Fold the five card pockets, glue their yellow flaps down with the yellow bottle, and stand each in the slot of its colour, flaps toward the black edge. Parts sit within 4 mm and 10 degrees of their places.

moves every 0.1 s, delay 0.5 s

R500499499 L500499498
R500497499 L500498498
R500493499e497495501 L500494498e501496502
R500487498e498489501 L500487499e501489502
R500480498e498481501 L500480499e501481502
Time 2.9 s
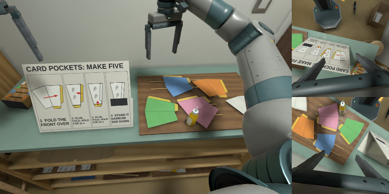C545 R518579396500600500409500457128e586547360 L401556337500600500410500457128e363526271 E475545

R500473498e498475501 L500473498e501475502
R500467498e497470501 L500467498e502471502
R500463499e496468501 L500464498e503469502
R500466499e496470501 L500466499e502471502
R500467499e496470501 L500467499e502471502
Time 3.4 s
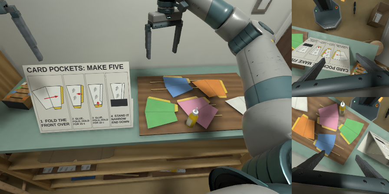C545 R518579396500600500410500457128e586547360 L401556337500600500410500457128e363525270 E475545

R499470499e497472501 L500470499e501472502
R499470499e497471501 L500470499e501471502
R499469498e497471501 L500470498e501471502
R500468498e497470501 L500469498e501471502
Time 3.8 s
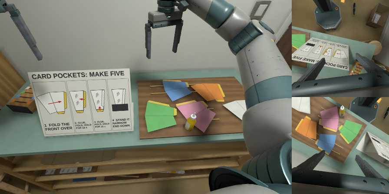C545 R518578396500600500409500457128e586546360 L401555337500600500410500457128e363525271 E475545

R500468498e497470501 L500468498e501471502
R500468498e497470501 L500468498e501470502
R500468499e497470501 L500469499e501470502
R500468499e497469501 L500468499e501470502
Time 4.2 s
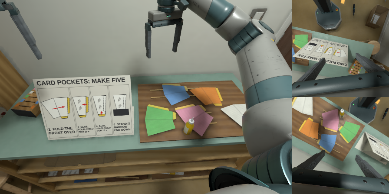C545 R518578396500600500409500457128e586547360 L401555337500600500410500457128e363525271 E475545

R500468499e497469501 L500468499e501470502
R500467498e497468501 L500467498e501469502
R500467498e498469501 L500468498e501470502
R500467498e497469501 L500468498e501470501
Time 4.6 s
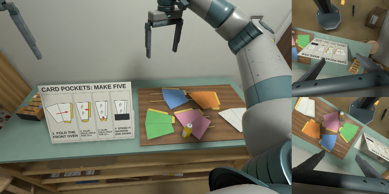C545 R518578396500600500410500457128e586547360 L401554337500600500410500457128e363525271 E475545

R500470498e497471501 L500471498e501472502
R500475499e498474501 L499475498e500475501
R500481499e499480501 L499481498e499481501
hold
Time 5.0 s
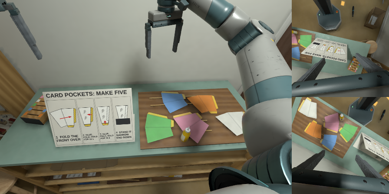C545 R518578396500600500410500457128e586547359 L401555337500600500410500457128e363525270 E475545

hold
L500498499
hold
hold
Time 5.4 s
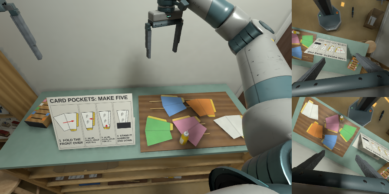C545 R518578396500600500409500457128e586547359 L401555337500600500410500457128e363525270 E475545

hold
hold
E509502
E532507
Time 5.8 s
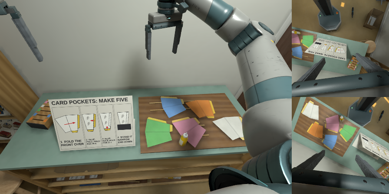C545 R518579396500600500409500457128e586548359 L401556337500600500410500457128e363526270 E475545

E563513
E586518
E590518
E569514
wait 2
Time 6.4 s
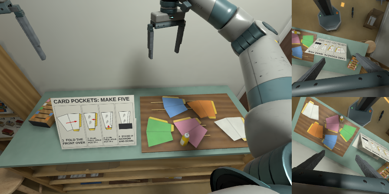C546 R528579395500600500407500463128e594547354 L408556343500600500407500463128e365525279 E479546

hold
hold
hold
hold
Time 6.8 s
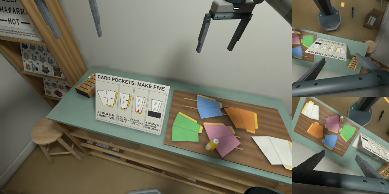C550 R581578377500600500400500496128e630546317 L450555367500600500400500496128e389524321 E498549

hold
B499497498
B498490494
R500499498 B496480489
B494469483
B491458478
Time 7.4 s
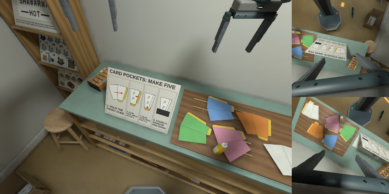C550 R586577374500600500400500499128e633546312 L455554369500600500400500499128e392524325 E500550

B489450473
B487443468
B486438465
B485433463
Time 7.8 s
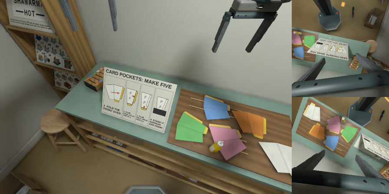C550 R587577374501600500400501499128e635546312 L455555369501600500400501499128e395524324 E500550

B484431462
B483430461
B484432461
B485434462
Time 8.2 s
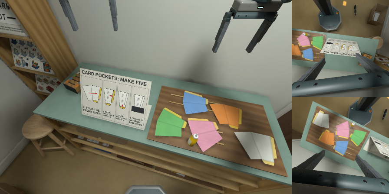C550 R586577374500600500400500499128e633546312 L455554369500600500400500499128e393524324 E500550

L498499498 B486438465
B487444469
B489452473
B492461478
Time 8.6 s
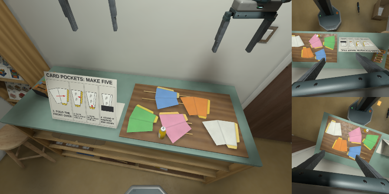C550 R586578374500600500400500499128e632546312 L455554369500600500400500499128e392524325 E500550

B494470483
B496480489
hold
hold
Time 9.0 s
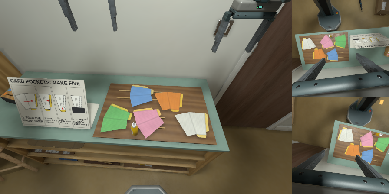C550 R585578374499600500400499499128e631546312 L454554369499600500400499499128e391524325 E500550

hold
hold
hold
hold
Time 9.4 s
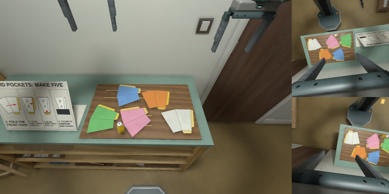C550 R585578374499600500400499499128e630546313 L454554369499600500400499499128e390524325 E500550

hold
hold
hold
hold
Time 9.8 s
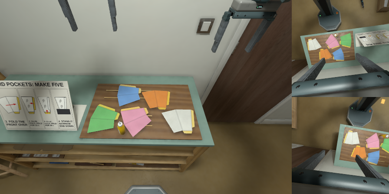C550 R586577374500600500400500499128e633546312 L455554369500600500400500499128e393524325 E500550

hold
hold
hold
R498504498500500501500 L503504498500496500500e500497499
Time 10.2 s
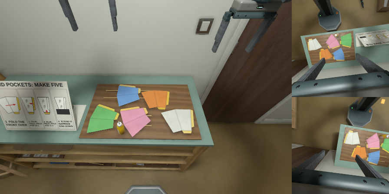C550 R586577374500600500400500499128e632546312 L455554369500600500400500499128e392524325 E500550

R495511497500499502488e502502498 L507511497500490499494e499493497
R490524494500499504500e507502493 L516525495500479498500e497487494
R486536492499498506482e511503490 L525538493500468497485e497486493
R483546490499498508500e512511489 L534551491500457496500e501494498
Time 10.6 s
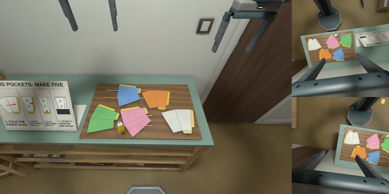C550 R586577374500600500400500499128e633546312 L455554369500600500400500499128e392524325 E500550

R481552490499498509483e511520491 L540561490499449495486e505506505
R480554490499498510500 L544568489498444494500e509518511
R479555490499498510483 L546571489497441493486e511525514
R479555490499498510500 L547573489496440493500e515528516
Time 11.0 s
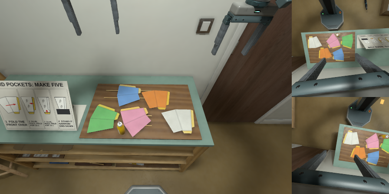C550 R584583373497600499400497498098e635546310 L459560368501600500402501482109e392521323 E500550

R479555489500498509482 L548572488495440493487
R478554489500498509500 L548572487494440493500
R479554489500498510483 L548572487494440493486
R479555490499498510500 L548572488493440493500
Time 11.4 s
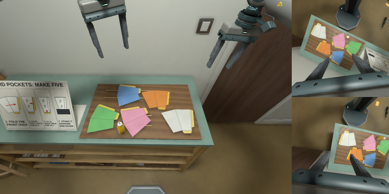C550 R578600370488599498401487496064e638553307 L472580366506600501426504433081e393523325 E500550

R479555490500498510483 L548572489492440493487
R479555490500498510500 L548572489491441492500e531538516
R479554490500498509488 L547572489490441492490e530541514
R479554489500498509500 L547572488490441492500
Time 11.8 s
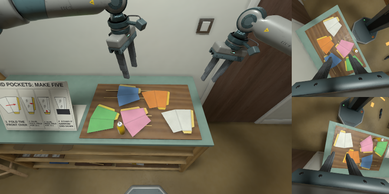C550 R572617367478598497403478494029e640562304 L486602363512599501481503402054e399532330 E500550

R479554490500498509500e496529495 L547572488489441492500
R479554490500498510500e495529495 L548572488488441493500
R479554490500498510500 L548572489487441493500
R479554489500498510500 L547571489486443493500
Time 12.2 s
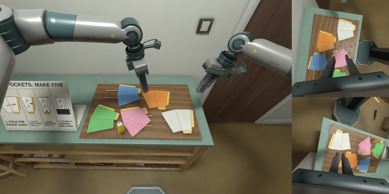C550 R566634365468595495406468492000e641572301 L501624360518598501542493410031e408542335 E500550

R481552490500498509500 L544568490486446493500
R484544492501499507500 L536558491488455493500
R488536494501499505500 L527546493491466495500
R492526496 L517532495495479496500
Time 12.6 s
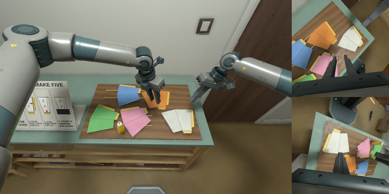C550 R560651362459591494409459490000e640581299 L515647357524597501586480453031e419557339 E500550

R495517497 L508520497
R498510498 L503511498
hold
R499501499500500500500
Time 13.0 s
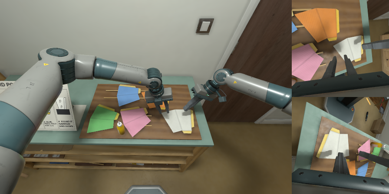C550 R554666360452587493414451489000e638590297 L527666354529596502595470503031e428574338 E500550

R499499499
hold
hold
hold
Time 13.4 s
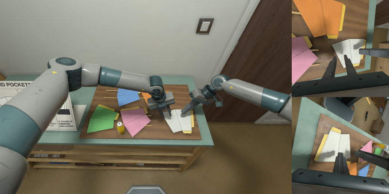C550 R554671359451587493414450488000e637593297 L530671354531595502594469513031e430579337 E500550

hold
R498497498 L498498498
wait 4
R499503499 L499504499
R499509500 L498511499500500500495
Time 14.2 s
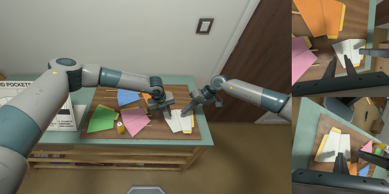C550 R553671359450587493414450488000e637592297 L530671354531595503594469513031e429579337 E500550

R498518500 L498521500501500500500
R498525500 L498528500
R498527500 L499529501
R498524499 L500525500501500500500
R499518500 L501518500
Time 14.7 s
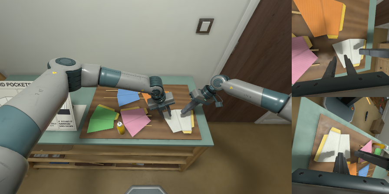C550 R553671359450587493414450488000e637593297 L529671354531595503594469513030e429580337 E500550

R499513499 L503511499e509505499
L505505500e509502500
L506501500
L507499500
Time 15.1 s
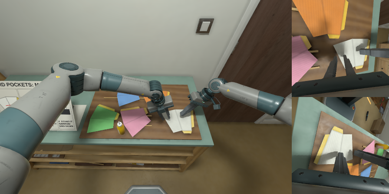C550 R553678359450586493414450488000e634597298 L529680354531595503594469513026e431585336 E500550

L506497500
L504495500
L503492500
L503488500
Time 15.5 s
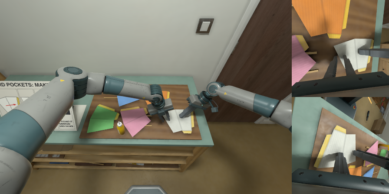C550 R553682359450586493414450488000e634598298 L530684354531595504594469513026e433586336 E500550

L503486499
L504483499
L506481499
L508479500
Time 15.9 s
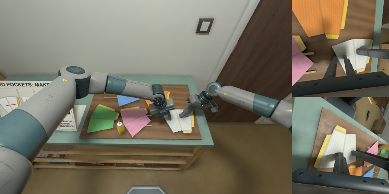C550 R553682360450587493414450488000e634598298 L532683355530595504594469513026e434586336 E500550

L512477500
L515479501
L517481501
L518485501
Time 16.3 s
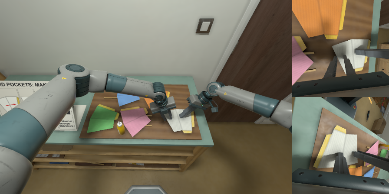C550 R553682360451587493414450488000e634598298 L533679355530595504594470513027e435583337 E500550

L519487502
L518490502
L516492501
L510495500
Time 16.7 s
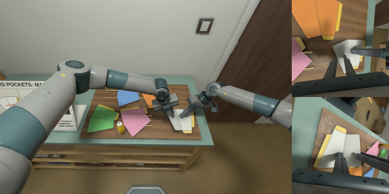C550 R553682360451587493414450488000e634598298 L536673355531595504594469513026e437580338 E500550

hold
hold
L500499499500500500474
L499499499
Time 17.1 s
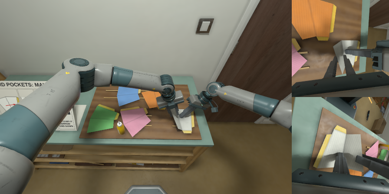C550 R553682360450587493414450488000e633598298 L542669356531595504594469513026e442579338 E500550

hold
hold
hold
hold
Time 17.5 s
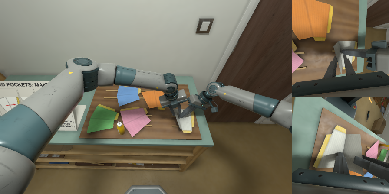C550 R553682360450587493414450488000e633598298 L544669356531595504594469513026e444579338 E500550

hold
hold
R503496500
R508490501
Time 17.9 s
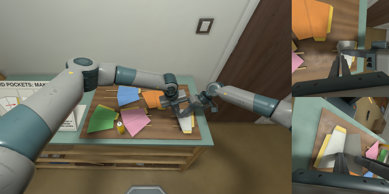C550 R553682360450587493414450488000e633598298 L544669356531595504594469513000e444579338 E500550

R518478503
R527467505500501500500 L499498499
R535459505498504501500 L499494499
R537456505495509502500e519475491 L499487499
R534459505488520504500e517477491 L499475499
R527463504480530505514 L499463499
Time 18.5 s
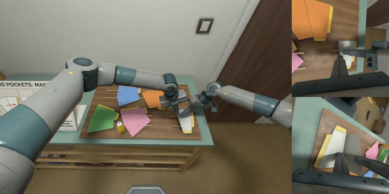C550 R554681360450587493414450488000e635597297 L544669356531595503594469512000e444579338 E500550

R520469503473540507507 L496453499502504501500e496467506
R515472502468545508500 L492446498503508502500
R510474501464547509500 L484440498505517504500
R508474501462547509507 L477435498507525506500
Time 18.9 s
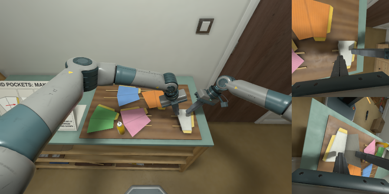C550 R564670362449586494414449494000e641590294 L544667356531595503594469513000e443577338 E500550

R504474501460546509500 L468430498509535508500
R501474501459545509500 L461426497510543510500
R497474501457544509500 L457424497510548511500
R495474501456542509506 L455423497509551512500
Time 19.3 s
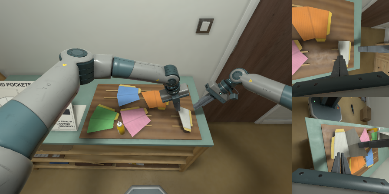C550 R571660363441580493425448542004e644586291 L543653356530595504595470508000e441566340 E500550

R492474501454540509500e500494503 L454422497508552512500
R489473501453539510500e500494504 L454422496507553512500
R486474501451537510500e499494505 L453422496505553512500
R483473501450536510507 L454422496504553512500
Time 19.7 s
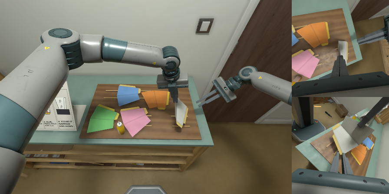C550 R573653364430571493462471588011e646584289 L534633356523597504593479471000e434550340 E500550

R480474501449534509500 L457427497503549511500
R478474501447532509500 L462435497501544510500
R475473502446530509500 L470450497500534508500
R472473502445528510506 L479465498500524505500
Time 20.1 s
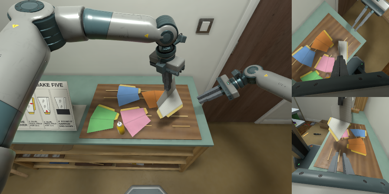C550 R571645364421560493504517598017e647582289 L521609355513599503566494425000e427534338 E500550

R469473501445526510500 L487480498500514503500
R466473501444524510500e493497512
R464473501443522510500e492497513
R461473501442520510506e491496515 L498498499
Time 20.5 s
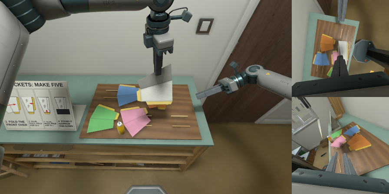C550 R565637365413549494532566568024e647580290 L508587355504600503522502402000e422523335 E500550

R458474501442518510500
R455473501441516510500
R452473501441514510500
R450473501440512510506
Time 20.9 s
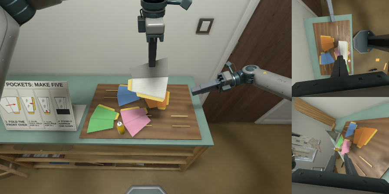C550 R556629366407536494535593510030e645579293 L504581354501600502505502400000e421520334 E500550

R446473501440509510500
R444474501440507510504
R442476501446505509500e477499526
R443480500454503508500
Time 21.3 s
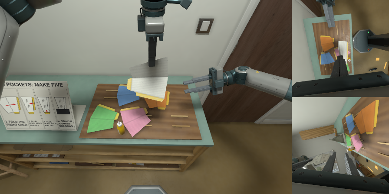C550 R543622366403522494522583448036e642578297 L504580355500600502505502400000e421520334 E500550

R444485498467502506500
R448490498480501503500
R457495497490501501500
R468497498
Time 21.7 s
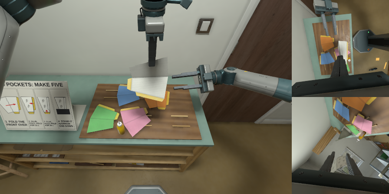C550 R527614367400508495508536407046e637579304 L504580355500600502505502400000e421520334 E500550

R480498498
hold
hold
hold
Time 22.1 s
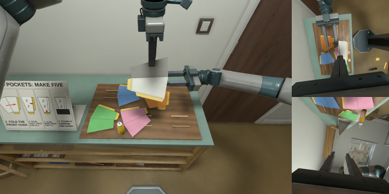C550 R511610367400500495505502400046e630579310 L504581354500600502505502400000e422520334 E500550

hold
hold
hold
R499500499
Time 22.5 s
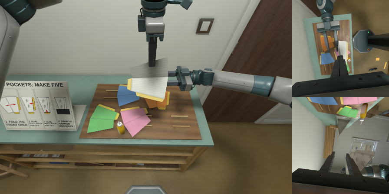C550 R505609367400500496504500400046e628580312 L505581354500600502505502400000e422520334 E500550

hold
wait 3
R496497493
R492495487
R490492478501499500500
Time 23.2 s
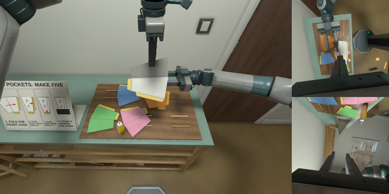C550 R505609367400500496504500400046e628580312 L504581354500600502505502400000e422520334 E500550

R489489472
R492485468
R496481468
R498475473
R499471478
R499468487
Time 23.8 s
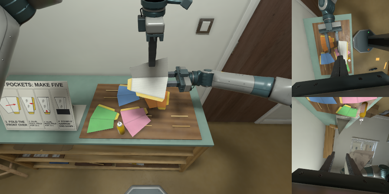C550 R503608363400500496504500400046e630580311 L504581354500600502505502400000e422520334 E500550

R499467493
R499470498
R499475500500500500473
R498483500
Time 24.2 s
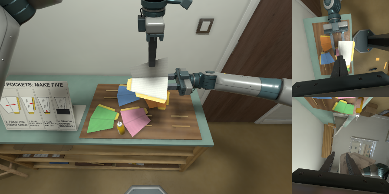C550 R502603354400500495505501400046e634577307 L505581354500600502505502400000e422520334 E500550

hold
hold
R499498499
hold
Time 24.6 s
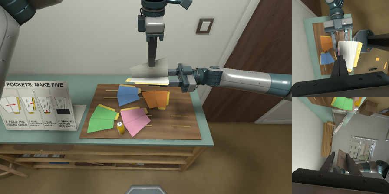C550 R502593352400500495505501400044e636572307 L504581355500600502505502400000e422520334 E500550

L499499498500500500514
L499499498500500500513
hold
hold
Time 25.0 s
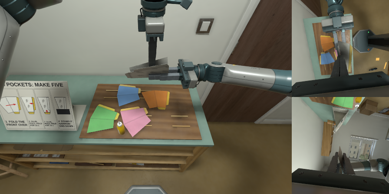C550 R501590352400500495505501400019e636571307 L504581355500600502505502400000e422520334 E500550

L498498499
L498491499
L498481499
L496467499
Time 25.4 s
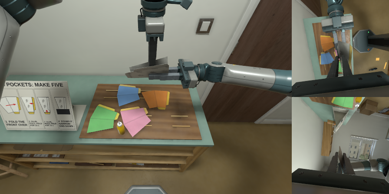C550 R502590352400500495505501400019e636571307 L505581354500600502505502400013e422520334 E500550

R499499498500500500490 L493457498
R499499498500500500490 L486453498e494475489
R499499498500500500495 L479456498500500500540
L478464498500500500540
R498499499501500499500 L481474498500500500540
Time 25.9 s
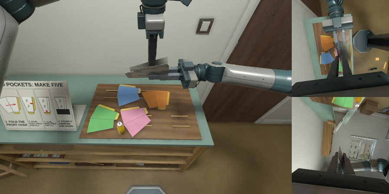C550 R502590352400500495505501400019e636571307 L504577355500600502505502400013e422518333 E500550

R498499499504500500500 L488484498500500500517
R499499499510500500500
R499499499520500501500 L497496499
R499499499531500501500
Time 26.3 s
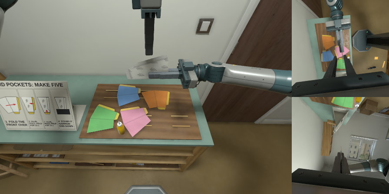C550 R502590352400500495505501400002e636571307 L499563355500600502505502400053e419511330 E500550

R499499499543500502500e498515498
R499499499551500502500
R498499499557500502500
R498499499559500503500
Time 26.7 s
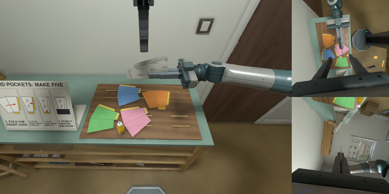C550 R502590352400500495505509401002e636571307 L497560354500600502505502400070e417509328 E500550

R499499499560500503500
R499500499559500503500
R499499499555500502500
R498500499548500502500
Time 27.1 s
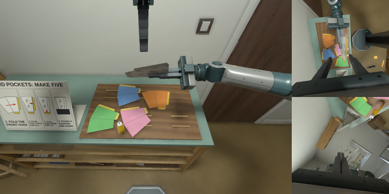C550 R502590352400501495504554416002e636576305 L497559354500600502505502400070e417509328 E500550

R498499499537500502500
R499499499526500502500
R499499499516501501500
hold
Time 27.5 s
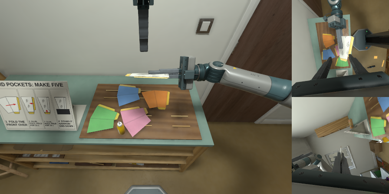C550 R501590352400500495502593464002e636584303 L497559354500600502505502400070e417509328 E500550

hold
hold
hold
L494502498500496499500
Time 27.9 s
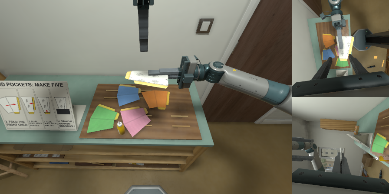C550 R501590353400500495500600497002e635588302 L497559354500600502505502400070e417509328 E500550

L488506496500490497500
L477513494499480493500
L466521492498470490500
L455530490496459486500
L449538488493451484500
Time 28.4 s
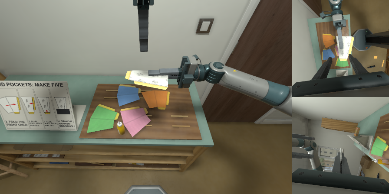C550 R501590353400500496500600500002e635589302 L497559354500600502505502400070e417509328 E500550

L448544486490446482500
L449548485488444481500e417541465
L453551485485444481500e421544460
L455554485482445482500e426545456
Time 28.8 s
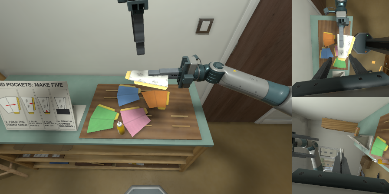C550 R501590353400500496500600500002e635589302 L490564353507600502526500403070e403513326 E500550

L459557485479446482500
L462560486477446482500
L465564486475447482500
L468567486473449482500
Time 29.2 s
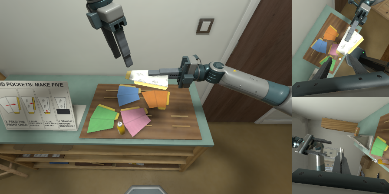C550 R501590353400500496500600500002e635589302 L475577350524597502572483433070e378525316 E500550

L471570485470451482500
L474572485468452482500e469545456
L478575485465453483500e476540462
L481578486463455483500
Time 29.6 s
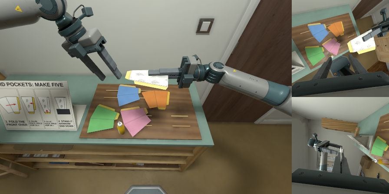C550 R501590353400500496500600500002e635589302 L463595346542591501590458488070e358540302 E500550

L484582486461457483500
L487585487460459483500
L490586487460462484500
L496584488461466485500
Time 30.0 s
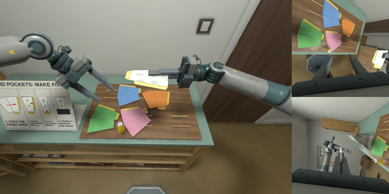C550 R501590353400500496500600500002e636589302 L454617342559581500571448547070e347555287 E500550

L507573491469474488500
L518559494479482492500
L522540496489490496500
L521525497
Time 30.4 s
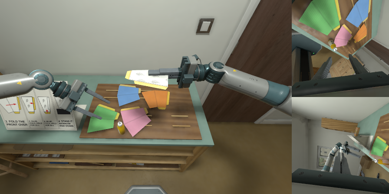C550 R501590353400500496500600500002e635589302 L450641338573568499531468590070e344568281 E500550

L514512498
L508505499
hold
hold
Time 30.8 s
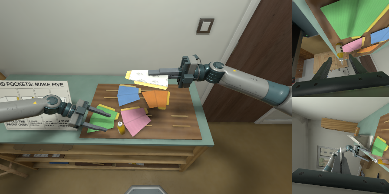C550 R501590353400500496500600500002e636589302 L452664335582557500502497600070e348581282 E500550

hold
hold
hold
L501499499
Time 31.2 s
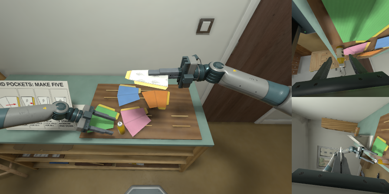C550 R501590353400500496500600500002e635589302 L456668335582557501499500600070e350584284 E500550

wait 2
L506502499
L512507499
L521514499
L528519499
L532521499
L531521499500500501481
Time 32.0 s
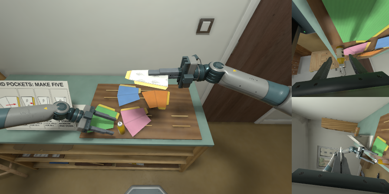C550 R501590353400500496500600500002e635589302 L456669335582557501499500600070e350584284 E500550

L527518499
L522514499
L514508499
hold
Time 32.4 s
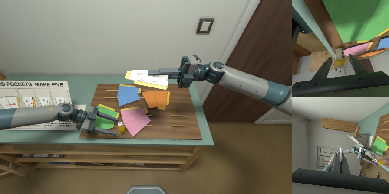C550 R501590353400500496500600500002e635589302 L462673335582557500499500600070e354588289 E500550

hold
L501500499500500500482
hold
hold
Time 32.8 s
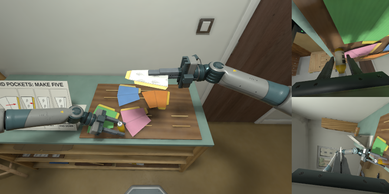C550 R501590353400500496500600500002e635589302 L470678335582557500500500600051e359592293 E500550

hold
L500499499500500500495
L500494499
L500487499
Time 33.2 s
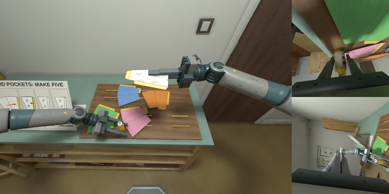C550 R501590353400500496500600500002e635589302 L471679335582558500500500600037e359592294 E500550

L500473498502501500500
L500461496505504499500
L500448489513511496500
L499441482522519494500
L500436476532527491500
L501432474540532489500
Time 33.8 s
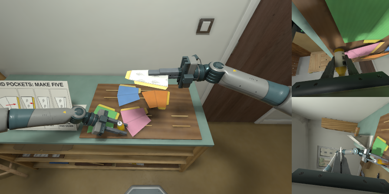C550 R501590353400500496500600500002e635589302 L471677335582558500500500600037e359590294 E500550

L503431474545534486500
L505431476547534485500
L507431479548532483500
L509430483549531483500e494498489
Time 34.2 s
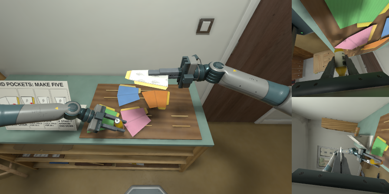C550 R501590353400500496500600500002e635589302 L471660331584554498514481597037e353583290 E500550

L512430487550529481500
L515430490550528480500
L517430494550527479500
L519430497551525478500
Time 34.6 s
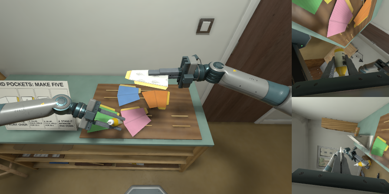C550 R501590353400500496500600500002e635589302 L472640324589545491539436567037e348582282 E500550

L521430502551523477500
L523430505552521476500
L526430509552519475500
L528430512552517474500
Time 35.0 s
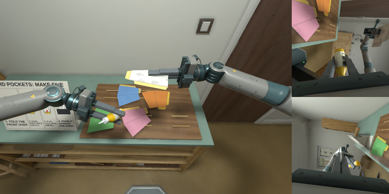C550 R501590353400500496500600500002e635589302 L476619321593534484536407512037e347582280 E500550

L531429516552516473500e536521540
L532430519552514472500
L535431523551512472500
L536434524549510472500
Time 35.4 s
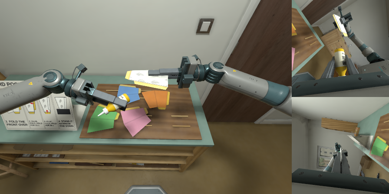C550 R501590353400500496500600500002e635589302 L483598322595522477510411455037e352587286 E500550

L537447521542508475500
L536463516534505479500
L534485507523503485500
L530503500514501491500
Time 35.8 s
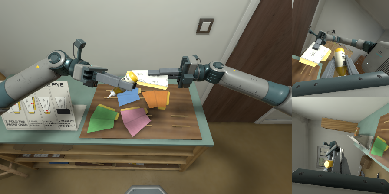C550 R501590353400500496500600500002e635589302 L492576328595510470479450416037e364593299 E500550

L524513495
L518515494
L511510495
hold
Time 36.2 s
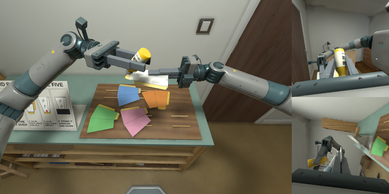C550 R501590353400500496500600500002e635589302 L503563334594501465465493407037e379599310 E500550

hold
hold
L499500498
hold
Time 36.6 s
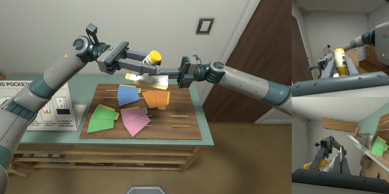C550 R501590353400500496500600500002e635589302 L510567333594500465465500406037e385603311 E500550

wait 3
L499500499
hold
hold
L498504498
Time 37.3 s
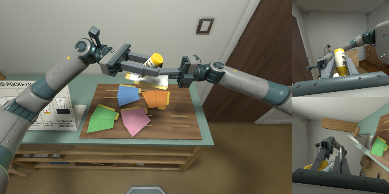C550 R501590353400500496500600500002e635589302 L510568333594500465465500406037e385604311 E500550

L498509498
L498513498
L498514498
L498512499
L500508499
L504504498
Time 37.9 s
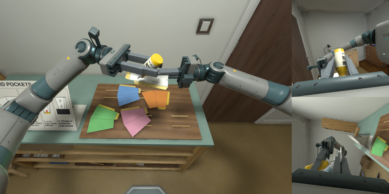C550 R501590353400500496500600500002e635589302 L510569333594500465465500406037e384604311 E500550

L509501496
L514500494
L517499493
L518499493
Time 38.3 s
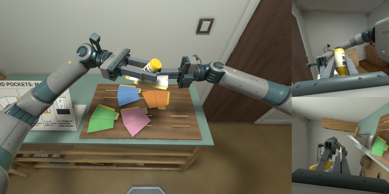C550 R501590353400500496500600500002e635589302 L510573333594500465465500406037e384607309 E500550

L519499494
L518499494
L518499494
L518499493e511498508
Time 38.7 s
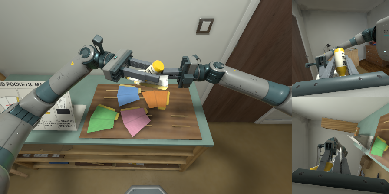C550 R501590353400500496500600500002e635589302 L513574332594500465465500406037e386607310 E500550

L519499493
L518499493
L518499494
L518499493
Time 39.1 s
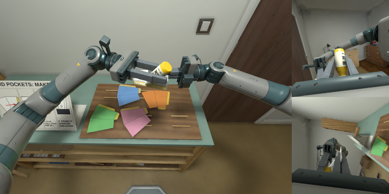C550 R501590353400500496500600500002e635589302 L519574331594500465465500406037e390607312 E500550

L519499493
L518499493
L518499493
L518499494
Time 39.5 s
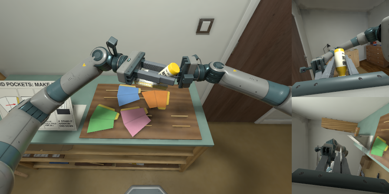C550 R501590353400500496500600500002e635589302 L525574329594500465465500406037e393607315 E500550

L517498494
L512493496
L507487497
L502482498
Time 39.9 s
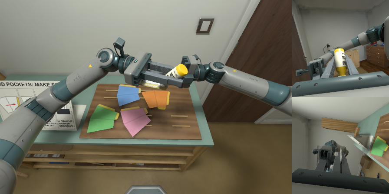C550 R501590353400500496500600500002e635589302 L530574327594500465465500406037e397607317 E500550

L500481498
L499485498
hold
hold
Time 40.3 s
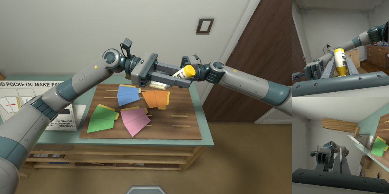C550 R501590353400500496500600500002e635589302 L535572326594500465465500406037e400606319 E500550

hold
hold
hold
L494498501
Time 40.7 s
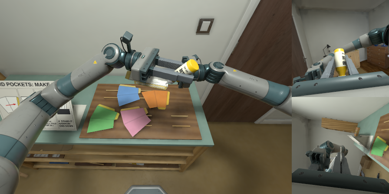C550 R501590353400500496500600500002e635589302 L535568326594500465465500406037e401603321 E500550

L486496504
L472493509
L458490514
L443489518497500502500
L431491519492499505500
L424496516482498511500
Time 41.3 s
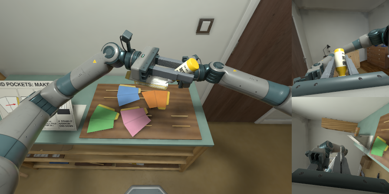C550 R501590353400500496500600500002e635589302 L534567327594500465465500406037e400603320 E500550

L421503511473496516500e436470470
L422512505462494522500
L424521501454492526500
L429529499449489527500
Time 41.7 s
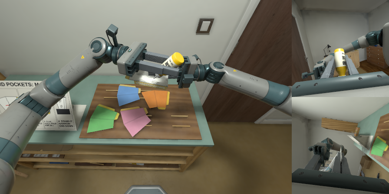C550 R501590353400500496500600500002e635589302 L520565332594501465466497406037e390601316 E500550

L435535498447487528500
L442541499447485527500
L448546499447483527500
L455552499447481526500
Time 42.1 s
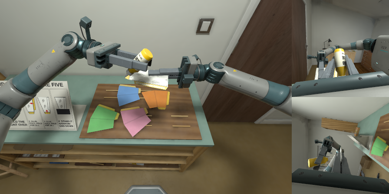C550 R501590353400500496500600500002e635589302 L496568335595508469475459412037e370592306 E500550

L461557499447479525500
L467563498447478523500
L473567499447476522500
L480573499447474521500e491491487
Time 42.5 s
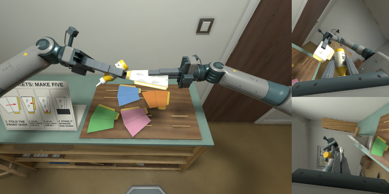C550 R501590353400500496500600500002e635589302 L477580335595519476504415448037e354581292 E500550

L486577499448472521500
L493583499449470520500
L499587499450469519500
L505593498450467517500
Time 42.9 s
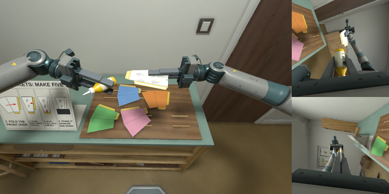C550 R501590353400500496500600500002e635589302 L466598335593531483532405505037e347576283 E500550

L511597499451465516500
L516600499453465514500
L519599499458467513500
L518589498467473510500
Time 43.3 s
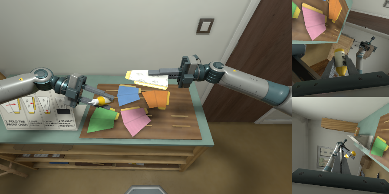C550 R501590353400500496500600500002e635589302 L463623335590542490539433563037e346575281 E500550

L514576498477481507500
L508559498487488505500
L504545499
L501531498
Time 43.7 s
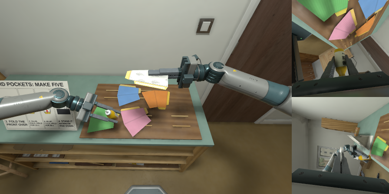C550 R501590353400500496500600500002e635589302 L467653335585552497516479596037e351582287 E500550

L500520499
L500511499
hold
hold
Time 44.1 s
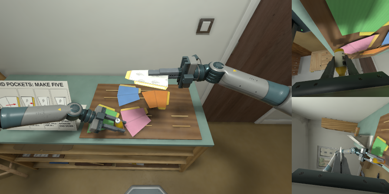C550 R501590353400500496500600500002e635589302 L471674335582557500500500600037e357590292 E500550

L500500499
hold
hold
L500500499500500500525
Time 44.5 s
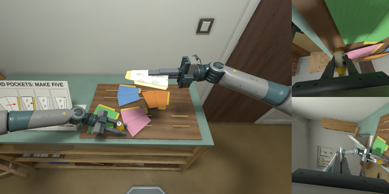C550 R501590353400500496500600500002e635589302 L471679335582557501499500600037e359593292 E500550

hold
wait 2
L498497499
L493494499
L485488499
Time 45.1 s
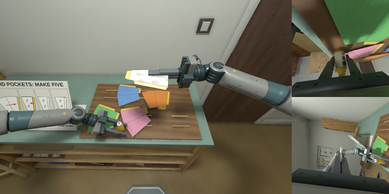C550 R501590353400500496500600500002e635589302 L471680335582558501499500600062e359593292 E500550

L474480499
L467471499502501499500
L465462498504503498500
L475448497509509495500
L491430496518517491500
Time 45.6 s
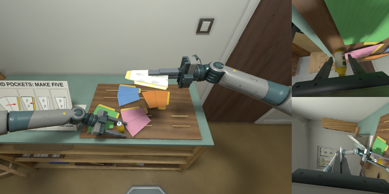C550 R501590353400500496500600500002e635589302 L470679335582558501499500600062e358592291 E500550

L510415494527524486500
L524405493536529481500e494491494
L533403491541530478485
L537405490545530475500
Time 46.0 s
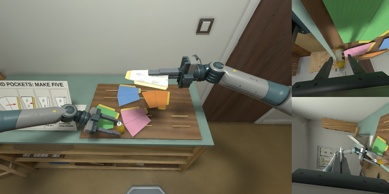C550 R501590353400500496500600500002e635589302 L460670335582557501500498600062e351586284 E500550

L539412490547528473484
L539419491548525471500
L539428491549522470486
L538436491549518469500
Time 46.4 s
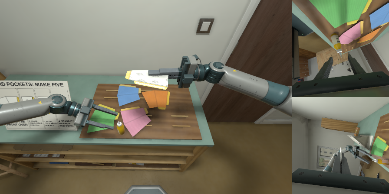C550 R501590353400500496500600500002e635589302 L462646334589546495521469593061e348582281 E500550

L538447492545515470500
L539458494539511473500
L540470498529507479500
L541480501518504486500
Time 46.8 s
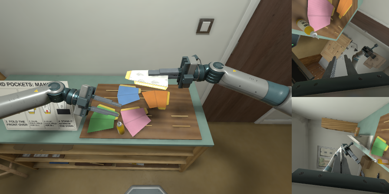C550 R501590353400500496500600500002e635589302 L474619331595526485530424558020e350587283 E500550

L538488503510502492500
L532493503
L523495502
hold
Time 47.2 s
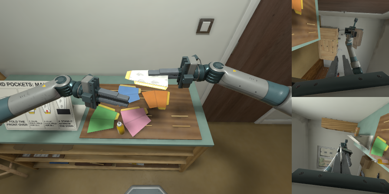C550 R501590353400500496500600500002e635589302 L485604329597506477509401512018e358598288 E500550

hold
hold
hold
L503498503
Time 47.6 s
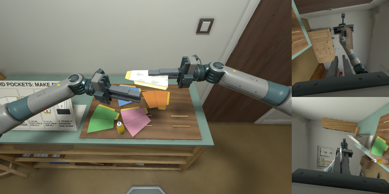C550 R501590353400500496500600500002e635589302 L496600330597500474500400500018e366603294 E500550

L506497506
L507494509
L507492509500499500500
L505488507
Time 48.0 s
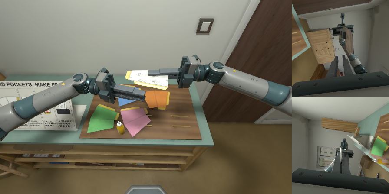C550 R501590353400500496500600500002e635589302 L498599331597500474500400500018e367603295 E500550

L503486504
L502485502
L501484502
L501485504
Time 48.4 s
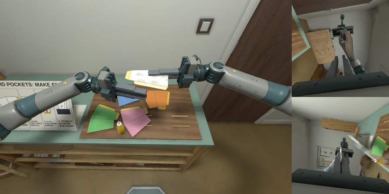C550 R501590353400500496500600500002e635589302 L500598333597500475500400500018e368603297 E500550

L502486505
L502490508
L503494510
L503497512
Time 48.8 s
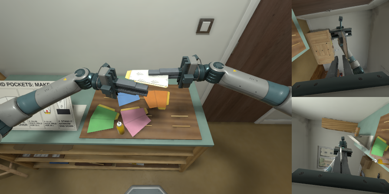C550 R501590353400500496500600500002e635589302 L501595335597500475500400500018e369601299 E500550

L504498513
L503498511
L502497507
L501497504
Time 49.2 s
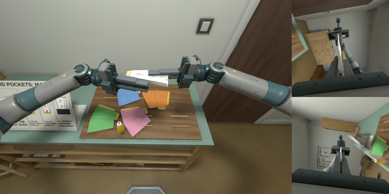C550 R502590353400500496500600500002e635589302 L501591337597500475500400500018e370600301 E500550

hold
hold
L500499499500500500481
hold
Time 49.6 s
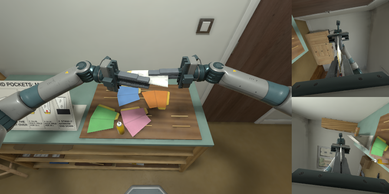C550 R501590353400500496500600500002e635589302 L502591341597500475500400500018e372599303 E500550

hold
hold
hold
hold
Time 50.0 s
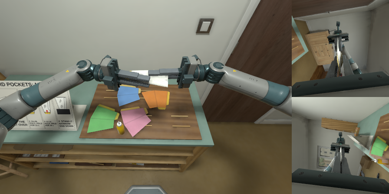C550 R501590353400500496500600500002e635589302 L503590341597500475500400500014e372599304 E500550

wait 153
L500499498500500500516
hold
hold
hold
L497499497
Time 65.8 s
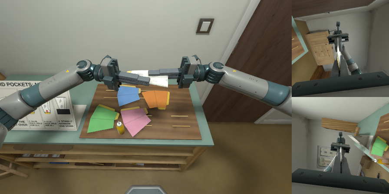C550 R501590353400500496500600500002e635589302 L503590341597500475500400500002e372599304 E500550

L492499495
L482500489
L470501482499500500500e476493479
L459509478495499504500e467488471
L453521479487498509500e462483467
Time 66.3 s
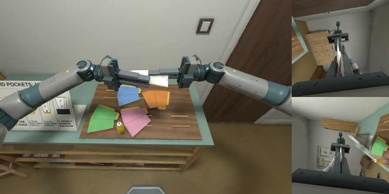C550 R501590353400500496500600500002e635589302 L503590341597500475500400500018e372599304 E500550

L451539484477495516500e462478466
L452557491467492522500
L452571496459489526515
L453579499455485528500
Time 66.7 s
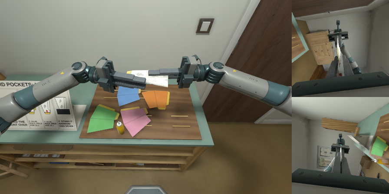C550 R501590353400500496500600500002e635589302 L495591337597500476501400501018e366598298 E500550

L452582501453482528514
L452583501453479528500
L451583501454476527515
L451583501455473526500
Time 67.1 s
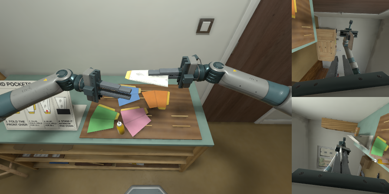C550 R501590353400500496500600500002e635589302 L481606334597513481518407531034e355591288 E500550

L452582501457471524507
L455580501459469522500
L467572500466472519500
L486561500475479514500
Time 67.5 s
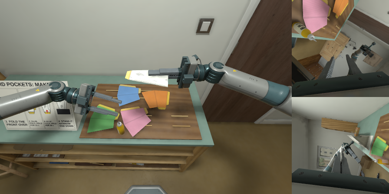C550 R501590353400500496500600500002e635589302 L466631334594533489529441575063e349584281 E500550

L504545500485487509500e511506518
L514531500492493505500
L514518499
L510509499
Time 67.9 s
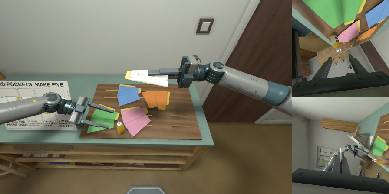C550 R501590353400500496500600500002e635589302 L453656335586551498510486598070e346582278 E500550

hold
hold
hold
hold
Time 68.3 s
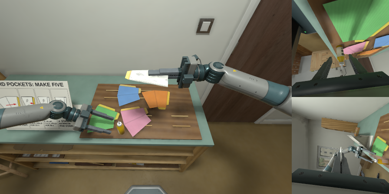C550 R501590353400500496500600500002e635589302 L454668335582557500499500600070e349584282 E500550

hold
hold
L501498499
hold
hold
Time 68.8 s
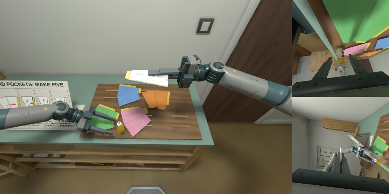C550 R501590353400500496500600500002e635589302 L455669335582557501499500600070e350584283 E500550

L501499499
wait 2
L506503499
L511507499
L521514499
L527519499
L531522499
L531521499500500500482
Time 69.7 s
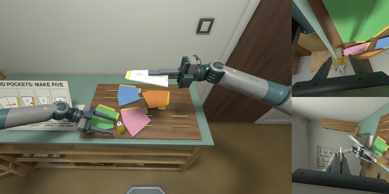C550 R501590353400500496500600500002e635589302 L456669335582557501499500600070e350584284 E500550

L527518499
L521513499
L513508499
L507504499
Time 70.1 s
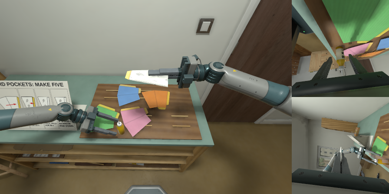C550 R501590353400500496500600500002e635589302 L462673335582557500499500600070e354588288 E500550

hold
L501500499501500500481
hold
hold
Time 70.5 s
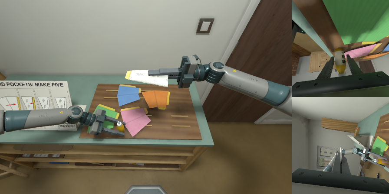C550 R501590353400500496500600500002e635589302 L470679335582557500499500600052e358593292 E500550

hold
L500498499
L500494499
L500487499
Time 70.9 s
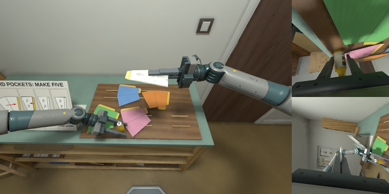C550 R501590353400500496500600500002e635589302 L471679335582557501499500600037e359593292 E500550

L499474499501501500500
L497462500504504499500
L491449501513511497500
L485441502523518494500
L480436503533525491500
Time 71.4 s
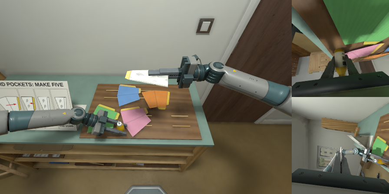C550 R501590353400500496500600500002e635589302 L471679335582557501499500600037e358592292 E500550

L479432503541530489500
L481431504545532487500
L484430504548532486500
L488430504549530485500
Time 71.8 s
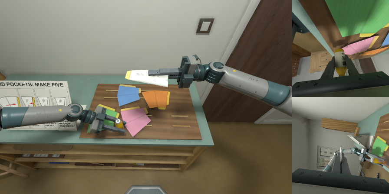C550 R501590353400500496500600500002e635589302 L469668335583556500505493600037e354586290 E500550

L493430504550529484500
L498430504551527483500
L503430504552526483500
L507430505552524482500
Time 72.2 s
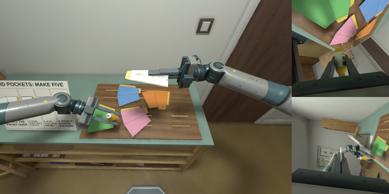C550 R501590353400500496500600500002e636589302 L463648337588548496530452582037e349584282 E500550

L512429505552523481500e508505512
L517429504553521480500
L522429504553520480500
L527429504554518479500
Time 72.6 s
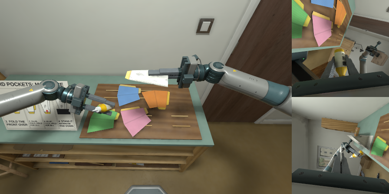C550 R501590353400500496500600500002e635589302 L461627339592537491538414535037e347583279 E500550

L531430504554516478500
L536430504554514477500
L540430504554512477500
L545431504553510476500
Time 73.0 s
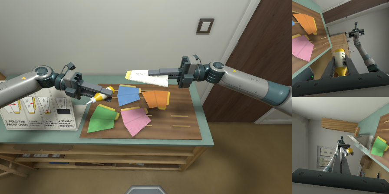C550 R501590353400500496500600500002e635589302 L464606340595526485522406476037e350585282 E500550

L548434504551508477500e545519543
L549447502544506479500e545517540
L547463500535504483500e542517533
L542486496524502488500
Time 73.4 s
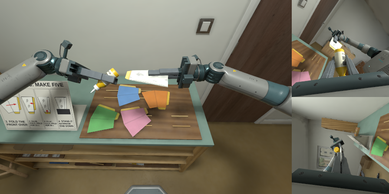C550 R501590353400500496500600500002e635589302 L474585342597515480495433426037e357590291 E500550

L535503494514501493500
L527513493
L519515494
L511511496
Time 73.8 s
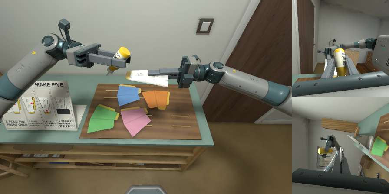C550 R501590353400500496500600500002e635589302 L488566344597504476477482404037e370596304 E500550

hold
L502502498
hold
hold
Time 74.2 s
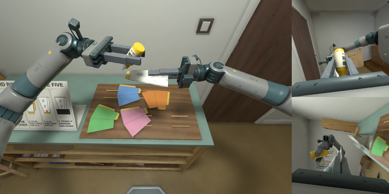C550 R501590353400500496500600500002e635589302 L499566343597500475475500403037e377601307 E500550

hold
hold
hold
L499499499
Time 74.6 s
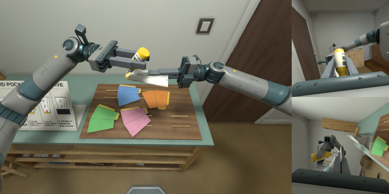C550 R501590353400500496500600500002e635589302 L501568342597500475475500403037e378602307 E500550

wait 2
L499504498
L499509498
L499513498
L499514498
L499511499
L499508499
L500504502
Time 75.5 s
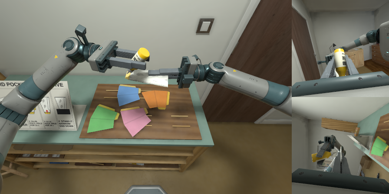C550 R501590353400500496500600500002e635589302 L500569342597500475475500403037e377602306 E500550

L501502504
L501500507
L501499509
L501499511
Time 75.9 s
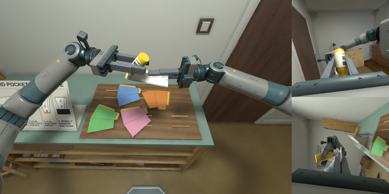C550 R501590353400500496500600500002e635589302 L500573342597500475475500403037e378605305 E500550

L501499511
L501499511
L501499511
L502499511
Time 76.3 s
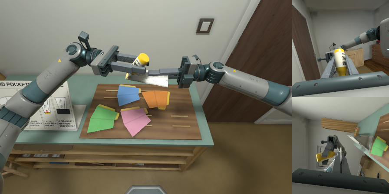C550 R501590353400500496500600500002e635589302 L500574344597500475475500403037e379605306 E500550

L502498510
L501493507
L500486503
L499481501
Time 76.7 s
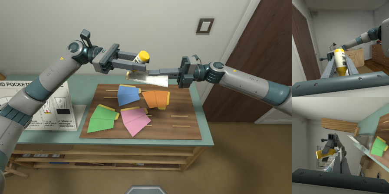C550 R501590353400500496500600500002e635589302 L501574348597500475475500403037e381604308 E500550

L499480499
L500485498
hold
hold
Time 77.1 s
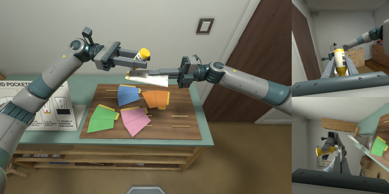C550 R501590353400500496500600500002e635589302 L501573351597500475475500403037e382604309 E500550

hold
hold
L487490501498500501500
L473484502493500503500
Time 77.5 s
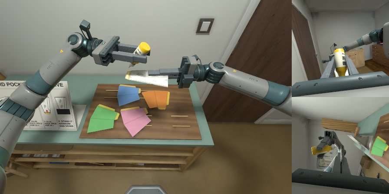C550 R501590353400500496500600500002e635589302 L501568351597500475475500403037e382601311 E500550

L454489500480498509500
L441501495466496516500e449465475
L436515490454494521500
L436524488448492523500
L442531487446490523500
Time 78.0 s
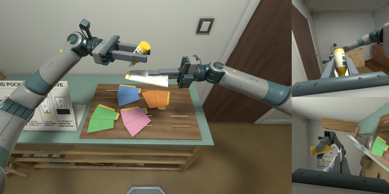C550 R501590353400500496500600500002e635589302 L500567351597500475475499403037e380600311 E500550

L447537488445488523500
L454543488445486523500
L460548488445484522500
L467553487446483521500
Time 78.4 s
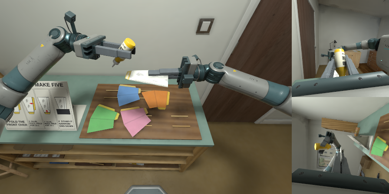C550 R501590353400500496500600500002e635589302 L483567350597507478482463409037e364589301 E500550

L472557488446481520500
L479563487446479520500
L485568488447478519500
L492573488447476519500
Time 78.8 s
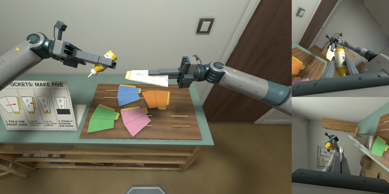C550 R501590353400500496500600500002e635589302 L467579347597519483506417445037e352580289 E500550

L497578488448474518500e497497495
L504583487449472517500
L509588488449470516500
L516593488450469515500
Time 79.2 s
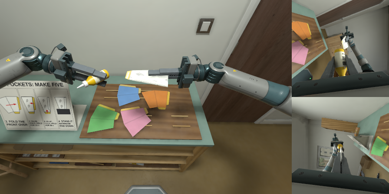C550 R501590353400500496500600500002e636589302 L459596343595530488530405502037e346576281 E500550

L521597488451468515500
L526599488454468513500
L527597489459470512500
L524586491469476509500
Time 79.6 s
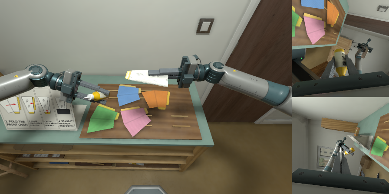C550 R501590353400500496500600500002e635589302 L458621340591541493537429560037e345576279 E500550

L518572493478483507500
L510556495488490504500
L505542497
L501529498
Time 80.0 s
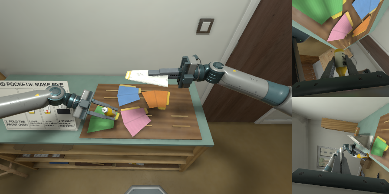C550 R501590353400500496500600500002e635589302 L465650337586552498518475595037e351583286 E500550

L500519499
L500510499
hold
hold
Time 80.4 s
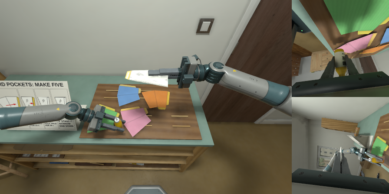C550 R501590353400500496500600500002e635589302 L470673335582557500501499600037e357591291 E500550

hold
hold
L500499499500500500525
hold
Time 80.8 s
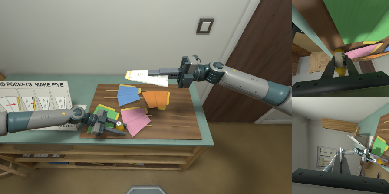C550 R501590353400500496500600500002e635589302 L470679335582557500500500600037e358594291 E500550

hold
hold
L498498499
L493494499
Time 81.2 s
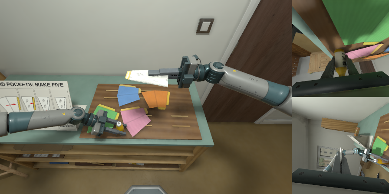C550 R501590353400500496500600500002e635589302 L470680335582557501500500600058e358594291 E500550

L484488499
L473480499
L466470500502501500500
L463460501504503498500
L471443505511508495500
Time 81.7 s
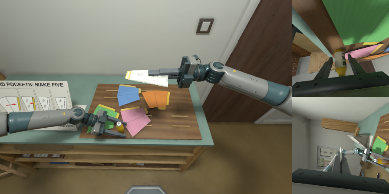C550 R501590353400500496500600500002e635589302 L469679335582557500500500600062e358594290 E500550

L484424509521516490500
L498407514532522485500
L508397518541526480500e494491494
L514396520547527478481
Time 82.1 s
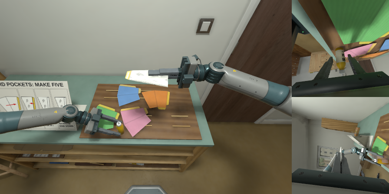C550 R501590353400500496500600500002e635589302 L461672335582557501500498600062e352589285 E500550

L517400521550526476500
L517408521552523475468
L517417521553520473500
L517426521554516473490
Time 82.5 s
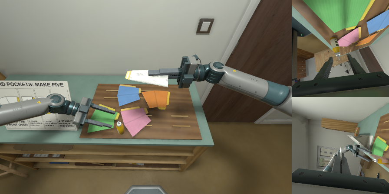C550 R501590353400500496500600500002e635589302 L457647339588547499517471594062e347583279 E500550

L518436521554513472500
L521450517547509475500
L527465512536505480500
L530478506523503487500
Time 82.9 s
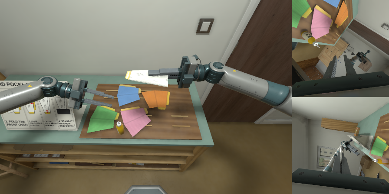C550 R501590353400500496500600500002e635589302 L462619346596526494525423559029e349585281 E500550

L529487501
L522493499506500497500
hold
hold
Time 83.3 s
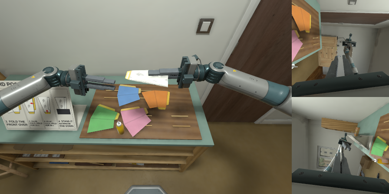C550 R501590353400500496500600500002e635589302 L468602352599505490506401511019e355594286 E500550

hold
hold
L505498498
L511497497
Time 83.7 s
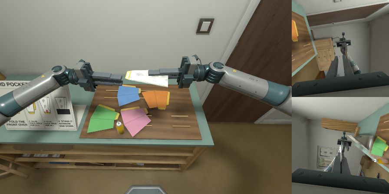C550 R501590353400500496500600500002e635589302 L475599352599500489500400500019e359598289 E500550

L516495496
L517494497
L514491497
L510488497
L506485498
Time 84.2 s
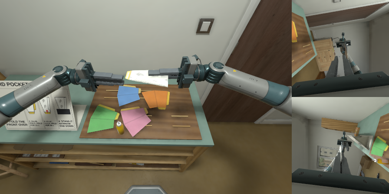C550 R501590353400500496500600500002e635589302 L476599352599500489500400499019e360598290 E500550

L505484498
L505485498
L507486498
L510490498
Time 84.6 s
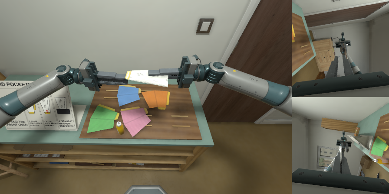C550 R501590353400500496500600500002e635589302 L480597352599500489500400499019e361598292 E500550

L512493497
L514497497
L516498497
L515498497
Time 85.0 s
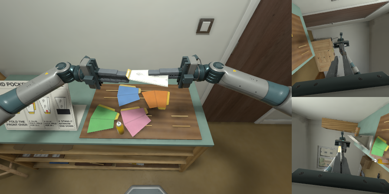C550 R501590353400500496500600500002e635589302 L482593352599500489500400499019e361597293 E500550

L513497497
hold
L505498498
hold
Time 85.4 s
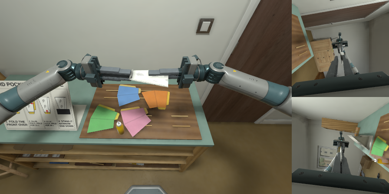C550 R502590353400500496500600500002e635589302 L485591351599500489500400499019e363597295 E500550

L501499499500500500481
L500499499
hold
hold
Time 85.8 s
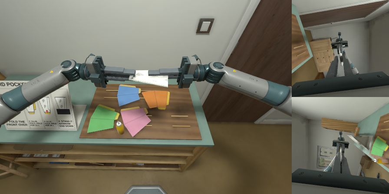C550 R501590353400500496500600500002e635589302 L489590351599500489500400499019e364597296 E500550

hold
hold
B501503503
B503513510
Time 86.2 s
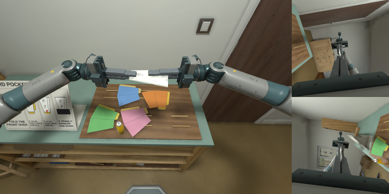C550 R501590353400500496500600500002e635589302 L490590351599500489500400500002e364597296 E500550

B506527521
B508540531
B510551540
B511560547
B512564550
B512563550
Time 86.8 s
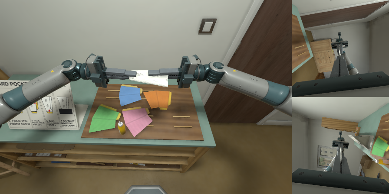C550 R501590353400499496499600500002e632589303 L489590351599501489501400500002e361597297 E500550

B511559547
B509552542
B508541533
L503498498500500500500 B506528523
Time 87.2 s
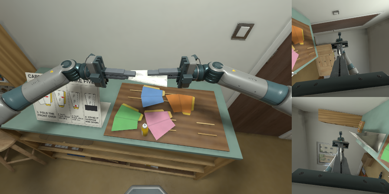C550 R501590353400500496500600500002e635589302 L489590351599500489500400500002e364597295 E500550

B503514512
L506499499 B503509508
B509514514
B516527525
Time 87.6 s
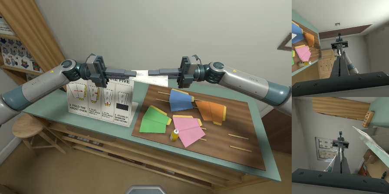C550 R502590352400501496501600500002e637589301 L490590350599500489500400500002e366597296 E500550

B523539536
B527550545
B530556551
B531558552
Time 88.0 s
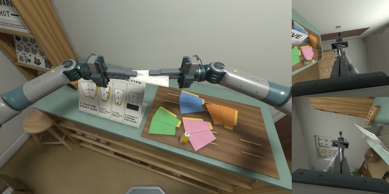C550 R501590353400499496499600500002e633589303 L490590351599501489501400499002e362597298 E500550

B530555550
B527549546
B522541539
B517530530
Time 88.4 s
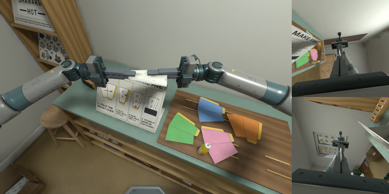C550 R501591353400500496500600500002e635589302 L489591351599500489500400500002e364597295 E500550

B510518518
B506508509
B509508509
B518516519
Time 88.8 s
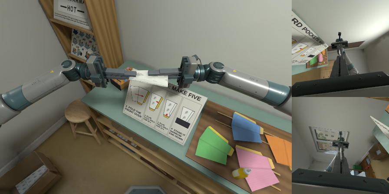C550 R502590352400500496500600500002e637589301 L490590350599500489500400500002e365597295 E500550

B528527530
B537537539
B543543546
B546546550
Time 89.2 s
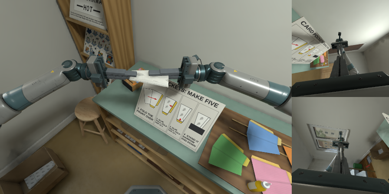C550 R502590353400500496500600501002e635589302 L490590351599500489500400500002e364597297 E500550

B545546550
B542543547
B537538542
L501498497 B531531535
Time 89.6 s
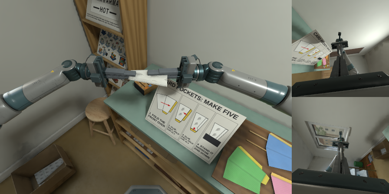C550 R501591353400500496500600500002e634589303 L489591351599500489500400500002e364597296 E500550

B523522526
B513512514
hold
hold
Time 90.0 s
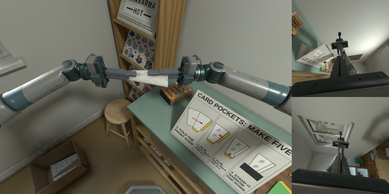C550 R501590352400500496500600500002e636589301 L490590350599500489500400500002e364597295 E500550

hold
hold
hold
hold
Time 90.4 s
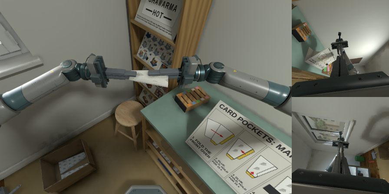C550 R502590352400500496500600500002e637589300 L490590350599500489500400500002e365597295 E500550

hold
hold
hold
hold
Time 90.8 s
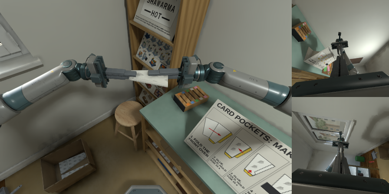C550 R501590353400500496500600500002e635589302 L489590351599500489500400500002e364597296 E500550

hold
hold
hold
hold
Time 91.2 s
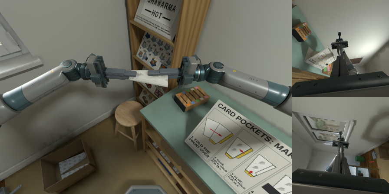C550 R501590353400500496500600500002e635589302 L490590351599500489500400500002e364597296 E500550

hold
hold
hold
hold
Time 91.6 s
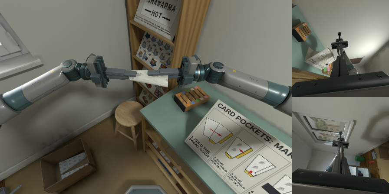C550 R501590353400500496500600500002e635589302 L490590351599500489500400500002e364597296 E500550

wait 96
L500499499500500500517
hold
hold
L496499499
L489499500
L475499501
L459498503500500500507
R502501500501500498500 L443494503
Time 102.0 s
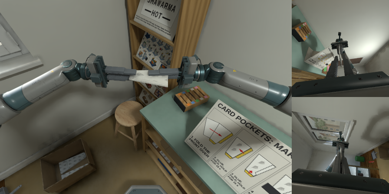C550 R501590353400500496500600500002e635589302 L489590351599500489500400500019e364597296 E500550

R506504503501499496500 L431488502500500500513
R516512509502498490500 L432485500
R528521517503497483500 L443485499
R542531525505496475500 L461488498
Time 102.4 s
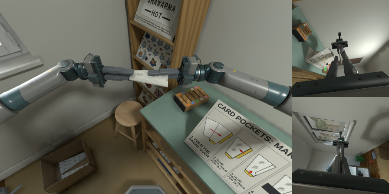C550 R501590353400500496500600500002e635589302 L484590351599500490500400500026e361596294 E500550

R554540533507495468500 L479493498
R563546538508493464500
R568548540508492461500
R570548541507492460500
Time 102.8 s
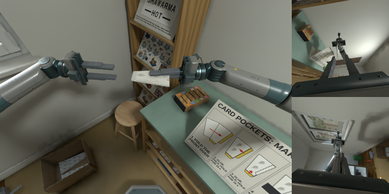C550 R505593355400508495508600502002e637585303 L464587352600500490500400500039e354591286 E500550

R572547541507491459500
R572547541507491459500e473464530
R574546541506490459500e466468534
R574545541506489459500e461472535
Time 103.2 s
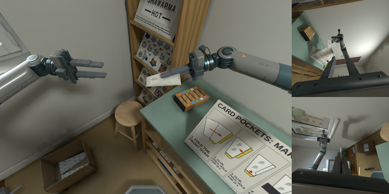C550 R522606366409541490540591511002e637571307 L458585352599500490500400500039e352590283 E500550

R575544542505488459500
R575543542505488459500
R575542542504488460500
R571541539504488462500
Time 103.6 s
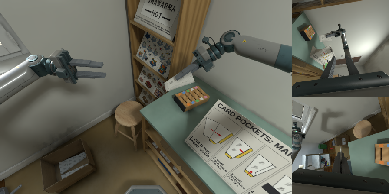C550 R543622379435575487571566522002e631560314 L458586352599500490500400500039e352590283 E500550

R564541536503489465500
R549538527502491473500
R530535516
R514527507501497491500
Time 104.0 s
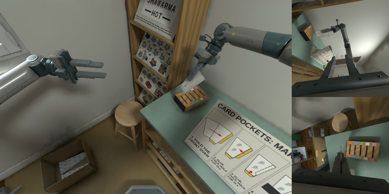C550 R566635392472595485588532535002e618555324 L458586352599500490500400500039e352590283 E500550

R505517501
hold
hold
hold
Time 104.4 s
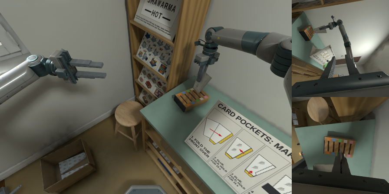C550 R583647402503599486590503544002e605558331 L458586352599500490500400500039e352589283 E500550

hold
hold
hold
hold
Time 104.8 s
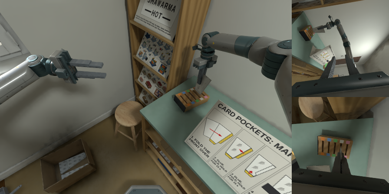C550 R584651402507599487589500545002e603560332 L458585352599500490500400500039e352589283 E500550

R502499498 L502498499
hold
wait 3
R500503499
R501507499
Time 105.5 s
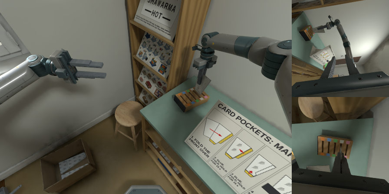C550 R585652402507599487589500545002e603560332 L459585352599500490500400500039e352589283 E500550

R501511500
R501512500
R500512500500499500500
R500513499
R501514499
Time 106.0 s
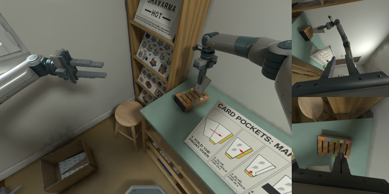C550 R585652402507599487589500545002e603561332 L459585352599500490500400500039e352590283 E500550

R501515498
R501516499500500501500
R501517499
R501516499
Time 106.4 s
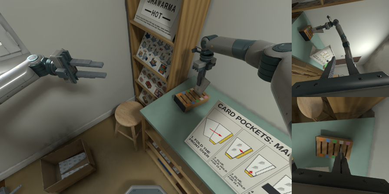C550 R585656403507599486589500545002e601563333 L459585352599500490500400500039e352589283 E500550

R501512499
R501507499
hold
hold
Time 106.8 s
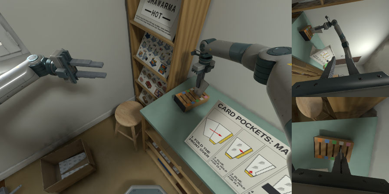C550 R585661403506599486589501545002e600567333 L459585352599500490500400500039e352590283 E500550

hold
R501500498500500500508
hold
hold
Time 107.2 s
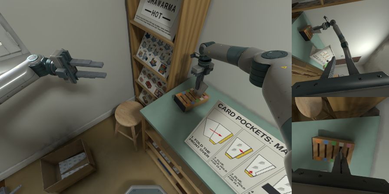C550 R585665403506599486589501545002e598569333 L459585352599500490500400500039e352590283 E500550

hold
hold
R501497499
R502494499
R502484500
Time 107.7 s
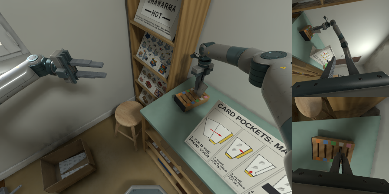C550 R585665403506599486589501545009e598570333 L459585352599500490500400500039e352590283 E500550

R502472499
R501456499
R501444498
R500436497e510462498 Le502501503
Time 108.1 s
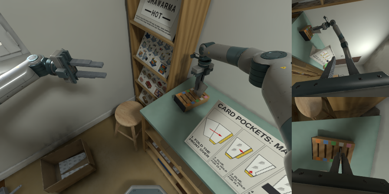C550 R585665403506599486589501545009e598569333 L459585352599500490500400500039e352590283 E500550

R498434495500500501500e511461496 Le502501503
R491438487501501503500e519462491
R482443476501502506500e528464484
R471450462502503510500
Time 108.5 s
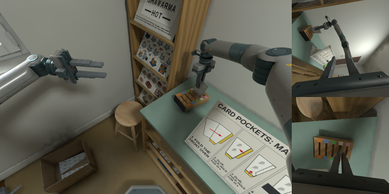C550 R586657403506599486589501545009e602563332 L459585352599500490500400500039e352589283 E500550

R462455450503504513508
R456458442503504515500
R452460438503505516513
R451460437503505517500
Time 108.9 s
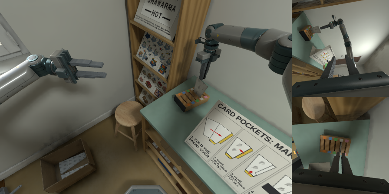C550 R584637402505599487589502545009e609550330 L459585352599500489500400500039e352589283 E500550

R449461437503505517513
R450460437503505517500
R450461438502504517500e529492470
R454463442502504516500
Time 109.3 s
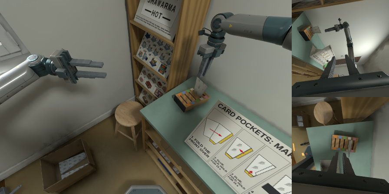C550 R573624388492599491590511542027e623542320 L459585352599500489500400500039e352589283 E500550

R459468448502503515500
R469475460501503512500
R478482472
R487490483500501505500
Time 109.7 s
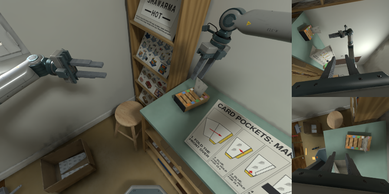C550 R558612369476597496589524538040e635539309 L459585352599500490500400500039e352589284 E500550

hold
hold
hold
hold
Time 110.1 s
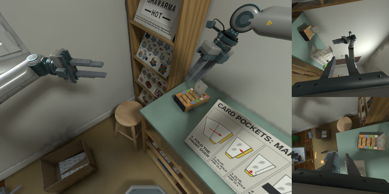C550 R546602355462593500586535536040e640537303 L459585352599500489500400500039e352589284 E500550

hold
B498498499
B493494495
B485487490
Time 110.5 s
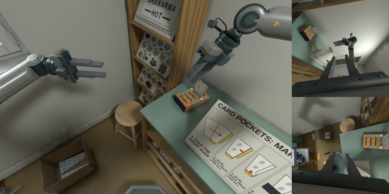C550 R544600352459591500585538535040e641537302 L459585352599500490500400500039e352589284 E500550

B477479484
B469472479
B462466475
B456461471
B452457468
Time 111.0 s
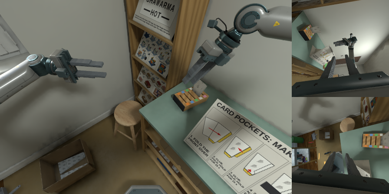C550 R544601351460591499586538535040e642537301 L459585352599500489500400500039e353589282 E500550

B449455465
B446453464
B445453463
B446453464
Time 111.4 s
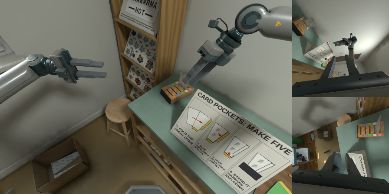C550 R544600351459591500585538535040e642537301 L459585352599500489500400500039e352589283 E500550

B449455465
B452458468
B457462471
B462467475
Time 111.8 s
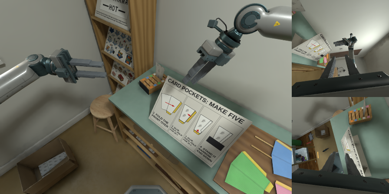C550 R544601351459591500585538535040e641537302 L459585352599500489500400500039e352589283 E500550

B469472479
R498499500 B477479484
B485486489
B493494495
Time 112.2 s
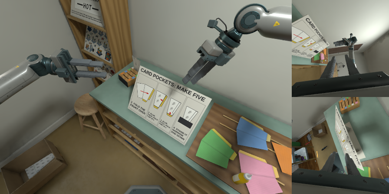C550 R544601352459591500585539535040e640537303 L458585352599500490500400500039e351589284 E500550

B496495496
B495489494
B489478488
B483468483
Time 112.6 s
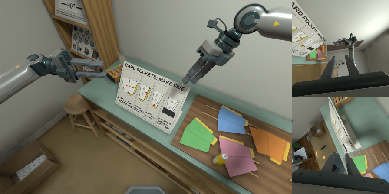C550 R543600353459591500585539535040e640537304 L458585353599501490501400500039e351590285 E500550

B477460477
B473453473
B470447469
B468442467
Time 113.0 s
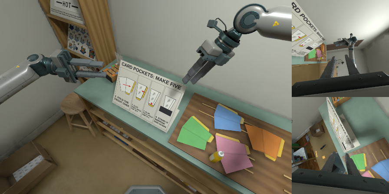C550 R545601351460592499586538535040e644537301 L459586352599499490500400500039e355589282 E500550

B466439465
B465438464
B464438463
B465439464
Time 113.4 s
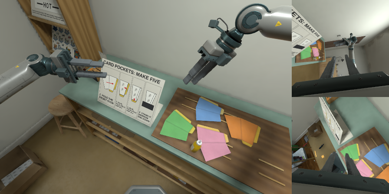C550 R544600352459591500585538535040e641537302 L459585352599500489500400500039e352589284 E500550

B466442466
B469446469
B473452472
B478459476
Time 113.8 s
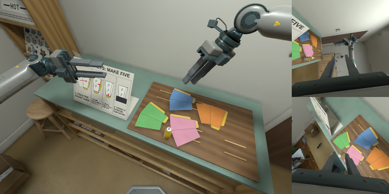C550 R544600351459591500585538535040e641537302 L459585352599500489500400500039e351589283 E500550

B482468481
B487476487
B493486492
hold
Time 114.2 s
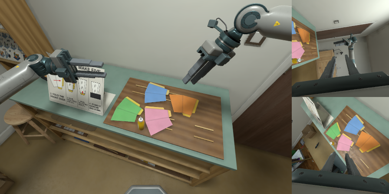C550 R544600352459591500585539535040e640537303 L458585352599500490500400500039e351589284 E500550

hold
hold
hold
hold
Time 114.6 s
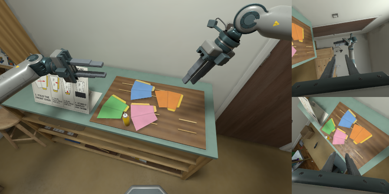C550 R543600352459591500585539535040e639537303 L458585353599501490501400500039e351590285 E500550

hold
hold
hold
hold
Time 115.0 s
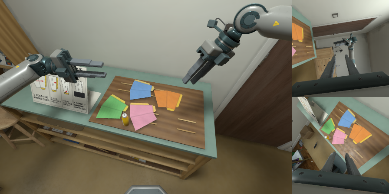C550 R544601352459591500585538535040e642537302 L459585352599500489500400500039e353589283 E500550

hold
hold
hold
R495503500 L499504499499499503500
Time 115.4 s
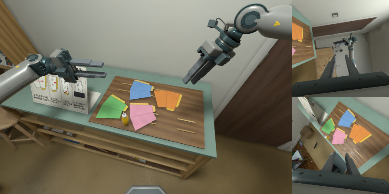C550 R544600352459591500585538535040e641537302 L459585352599500490500400500039e352589284 E500550

R488508503500501501500 L498512500496498506500
R474518507499502501500 L494525500492495513500
R461528511498504502490 L491538501488493519500
R447538515497505502500 L488550502485489525500
R437545517497506503491e453517546 L485559503483486529495
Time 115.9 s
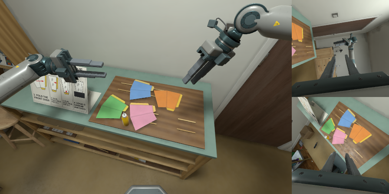C550 R544600352459591500585538535040e641537303 L459585352599501490501400500039e352589284 E500550

R431549519497506503500e448522547 L483564503482483531500
R429551520497507503493e443524546 L481565502482481532500
R429551520497507503500 L481565502483479532500
R429551520498507503494 L480564502484477531494
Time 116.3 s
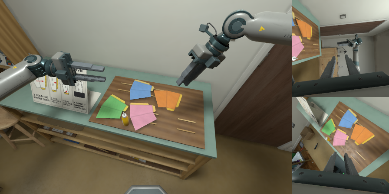C550 R534608355458591499586540532030e634540310 L457595353599516495516402511039e349585282 E500550

R428551520498507504500 L480564503485476530500
R428552520498507504490 L479563502486474530500
R428552521497507504500 L479563502487473529500
R428552521497507504500 L478562502489471529500
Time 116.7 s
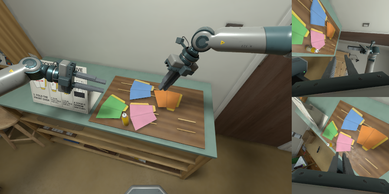C550 R513623361455590498587544524016e618546324 L452615354588547506542416535034e345577279 E500550

R429551521497506504500 L477562503491470528500
R429551520497506503500 L477560503493468528500e518511527
R430550520498506503500 L477558503495468527500e522516530
R433549519498507503500 L478555503497469525500e525521531
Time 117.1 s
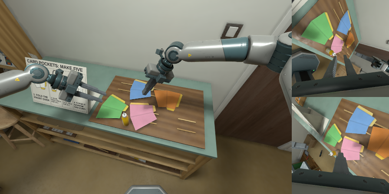C550 R491639367452588498587547517000e598557335 L445635354566573516553439559028e345572280 E500550

R444543516498506503500 L482547503499474521500
R457536512499505502500 L486539502500480516500
R474526508 L492527501501487510500
R488517504 L496519499
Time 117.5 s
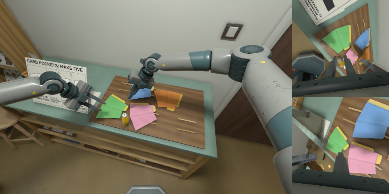C550 R469655374449586497586551510000e576571339 L438654355536590524545461580028e349575287 E500550

R497509502
R500504500
hold
L501500499
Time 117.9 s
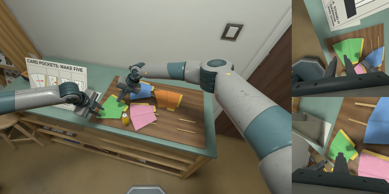C550 R454667378448585497585553504000e559582337 L433668356512595529531469590028e356581293 E500550

R501499499
hold
hold
hold
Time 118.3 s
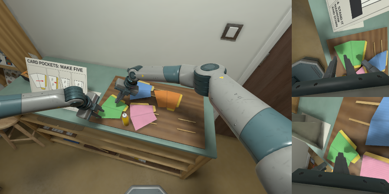C550 R452670379447585498585553504000e556584337 L433670356510595529530469590028e356583294 E500550

R502498499
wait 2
R502503499 L501504499
R502509499 L501510500500500500497
R501518499 L502521501
R501525499 L502528502500499500500e509513505
R501527499 L502529502
R501524500500500501500 L503525502
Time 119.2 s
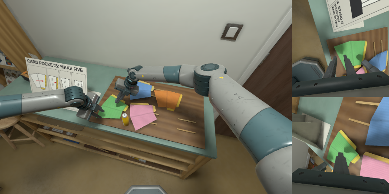C550 R452670379447585498585553504000e557584337 L433671356510595529530469590028e357583294 E500550

R501518499 L503517503
R501513499 L503510503
R501507499500500500500 L502505504
L503501505
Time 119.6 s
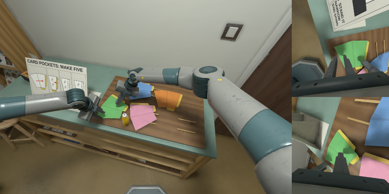C550 R453676379447585498585553503000e555589336 L433677356510595529529469591025e358587295 E500550

L503499506
L503497506
L502495505
L502492503
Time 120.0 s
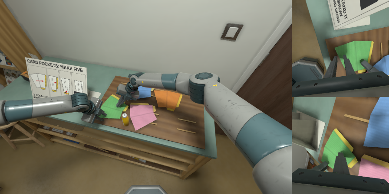C550 R453682379447585498585553504000e553593334 L434683358509595529529469591025e360589295 E500550

L502488502
L502485502
L502482503
L502480505
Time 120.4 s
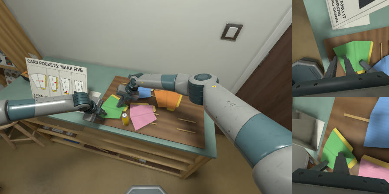C550 R453682379447585498585553504000e553593334 L434683360509595529529469591026e361589297 E500550

L504478508
L505478511e504489510
L506479514
L507481516
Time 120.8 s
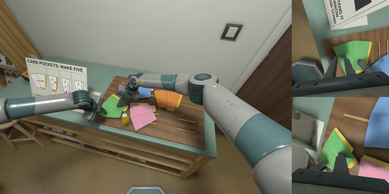C550 R453682379447585498585553503000e553593334 L434680360509595529529469591026e361588297 E500550

L507484518
L507487519
L507491518
L506493515
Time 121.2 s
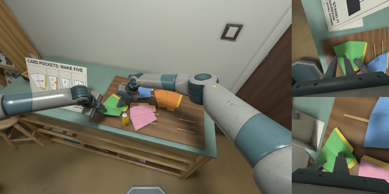C550 R453682380447585498585553504000e553593334 L435674363509595529529469591026e361585299 E500550

L504495510
hold
hold
L501498500500500500474
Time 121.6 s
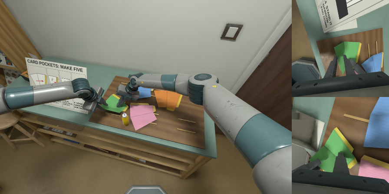C550 R453682379447585498585553504000e553593334 L437669369509595529529469591025e363583303 E500550

hold
hold
L501499499
hold
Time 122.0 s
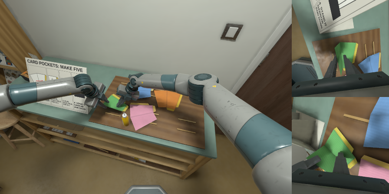C550 R453682379447585498585553504000e553593334 L438668372509595529529469591025e365583304 E500550

hold
R505497498
R510492499
R520481502
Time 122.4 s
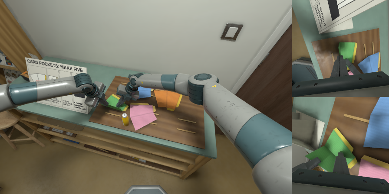C550 R452682379447585498585553504000e553593334 L438668372509595529529469590000e365583304 E500550

R529469505
R539460507499501501500
R550456507498503502500 L502498499
R563458505495506505500 L501494499
R575461503492510508514e579486492 L501487499
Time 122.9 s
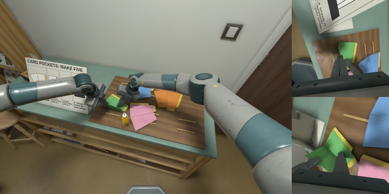C550 R455680379447585498585553503000e556592335 L438668372510595529529469591000e365583304 E500550

R584465500489513511508e588493482 L501475499
R587467498487516513500 L502464499500501501500
R585469496485517514504 L502454498500504502500e497476505
R581470495483517515507 L503447497500509503500e497471506
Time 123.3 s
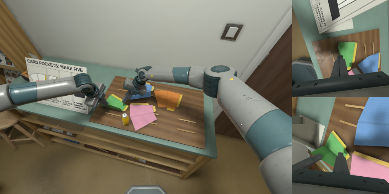C550 R468668382446584498584554500000e571584337 L438668372509595529529469591000e365583304 E500550

R575470495483516515500 L505441494500518506500e500466509
R569470495482516515503 L509436492500527509500e502463511
R562469495482515515500 L515433490500537512500e507460515
R555470494481514515504 L520431489500546514500e513457519
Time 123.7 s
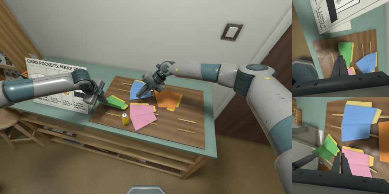C550 R493659382436577498575563481009e598581330 L438659372509595529530469590000e363578304 E500550

R548469493481513515500 L526431487499552515500
R542470492480513515504 L530432487499555516500
R536469492479512515500 L535435486499557516500
R530470492479512515503 L539438486498557515500
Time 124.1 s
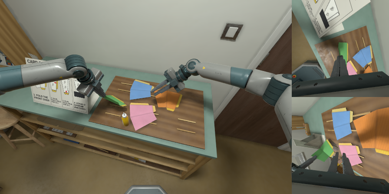C550 R515650381424565497560567457016e618583319 L440640370509596528552472581000e363567307 E500550

R523469491478510515500 L543441486498558514500
R516469490478510514504 L547444486498558513500e542463528
R509469490478509514500 L552448486498558512500e548462528
R503469489478508514504 L556451486497558511500
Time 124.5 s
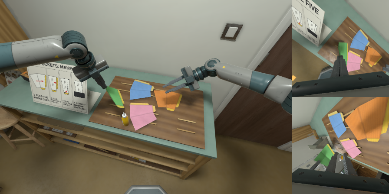C550 R528640380415552497542564436024e629584311 L449620367507597523591484540000e368554313 E500550

R497469488478507515500 L560455486497558510500
R491469488477506515503 L564458486497558509500
R484469488477505515500 L568462486496558508500
R478469487476504514504 L571465486496558508500
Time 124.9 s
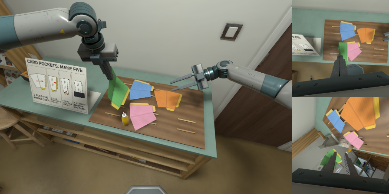C550 R534631377408538496525552418031e634585305 L462603363505598517598499480000e380542322 E500550

R471469486476503514500 L569471487496554506500
R465469486477503514504 L563476488497548505500
R459472486480502513500 L549483490498537503500
R455477488483501510500 L534488493499526502500
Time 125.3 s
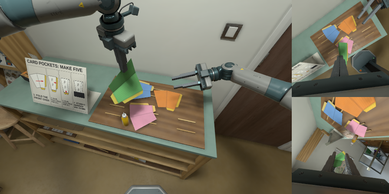C550 R533622374403522496512533406038e636586302 L481589360503599511568506427000e398533330 E500550

R452484490488500507500 L519493495499515501500
R453490493493500504500 L509496497
R460495495
R470497497
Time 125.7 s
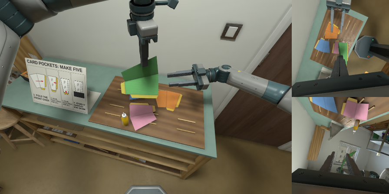C550 R523613370400507496505511401046e634589302 L501581356501600506521506402000e418529335 E500550

R482498498
hold
hold
hold
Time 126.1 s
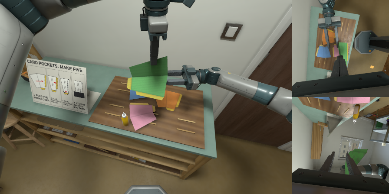C550 R510609368400500495505500400046e629592306 L507580356500600505508505400000e424528336 E500550

hold
hold
hold
R497499499 L497499498
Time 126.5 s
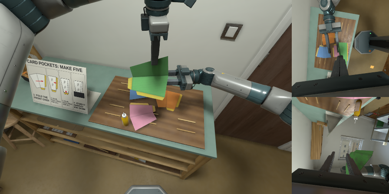C550 R505609368400500495505500400046e627593307 L507580356501600505508505400000e424528336 E500550

R496500498 L496499498
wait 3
R499499499
hold
hold
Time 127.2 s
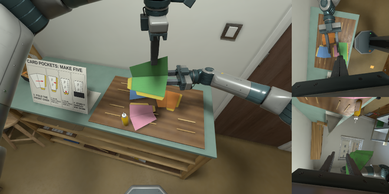C550 R505609368400500495505500400046e627593308 L506580356501600505508505400000e424528336 E500550

R496497496
R493496492501499500500
R489492484502498500500
R487489477503497500500
R489485471
R494483468502498500500
R498479470
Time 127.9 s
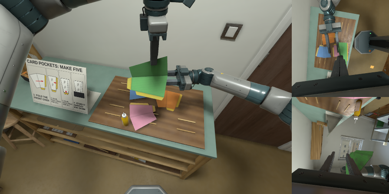C550 R504609367400500495505500400046e627593307 L506580356501600505508505400000e424528336 E500550

R499474475 L499499499
R500470483
R499467491
R499469496
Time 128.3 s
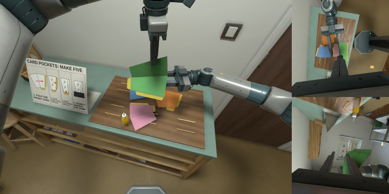C550 R501606361400500493507503400046e629592306 L506580355501600505508505400000e424528336 E500550

R498472499500500500473
R498480499
R499488499
hold
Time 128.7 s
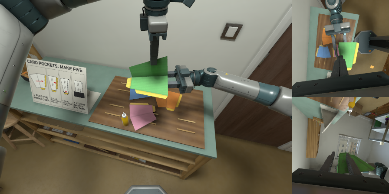C550 R501599354400500493507503400046e633587305 L506580356501600505508505400000e424528336 E500550

hold
hold
L499500499500500499514
L499499498500500499513
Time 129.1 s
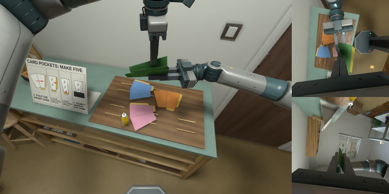C550 R501591354400500493507503400019e634583305 L506580356501600505508505400000e424528336 E500550

hold
L498494498
L498486498
L497473498
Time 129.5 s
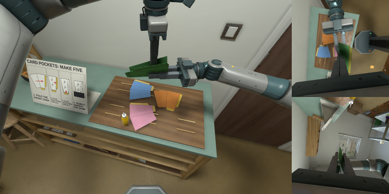C550 R501590354400500493507503400019e634583305 L506580356501600505508505400001e424528336 E500550

R499499499500500500481 L495460497e500466490
L489454497e495459486
L482453497500500500540
L479459494500500500540
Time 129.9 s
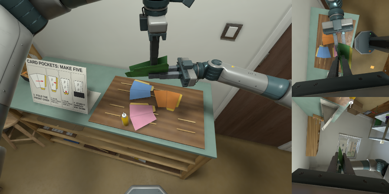C550 R501590354400500493507503400019e634583305 L506579356501600505508505400013e423527336 E500550

R498499499500500500500 L480469497500500500540e487478489
R498499499503500500500 L485480498500500500519e491485492
R499499499507500501500 L491489499e496490495
R499499499516500501500
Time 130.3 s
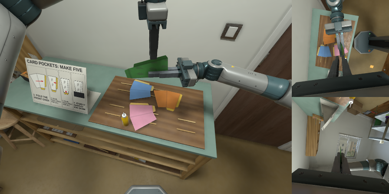C550 R501590354400500492508504400001e634583305 L504569355501600505508505400013e422517332 E500550

R500498498526501502500
R499498498537501502500
R499499498547501503500
R499499498554501503500e495520495
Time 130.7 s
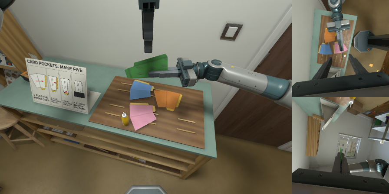C550 R501590354400500492508505400001e634584305 L499559355501600505508505400070e418511330 E500550

R499500499557501504500
R499499499558501504500
R499499499559501503500
R500499499556502503500
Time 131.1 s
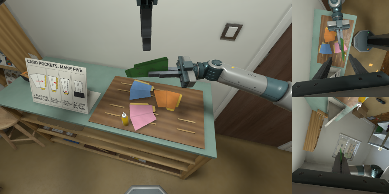C550 R501590354400500493507532405001e634587304 L499559355501600505508505400070e418511329 E500550

R500499498551501502500
R499499498541501502500
R499499498530501502500
R499499499519501501500
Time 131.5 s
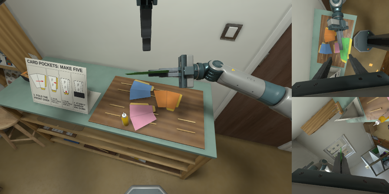C550 R501590354400500494504579439001e632594302 L499559355501600505508505400070e418511329 E500550

R499499499
hold
hold
hold
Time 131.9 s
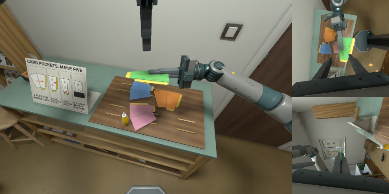C550 R502590354400500495501599488001e631600299 L499559355501600505508505400070e418511329 E500550

L490504498500496499500
L480511498499491497500
L460524498497482493500
L442536498495473489500
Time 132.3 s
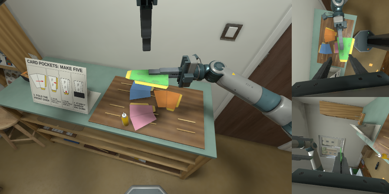C550 R502590354400500496500600500001e631601299 L499559355501600505508505400070e418511329 E500550

L426549498492463486500
L417559496490455484500
L417565495487451484500e402557460
L422567495484450484500e410556453
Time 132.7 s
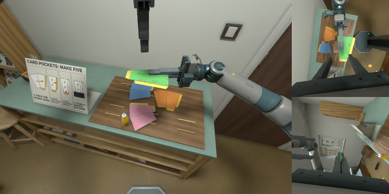C550 R501590354400500496500600500001e630601299 L494562355503600505516504401070e412513329 E500550

L430568495481450485500
L438568496479450485500
L446568496477451486500
L454567496475452487500
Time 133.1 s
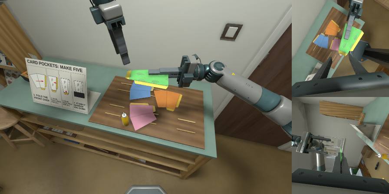C550 R502590354400500496500600500001e631601299 L472578354518598500555490417070e383528321 E500550

L462567496473453488500
L470567497471454489500
L479567497469455490500
L487566497467457490500e493534488
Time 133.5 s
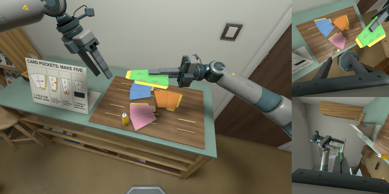C550 R502590354400500496500600500001e631601299 L452599354535593494585465460070e361544306 E500550

L496566498465458491500e499532495
L504566498463459491500
L513566498462461492500
L520565497460463493500
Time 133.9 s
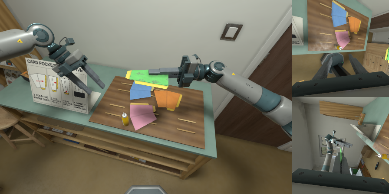C550 R502590354400500496500600500001e631601299 L441620353552585488585450516070e352557295 E500550

L528564497460466494500
L535561497461469494500
L540554495469477496500
L540545493479484497500
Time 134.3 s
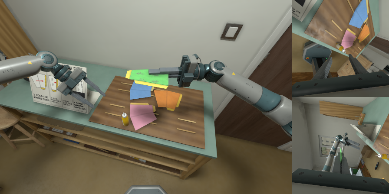C550 R502590354400500496500600500001e631601299 L441640352566573483562460568070e352567294 E500550

L534532493
L526521493
L516511495499498500500
hold
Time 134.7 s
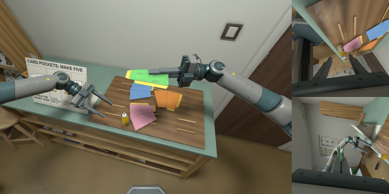C550 R502590354400500496500600500001e631601299 L451659352577560479532491594070e360581299 E500550

hold
L501500499500500500500
hold
hold
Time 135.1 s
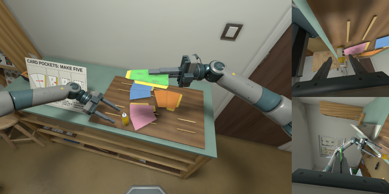C550 R502590354400500496500600500001e631601299 L459668350579557480525500597070e364587302 E500550

L505502498
L511507497
L521513495
L528519494
L532521493
L532521492500500500482
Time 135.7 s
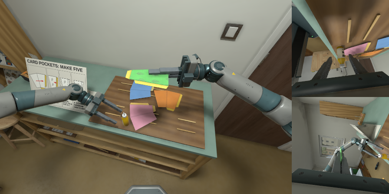C550 R502590354400500496500600500001e631601299 L460668350579557480525500597070e365588302 E500550

L526518493
L521514494
L513508496
L507504497
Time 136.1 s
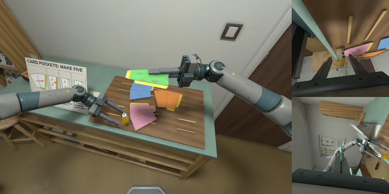C550 R502590354400500496500600500001e631601299 L466673349579557480525500597070e369591305 E500550

hold
L500500498500500500481
hold
hold
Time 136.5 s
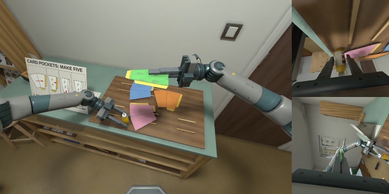C550 R502590354400500496500600500001e631601299 L474678347579557479525500597052e373595306 E500550

L500499499
L500498499
L500494499
L500487499
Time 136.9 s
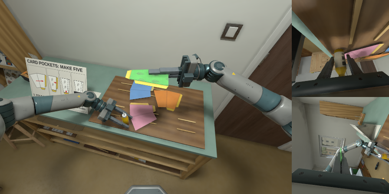C550 R502590354400500496500600500001e631601299 L475679347579557479525500597037e373596307 E500550

L498474499502502500500
L494462499504504498500
L484450498512510494500
L473442496520516489500
L464436494530523483500
L460432493537527479500e468486470
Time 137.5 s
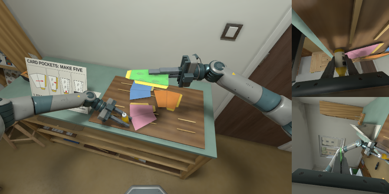C550 R502590354400500496500600500001e631601299 L475677347579557480525500597037e372594306 E500550

L462431492542529477500
L467430492544529476500
L475429492545528475500
L483429492546527474500
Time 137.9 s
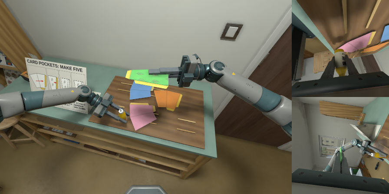C550 R502590354400500496500600500001e631601299 L470663346580555479534486593037e364587302 E500550

L491429492547525473500
L498429492548523473500
L506430492548522473500
L514429492548520472500
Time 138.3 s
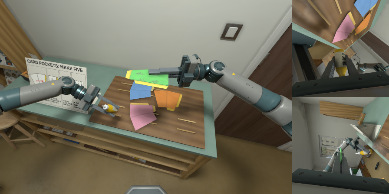C550 R502590354400500496500600500001e631601299 L459642344585546476550441563037e356584293 E500550

L522429492549518472500e505504506
L530429492549517471500
L539429492550515471500
L546429492550513471500
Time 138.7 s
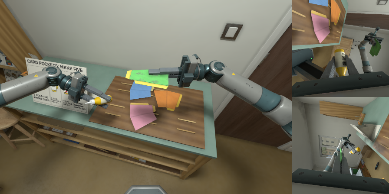C550 R502590354400500496500600500001e631601299 L456621342590535473539409512037e352583288 E500550

L555429492550511471500
L561429493550509470500
L569430492549508470500
L573435492547506471500
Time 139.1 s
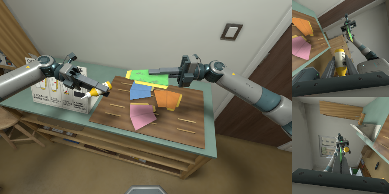C550 R502590354400500496500600500001e631601299 L463600341592523470509410458037e354585290 E500550

L571447491540504475500e554520541
L565464491532502480500e550519534
L553486490521501486500e540518523
L542504489513500492500
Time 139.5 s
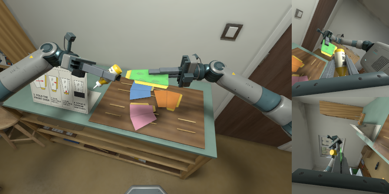C550 R502590354400500496500600500001e631601299 L479579339594512468479446419037e363590299 E500550

L529514490506500496500
L519515492
L511511494
hold
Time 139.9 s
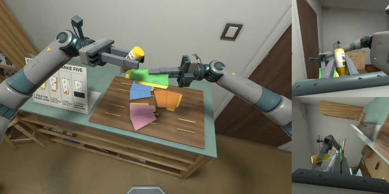C550 R502590354400500496500600500001e631601299 L500563337594502466466491406037e378596311 E500550

hold
hold
hold
hold
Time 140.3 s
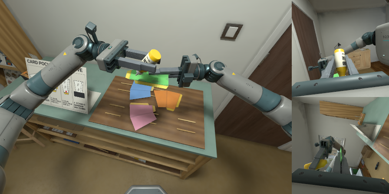C550 R502590354400500496500600500001e631601299 L510567334594500466466500406037e383601312 E500550

hold
L500499499
L501499499
hold
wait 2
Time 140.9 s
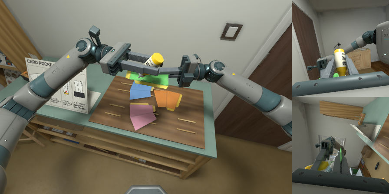C550 R502590354400500496500600500001e631601299 L511568334594500466466500406037e383601312 E500550

hold
L499504498
L498509498
L497513498
L497514498
L498511498
L500508498
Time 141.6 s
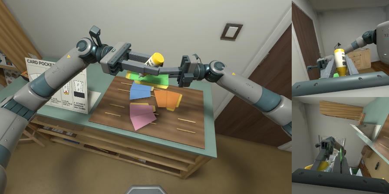C550 R502590354400500496500600500001e631601299 L511568334594500466466500406037e384601312 E500550

L505504497
L510501496
L514500495
L517499494
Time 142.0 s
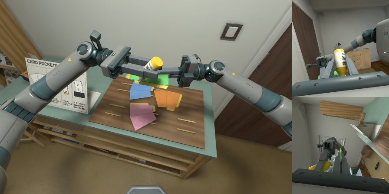C550 R502590354400500496500600500001e631601299 L510572334594500466466500406037e383604310 E500550

L518499494
L518499494
L518499494
L518499494
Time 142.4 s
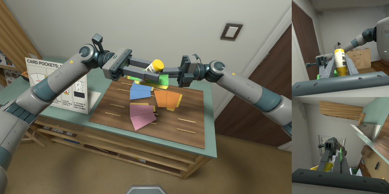C550 R502590354400500496500600500001e631601299 L513573333594500466466500406037e385604311 E500550

L519499494
L519499494
L519499493
L519499493
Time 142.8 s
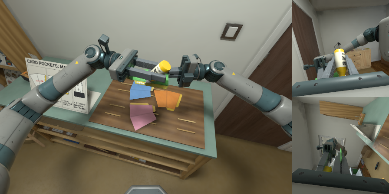C550 R502590354400500496500600500001e631601299 L518573332594500465465500406037e388605313 E500550

L518499493
L518499493
L518499494
L518499494
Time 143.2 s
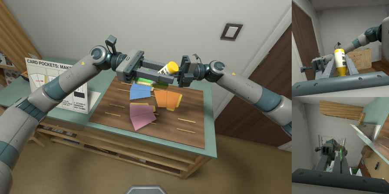C550 R502590354400500496500600500001e631601299 L524573330594500466466500406037e392605315 E500550

L518499494
L517498494
L512493495
L507487497
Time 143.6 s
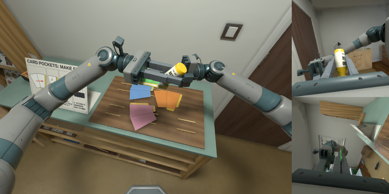C550 R502590354400500496500600500001e631601299 L530573329594500466466500406037e396605317 E500550

L503482498e502487508
L500480498
L499485498
hold
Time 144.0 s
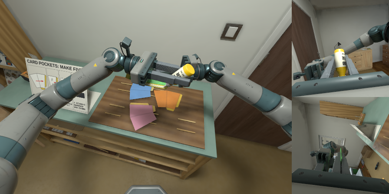C550 R502590354400500496500600500001e631601299 L535573328594500466466500406037e399605319 E500550

hold
hold
hold
hold
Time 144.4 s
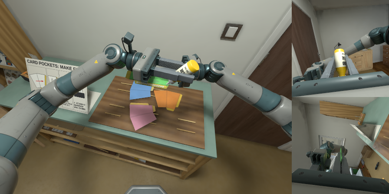C550 R502590354400500496500600500001e631601299 L536568327594500466466500406037e400601322 E500550

L494498501
L487496503
L473493509
L459491513499500500500
L444490517497500502500
L433490519493500504500
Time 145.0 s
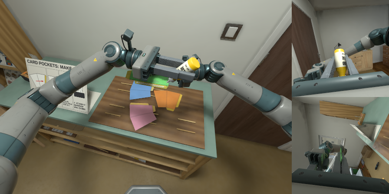C550 R502590354400500496500600500001e631601299 L536567327594500466466500406037e400600322 E500550

L426495518484499509500
L422502515474499515500
L423512511464497521500
L425520508456495526500e441461468
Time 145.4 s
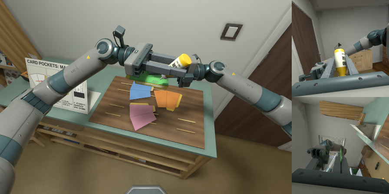C550 R502590354400500496500600500001e631601299 L526565331594500466466498406037e393599319 E500550

L431529506451493529500e446460468
L436535506449491530500e453462469
L443542506448490530500e462467472
L449547506448488530500
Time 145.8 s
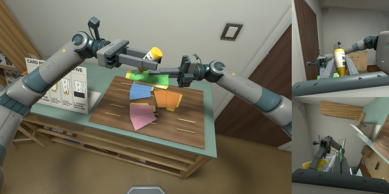C550 R502590354400500496500600500001e631601299 L503565336594505467469474409037e377593311 E500550

L456553506448486530500
L462558506449484530500
L469563505449482529500
L476568506450480529500
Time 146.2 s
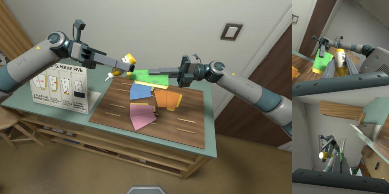C550 R502590354400500496500600500001e631601299 L483575339594516469491425435037e361582301 E500550

L483574506450479528500
L489579506451477528500
L496585506452475528500
L502589506452474527500e514505517
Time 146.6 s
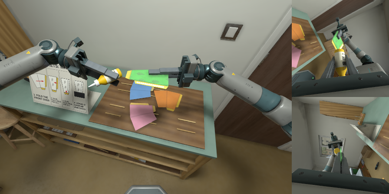C550 R502590354400500496500600500001e631601299 L471593341592528471525404485037e354576295 E500550

L508594506453472527500
L514599506454470526500
L519601506457470525500
L522599505461472522500
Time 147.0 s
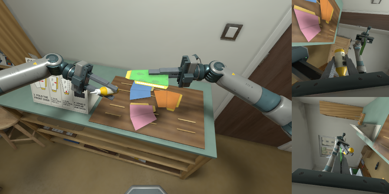C550 R502590354400500496500600500001e631601299 L466616343588539474547422542037e354576295 E500550

L519588504471477518500
L515575502480484513500
L509558500489490508500
L504543499
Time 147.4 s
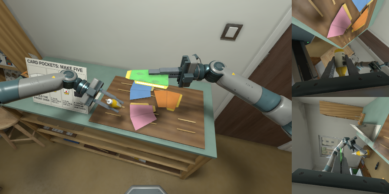C550 R502590354400500496500600500001e631601299 L470646345583550477543468584037e361580302 E500550

L501529499
L500518499
L500510499
hold
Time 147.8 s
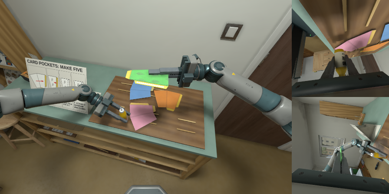C550 R502590354400500496500600500001e631601299 L475671347579557479527499596037e371588308 E500550

hold
hold
hold
L500499499500500500525
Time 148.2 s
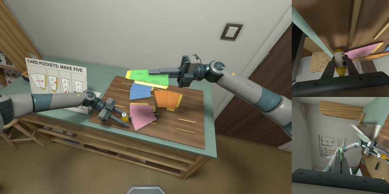C550 R502590354400500496500600500001e631601299 L475679347579558479525501597037e373593308 E500550

hold
hold
hold
L498498500
L494495501
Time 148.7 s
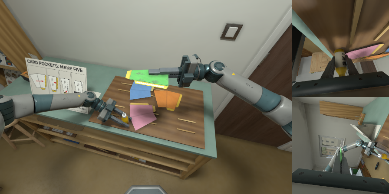C550 R502590354400500496500600500001e631601299 L475679347579558479525500597048e373593308 E500550

L485489503
L475481506
L468472507501501499500
L466464507503502498500
L474450502508506493500
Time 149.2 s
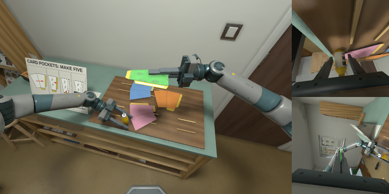C550 R502590354400500496500600500001e631601299 L475679347579558479525501597062e373593308 E500550

L488432495516512487500
L505415487525517480500
L519404479532521474500e478487480
L527401475538522470485
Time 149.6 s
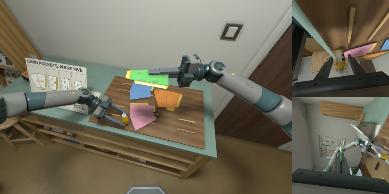C550 R502590354400500496500600500001e631601299 L466672349579557479525499597062e368588306 E500550

L532403473542522468500
L533410472544519467479
L534417472545517466500
L533426472545513466485
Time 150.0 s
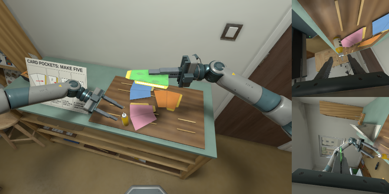C550 R502590354400500496500600500001e631601299 L465650347585548479537474589062e360583299 E500550

L533435473545511466500
L534447475542507468500
L535459480536505472500
L537471487527502479500
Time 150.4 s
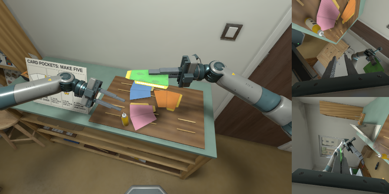C550 R502590354400500496500600500001e631601299 L475622339593529477537428558033e356583293 E500550

L539481495517501486500
L537488500509500492500
L531493502
L522496502
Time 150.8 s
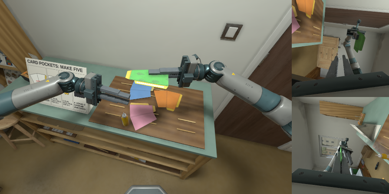C550 R502590354400500496500600500001e631601299 L485605332597509476513402516018e357592291 E500550

hold
L506498499
hold
hold
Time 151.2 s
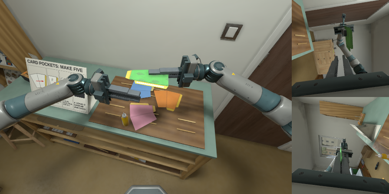C550 R502590354400500496500600500001e631601299 L496600331597500476501400501018e364599295 E500550

L500499499
hold
L501498501
L503497504
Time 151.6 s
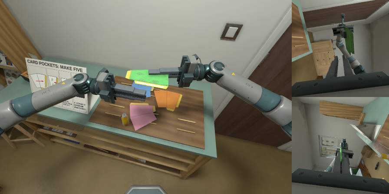C550 R502590354400500496500600500001e631601299 L499599332597500476500400500018e366600296 E500550

L505495508
L507492509
L506490508
L504487506
L502486503e501490508
L501484502e501490508
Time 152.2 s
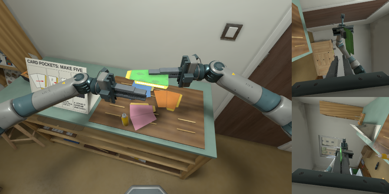C550 R502590354400500496500600500001e631601299 L500599332597500476500400500018e367600297 E500550

L501484502
L501485504
L502488506
L502492509
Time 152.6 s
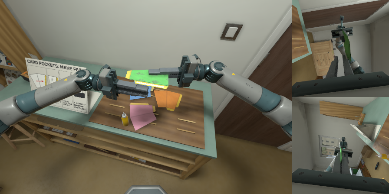C550 R502590354400500496500600500001e631601299 L501596335597500476500400501018e368598300 E500550

L503496511
L503498513
L504498513
L503497510
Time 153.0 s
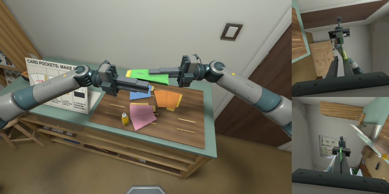C550 R502590354400500496500600499001e631601299 L502592336597500476500400500018e368595302 E500550

hold
L501498502
hold
L500499499500500500481
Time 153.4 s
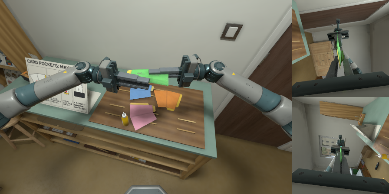C550 R502590354400500496500600499001e631601299 L502590340597500476500400500019e370595304 E500550

L500499499
hold
hold
hold
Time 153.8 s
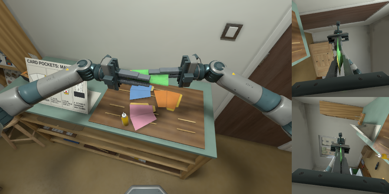C550 R502590354400500496500600500001e631601299 L503590342597500476500400500019e371595305 E500550

hold
hold
hold
hold
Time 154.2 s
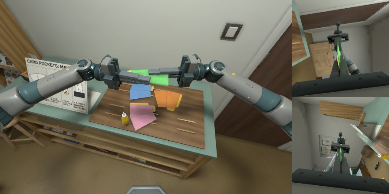C550 R502590354400500496500600500001e631601299 L503590342597500476500400501002e371595305 E500550

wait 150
L500499498500500500516
hold
hold
hold
L497499497
L492499494
L482499489
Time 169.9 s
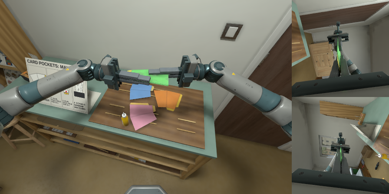C550 R502590354400500496500600500001e631601299 L503590342597500476500400501018e371595305 E500550

L470501482500500501500
L460509481496500504500
L455522484488500509500
L454539494478499515500
L455558504468498522500
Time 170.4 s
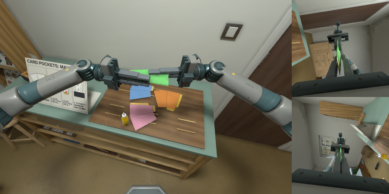C550 R502590354400500496500600500001e631601299 L502590341597500476500400501018e369595304 E500550

L457571513462495527515
L458579519458493531500
L458582520457490532525
L458583520457487532500e502483511
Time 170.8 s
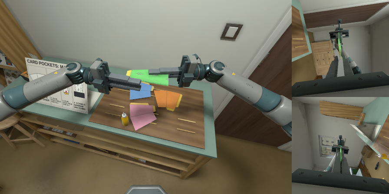C550 R502590354400500496500600500001e631601299 L491593336597503476505400507018e360591295 E500550

L457583520458484532515
L457583521459482533500
L458582520461480532507
L460580520463478531500
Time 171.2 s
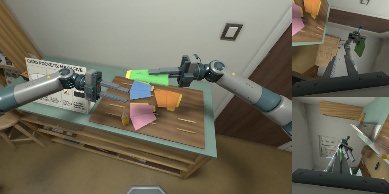C550 R502590354400500496500600500001e631601299 L477614340595520476529416545046e357586294 E500550

L471573515469480526500
L489561508477484520500
L505545501486490513500
L514530497
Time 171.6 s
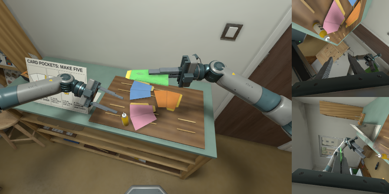C550 R502590354400500496500600500001e631601299 L465640347589540478540457581070e359583298 E500550

L514518497
hold
hold
hold
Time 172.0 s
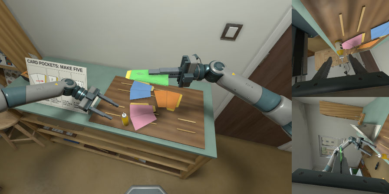C550 R502590354400500496500600500001e631601299 L456662351581555479528496596070e363584302 E500550

hold
hold
hold
hold
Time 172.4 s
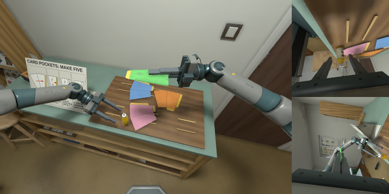C550 R502590354400500496500600500001e631601299 L460668351579557479525500597070e366586304 E500550

L501499499
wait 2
L506502497
L511506496
L521513493
L528518491500499500500
L532521490
L531521491501499500482
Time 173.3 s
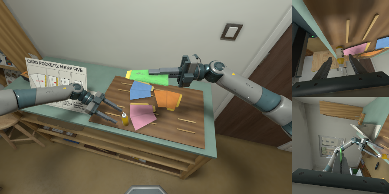C550 R502590354400500496500600500001e631601299 L461669351579557479525500597070e366586304 E500550

L526518492
L521514493
L513508495
hold
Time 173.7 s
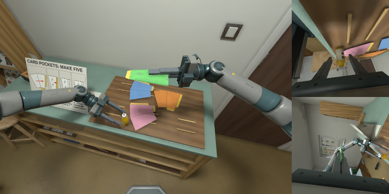C550 R502590354400500496500600500001e631601299 L468674349579557479525501597070e369589306 E500550

hold
L501500498500500500481
hold
hold
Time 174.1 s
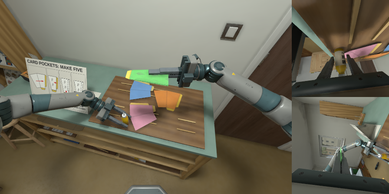C550 R502590354400500496500600500001e631601299 L475679347579557480525500597052e373593308 E500550

hold
L500498499
L500493499
L500486499
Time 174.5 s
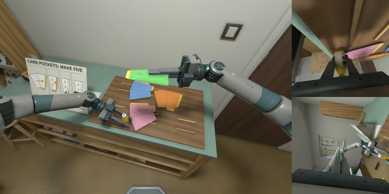C550 R502590354400500496500600500001e631601299 L476679347579557480525500597037e373594308 E500550

L498472499502502499500
L495458499506504497500e487477499
L488445499515511492500
L481436498525518487500
L476430498535525481500
L474427498543528478500
L477425497547529475500
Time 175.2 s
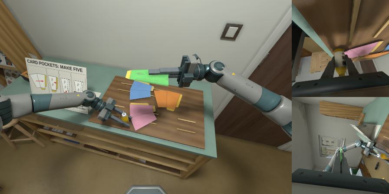C550 R502590354400500496500600500001e631601299 L475675346579557480525499597037e371590307 E500550

L481424497549528474500
L488424497550527474500
L492424497551525474500
L499424497552523474500
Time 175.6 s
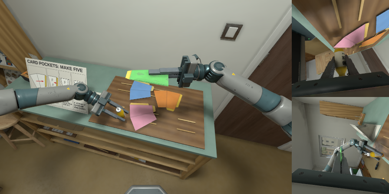C550 R502590354400500496500600500001e631601299 L470656346583552479540470587037e362584301 E500550

L503424497553521473500e495501493
L510423497554520473500
L515424497555518473500
L521424497555516473500
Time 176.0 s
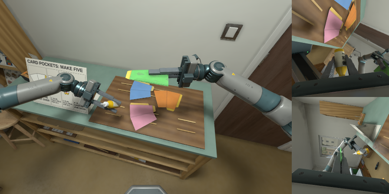C550 R502590354400500496500600500001e631601299 L464633346589541478546423544037e356583293 E500550

L527424497555514473500
L533423498556512473500
L538424498556510473500
L543424498556508473500
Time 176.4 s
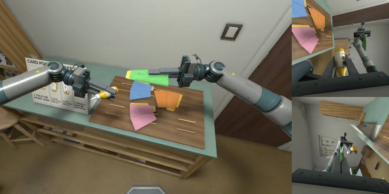C550 R502590354400500496500600500001e631601299 L465610346593529477526404485037e354583291 E500550

L547427497554506473500e534517530
L549439496548504476500
L548455495540502480500
L544479493527501486500
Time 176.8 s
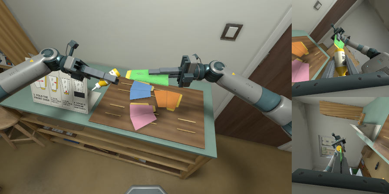C550 R502590354400500496500600500001e631601299 L473587345596517476495427432037e358587295 E500550

L538500492517500491500
L529512493
L521515494
L512511496
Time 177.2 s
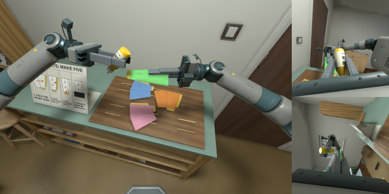C550 R502590354400500496500600500001e631601299 L487567345597505475477478405037e368592304 E500550

hold
hold
hold
L500499498
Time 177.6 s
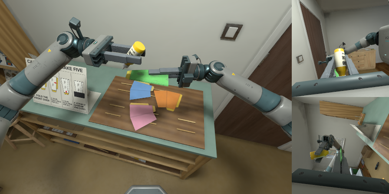C550 R502590354400500496500600500001e631601299 L499566343597500475475499403037e375598307 E500550

hold
L500499498
L499504499
L499509499
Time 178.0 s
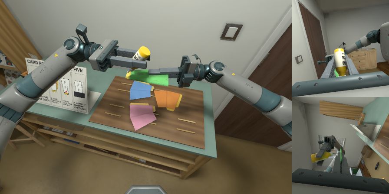C550 R502590354400500496500600500001e631601299 L501568343597500475475500403037e376599307 E500550

L499513499
L499514498
L499512498
L500509498
L500505501
L500502504
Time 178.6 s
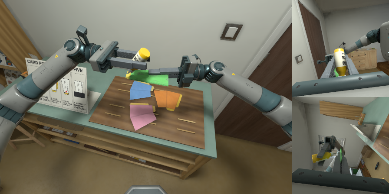C550 R502590354400500496500600500001e631601299 L501570343597500475475499403037e376600307 E500550

L501500507
L501499509
L501499511
L501499511
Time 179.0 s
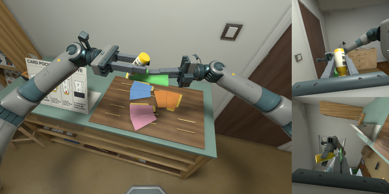C550 R502590354400500496500600500001e631601299 L501574343597500475475500403037e376602306 E500550

L501499511
L502499511
L502499511500499500500
L501498510
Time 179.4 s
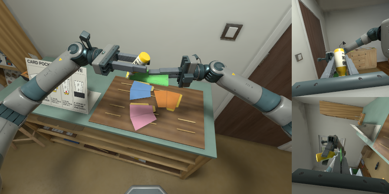C550 R502590354400500496500600500001e631601299 L501574345597500475475499403037e378602307 E500550

L500493507
L500486504
L500482501
L500480499
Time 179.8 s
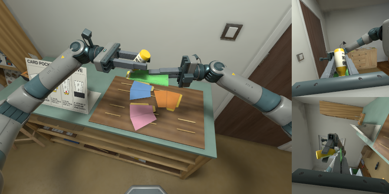C550 R502590354400500496500600500001e631601299 L502574349597500475475500403037e380602309 E500550

L500485498
hold
hold
hold
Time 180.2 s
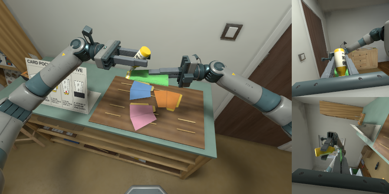C550 R502590354400500496500600500001e631601299 L502571351597500476476499403037e381600310 E500550

hold
L487492501498500501500
L472490503494500503500
L450506502481500509500e466480483
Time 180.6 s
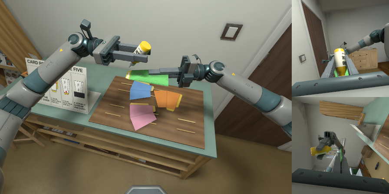C550 R502590354400500496500600500001e631601299 L502568351597500476476499403037e380598311 E500550

L433529499467499516500
L425550496455498521500
L424560495449496524500
L431565494447494525500
L439567494447493525500
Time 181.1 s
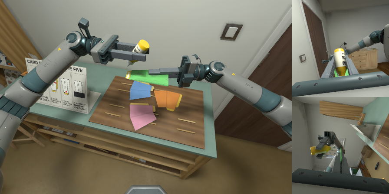C550 R502590354400500496500600500001e631601299 L497566352597501476476496403037e376595309 E500550

L448568494447491526500
L456567494447489526500
L464567495448487526500
L472567494449486526500
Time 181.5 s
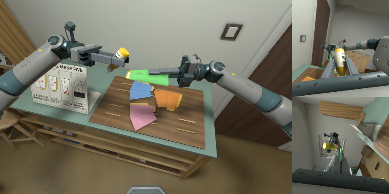C550 R502590354400500496500600500001e631601299 L476580352597510476484450415037e361589298 E500550

L481567495449484525500
L489567495449482525500e500494503
L498567495450480525500
L505566495450479526500
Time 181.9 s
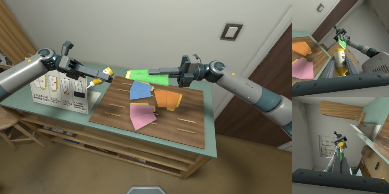C550 R502590354400500496500600500001e631601299 L460601350595521476509411456037e354585291 E500550

L514566495451477526500
L522566495452475525500
L530567496453473525500
L538567495454472524500
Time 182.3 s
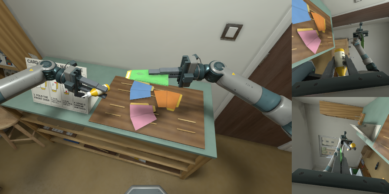C550 R502590354400500496500600500001e631601299 L454622349592533477536407512037e354583290 E500550

L542565496457473523500
L543562496462475521500
L536556497472480516500
L526550497481486511500
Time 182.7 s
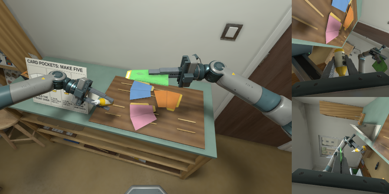C550 R502590354400500496500600500001e631601299 L458642348587544478547439564037e357584295 E500550

L514542498490491506500
L506535498
L502526498
L501517499
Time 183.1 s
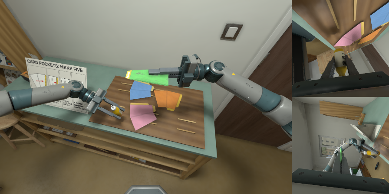C550 R502590354400500496500600500001e631601299 L470662347581554479534486593037e367588305 E500550

L501510499
hold
hold
L499500499
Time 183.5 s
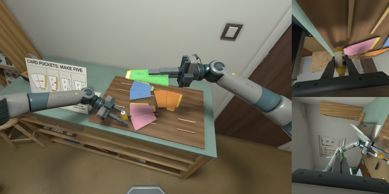C550 R502590354400500496500600500001e631601299 L475676347580557480525500597037e372593307 E500550

hold
hold
L499500499500500500525
hold
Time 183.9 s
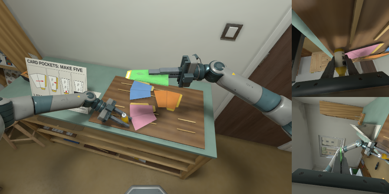C550 R502590354400500496500600500001e631601299 L475679347580557480525500597037e373595307 E500550

hold
hold
L498497500
L494494501
L485488503
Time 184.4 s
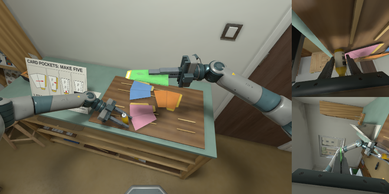C550 R502590354400500496500600500001e631601299 L475679347580557480525500597062e373595307 E500550

L475480506
L467471508501501499500
L464461509503502498500e480476492
L469446508510506493500
L480425507519511486500
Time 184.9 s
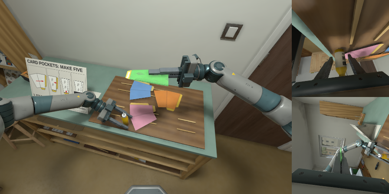C550 R502590354400500496500600500001e631601299 L474679347580557480525500597062e372594306 E500550

L493408505529515479500
L502396503537518473500
L508394502543518470482
L510398502547517468500
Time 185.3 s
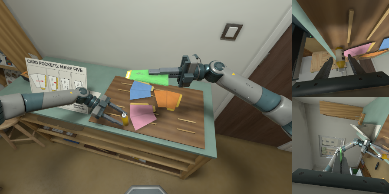C550 R502590354400500496500600500001e631601299 L465670349580557480525498597062e366588303 E500550

L511406502549514468467
L510415502551511468500e495514486
L511426502551508469489
L511436501551505470500
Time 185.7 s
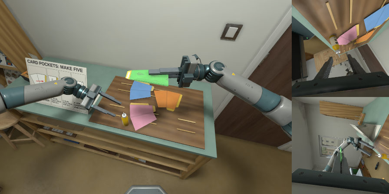C550 R502590354400500496500600500001e631601299 L462644352588545483535464586062e358583296 E500550

L516450501544502474500
L522465499534500480500
L527478498521499487500
L526488497511499493500
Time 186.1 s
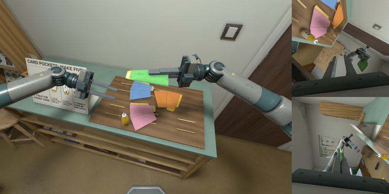C550 R502590354400500496500600500001e631601299 L465616353596523486527417550018e355585291 E500550

L521494497
hold
hold
hold
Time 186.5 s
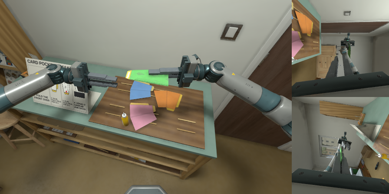C550 R502590354400500496500600500001e631601299 L470601353599504489504400507018e357593289 E500550

hold
L505498498
L511497498
L516495498
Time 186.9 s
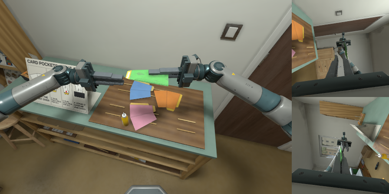C550 R502590354400500496500600500001e631601299 L476599353599500490500400501018e358595290 E500550

L517493498
L514490498
L509488498
L506486498
L504485498
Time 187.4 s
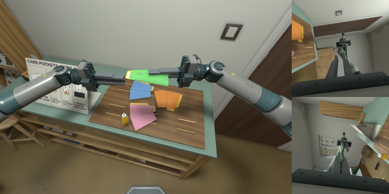C550 R502590354400500496500600500001e631601299 L478598352599500490500400501018e359595291 E500550

L505485498
L507486498
L510490498
L513494497
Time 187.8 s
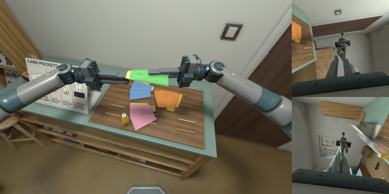C550 R502590354400500496500600500001e631601299 L482596352599500490500400501018e360594293 E500550

L515497497
L516498497
L515498497
L512497497
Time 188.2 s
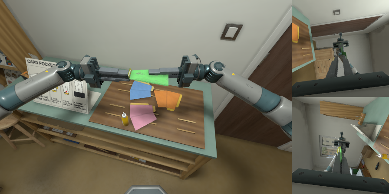C550 R502590354400500496500600500001e631602299 L483592352599500490500400501018e360593295 E500550

L508497498
hold
hold
L501499499500500500481
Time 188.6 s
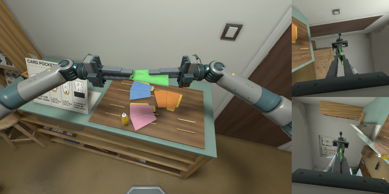C550 R502590354400500496500600500001e631601299 L487591352599500490500400501018e362593297 E500550

hold
hold
hold
hold
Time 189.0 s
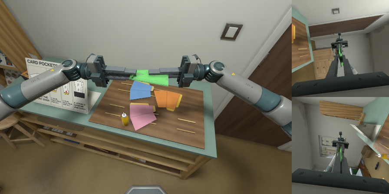C550 R502590354400500496500600500001e631601299 L490590351599500490500400501018e363593297 E500550

hold
B501502501
B504508504
L499499499 B509518510
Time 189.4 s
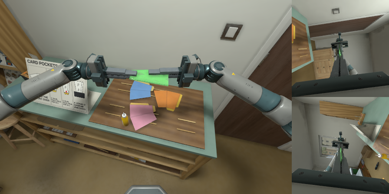C550 R502590354400500496500600500001e631601299 L490590351599500490500400501002e363593298 E500550

L496499500500500499500 B514528515
B518537520
B521545524
B524552528
B527557530
B529561533
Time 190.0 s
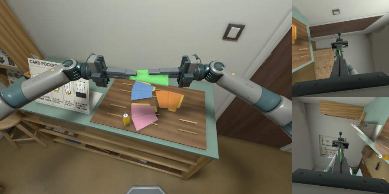C550 R501590354400499496499600500001e626601302 L490590352599501490501400500002e359593299 E500550

B530564535
B530566536
B530565535
B530563534
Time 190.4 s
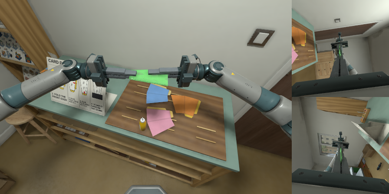C550 R501590354400500496500600500001e626601302 L490590352599500490500400501002e359593298 E500550

B528560532
B526555530
B523549526
B520541522
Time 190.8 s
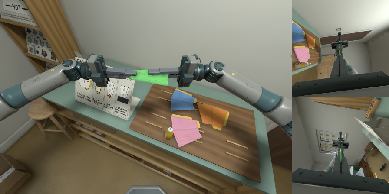C550 R502590354400500496500600499001e626601302 L490590351599500490500400501002e359593297 E500550

B516533518
B511523513
B507514508
B504506504
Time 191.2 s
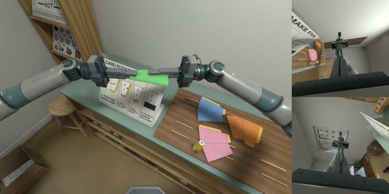C550 R502590354400500496500600500001e629601301 L490590351599500490500400501002e361593297 E500550

B506506504
B512511508
B520520514
L494501503 B528528519
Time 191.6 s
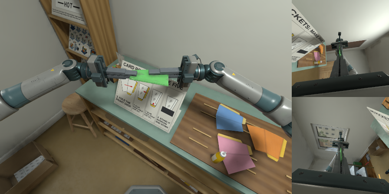C550 R502590353400500496500600499001e632601299 L491590351599500490500400501002e364593297 E500550

B535535523
B541541527
B544545531
B547548533
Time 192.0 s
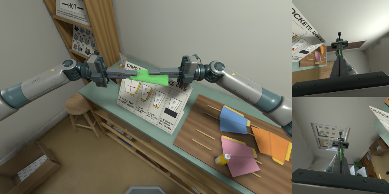C550 R501590354400499496499600500001e627602303 L490590352599501490501400500002e360594300 E500550

B549550534
B551551535
B550551535
B548550534
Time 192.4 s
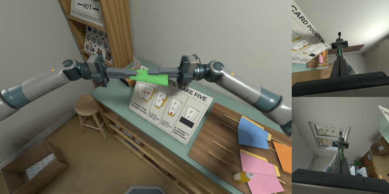C550 R501590354400500496500600499001e627601303 L490590352599500490500400501002e360594298 E500550

B545547532
B542542529
B536536525
B530530521
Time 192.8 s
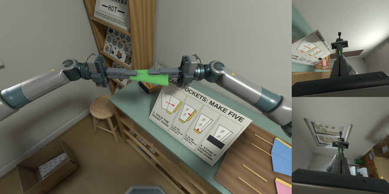C550 R502590354400500496500600500001e627601303 L490590351599500490500400501002e359593298 E500550

B523523516
B517516511
B508508506
hold
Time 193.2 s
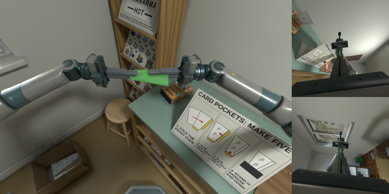C550 R502590353400500496500600500001e630601301 L490590351599500490500400501002e362593297 E500550

hold
hold
L499499500500500499500
hold
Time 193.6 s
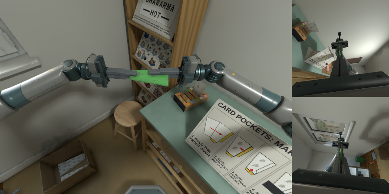C550 R502590353400500496500600500001e632601298 L490590351599500490500400501002e364593297 E500550

hold
hold
hold
hold
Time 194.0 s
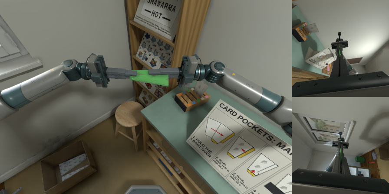C550 R502590354400500496500600500001e630601300 L490590351599500490500400500002e363594298 E500550

hold
hold
R500499499 L500499499
hold
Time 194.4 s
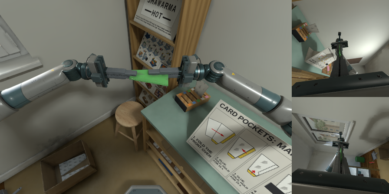C550 R502590354400500496500600500001e631601299 L490590351599500490500400501002e363594297 E500550

hold
hold
hold
hold
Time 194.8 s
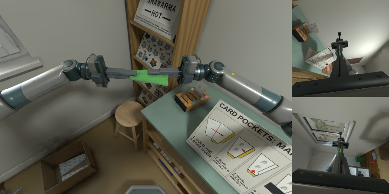C550 R502590354400500496500600500001e631601299 L490590351599500490500400501002e363594297 E500550

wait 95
L500499499500500500517
hold
hold
hold
hold
L495499499
L488499500
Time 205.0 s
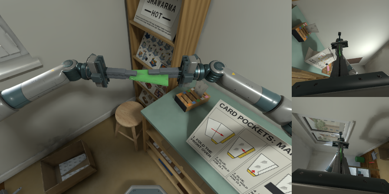C550 R502590354400500496500600500001e631601299 L490590351599500490500400501019e363594297 E500550

L473498501
L457497502500500500507
R503501501501500498500 L441493502
R508504504501499494500 L430488501500500500516
R519510511503498487500 L433486500
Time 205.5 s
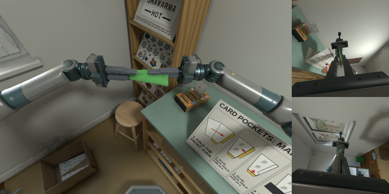C550 R502590354400500496500600500001e631601299 L489590352599500490500400501019e363594297 E500550

R531516519505496479500 L445486499
R546523528507495470500 L464489499
R559529535508493463500 L481493499
R569533541509492457500
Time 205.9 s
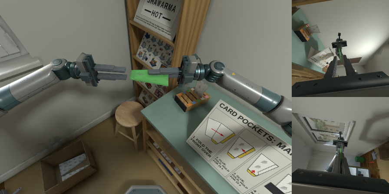C550 R502591354400502496502600500001e631600299 L474589353600500490500400501039e356591290 E500550

R574534543509490454500
R577533544509489453500
R579532544509488453500
R580531544508488453500
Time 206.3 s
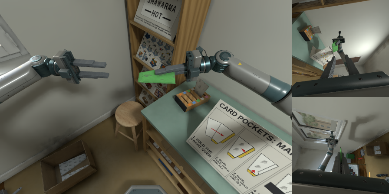C550 R513597362404527492527596507001e635587304 L460585353600500491500400501039e351587284 E500550

R581530544507487452500
R580529544506487453500
R577528542505486455500
R569529537504487460500
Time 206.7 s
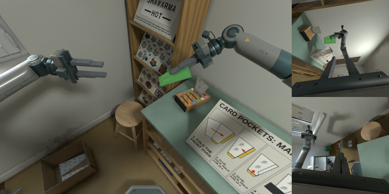C550 R536608375428568487565573521001e631570313 L459585353600500490500400501039e351587284 E500550

R559531531503489465500
R545536523502491473500
R531540516502494481500
R518546509
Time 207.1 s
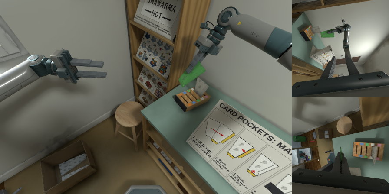C550 R560617389469594486587534535001e620559323 L459585352600500490500400501039e351587284 E500550

R508550504
R503550501
R500550499501499499500
R501542499
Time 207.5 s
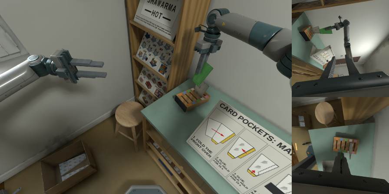C550 R576627398501599486589505544001e610557329 L459585352600500490500400501039e351587284 E500550

R500533498
R500520498
hold
hold
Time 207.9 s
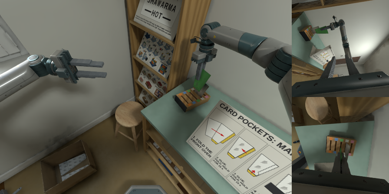C550 R578643399506599487589501546001e607565330 L459585352600500490500400501039e351587284 E500550

hold
R501500499
hold
hold
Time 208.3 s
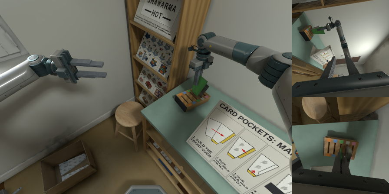C550 R578651399507599487589500546001e606569330 L459585352600500490500400501039e351587284 E500550

R500502499
R500505499
R500509499
R501511499
R501512499
R501512499
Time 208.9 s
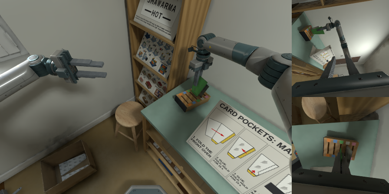C550 R578652399507599487589500546001e606569330 L459585352600500490500400501039e351587284 E500550

R501513499
R501515499
R501516499500500501500
R501517499
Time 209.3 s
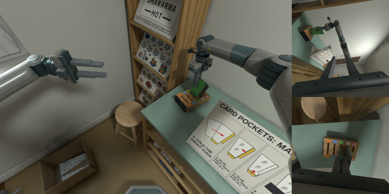C550 R578655399507599487589500546001e605571330 L459585352600500490500400501039e351587284 E500550

R501516499
R501513499
R501509499500500500500
hold
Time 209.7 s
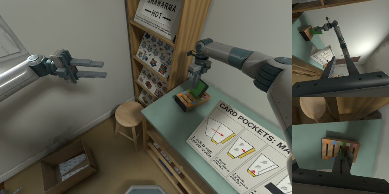C550 R578660399506599487589500546001e604574330 L459585352600500490500400501039e351587284 E500550

hold
hold
R501500499500500500514
R501500499500500500508
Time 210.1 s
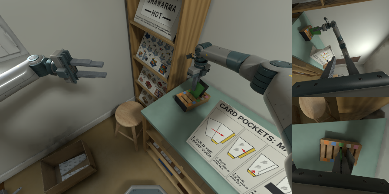C550 R578664399506599487589501546001e603576330 L459585352600500490500400501039e351587284 E500550

hold
hold
hold
R501498499
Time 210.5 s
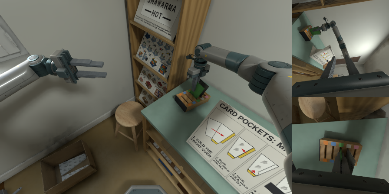C550 R578665399506599487589501546016e603576330 L459585352600500490500400501039e351587284 E500550

R501496499
R502486499
R502473499
R502456499e507475501
R501444499e508468501
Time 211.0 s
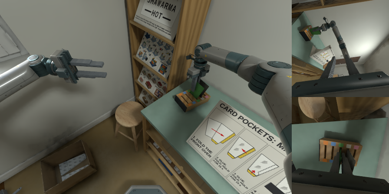C550 R578665399506599487589501546009e602576330 L459585352600500490500400501039e351587284 E500550

R499435497500500501500
R498432495
R491435485500501504500
R483439473501503507500
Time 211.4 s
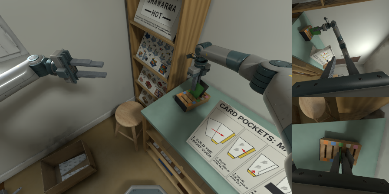C550 R579661399506599487589501546009e604573330 L459585352600500490500400501039e351587284 E500550

R473446458502504512500
R465450446503505515514
R459453438504505517500
R455454433504506519524
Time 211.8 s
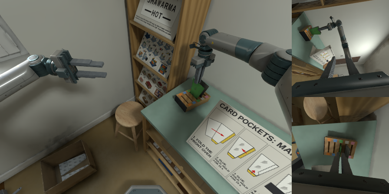C550 R578642399505599487589501546009e609562329 L459585352600500490500400501039e351587284 E500550

R454455432503506519500
R454455431503506520506
R456457435502505519500e531496470
R460460440502505517500e526495473
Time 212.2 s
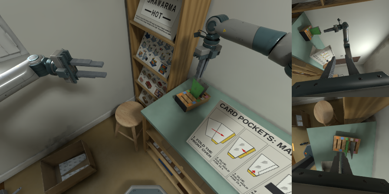C550 R570625388494599490590510543023e623556321 L459585352600500490500400501039e351587284 E500550

R468468452501504514500e519496480
R476476464500503511500e513498486
R485485478
hold
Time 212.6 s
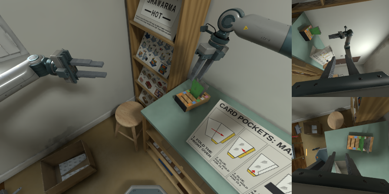C550 R556611368475597497589525538040e636555310 L459585353600500490500400501039e351587284 E500550

hold
R499498498500500501500
hold
R500499498
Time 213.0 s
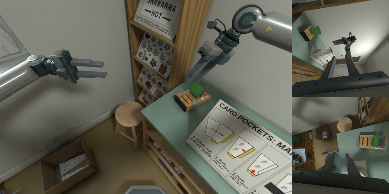C550 R547602354462592500586536535040e641554305 L459585353600500490500400501039e351587284 E500550

hold
B497497499
B490491496
B480482493
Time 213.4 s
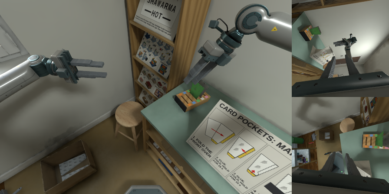C550 R545601352459591500586538535040e641554304 L459585353600500490500400501039e351587284 E500550

B470473490
B462466487
B456461485
B452457483
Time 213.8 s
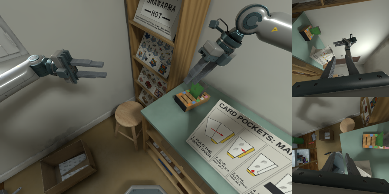C550 R546601351459591499586538535040e643554303 L459586352600499490500400501039e352587283 E500550

B450455483
B450455482
B451457483
B455460484
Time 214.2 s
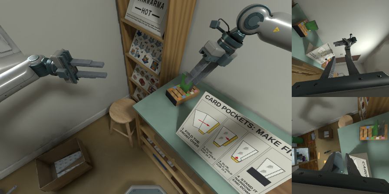C550 R546601351459591500586538535040e642554303 L459585352600500490500400501039e351586284 E500550

B461466486
B469472489
B478480492
B488489496
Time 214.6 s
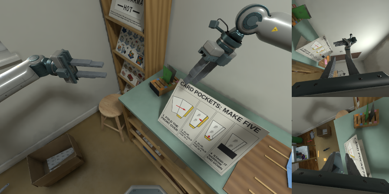C550 R545601352459591500585538535040e641554304 L459585353600500490500400501039e351587284 E500550

B494495498
B493492497
B485482494
B476472490
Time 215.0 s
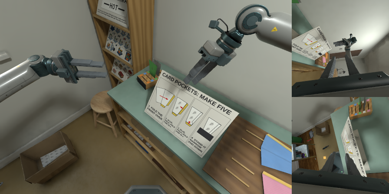C550 R545601353459591500585539535040e640554305 L459585353600500490500400501039e350587286 E500550

B467463487
B461457484
B457452483
B455450483
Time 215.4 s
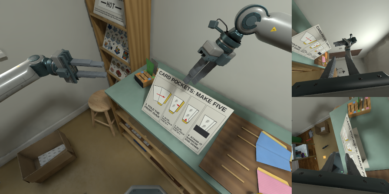C550 R546601351460592499586538535040e644554302 L459586352600499490499400501039e354587282 E500550

B454449483
B455451482
B459454483
B463459485
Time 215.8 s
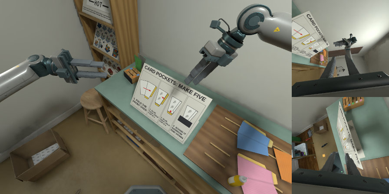C550 R546601352459591500585538535040e641554304 L459585352600500490500400501039e350587284 E500550

B469466488
B477474490
B486484494
B494492497
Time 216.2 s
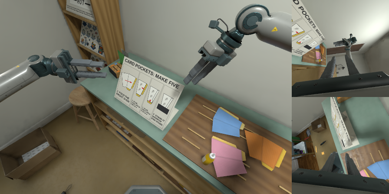C550 R545601352459591500585539535040e641554304 L459585353600500490500400501039e350587284 E500550

B495493498
B490485495
B482473492
B475463488
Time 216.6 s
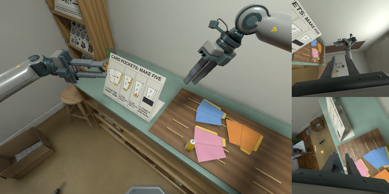C550 R545601353459591500585539535040e640554305 L458585353600500490500400501039e350587286 E500550

B469454485
B464448483
B462445483
L498500501 B461445482
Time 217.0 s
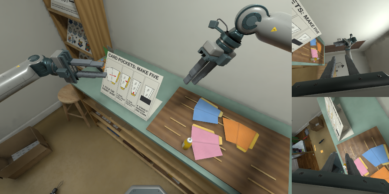C550 R546601351460592499586538535040e644554302 L460586352600499490499400501039e354586282 E500550

B463446482
B465449483
B469454485
B473461487
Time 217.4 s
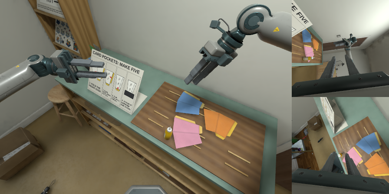C550 R545601352459591500585539535040e641554304 L459585352600500490500400501039e350587284 E500550

B480471490
B487482494
hold
hold
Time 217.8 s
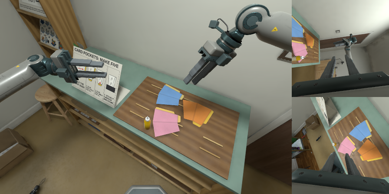C550 R545601352459591500585539535040e641554304 L459585353600500490500400501039e350587285 E500550

hold
hold
hold
hold
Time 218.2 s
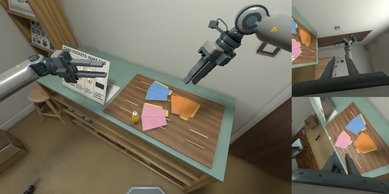C550 R544601353459591500585539535040e640554305 L458585353600500490500400501039e349587285 E500550

hold
hold
hold
hold
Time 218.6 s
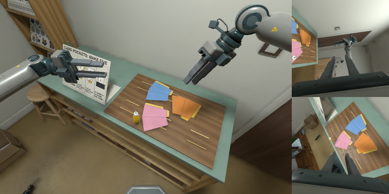C550 R545601352459591500586538535040e642554303 L459585353600500490500400501039e351587284 E500550

hold
hold
R500503503500501501500 L505505501499499503500
R499509509500503501500 L510513505496498507500
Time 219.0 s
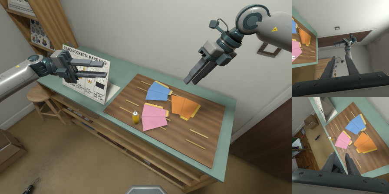C550 R545601352459591500586538535040e642554304 L459585353600500490500400501039e351587284 E500550

R496520520500506502500 L519527512492495514500
R494531530499509504489 L529541520488492521497
R491543541499513506500 L538556527484488527500
R491551550499516507482 L544566532482484532500
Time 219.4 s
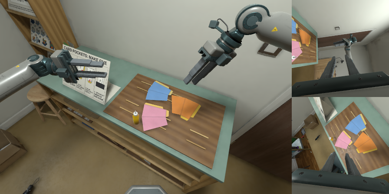C550 R545601352459591500586539535040e641554304 L459586353600500490500400501039e351587284 E500550

R490557556499517508500 L547572534480481535500
R490559558498518508492 L548573535481478536495
R489558558498517508500 L546572535482476535500
R490557556498517508495 L543569534484475533496
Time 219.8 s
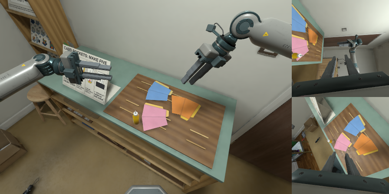C550 R544609360456590502587542528029e640559306 L466596358598517495517402513036e353584290 E500550

R490554554499516508500e472533517 L540565533486474531500e566444566
R490552552499516508500 L537562532488473530500
R491551551499516508494 L536560531490473529500
R490551551498515508500 L535560531492472528500
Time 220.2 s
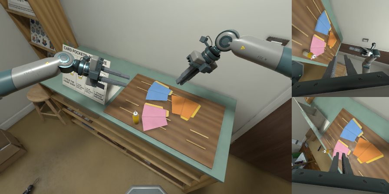C550 R540626377450586507586549511013e634569311 L481619368586551506545419539031e362574305 E500550

R490551552498515509500 L536560532494470528500
R489552553497515509500 L537561533495468528500
R490551551497515509500 L537560532497468527500e614527529
R492545542498512507500 L532553526499472523500e601536518
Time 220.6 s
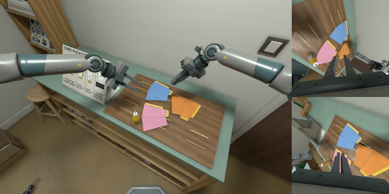C550 R537643393444582514582557495000e625579315 L493639378563576516553443563027e383559324 E500550

R494537530499509505500 L524543519500478518500
R496525517500506503500 L514530510
R497515507 L506519504501493506500
R498507502
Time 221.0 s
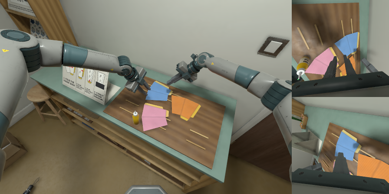C550 R533659409439577519575564481000e611590321 L504658388532591525544463582027e415557337 E500550

hold
hold
hold
R499499499 L500500499
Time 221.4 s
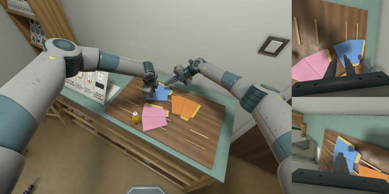C550 R532669417437574523570567475000e601597323 L510670393513595528534469589027e434565339 E500550

hold
R499500498 L499501498
R499504498 L499505499
R498510499 L498512499500500501500
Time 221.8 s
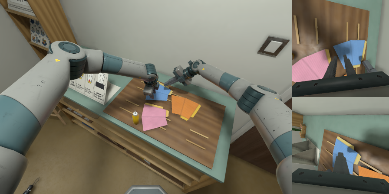C550 R532670418437574523569567474000e600597323 L510671393512595529533469589027e435566340 E500550

R498518499 L498521500
R497524499500501500500 L497528500
R498526499 L498528500
R498524498 L498525501
R498518498 L500517502
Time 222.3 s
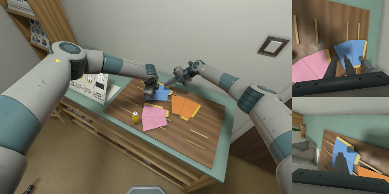C550 R532671418437574523570567474000e600598323 L510672394512595529533469589027e436567340 E500550

R500512498 L500510503
L501504504
R499503498 L502501505
R499502498 L502499506
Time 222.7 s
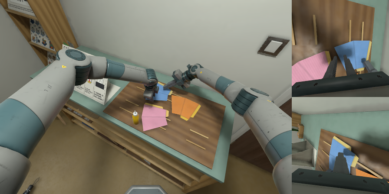C550 R531679418437574523569567474000e595602323 L510681394511595528534470589027e438574338 E500550

L502498506
L501495505
L501491503
L500488503501500500500
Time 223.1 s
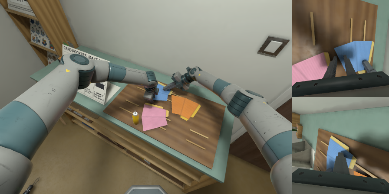C550 R532682418437574524569567474000e593603323 L511684395511595529534469589027e440576338 E500550

L500485502e502490502
L500482503
L501480505
L503478507
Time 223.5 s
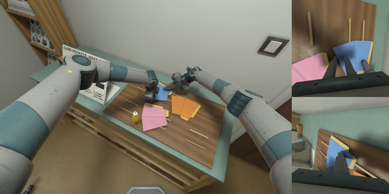C550 R532682418437574524569568474000e593603323 L511683397511595528534470589028e441576338 E500550

L504477510
L505478514
L505481516
L506485518
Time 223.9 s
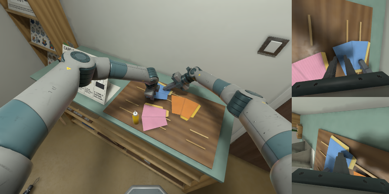C550 R532682418437574524569568474000e593603323 L511678398510595529533469589028e441573339 E500550

L507487518
L506490517
L504493514
hold
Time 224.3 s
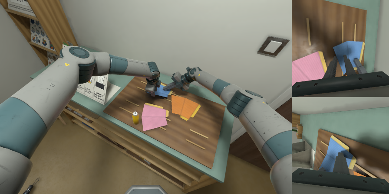C550 R532682418437574524569568474000e593603323 L513672402510595529534469589028e442570339 E500550

L501497504
L500498501
L499498500500500500473
L499499499
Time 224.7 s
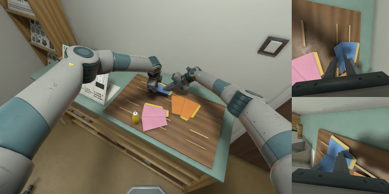C550 R531682418437574524569568474000e593603323 L515669407511595529534469589027e446570339 E500550

hold
hold
hold
hold
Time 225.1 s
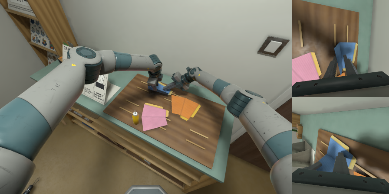C550 R531682418437574524569568474000e593603323 L516668409511595529534469589023e448570339 E500550

hold
hold
L498500499
L497500499
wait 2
R503498497
R508492497
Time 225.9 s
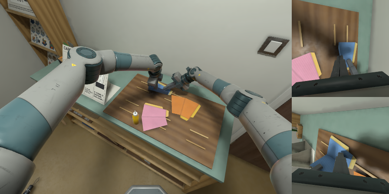C550 R531682418437574524569568474000e593603323 L516668409511595529534469589000e448570339 E500550

R518482496
R528470496
R534459495499500500500
R537454493497501500500
R534455488494502501500
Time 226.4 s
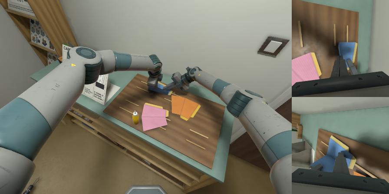C550 R531682418437574524569568474000e593603323 L515669409511595529534469589000e447571339 E500550

R528458483490503502514 L499498499
R522461478486504502510 L499493499
R519463475483504502503 L499487499
R517464474481504502500 L499475498
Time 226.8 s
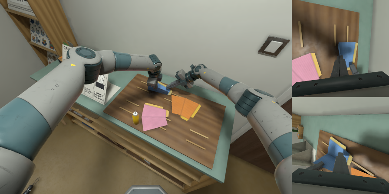C550 R540674417437574524569567473000e604598321 L515669409511595529534470589000e447570339 E500550

R516465472480505502506 L499464498
R515465472480505502500 L498455496500504501500
R515465472481505501507 L498451492500509503500
R515465472481505500500 L497450485500518506500
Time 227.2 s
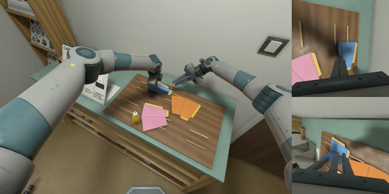C550 R549661413437575518567565464011e613591319 L515668409511595529534470589000e447570339 E500550

R515465472481505500507 L496449479500526509500
R515465472481505500500 L494449472500537512500e486461500
R512465472481506500509 L493448466500545514500
R507467473481506502500 L492448462499552515500
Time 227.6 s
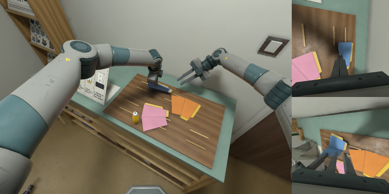C550 R554651405436577506563557448031e618584318 L515658408511595529535470589000e444562340 E500550

R499468473482508504500 L492448459498555515500
R488471474483509508500 L491448458498557515500
R478473475484510512500 L492448458498557514500
R468476475485512516500 L492448458498558513500
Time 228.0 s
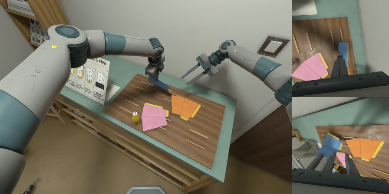C550 R559641397436577495560546434047e622578317 L514643403509596526561474575000e438549340 E500550

R461477476485513519500 L492447458497558512500
R457478476485513521500 L492448458496558512500
R455478476485513522500 L492447458496558511500
R454478477485512523500 L492448458496559510500e492473492
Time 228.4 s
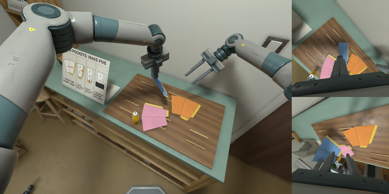C550 R559631389432572487552535422046e626576315 L512627391507598521595487529000e433537339 E500550

R455478477485512523500e506524484 L491448458495559509500
R455477477484511523500 L491447458495559507500
R456477477483510523500 L492449458495558507500
R456477477483508523500 L493452461495553505500
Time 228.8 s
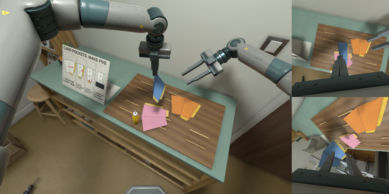C550 R547625382418555487534530411046e630581309 L510611379505599515595500469000e428528337 E500550

R457478478483507523500 L493458466495547504500
R456480480485506521500 L495467474496537503500
R456483483488505517500 L496477481496526502500
R455488487492503512500 L497486488498515501500
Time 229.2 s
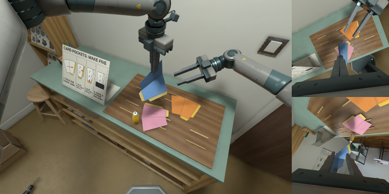C550 R534619376406533491517520404046e633589304 L508596366503600508559505420000e424520334 E500550

R456492491495501507500
R462496495
R470498496499500502500
R481499497
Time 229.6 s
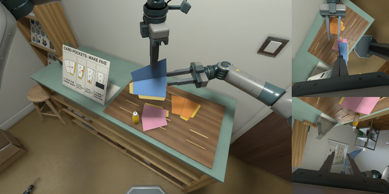C550 R521612370401509494506506400046e631598300 L506584357501600503515503401000e423516333 E500550

hold
hold
hold
R499499499
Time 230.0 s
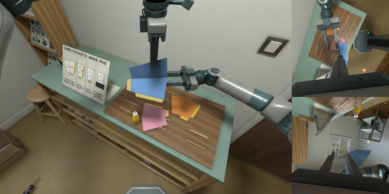C550 R508610367400501496504500400046e627602303 L506581355501600502506502400000e423516332 E500550

hold
R498499499
R496498495
R493497491
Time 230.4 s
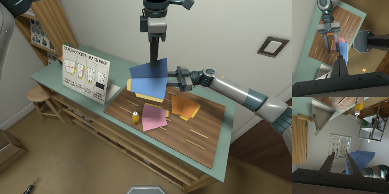C550 R505610367400500496504500400046e626603303 L506581355501600501506501400000e423516332 E500550

R489494483
R487492478500499499500
R489489473
R493486471
R496483472
R499479475
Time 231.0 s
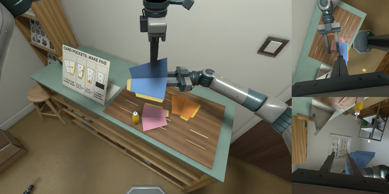C550 R504610365400500496504500400046e626603303 L506581355501600501506501400000e423516332 E500550

R499475481
R499472487
R499471493
R499471498
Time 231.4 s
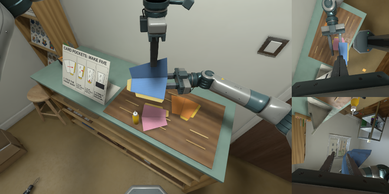C550 R501607358400501495505500400046e629601301 L506581355501600501506501400000e423516332 E500550

R499475500
R499479500501500500473
R499486499
hold
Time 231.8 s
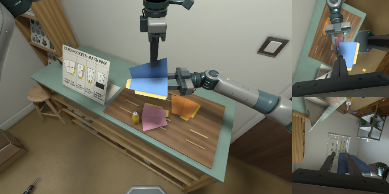C550 R501600353400501495505500400046e633597300 L506581355501600501506501400000e423516332 E500550

hold
hold
hold
L499499499500500500514
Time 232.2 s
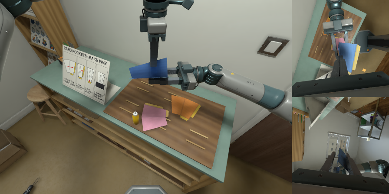C550 R501592353400501495505500400019e634593301 L506581355501600501506501400000e423516332 E500550

L499499499500500500513
hold
R499499499500500500497
R498499499500500500496 L499498498
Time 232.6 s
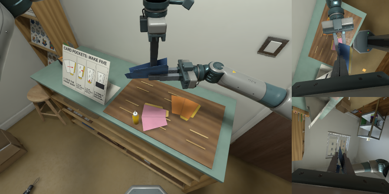C550 R501591353400501495505501400019e634592301 L506581355501600502506501400000e423516332 E500550

L499491498
R498499499500500500503 L498481498
L496467499
R499499498500500500491 L492457498
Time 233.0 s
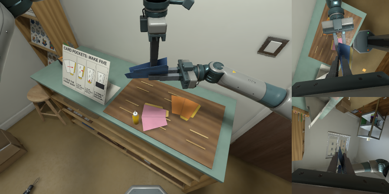C550 R501591353400501495505501400018e634593301 L506581355501600501506501400013e423516332 E500550

R499499498500500500491 L485454498
R499499498500500500495 L479456498500500500540
R499499499 L479465499500500500540
R499499499501500500495 L481474499500500500540
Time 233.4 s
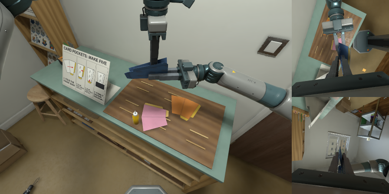C550 R501591353400501495505501400019e634593301 L506578355501600501506501400013e423514331 E500550

R499499499504500500500 L488484499500500500524
R499499499510500500500
R499499499520500501500
R499499499531500501500 L498498498
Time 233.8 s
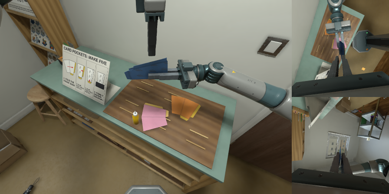C550 R501591353400500495505501400009e633593301 L502565355501600502506502400030e420508328 E500550

R499499499543500502500
R500499499551500502500
R500499499556500503500
R500499499559501503500
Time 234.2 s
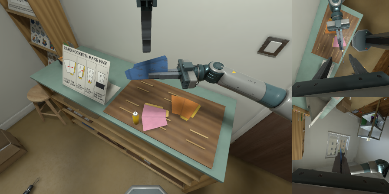C550 R501591353400501495505506400002e633594301 L499560355501600502506501400069e418506327 E500550

R499499499560501503500
R499498499559501503500
R499498499555501502500
R499498499549500502500
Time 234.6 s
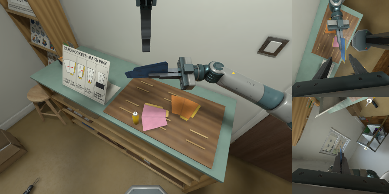C550 R501591353400501495505548412002e632599299 L499560355501600501506501400069e418506327 E500550

R499499499538500501500
R499499499527500501500
hold
hold
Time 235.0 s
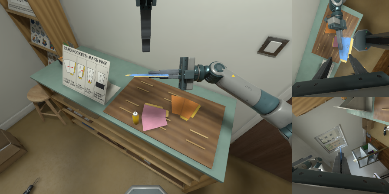C550 R502591353400500496502590457002e628607297 L499560355501600501506501400069e418506327 E500550

hold
R499499499501500500500
hold
hold
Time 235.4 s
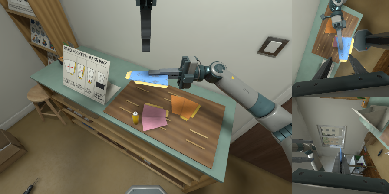C550 R502591353400500496500600496002e626611296 L499560355501600501506501400069e418506327 E500550

B500500499
B498500490
B495500473
B492499454
B489499442
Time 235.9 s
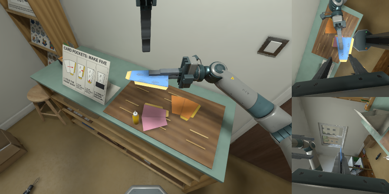C550 R502591353400500496500600500002e626611296 L499560355501600501506501400069e418506327 E500550

B488499437
B488500439
B491500449
R496500500 L496500501500500500500 B494500465
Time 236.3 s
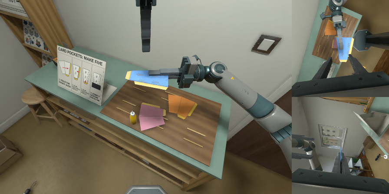C550 R502591353400500496500600500002e627611295 L499560354501600501506501400069e419506326 E500550

hold
hold
hold
hold
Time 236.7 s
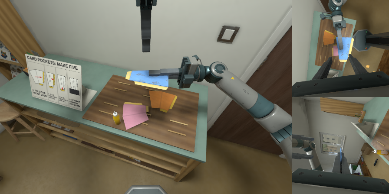C550 R502591353400500496500600500002e625611296 L498560355500600502506502400069e417506328 E500550

hold
hold
hold
hold
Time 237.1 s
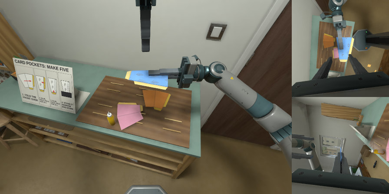C550 R502591353400500496500600500002e626611296 L498560355500600501506501400069e419506327 E500550

L497500499
L492504499500496499500
L484510498499491497500
L467523498498482494500
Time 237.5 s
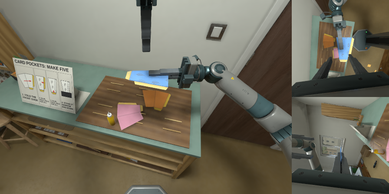C550 R502591353400500496500600500002e626611296 L499560355500600502506502400069e418506327 E500550

L451536498496472490500
L435550498493462487500
L426559498490455485500
L424565498487451485500e408552469
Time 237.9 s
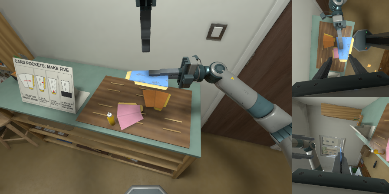C550 R502591353400500496500600500002e626611296 L497561355501600501509501400069e416507327 E500550

L427567497485449485500
L432567496482449486500
L437567496480449487500
L442567497477450487500
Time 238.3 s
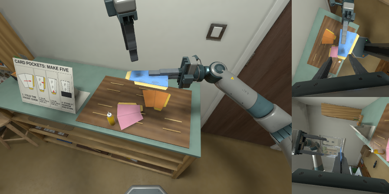C550 R502591353400500496500600500002e626611296 L481574355513599498541493409069e394517323 E500550

L446568498475451488500
L451567498473452489500e463544465
L456567498472453490500
L462566498470454490500
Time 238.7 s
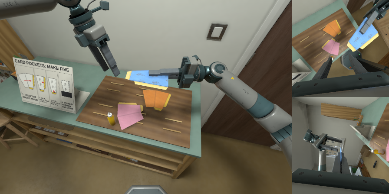C550 R502591353400500496500600500002e626611296 L460595354531595493579471446069e369534311 E500550

L467567498468455491500
L472566499465457491500
L477566499463459492500
L483566499461461492500
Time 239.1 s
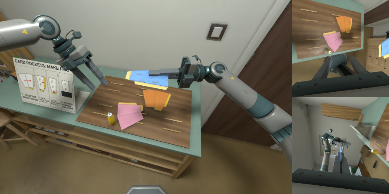C550 R502591353400500496500600500002e627612296 L444616354548587488588452501069e355548299 E500550

L488566499460462493500
L494564498460465494500e516541513
L501561497462469495500e520541516
L512553496470477496500e521536516
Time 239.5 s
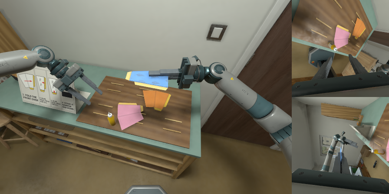C550 R502592353400500496500600500002e626612296 L435637354563576484569455556069e352561294 E500550

L520544494480484498500
L523531494489491499500
L521521493
L514511495
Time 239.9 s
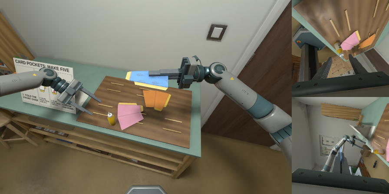C550 R502591353400500496500600500002e627612296 L432656354575563480538483591069e355573296 E500550

hold
hold
hold
hold
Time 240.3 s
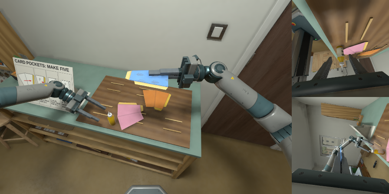C550 R502591353400500496500600500002e626611296 L438668352579557480525500597069e360580299 E500550

hold
hold
L502498500
hold
hold
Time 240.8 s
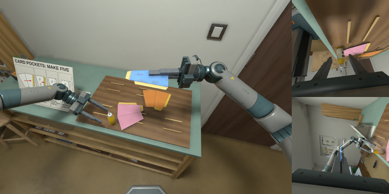C550 R502591353400500496500600500002e626611296 L440669352579557480524500597069e360581300 E500550

hold
L501499499
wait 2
L506502498
L512506496
L521513493
L528518491
L532521490
L532521490500501500482
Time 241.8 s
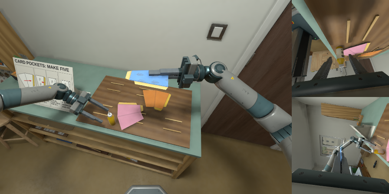C550 R502591353400500496500600500002e626611296 L440669352579557480524500597069e360581300 E500550

L527518492
L522514493
L514509495
hold
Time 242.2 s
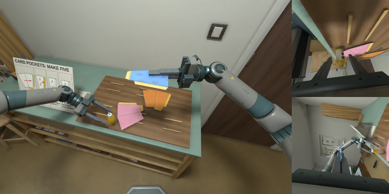C550 R502591353400500496500600500002e626611296 L447674350580557480524500597069e363585302 E500550

hold
L501500499501500500482
hold
hold
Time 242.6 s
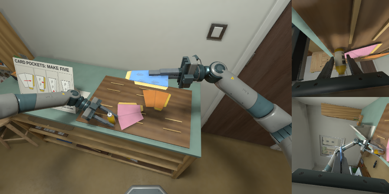C550 R502591353400500496500600500002e626611296 L455679348579557479525501597051e366588304 E500550

hold
L500498499
L500494499500500500495
L500487498
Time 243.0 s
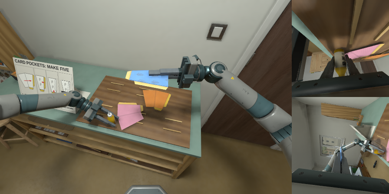C550 R502591353400500496500600500002e626611296 L455680348579557480525500597037e367589304 E500550

L501474497501501499500
L501462495504503498500
L502450488512509494500
L504442479521516489500
L507436471530523484500
L509432466537528479500e476488474
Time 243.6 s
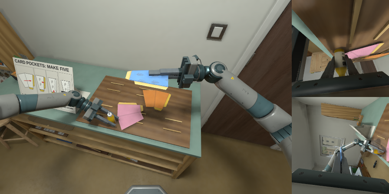C550 R502591353400500496500600500002e626611296 L455678348579557480525500597037e365587303 E500550

L512430466541530477500
L514429468544530475500
L517429472545528475500
L519430475546527474500
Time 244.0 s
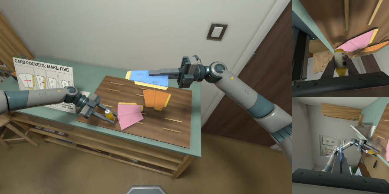C550 R502591353400500496500600500002e626611296 L456664344581555479534485593037e358580298 E500550

L522430478547525474500
L524429482547524473500
L527429486548522472500
L529429490548520472500e505506505
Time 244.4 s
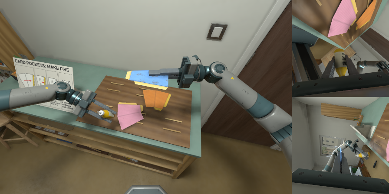C550 R502591353400500496500600500002e626611296 L460643335586546476550440563037e352578290 E500550

L532429494548518471500e509508511
L534429497549517471500
L536429501549515471500
L538429504550513470500
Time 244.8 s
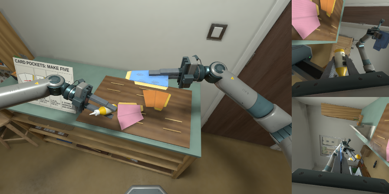C550 R502591353400500496500600500002e626611296 L466622329589535472540409512037e350578286 E500550

L541429508550511470500
L543429511550510470500
L545431515549508470500e543519541
L546435517547506471500
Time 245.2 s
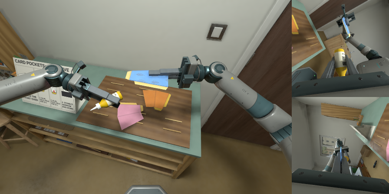C550 R502591353400500496500600500002e626611296 L476600327592524469509410458037e353580290 E500550

L545448515540504474500
L543464511532503479500
L538487504521501486500
L532504498513500491500
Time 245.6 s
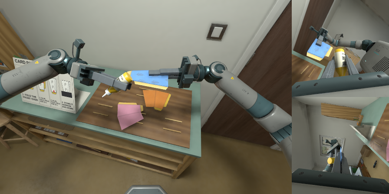C550 R502591353400500496500600500002e626611296 L488579330593512467478446419037e362586301 E500550

L525514494
L518515493
L511510494
hold
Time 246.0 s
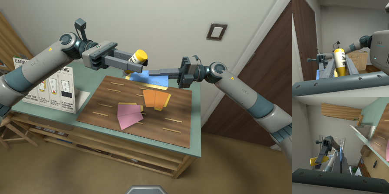C550 R502591353400500496500600500002e626611296 L501564335593502464465491407037e376592311 E500550

L501502498500500501500
L500500498
hold
hold
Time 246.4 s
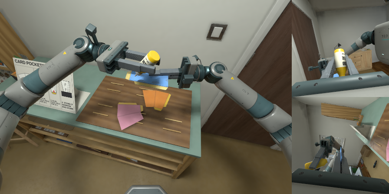C550 R502591353400500496500600500002e626611296 L509568334594499465465500406037e380597312 E500550

hold
hold
hold
L499499498
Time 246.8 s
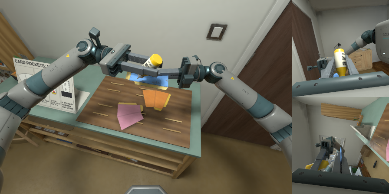C550 R502591353400500496500600500002e626611296 L510569333594500465465500406037e380596312 E500550

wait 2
L499505498
L500510498
L500514498
L500514498
L500512498
L501508498
L505504497
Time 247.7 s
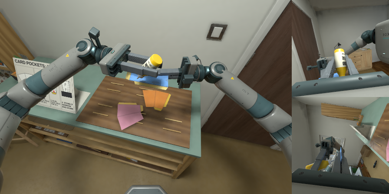C550 R502591353400500496500600500002e626611296 L510569333594500465465500406037e380597312 E500550

L509501496
L514500495
L517500494
L519499494e512500509
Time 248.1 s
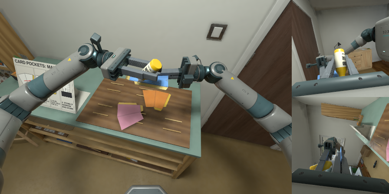C550 R502591353400500496500600500002e626611296 L510574333594500465465500406037e380600311 E500550

L519499494500500499500e513500509
L518499494
L518499493
L518500493
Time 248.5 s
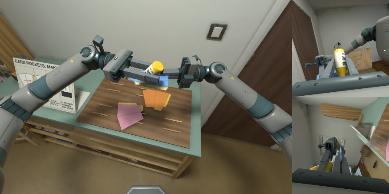C550 R502591353400500496500600500002e626611296 L513575332594500465465500406037e383600312 E500550

L519499493
L519499493
L519499493
L519499494
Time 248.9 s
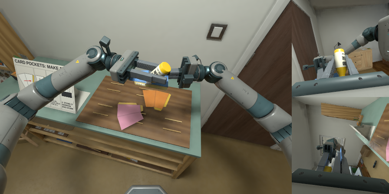C550 R502591353400500496500600500002e626611296 L519574331593500464464500407037e386599314 E500550

L518499494
L518499493
L518499493
L518499493
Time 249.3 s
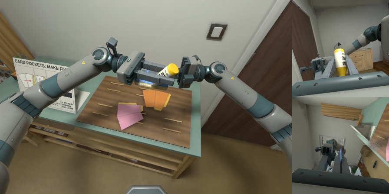C550 R502591353400500496500600500002e626611296 L525574329593500464464500407037e390600317 E500550

L517498494
L512493495
L507487497
L503482498500500500500
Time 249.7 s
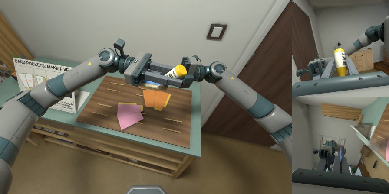C550 R502591353400500496500600500002e626611296 L530574328593500465465500407037e394600319 E500550

L501480498
L500485498
hold
hold
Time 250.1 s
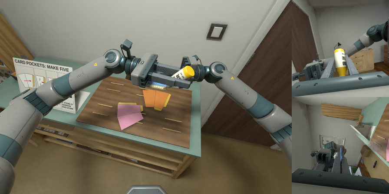C550 R502591353400500496500600500002e626611296 L535574326593500464464500407037e397599321 E500550

hold
hold
L493497501
L486496504
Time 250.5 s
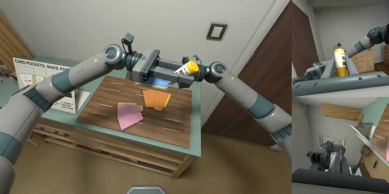C550 R502591353400500496500600500002e626611296 L536569326593500464464500407037e397596323 E500550

L473493509
L459491514
L444489518497500502500e464492484
L431490520493500505500e455486479
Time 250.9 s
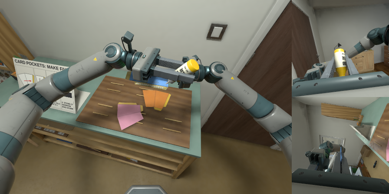C550 R502591353400500496500600500002e626611296 L536568326593500464464500407037e397596323 E500550

L422495519484500510500e446478474
L416502516474499516500
L414512512463497522500
L414521509456495526500
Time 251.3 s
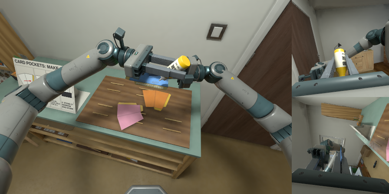C550 R502591353400500496500600500002e626611296 L526566330594500465465499406037e390595320 E500550

L418529507451493529500
L423535507449491530500
L430541507448489531500
L436547507448488531500
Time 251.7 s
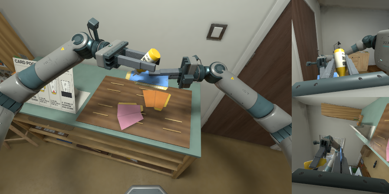C550 R502591353400500496500600500002e626611296 L502566336594505465468474409037e373587311 E500550

L443553507448486531500e477475477
L449558507448484530500
L456563507449482530500
L462568507450480529500
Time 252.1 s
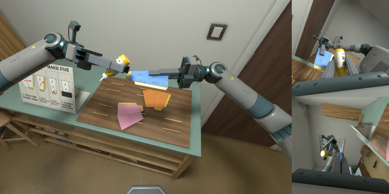C550 R502591353400500496500600500002e626611296 L478576339593516468490425434037e357578298 E500550

L469574507451478529500
L476579507451477528500
L483584507451475528500
L489589507452473527500e510507513
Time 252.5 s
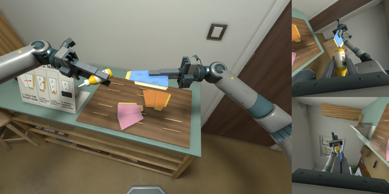C550 R502591353400500496500600500002e626611296 L461593341591528470524404485037e351571291 E500550

L496594507453471527500
L501599507454470526500
L507601507457470525500
L510599506461471522500
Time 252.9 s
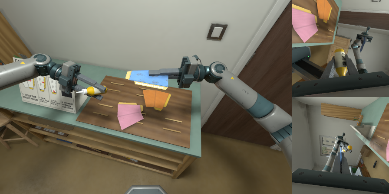C550 R502591353400500496500600500002e627611296 L452617344588539474547422542037e350571290 E500550

L510589505470477518500
L508575503480483513500
L505558501489490508500
L503543499
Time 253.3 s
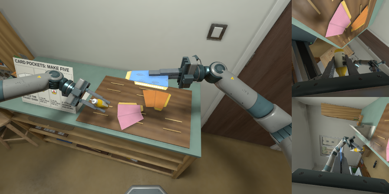C550 R502591353400500496500600500002e626611296 L452646346584550477542467584037e355576296 E500550

L502529499
L501519499
hold
hold
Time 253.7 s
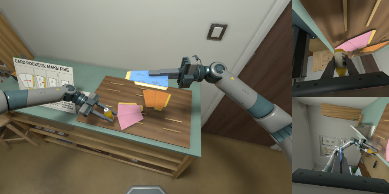C550 R502591353400500496500600500002e626611296 L454672347580557479526498597037e363585302 E500550

L500501499
hold
hold
L500499499500500500525
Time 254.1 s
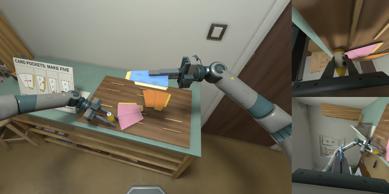C550 R502591353400500496500600500002e626611296 L455680348579557480524500597037e366589303 E500550

hold
hold
L501499499
L500498499
L497496500
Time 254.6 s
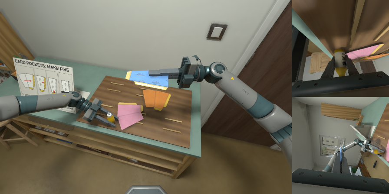C550 R502591353400500496500600500002e626611296 L455680348579558480524500597051e366590303 E500550

L491492501e499494503
L481485504
L472478506
L466472507501501499500
L465466506504503497500
L473458500510508492500
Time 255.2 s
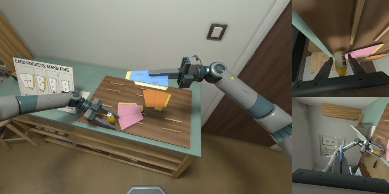C550 R502591353400500496500600500002e626611296 L454679348579558480524500597062e366589303 E500550

L485449494516512487500
L501441486524517481500
L514435480529520476491
L525432476534520473500
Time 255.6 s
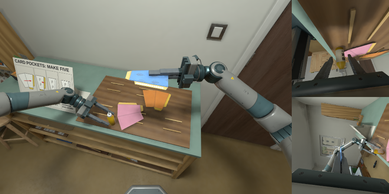C550 R502591353400500496500600500002e626611296 L445672350580557480525499597062e361584300 E500550

L533430475536520472480
L540430475537517471500
L547429475538516471487e496507490
L553429475539513470500e499509494
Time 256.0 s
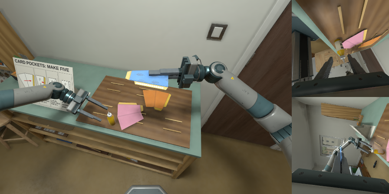C550 R502591353400500496500600500002e627611296 L443656347585548479537474589061e355581294 E500550

L559429475539511470491
L565430475539509470500
L569432476537507472500
L569440480533504475500
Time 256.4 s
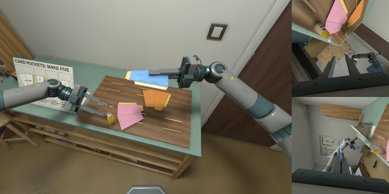C550 R502591353400500496500600500002e626611296 L453635341592531477538433563028e352582288 E500550

L566451486526502480500
L559465492518501486500
L551477498
L539487501505500495500
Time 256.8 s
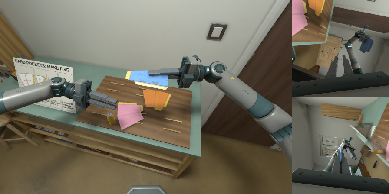C550 R502591353400500496500600500002e626611296 L472614334596512475518405525019e353585288 E500550

L528493502
L517497501
hold
hold
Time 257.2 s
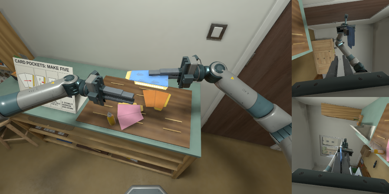C550 R502591353400500496500600500002e626611296 L491601331597501474502400501019e360592295 E500550

L501499499
hold
hold
L503498503
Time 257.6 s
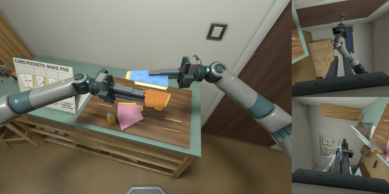C550 R502591353400500496500600500002e626611296 L498600331597499474499400500019e364594298 E500550

L505496506500500501500
L507493509
L507491509
L505488507
L503486504
L502485502
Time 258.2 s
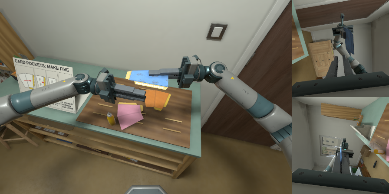C550 R502591353400500496500600500002e626611296 L499600332597500474499400500019e365594299 E500550

L501484502e501490506
L501485503
L502487504
L502490507
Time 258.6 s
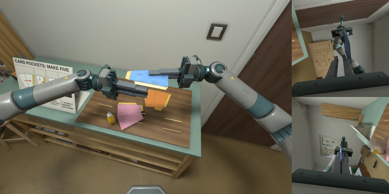C550 R502591353400500496500600500002e626611296 L501597335597500474500400500018e367593302 E500550

L503493510
L504496512
L504498513
L503498511
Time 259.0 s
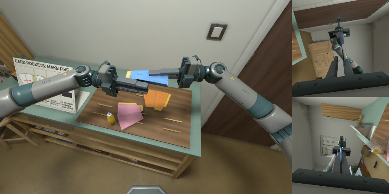C550 R502591353400500496500600500002e626612296 L501593336597500475500400500019e367590303 E500550

L502497508
hold
hold
hold
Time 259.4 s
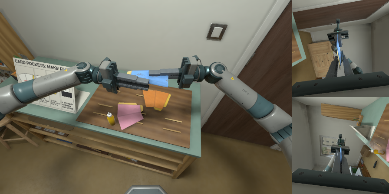C550 R502591353400500496500600500002e626612296 L502591339597500474500400500019e369590306 E500550

L500499499500500500481
hold
hold
hold
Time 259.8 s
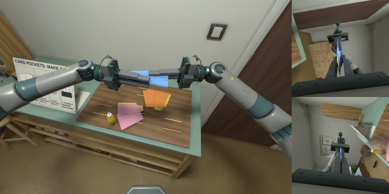C550 R502591353400500496500600500002e626611296 L503591342597500474500400500019e370589307 E500550

hold
hold
hold
hold
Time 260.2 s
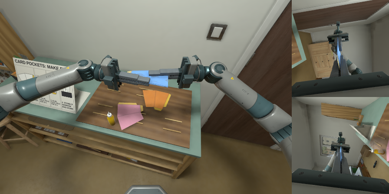C550 R502591353400500496500600500002e626612296 L503591342597500475500400500002e370589307 E500550

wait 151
L500499498500500500516
hold
hold
hold
L497499498
L493499495
L483500490
L471500482
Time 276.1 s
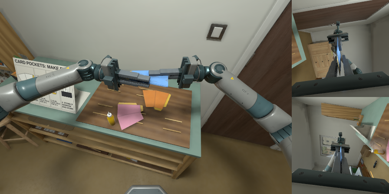C550 R502591353400500496500600500002e626612296 L503591342597500475500400500018e370589307 E500550

L459506480496500503500
L451517483490500507500
L447533492482499513500
L446549503474498519500
L446560512468496523510
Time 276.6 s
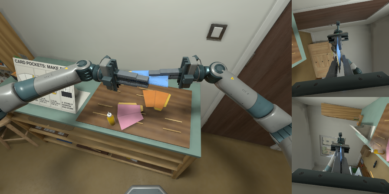C550 R502591353400500496500600500002e626611296 L500591340597500475500400500018e366589304 E500550

L446567516464495526500e490480496
L445570518463493528521
L444571518462491528500
L443571519463488529513
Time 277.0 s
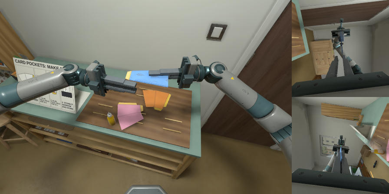C550 R502591353400500496500600500002e626612296 L486597336597505475508401511018e357585295 E500550

L443572518463486528500
L444571519464484528516
L444572519465482528500
L446570518467481527500
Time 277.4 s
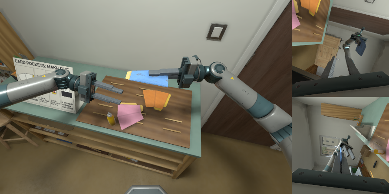C550 R502591353400500496500600500002e626611296 L469617341595521476530417547041e354579293 E500550

L449569517469480526500e512499516
L462562513474482522500e514503517
L483553506481487517500
L501540501489492511500
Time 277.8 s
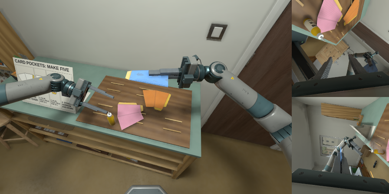C550 R502591353400500496500600500002e626611296 L452639347590538477540453579070e355578294 E500550

L513527497495496506500
L513516496
hold
hold
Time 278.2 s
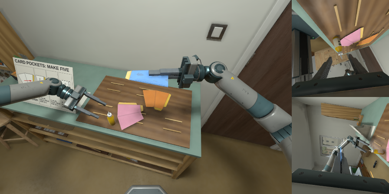C550 R502591353400500496500600500002e627611296 L437660352582553479529492595070e358578298 E500550

hold
L501500499
hold
hold
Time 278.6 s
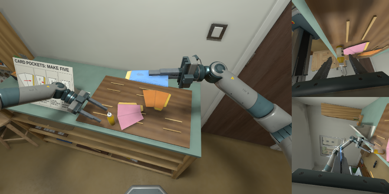C550 R502591353400500496500600500002e626611296 L439668352580557480525500597070e360581300 E500550

hold
hold
L501499499
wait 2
L506502498
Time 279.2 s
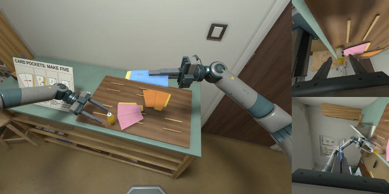C550 R502591353400500496500600500002e626611296 L440669352580557480525500597070e360581300 E500550

L511506497
L520513494
L527518492
L531521491
L531520491500500501482
L526517492
L521513494
L513509495
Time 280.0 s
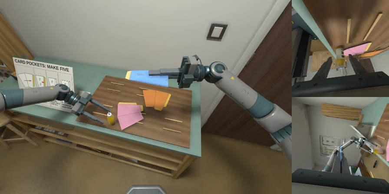C550 R502591353400500496500600500002e626611296 L444672351580557480525500597070e362583302 E500550

hold
L503501498
L501499499500500500481
L501499499
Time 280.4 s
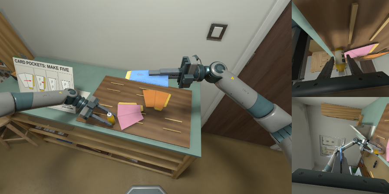C550 R502591353400500496500600500002e626611296 L452678349579557480525500597052e366587304 E500550

hold
hold
L500498499
L500493499
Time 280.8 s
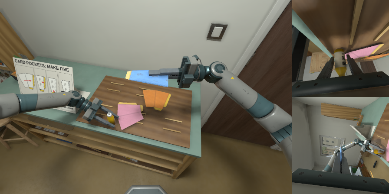C550 R502591353400500496500600500002e626611296 L455680348579558480525500597052e366588304 E500550

L500485499501500500500
L499471499503501499500
L497458499506504497500
L492445498515511492500
L489436498525519486500
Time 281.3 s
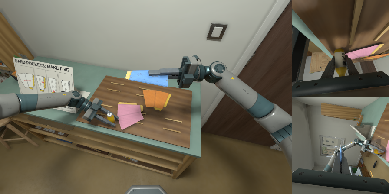C550 R502591353400500496500600500002e626611296 L455680348579558480525501597037e366588304 E500550

L487430497535525481500
L487427497543528477500e480489479
L491425496547529476500e482492479
L495424496549528475500e485493482
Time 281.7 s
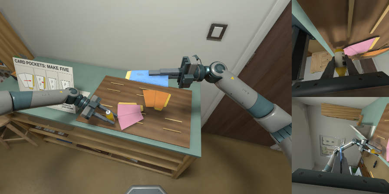C550 R502591353400500496500600500002e626611296 L454669348580557480528494596037e362582302 E500550

L502424496550527474500
L507424496551526474500
L513424496553524473500
L518424496553522473500
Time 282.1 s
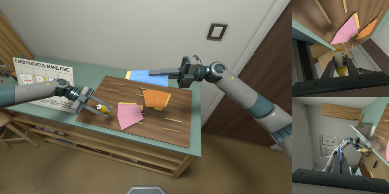C550 R502591353400500496500600500002e627611296 L450648347585548479546451574037e355578295 E500550

L524424496554520473500
L529424496554518473500e504505504
L535423496555516473500e507505509
L540423496555514472500e511508513
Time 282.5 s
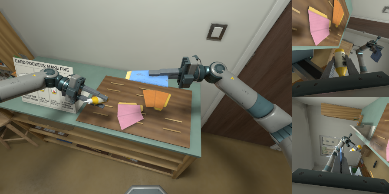C550 R502591353400500496500600500002e626611296 L451625347590537477542412523037e351577290 E500550

L546423496555512472500
L551424496555510472500
L557425496556508472500
L561428496554506473500
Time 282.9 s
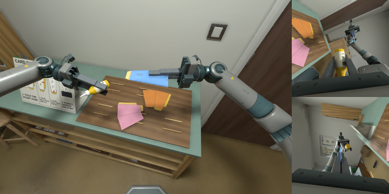C550 R502591353400500496500600500002e626611296 L459603346594525476515408463037e352578290 E500550

L561439495548504476500
L558455495540502480500e537519532
L550479493528501485500e532519524
L542499492517500491500
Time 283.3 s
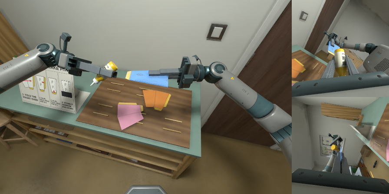C550 R502591353400500496500600500002e626611296 L474580345596512475485445418037e357581296 E500550

L531511492
L522514493
L513511495
hold
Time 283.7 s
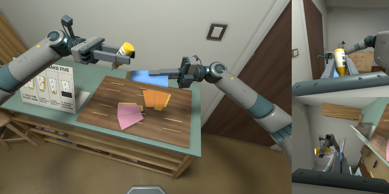C550 R502591353400500496500600500002e626611296 L492564344597502474474492404037e367587306 E500550

hold
hold
hold
hold
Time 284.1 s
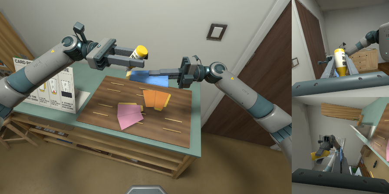C550 R502591353400500496500600500002e626612296 L500568343597500474474500403037e372591308 E500550

hold
hold
L499499498
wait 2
L499504498
L500509498
L500514498
L500515498
L500512498
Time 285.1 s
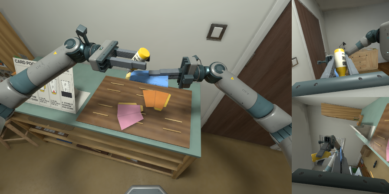C550 R502591353400500496500600500002e626612296 L501569342597500474474500403037e372592308 E500550

L500508499501500500500
L500505501
L501502504
L501500507
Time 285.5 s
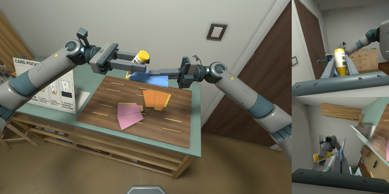C550 R502591353400500496500600500002e626612296 L501572342597500474474500403037e372594307 E500550

L502499510
L502499511
L502499511500500499500
L501499511
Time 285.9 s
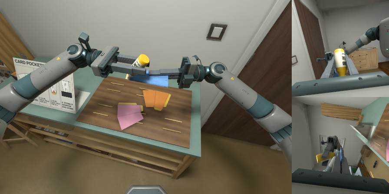C550 R502591353400500496500600500002e626611296 L501575343597500474474500403037e373595306 E500550

L501499511
L501499511
L502498510
L501493507
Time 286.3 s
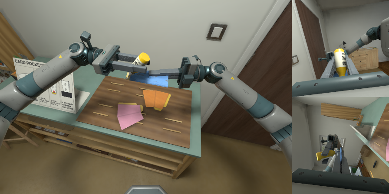C550 R502591353400500496500600500002e626611296 L501575346597500474474500403037e375595308 E500550

L501487504
L500482501
L500480499
L500485498
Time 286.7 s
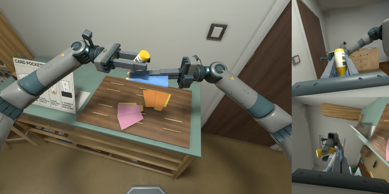C550 R502591353400500496500600500002e626611296 L501575350597500474474500403037e377595310 E500550

hold
hold
hold
hold
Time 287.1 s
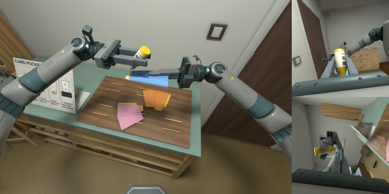C550 R502591353400500496500600500002e626611296 L502571351597500474474500403037e377593311 E500550

L488491501498500501500
L476486503493500504500
L462495503480499510500e474474490
L453511499467499516500
L449528497456497521500
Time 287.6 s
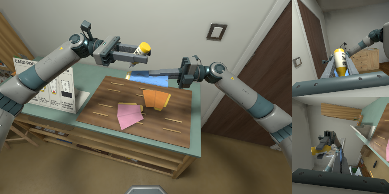C550 R502591353400500496500600500002e626612296 L502568351597499474474500403037e377592312 E500550

L449538496450496524500
L452543496448494526500
L455548496447493526500
L458551496447491526500
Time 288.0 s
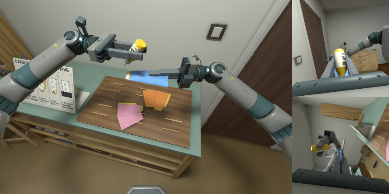C550 R502591353400500496500600500002e626612296 L495566352597502475475489404037e371586309 E500550

L461555495447489526500e482479485
L464559495448487526500e485482487
L467562496448485526500
L470565496449483526500
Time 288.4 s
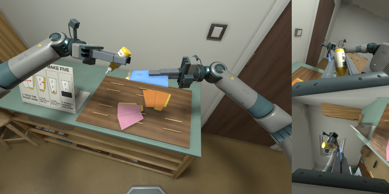C550 R502591353400500496500600500002e627611296 L480578351596512475488438423037e361578301 E500550

L474567496449482526500
L477571496450480526500
L480574496450479526500
L483577496451477525500
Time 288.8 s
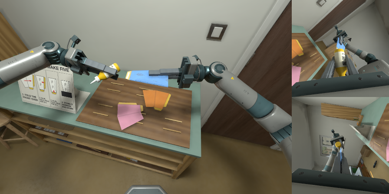C550 R502591353400500496500600500002e626611296 L468595350594524476516406469037e355573296 E500550

L486581496452475525500e509503511
L489584496453473525500
L492586496454472525500
L495586495457473523500
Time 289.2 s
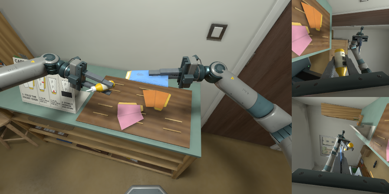C550 R502591353400500496500600500002e626611296 L460615350591536477541412526037e354572295 E500550

L497584496462474521500
L499575496471480516500
L500564498481486511500
L500550498490492507500
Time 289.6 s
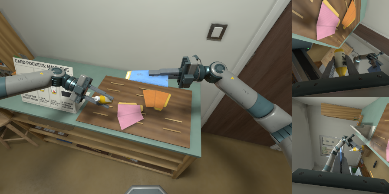C550 R502591353400500496500600500002e626611296 L455641349586547479545451574037e357574298 E500550

L501539498
L501527499
L501518499
hold
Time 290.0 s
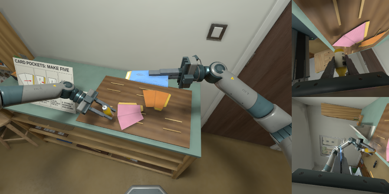C550 R502591353400500496500600500002e626611296 L454666348581555479529493595037e363580303 E500550

hold
hold
L500499499
hold
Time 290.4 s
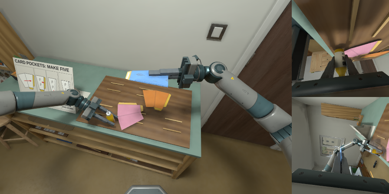C550 R502591353400500496500600500002e626611296 L454678348579557480525500597037e366586305 E500550

hold
L500499499500500500525
hold
hold
hold
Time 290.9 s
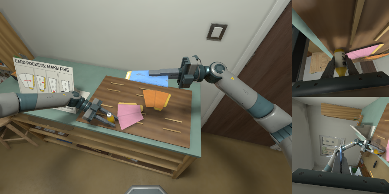C550 R502591353400500496500600500002e626611296 L454680348579558480525500597037e366587305 E500550

L498498500
L494494501
L485488503
L475480506
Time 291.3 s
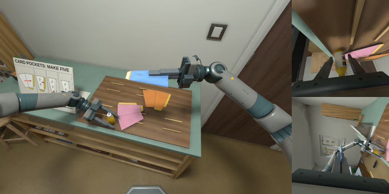C550 R502591353400500496500600500002e626611296 L454680348579558480525500597062e367587305 E500550

L468471508501501499500e487482493
L466461509503502497500e485479492
L475446508510506492500e482477488
L491425506519511485500
L510408504529516479500
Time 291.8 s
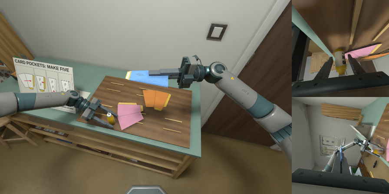C550 R502591353400500496500600500002e626611296 L451678348579558480525500597062e365585304 E500550

L524396502537518473500
L532395501543518470482
L535398501547517468500
L537406500549515468481e494507489
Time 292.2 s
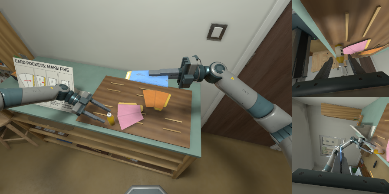C550 R502591353400500496500600500002e626611296 L443663351582554481529490595062e359578300 E500550

L537415500551512468500e499513494
L537426501551508469490e502518496
L537436501550505470500
L537450500544502474500
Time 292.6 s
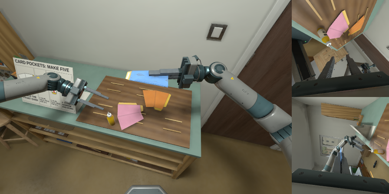C550 R502591353400500496500600500002e626612296 L450633353591537484536445575044e353575293 E500550

L539465498533500480500
L537478496521499486500
L532488496511499492500
L523494497
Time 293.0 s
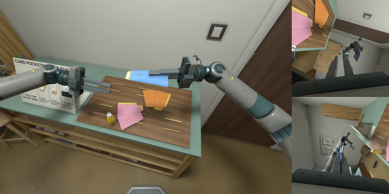C550 R502591353400500496500600500002e626611296 L461609353598515487518407531019e353578291 E500550

hold
L506498498
hold
hold
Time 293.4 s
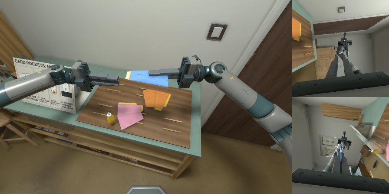C550 R502591353400500496500600500002e626611296 L472600353599501489501400502019e356585292 E500550

hold
hold
hold
L501500499
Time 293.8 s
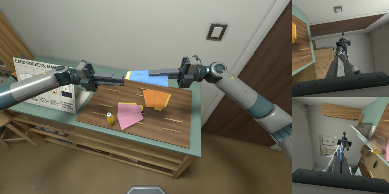C550 R502591353400500496500600500002e626611296 L476599353599500489500400500019e357586293 E500550

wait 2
L506498499
L511497498
L516495497
L517493497
L514490497
L510487498
L506485498
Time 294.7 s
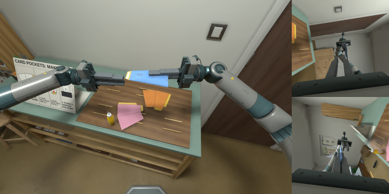C550 R502591353400500496500600500002e626611296 L477599353599500489500400500019e357587294 E500550

L505485498
L505485498
L507487498
L510489498
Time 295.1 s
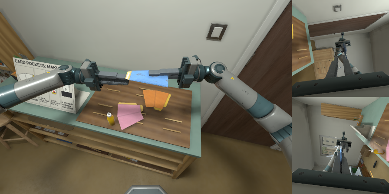C550 R502591353400500496500600500002e626611296 L481597352599500489500400500019e359586296 E500550

L513493497
L515496497
L516499497
L515499497
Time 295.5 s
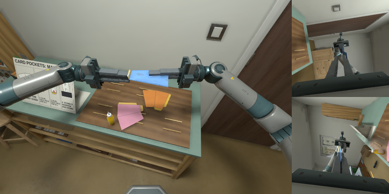C550 R502591353400499496499600500002e626612296 L483593352599500489500400500019e359585297 E500550

L512498497e506498508
L508497498
hold
hold
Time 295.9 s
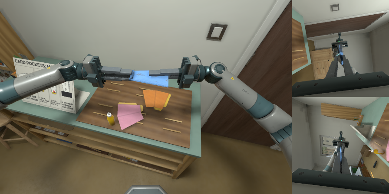C550 R502591353400500496500600500002e626612296 L487591352599500489500400500019e360585298 E500550

L501498499500500500481
hold
hold
hold
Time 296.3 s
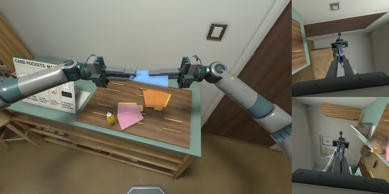C550 R502591353400500496500600500002e626611296 L490591351599500489500400500019e361584300 E500550

hold
L500499498
hold
hold
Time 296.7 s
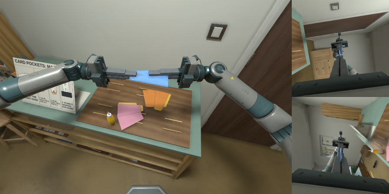C550 R502591353400500496500600500002e626611296 L490591351599500489500400500002e361584300 E500550

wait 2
R500494499e499495501 L500494499e502496502
R500485499e499487501 L500485499e502488502
R501476499e499479501 L500476499e502479502
R501471498e498474501 L500471498e502474502
R501473498e498475500 L500473498e502475502
R500481498e498482500 L500481498
R500490499
hold
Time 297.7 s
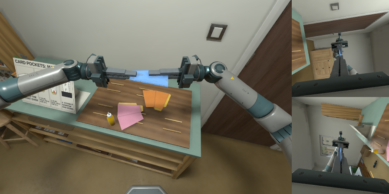C550 R502591353400500496500600500002e626610296 L490591351599500489500400500002e361583300 E500550

hold
hold
hold
hold
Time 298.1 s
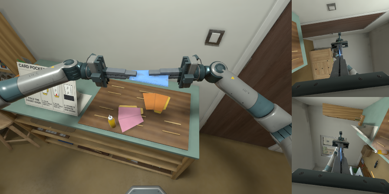C550 R502591353400500496500600500002e626611296 L490591351599500489500400500002e361583300 E500550

B501503501
B504510503
B508519507
B512529510
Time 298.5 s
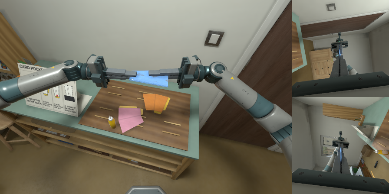C550 R502591353400500496500600500002e626611296 L490591351599500489500400500002e361584300 E500550

B516538514
B519546517
B522552519
B524558521
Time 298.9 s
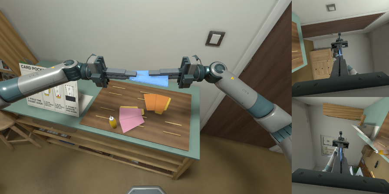C550 R501591353400500496500600500002e624611297 L489591352599500489500400500002e359584301 E500550

B526563523
B527566524
B527568525
B527568525
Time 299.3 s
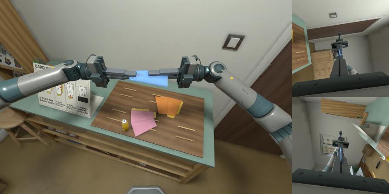C550 R501591353400500496500600500002e626611296 L489591351599500489500400500002e361584300 E500550

B527567525
B526564524
B525561522
B523555520
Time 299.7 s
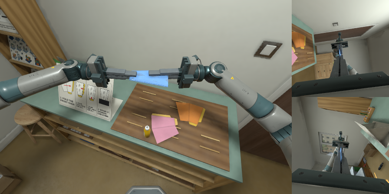C550 R502591353400500496500600500002e626611296 L490591351599500489500400500002e361584300 E500550

B520549518
B517541516
B514533512
B510524509
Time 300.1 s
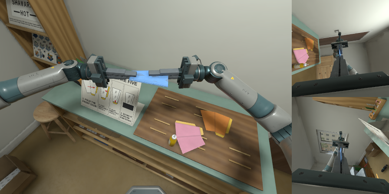C550 R502591353400500496500600500002e627611295 L490591351599500489500400500002e362584300 E500550

B506515505
B503507503
B504505502
B509511505
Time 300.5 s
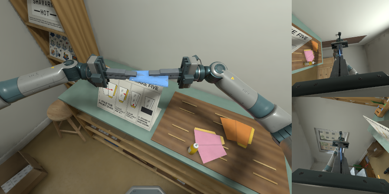C550 R502591353400500496500600500002e628611295 L490591351599500489500400500002e362584300 E500550

B516521508
B521530512
B527537515
B531543519
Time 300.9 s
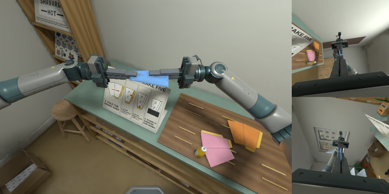C550 R502591353400500496500600500002e627611296 L490591351599500489500400500002e361584300 E500550

B535548521
B538553522
B541556523
B542559524
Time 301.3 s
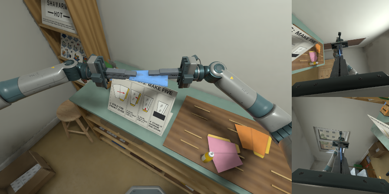C550 R501591354400500496500600500002e625611297 L489591352599500489500400500002e360584300 E500550

B542560525
B542560525
B542558525
B540555523
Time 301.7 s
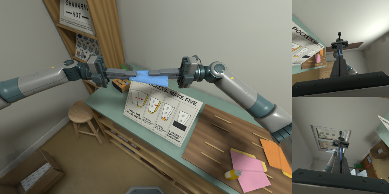C550 R502591353400500496500600500002e626611296 L490591351599500489500400500002e360584301 E500550

B537551522
B533546519
B529540517
B524533514
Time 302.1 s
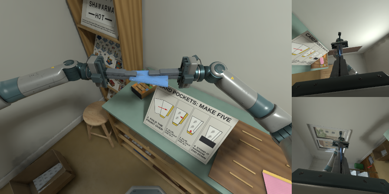C550 R502591353400500496500600500002e627611296 L490591351599500489500400500002e361584300 E500550

B519526511
B513518508
B507509504
hold
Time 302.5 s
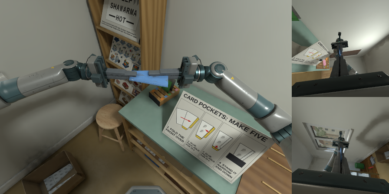C550 R502591353400500496500600500002e627611295 L490591351599500489500400500002e362584299 E500550

hold
hold
hold
hold
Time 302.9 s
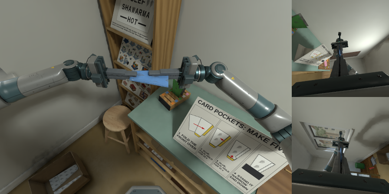C550 R502591353400500496500600500002e628611295 L490591351599500489500400500002e362583299 E500550

hold
hold
hold
hold
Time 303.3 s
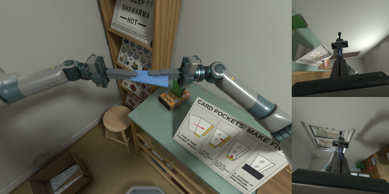C550 R502591353400500496500600500002e626611296 L490591351599500489500400500002e360584300 E500550

hold
hold
hold
hold
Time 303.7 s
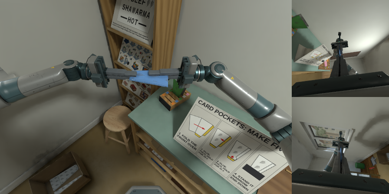C550 R502591353400500496500600500002e626611296 L490591351599500489500400500002e361584300 E500550

hold
hold
hold
hold
hold
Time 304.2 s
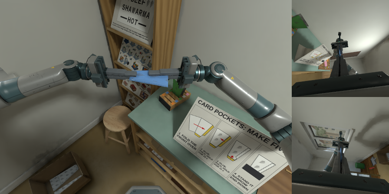C550 R502591353400500496500600500002e626611296 L490591351599500489500400500002e361584300 E500550

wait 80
L500499498500500500517
hold
hold
R500499498
L499499499
L493499500
L483499501
L467498503
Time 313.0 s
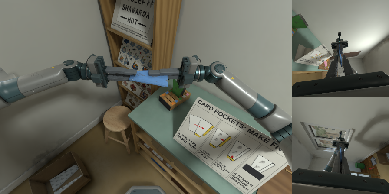C550 R502591353400500496500600500002e626611296 L490591351599500489500400500019e361584300 E500550

R501500500500500499500 L451496503500500500507
R503503503501499496500 L436491503
R507509509503498490500 L430486502500500500514
R513519519506497481500 L437485500
R521529530510495471500 L451486499
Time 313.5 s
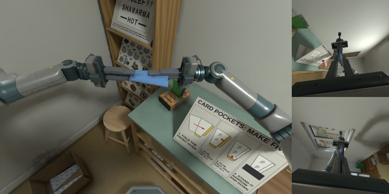C550 R502591353400500496500600500002e626611296 L486591352599500489500400501019e359583298 E500550

R531539543513492460500 L471491498
R539546552515489452500
R545549558515487448500
R549550560514485445500
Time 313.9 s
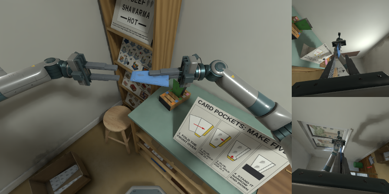C550 R503593355400508495508600502002e627608298 L466588353599500490500400501040e352579289 E500550

R552549561513483445500
R553547560512481444500
R553545559510480446500 L500499498
R551543555508481448500
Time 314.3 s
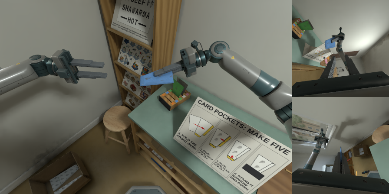C550 R513607370414550489548586519002e624590312 L459586353599500489500400501040e349577286 E500550

R545542548506483455500
R538542539504485462500
R528543528503489473500
R519546518502492481500
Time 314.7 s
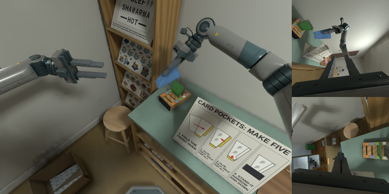C550 R528622388457589486579545541002e607572329 L459586352599500489500400501040e349577286 E500550

R511549508
R505552502
R501552499
R500549499
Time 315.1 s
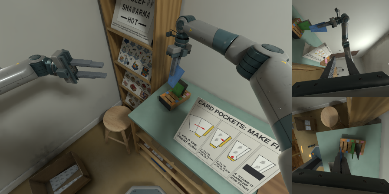C550 R540635402499599486583508556002e585566338 L459586352599500489500400501040e350577285 E500550

R500539499
R501529498
R501516498
hold
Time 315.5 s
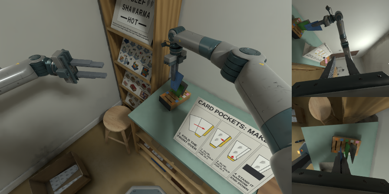C550 R543650405509599487581500559002e577572338 L459586352599500489500400501040e350577286 E500550

hold
hold
hold
hold
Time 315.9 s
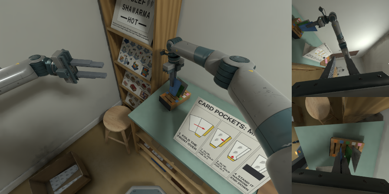C550 R543661405509599487581500559002e575578338 L459586352599500489500400501040e350577285 E500550

hold
R502499498
R503498498
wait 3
R501499498
hold
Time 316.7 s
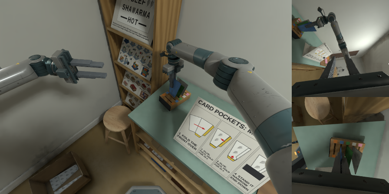C550 R543662405509599488581500559002e575578338 L459586352599500489500400501040e350577286 E500550

hold
R502503498
R502506497
R503510497
R502512497
R502512498
R501513498
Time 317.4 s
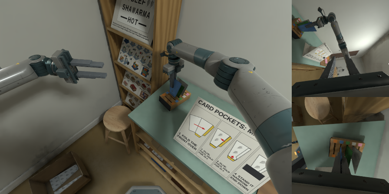C550 R543662405509599488581500559002e575578338 L459586352599500489500400501040e350577286 E500550

R501513498
R501515498
R502516498500500501500
R502516499
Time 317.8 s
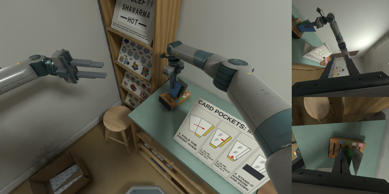C550 R544665404509599487581500559002e574580337 L459586352599500489500400501040e349577286 E500550

R502514499
R501512499
hold
hold
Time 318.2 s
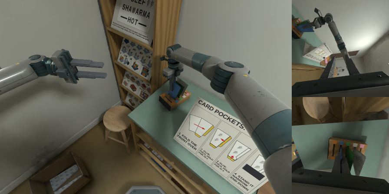C550 R544670404509599487581500559002e572582337 L459586352599500489500400501040e350577286 E500550

hold
hold
hold
R501499498500500500508
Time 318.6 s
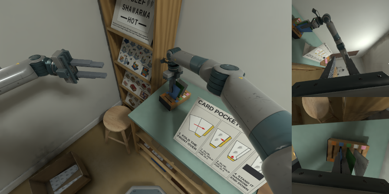C550 R544674405508599487581501559002e570585336 L459586352599500489500400501040e350577286 E500550

hold
hold
hold
R501498498
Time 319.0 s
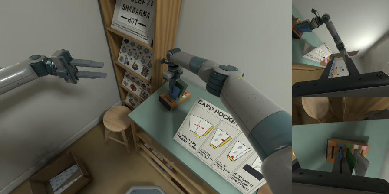C550 R544675405508599487581501559002e570585337 L459586352599500489500400501040e350577286 E500550

R502497498
R503490499
R503478499
R502463499
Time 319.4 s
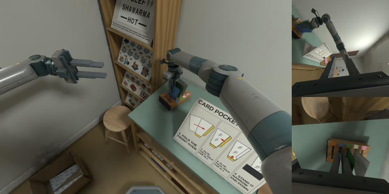C550 R544675405508599487581501559010e569585336 L459586352599500489500400501040e350577286 E500550

R501448498
R501438497500500501500
R502433495
R502434488500501503500
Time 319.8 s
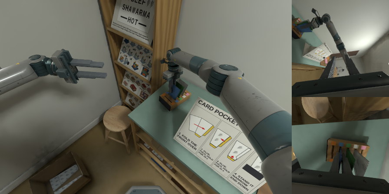C550 R544673405508599487581501559010e570584337 L459586352599500489500400501040e350577286 E500550

R502438475501504506500
R503444460502506510500
R504450446503509513500
R504455436503510516513
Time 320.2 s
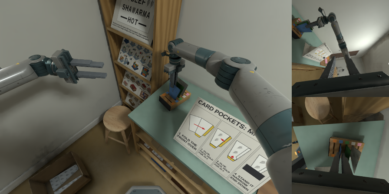C550 R544656405508599488581501559010e578575338 L459586352599500489500400501040e350577286 E500550

R504456429503511518500
R504456425502511520520
R504455423501512520500
R504456424501512520506
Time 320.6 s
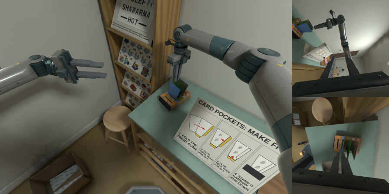C550 R545639396500600490583505555010e597568334 L459586352599500489500400501040e350577285 E500550

R503458430500511519500
R503464439500509517500
R502473453499506513500
R501481467499504509500
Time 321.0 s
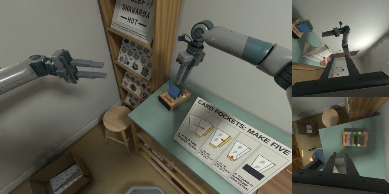C550 R546625375480598496587519546034e622567321 L459586352599500489500400501040e349577286 E500550

hold
hold
R499498496
hold
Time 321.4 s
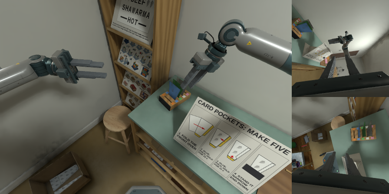C550 R547614356463593500586534537040e638567306 L459586353599500489500400501040e349578286 E500550

hold
hold
B499499499
B495493494
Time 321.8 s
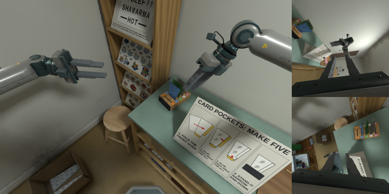C550 R547611352459591500586538535040e642566303 L459586353599500489500400501040e349578286 E500550

B488484486
B480474477
B473465469
B466457461
B461451456
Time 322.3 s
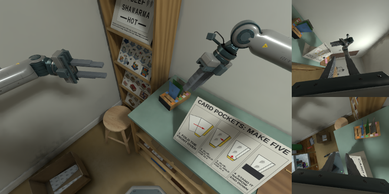C550 R547611351459591500586538535040e643566302 L459586352599500489500400501040e350577285 E500550

B458448452
B457447451
B458447451
R499499499 B460449453
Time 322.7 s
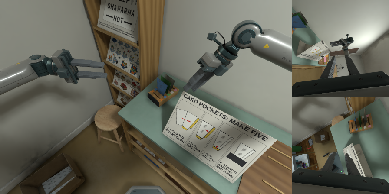C550 R547611351459591500586538535040e643566301 L460586352599500489500400501040e350577285 E500550

B463454457
B468460463
B475468470
B482477479
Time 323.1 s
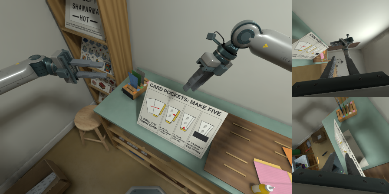C550 R546611351459591500585538535040e641566302 L459586352599500489500400501040e349577286 E500550

B490487488
B496493494
B498489492
B495478484
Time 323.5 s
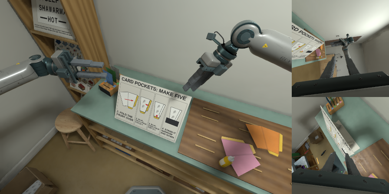C550 R546611352459591500585539535040e640567303 L458585353599500489500400500040e348578287 E500550

B491465475
B487455467
B483445460
B481439454
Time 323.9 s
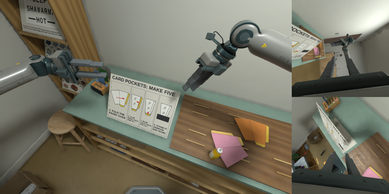C550 R547611352459591500586538535040e642566303 L459586353599500489500400501040e350578286 E500550

B480435452
B480435451
B480436451
B481439453
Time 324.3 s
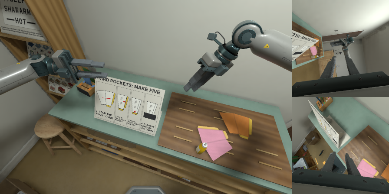C550 R548611351459591500586538535040e643566301 L460586352599500489500400501040e350577286 E500550

B483443457
B486451463
B489461470
B492473479
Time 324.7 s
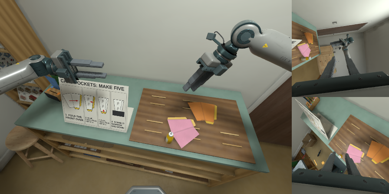C550 R546611351459591500585538535040e641566302 L459586352599500489500400501040e349577286 E500550

B496485488
hold
hold
hold
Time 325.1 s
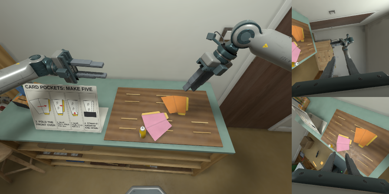C550 R546611352459591500585539535040e639566303 L458585353599500489500400501040e347578286 E500550

hold
hold
hold
hold
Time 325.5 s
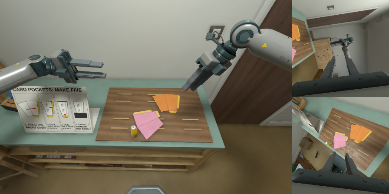C550 R546611352459591500585538535040e641566303 L458586353599500489500400501040e349578286 E500550

hold
hold
R500502499 L500502499
R501508498e499510501 L501508498e502510502
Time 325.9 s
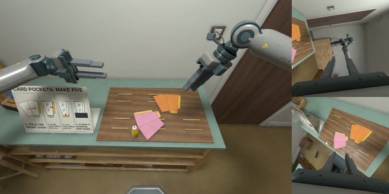C550 R547611352459591500585538535040e641566303 L459586352599500489500400501040e349577286 E500550

R501517498e499518501 L501517498e502518502
R501525498e499525501 L501525498e502525502
R500527499e499527501 L500527499e502528502
R500524500e499526502 L500524499e501526502
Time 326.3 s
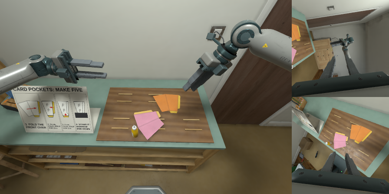C550 R547611352459591500586538535040e642566302 L459586353599500489500400501040e349577286 E500550

R500515499e498519502 L500515499e501519503
hold
hold
hold
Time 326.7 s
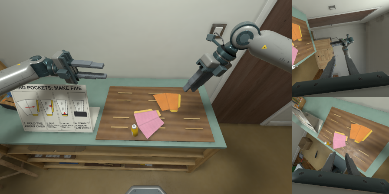C550 R547613352459591500585538535040e642567302 L459587352599500489500400501040e349578286 E500550

hold
hold
R497505498503496499500 L503506499504500502500
R492512496506491498500 L508514500509501504496
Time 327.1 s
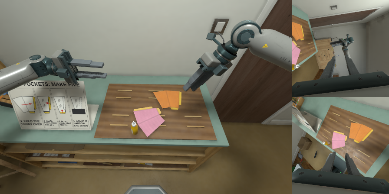C550 R547611351459591500585538535040e642566302 L459586352599500489500400501040e349577286 E500550

R483525491512481496500 L516530500519503507500
R475538488518471494495 L523545501529506511491
R467551484523461491500 L531562502539509514500
R461560482526453489500 L536573503546513517491
R457565480527449487500e467531525 L539581503549517518500e533517536
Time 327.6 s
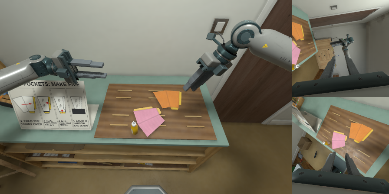C550 R546612351460591500585538537040e641567303 L459587353599501489501400499040e349578286 E500550

R455567479527446485493 L540584504551521518491e537517538
R455567478526445483500 L540585504550524517500e540515539
R455567478525445482500 L539584504549527517492
R455566478523446480500 L539584504547531517500
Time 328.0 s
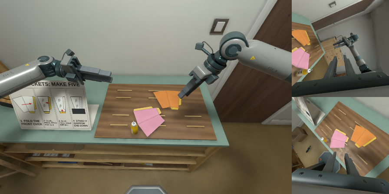C550 R539624348465594506571523566035e636574307 L466600353598516485510405469018e355582293 E500550

R457564479521448480500 L538583504545534517500
R464555482517456482500 L537582505542536516500
R473545486512466486500 L535578505538537515500
R483532491508479491500 L529567504530532513500
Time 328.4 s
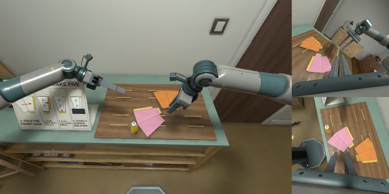C550 R525644342475596515524491597028e623583315 L478626355589542480513437424000e366587304 E500550

R492521495 L522553502522525510500
R497512497 L513536501513515507500
L507523500
L502512499503503502500
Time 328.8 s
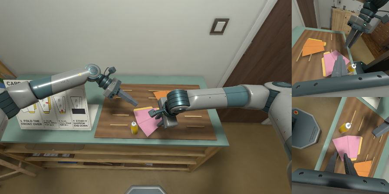C550 R513664336484595525469471591028e607593323 L490652356572566477488479403000e383593315 E500550

hold
L500501499
hold
hold
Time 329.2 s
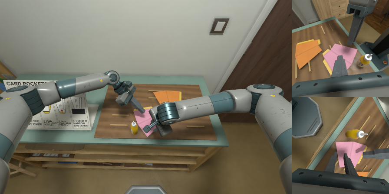C550 R510671335486595527455469584028e603596323 L496668357558578476464499407000e393596321 E500550

hold
hold
R500499500
hold
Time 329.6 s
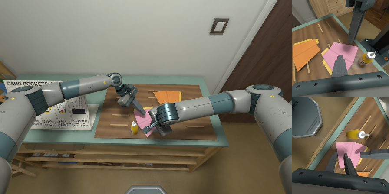C550 R510671335486595528455469584028e603596323 L497671357557579477462500407000e394596321 E500550

hold
R500502500500500500497 L500504499
R501505499 L501511499
R501509499e499501500 L501520499
R501510498e499502499 L501526499e510513499
R501511499 L501526499e510512498
R501510498 L501522499e510511499
L500517499e507509498
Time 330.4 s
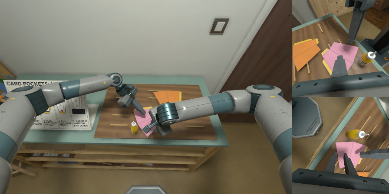C550 R510671335486595528455469584025e603596323 L497671357557579477462500407000e395597321 E500550

L500513499e506507499
R501501499 L500508499
hold
hold
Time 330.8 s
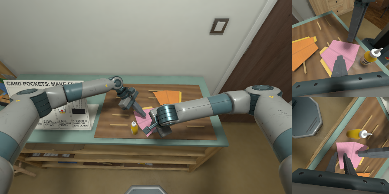C550 R510675335486595527455469584025e603597323 L497679357557579476462500407000e397600320 E500550

L500503499500500500500
R500499500
hold
R500500500500500499503
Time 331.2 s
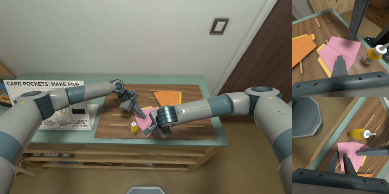C550 R510676335486595527455469584025e603597323 L497682358557579477462500407000e398602320 E500550

R500506500502501496500
R499512500503501494500
R499516501504501493500
R499516501503500494500
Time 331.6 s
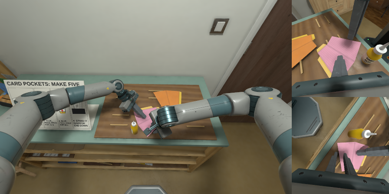C550 R510676335486595527455469584025e603597323 L497682358557578476462500407000e398602320 E500550

R499513503
R498509504
R497505506
R496502506
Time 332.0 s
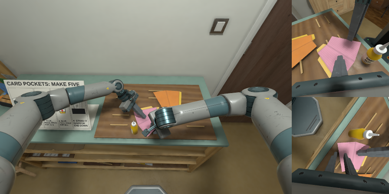C550 R510679335490595530455469584028e599599324 L497682358557578476462500407000e398602320 E500550

R496499506
R497497505
R498495504
R498492504
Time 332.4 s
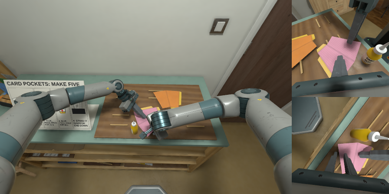C550 R509683337493595531453470583028e596601324 L497682358557578476462500407000e398602320 E500550

R497489504
R497486505
R496483506
R495480507
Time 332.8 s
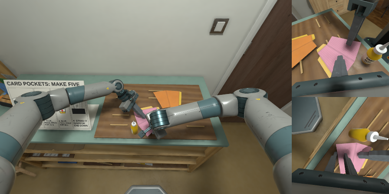C550 R508682338494595531453470583029e595601325 L497682358557578477462500407000e398602320 E500550

R493479509
R492478510
R491481512
R491484513
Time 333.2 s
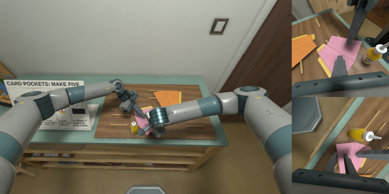C550 R508679339494595530453470583029e595599326 L497682358557579477462500407000e398602320 E500550

R491488514
R491489516
R491491516
R492492513
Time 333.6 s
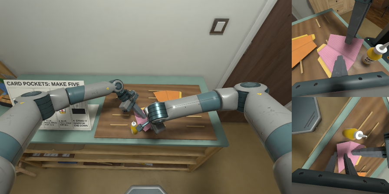C550 R506673342493595531453470583028e593595328 L497682358557578477462500407000e398602320 E500550

R495495509
hold
hold
R500499500500500500472
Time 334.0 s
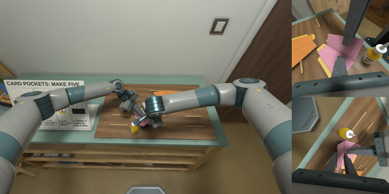C550 R503669347493595531453470583028e591593330 L497682358557578477462500407000e398602320 E500550

hold
hold
hold
hold
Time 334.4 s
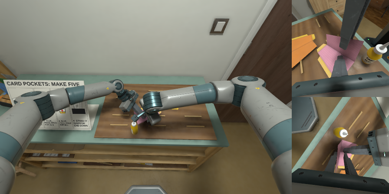C550 R501668349493595531453470583028e590592330 L497682358557578477462500407000e398602320 E500550

hold
L498498500
L494493503
L486483509
L478471515
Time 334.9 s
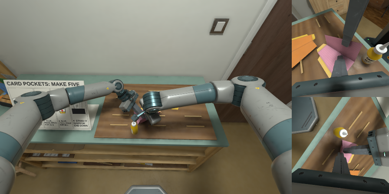C550 R501668349494595531454470583000e589592331 L497682358557579477462500407000e398602320 E500550

L471460519
L466454518500499500514
L464452513500498499507
R501499499 L462453505500497499507
R501494499 L462454498499496499500
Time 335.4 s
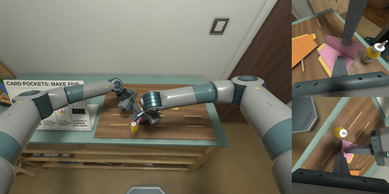C550 R501668349493595531453470583000e589592330 L494679360557579477462500407000e396600320 E500550

R500488499 L462454493499495499510
R500476499 L461454490499494499500
R500466499 L461455489499494499508
R500456500500501500500 L461455488499494498500
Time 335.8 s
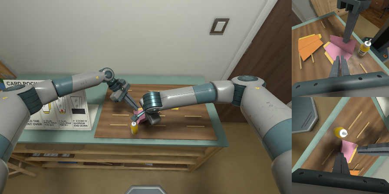C550 R501668349493595531453470583000e589592330 L483665365558579478464500407011e387592319 E500550

R500450501498502500500 L462455488498494498509e465476477
R498443504497504500500 L466457488498494497500e467478476
R497438508495505500500 L472457489498494495508e470482475
R494431511493507500500 L483460489499493491500e474490475
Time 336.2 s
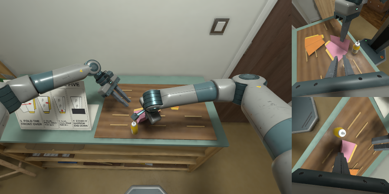C550 R501663349493595531453469583000e590589331 L471651363560578481470500405029e375585313 E500550

R493426514491509501500 L494463489499492486500e477497474
R492422515489511501500 L509467489499491481500
R491420515488512500500 L522469489499490476500
R491420516488512500500 L532471490499489473500
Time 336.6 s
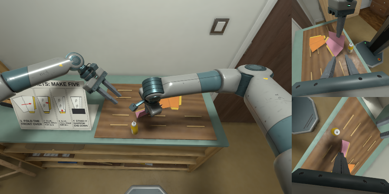C550 R501647350494596529456471585000e589579334 L460638360563576484476500403046e363578305 E500550

R492419517488512499500 L536472490499488470500
R492419516489512499500e475439505 L538472491499488469500
R492420516489512499500e476431501 L538471491499489468500
R492426514490511499500e475429498 L538471491498489469500
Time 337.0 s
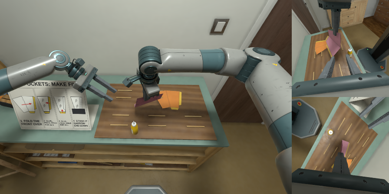C550 R498624355496598519466480592000e586565338 L461628357576564490485502401046e357578296 E500550

R493435512492510499500e477438495 L537472492498490469500
R495450509494507499500e480453495 L538475493498491472500
R497465506496505499500e485467495 L539479495499492477500
R499479504 L541485498499494484500
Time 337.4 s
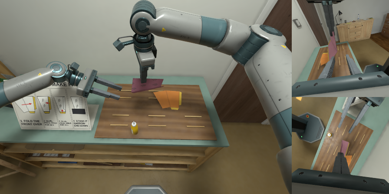C550 R496600360499600507477493597000e579548340 L472620354593537500498504400046e355587289 E500550

L542491500500496490500
L537495501
L529498501
L518499500
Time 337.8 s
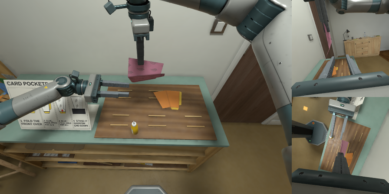C550 R493583364501600499486501599000e573531338 L483612352599508509508501400046e358601284 E500550

hold
hold
hold
hold
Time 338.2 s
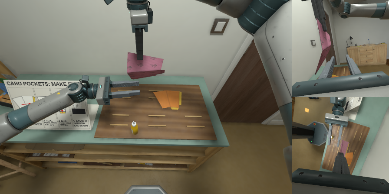C550 R493580365501600498487502599000e571528338 L494610352599500512512500401046e364608287 E500550

hold
hold
hold
R503499498
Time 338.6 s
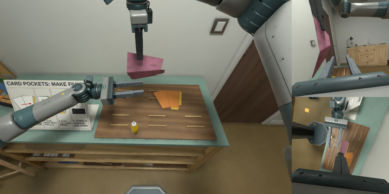C550 R493580365501600498487502599000e571528338 L496610353599500512512500401046e366608288 E500550

hold
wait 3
L504497503
L506496508
L510493515499500500500
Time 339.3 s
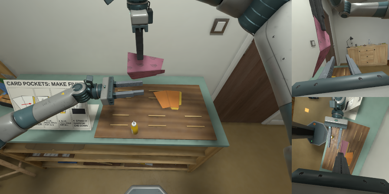C550 R493580365501600498487502599000e572528338 L496610353599500512512500401046e365608288 E500550

L512491521
L510488526
L505486528
L501482526
L499479522
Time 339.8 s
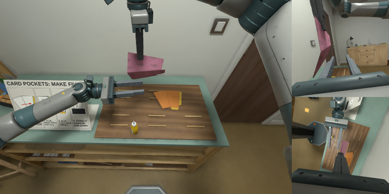C550 R494580365501600498487502599000e572528338 L497609354599500512512500401046e367608290 E500550

L499475516e503485515
L500472511e500483513
L501471504e498482511
L501471500e496482508
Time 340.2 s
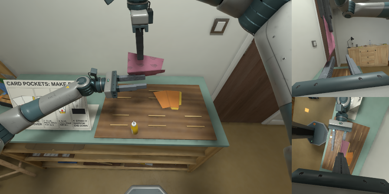C550 R493580365501600498487502599000e572528337 L499606362599500512512499401046e371606296 E500550

L501474498e496485506
L501479497500500500473e497488505
R501500499 L501486497e499493503
Le500497502
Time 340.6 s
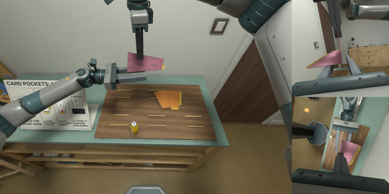C550 R493580365501600498487502599000e572528337 L499599367599500512512499401046e371601300 E500550

hold
hold
hold
R501499498500500500514
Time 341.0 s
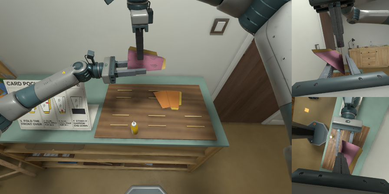C550 R493580365501600498487502599000e572528338 L499592367599500512512499401019e369597301 E500550

R501499498500500500513
hold
hold
R502497499
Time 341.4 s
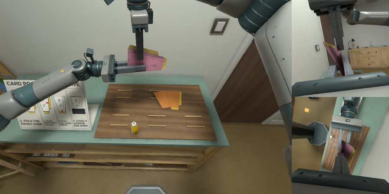C550 R493580365501600498487502599000e572528338 L499590367599500512512499401019e369597301 E500550

R501490499
R502481499
R504467499e498472492
R507457499e500465489 L501498499500500500490
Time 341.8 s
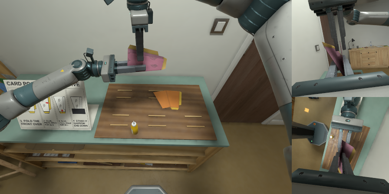C550 R493580365501600498487502599013e572528338 L499590367599500512512499401019e369597302 E500550

R514453499e505460486 L501498498500500500490
R520456498500500501540e511461484 L501498498500500500492
R521465499500500500540
R518473499500500501540 L502499499499500500495
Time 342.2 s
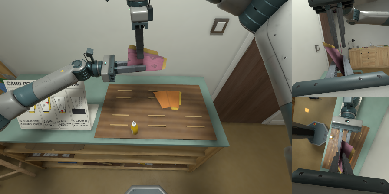C550 R494576365501600498487502599013e571525337 L499590367599500512512499401019e369597301 E500550

R512484499500500500517 L502499500496500499500
L501499500490500499500
L501500499480500498500
L500499498469500497500
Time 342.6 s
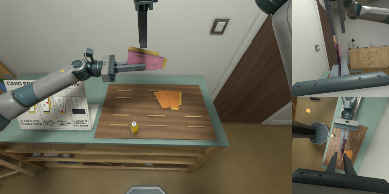C550 R498563365501600498487502599053e574513332 L499590367599499512512499401004e369597302 E500550

L501499498458500495500
L501499498450500494500
L501499499445500494500
L501499499442501494500e496474509
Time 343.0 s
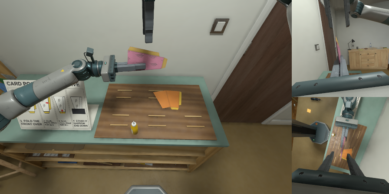C550 R501559365501600498487502599053e576510331 L499590367599499512512490401001e369596302 E500550

L500499499441501494500
L500500499441501494500
L500500499446500495500
L501500498452500495500
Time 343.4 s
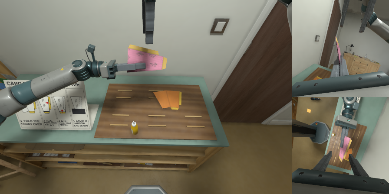C550 R501559365501600498487502599070e576510331 L499590367599499512510445417001e367591303 E500550

L501499498463500497500
L501499498474500498500
L501499499485500499500
hold
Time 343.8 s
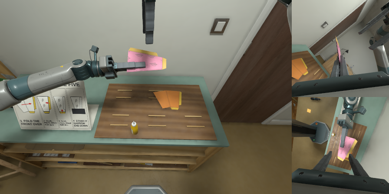C550 R501559365501600498487502599070e576510331 L498590367599499511504407464001e366583305 E500550

hold
hold
hold
hold
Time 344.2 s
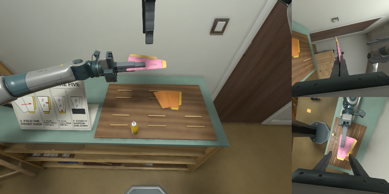C550 R501559365501600498487502599070e576510331 L498590367599500512500400498001e365579306 E500550

hold
hold
L502499498
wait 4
B500506500
B501516499
B501529498
B501540498
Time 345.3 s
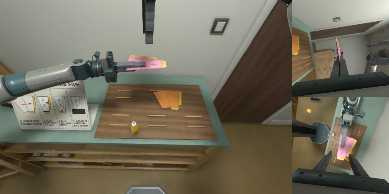C550 R501559365501600498487502599070e576510331 L499590367599500512500400500001e366579306 E500550

R494499499 B502550499
B502558498
B502563498
B502565497
B503565498
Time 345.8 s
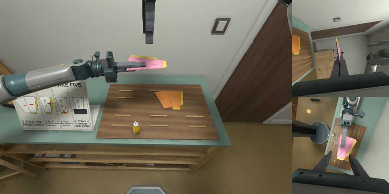C550 R500559365500600498487502599070e571510331 L498590367599500512501400500001e361579306 E500550

B503562498
B502558498
B502551498
B501542498
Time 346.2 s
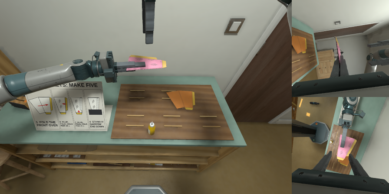C550 R501559365501600498487502599070e573510331 L499590367599500512500400500001e362579306 E500550

B501531499
B500519499
hold
hold
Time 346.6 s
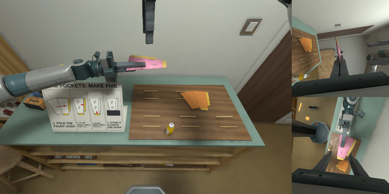C550 R501559365501600498487502599070e574510330 L499590367599500512500400500001e364579306 E500550

hold
hold
hold
hold
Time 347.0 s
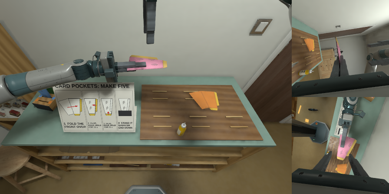C550 R502559365501600498487502599070e578510331 L500590367599500512500400500001e368579307 E500550

hold
hold
hold
R505505497499504501500
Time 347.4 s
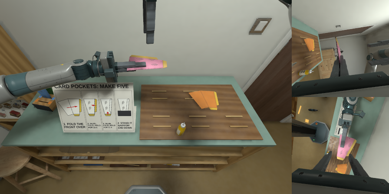C550 R501559365501600498487502599070e575510331 L498590367599500512500400500001e365579306 E500550

R508513495498510503500
R517527492496520505500 L500499499
R526541490494531508500
R536556486490541510500
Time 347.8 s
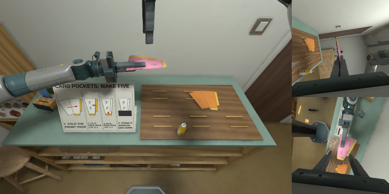C550 R501559365501600498487502599070e576510331 L499590367599500512500400500001e366579306 E500550

R542566484487549511500
R544572482483553511500
R545573481480554510500e571550482
R544574481477554509500
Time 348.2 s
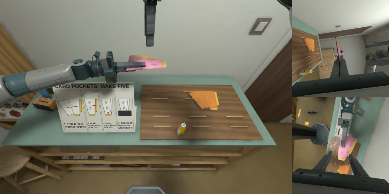C550 R503564364498600496499504600070e583514331 L499590367599500512500400500001e366579306 E500550

R545573481475554507500
R546575481472553505500
R546573481470552504500
R545573481468550503500
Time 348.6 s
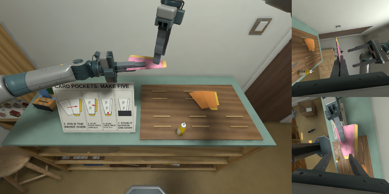C550 R515584360483598488546519587070e605528328 L498590367599500512500400500001e365579306 E500550

R545573482466549502500
R545573482464547500500e532545471
R546573482462545499500
R546572482461543498500
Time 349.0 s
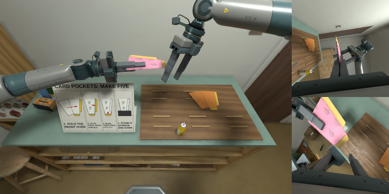C550 R528606355465591478581541541070e624544320 L498590367599500512500400500001e365579306 E500550

R546572482459541497500
R544571482458538496500
R539568482459534495500
R523560482467526496500
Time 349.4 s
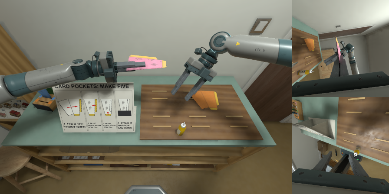C550 R542629350449580468586547479070e635558310 L498590367599500512500400500001e365579306 E500550

R506549481477518497500
R492535483487510498500
R487524486
R489513491
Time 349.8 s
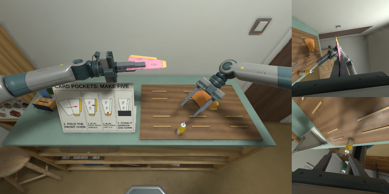C550 R556651345436566461567523429070e639572304 L498591367599500512500400500001e365579306 E500550

hold
hold
hold
hold
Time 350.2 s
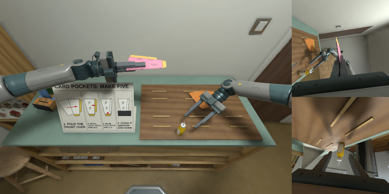C550 R559666339429557458551501414070e637581303 L498591367599500512500400500001e365579306 E500550

hold
hold
R498499499
R497498499
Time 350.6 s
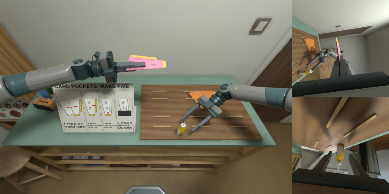C550 R557669338429557458551500414070e637581304 L498591367599500512500400500001e365579306 E500550

hold
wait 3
R495503496
R489507493
R480514488e492507506
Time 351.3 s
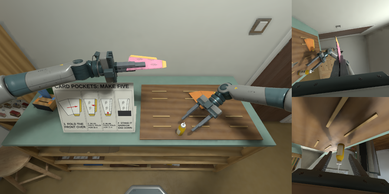C550 R556669338430558459551500414070e637581304 L498591367599500512500400500001e365579306 E500550

R474518484
R471521482
R472521482500500500482
R475518485
R480514487
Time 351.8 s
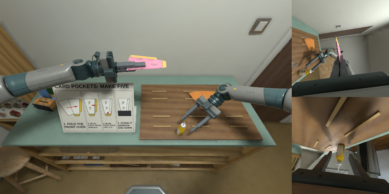C550 R553671337430558459551500414070e636582304 L498591367599500512500400500001e365579306 E500550

R488509492
R493504495
hold
R499500498500500500481
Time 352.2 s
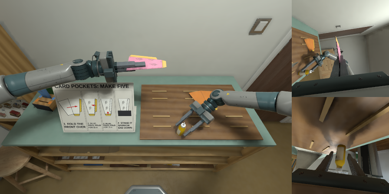C550 R545677332430557458551500414052e633586306 L498590367599500512500400500001e365579306 E500550

hold
R500499499
hold
R500498499
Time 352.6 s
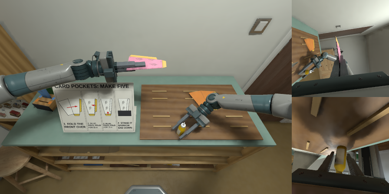C550 R542679330429557458551500414052e632588306 L498590367599500512500400500001e365579306 E500550

R500494499
R500486499
R502474501502499501500
R505461503504498503500
R513449509512494510500
R521442515520490517500
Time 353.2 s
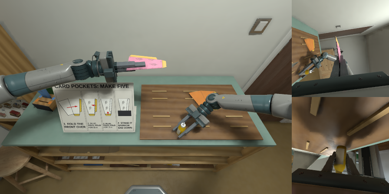C550 R542679330429557458551500414037e632587306 L498590367599500512500400500001e365579306 E500550

R528436522529485523500
R530433526535483527500
R526431529540482529500
R520431530543483530500e514493483
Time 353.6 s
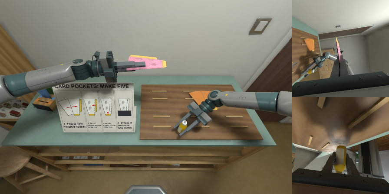C550 R543670331429557459552505415037e636582304 L498590367599500512500400500001e365579306 E500550

R512430531545484529500
R505430531546485528500
R497430531547487526500
R490430531548488526500
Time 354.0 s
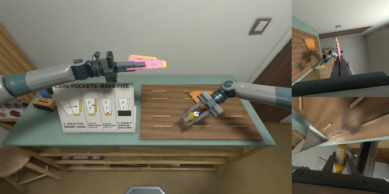C550 R551650338421550465559545433037e644578296 L498590367599500512500400500001e365579306 E500550

R482430531549490525500
R474429531550491524500
R466429531551493522500e491504512
R458429531551495521500e487505517
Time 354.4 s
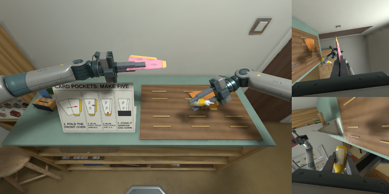C550 R554630348413540473547584474037e647576292 L498591367599500512500400500001e365579306 E500550

R451429531552496520500
R443429531552498519500
R435429531553500517500
R428429530553501516500
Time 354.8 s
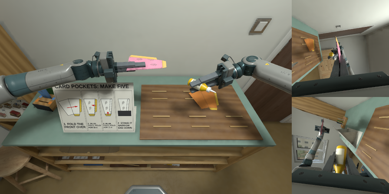C550 R548609358406529481524594526037e646577294 L498591367599500512500400500001e365579306 E500550

R421430530553503515500
R417434529551504513500
R419446525545505511500e448512542
R425462520536505509500e450511537
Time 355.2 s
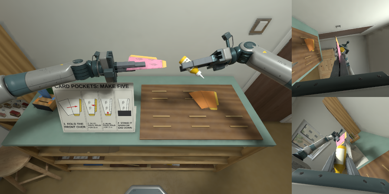C550 R532587368402517490505569572037e640579300 L498590367599500512500400500001e365579306 E500550

R438484513524504506500
R451503507514503504500
R466514503
R478516501
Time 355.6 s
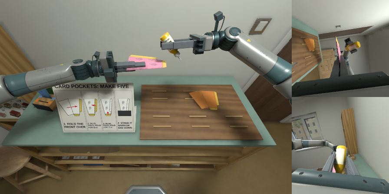C550 R508568377400506499500522598037e626583313 L498590367599500512500400500001e365579306 E500550

R488511500
R494506499
hold
hold
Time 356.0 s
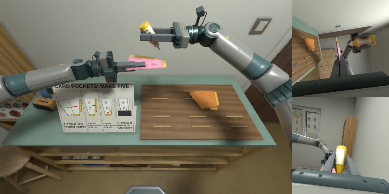C550 R491565381400500503503501600037e616587320 L498590367599500512500400500001e365579306 E500550

hold
hold
hold
hold
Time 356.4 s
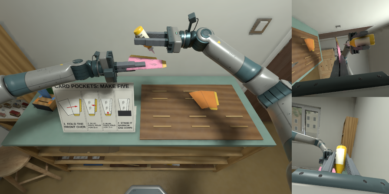C550 R488568381400500503503500600037e613589320 L498590367599500512500400500001e365579306 E500550

R501499498
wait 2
R501504499501500500500
R500509499
R500513499
R500513499
R500510499
R499507499
R495504499
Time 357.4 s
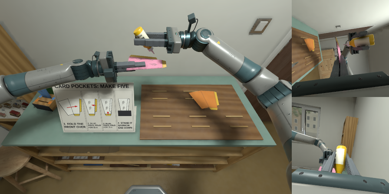C550 R488569381400500503503500600037e613590320 L498590367599500512500400500001e365579306 E500550

R490502500500500499500
R486500501
R483499501
R482499501
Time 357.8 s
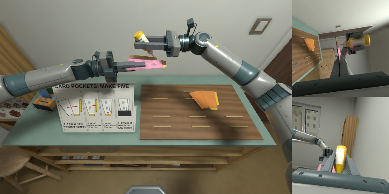C550 R487573381400500503503499600037e613592319 L498590367599500512500400500001e365579306 E500550

R481499502
R481499502
R481499502
R481498502
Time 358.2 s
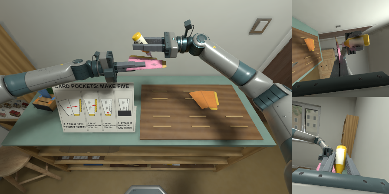C550 R485574382400500503503500600037e610592321 L498590367599500512500400500001e365579306 E500550

R481498502
R481498502
R481499502
R482499502
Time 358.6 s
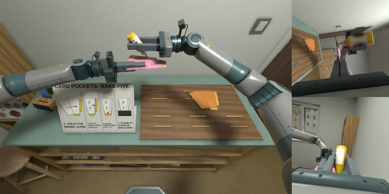C550 R479574383400501503503500600037e606592323 L498590367599500512500400500001e365579306 E500550

R481499501
R481499501
R482499502
R482498502
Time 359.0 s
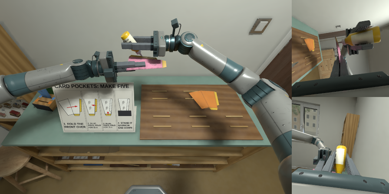C550 R473574384400500503503500600037e601592326 L498590367599500512500400500001e365579306 E500550

R484497502
R488492501
R493487500
R498482499
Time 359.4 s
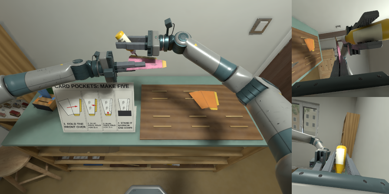C550 R467574384400501503503500600037e596591328 L498590367599500512500400500001e365579306 E500550

R500481498
R501484498
hold
hold
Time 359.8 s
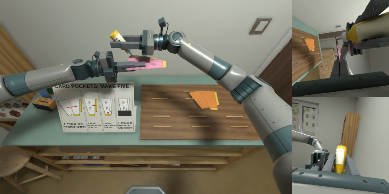C550 R462573385400500503503500600037e593590330 L498590367599500512500400500001e365579306 E500550

hold
hold
R507497498
R515496498e509498497
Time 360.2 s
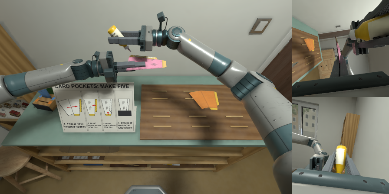C550 R461568385400501503503500600037e593587331 L498590367599500512500400500001e365579306 E500550

R530493498e521496493
R546490497
R562489494496499500500
R575490491491498499500
R583495484481497497500
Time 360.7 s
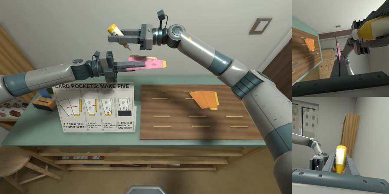C550 R462567385400500503503500600037e594587330 L498590367599500512500400500001e365579306 E500550

R586503477471496494500
R586513471460495491500
R584522466452495489500
R579530464447496487500e552471464
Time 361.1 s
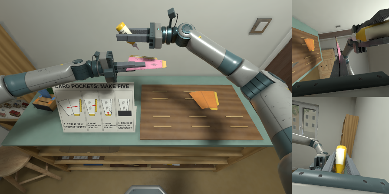C550 R476565385400501503503501600037e606585326 L498590367599500512500400500001e365579306 E500550

R574535462445498485500e546472465
R567541462445500483500e539475467
R561546462445501481500e532479470
R554552462446503480500e525483475
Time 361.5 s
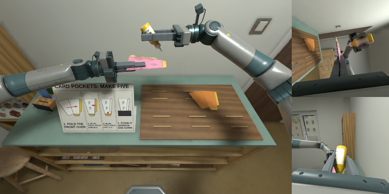C550 R501567379400507499501531595037e625579315 L498590367599500512500400500001e365579306 E500550

R549557462446504479500e520485479
R542563462447506478500
R536568462448508476500
R530573462449510475500
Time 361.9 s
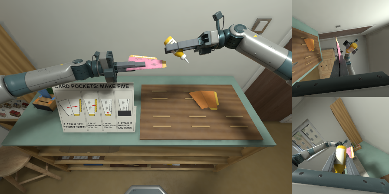C550 R523578368402519490508577564037e639572304 L498590367599500512500400500001e365579306 E500550

R524577463450511474500
R517582463451513473500
R511587463452514471500e493506508
R504592463454516470500e489509513
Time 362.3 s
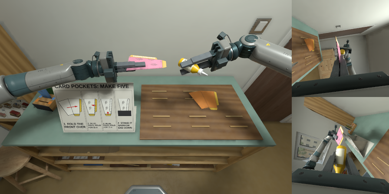C550 R538595358407531480529595512037e645568297 L498590367599500512500400500001e365579306 E500550

R499597463455517469500e483514519
R493600464458518469500e477520524
R489599467462517471500e471522529
R489589473471514476500e470526527
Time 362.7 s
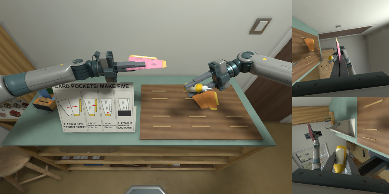C550 R545619347414542471551576460037e646569296 L498590367599500512500400500001e365579306 E500550

R491576480480510482500
R494559488489506489500
R497545493
R499531497
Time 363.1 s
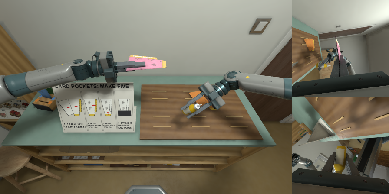C550 R545649336423552462557530424037e640574302 L498590367599500512500400500001e365579306 E500550

R500521498
hold
hold
hold
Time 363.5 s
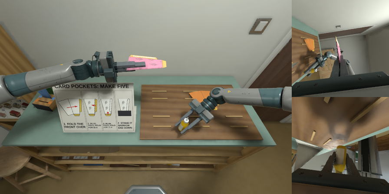C550 R543672330429556458552501414037e633582307 L498590367599500512500400500001e365579306 E500550

hold
R499499499500500500524
hold
hold
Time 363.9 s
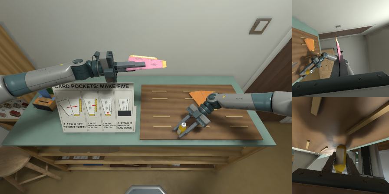C550 R542679330429557458551500414037e631585307 L498590367599500512500400500001e365579306 E500550

hold
R501499499
R504496501
R510492505
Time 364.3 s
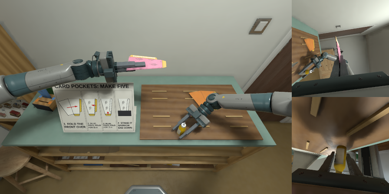C550 R542679330429557458551500414061e631585308 L498590367599500512500400500001e365579306 E500550

R519484511
R527476516501500500500
R532469521502500502500
R531463526505500505500
R521455533511499511500
R509448539518498518500
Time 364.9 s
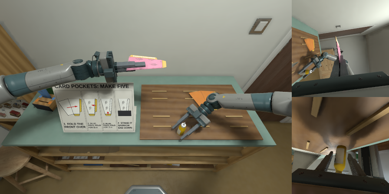C550 R544678331429557458551500414061e632584307 L498590367599500512500400500001e365579306 E500550

R496441545525498524500
R485437549530498527490
R476435551534500528500e502504496
R469433552536501527479
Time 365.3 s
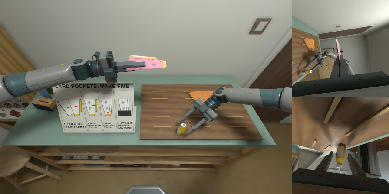C550 R553669337428556460551504414061e636579305 L498590367599500512500400500001e365579306 E500550

R463433552538503526500
R458432553539505524488
R452432553540507523500
R448432553540508521490
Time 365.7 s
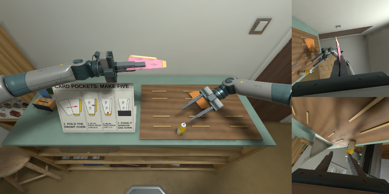C550 R552652351416547471548537421051e639579302 L498590367599500512500400500001e365579306 E500550

R442432552540510519500
R438434550539511517500
R436440543535512515500
R437449534529511512500
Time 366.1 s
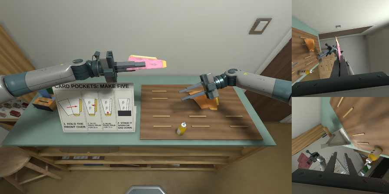C550 R541632368405530489531576443028e637582303 L498590367599500512500400500001e365579306 E500550

R441463520521509508500
R448475507e476511515
R458486498506504502500e482506512
R470492495e487503509
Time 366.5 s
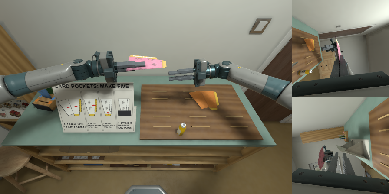C550 R523612384401512506510597478019e630588307 L498590367599500512500400500001e365579306 E500550

R481496495501501501500e491502506
hold
hold
hold
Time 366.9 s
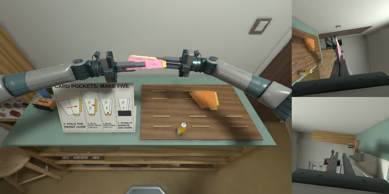C550 R506601390401501516501600499019e623592312 L498590367599500512500400500001e365579306 E500550

hold
hold
hold
R498497494
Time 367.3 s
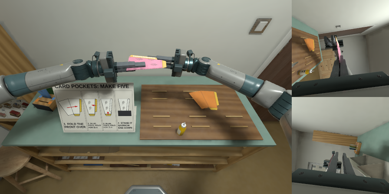C550 R500600389401500517500600501019e622593313 L498590367599500512500400500001e365579306 E500550

R496496491
R494493488
R494491488
R496488490
R498486493
R499485495
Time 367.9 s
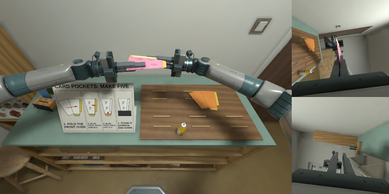C550 R499599388401500517500600501019e622593313 L498591367599500512500400500001e365579306 E500550

R499484495
R499485494
R499486493
R498490490
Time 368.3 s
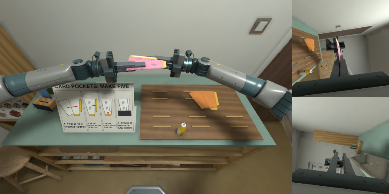C550 R498597386401500517500600501018e623591312 L498590367599500512500400500001e365579306 E500550

R498493487
R498497485
R497498484
R498498486
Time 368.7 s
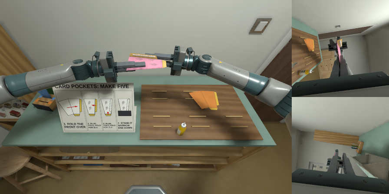C550 R497592384401500517500600501018e624589312 L498590367599500512500400500001e365580306 E500550

R498497489
hold
hold
hold
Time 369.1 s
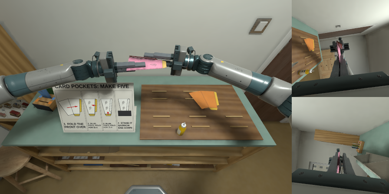C550 R497591381402500517500600501019e626588311 L498591367599500511500400500001e365579306 E500550

R500499499500500500481
hold
hold
hold
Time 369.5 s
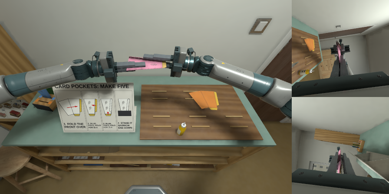C550 R496590378401500517500600500019e627588311 L498591367599500512500400500001e365579306 E500550

hold
hold
hold
hold
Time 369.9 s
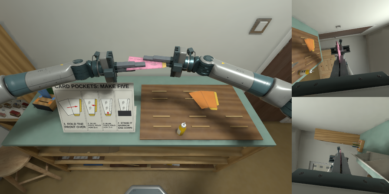C550 R496590378401500517500600500002e627588311 L498590367599500512500400500001e365579306 E500550

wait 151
R501499499500500500516
hold
hold
hold
hold
hold
hold
hold
R502499501
R507499504
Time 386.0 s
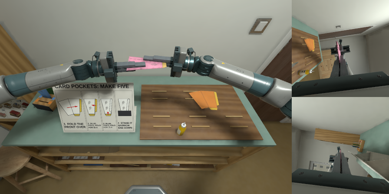C550 R496590378401500517500600500010e627588311 L498590367599500512500400500001e365579306 E500550

R517499510
R529500517500500499500
R539507517496498498500
R546519509489496496500
R549534494480493493500
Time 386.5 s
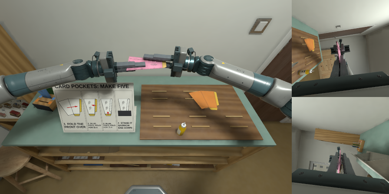C550 R497590379401500517500600500018e627588311 L498590367599500512500400500001e365579306 E500550

R550550477471490490500
R551560465465489487510
R550566457462489484500
R550569454461490482513
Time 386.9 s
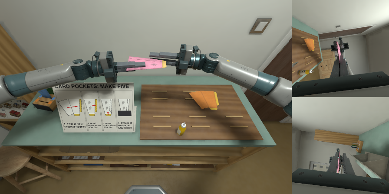C550 R507592384401502515501600497018e630586309 L498590367599500512500400500001e365579306 E500550

R551570454461492480500
R551570453461493478513e505484500
R553570453461495476500
R553570453462496474516
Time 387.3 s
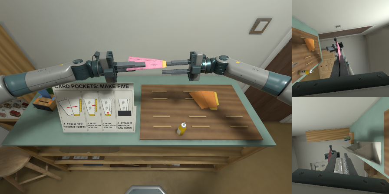C550 R522609376401516502514593466028e635581305 L498590367599500512500400500001e365579306 E500550

R553570453463498472500
R551569454465499471500
R549568455467500470500
R537562458473501474500
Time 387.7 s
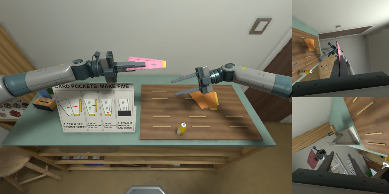C550 R537630363407534484535567434054e639576303 L498590367599500512500400500001e365579306 E500550

R519554463480501479500
R501541470488501486500
R491529478e490507509
R488517486
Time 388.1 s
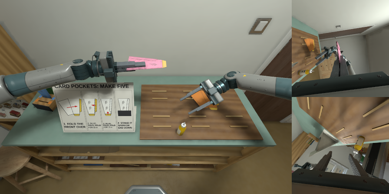C550 R553651349419549467549525417070e638574304 L498590367599500512500400500001e365579306 E500550

hold
R496503496
hold
hold
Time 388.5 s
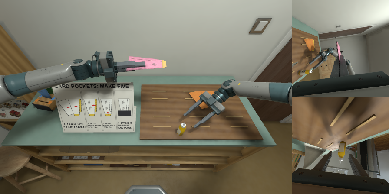C550 R557666339429557459551501414070e636576306 L498590367599500512500400500001e365579306 E500550

hold
R496503497
R491507494
R483514490
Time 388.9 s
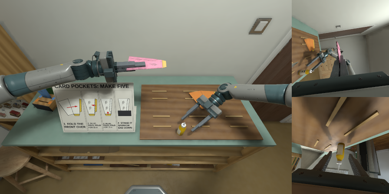C550 R556668338429557458551500414070e635577307 L498590367599500512500400500001e365579306 E500550

R477519486
R474522485
R474521484500500500482
R478517486
R482513488
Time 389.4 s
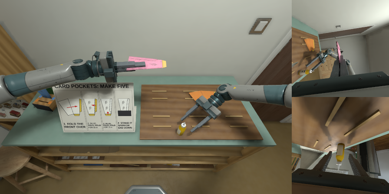C550 R554670336429557458551500414070e635578307 L498590367599500512500400500001e365579306 E500550

R489508492
R494504496
hold
R499500499500500500481
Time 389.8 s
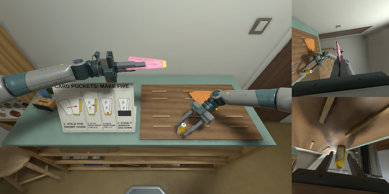C550 R546677332429557458551500414052e632582308 L498590367599500512500400500001e365579306 E500550

hold
hold
hold
R500498499
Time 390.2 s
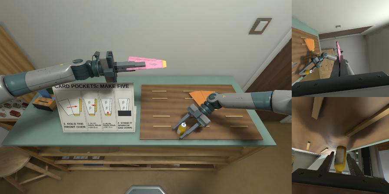C550 R543679330429557458551500414052e631584309 L498590367599500512500400500001e365579306 E500550

R500493499500500500495
R500486499
R501472500502499502500
R503460502505497504500
R507446509513492511500
R512437514522486519500
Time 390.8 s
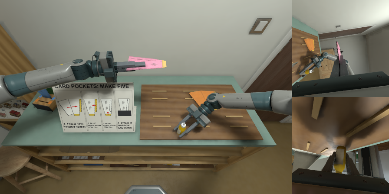C550 R543679330429557458551500414037e631584309 L498590367599500512500400500001e365579306 E500550

R514430521532482526500e521486481
R514427525539479531500e519489481
R510425527543479533500
R505424528546479534500
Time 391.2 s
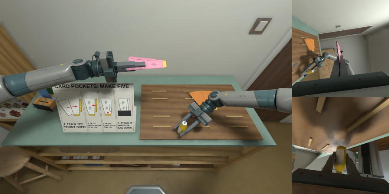C550 R544671331429557459552503415037e635578306 L498590367599500512500400500001e365579306 E500550

R500423528548481533500
R494423528550482533500
R489423528551484531500
R483423528552486531500
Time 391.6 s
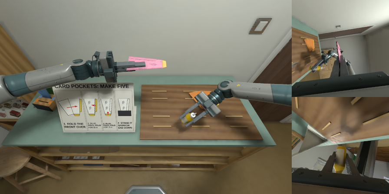C550 R548651337422550463560543433037e642574300 L498590367599500512500400500001e365579306 E500550

R477423528553488529500e495503506
R471423528553490529500e491504511
R465423529554492528500
R460422529555494527500
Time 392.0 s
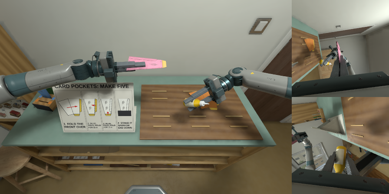C550 R548628346414539468547586479037e644574297 L498590367599500512500400500001e365579306 E500550

R454423528556496525500
R449423528556498524500
R444424527556500523500
R440427527555501522500e463512534
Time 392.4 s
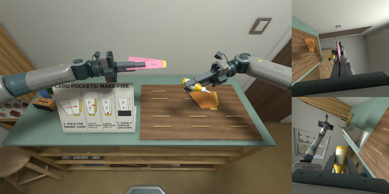C550 R541605356407527475517592535037e643574299 L498590367599500512500400500001e365579306 E500550

R440439523549503519500
R443456518540503515500
R450480511527503510500
R459501504516502506500
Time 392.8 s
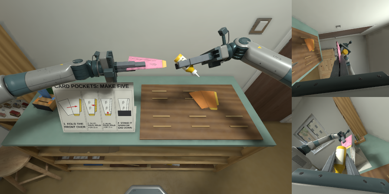C550 R527582365403514482493558581037e636577306 L498590367599500512500400500001e365579306 E500550

R469512500
R479515497
R487510498
R494506497
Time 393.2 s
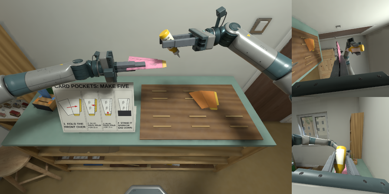C550 R509564372401503487488510599037e625581315 L498590367599500512500400500001e365579306 E500550

hold
hold
hold
R501504499
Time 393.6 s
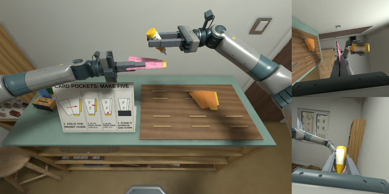C550 R499567372401500489489500599037e621586317 L498590367599500512500400500001e365579306 E500550

R501508499
R501512499
R501513499
R501511499
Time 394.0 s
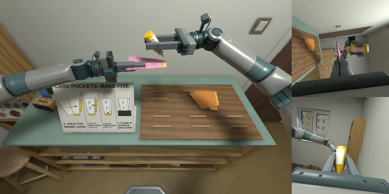C550 R498568372401500489489500599037e620586317 L498590367599500512500400500001e365579306 E500550

R501508498
R500503496
R500501492
R500500489
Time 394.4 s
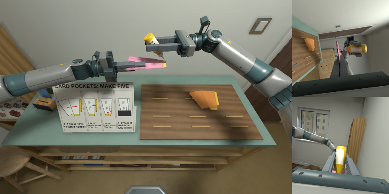C550 R499571372401500489489500599037e620588316 L498590367599500512500400500001e365579306 E500550

R500500487
R500499487
R500499486
R500499486
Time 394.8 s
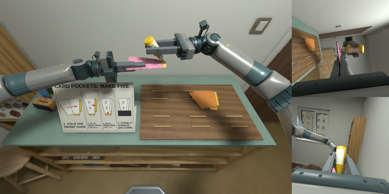C550 R499573372401500489489500599037e620589315 L498590367599500512500400500001e365579306 E500550

R500499486
R500499487
R500498488
R500493490
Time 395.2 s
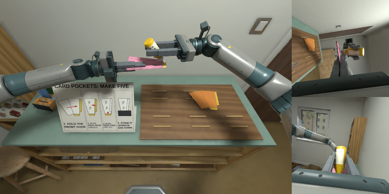C550 R499573368401500489489500599037e622589314 L498590367599500512500400500001e365579306 E500550

R500486494e502491502
R500481496
R500480498
R500486498
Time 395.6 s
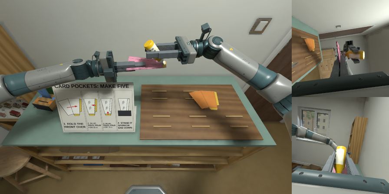C550 R499573365401500489489500599037e624590312 L498590367599500512500400500001e365579306 E500550

hold
hold
hold
R500498499
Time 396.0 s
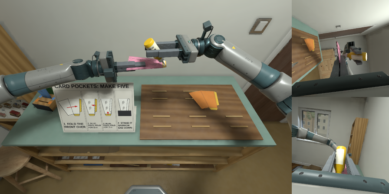C550 R499569363401500489489500599037e625587312 L498590367599500512500400500001e365579306 E500550

hold
hold
hold
R514493498498500499500
R529492497492499497500
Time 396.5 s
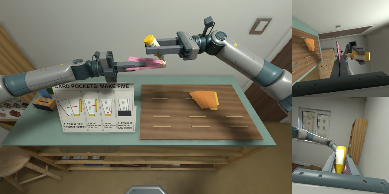C550 R499567364401500489489500599037e625586313 L498590367599500512500400500001e365579306 E500550

R548509491478498492500
R561534484462497487500
R567556479451498482500
R567568476444498480500e534483468
R562571475443500478500
R556573474442501476500
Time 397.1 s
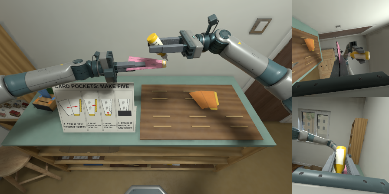C550 R505566363401502488488507599037e630583310 L498590367599500512500400500001e365579306 E500550

R550574474442504474500
R544573474443505473500
R538573474444508472500
R533573474445509471500
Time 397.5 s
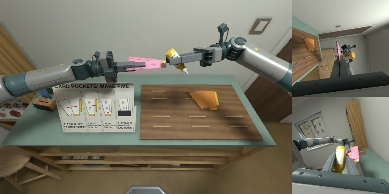C550 R525585357402513482493559580037e641579300 L498590367599500512500400500001e365579306 E500550

R526574474446511469500e499493504
R521573474447513469500
R514573474448515467500
R509572475450517467500
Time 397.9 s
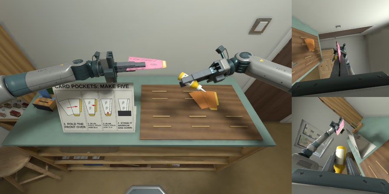C550 R539607350407526475517593532037e646575295 L498591367599500512500400500001e365579306 E500550

R502572475451519466500
R497572475453521465500
R492571476456522465500e477503528
R489569478460521467500
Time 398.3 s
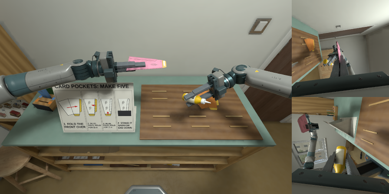C550 R547630342413538468547585475037e645574295 L498590367599500512500400500001e365579306 E500550

R489563482469518473500
R491556487478513480500
R494548492488508488500
R497540496
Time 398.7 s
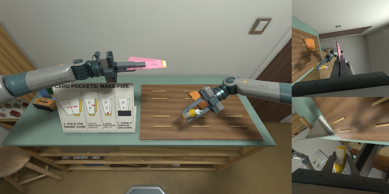C550 R546652335422550462560539430037e641575301 L498590367599500512500400500001e365579306 E500550

R498529497
R499519499
R499510499
hold
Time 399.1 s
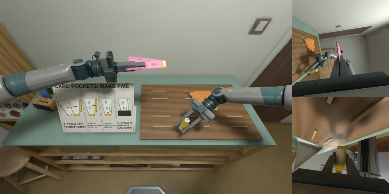C550 R544671331429557458552503415037e634579307 L498590367599500512500400500001e365579306 E500550

R500501499
hold
hold
hold
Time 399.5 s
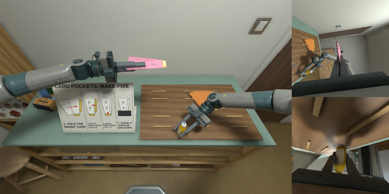C550 R543679330429557458551500414037e631583309 L498590367599500512500400500001e365579306 E500550

R500499499500500500525
hold
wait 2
R502497500
R506494503
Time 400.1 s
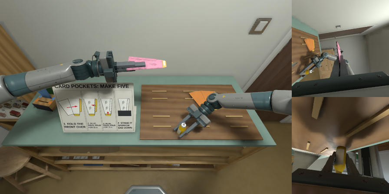C550 R543679330430557458551500414037e631584309 L498590367599500512500400500001e365579306 E500550

R514488507
R524480513
R529472518501500501500
R530464522503499504500
R521454525509497511500
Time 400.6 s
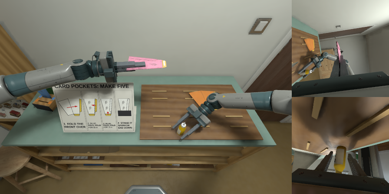C550 R544679330430557458551500414062e631583308 L498590367599500512500400500001e365579306 E500550

R506442530518496519500
R491431533527494527500e514494486
R479422535535494533500e513497486
R473417536540495535481
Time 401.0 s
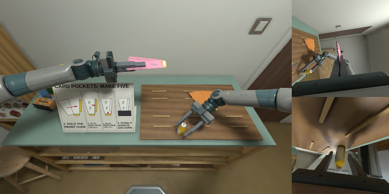C550 R550673335429557459551501414062e634579307 L498590367599500512500400500001e365579306 E500550

R469414537544498536500
R469413538546500535478
R469412538548503533500
R470413538549506530490
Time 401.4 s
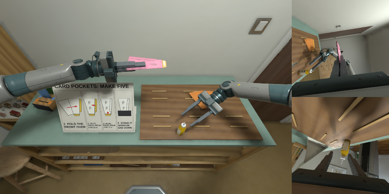C550 R552656344421550465552527419062e639576302 L498590367599500512500400500001e365579306 E500550

R470414537549509528500
R468425532543510523500e495517499
R465441525533509518500
R465461516521507511500
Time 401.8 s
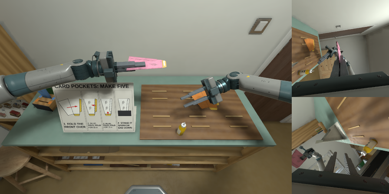C550 R543631356407530480536575444029e642578298 L498590367599500512500400500001e365579306 E500550

R469478509511504507500
R477489504
R486495501
hold
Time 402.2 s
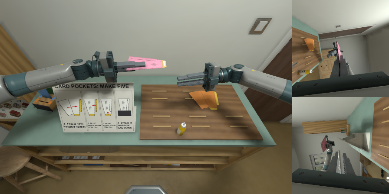C550 R534606367400508497508599487019e642583296 L498590367599500512500400500001e365579306 E500550

hold
hold
hold
hold
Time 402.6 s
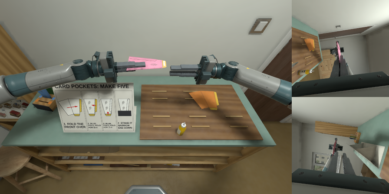C550 R525599370400500502500600500019e639585299 L498591367599500512500400500001e365579306 E500550

hold
R499499499
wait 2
R494498499
R489497499
R484495499
R483493498
R486490498
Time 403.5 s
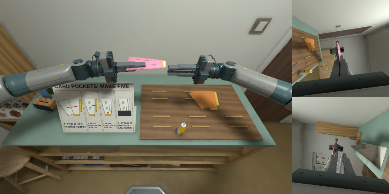C550 R524599370400500502500600500019e639586299 L498591367599500512500400500001e365579306 E500550

R490487499
R494485499
R496485499
R495485499
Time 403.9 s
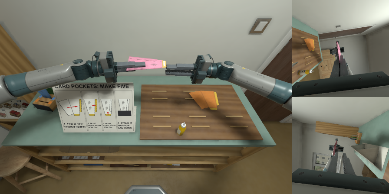C550 R520598370400500502500600500019e638586301 L498591367599500512500400500001e365579306 E500550

R493486499
R490489499
R487494499
R484496498500500500500
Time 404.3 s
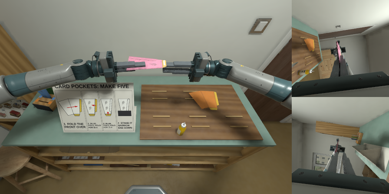C550 R518595370400500502500600500019e637584302 L498590367599500512500400500001e365579306 E500550

R483498499
R485498499
R487497499
hold
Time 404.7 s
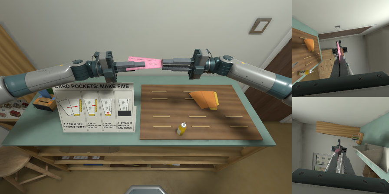C550 R516591370400500502500600500019e637583303 L498590367599499512499400500001e365580306 E500550

hold
hold
R499499498500500500481
hold
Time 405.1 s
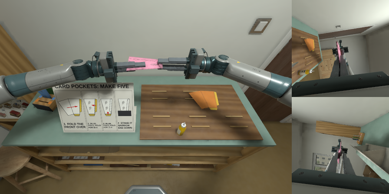C550 R511591370400500502500600500019e635583305 L498591367599500512500400500001e365579306 E500550

hold
R500499499
hold
hold
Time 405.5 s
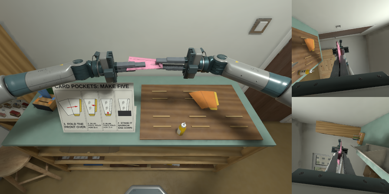C550 R510590370400500502500600500019e634583305 L498591367599500512500400500001e365579306 E500550

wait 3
R501499498
hold
hold
B500503500
B501511500
B502523500
B504535499
B505547499
B506556499
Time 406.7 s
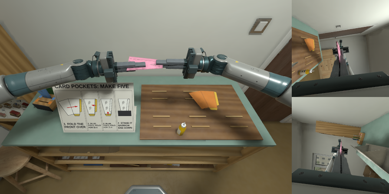C550 R510590370400500503500600500002e634583305 L498591367599500511500400500001e365579306 E500550

B506563499
B506567499
B506569499
B507568498
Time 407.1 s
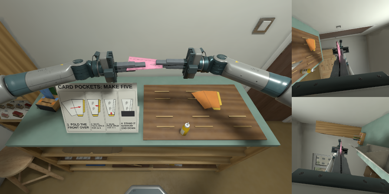C550 R509590370400500503500600500002e630583306 L498591367599501511501400500001e361579307 E500550

B507565498
B506560499
B505553500
B504543499
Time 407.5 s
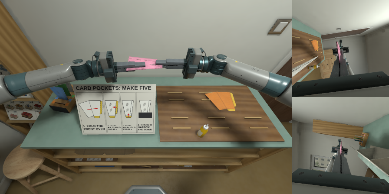C550 R510590370400500503500600500002e631583305 L498591367599500511500400500001e362579307 E500550

B503532499
B502519500
hold
hold
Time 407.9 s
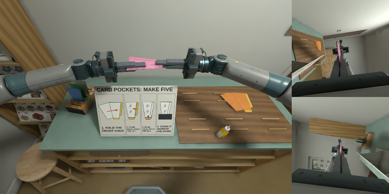C550 R510590370400500503500600500002e633583305 L499591367599500511500400500001e364579306 E500550

R504499499
hold
hold
hold
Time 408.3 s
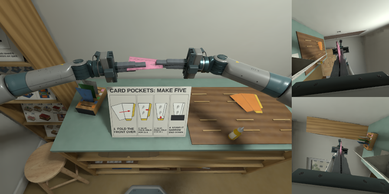C550 R511590370400500503500600500002e636583305 L499591367599500511500400500001e367579307 E500550

hold
hold
hold
hold
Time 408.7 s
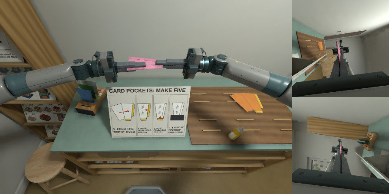C550 R510590370400500503500600500002e634583305 L498591367599500511501400500001e365579307 E500550

R500499499
hold
hold
hold
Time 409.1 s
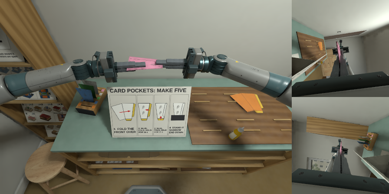C550 R510590370400500503500600500002e634583305 L499591367599500511500400500001e365579306 E500550

hold
L500499498
R500499498
hold
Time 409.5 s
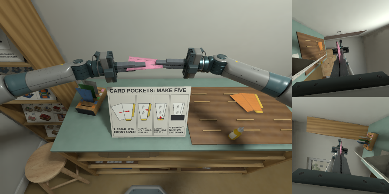C550 R510590370400500502500600500002e634583305 L498591367599500512500400500001e365579306 E500550

hold
hold
L500499499
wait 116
R500499499500500500517
hold
hold
hold
R502499499
R508499498
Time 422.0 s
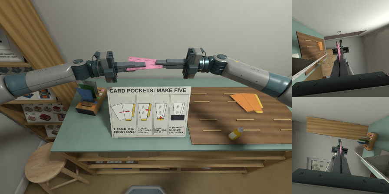C550 R510590370400500502500600500003e634583305 L498591367599500512500400500001e365579306 E500550

R519498498
R535498497
R551495498500500500507 L499499499501500501500
R565491498 L494501502504500504500
R570486498500500500521 L486505506508501508500
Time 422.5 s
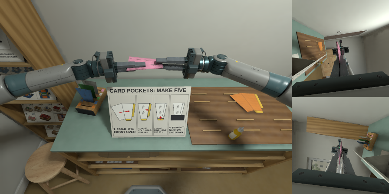C550 R510590370400500502500600500019e635583305 L498591367599500512500400500001e365579306 E500550

R562485498 L473510513515502515500
R547487498 L460516520523504522500
R528491498 L445521527530508529500
L433526533535511535500
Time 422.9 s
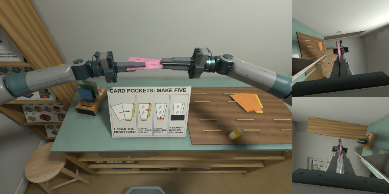C550 R521590370400500503500600500026e640581299 L498591367599500512500400500001e365579306 E500550

L426528536538516538500
L423528537538519539500e505456509
L421528537536524540500e512461513
L421527537534527540500e518466518
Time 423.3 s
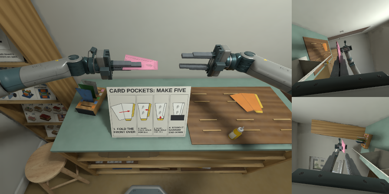C550 R539586370400500503500600500040e646578293 L490594371598514511516403483001e362569306 E500550

L420527537531531539500e525471523
L419526537529534539500
L419526537525537538500
L419525536522540537500
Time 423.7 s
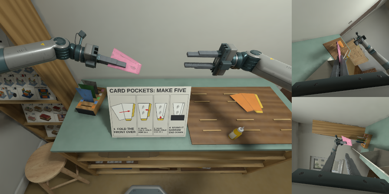C550 R541585370400500503500600500040e647578292 L469603382588547508542429444001e362555307 E500550

L421525535517541536500
L426526532514540534500
L436528527510535529500
L449532522506529524500
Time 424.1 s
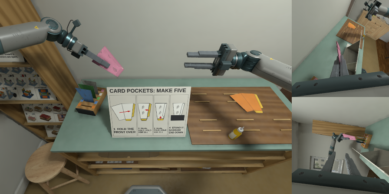C550 R541586370400500503500600500040e647578292 L444611394565576504540471413001e369548314 E500550

L464538515503521517500
L477544509502514512500
L488548504
L495550501501504503500
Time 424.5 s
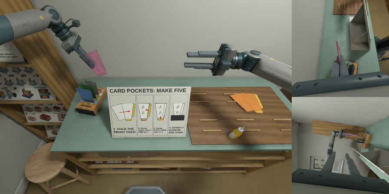C550 R541585370400500503500600500040e647578292 L420619404533594499505497400001e380546322 E500550

L498550499
L500547499
L500538498
L500527499
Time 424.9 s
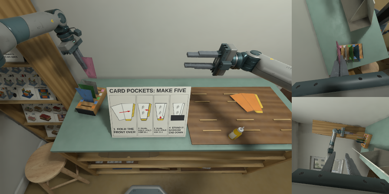C550 R541585370400500503500600500040e647578292 L409631409516599497483500401001e388552327 E500550

hold
L500506498
hold
hold
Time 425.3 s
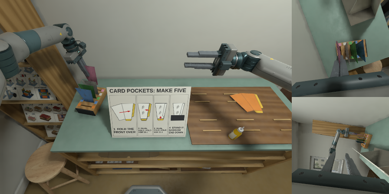C550 R541585370400500503500600500040e647578292 L408646410514599497481500402001e391560329 E500550

hold
hold
hold
L499499498
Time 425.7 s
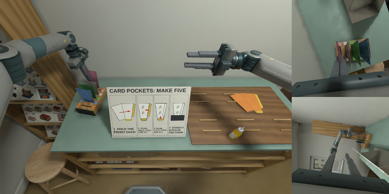C550 R541585370400500503500600500040e647578292 L408651410514599497481500402001e391563329 E500550

L498499498
hold
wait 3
L500502498
L499506497
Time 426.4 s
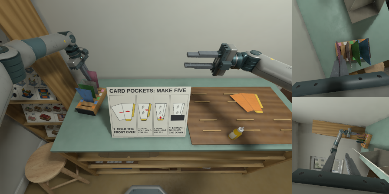C550 R541585370400500503500600500040e647578292 L408651410514599497481500402001e391563329 E500550

L499510497
L499512497
L500512498
L500512498
L500513498
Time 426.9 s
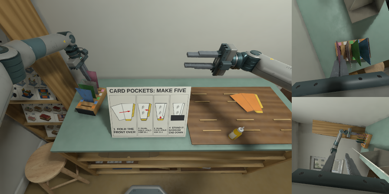C550 R541585370400500503500600500040e647578292 L407652410514599497481500402001e391563329 E500550

L500514498
L500516499499500501500
L500517499
L500515499
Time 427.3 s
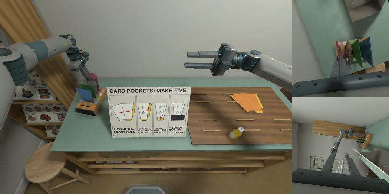C550 R541585370400500503500600500040e647578292 L407656410514599497481500402001e392566329 E500550

L500512498
hold
hold
hold
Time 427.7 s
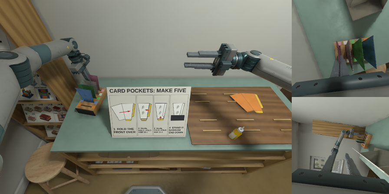C550 R541585370400500503500600500040e647578292 L407661410514599496481499402001e395569330 E500550

hold
hold
hold
hold
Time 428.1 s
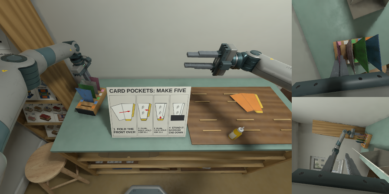C550 R541585370400500503500600500040e647578292 L407664410513599496481499402001e397572330 E500550

L500500498500500500515
L500500498500500500508
hold
hold
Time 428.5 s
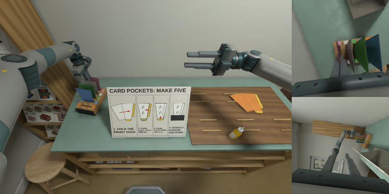C550 R541585370400500503500600500040e647578292 L407664410513599496481499402001e397572330 E500550

L500497498
L500496499
L500487499
L500474500
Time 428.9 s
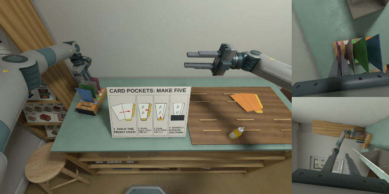C550 R541586370400500503500600500040e647578292 L407665410513599496481499402008e398572330 E500550

L500458499e493473501
L499444498
L500433496500499500500
L502428494500497499500
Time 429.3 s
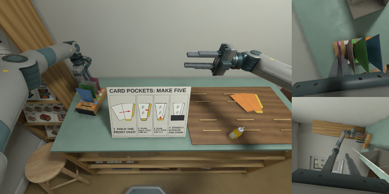C550 R541585370400500503500600500040e647578292 L407664410513599496481499402008e398572331 E500550

L509427485499492498500
L518428473498483497500
L528431459496474495500
L537434446494466494500e458453467
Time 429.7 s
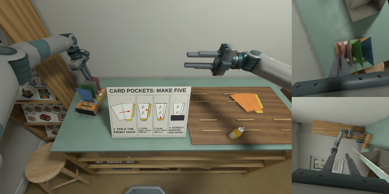C550 R541585370400500503500600500040e647578292 L407649410513599496481499402008e393561329 E500550

L543439437492460492511e459457464
L547445432490457491500e463460463
L549452430489456491508e467467464
L549460430488456491500
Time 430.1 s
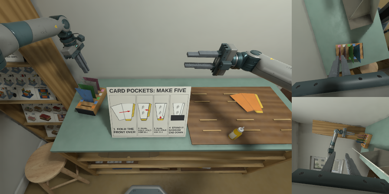C550 R541585370400500503500600500040e647578292 L412628405515599497495498400008e382547324 E500550

L549467430487456490512
L549475430486456490500
L547482432485458490500
L544489437485461491500e487487480
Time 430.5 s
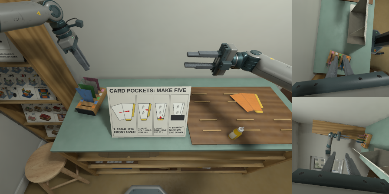C550 R541585370400500503500600500040e647578292 L425610387524597499536490407028e370533312 E500550

L538495447487467492500
L529498460490475494500
L519500473493484495500
L510501484495491497500
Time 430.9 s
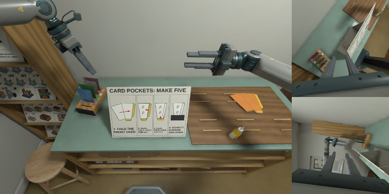C550 R541585370400500503500600500040e647578292 L440601366533594500572475435040e362527302 E500550

hold
hold
hold
hold
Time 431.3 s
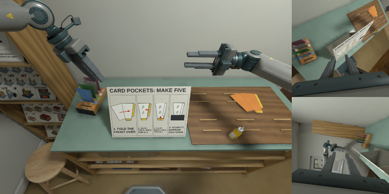C550 R541585370400500503500600500040e647578292 L450600353539592501585464463040e359524298 E500550

L496502504502504501500
L490506511504508502500
L480514524507516503500
L470521536509524505495
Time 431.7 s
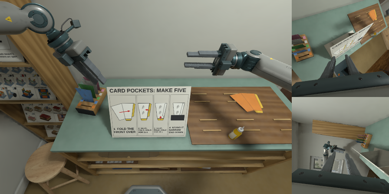C550 R541585370400500503500600500040e647578292 L451601351541591500586461467040e359524297 E500550

L460529549512532506500
L453534557514539508500e515523525
L448538562514542508500e519524528
L446539564514544509493
L445540565513545509500
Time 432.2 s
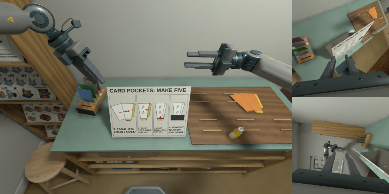C550 R541585370400500503500600500040e647578292 L448603355539592500583465457038e359527299 E500550

L446539565513546509500
L446539564512545509500
L449539562510544508492
L454538554509539507500
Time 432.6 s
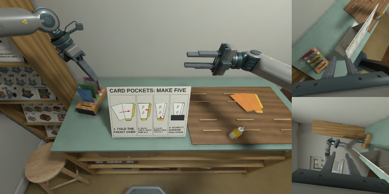C550 R541585370400500503500600500040e647578292 L434613372532595498561478424028e364534307 E500550

L462538545507533506500
L472536532505523505500
L481535521504515504500
L489533511503508503500
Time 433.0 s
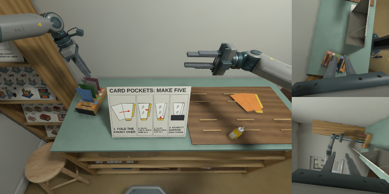C550 R541585370400500503500600500040e647578292 L418625392523597497520492402020e373544317 E500550

L495532505502504502500
L498528501
L499524500
L500515499
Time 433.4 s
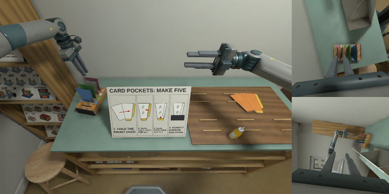C550 R541585370400500503500600500040e647578292 L406637406517599496486498401020e385554325 E500550

L500508498500500500480
hold
L500500498
hold
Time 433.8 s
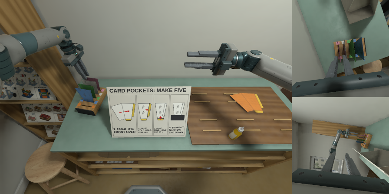C550 R541585370400500503500600500040e647578292 L404647408515599497481500402020e388560327 E500550

hold
L500499497
L501499499
L502498500
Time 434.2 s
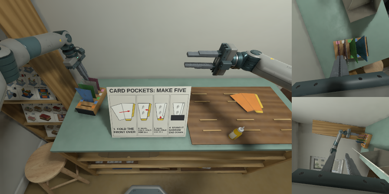C550 R541585370400500503500600500040e647578292 L404650409515599498481501402001e388561327 E500550

L503497501
L503498501
L502499501
L501500500
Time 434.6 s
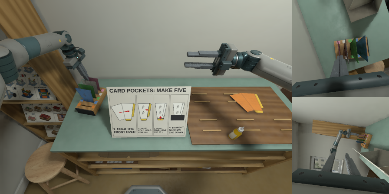C550 R541585370400500503500600500040e647578292 L404650409515599498481501402001e388561327 E500550

L501501500499500501500
L500501499
hold
L499500498500500500500
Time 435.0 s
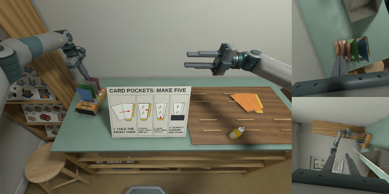C550 R541585370400500503500600500040e647578292 L405649410515599497481500402001e391562328 E500550

hold
hold
hold
L500500498500500500514
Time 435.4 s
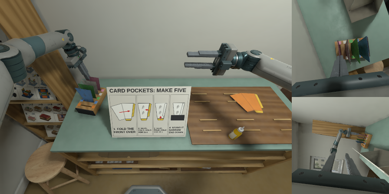C550 R541585370400500503500600500040e647578292 L406650410514599496481499402001e393562329 E500550

L500500498500500500509
L500500498
hold
hold
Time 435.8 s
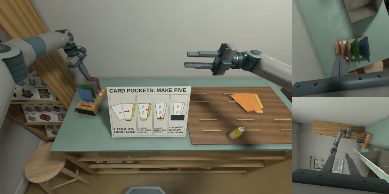C550 R541585370400500503500600500040e647578292 L405650411514599496481499402001e393562329 E500550

L500497499
L500494499
L500483500
L501470499
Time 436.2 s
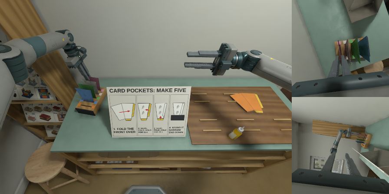C550 R541585370400500503500600500040e647578292 L406650410514599496481499402010e393563329 E500550

L503455495500498500500
Re498501502 L507446488499494499500e484465493
L516446476498485498500e471460483
Re498498504 L526451463497476496500e462460477
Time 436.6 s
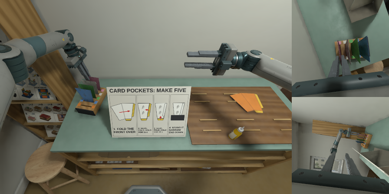C550 R541585370400500503500600500040e647578292 L406649411514599496481499402010e393562330 E500550

L536458449495468494500e456464470
R499499499 L543462439493462493510
L547464434491458492500
L549464431490457491518
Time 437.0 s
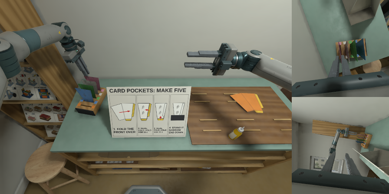C550 R541585370400500503500600500040e647578291 L407637409515599496484499401010e387552327 E500550

L550464431488456491500
L551464431487457490511e475475470
L551464431486457490500
L550465432486458490500
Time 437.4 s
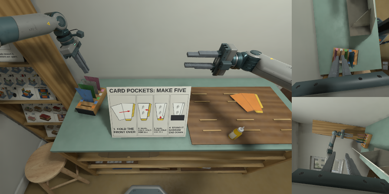C550 R541585370400500503500600500040e647577292 L417624396520598498517495402020e373540316 E500550

L547467436486461491500
L541471442486465492500
L533477455488473494500
L523483468491480495500
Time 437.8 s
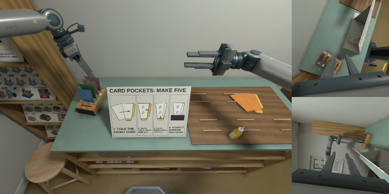C550 R541585370400500503500600500040e647577292 L433613376529596499557482420040e364532306 E500550

L514490481
L507494490497494498500
hold
hold
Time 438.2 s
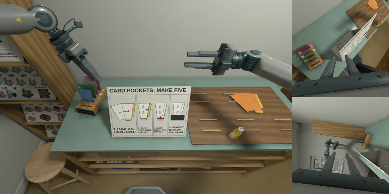C550 R541585370400500502500600500040e647577293 L446604357538593501582467452040e359526299 E500550

hold
hold
B500499500
B500494500
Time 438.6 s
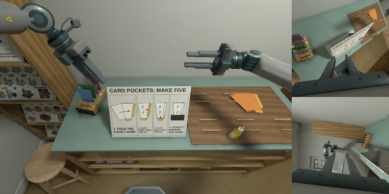C550 R541585370400500503500600500040e647577292 L451600351541591500586462466040e359525297 E500550

B500487500
B500479500
B500472500
B500464500
B501457500
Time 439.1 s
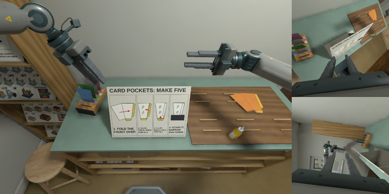C550 R541585370400500503500600500040e647577292 L452600351541591500586461466040e359525297 E500550

B501451500
B500446500
B500441500
B500436500
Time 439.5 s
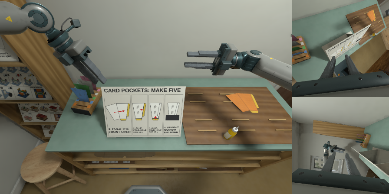C550 R541585370400500503500600500040e648577292 L452600351541591500586461466040e359525298 E500550

B501431499
B500428499
B501426499
B500424500
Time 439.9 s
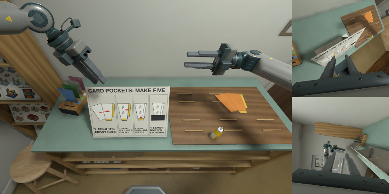C550 R541585370400500503500600500040e647577292 L451600351541591500586461466040e359525297 E500550

B501423500
B500423500
B501423499
B500424500
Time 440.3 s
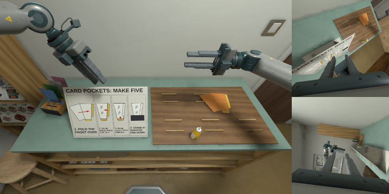C550 R541585370400500503500600500040e647577292 L451600351541591500586462466040e359525297 E500550

B501427500
B500430500
B500433499
B500438500
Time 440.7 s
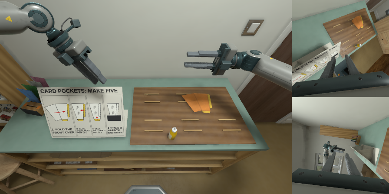C550 R541585370400500503500600500040e647577292 L451600351541591500586462466040e359525297 E500550

B501443500
B501448500
B500454500
B500461500
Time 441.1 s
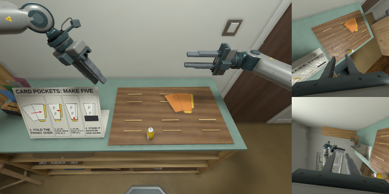C550 R541585370400500503500600500040e646577292 L451600351541591500586462466040e358525297 E500550

B500468499
B500475499
B500482500
B500490500
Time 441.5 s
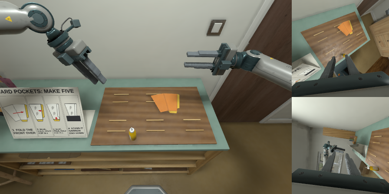C550 R541585370400500503500600500040e646577292 L451600351541591500586462466040e358525297 E500550

hold
hold
hold
hold
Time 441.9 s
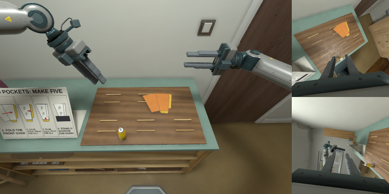C550 R541585370400500503500600500040e646577293 L451600351541591500586462466040e358525297 E500550

hold
R499506501500500498500 L505504502500499501500
R496514503500499495496 L508511506499498501500
R490530508501499489500 L516525514498495503500
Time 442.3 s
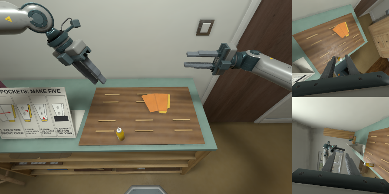C550 R541585370400500502500600500040e647577292 L451600351541591500586461466040e359525297 E500550

R486546514501498483491 L525538522498493504500
R482564520501498477500 L535551529497490506500
R480576524502497473491 L541559535497488507494e557511555
R479583526502497470500 L545564538497487507500e566515557
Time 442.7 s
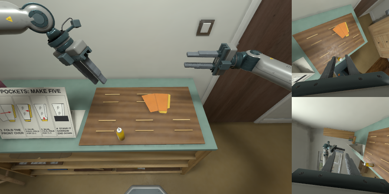C550 R541587371400502502502600500036e646577293 L452601352540591500586462467040e359525299 E500550

R479586526502497468491 L547567539498487507496
R479587526502497467500e455490547 L547567539499487507500
R480586526502496467492e447490550 L547568539499486508500
R481586527502496467500 L547567539499486508500
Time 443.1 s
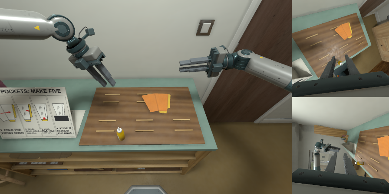C550 R536603376402521500521598501018e641577301 L461615360535594500591466476034e371527312 E500550

R481585527502496467500 L547568540499486508500
R482584527502496468500 L546567539500486507500
R483579525502496470500 L544564538500486507500
R486567521502497475500 L537556531500488506500
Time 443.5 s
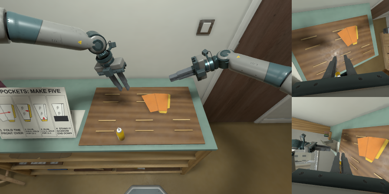C550 R529630384414552497551586504000e628574314 L475635372528596501596472490030e392533327 E500550

R490552515501498480500 L529546524501491504500
R494535508501499487500 L518532514
R497522503 L509521507502497501500
R498511500
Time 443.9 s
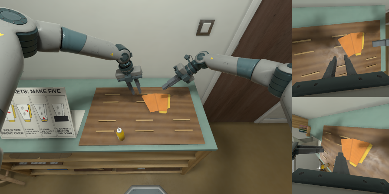C550 R524656392436576494576565509000e608574327 L489656384520598502598480504030e416547337 E500550

hold
L500501499
hold
hold
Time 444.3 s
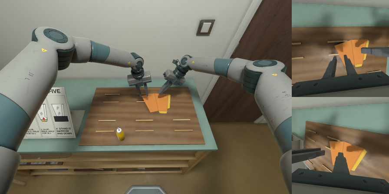C550 R521670396450586493585551511000e594577332 L496669390516599503598484512030e430558340 E500550

hold
hold
hold
R499505499 L499502499
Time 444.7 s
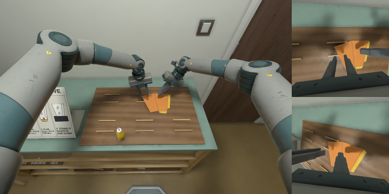C550 R521672396450587493586550511000e593578333 L497670391515599504598484512030e431559340 E500550

R499511499 L499505499499500500500
R499520499 L499508499
R499526499 L499509499
R499525499 L499509499
R499522498 L499509499499499500500
R499516499
R499512499
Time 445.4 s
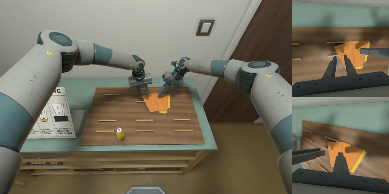C550 R521674397450587493586550511000e592580333 L497671391515599504598484512030e431560340 E500550

R500507499
hold
hold
L500500499
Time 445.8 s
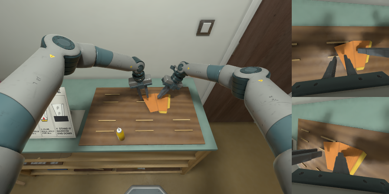C550 R521682397450586493586550511000e589585332 L496674391515599503598484513030e432563340 E500550

hold
hold
L499499499
hold
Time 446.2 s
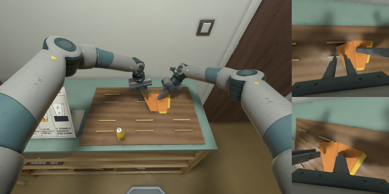C550 R521684397450586493586550511000e588587332 L496675391515599502598484513030e432563340 E500550

hold
L499499500
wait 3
L499505499
R500502498 L500511499500501500494
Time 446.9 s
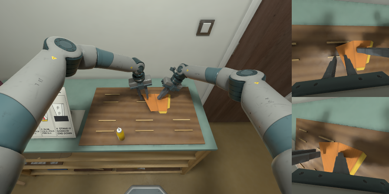C550 R521684397450586493586550511000e588587332 L496675391515599503598485513030e432563340 E500550

L501514499
L503513500
L504509500
L506505500
L507503500
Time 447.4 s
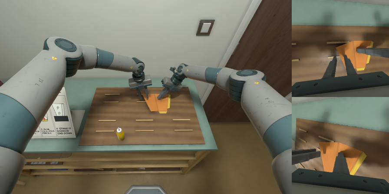C550 R521684397450586493586550511000e588587332 L496676391515599502598485513024e432564340 E500550

L508501500
L507498500
L506495500
R499502498500499500500 L506491500
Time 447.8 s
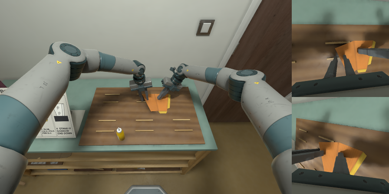C550 R521684397450586494586550511000e588587332 L497680391515599502598485513024e435568340 E500550

L507488500
R499502498 L508485500
L510483500
L513481501
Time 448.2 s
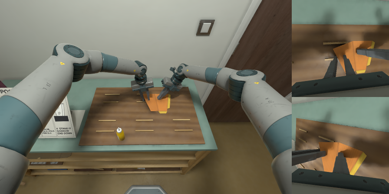C550 R521684397450586494586550511000e588587332 L499680392515599502598485513025e437568340 E500550

L516480501
L518483501
L518487501
L519491502
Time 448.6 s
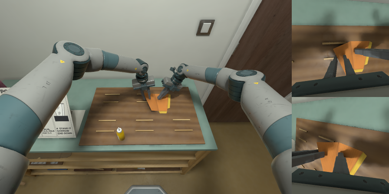C550 R521684397450586493585551512000e588587332 L502676392515599502598485513024e438566340 E500550

R499502498500500499500 L518493502
L519494502
L517495501
L512496500
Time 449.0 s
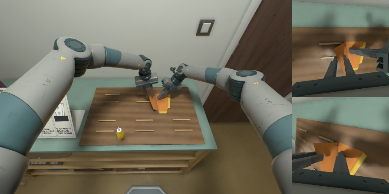C550 R521684397450586493585551512000e587587332 L507671393515599502598485513024e441563340 E500550

hold
hold
L500499499500500500476
hold
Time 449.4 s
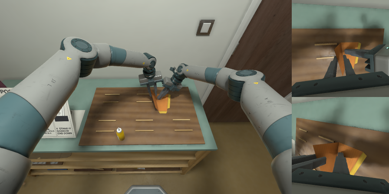C550 R521684397450586493586550512000e587587332 L512669394515599502598485513024e446564340 E500550

hold
hold
L500499499500500499500
hold
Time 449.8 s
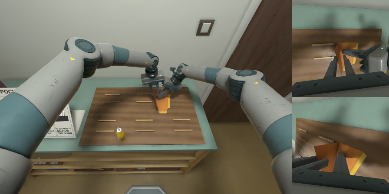C550 R521684397450586493586550512000e587587332 L514669394515599502598485513020e448564340 E500550

hold
R503498499
R507492500
R517482502
R526470504
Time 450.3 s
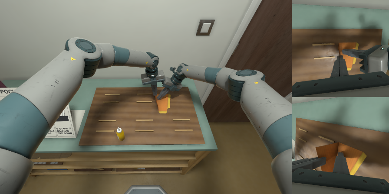C550 R521684397450586493586550512000e587587332 L514669394515599502598485513000e448564340 E500550

R534459505500501500500
R537454502498503501514e527472499
R537452498494507501507e529471495
R534452491490512502503e532472492
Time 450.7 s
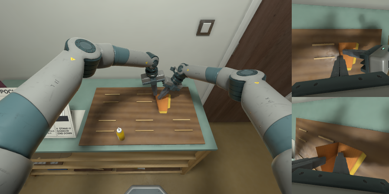C550 R523683397450587493586550512000e589586332 L514669394515599502598484513000e448564339 E500550

R530452485487516503500e533474491 L498493499
R528453481484519503513 L498486499
R527453478482520503500 L499473499
R526453477481521503508 L499462498e496474501
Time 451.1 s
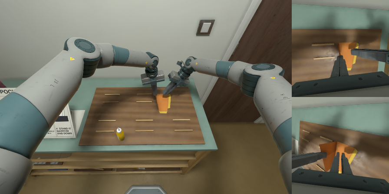C550 R533670399450586493586551509003e598577331 L514669393516599502598484513000e447564340 E500550

R526453477481521503500 L498452495501504501500
R525453477480521503509 L497446491501509501500
R521454477480521504500 L496440484503518502500
R515455478479521506508 L494435476503527503500
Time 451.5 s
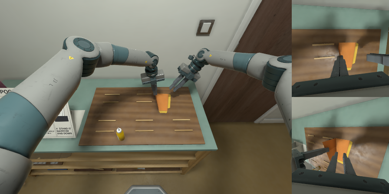C550 R542656394446584490584553485021e610568327 L514666393516599502598484513000e446562340 E500550

R504458478479521509500 L492429468504537504500
R492461478478521513500 L491425462504544505500
R478465478478521517500 L490422459504549505500
R466468479477521521500 L490422456504552506500
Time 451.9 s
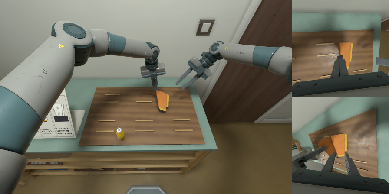C550 R550642388441579487575549456038e621560321 L514651392515599502599485505000e443549340 E500550

R457470479476521524500 L490421456503553506500e483452486
R452471479475520526500 L490421455503554506500
R450470479474519528500 L490421455502554505500
R450471480473517528500e505531490 L489423455501553505500
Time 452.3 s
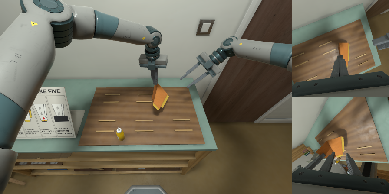C550 R550630382429569485557544431046e629558316 L512629382511599502593490464000e435533338 E500550

R450471480473515528500e501534493 L490428458500549505500
R451471481473512528500e498535494 L491436463500544505500
R452475483476509525500 L493450471499534504500
R453478486479507522500 L495464479499525503500
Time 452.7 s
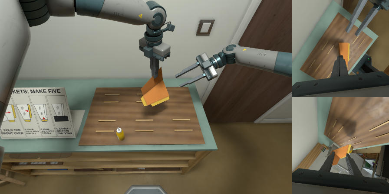C550 R537621376411545488530534411046e633564311 L509605369506600502560498420000e429517333 E500550

R453484489486504515500 L496479488
R454491492491502509500
R462495495
R470498496 L498498498
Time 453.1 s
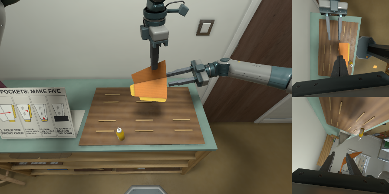C550 R522613370401515493509512401046e634574309 L507585358502600501516501401000e425507329 E500550

R482498498500501501500
hold
hold
R498499498
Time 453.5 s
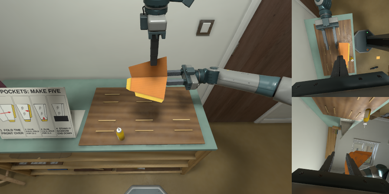C550 R508609367400501495505500400046e629581311 L506580355500600500504500400000e425505328 E500550

hold
hold
hold
hold
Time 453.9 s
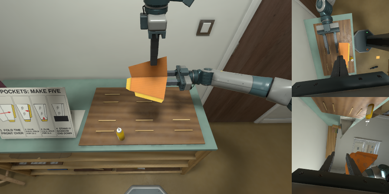C550 R504609367400500496504500400046e628582312 L506580355500600500504500400000e425505328 E500550

hold
R498499499
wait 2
R496498495
R494497489499500500500
R491494482
R489492476498501499500
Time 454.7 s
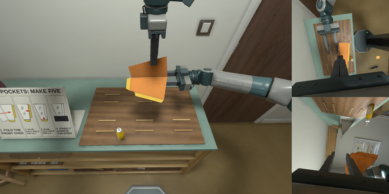C550 R504609367400500496504500400046e628582312 L506580355500600500504500400000e425505328 E500550

R490489472
R493486470
R496482472
R498479475
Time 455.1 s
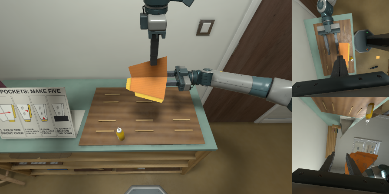C550 R503609365400500496504499400046e628582311 L506580355500600500504500400000e425505328 E500550

R499475481
R499472487 L499499499
R499470493
R499471498
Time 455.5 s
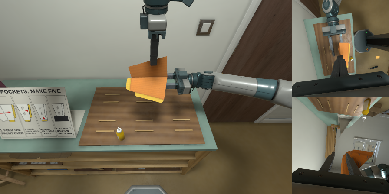C550 R501605357400501497503498400046e632580308 L506580355500600500504500400000e425505328 E500550

R499474500
R499479501500499500473
R499486500
R499492500
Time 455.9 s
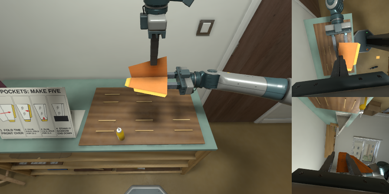C550 R500597352400501497503498400046e635576307 L506580355500600500504500400000e425505328 E500550

R498496499
hold
hold
L499499498500500500514
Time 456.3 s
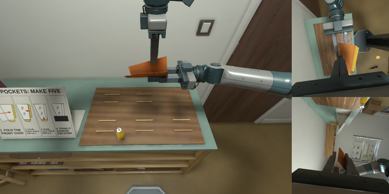C550 R501591353400501496504498400019e636572307 L506580355500600500504500400000e425505328 E500550

L499499498500500500513
R499499499500500500497
R499499499500500500496
L498498499
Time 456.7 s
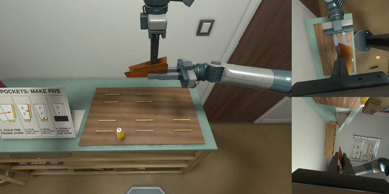C550 R500590353400501496504498400019e636572307 L506580355500600500504500400000e425505328 E500550

R499499499500500500503 L498491499
L498481499
L496467499
R499499498500500500491 L493456499
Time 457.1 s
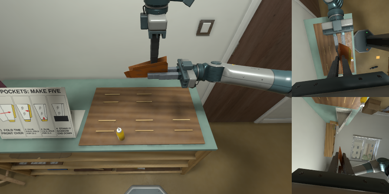C550 R500590353400500496504498400016e636572307 L506580355500600500504500400013e425505328 E500550

R499499498500500500491 L485453499e493481488
R499499498500501500495 L480456499500501500540e488483488
R498499499501501500495 L478465499500500500540e487486489
L481474499500500500540
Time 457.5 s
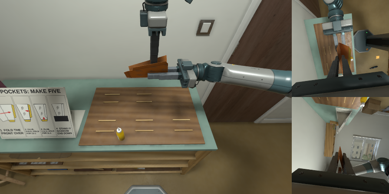C550 R500590353400500496504498400019e636572307 L506575355500600500504500400013e425503327 E500550

R499499499505500500500 L488484499500500500521
R499499499510499500500
R500500499521499501500
R499500499532500501500
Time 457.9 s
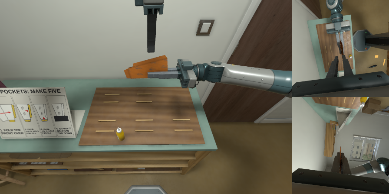C550 R500590353400500496504498400002e636572307 L501562355501600500504500400048e422498323 E500550

R499500499543500502500
R499499499552500502500e498519496
R499499499557500502500
R499499499560500502500
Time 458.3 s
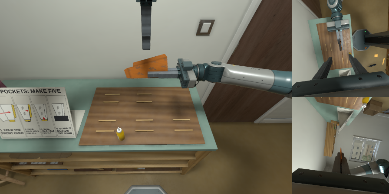C550 R501590353400500496504507400002e636573307 L499558355501600500504500400069e420496322 E500550

R499499499560500502500 L498500499
R499499499560500502500
R499499499555500502500
R499499499549500502500
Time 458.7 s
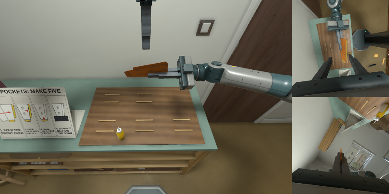C550 R501590353400500496504553416002e636578305 L499558355500600500503500400069e420496322 E500550

R499499499538500502500
R499499499527500501500
R499499499516500501500
hold
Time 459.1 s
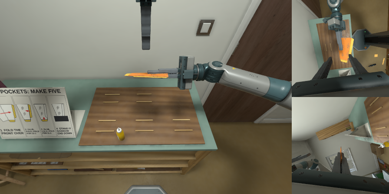C550 R501590353400500496502593463002e635585303 L499559355500600500504500400069e420496322 E500550

hold
hold
hold
B500499500
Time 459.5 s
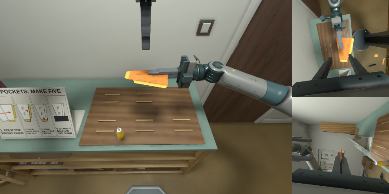C550 R501590353400500496500600497002e634590302 L499559355500600500504500400069e420496322 E500550

B497491500
B492477501
B487463502
B486459502
B488465501
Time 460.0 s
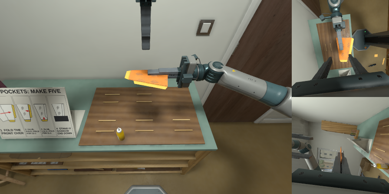C550 R501590353400500496500600500002e634591302 L499559355500600500504500400069e420496322 E500550

B493480500
hold
hold
hold
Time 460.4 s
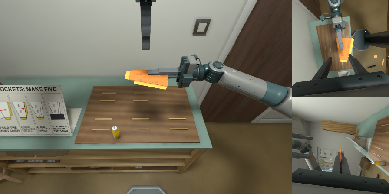C550 R501590353400500496500600500002e635590301 L499559355501600500503500400069e421496321 E500550

hold
hold
hold
hold
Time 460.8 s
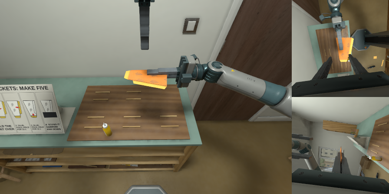C550 R499590354400500496500600500002e632591303 L497559356500600500504500400069e418497322 E500550

hold
hold
hold
hold
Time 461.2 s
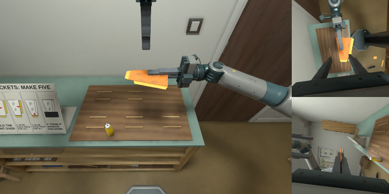C550 R501590353400500496500600500002e634590302 L499558355500600500503500400069e420496322 E500550

hold
hold
L492504497500496499500
L482511497500490497500
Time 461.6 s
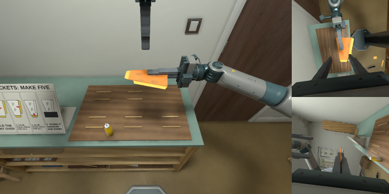C550 R501590353400500496500600500002e634591302 L498559355501600500504500400069e420496322 E500550

L465524494499479494500
L450537491498469490500
L436550487496458487500
L427559485494450484500e402535472
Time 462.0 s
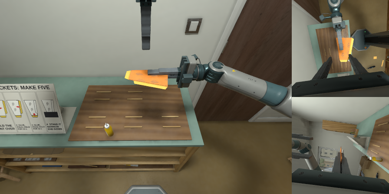C550 R501590353400500496500600500002e634591302 L498559355500600500504500400069e419496322 E500550

L425565483491446483500
L427567482488444483500
L433567482485444483500
L437567482483444483500
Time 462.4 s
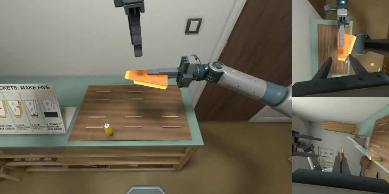C550 R500590353400500496500600500002e634590302 L486568354509600500531497405069e402501319 E500550

L443567482480445483500e431556451
L447567482478446483500e440555450
L453567482475447483500e450553452
L457567483473449483500e459551455
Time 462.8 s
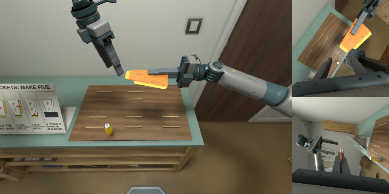C550 R501590353400500496500600500002e634590302 L465588349527596500576479438069e373514307 E500550

L463567483470450483500
L467566484468451483500
L473566484466453483500
L477566484464455483500
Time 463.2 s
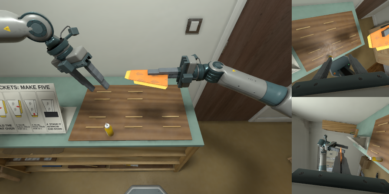C550 R501590353400500496500600500002e635590302 L448609344545590500589455495069e353531292 E500550

L483565483462457483500
L487565484460458484500
L493564485460461484500
L500562486461465485500
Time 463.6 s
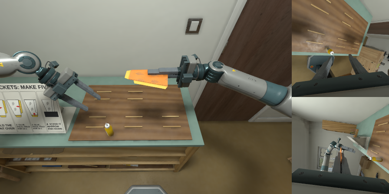C550 R501590353400500496500600500002e635590302 L437629339561579500567449554069e343546280 E500550

L511554488469474488500e511537516
L521545492479482492500e514531521
L524532495489490496500
L522522497
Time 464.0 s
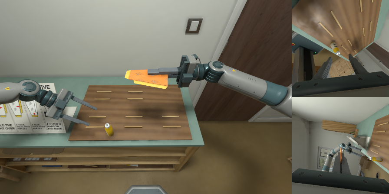C550 R501590353400500496500600500002e635590302 L433650335575566500525472593069e342558276 E500550

L515511498
hold
hold
L501500499
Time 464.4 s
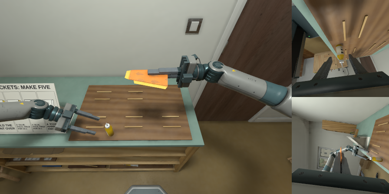C550 R501590353400500496500600500002e635591302 L437665332582557501500499600069e345569281 E500550

hold
hold
hold
hold
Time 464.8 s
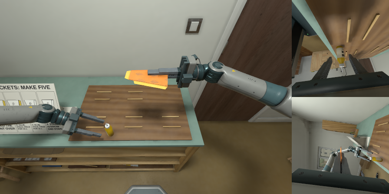C550 R501590353400500496500600500002e634591302 L440668332582557501498500600069e346571283 E500550

L502499500
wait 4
L505502499
L510507499
L519514499499501500500
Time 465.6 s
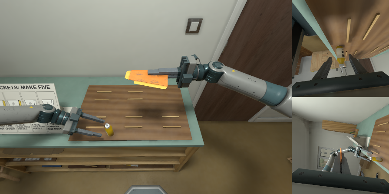C550 R501590353400500496500600500002e634591302 L441669332582557501498500600069e346571283 E500550

L526519500
L531521500
L531520500500500500482
L526517499
L521513499
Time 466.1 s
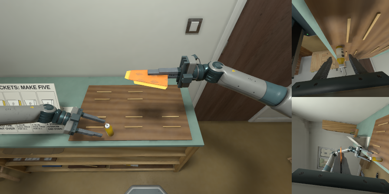C550 R501590353400500496500600500002e634591302 L442670332582557501498500600069e347573285 E500550

L513508499
hold
hold
L501500499500500500481
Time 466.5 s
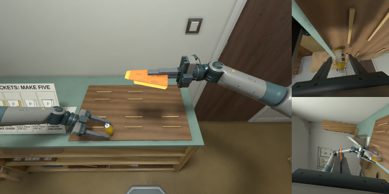C550 R501590353400500496500600500002e634591302 L451676332582557500499501600052e352578291 E500550

hold
hold
hold
L500498499
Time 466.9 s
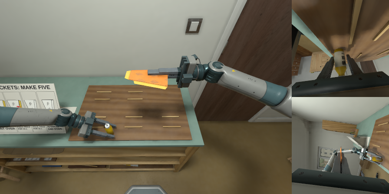C550 R501590353400500496500600500002e634591302 L455679332582557500499501600051e354580292 E500550

L500494499
L500486499
L500472499502501500500
L500458499505504499500
L501441500513511497500
L502427500523520494500
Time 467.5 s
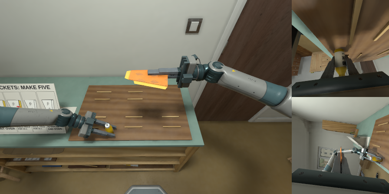C550 R501590353400500496500600500002e634591302 L455679332582557500499501600037e354580292 E500550

L503417501533527491500
L505412500540532489500
L508411500544534487500
L510412500547534486500e492489488
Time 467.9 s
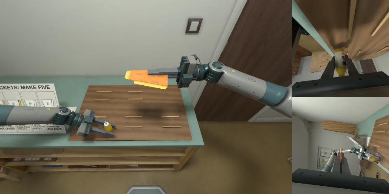C550 R501590353400500496500600500002e634591302 L455671332582557500501498600037e351574291 E500550

L514414501548533484500e495492493
L517416501549531482500e499495499
L520420500549530481500e501498503
L522423501550528480500e505501509
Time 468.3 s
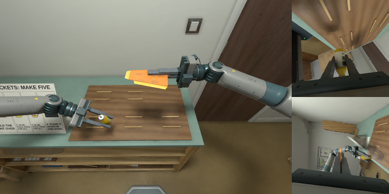C550 R501590353400500496500600500002e634591302 L456647333586551496526464590037e346566285 E500550

L525426501550526479500
L528428501551525478500
L531431501551523477500
L534434501551521476500
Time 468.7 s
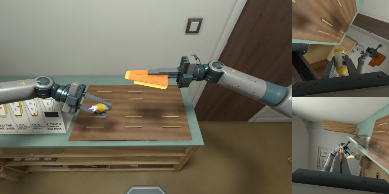C550 R501590353400500496500600500002e634591302 L460621334590541488542423548037e345564283 E500550

L537437501551519475500
L540440501552518474500e524516532
L543443500552516473500e529520535
L546447500552514472500e534522538
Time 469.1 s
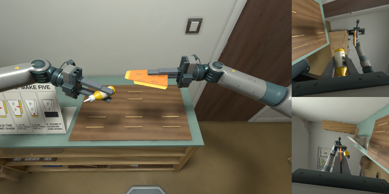C550 R501590353400500496500600500002e634591302 L468598335593530481528405490037e347565287 E500550

L548451500551512471500
L550456500549510471500
L548467499542508474500
L546481497534506479500
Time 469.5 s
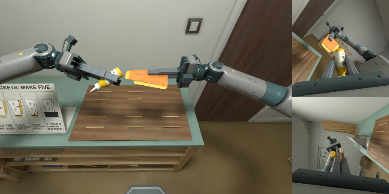C550 R501590353400500496500600500002e634591302 L479579335595518474498422437037e354569296 E500550

L540498493523503485500
L534511491514501491500
L526517490
L519516492
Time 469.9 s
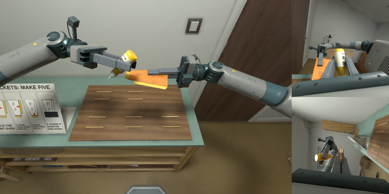C550 R501590353400500496500600500002e634591302 L493565336594507467471470409037e365577307 E500550

L511511494
hold
hold
hold
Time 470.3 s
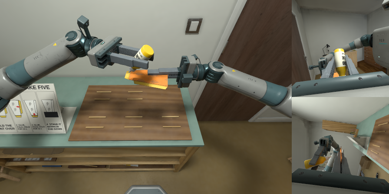C550 R501590353400500496500600500002e634590302 L505564334594500465465498406037e374585312 E500550

hold
hold
hold
hold
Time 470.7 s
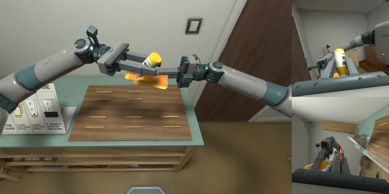C550 R501590353400500496500600500002e634591302 L509568333594500465465500406037e376587313 E500550

hold
L499499498
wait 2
L500504498e501499501
L500509499500501500500e502503500
L500513499
L500514499
L500512498
L501508498
L504505497
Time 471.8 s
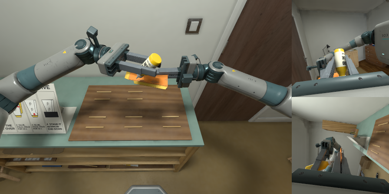C550 R501590353400500496500600500002e634591302 L509568333594500465465500406037e376587313 E500550

L509502496
L514500494
L517499493
L518499493
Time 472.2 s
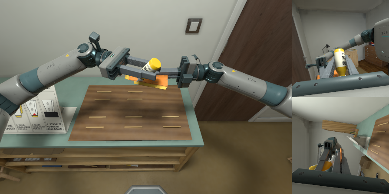C550 R501590353400500496500600500002e634591302 L509573333593500464464500407037e376590312 E500550

L518499494
L518499494
L519499494
L519499494
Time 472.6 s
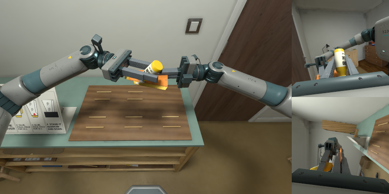C550 R501590353400500496500600500002e634591302 L512574332593500464464500407037e378590313 E500550

L519499493
L519499493
L518499493
L518499493
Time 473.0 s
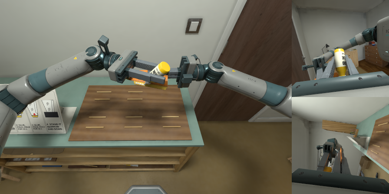C550 R501590353400500496500600500002e634591302 L517574331593500464464500407037e382591316 E500550

L518499493
L518499493
L518499493e514498509
L518499493
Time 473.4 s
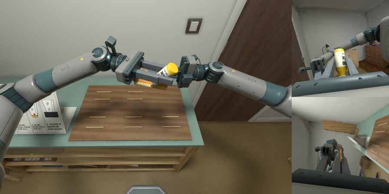C550 R501590353400500496500600500002e634591302 L523574329593500464464500407037e385591318 E500550

L517498494
L512493495
L507487497
L503482498
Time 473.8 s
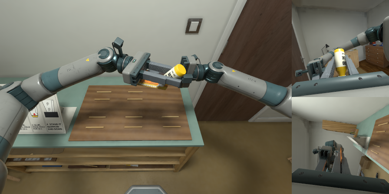C550 R501590353400500496500600500002e634591302 L529574327593500464464500407037e390591321 E500550

L500481499
L499485499
L499490499
hold
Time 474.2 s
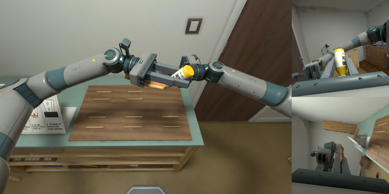C550 R501590353400500496500600500002e634591302 L534573326593500464464500407037e393589323 E500550

hold
hold
hold
L494498500
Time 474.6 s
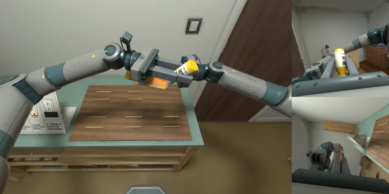C550 R501590353400500496500600500002e634591302 L535568326593500464464500407037e393586325 E500550

L486496503
L472493509
L458491514
L442490519496500502500e462492480
L430491520492499505500
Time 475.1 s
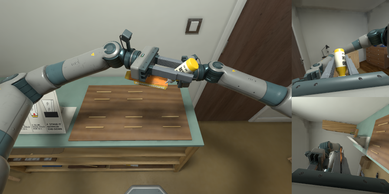C550 R501590353400500496500600500002e634591302 L535567326593500464464500407037e393586325 E500550

L421496516482498511500
L416502510473496517500
L415512504462494522500
L416521500454491526500
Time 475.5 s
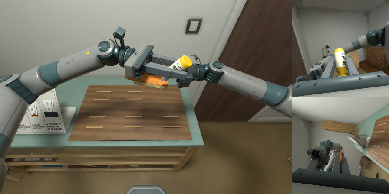C550 R501590353400500496500600500002e634591302 L526566329593500464464500407037e385585321 E500550

L420529498449489528500e445462448
L425535497447487528500
L432542497446485528500
L438547497446483527500
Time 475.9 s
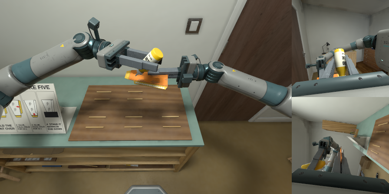C550 R501590353400500496500600500002e634590302 L503565334594504467468478408037e367577309 E500550

L445552497446481526500
L451557496447479525500
L458563496447477524500
L464567497447476523500e488492478
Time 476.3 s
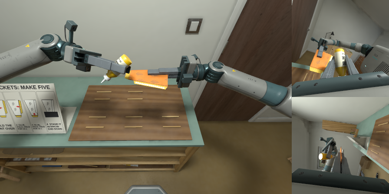C550 R501590353400500496500600500002e635591302 L479574334595515473491428431037e351567293 E500550

L471573497448474522500e493496486
L476577497448472521500e497499493
L483583497449470520500e500503499
L489588497449468518500
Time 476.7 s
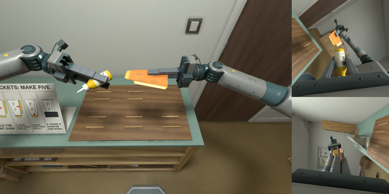C550 R501590353400500496500600500002e634591302 L462590334594527480523404483037e344563281 E500550

L496593497450467517500
L501598497451466516500
L507600497454466515500
L510599497458467513500
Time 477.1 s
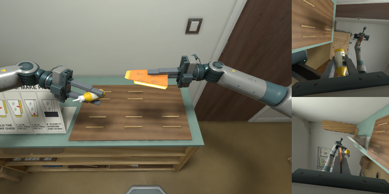C550 R501590353400500496500600500002e634591302 L453612333592538487540419543037e342562277 E500550

L511589497467473510500
L509576497477480507500
L506559498487488505500
L503545498
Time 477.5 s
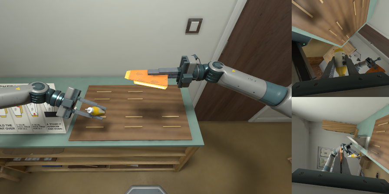C550 R501590353400500496500600500002e635591302 L452641333587548495527462588037e345567282 E500550

L501530499
L500520499
hold
L501505499
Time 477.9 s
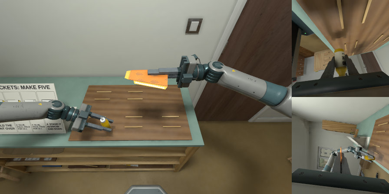C550 R501590353400500496500600500002e634591302 L454668332583556500502497600037e351577289 E500550

hold
hold
hold
L500499499
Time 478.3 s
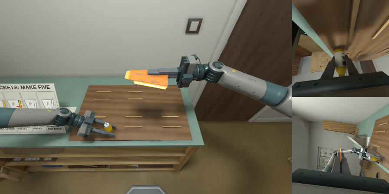C550 R501590353400500496500600500002e634591302 L455678332582558501499500600037e353582290 E500550

hold
L500499499500500500525
hold
hold
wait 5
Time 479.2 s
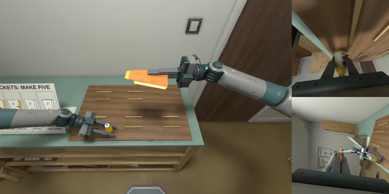C550 R501590353400500496500600500002e634591302 L455679332582557501499500600037e353582290 E500550

L498498499
L494495499
L485488499
L475481499e487483487
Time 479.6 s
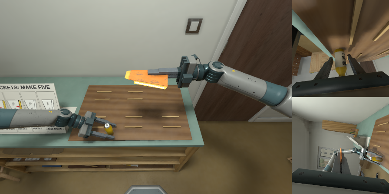C550 R501590353400500496500600500002e634591302 L455679332582558501499500600062e353582290 E500550

L468471499501500499500e484477484
L466462498503502498500e481473479
L476444498508507496500e481471477
L494422497515514493500
L514401497522520489500
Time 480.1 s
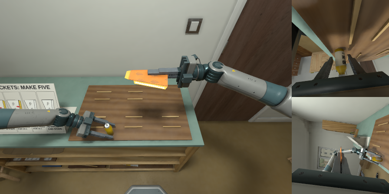C550 R501590353400500496500600500002e634591302 L451677332582558501499500600062e351580288 E500550

L531388496529525485500
L541387495534527482490
L547392494538528479500e501489505
L549404493540526478489e505498511
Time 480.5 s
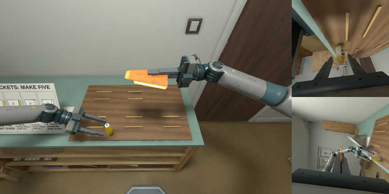C550 R501590353400500496500600500002e635591302 L443662332584555500504494600062e345571281 E500550

L549416494541524476500e510505519
L549430494541522475487
L549444495541520474500
L549459495542517473491
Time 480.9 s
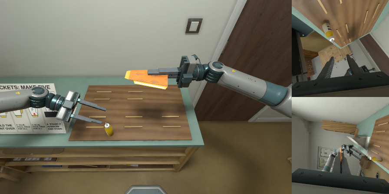C550 R501590353400500496500600500002e634591302 L453629332590542493525460588052e342564277 E500550

L549473495541515472500
L548485496538512473500
L546494498532509477500
L545498500524505482500
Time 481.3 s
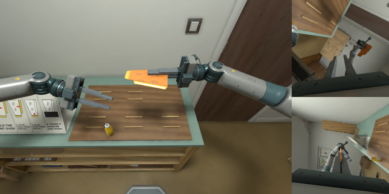C550 R501590353400500496500600500002e634591302 L468606330596525484529422555028e345566283 E500550

L544499502515503488500
L540498503508501493500
L532498503
L522497502
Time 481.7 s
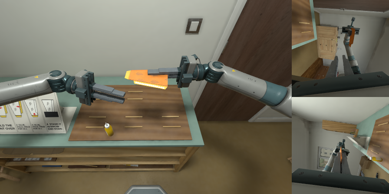C550 R501590353400500496500600500002e634591302 L482600329597507476510402514019e353579292 E500550

L512498501
hold
hold
hold
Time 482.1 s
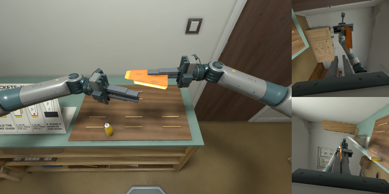C550 R501590353400500496500600500002e634591302 L495599330596500473500400501019e361587299 E500550

L503498503
L506496507
L507494510
L507491510
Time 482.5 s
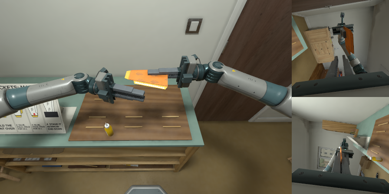C550 R501590353400500496500600500002e634591302 L498599331596500474500400500019e363588301 E500550

L505488507
L503486504e503489508
L502485502e501489506
L501484502
L501485503
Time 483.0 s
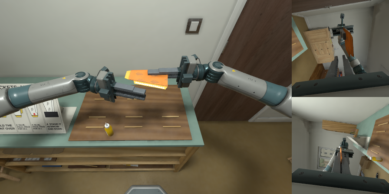C550 R501590353400500496500600500002e634591302 L499598333597500474500400500019e365587303 E500550

L502487505
L502491507
L503494510
L504497512
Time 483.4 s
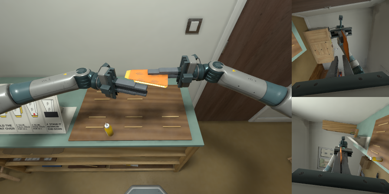C550 R501590353400499496499600500002e634591302 L500595335597500474500400501018e365585305 E500550

L504498513
L504498511
L503497508
hold
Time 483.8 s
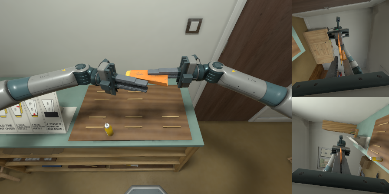C550 R501590353400500496500600500002e634591302 L501591336596500474500400500019e366583306 E500550

hold
L500498499
L500499499500500501481
hold
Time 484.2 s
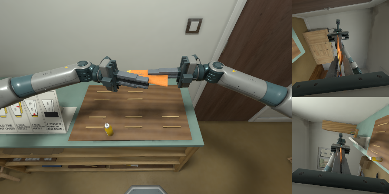C550 R501590353400500496500600500002e634591302 L502591340597500474500400501019e368583308 E500550

hold
hold
hold
hold
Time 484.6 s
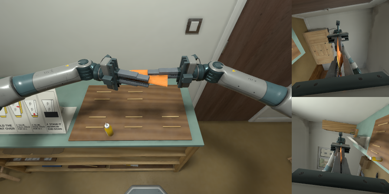C550 R501590353400500496500600500002e634591302 L502590341597500474500400500019e369582309 E500550

hold
hold
hold
hold
hold
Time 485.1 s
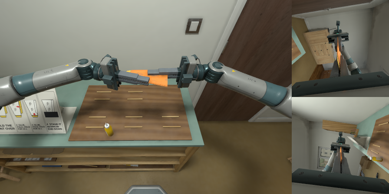C550 R501590353400500496500600500002e634591302 L502590342597500474500400501002e369582309 E500550

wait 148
L499499498501500500516
hold
hold
hold
L498499497
L493499495
L483499489
L471500483499500500500
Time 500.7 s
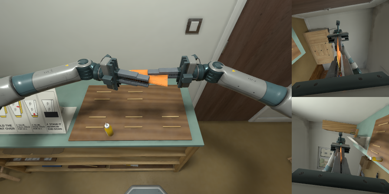C550 R501590353400500496500600500002e634591302 L502590341597500474500400500018e368582309 E500550

L460506479496499503500
L452516479490498507500
L448531482482496513500
L446548488472494519500
L445560493465491523509
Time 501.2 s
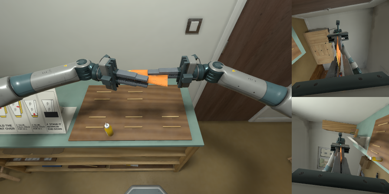C550 R501590353400500496500600500002e634591302 L499590340597500474500400500018e365582305 E500550

L445568496461488525500e477479473
L444571497460485525521e480479475
L444572497460483525500e483482477
L443572497460481525513e486484480
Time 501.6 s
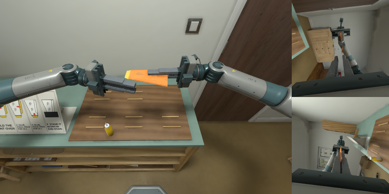C550 R501590353400500496500600500002e634591302 L485596334597505477508401511018e354578294 E500550

L443572497460479524500
L443572498460477523516
L443572498461475522500
L445571498463473521500
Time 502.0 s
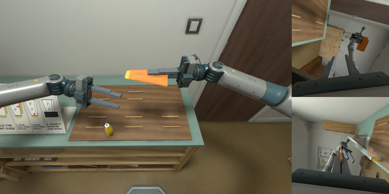C550 R501590353400500496500600500002e634591302 L469616333596521484527418551041e347572285 E500550

L448569498466473519500
L462562497471476516500
L483552498480482511500
L503540499488489507500
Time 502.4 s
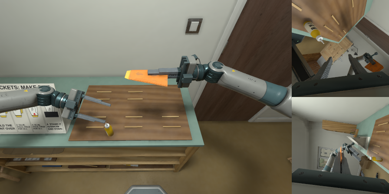C550 R501590353400500496500600500002e634591302 L451638333592539492527455585070e344569279 E500550

L513527499494494504500
L514516499
hold
L505503498
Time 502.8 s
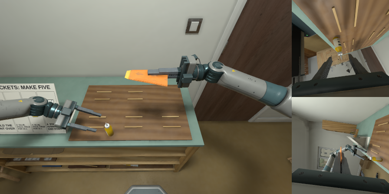C550 R501590353400500496500600500002e635591302 L436659332584554499506492600070e343569278 E500550

hold
hold
hold
hold
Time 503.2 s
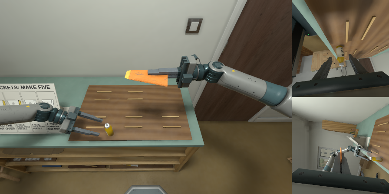C550 R501590353400500496500600500002e634591302 L439668332582557501499500600070e345572281 E500550

hold
hold
L501498500
hold
hold
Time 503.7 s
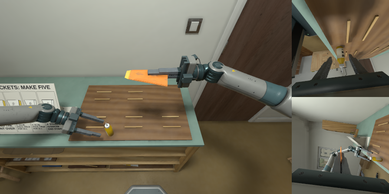C550 R501590353400500496500600500002e634591302 L440669332582557501499500600070e346572282 E500550

L501499499
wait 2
L506503499
L512507499
L521514499
L528519499
L532521499
L532521499501500500482
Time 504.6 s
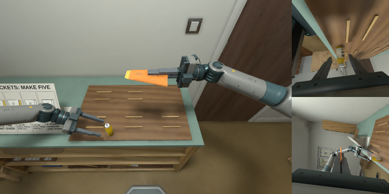C550 R501590353400500496500600500002e634591302 L440669332582557501499500600070e346572282 E500550

L527518500
L521514499
L514509499
hold
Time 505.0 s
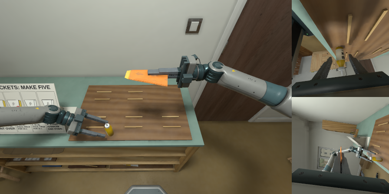C550 R501590353400500496500600500002e634591302 L447674332582557500499501600070e349577286 E500550

hold
L501499499500500500481
L500499499
hold
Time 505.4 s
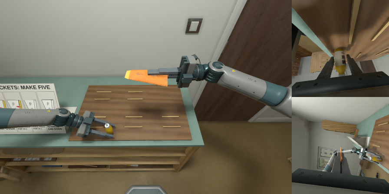C550 R501590353400500496500600500002e634591302 L454679332582557501499500600052e353581290 E500550

hold
L500498499
L500493499e501494504
L500486499
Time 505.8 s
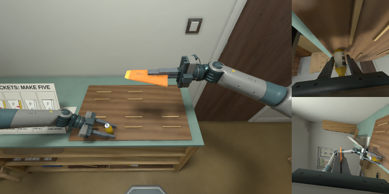C550 R501590353400500496500600500002e634591302 L455679332582557501499500600037e353582291 E500550

L500474500502501500500
L498462500505504499500
L494450501513511497500
L490441503522518494500
L487436504533526492500
L487433505540530489500
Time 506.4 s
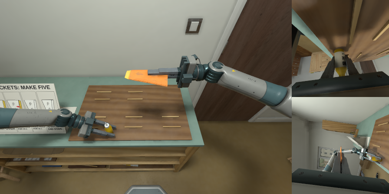C550 R501590353400500496500600500002e634591302 L455677332582557501499500600037e353579291 E500550

L490431506545532487500
L493430506548532486500
L498430506549531485500
L502430506550529484500
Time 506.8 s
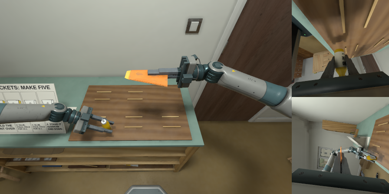C550 R501590353400500496500600500002e634591302 L453663333584555500510485598037e348572286 E500550

L508430506550527484500e499497499
L512430506551526483500e501498503
L517429506552524482500e503499507
L522429506553523481500e506502512
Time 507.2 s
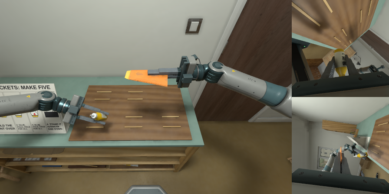C550 R501590353400500496500600500002e635591302 L450643335589546494535441573037e344570279 E500550

L527429506553521480500
L531429506553520479500
L536429505553518479500
L541430506553516478500
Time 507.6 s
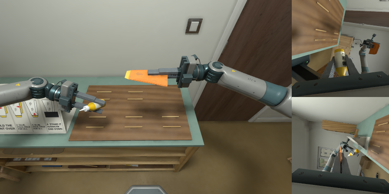C550 R501590353400500496500600500002e634591302 L452621338593535489537409521037e344569279 E500550

L546429505554514477500
L550430506554513476500e528515538
L554431506553511476500e533515542
L557435505551509477500
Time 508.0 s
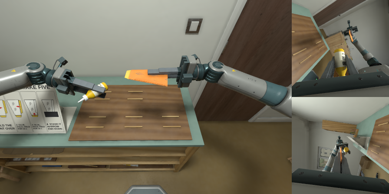C550 R501590353400500496500600500002e635590302 L460600340596524484516409461037e346570284 E500550

L556447503544506479500
L553463500535504482500
L546486497523502487500
L538504494514501492500
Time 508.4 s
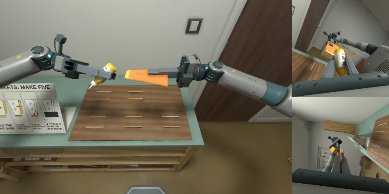C550 R501590353400500496500600500002e634590302 L473579342597512478488445418037e354574294 E500550

L528513494
L519515494
L511510495
hold
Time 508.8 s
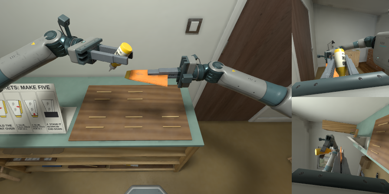C550 R501590353400500496500600500002e634591302 L490564344597502474474491404037e364580305 E500550

hold
hold
hold
hold
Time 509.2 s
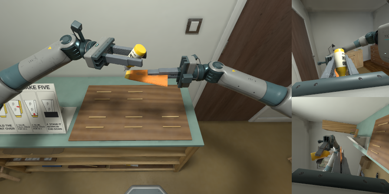C550 R501590353400500496500600500002e634591302 L499567342597500474474500403037e369585308 E500550

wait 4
L499504498
L500509498
L500513498
L500514499e501504499
L500511499e500503499
L500508499e501502500
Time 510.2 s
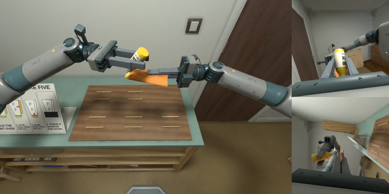C550 R501590353400500496500600500002e634591302 L500568342597500474474500403037e369585308 E500550

L500504501500500501500
L501502504
L501500508
L501499510
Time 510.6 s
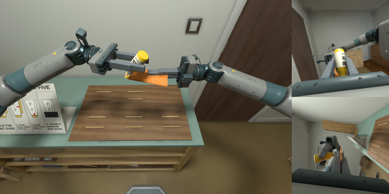C550 R501590353400500496500600500002e634591302 L500572342597500474474500403037e369587307 E500550

L501499511
L502499511
L502499511
L502499511
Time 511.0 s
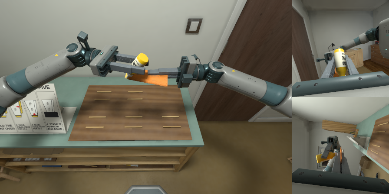C550 R501590353400500496500600500002e634591302 L500574343597500474474500403037e370587308 E500550

L502499511
L501498510
L501492506
L500486503
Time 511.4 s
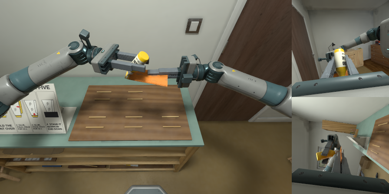C550 R501590353400500496500600500002e634590302 L500574346597501474474500403037e372587310 E500550

L500481500
L500481499
L500485499
hold
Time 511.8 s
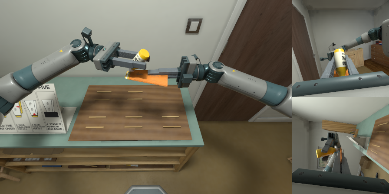C550 R501590353400500496500600500002e634590302 L501574350596501474474500404037e374587311 E500550

hold
hold
hold
L488491500497499501500
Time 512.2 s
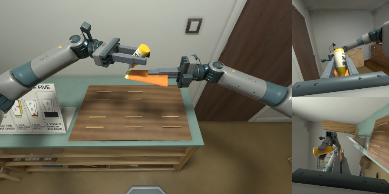C550 R501590353400500496500600500002e634591302 L501569351597501474474500403037e374584312 E500550

L476487501493499503500
L462495499480497509500
L453512494466496516500e463470475
L450528489454494521500
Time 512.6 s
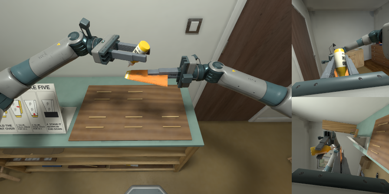C550 R501590353400500496500600500002e634591302 L501567351597500474474500403037e374584313 E500550

L450538487448492523500
L453544486446490524500
L455548486446488524500
L459551486446486523500
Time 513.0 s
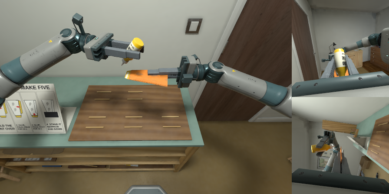C550 R501590353400500496500600500002e634591302 L492566351597503476477482404037e367579308 E500550

L461554486446484522500
L465558486446482521500e481485474
L468561486446481521500e485486479
L471564486446479520500e488489482
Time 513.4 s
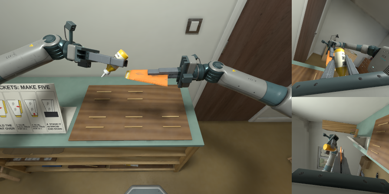C550 R501590353400500496500600500002e635590302 L478579347597514480496430428037e355570297 E500550

L474567486447478520500e491492486
L478570486447476519500e493495489
L480574486448474518500e497497495
L484577486448472517500
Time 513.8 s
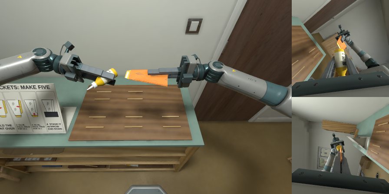C550 R501590353400500496500600500002e634591302 L466596344596526486523405479037e348566288 E500550

L486580486449470516500
L489583486450469515500
L492585486451468514500
L495586487454468513500
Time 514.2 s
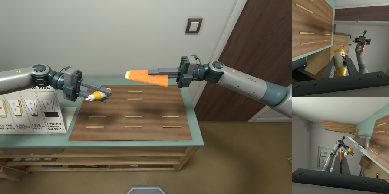C550 R501590353400500496500600500002e634591302 L459618340592538490538417540037e346564284 E500550

L498584488459470512500
L499576490469476510500
L500566492478483507500
L500552495488490504500
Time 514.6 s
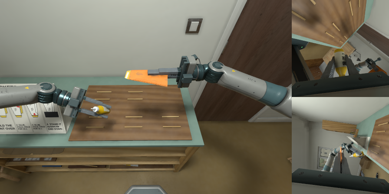C550 R501590353400500496500600500002e634591302 L455643336588548496527457586037e346566285 E500550

L500540497
L500528499
L501518499
L501510499
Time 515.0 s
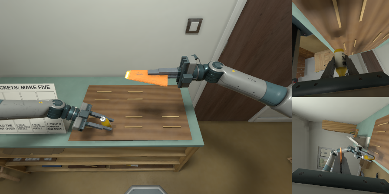C550 R501590353400500496500600500002e634591302 L455667333583556500504495600037e351573290 E500550

hold
hold
hold
hold
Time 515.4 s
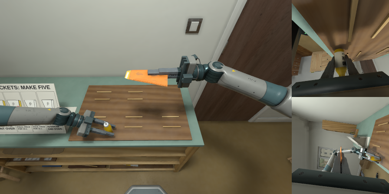C550 R501590353400500496500600500002e634591302 L455678333582557500499500600037e354580292 E500550

L500499499500499500525
hold
hold
hold
L497497499
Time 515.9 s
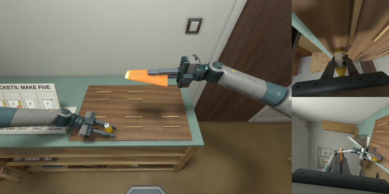C550 R501590353400500496500600500002e634591302 L455679332582557501499500600037e354581292 E500550

L493494499
L484488499
L474481499e488480490
L467469499501501500500e484473485
L464456500503503499500
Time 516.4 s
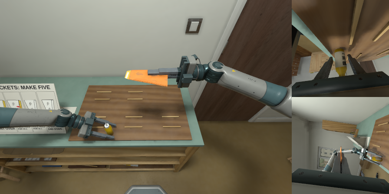C550 R501590353400500496500600500002e634591302 L455679332582557501499500600062e354581292 E500550

L473432503507507496500
L487402508514512493500
L503376512522517489500
L515362515529520487500
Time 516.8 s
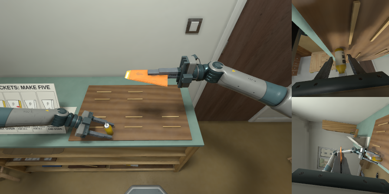C550 R501590353400500496500600500002e634591302 L449676332582557501498500600062e350576288 E500550

L522363515533522485492e492470487
L526373516535522483500
L527388516537521482486
L528406517537519481500
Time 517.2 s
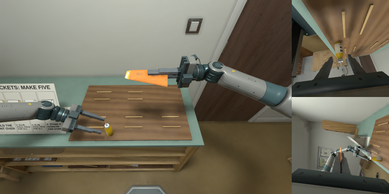C550 R501590353400500496500600500002e635591302 L442655334584554500505491599062e344564280 E500550

L528425517538517480489
L528444518539515480500
L527464518540513479486
L527482519540512479500e518527531
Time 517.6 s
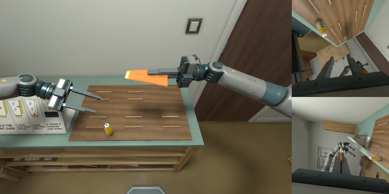C550 R501590353400500496500600500002e634591303 L447615340591542497522457588044e341555276 E500550

L527502518539510479500
L527519518539508480500
L529527514533505482500
L533527509526503486500
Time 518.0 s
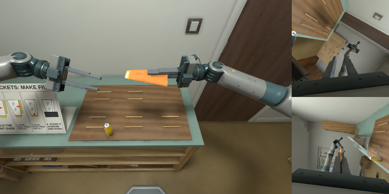C550 R501590353400500496500600500002e634591302 L455592345596526493525423558020e344557281 E500550

L533519503516501491500
L530510499509500495500
L522503498
L513500498
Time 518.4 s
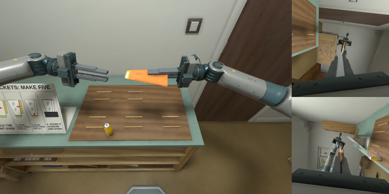C550 R501590353400500496500600500002e634591302 L463592351599509489511402519019e350569291 E500550

hold
hold
hold
hold
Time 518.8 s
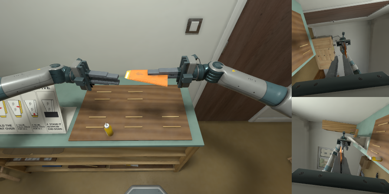C550 R501590353400500496500600500002e634591302 L473599352599501488501400501019e355577295 E500550

L506498498
L511497497
L516495497
L517493497
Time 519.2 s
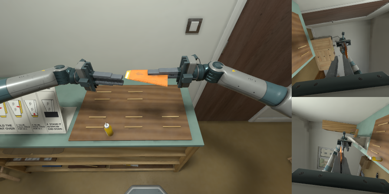C550 R501590353400500496500600500002e634591302 L475599352599500488500400500019e356578296 E500550

L514490498
L510488498
L506485498
L504484498
L505485498
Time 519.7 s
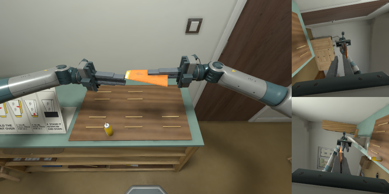C550 R501590353400500496500600500002e634591302 L478598352599500488500400500019e357578297 E500550

L507486498
L510490497
L513493497e506498508
L515497497e507499509
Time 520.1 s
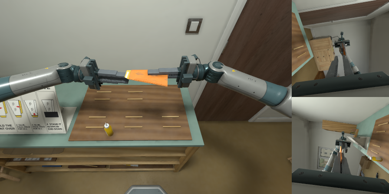C550 R501590353400500496500600500002e634591302 L481594352599500488500400500019e357577298 E500550

L516499497e508499510
L514498497e508501509
L512497497e506501507
L508497497
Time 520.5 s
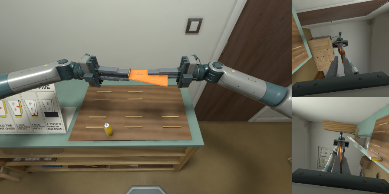C550 R501590353400500496500600500002e634591302 L483591352599500488500400500019e358575299 E500550

hold
hold
L501499499500500500481
hold
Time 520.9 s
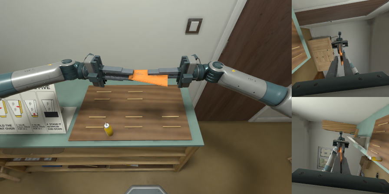C550 R501590353400500496500600500002e634591302 L488590351599500488500400500019e359575301 E500550

hold
hold
hold
hold
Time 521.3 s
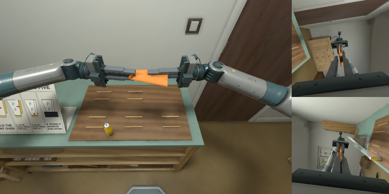C550 R501590353400500496500600500002e634590302 L489590351599500488500400500005e360575302 E500550

B501503502
B502512508
B504526516
B505540524
B507551530
B508559536
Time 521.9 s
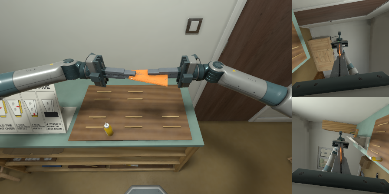C550 R501590353400500496500600500002e634590302 L489590351599500488500400500002e359575302 E500550

B508564539
B508566540
B508563538
B507558536
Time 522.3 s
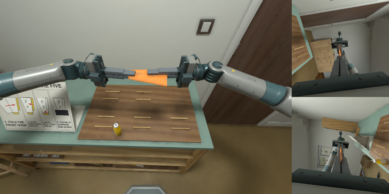C550 R500590353400500496500600500002e632590303 L488590351599501488501400500002e358575302 E500550

B506550531
B505539525
B504526517
B502513508
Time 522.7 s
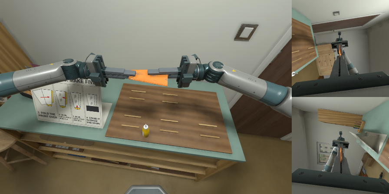C550 R501590353400500496500600500002e635590302 L489590351599500488500400500002e360575302 E500550

B503509505
B507515510
B512529519
B517542527
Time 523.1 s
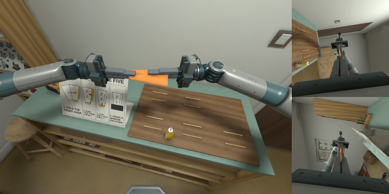C550 R502590353400500496500600500002e637590302 L490590351599500488500400500002e362575302 E500550

B521552533
B524558537
B525561538
B524560538
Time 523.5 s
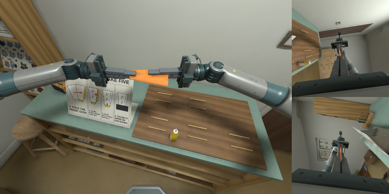C550 R500590354400499496499600500002e631591303 L488589351599501488501400500002e356575303 E500550

B522555536
B519548532
B516539526
B512528518
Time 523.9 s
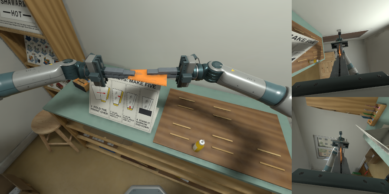C550 R501590353400500496500600500002e635590302 L489590351599500488500400501002e361575301 E500550

B507514509
B504507505
B508511509
B517523517
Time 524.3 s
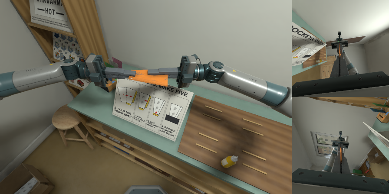C550 R501590353400500496500600500002e636590301 L489590350599500488500400500002e361575301 E500550

B525535525
B531544532
B535551537
B538554539
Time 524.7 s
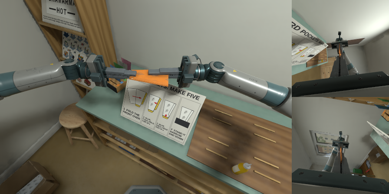C550 R501590353400499496499600500002e633590302 L489589351599501488501400500002e358575303 E500550

B538554539
B536551538
B532547535
B528540530
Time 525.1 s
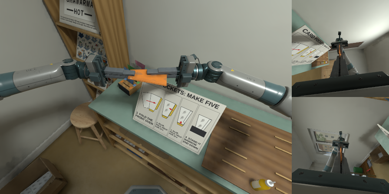C550 R500590354400500496500600499002e634590302 L488590351599500488500400501002e360575301 E500550

B522530523
B514519515
hold
hold
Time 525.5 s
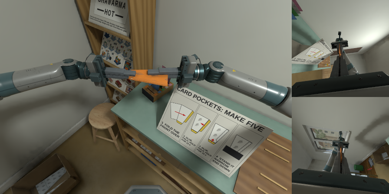C550 R501590353400500496500600500002e635590301 L489590350599500488500400500002e360575301 E500550

hold
hold
hold
hold
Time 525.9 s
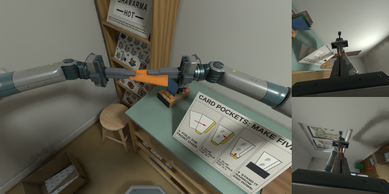C550 R502590352400500496500600500002e637590300 L490590350599500488500400501002e362575301 E500550

hold
hold
hold
hold
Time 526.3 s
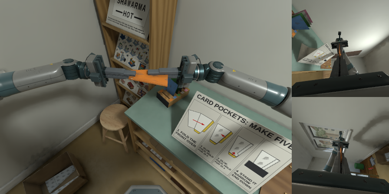C550 R501590353400500496500600500002e634591303 L489590351599501488501400500002e359575302 E500550

hold
hold
hold
hold
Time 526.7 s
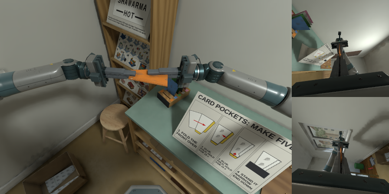C550 R501590353400500496500600500002e634590302 L489590351599500488500400500002e360575302 E500550

hold
hold
hold
hold
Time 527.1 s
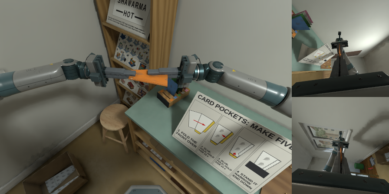C550 R501590353400500496500600500002e634590302 L489590351599500488500400500002e360575302 E500550

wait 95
L500499499500500500517
hold
hold
hold
L499499499
L493499499
L483499500
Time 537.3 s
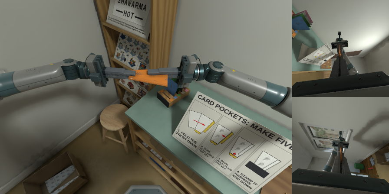C550 R501590353400500496500600500002e634590302 L489590351599500488500400500019e360575302 E500550

L466498502
R500500500500500499500 L450496503500500500507
R502502503501499496500 L436491503
R504507508503499490500 L430487502500500500513
R509514516507497481500 L437485500e480485475
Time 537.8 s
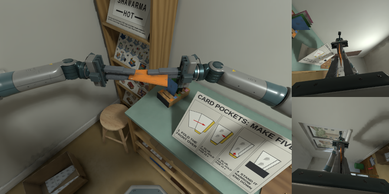C550 R501590353400500496500600500002e634590302 L487590351599500488500400501019e359575301 E500550

R515522526510495471500 L451487499
R522529536513491461500 L471491498
R528535543514489454500
R533538549515487449500
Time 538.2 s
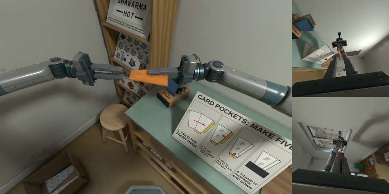C550 R501591354400503495503600500002e634589303 L471588352599500489500400501039e352572293 E500550

R537538551515485446500
R540537553514483445500
R541535553513481444500
R542533552511480446500
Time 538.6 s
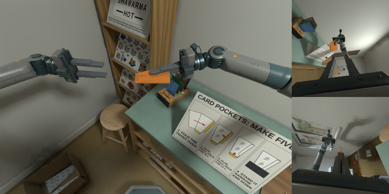C550 R506599363407537490535593514002e631571313 L458585352599500489501400501039e348569288 E500550

R540532549509480448500e402462540
R536532543506482454500
R530534535504484461500
R522538525503488472500
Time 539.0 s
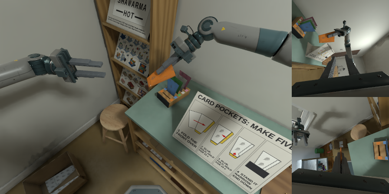C550 R517611379443581486573558535002e614550327 L458585352599500488500400501039e348569287 E500550

R515542516502492481500
R509548508
R505551502
R502551500500499498500
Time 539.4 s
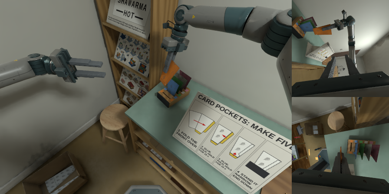C550 R528621393491599486583515554002e588541337 L458585352599500488500400501039e349569287 E500550

R501549499
R500540498
R500529498
R501517498
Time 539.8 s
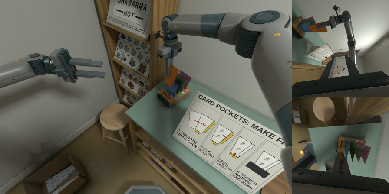C550 R532635398508599487580501560002e576548340 L458585352599500488500400501039e349569287 E500550

R501508498501500500500
hold
hold
hold
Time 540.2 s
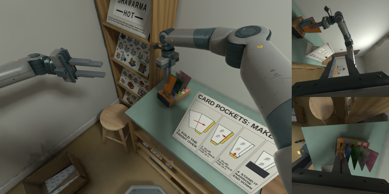C550 R532648398509599486580501560002e574556340 L458585352599500488500400501039e349569287 E500550

R501499499
hold
hold
hold
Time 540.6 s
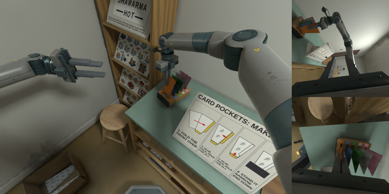C550 R532650398510599487580500560002e574557341 L458585352599500488500400501039e349569287 E500550

L503498499
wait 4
R501503499
R502507500
R502511500
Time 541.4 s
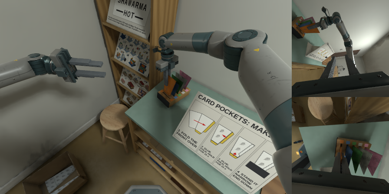C550 R532650398509599487580500560002e574557341 L458585352599500488500400501039e349569287 E500550

R502512500
R501512500
R501512499
R501514499
R501515498
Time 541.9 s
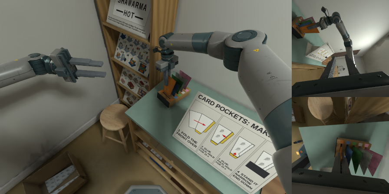C550 R532652398509599487580500560002e573559341 L459584352599500488500400501039e349569287 E500550

R502517499500500501500
R502517499
R502515499
R501512499
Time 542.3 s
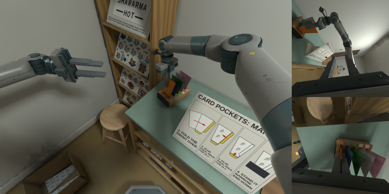C550 R532656399509599487580500560002e572561340 L459585352599500488500400501039e349569287 E500550

R501507499
hold
hold
hold
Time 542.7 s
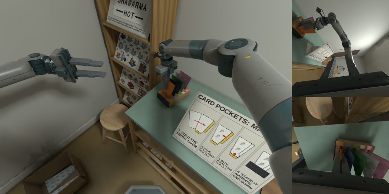C550 R532661399509599487580501560002e571565340 L459585352599500488500400501039e349569287 E500550

hold
hold
hold
R503499498
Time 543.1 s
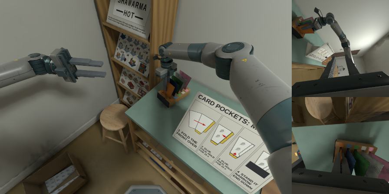C550 R532664399509599487580501560002e570567340 L459585352599500488500400501039e349569287 E500550

hold
hold
R503499499
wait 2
R502499499500500500508
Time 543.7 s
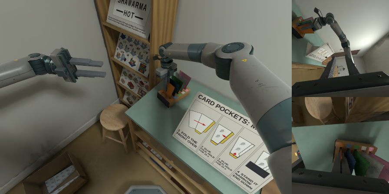C550 R532664399509599487580501560002e571567340 L458585352599500488500400501039e349569287 E500550

hold
hold
hold
hold
R501497499
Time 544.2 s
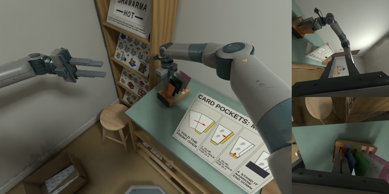C550 R533664399508599487580502560002e571567340 L459585352599500488500400501039e349569287 E500550

R502496499
R503487499
R503475499
R502459499
R501445499
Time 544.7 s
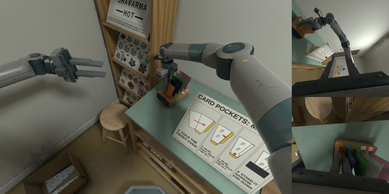C550 R533664399508599487580502560010e571567340 L459585352599500488500400501039e349569287 E500550

R501437498 L501499498
R502433496
R504435487500502503500e523459495
R507439475501504506500e541456489
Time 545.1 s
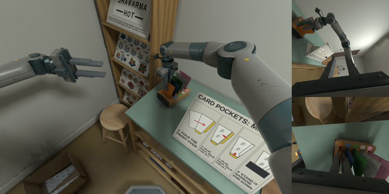C550 R533660399508599487580501560010e573563340 L458585352599500488500400501039e349569287 E500550

R512444459503507511500e567459480
R516448445503509515513e585466469
R518451435504511518500e594473459
R519452430503512520513e594479451
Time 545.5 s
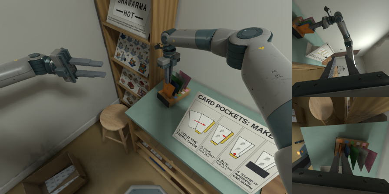C550 R533642399508599487580501560010e578551340 L458585352599500488500400501039e349569287 E500550

R519453429502513521500e590485445
R518453428501513521506
R517456432501512520500
R516460438501510518500
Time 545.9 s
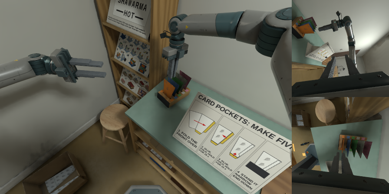C550 R537625387497599490583508555023e601538332 L459585352599500488500400501039e349569287 E500550

R513468450500508515500
R509476464499506511500
R505486478499503507500
R502492488
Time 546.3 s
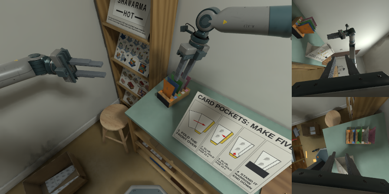C550 R542611367476597496587524544040e628534315 L458585352599500488500400501039e348569288 E500550

hold
hold
hold
hold
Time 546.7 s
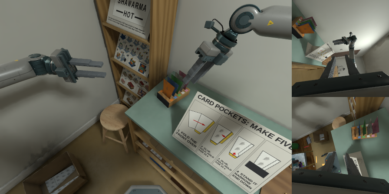C550 R546601353461592500586536537040e641535302 L458585352599500488500400501039e348569288 E500550

hold
hold
hold
hold
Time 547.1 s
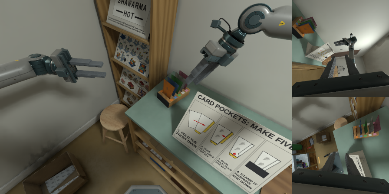C550 R546600351459591500585538536040e643535300 L458585352599500488500400501039e349569288 E500550

hold
hold
hold
hold
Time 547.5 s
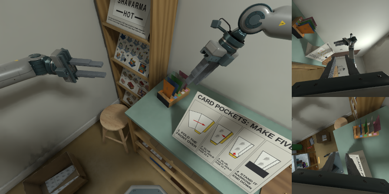C550 R546600351459591499585538536040e642535300 L458585352599500488500400501039e348569288 E500550

hold
hold
hold
hold
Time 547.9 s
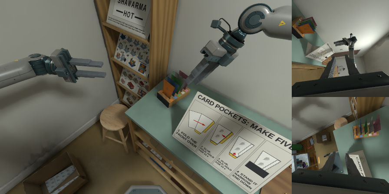C550 R546600351459591499585538536040e642535300 L458585352599500488500400501039e348569288 E500550

done
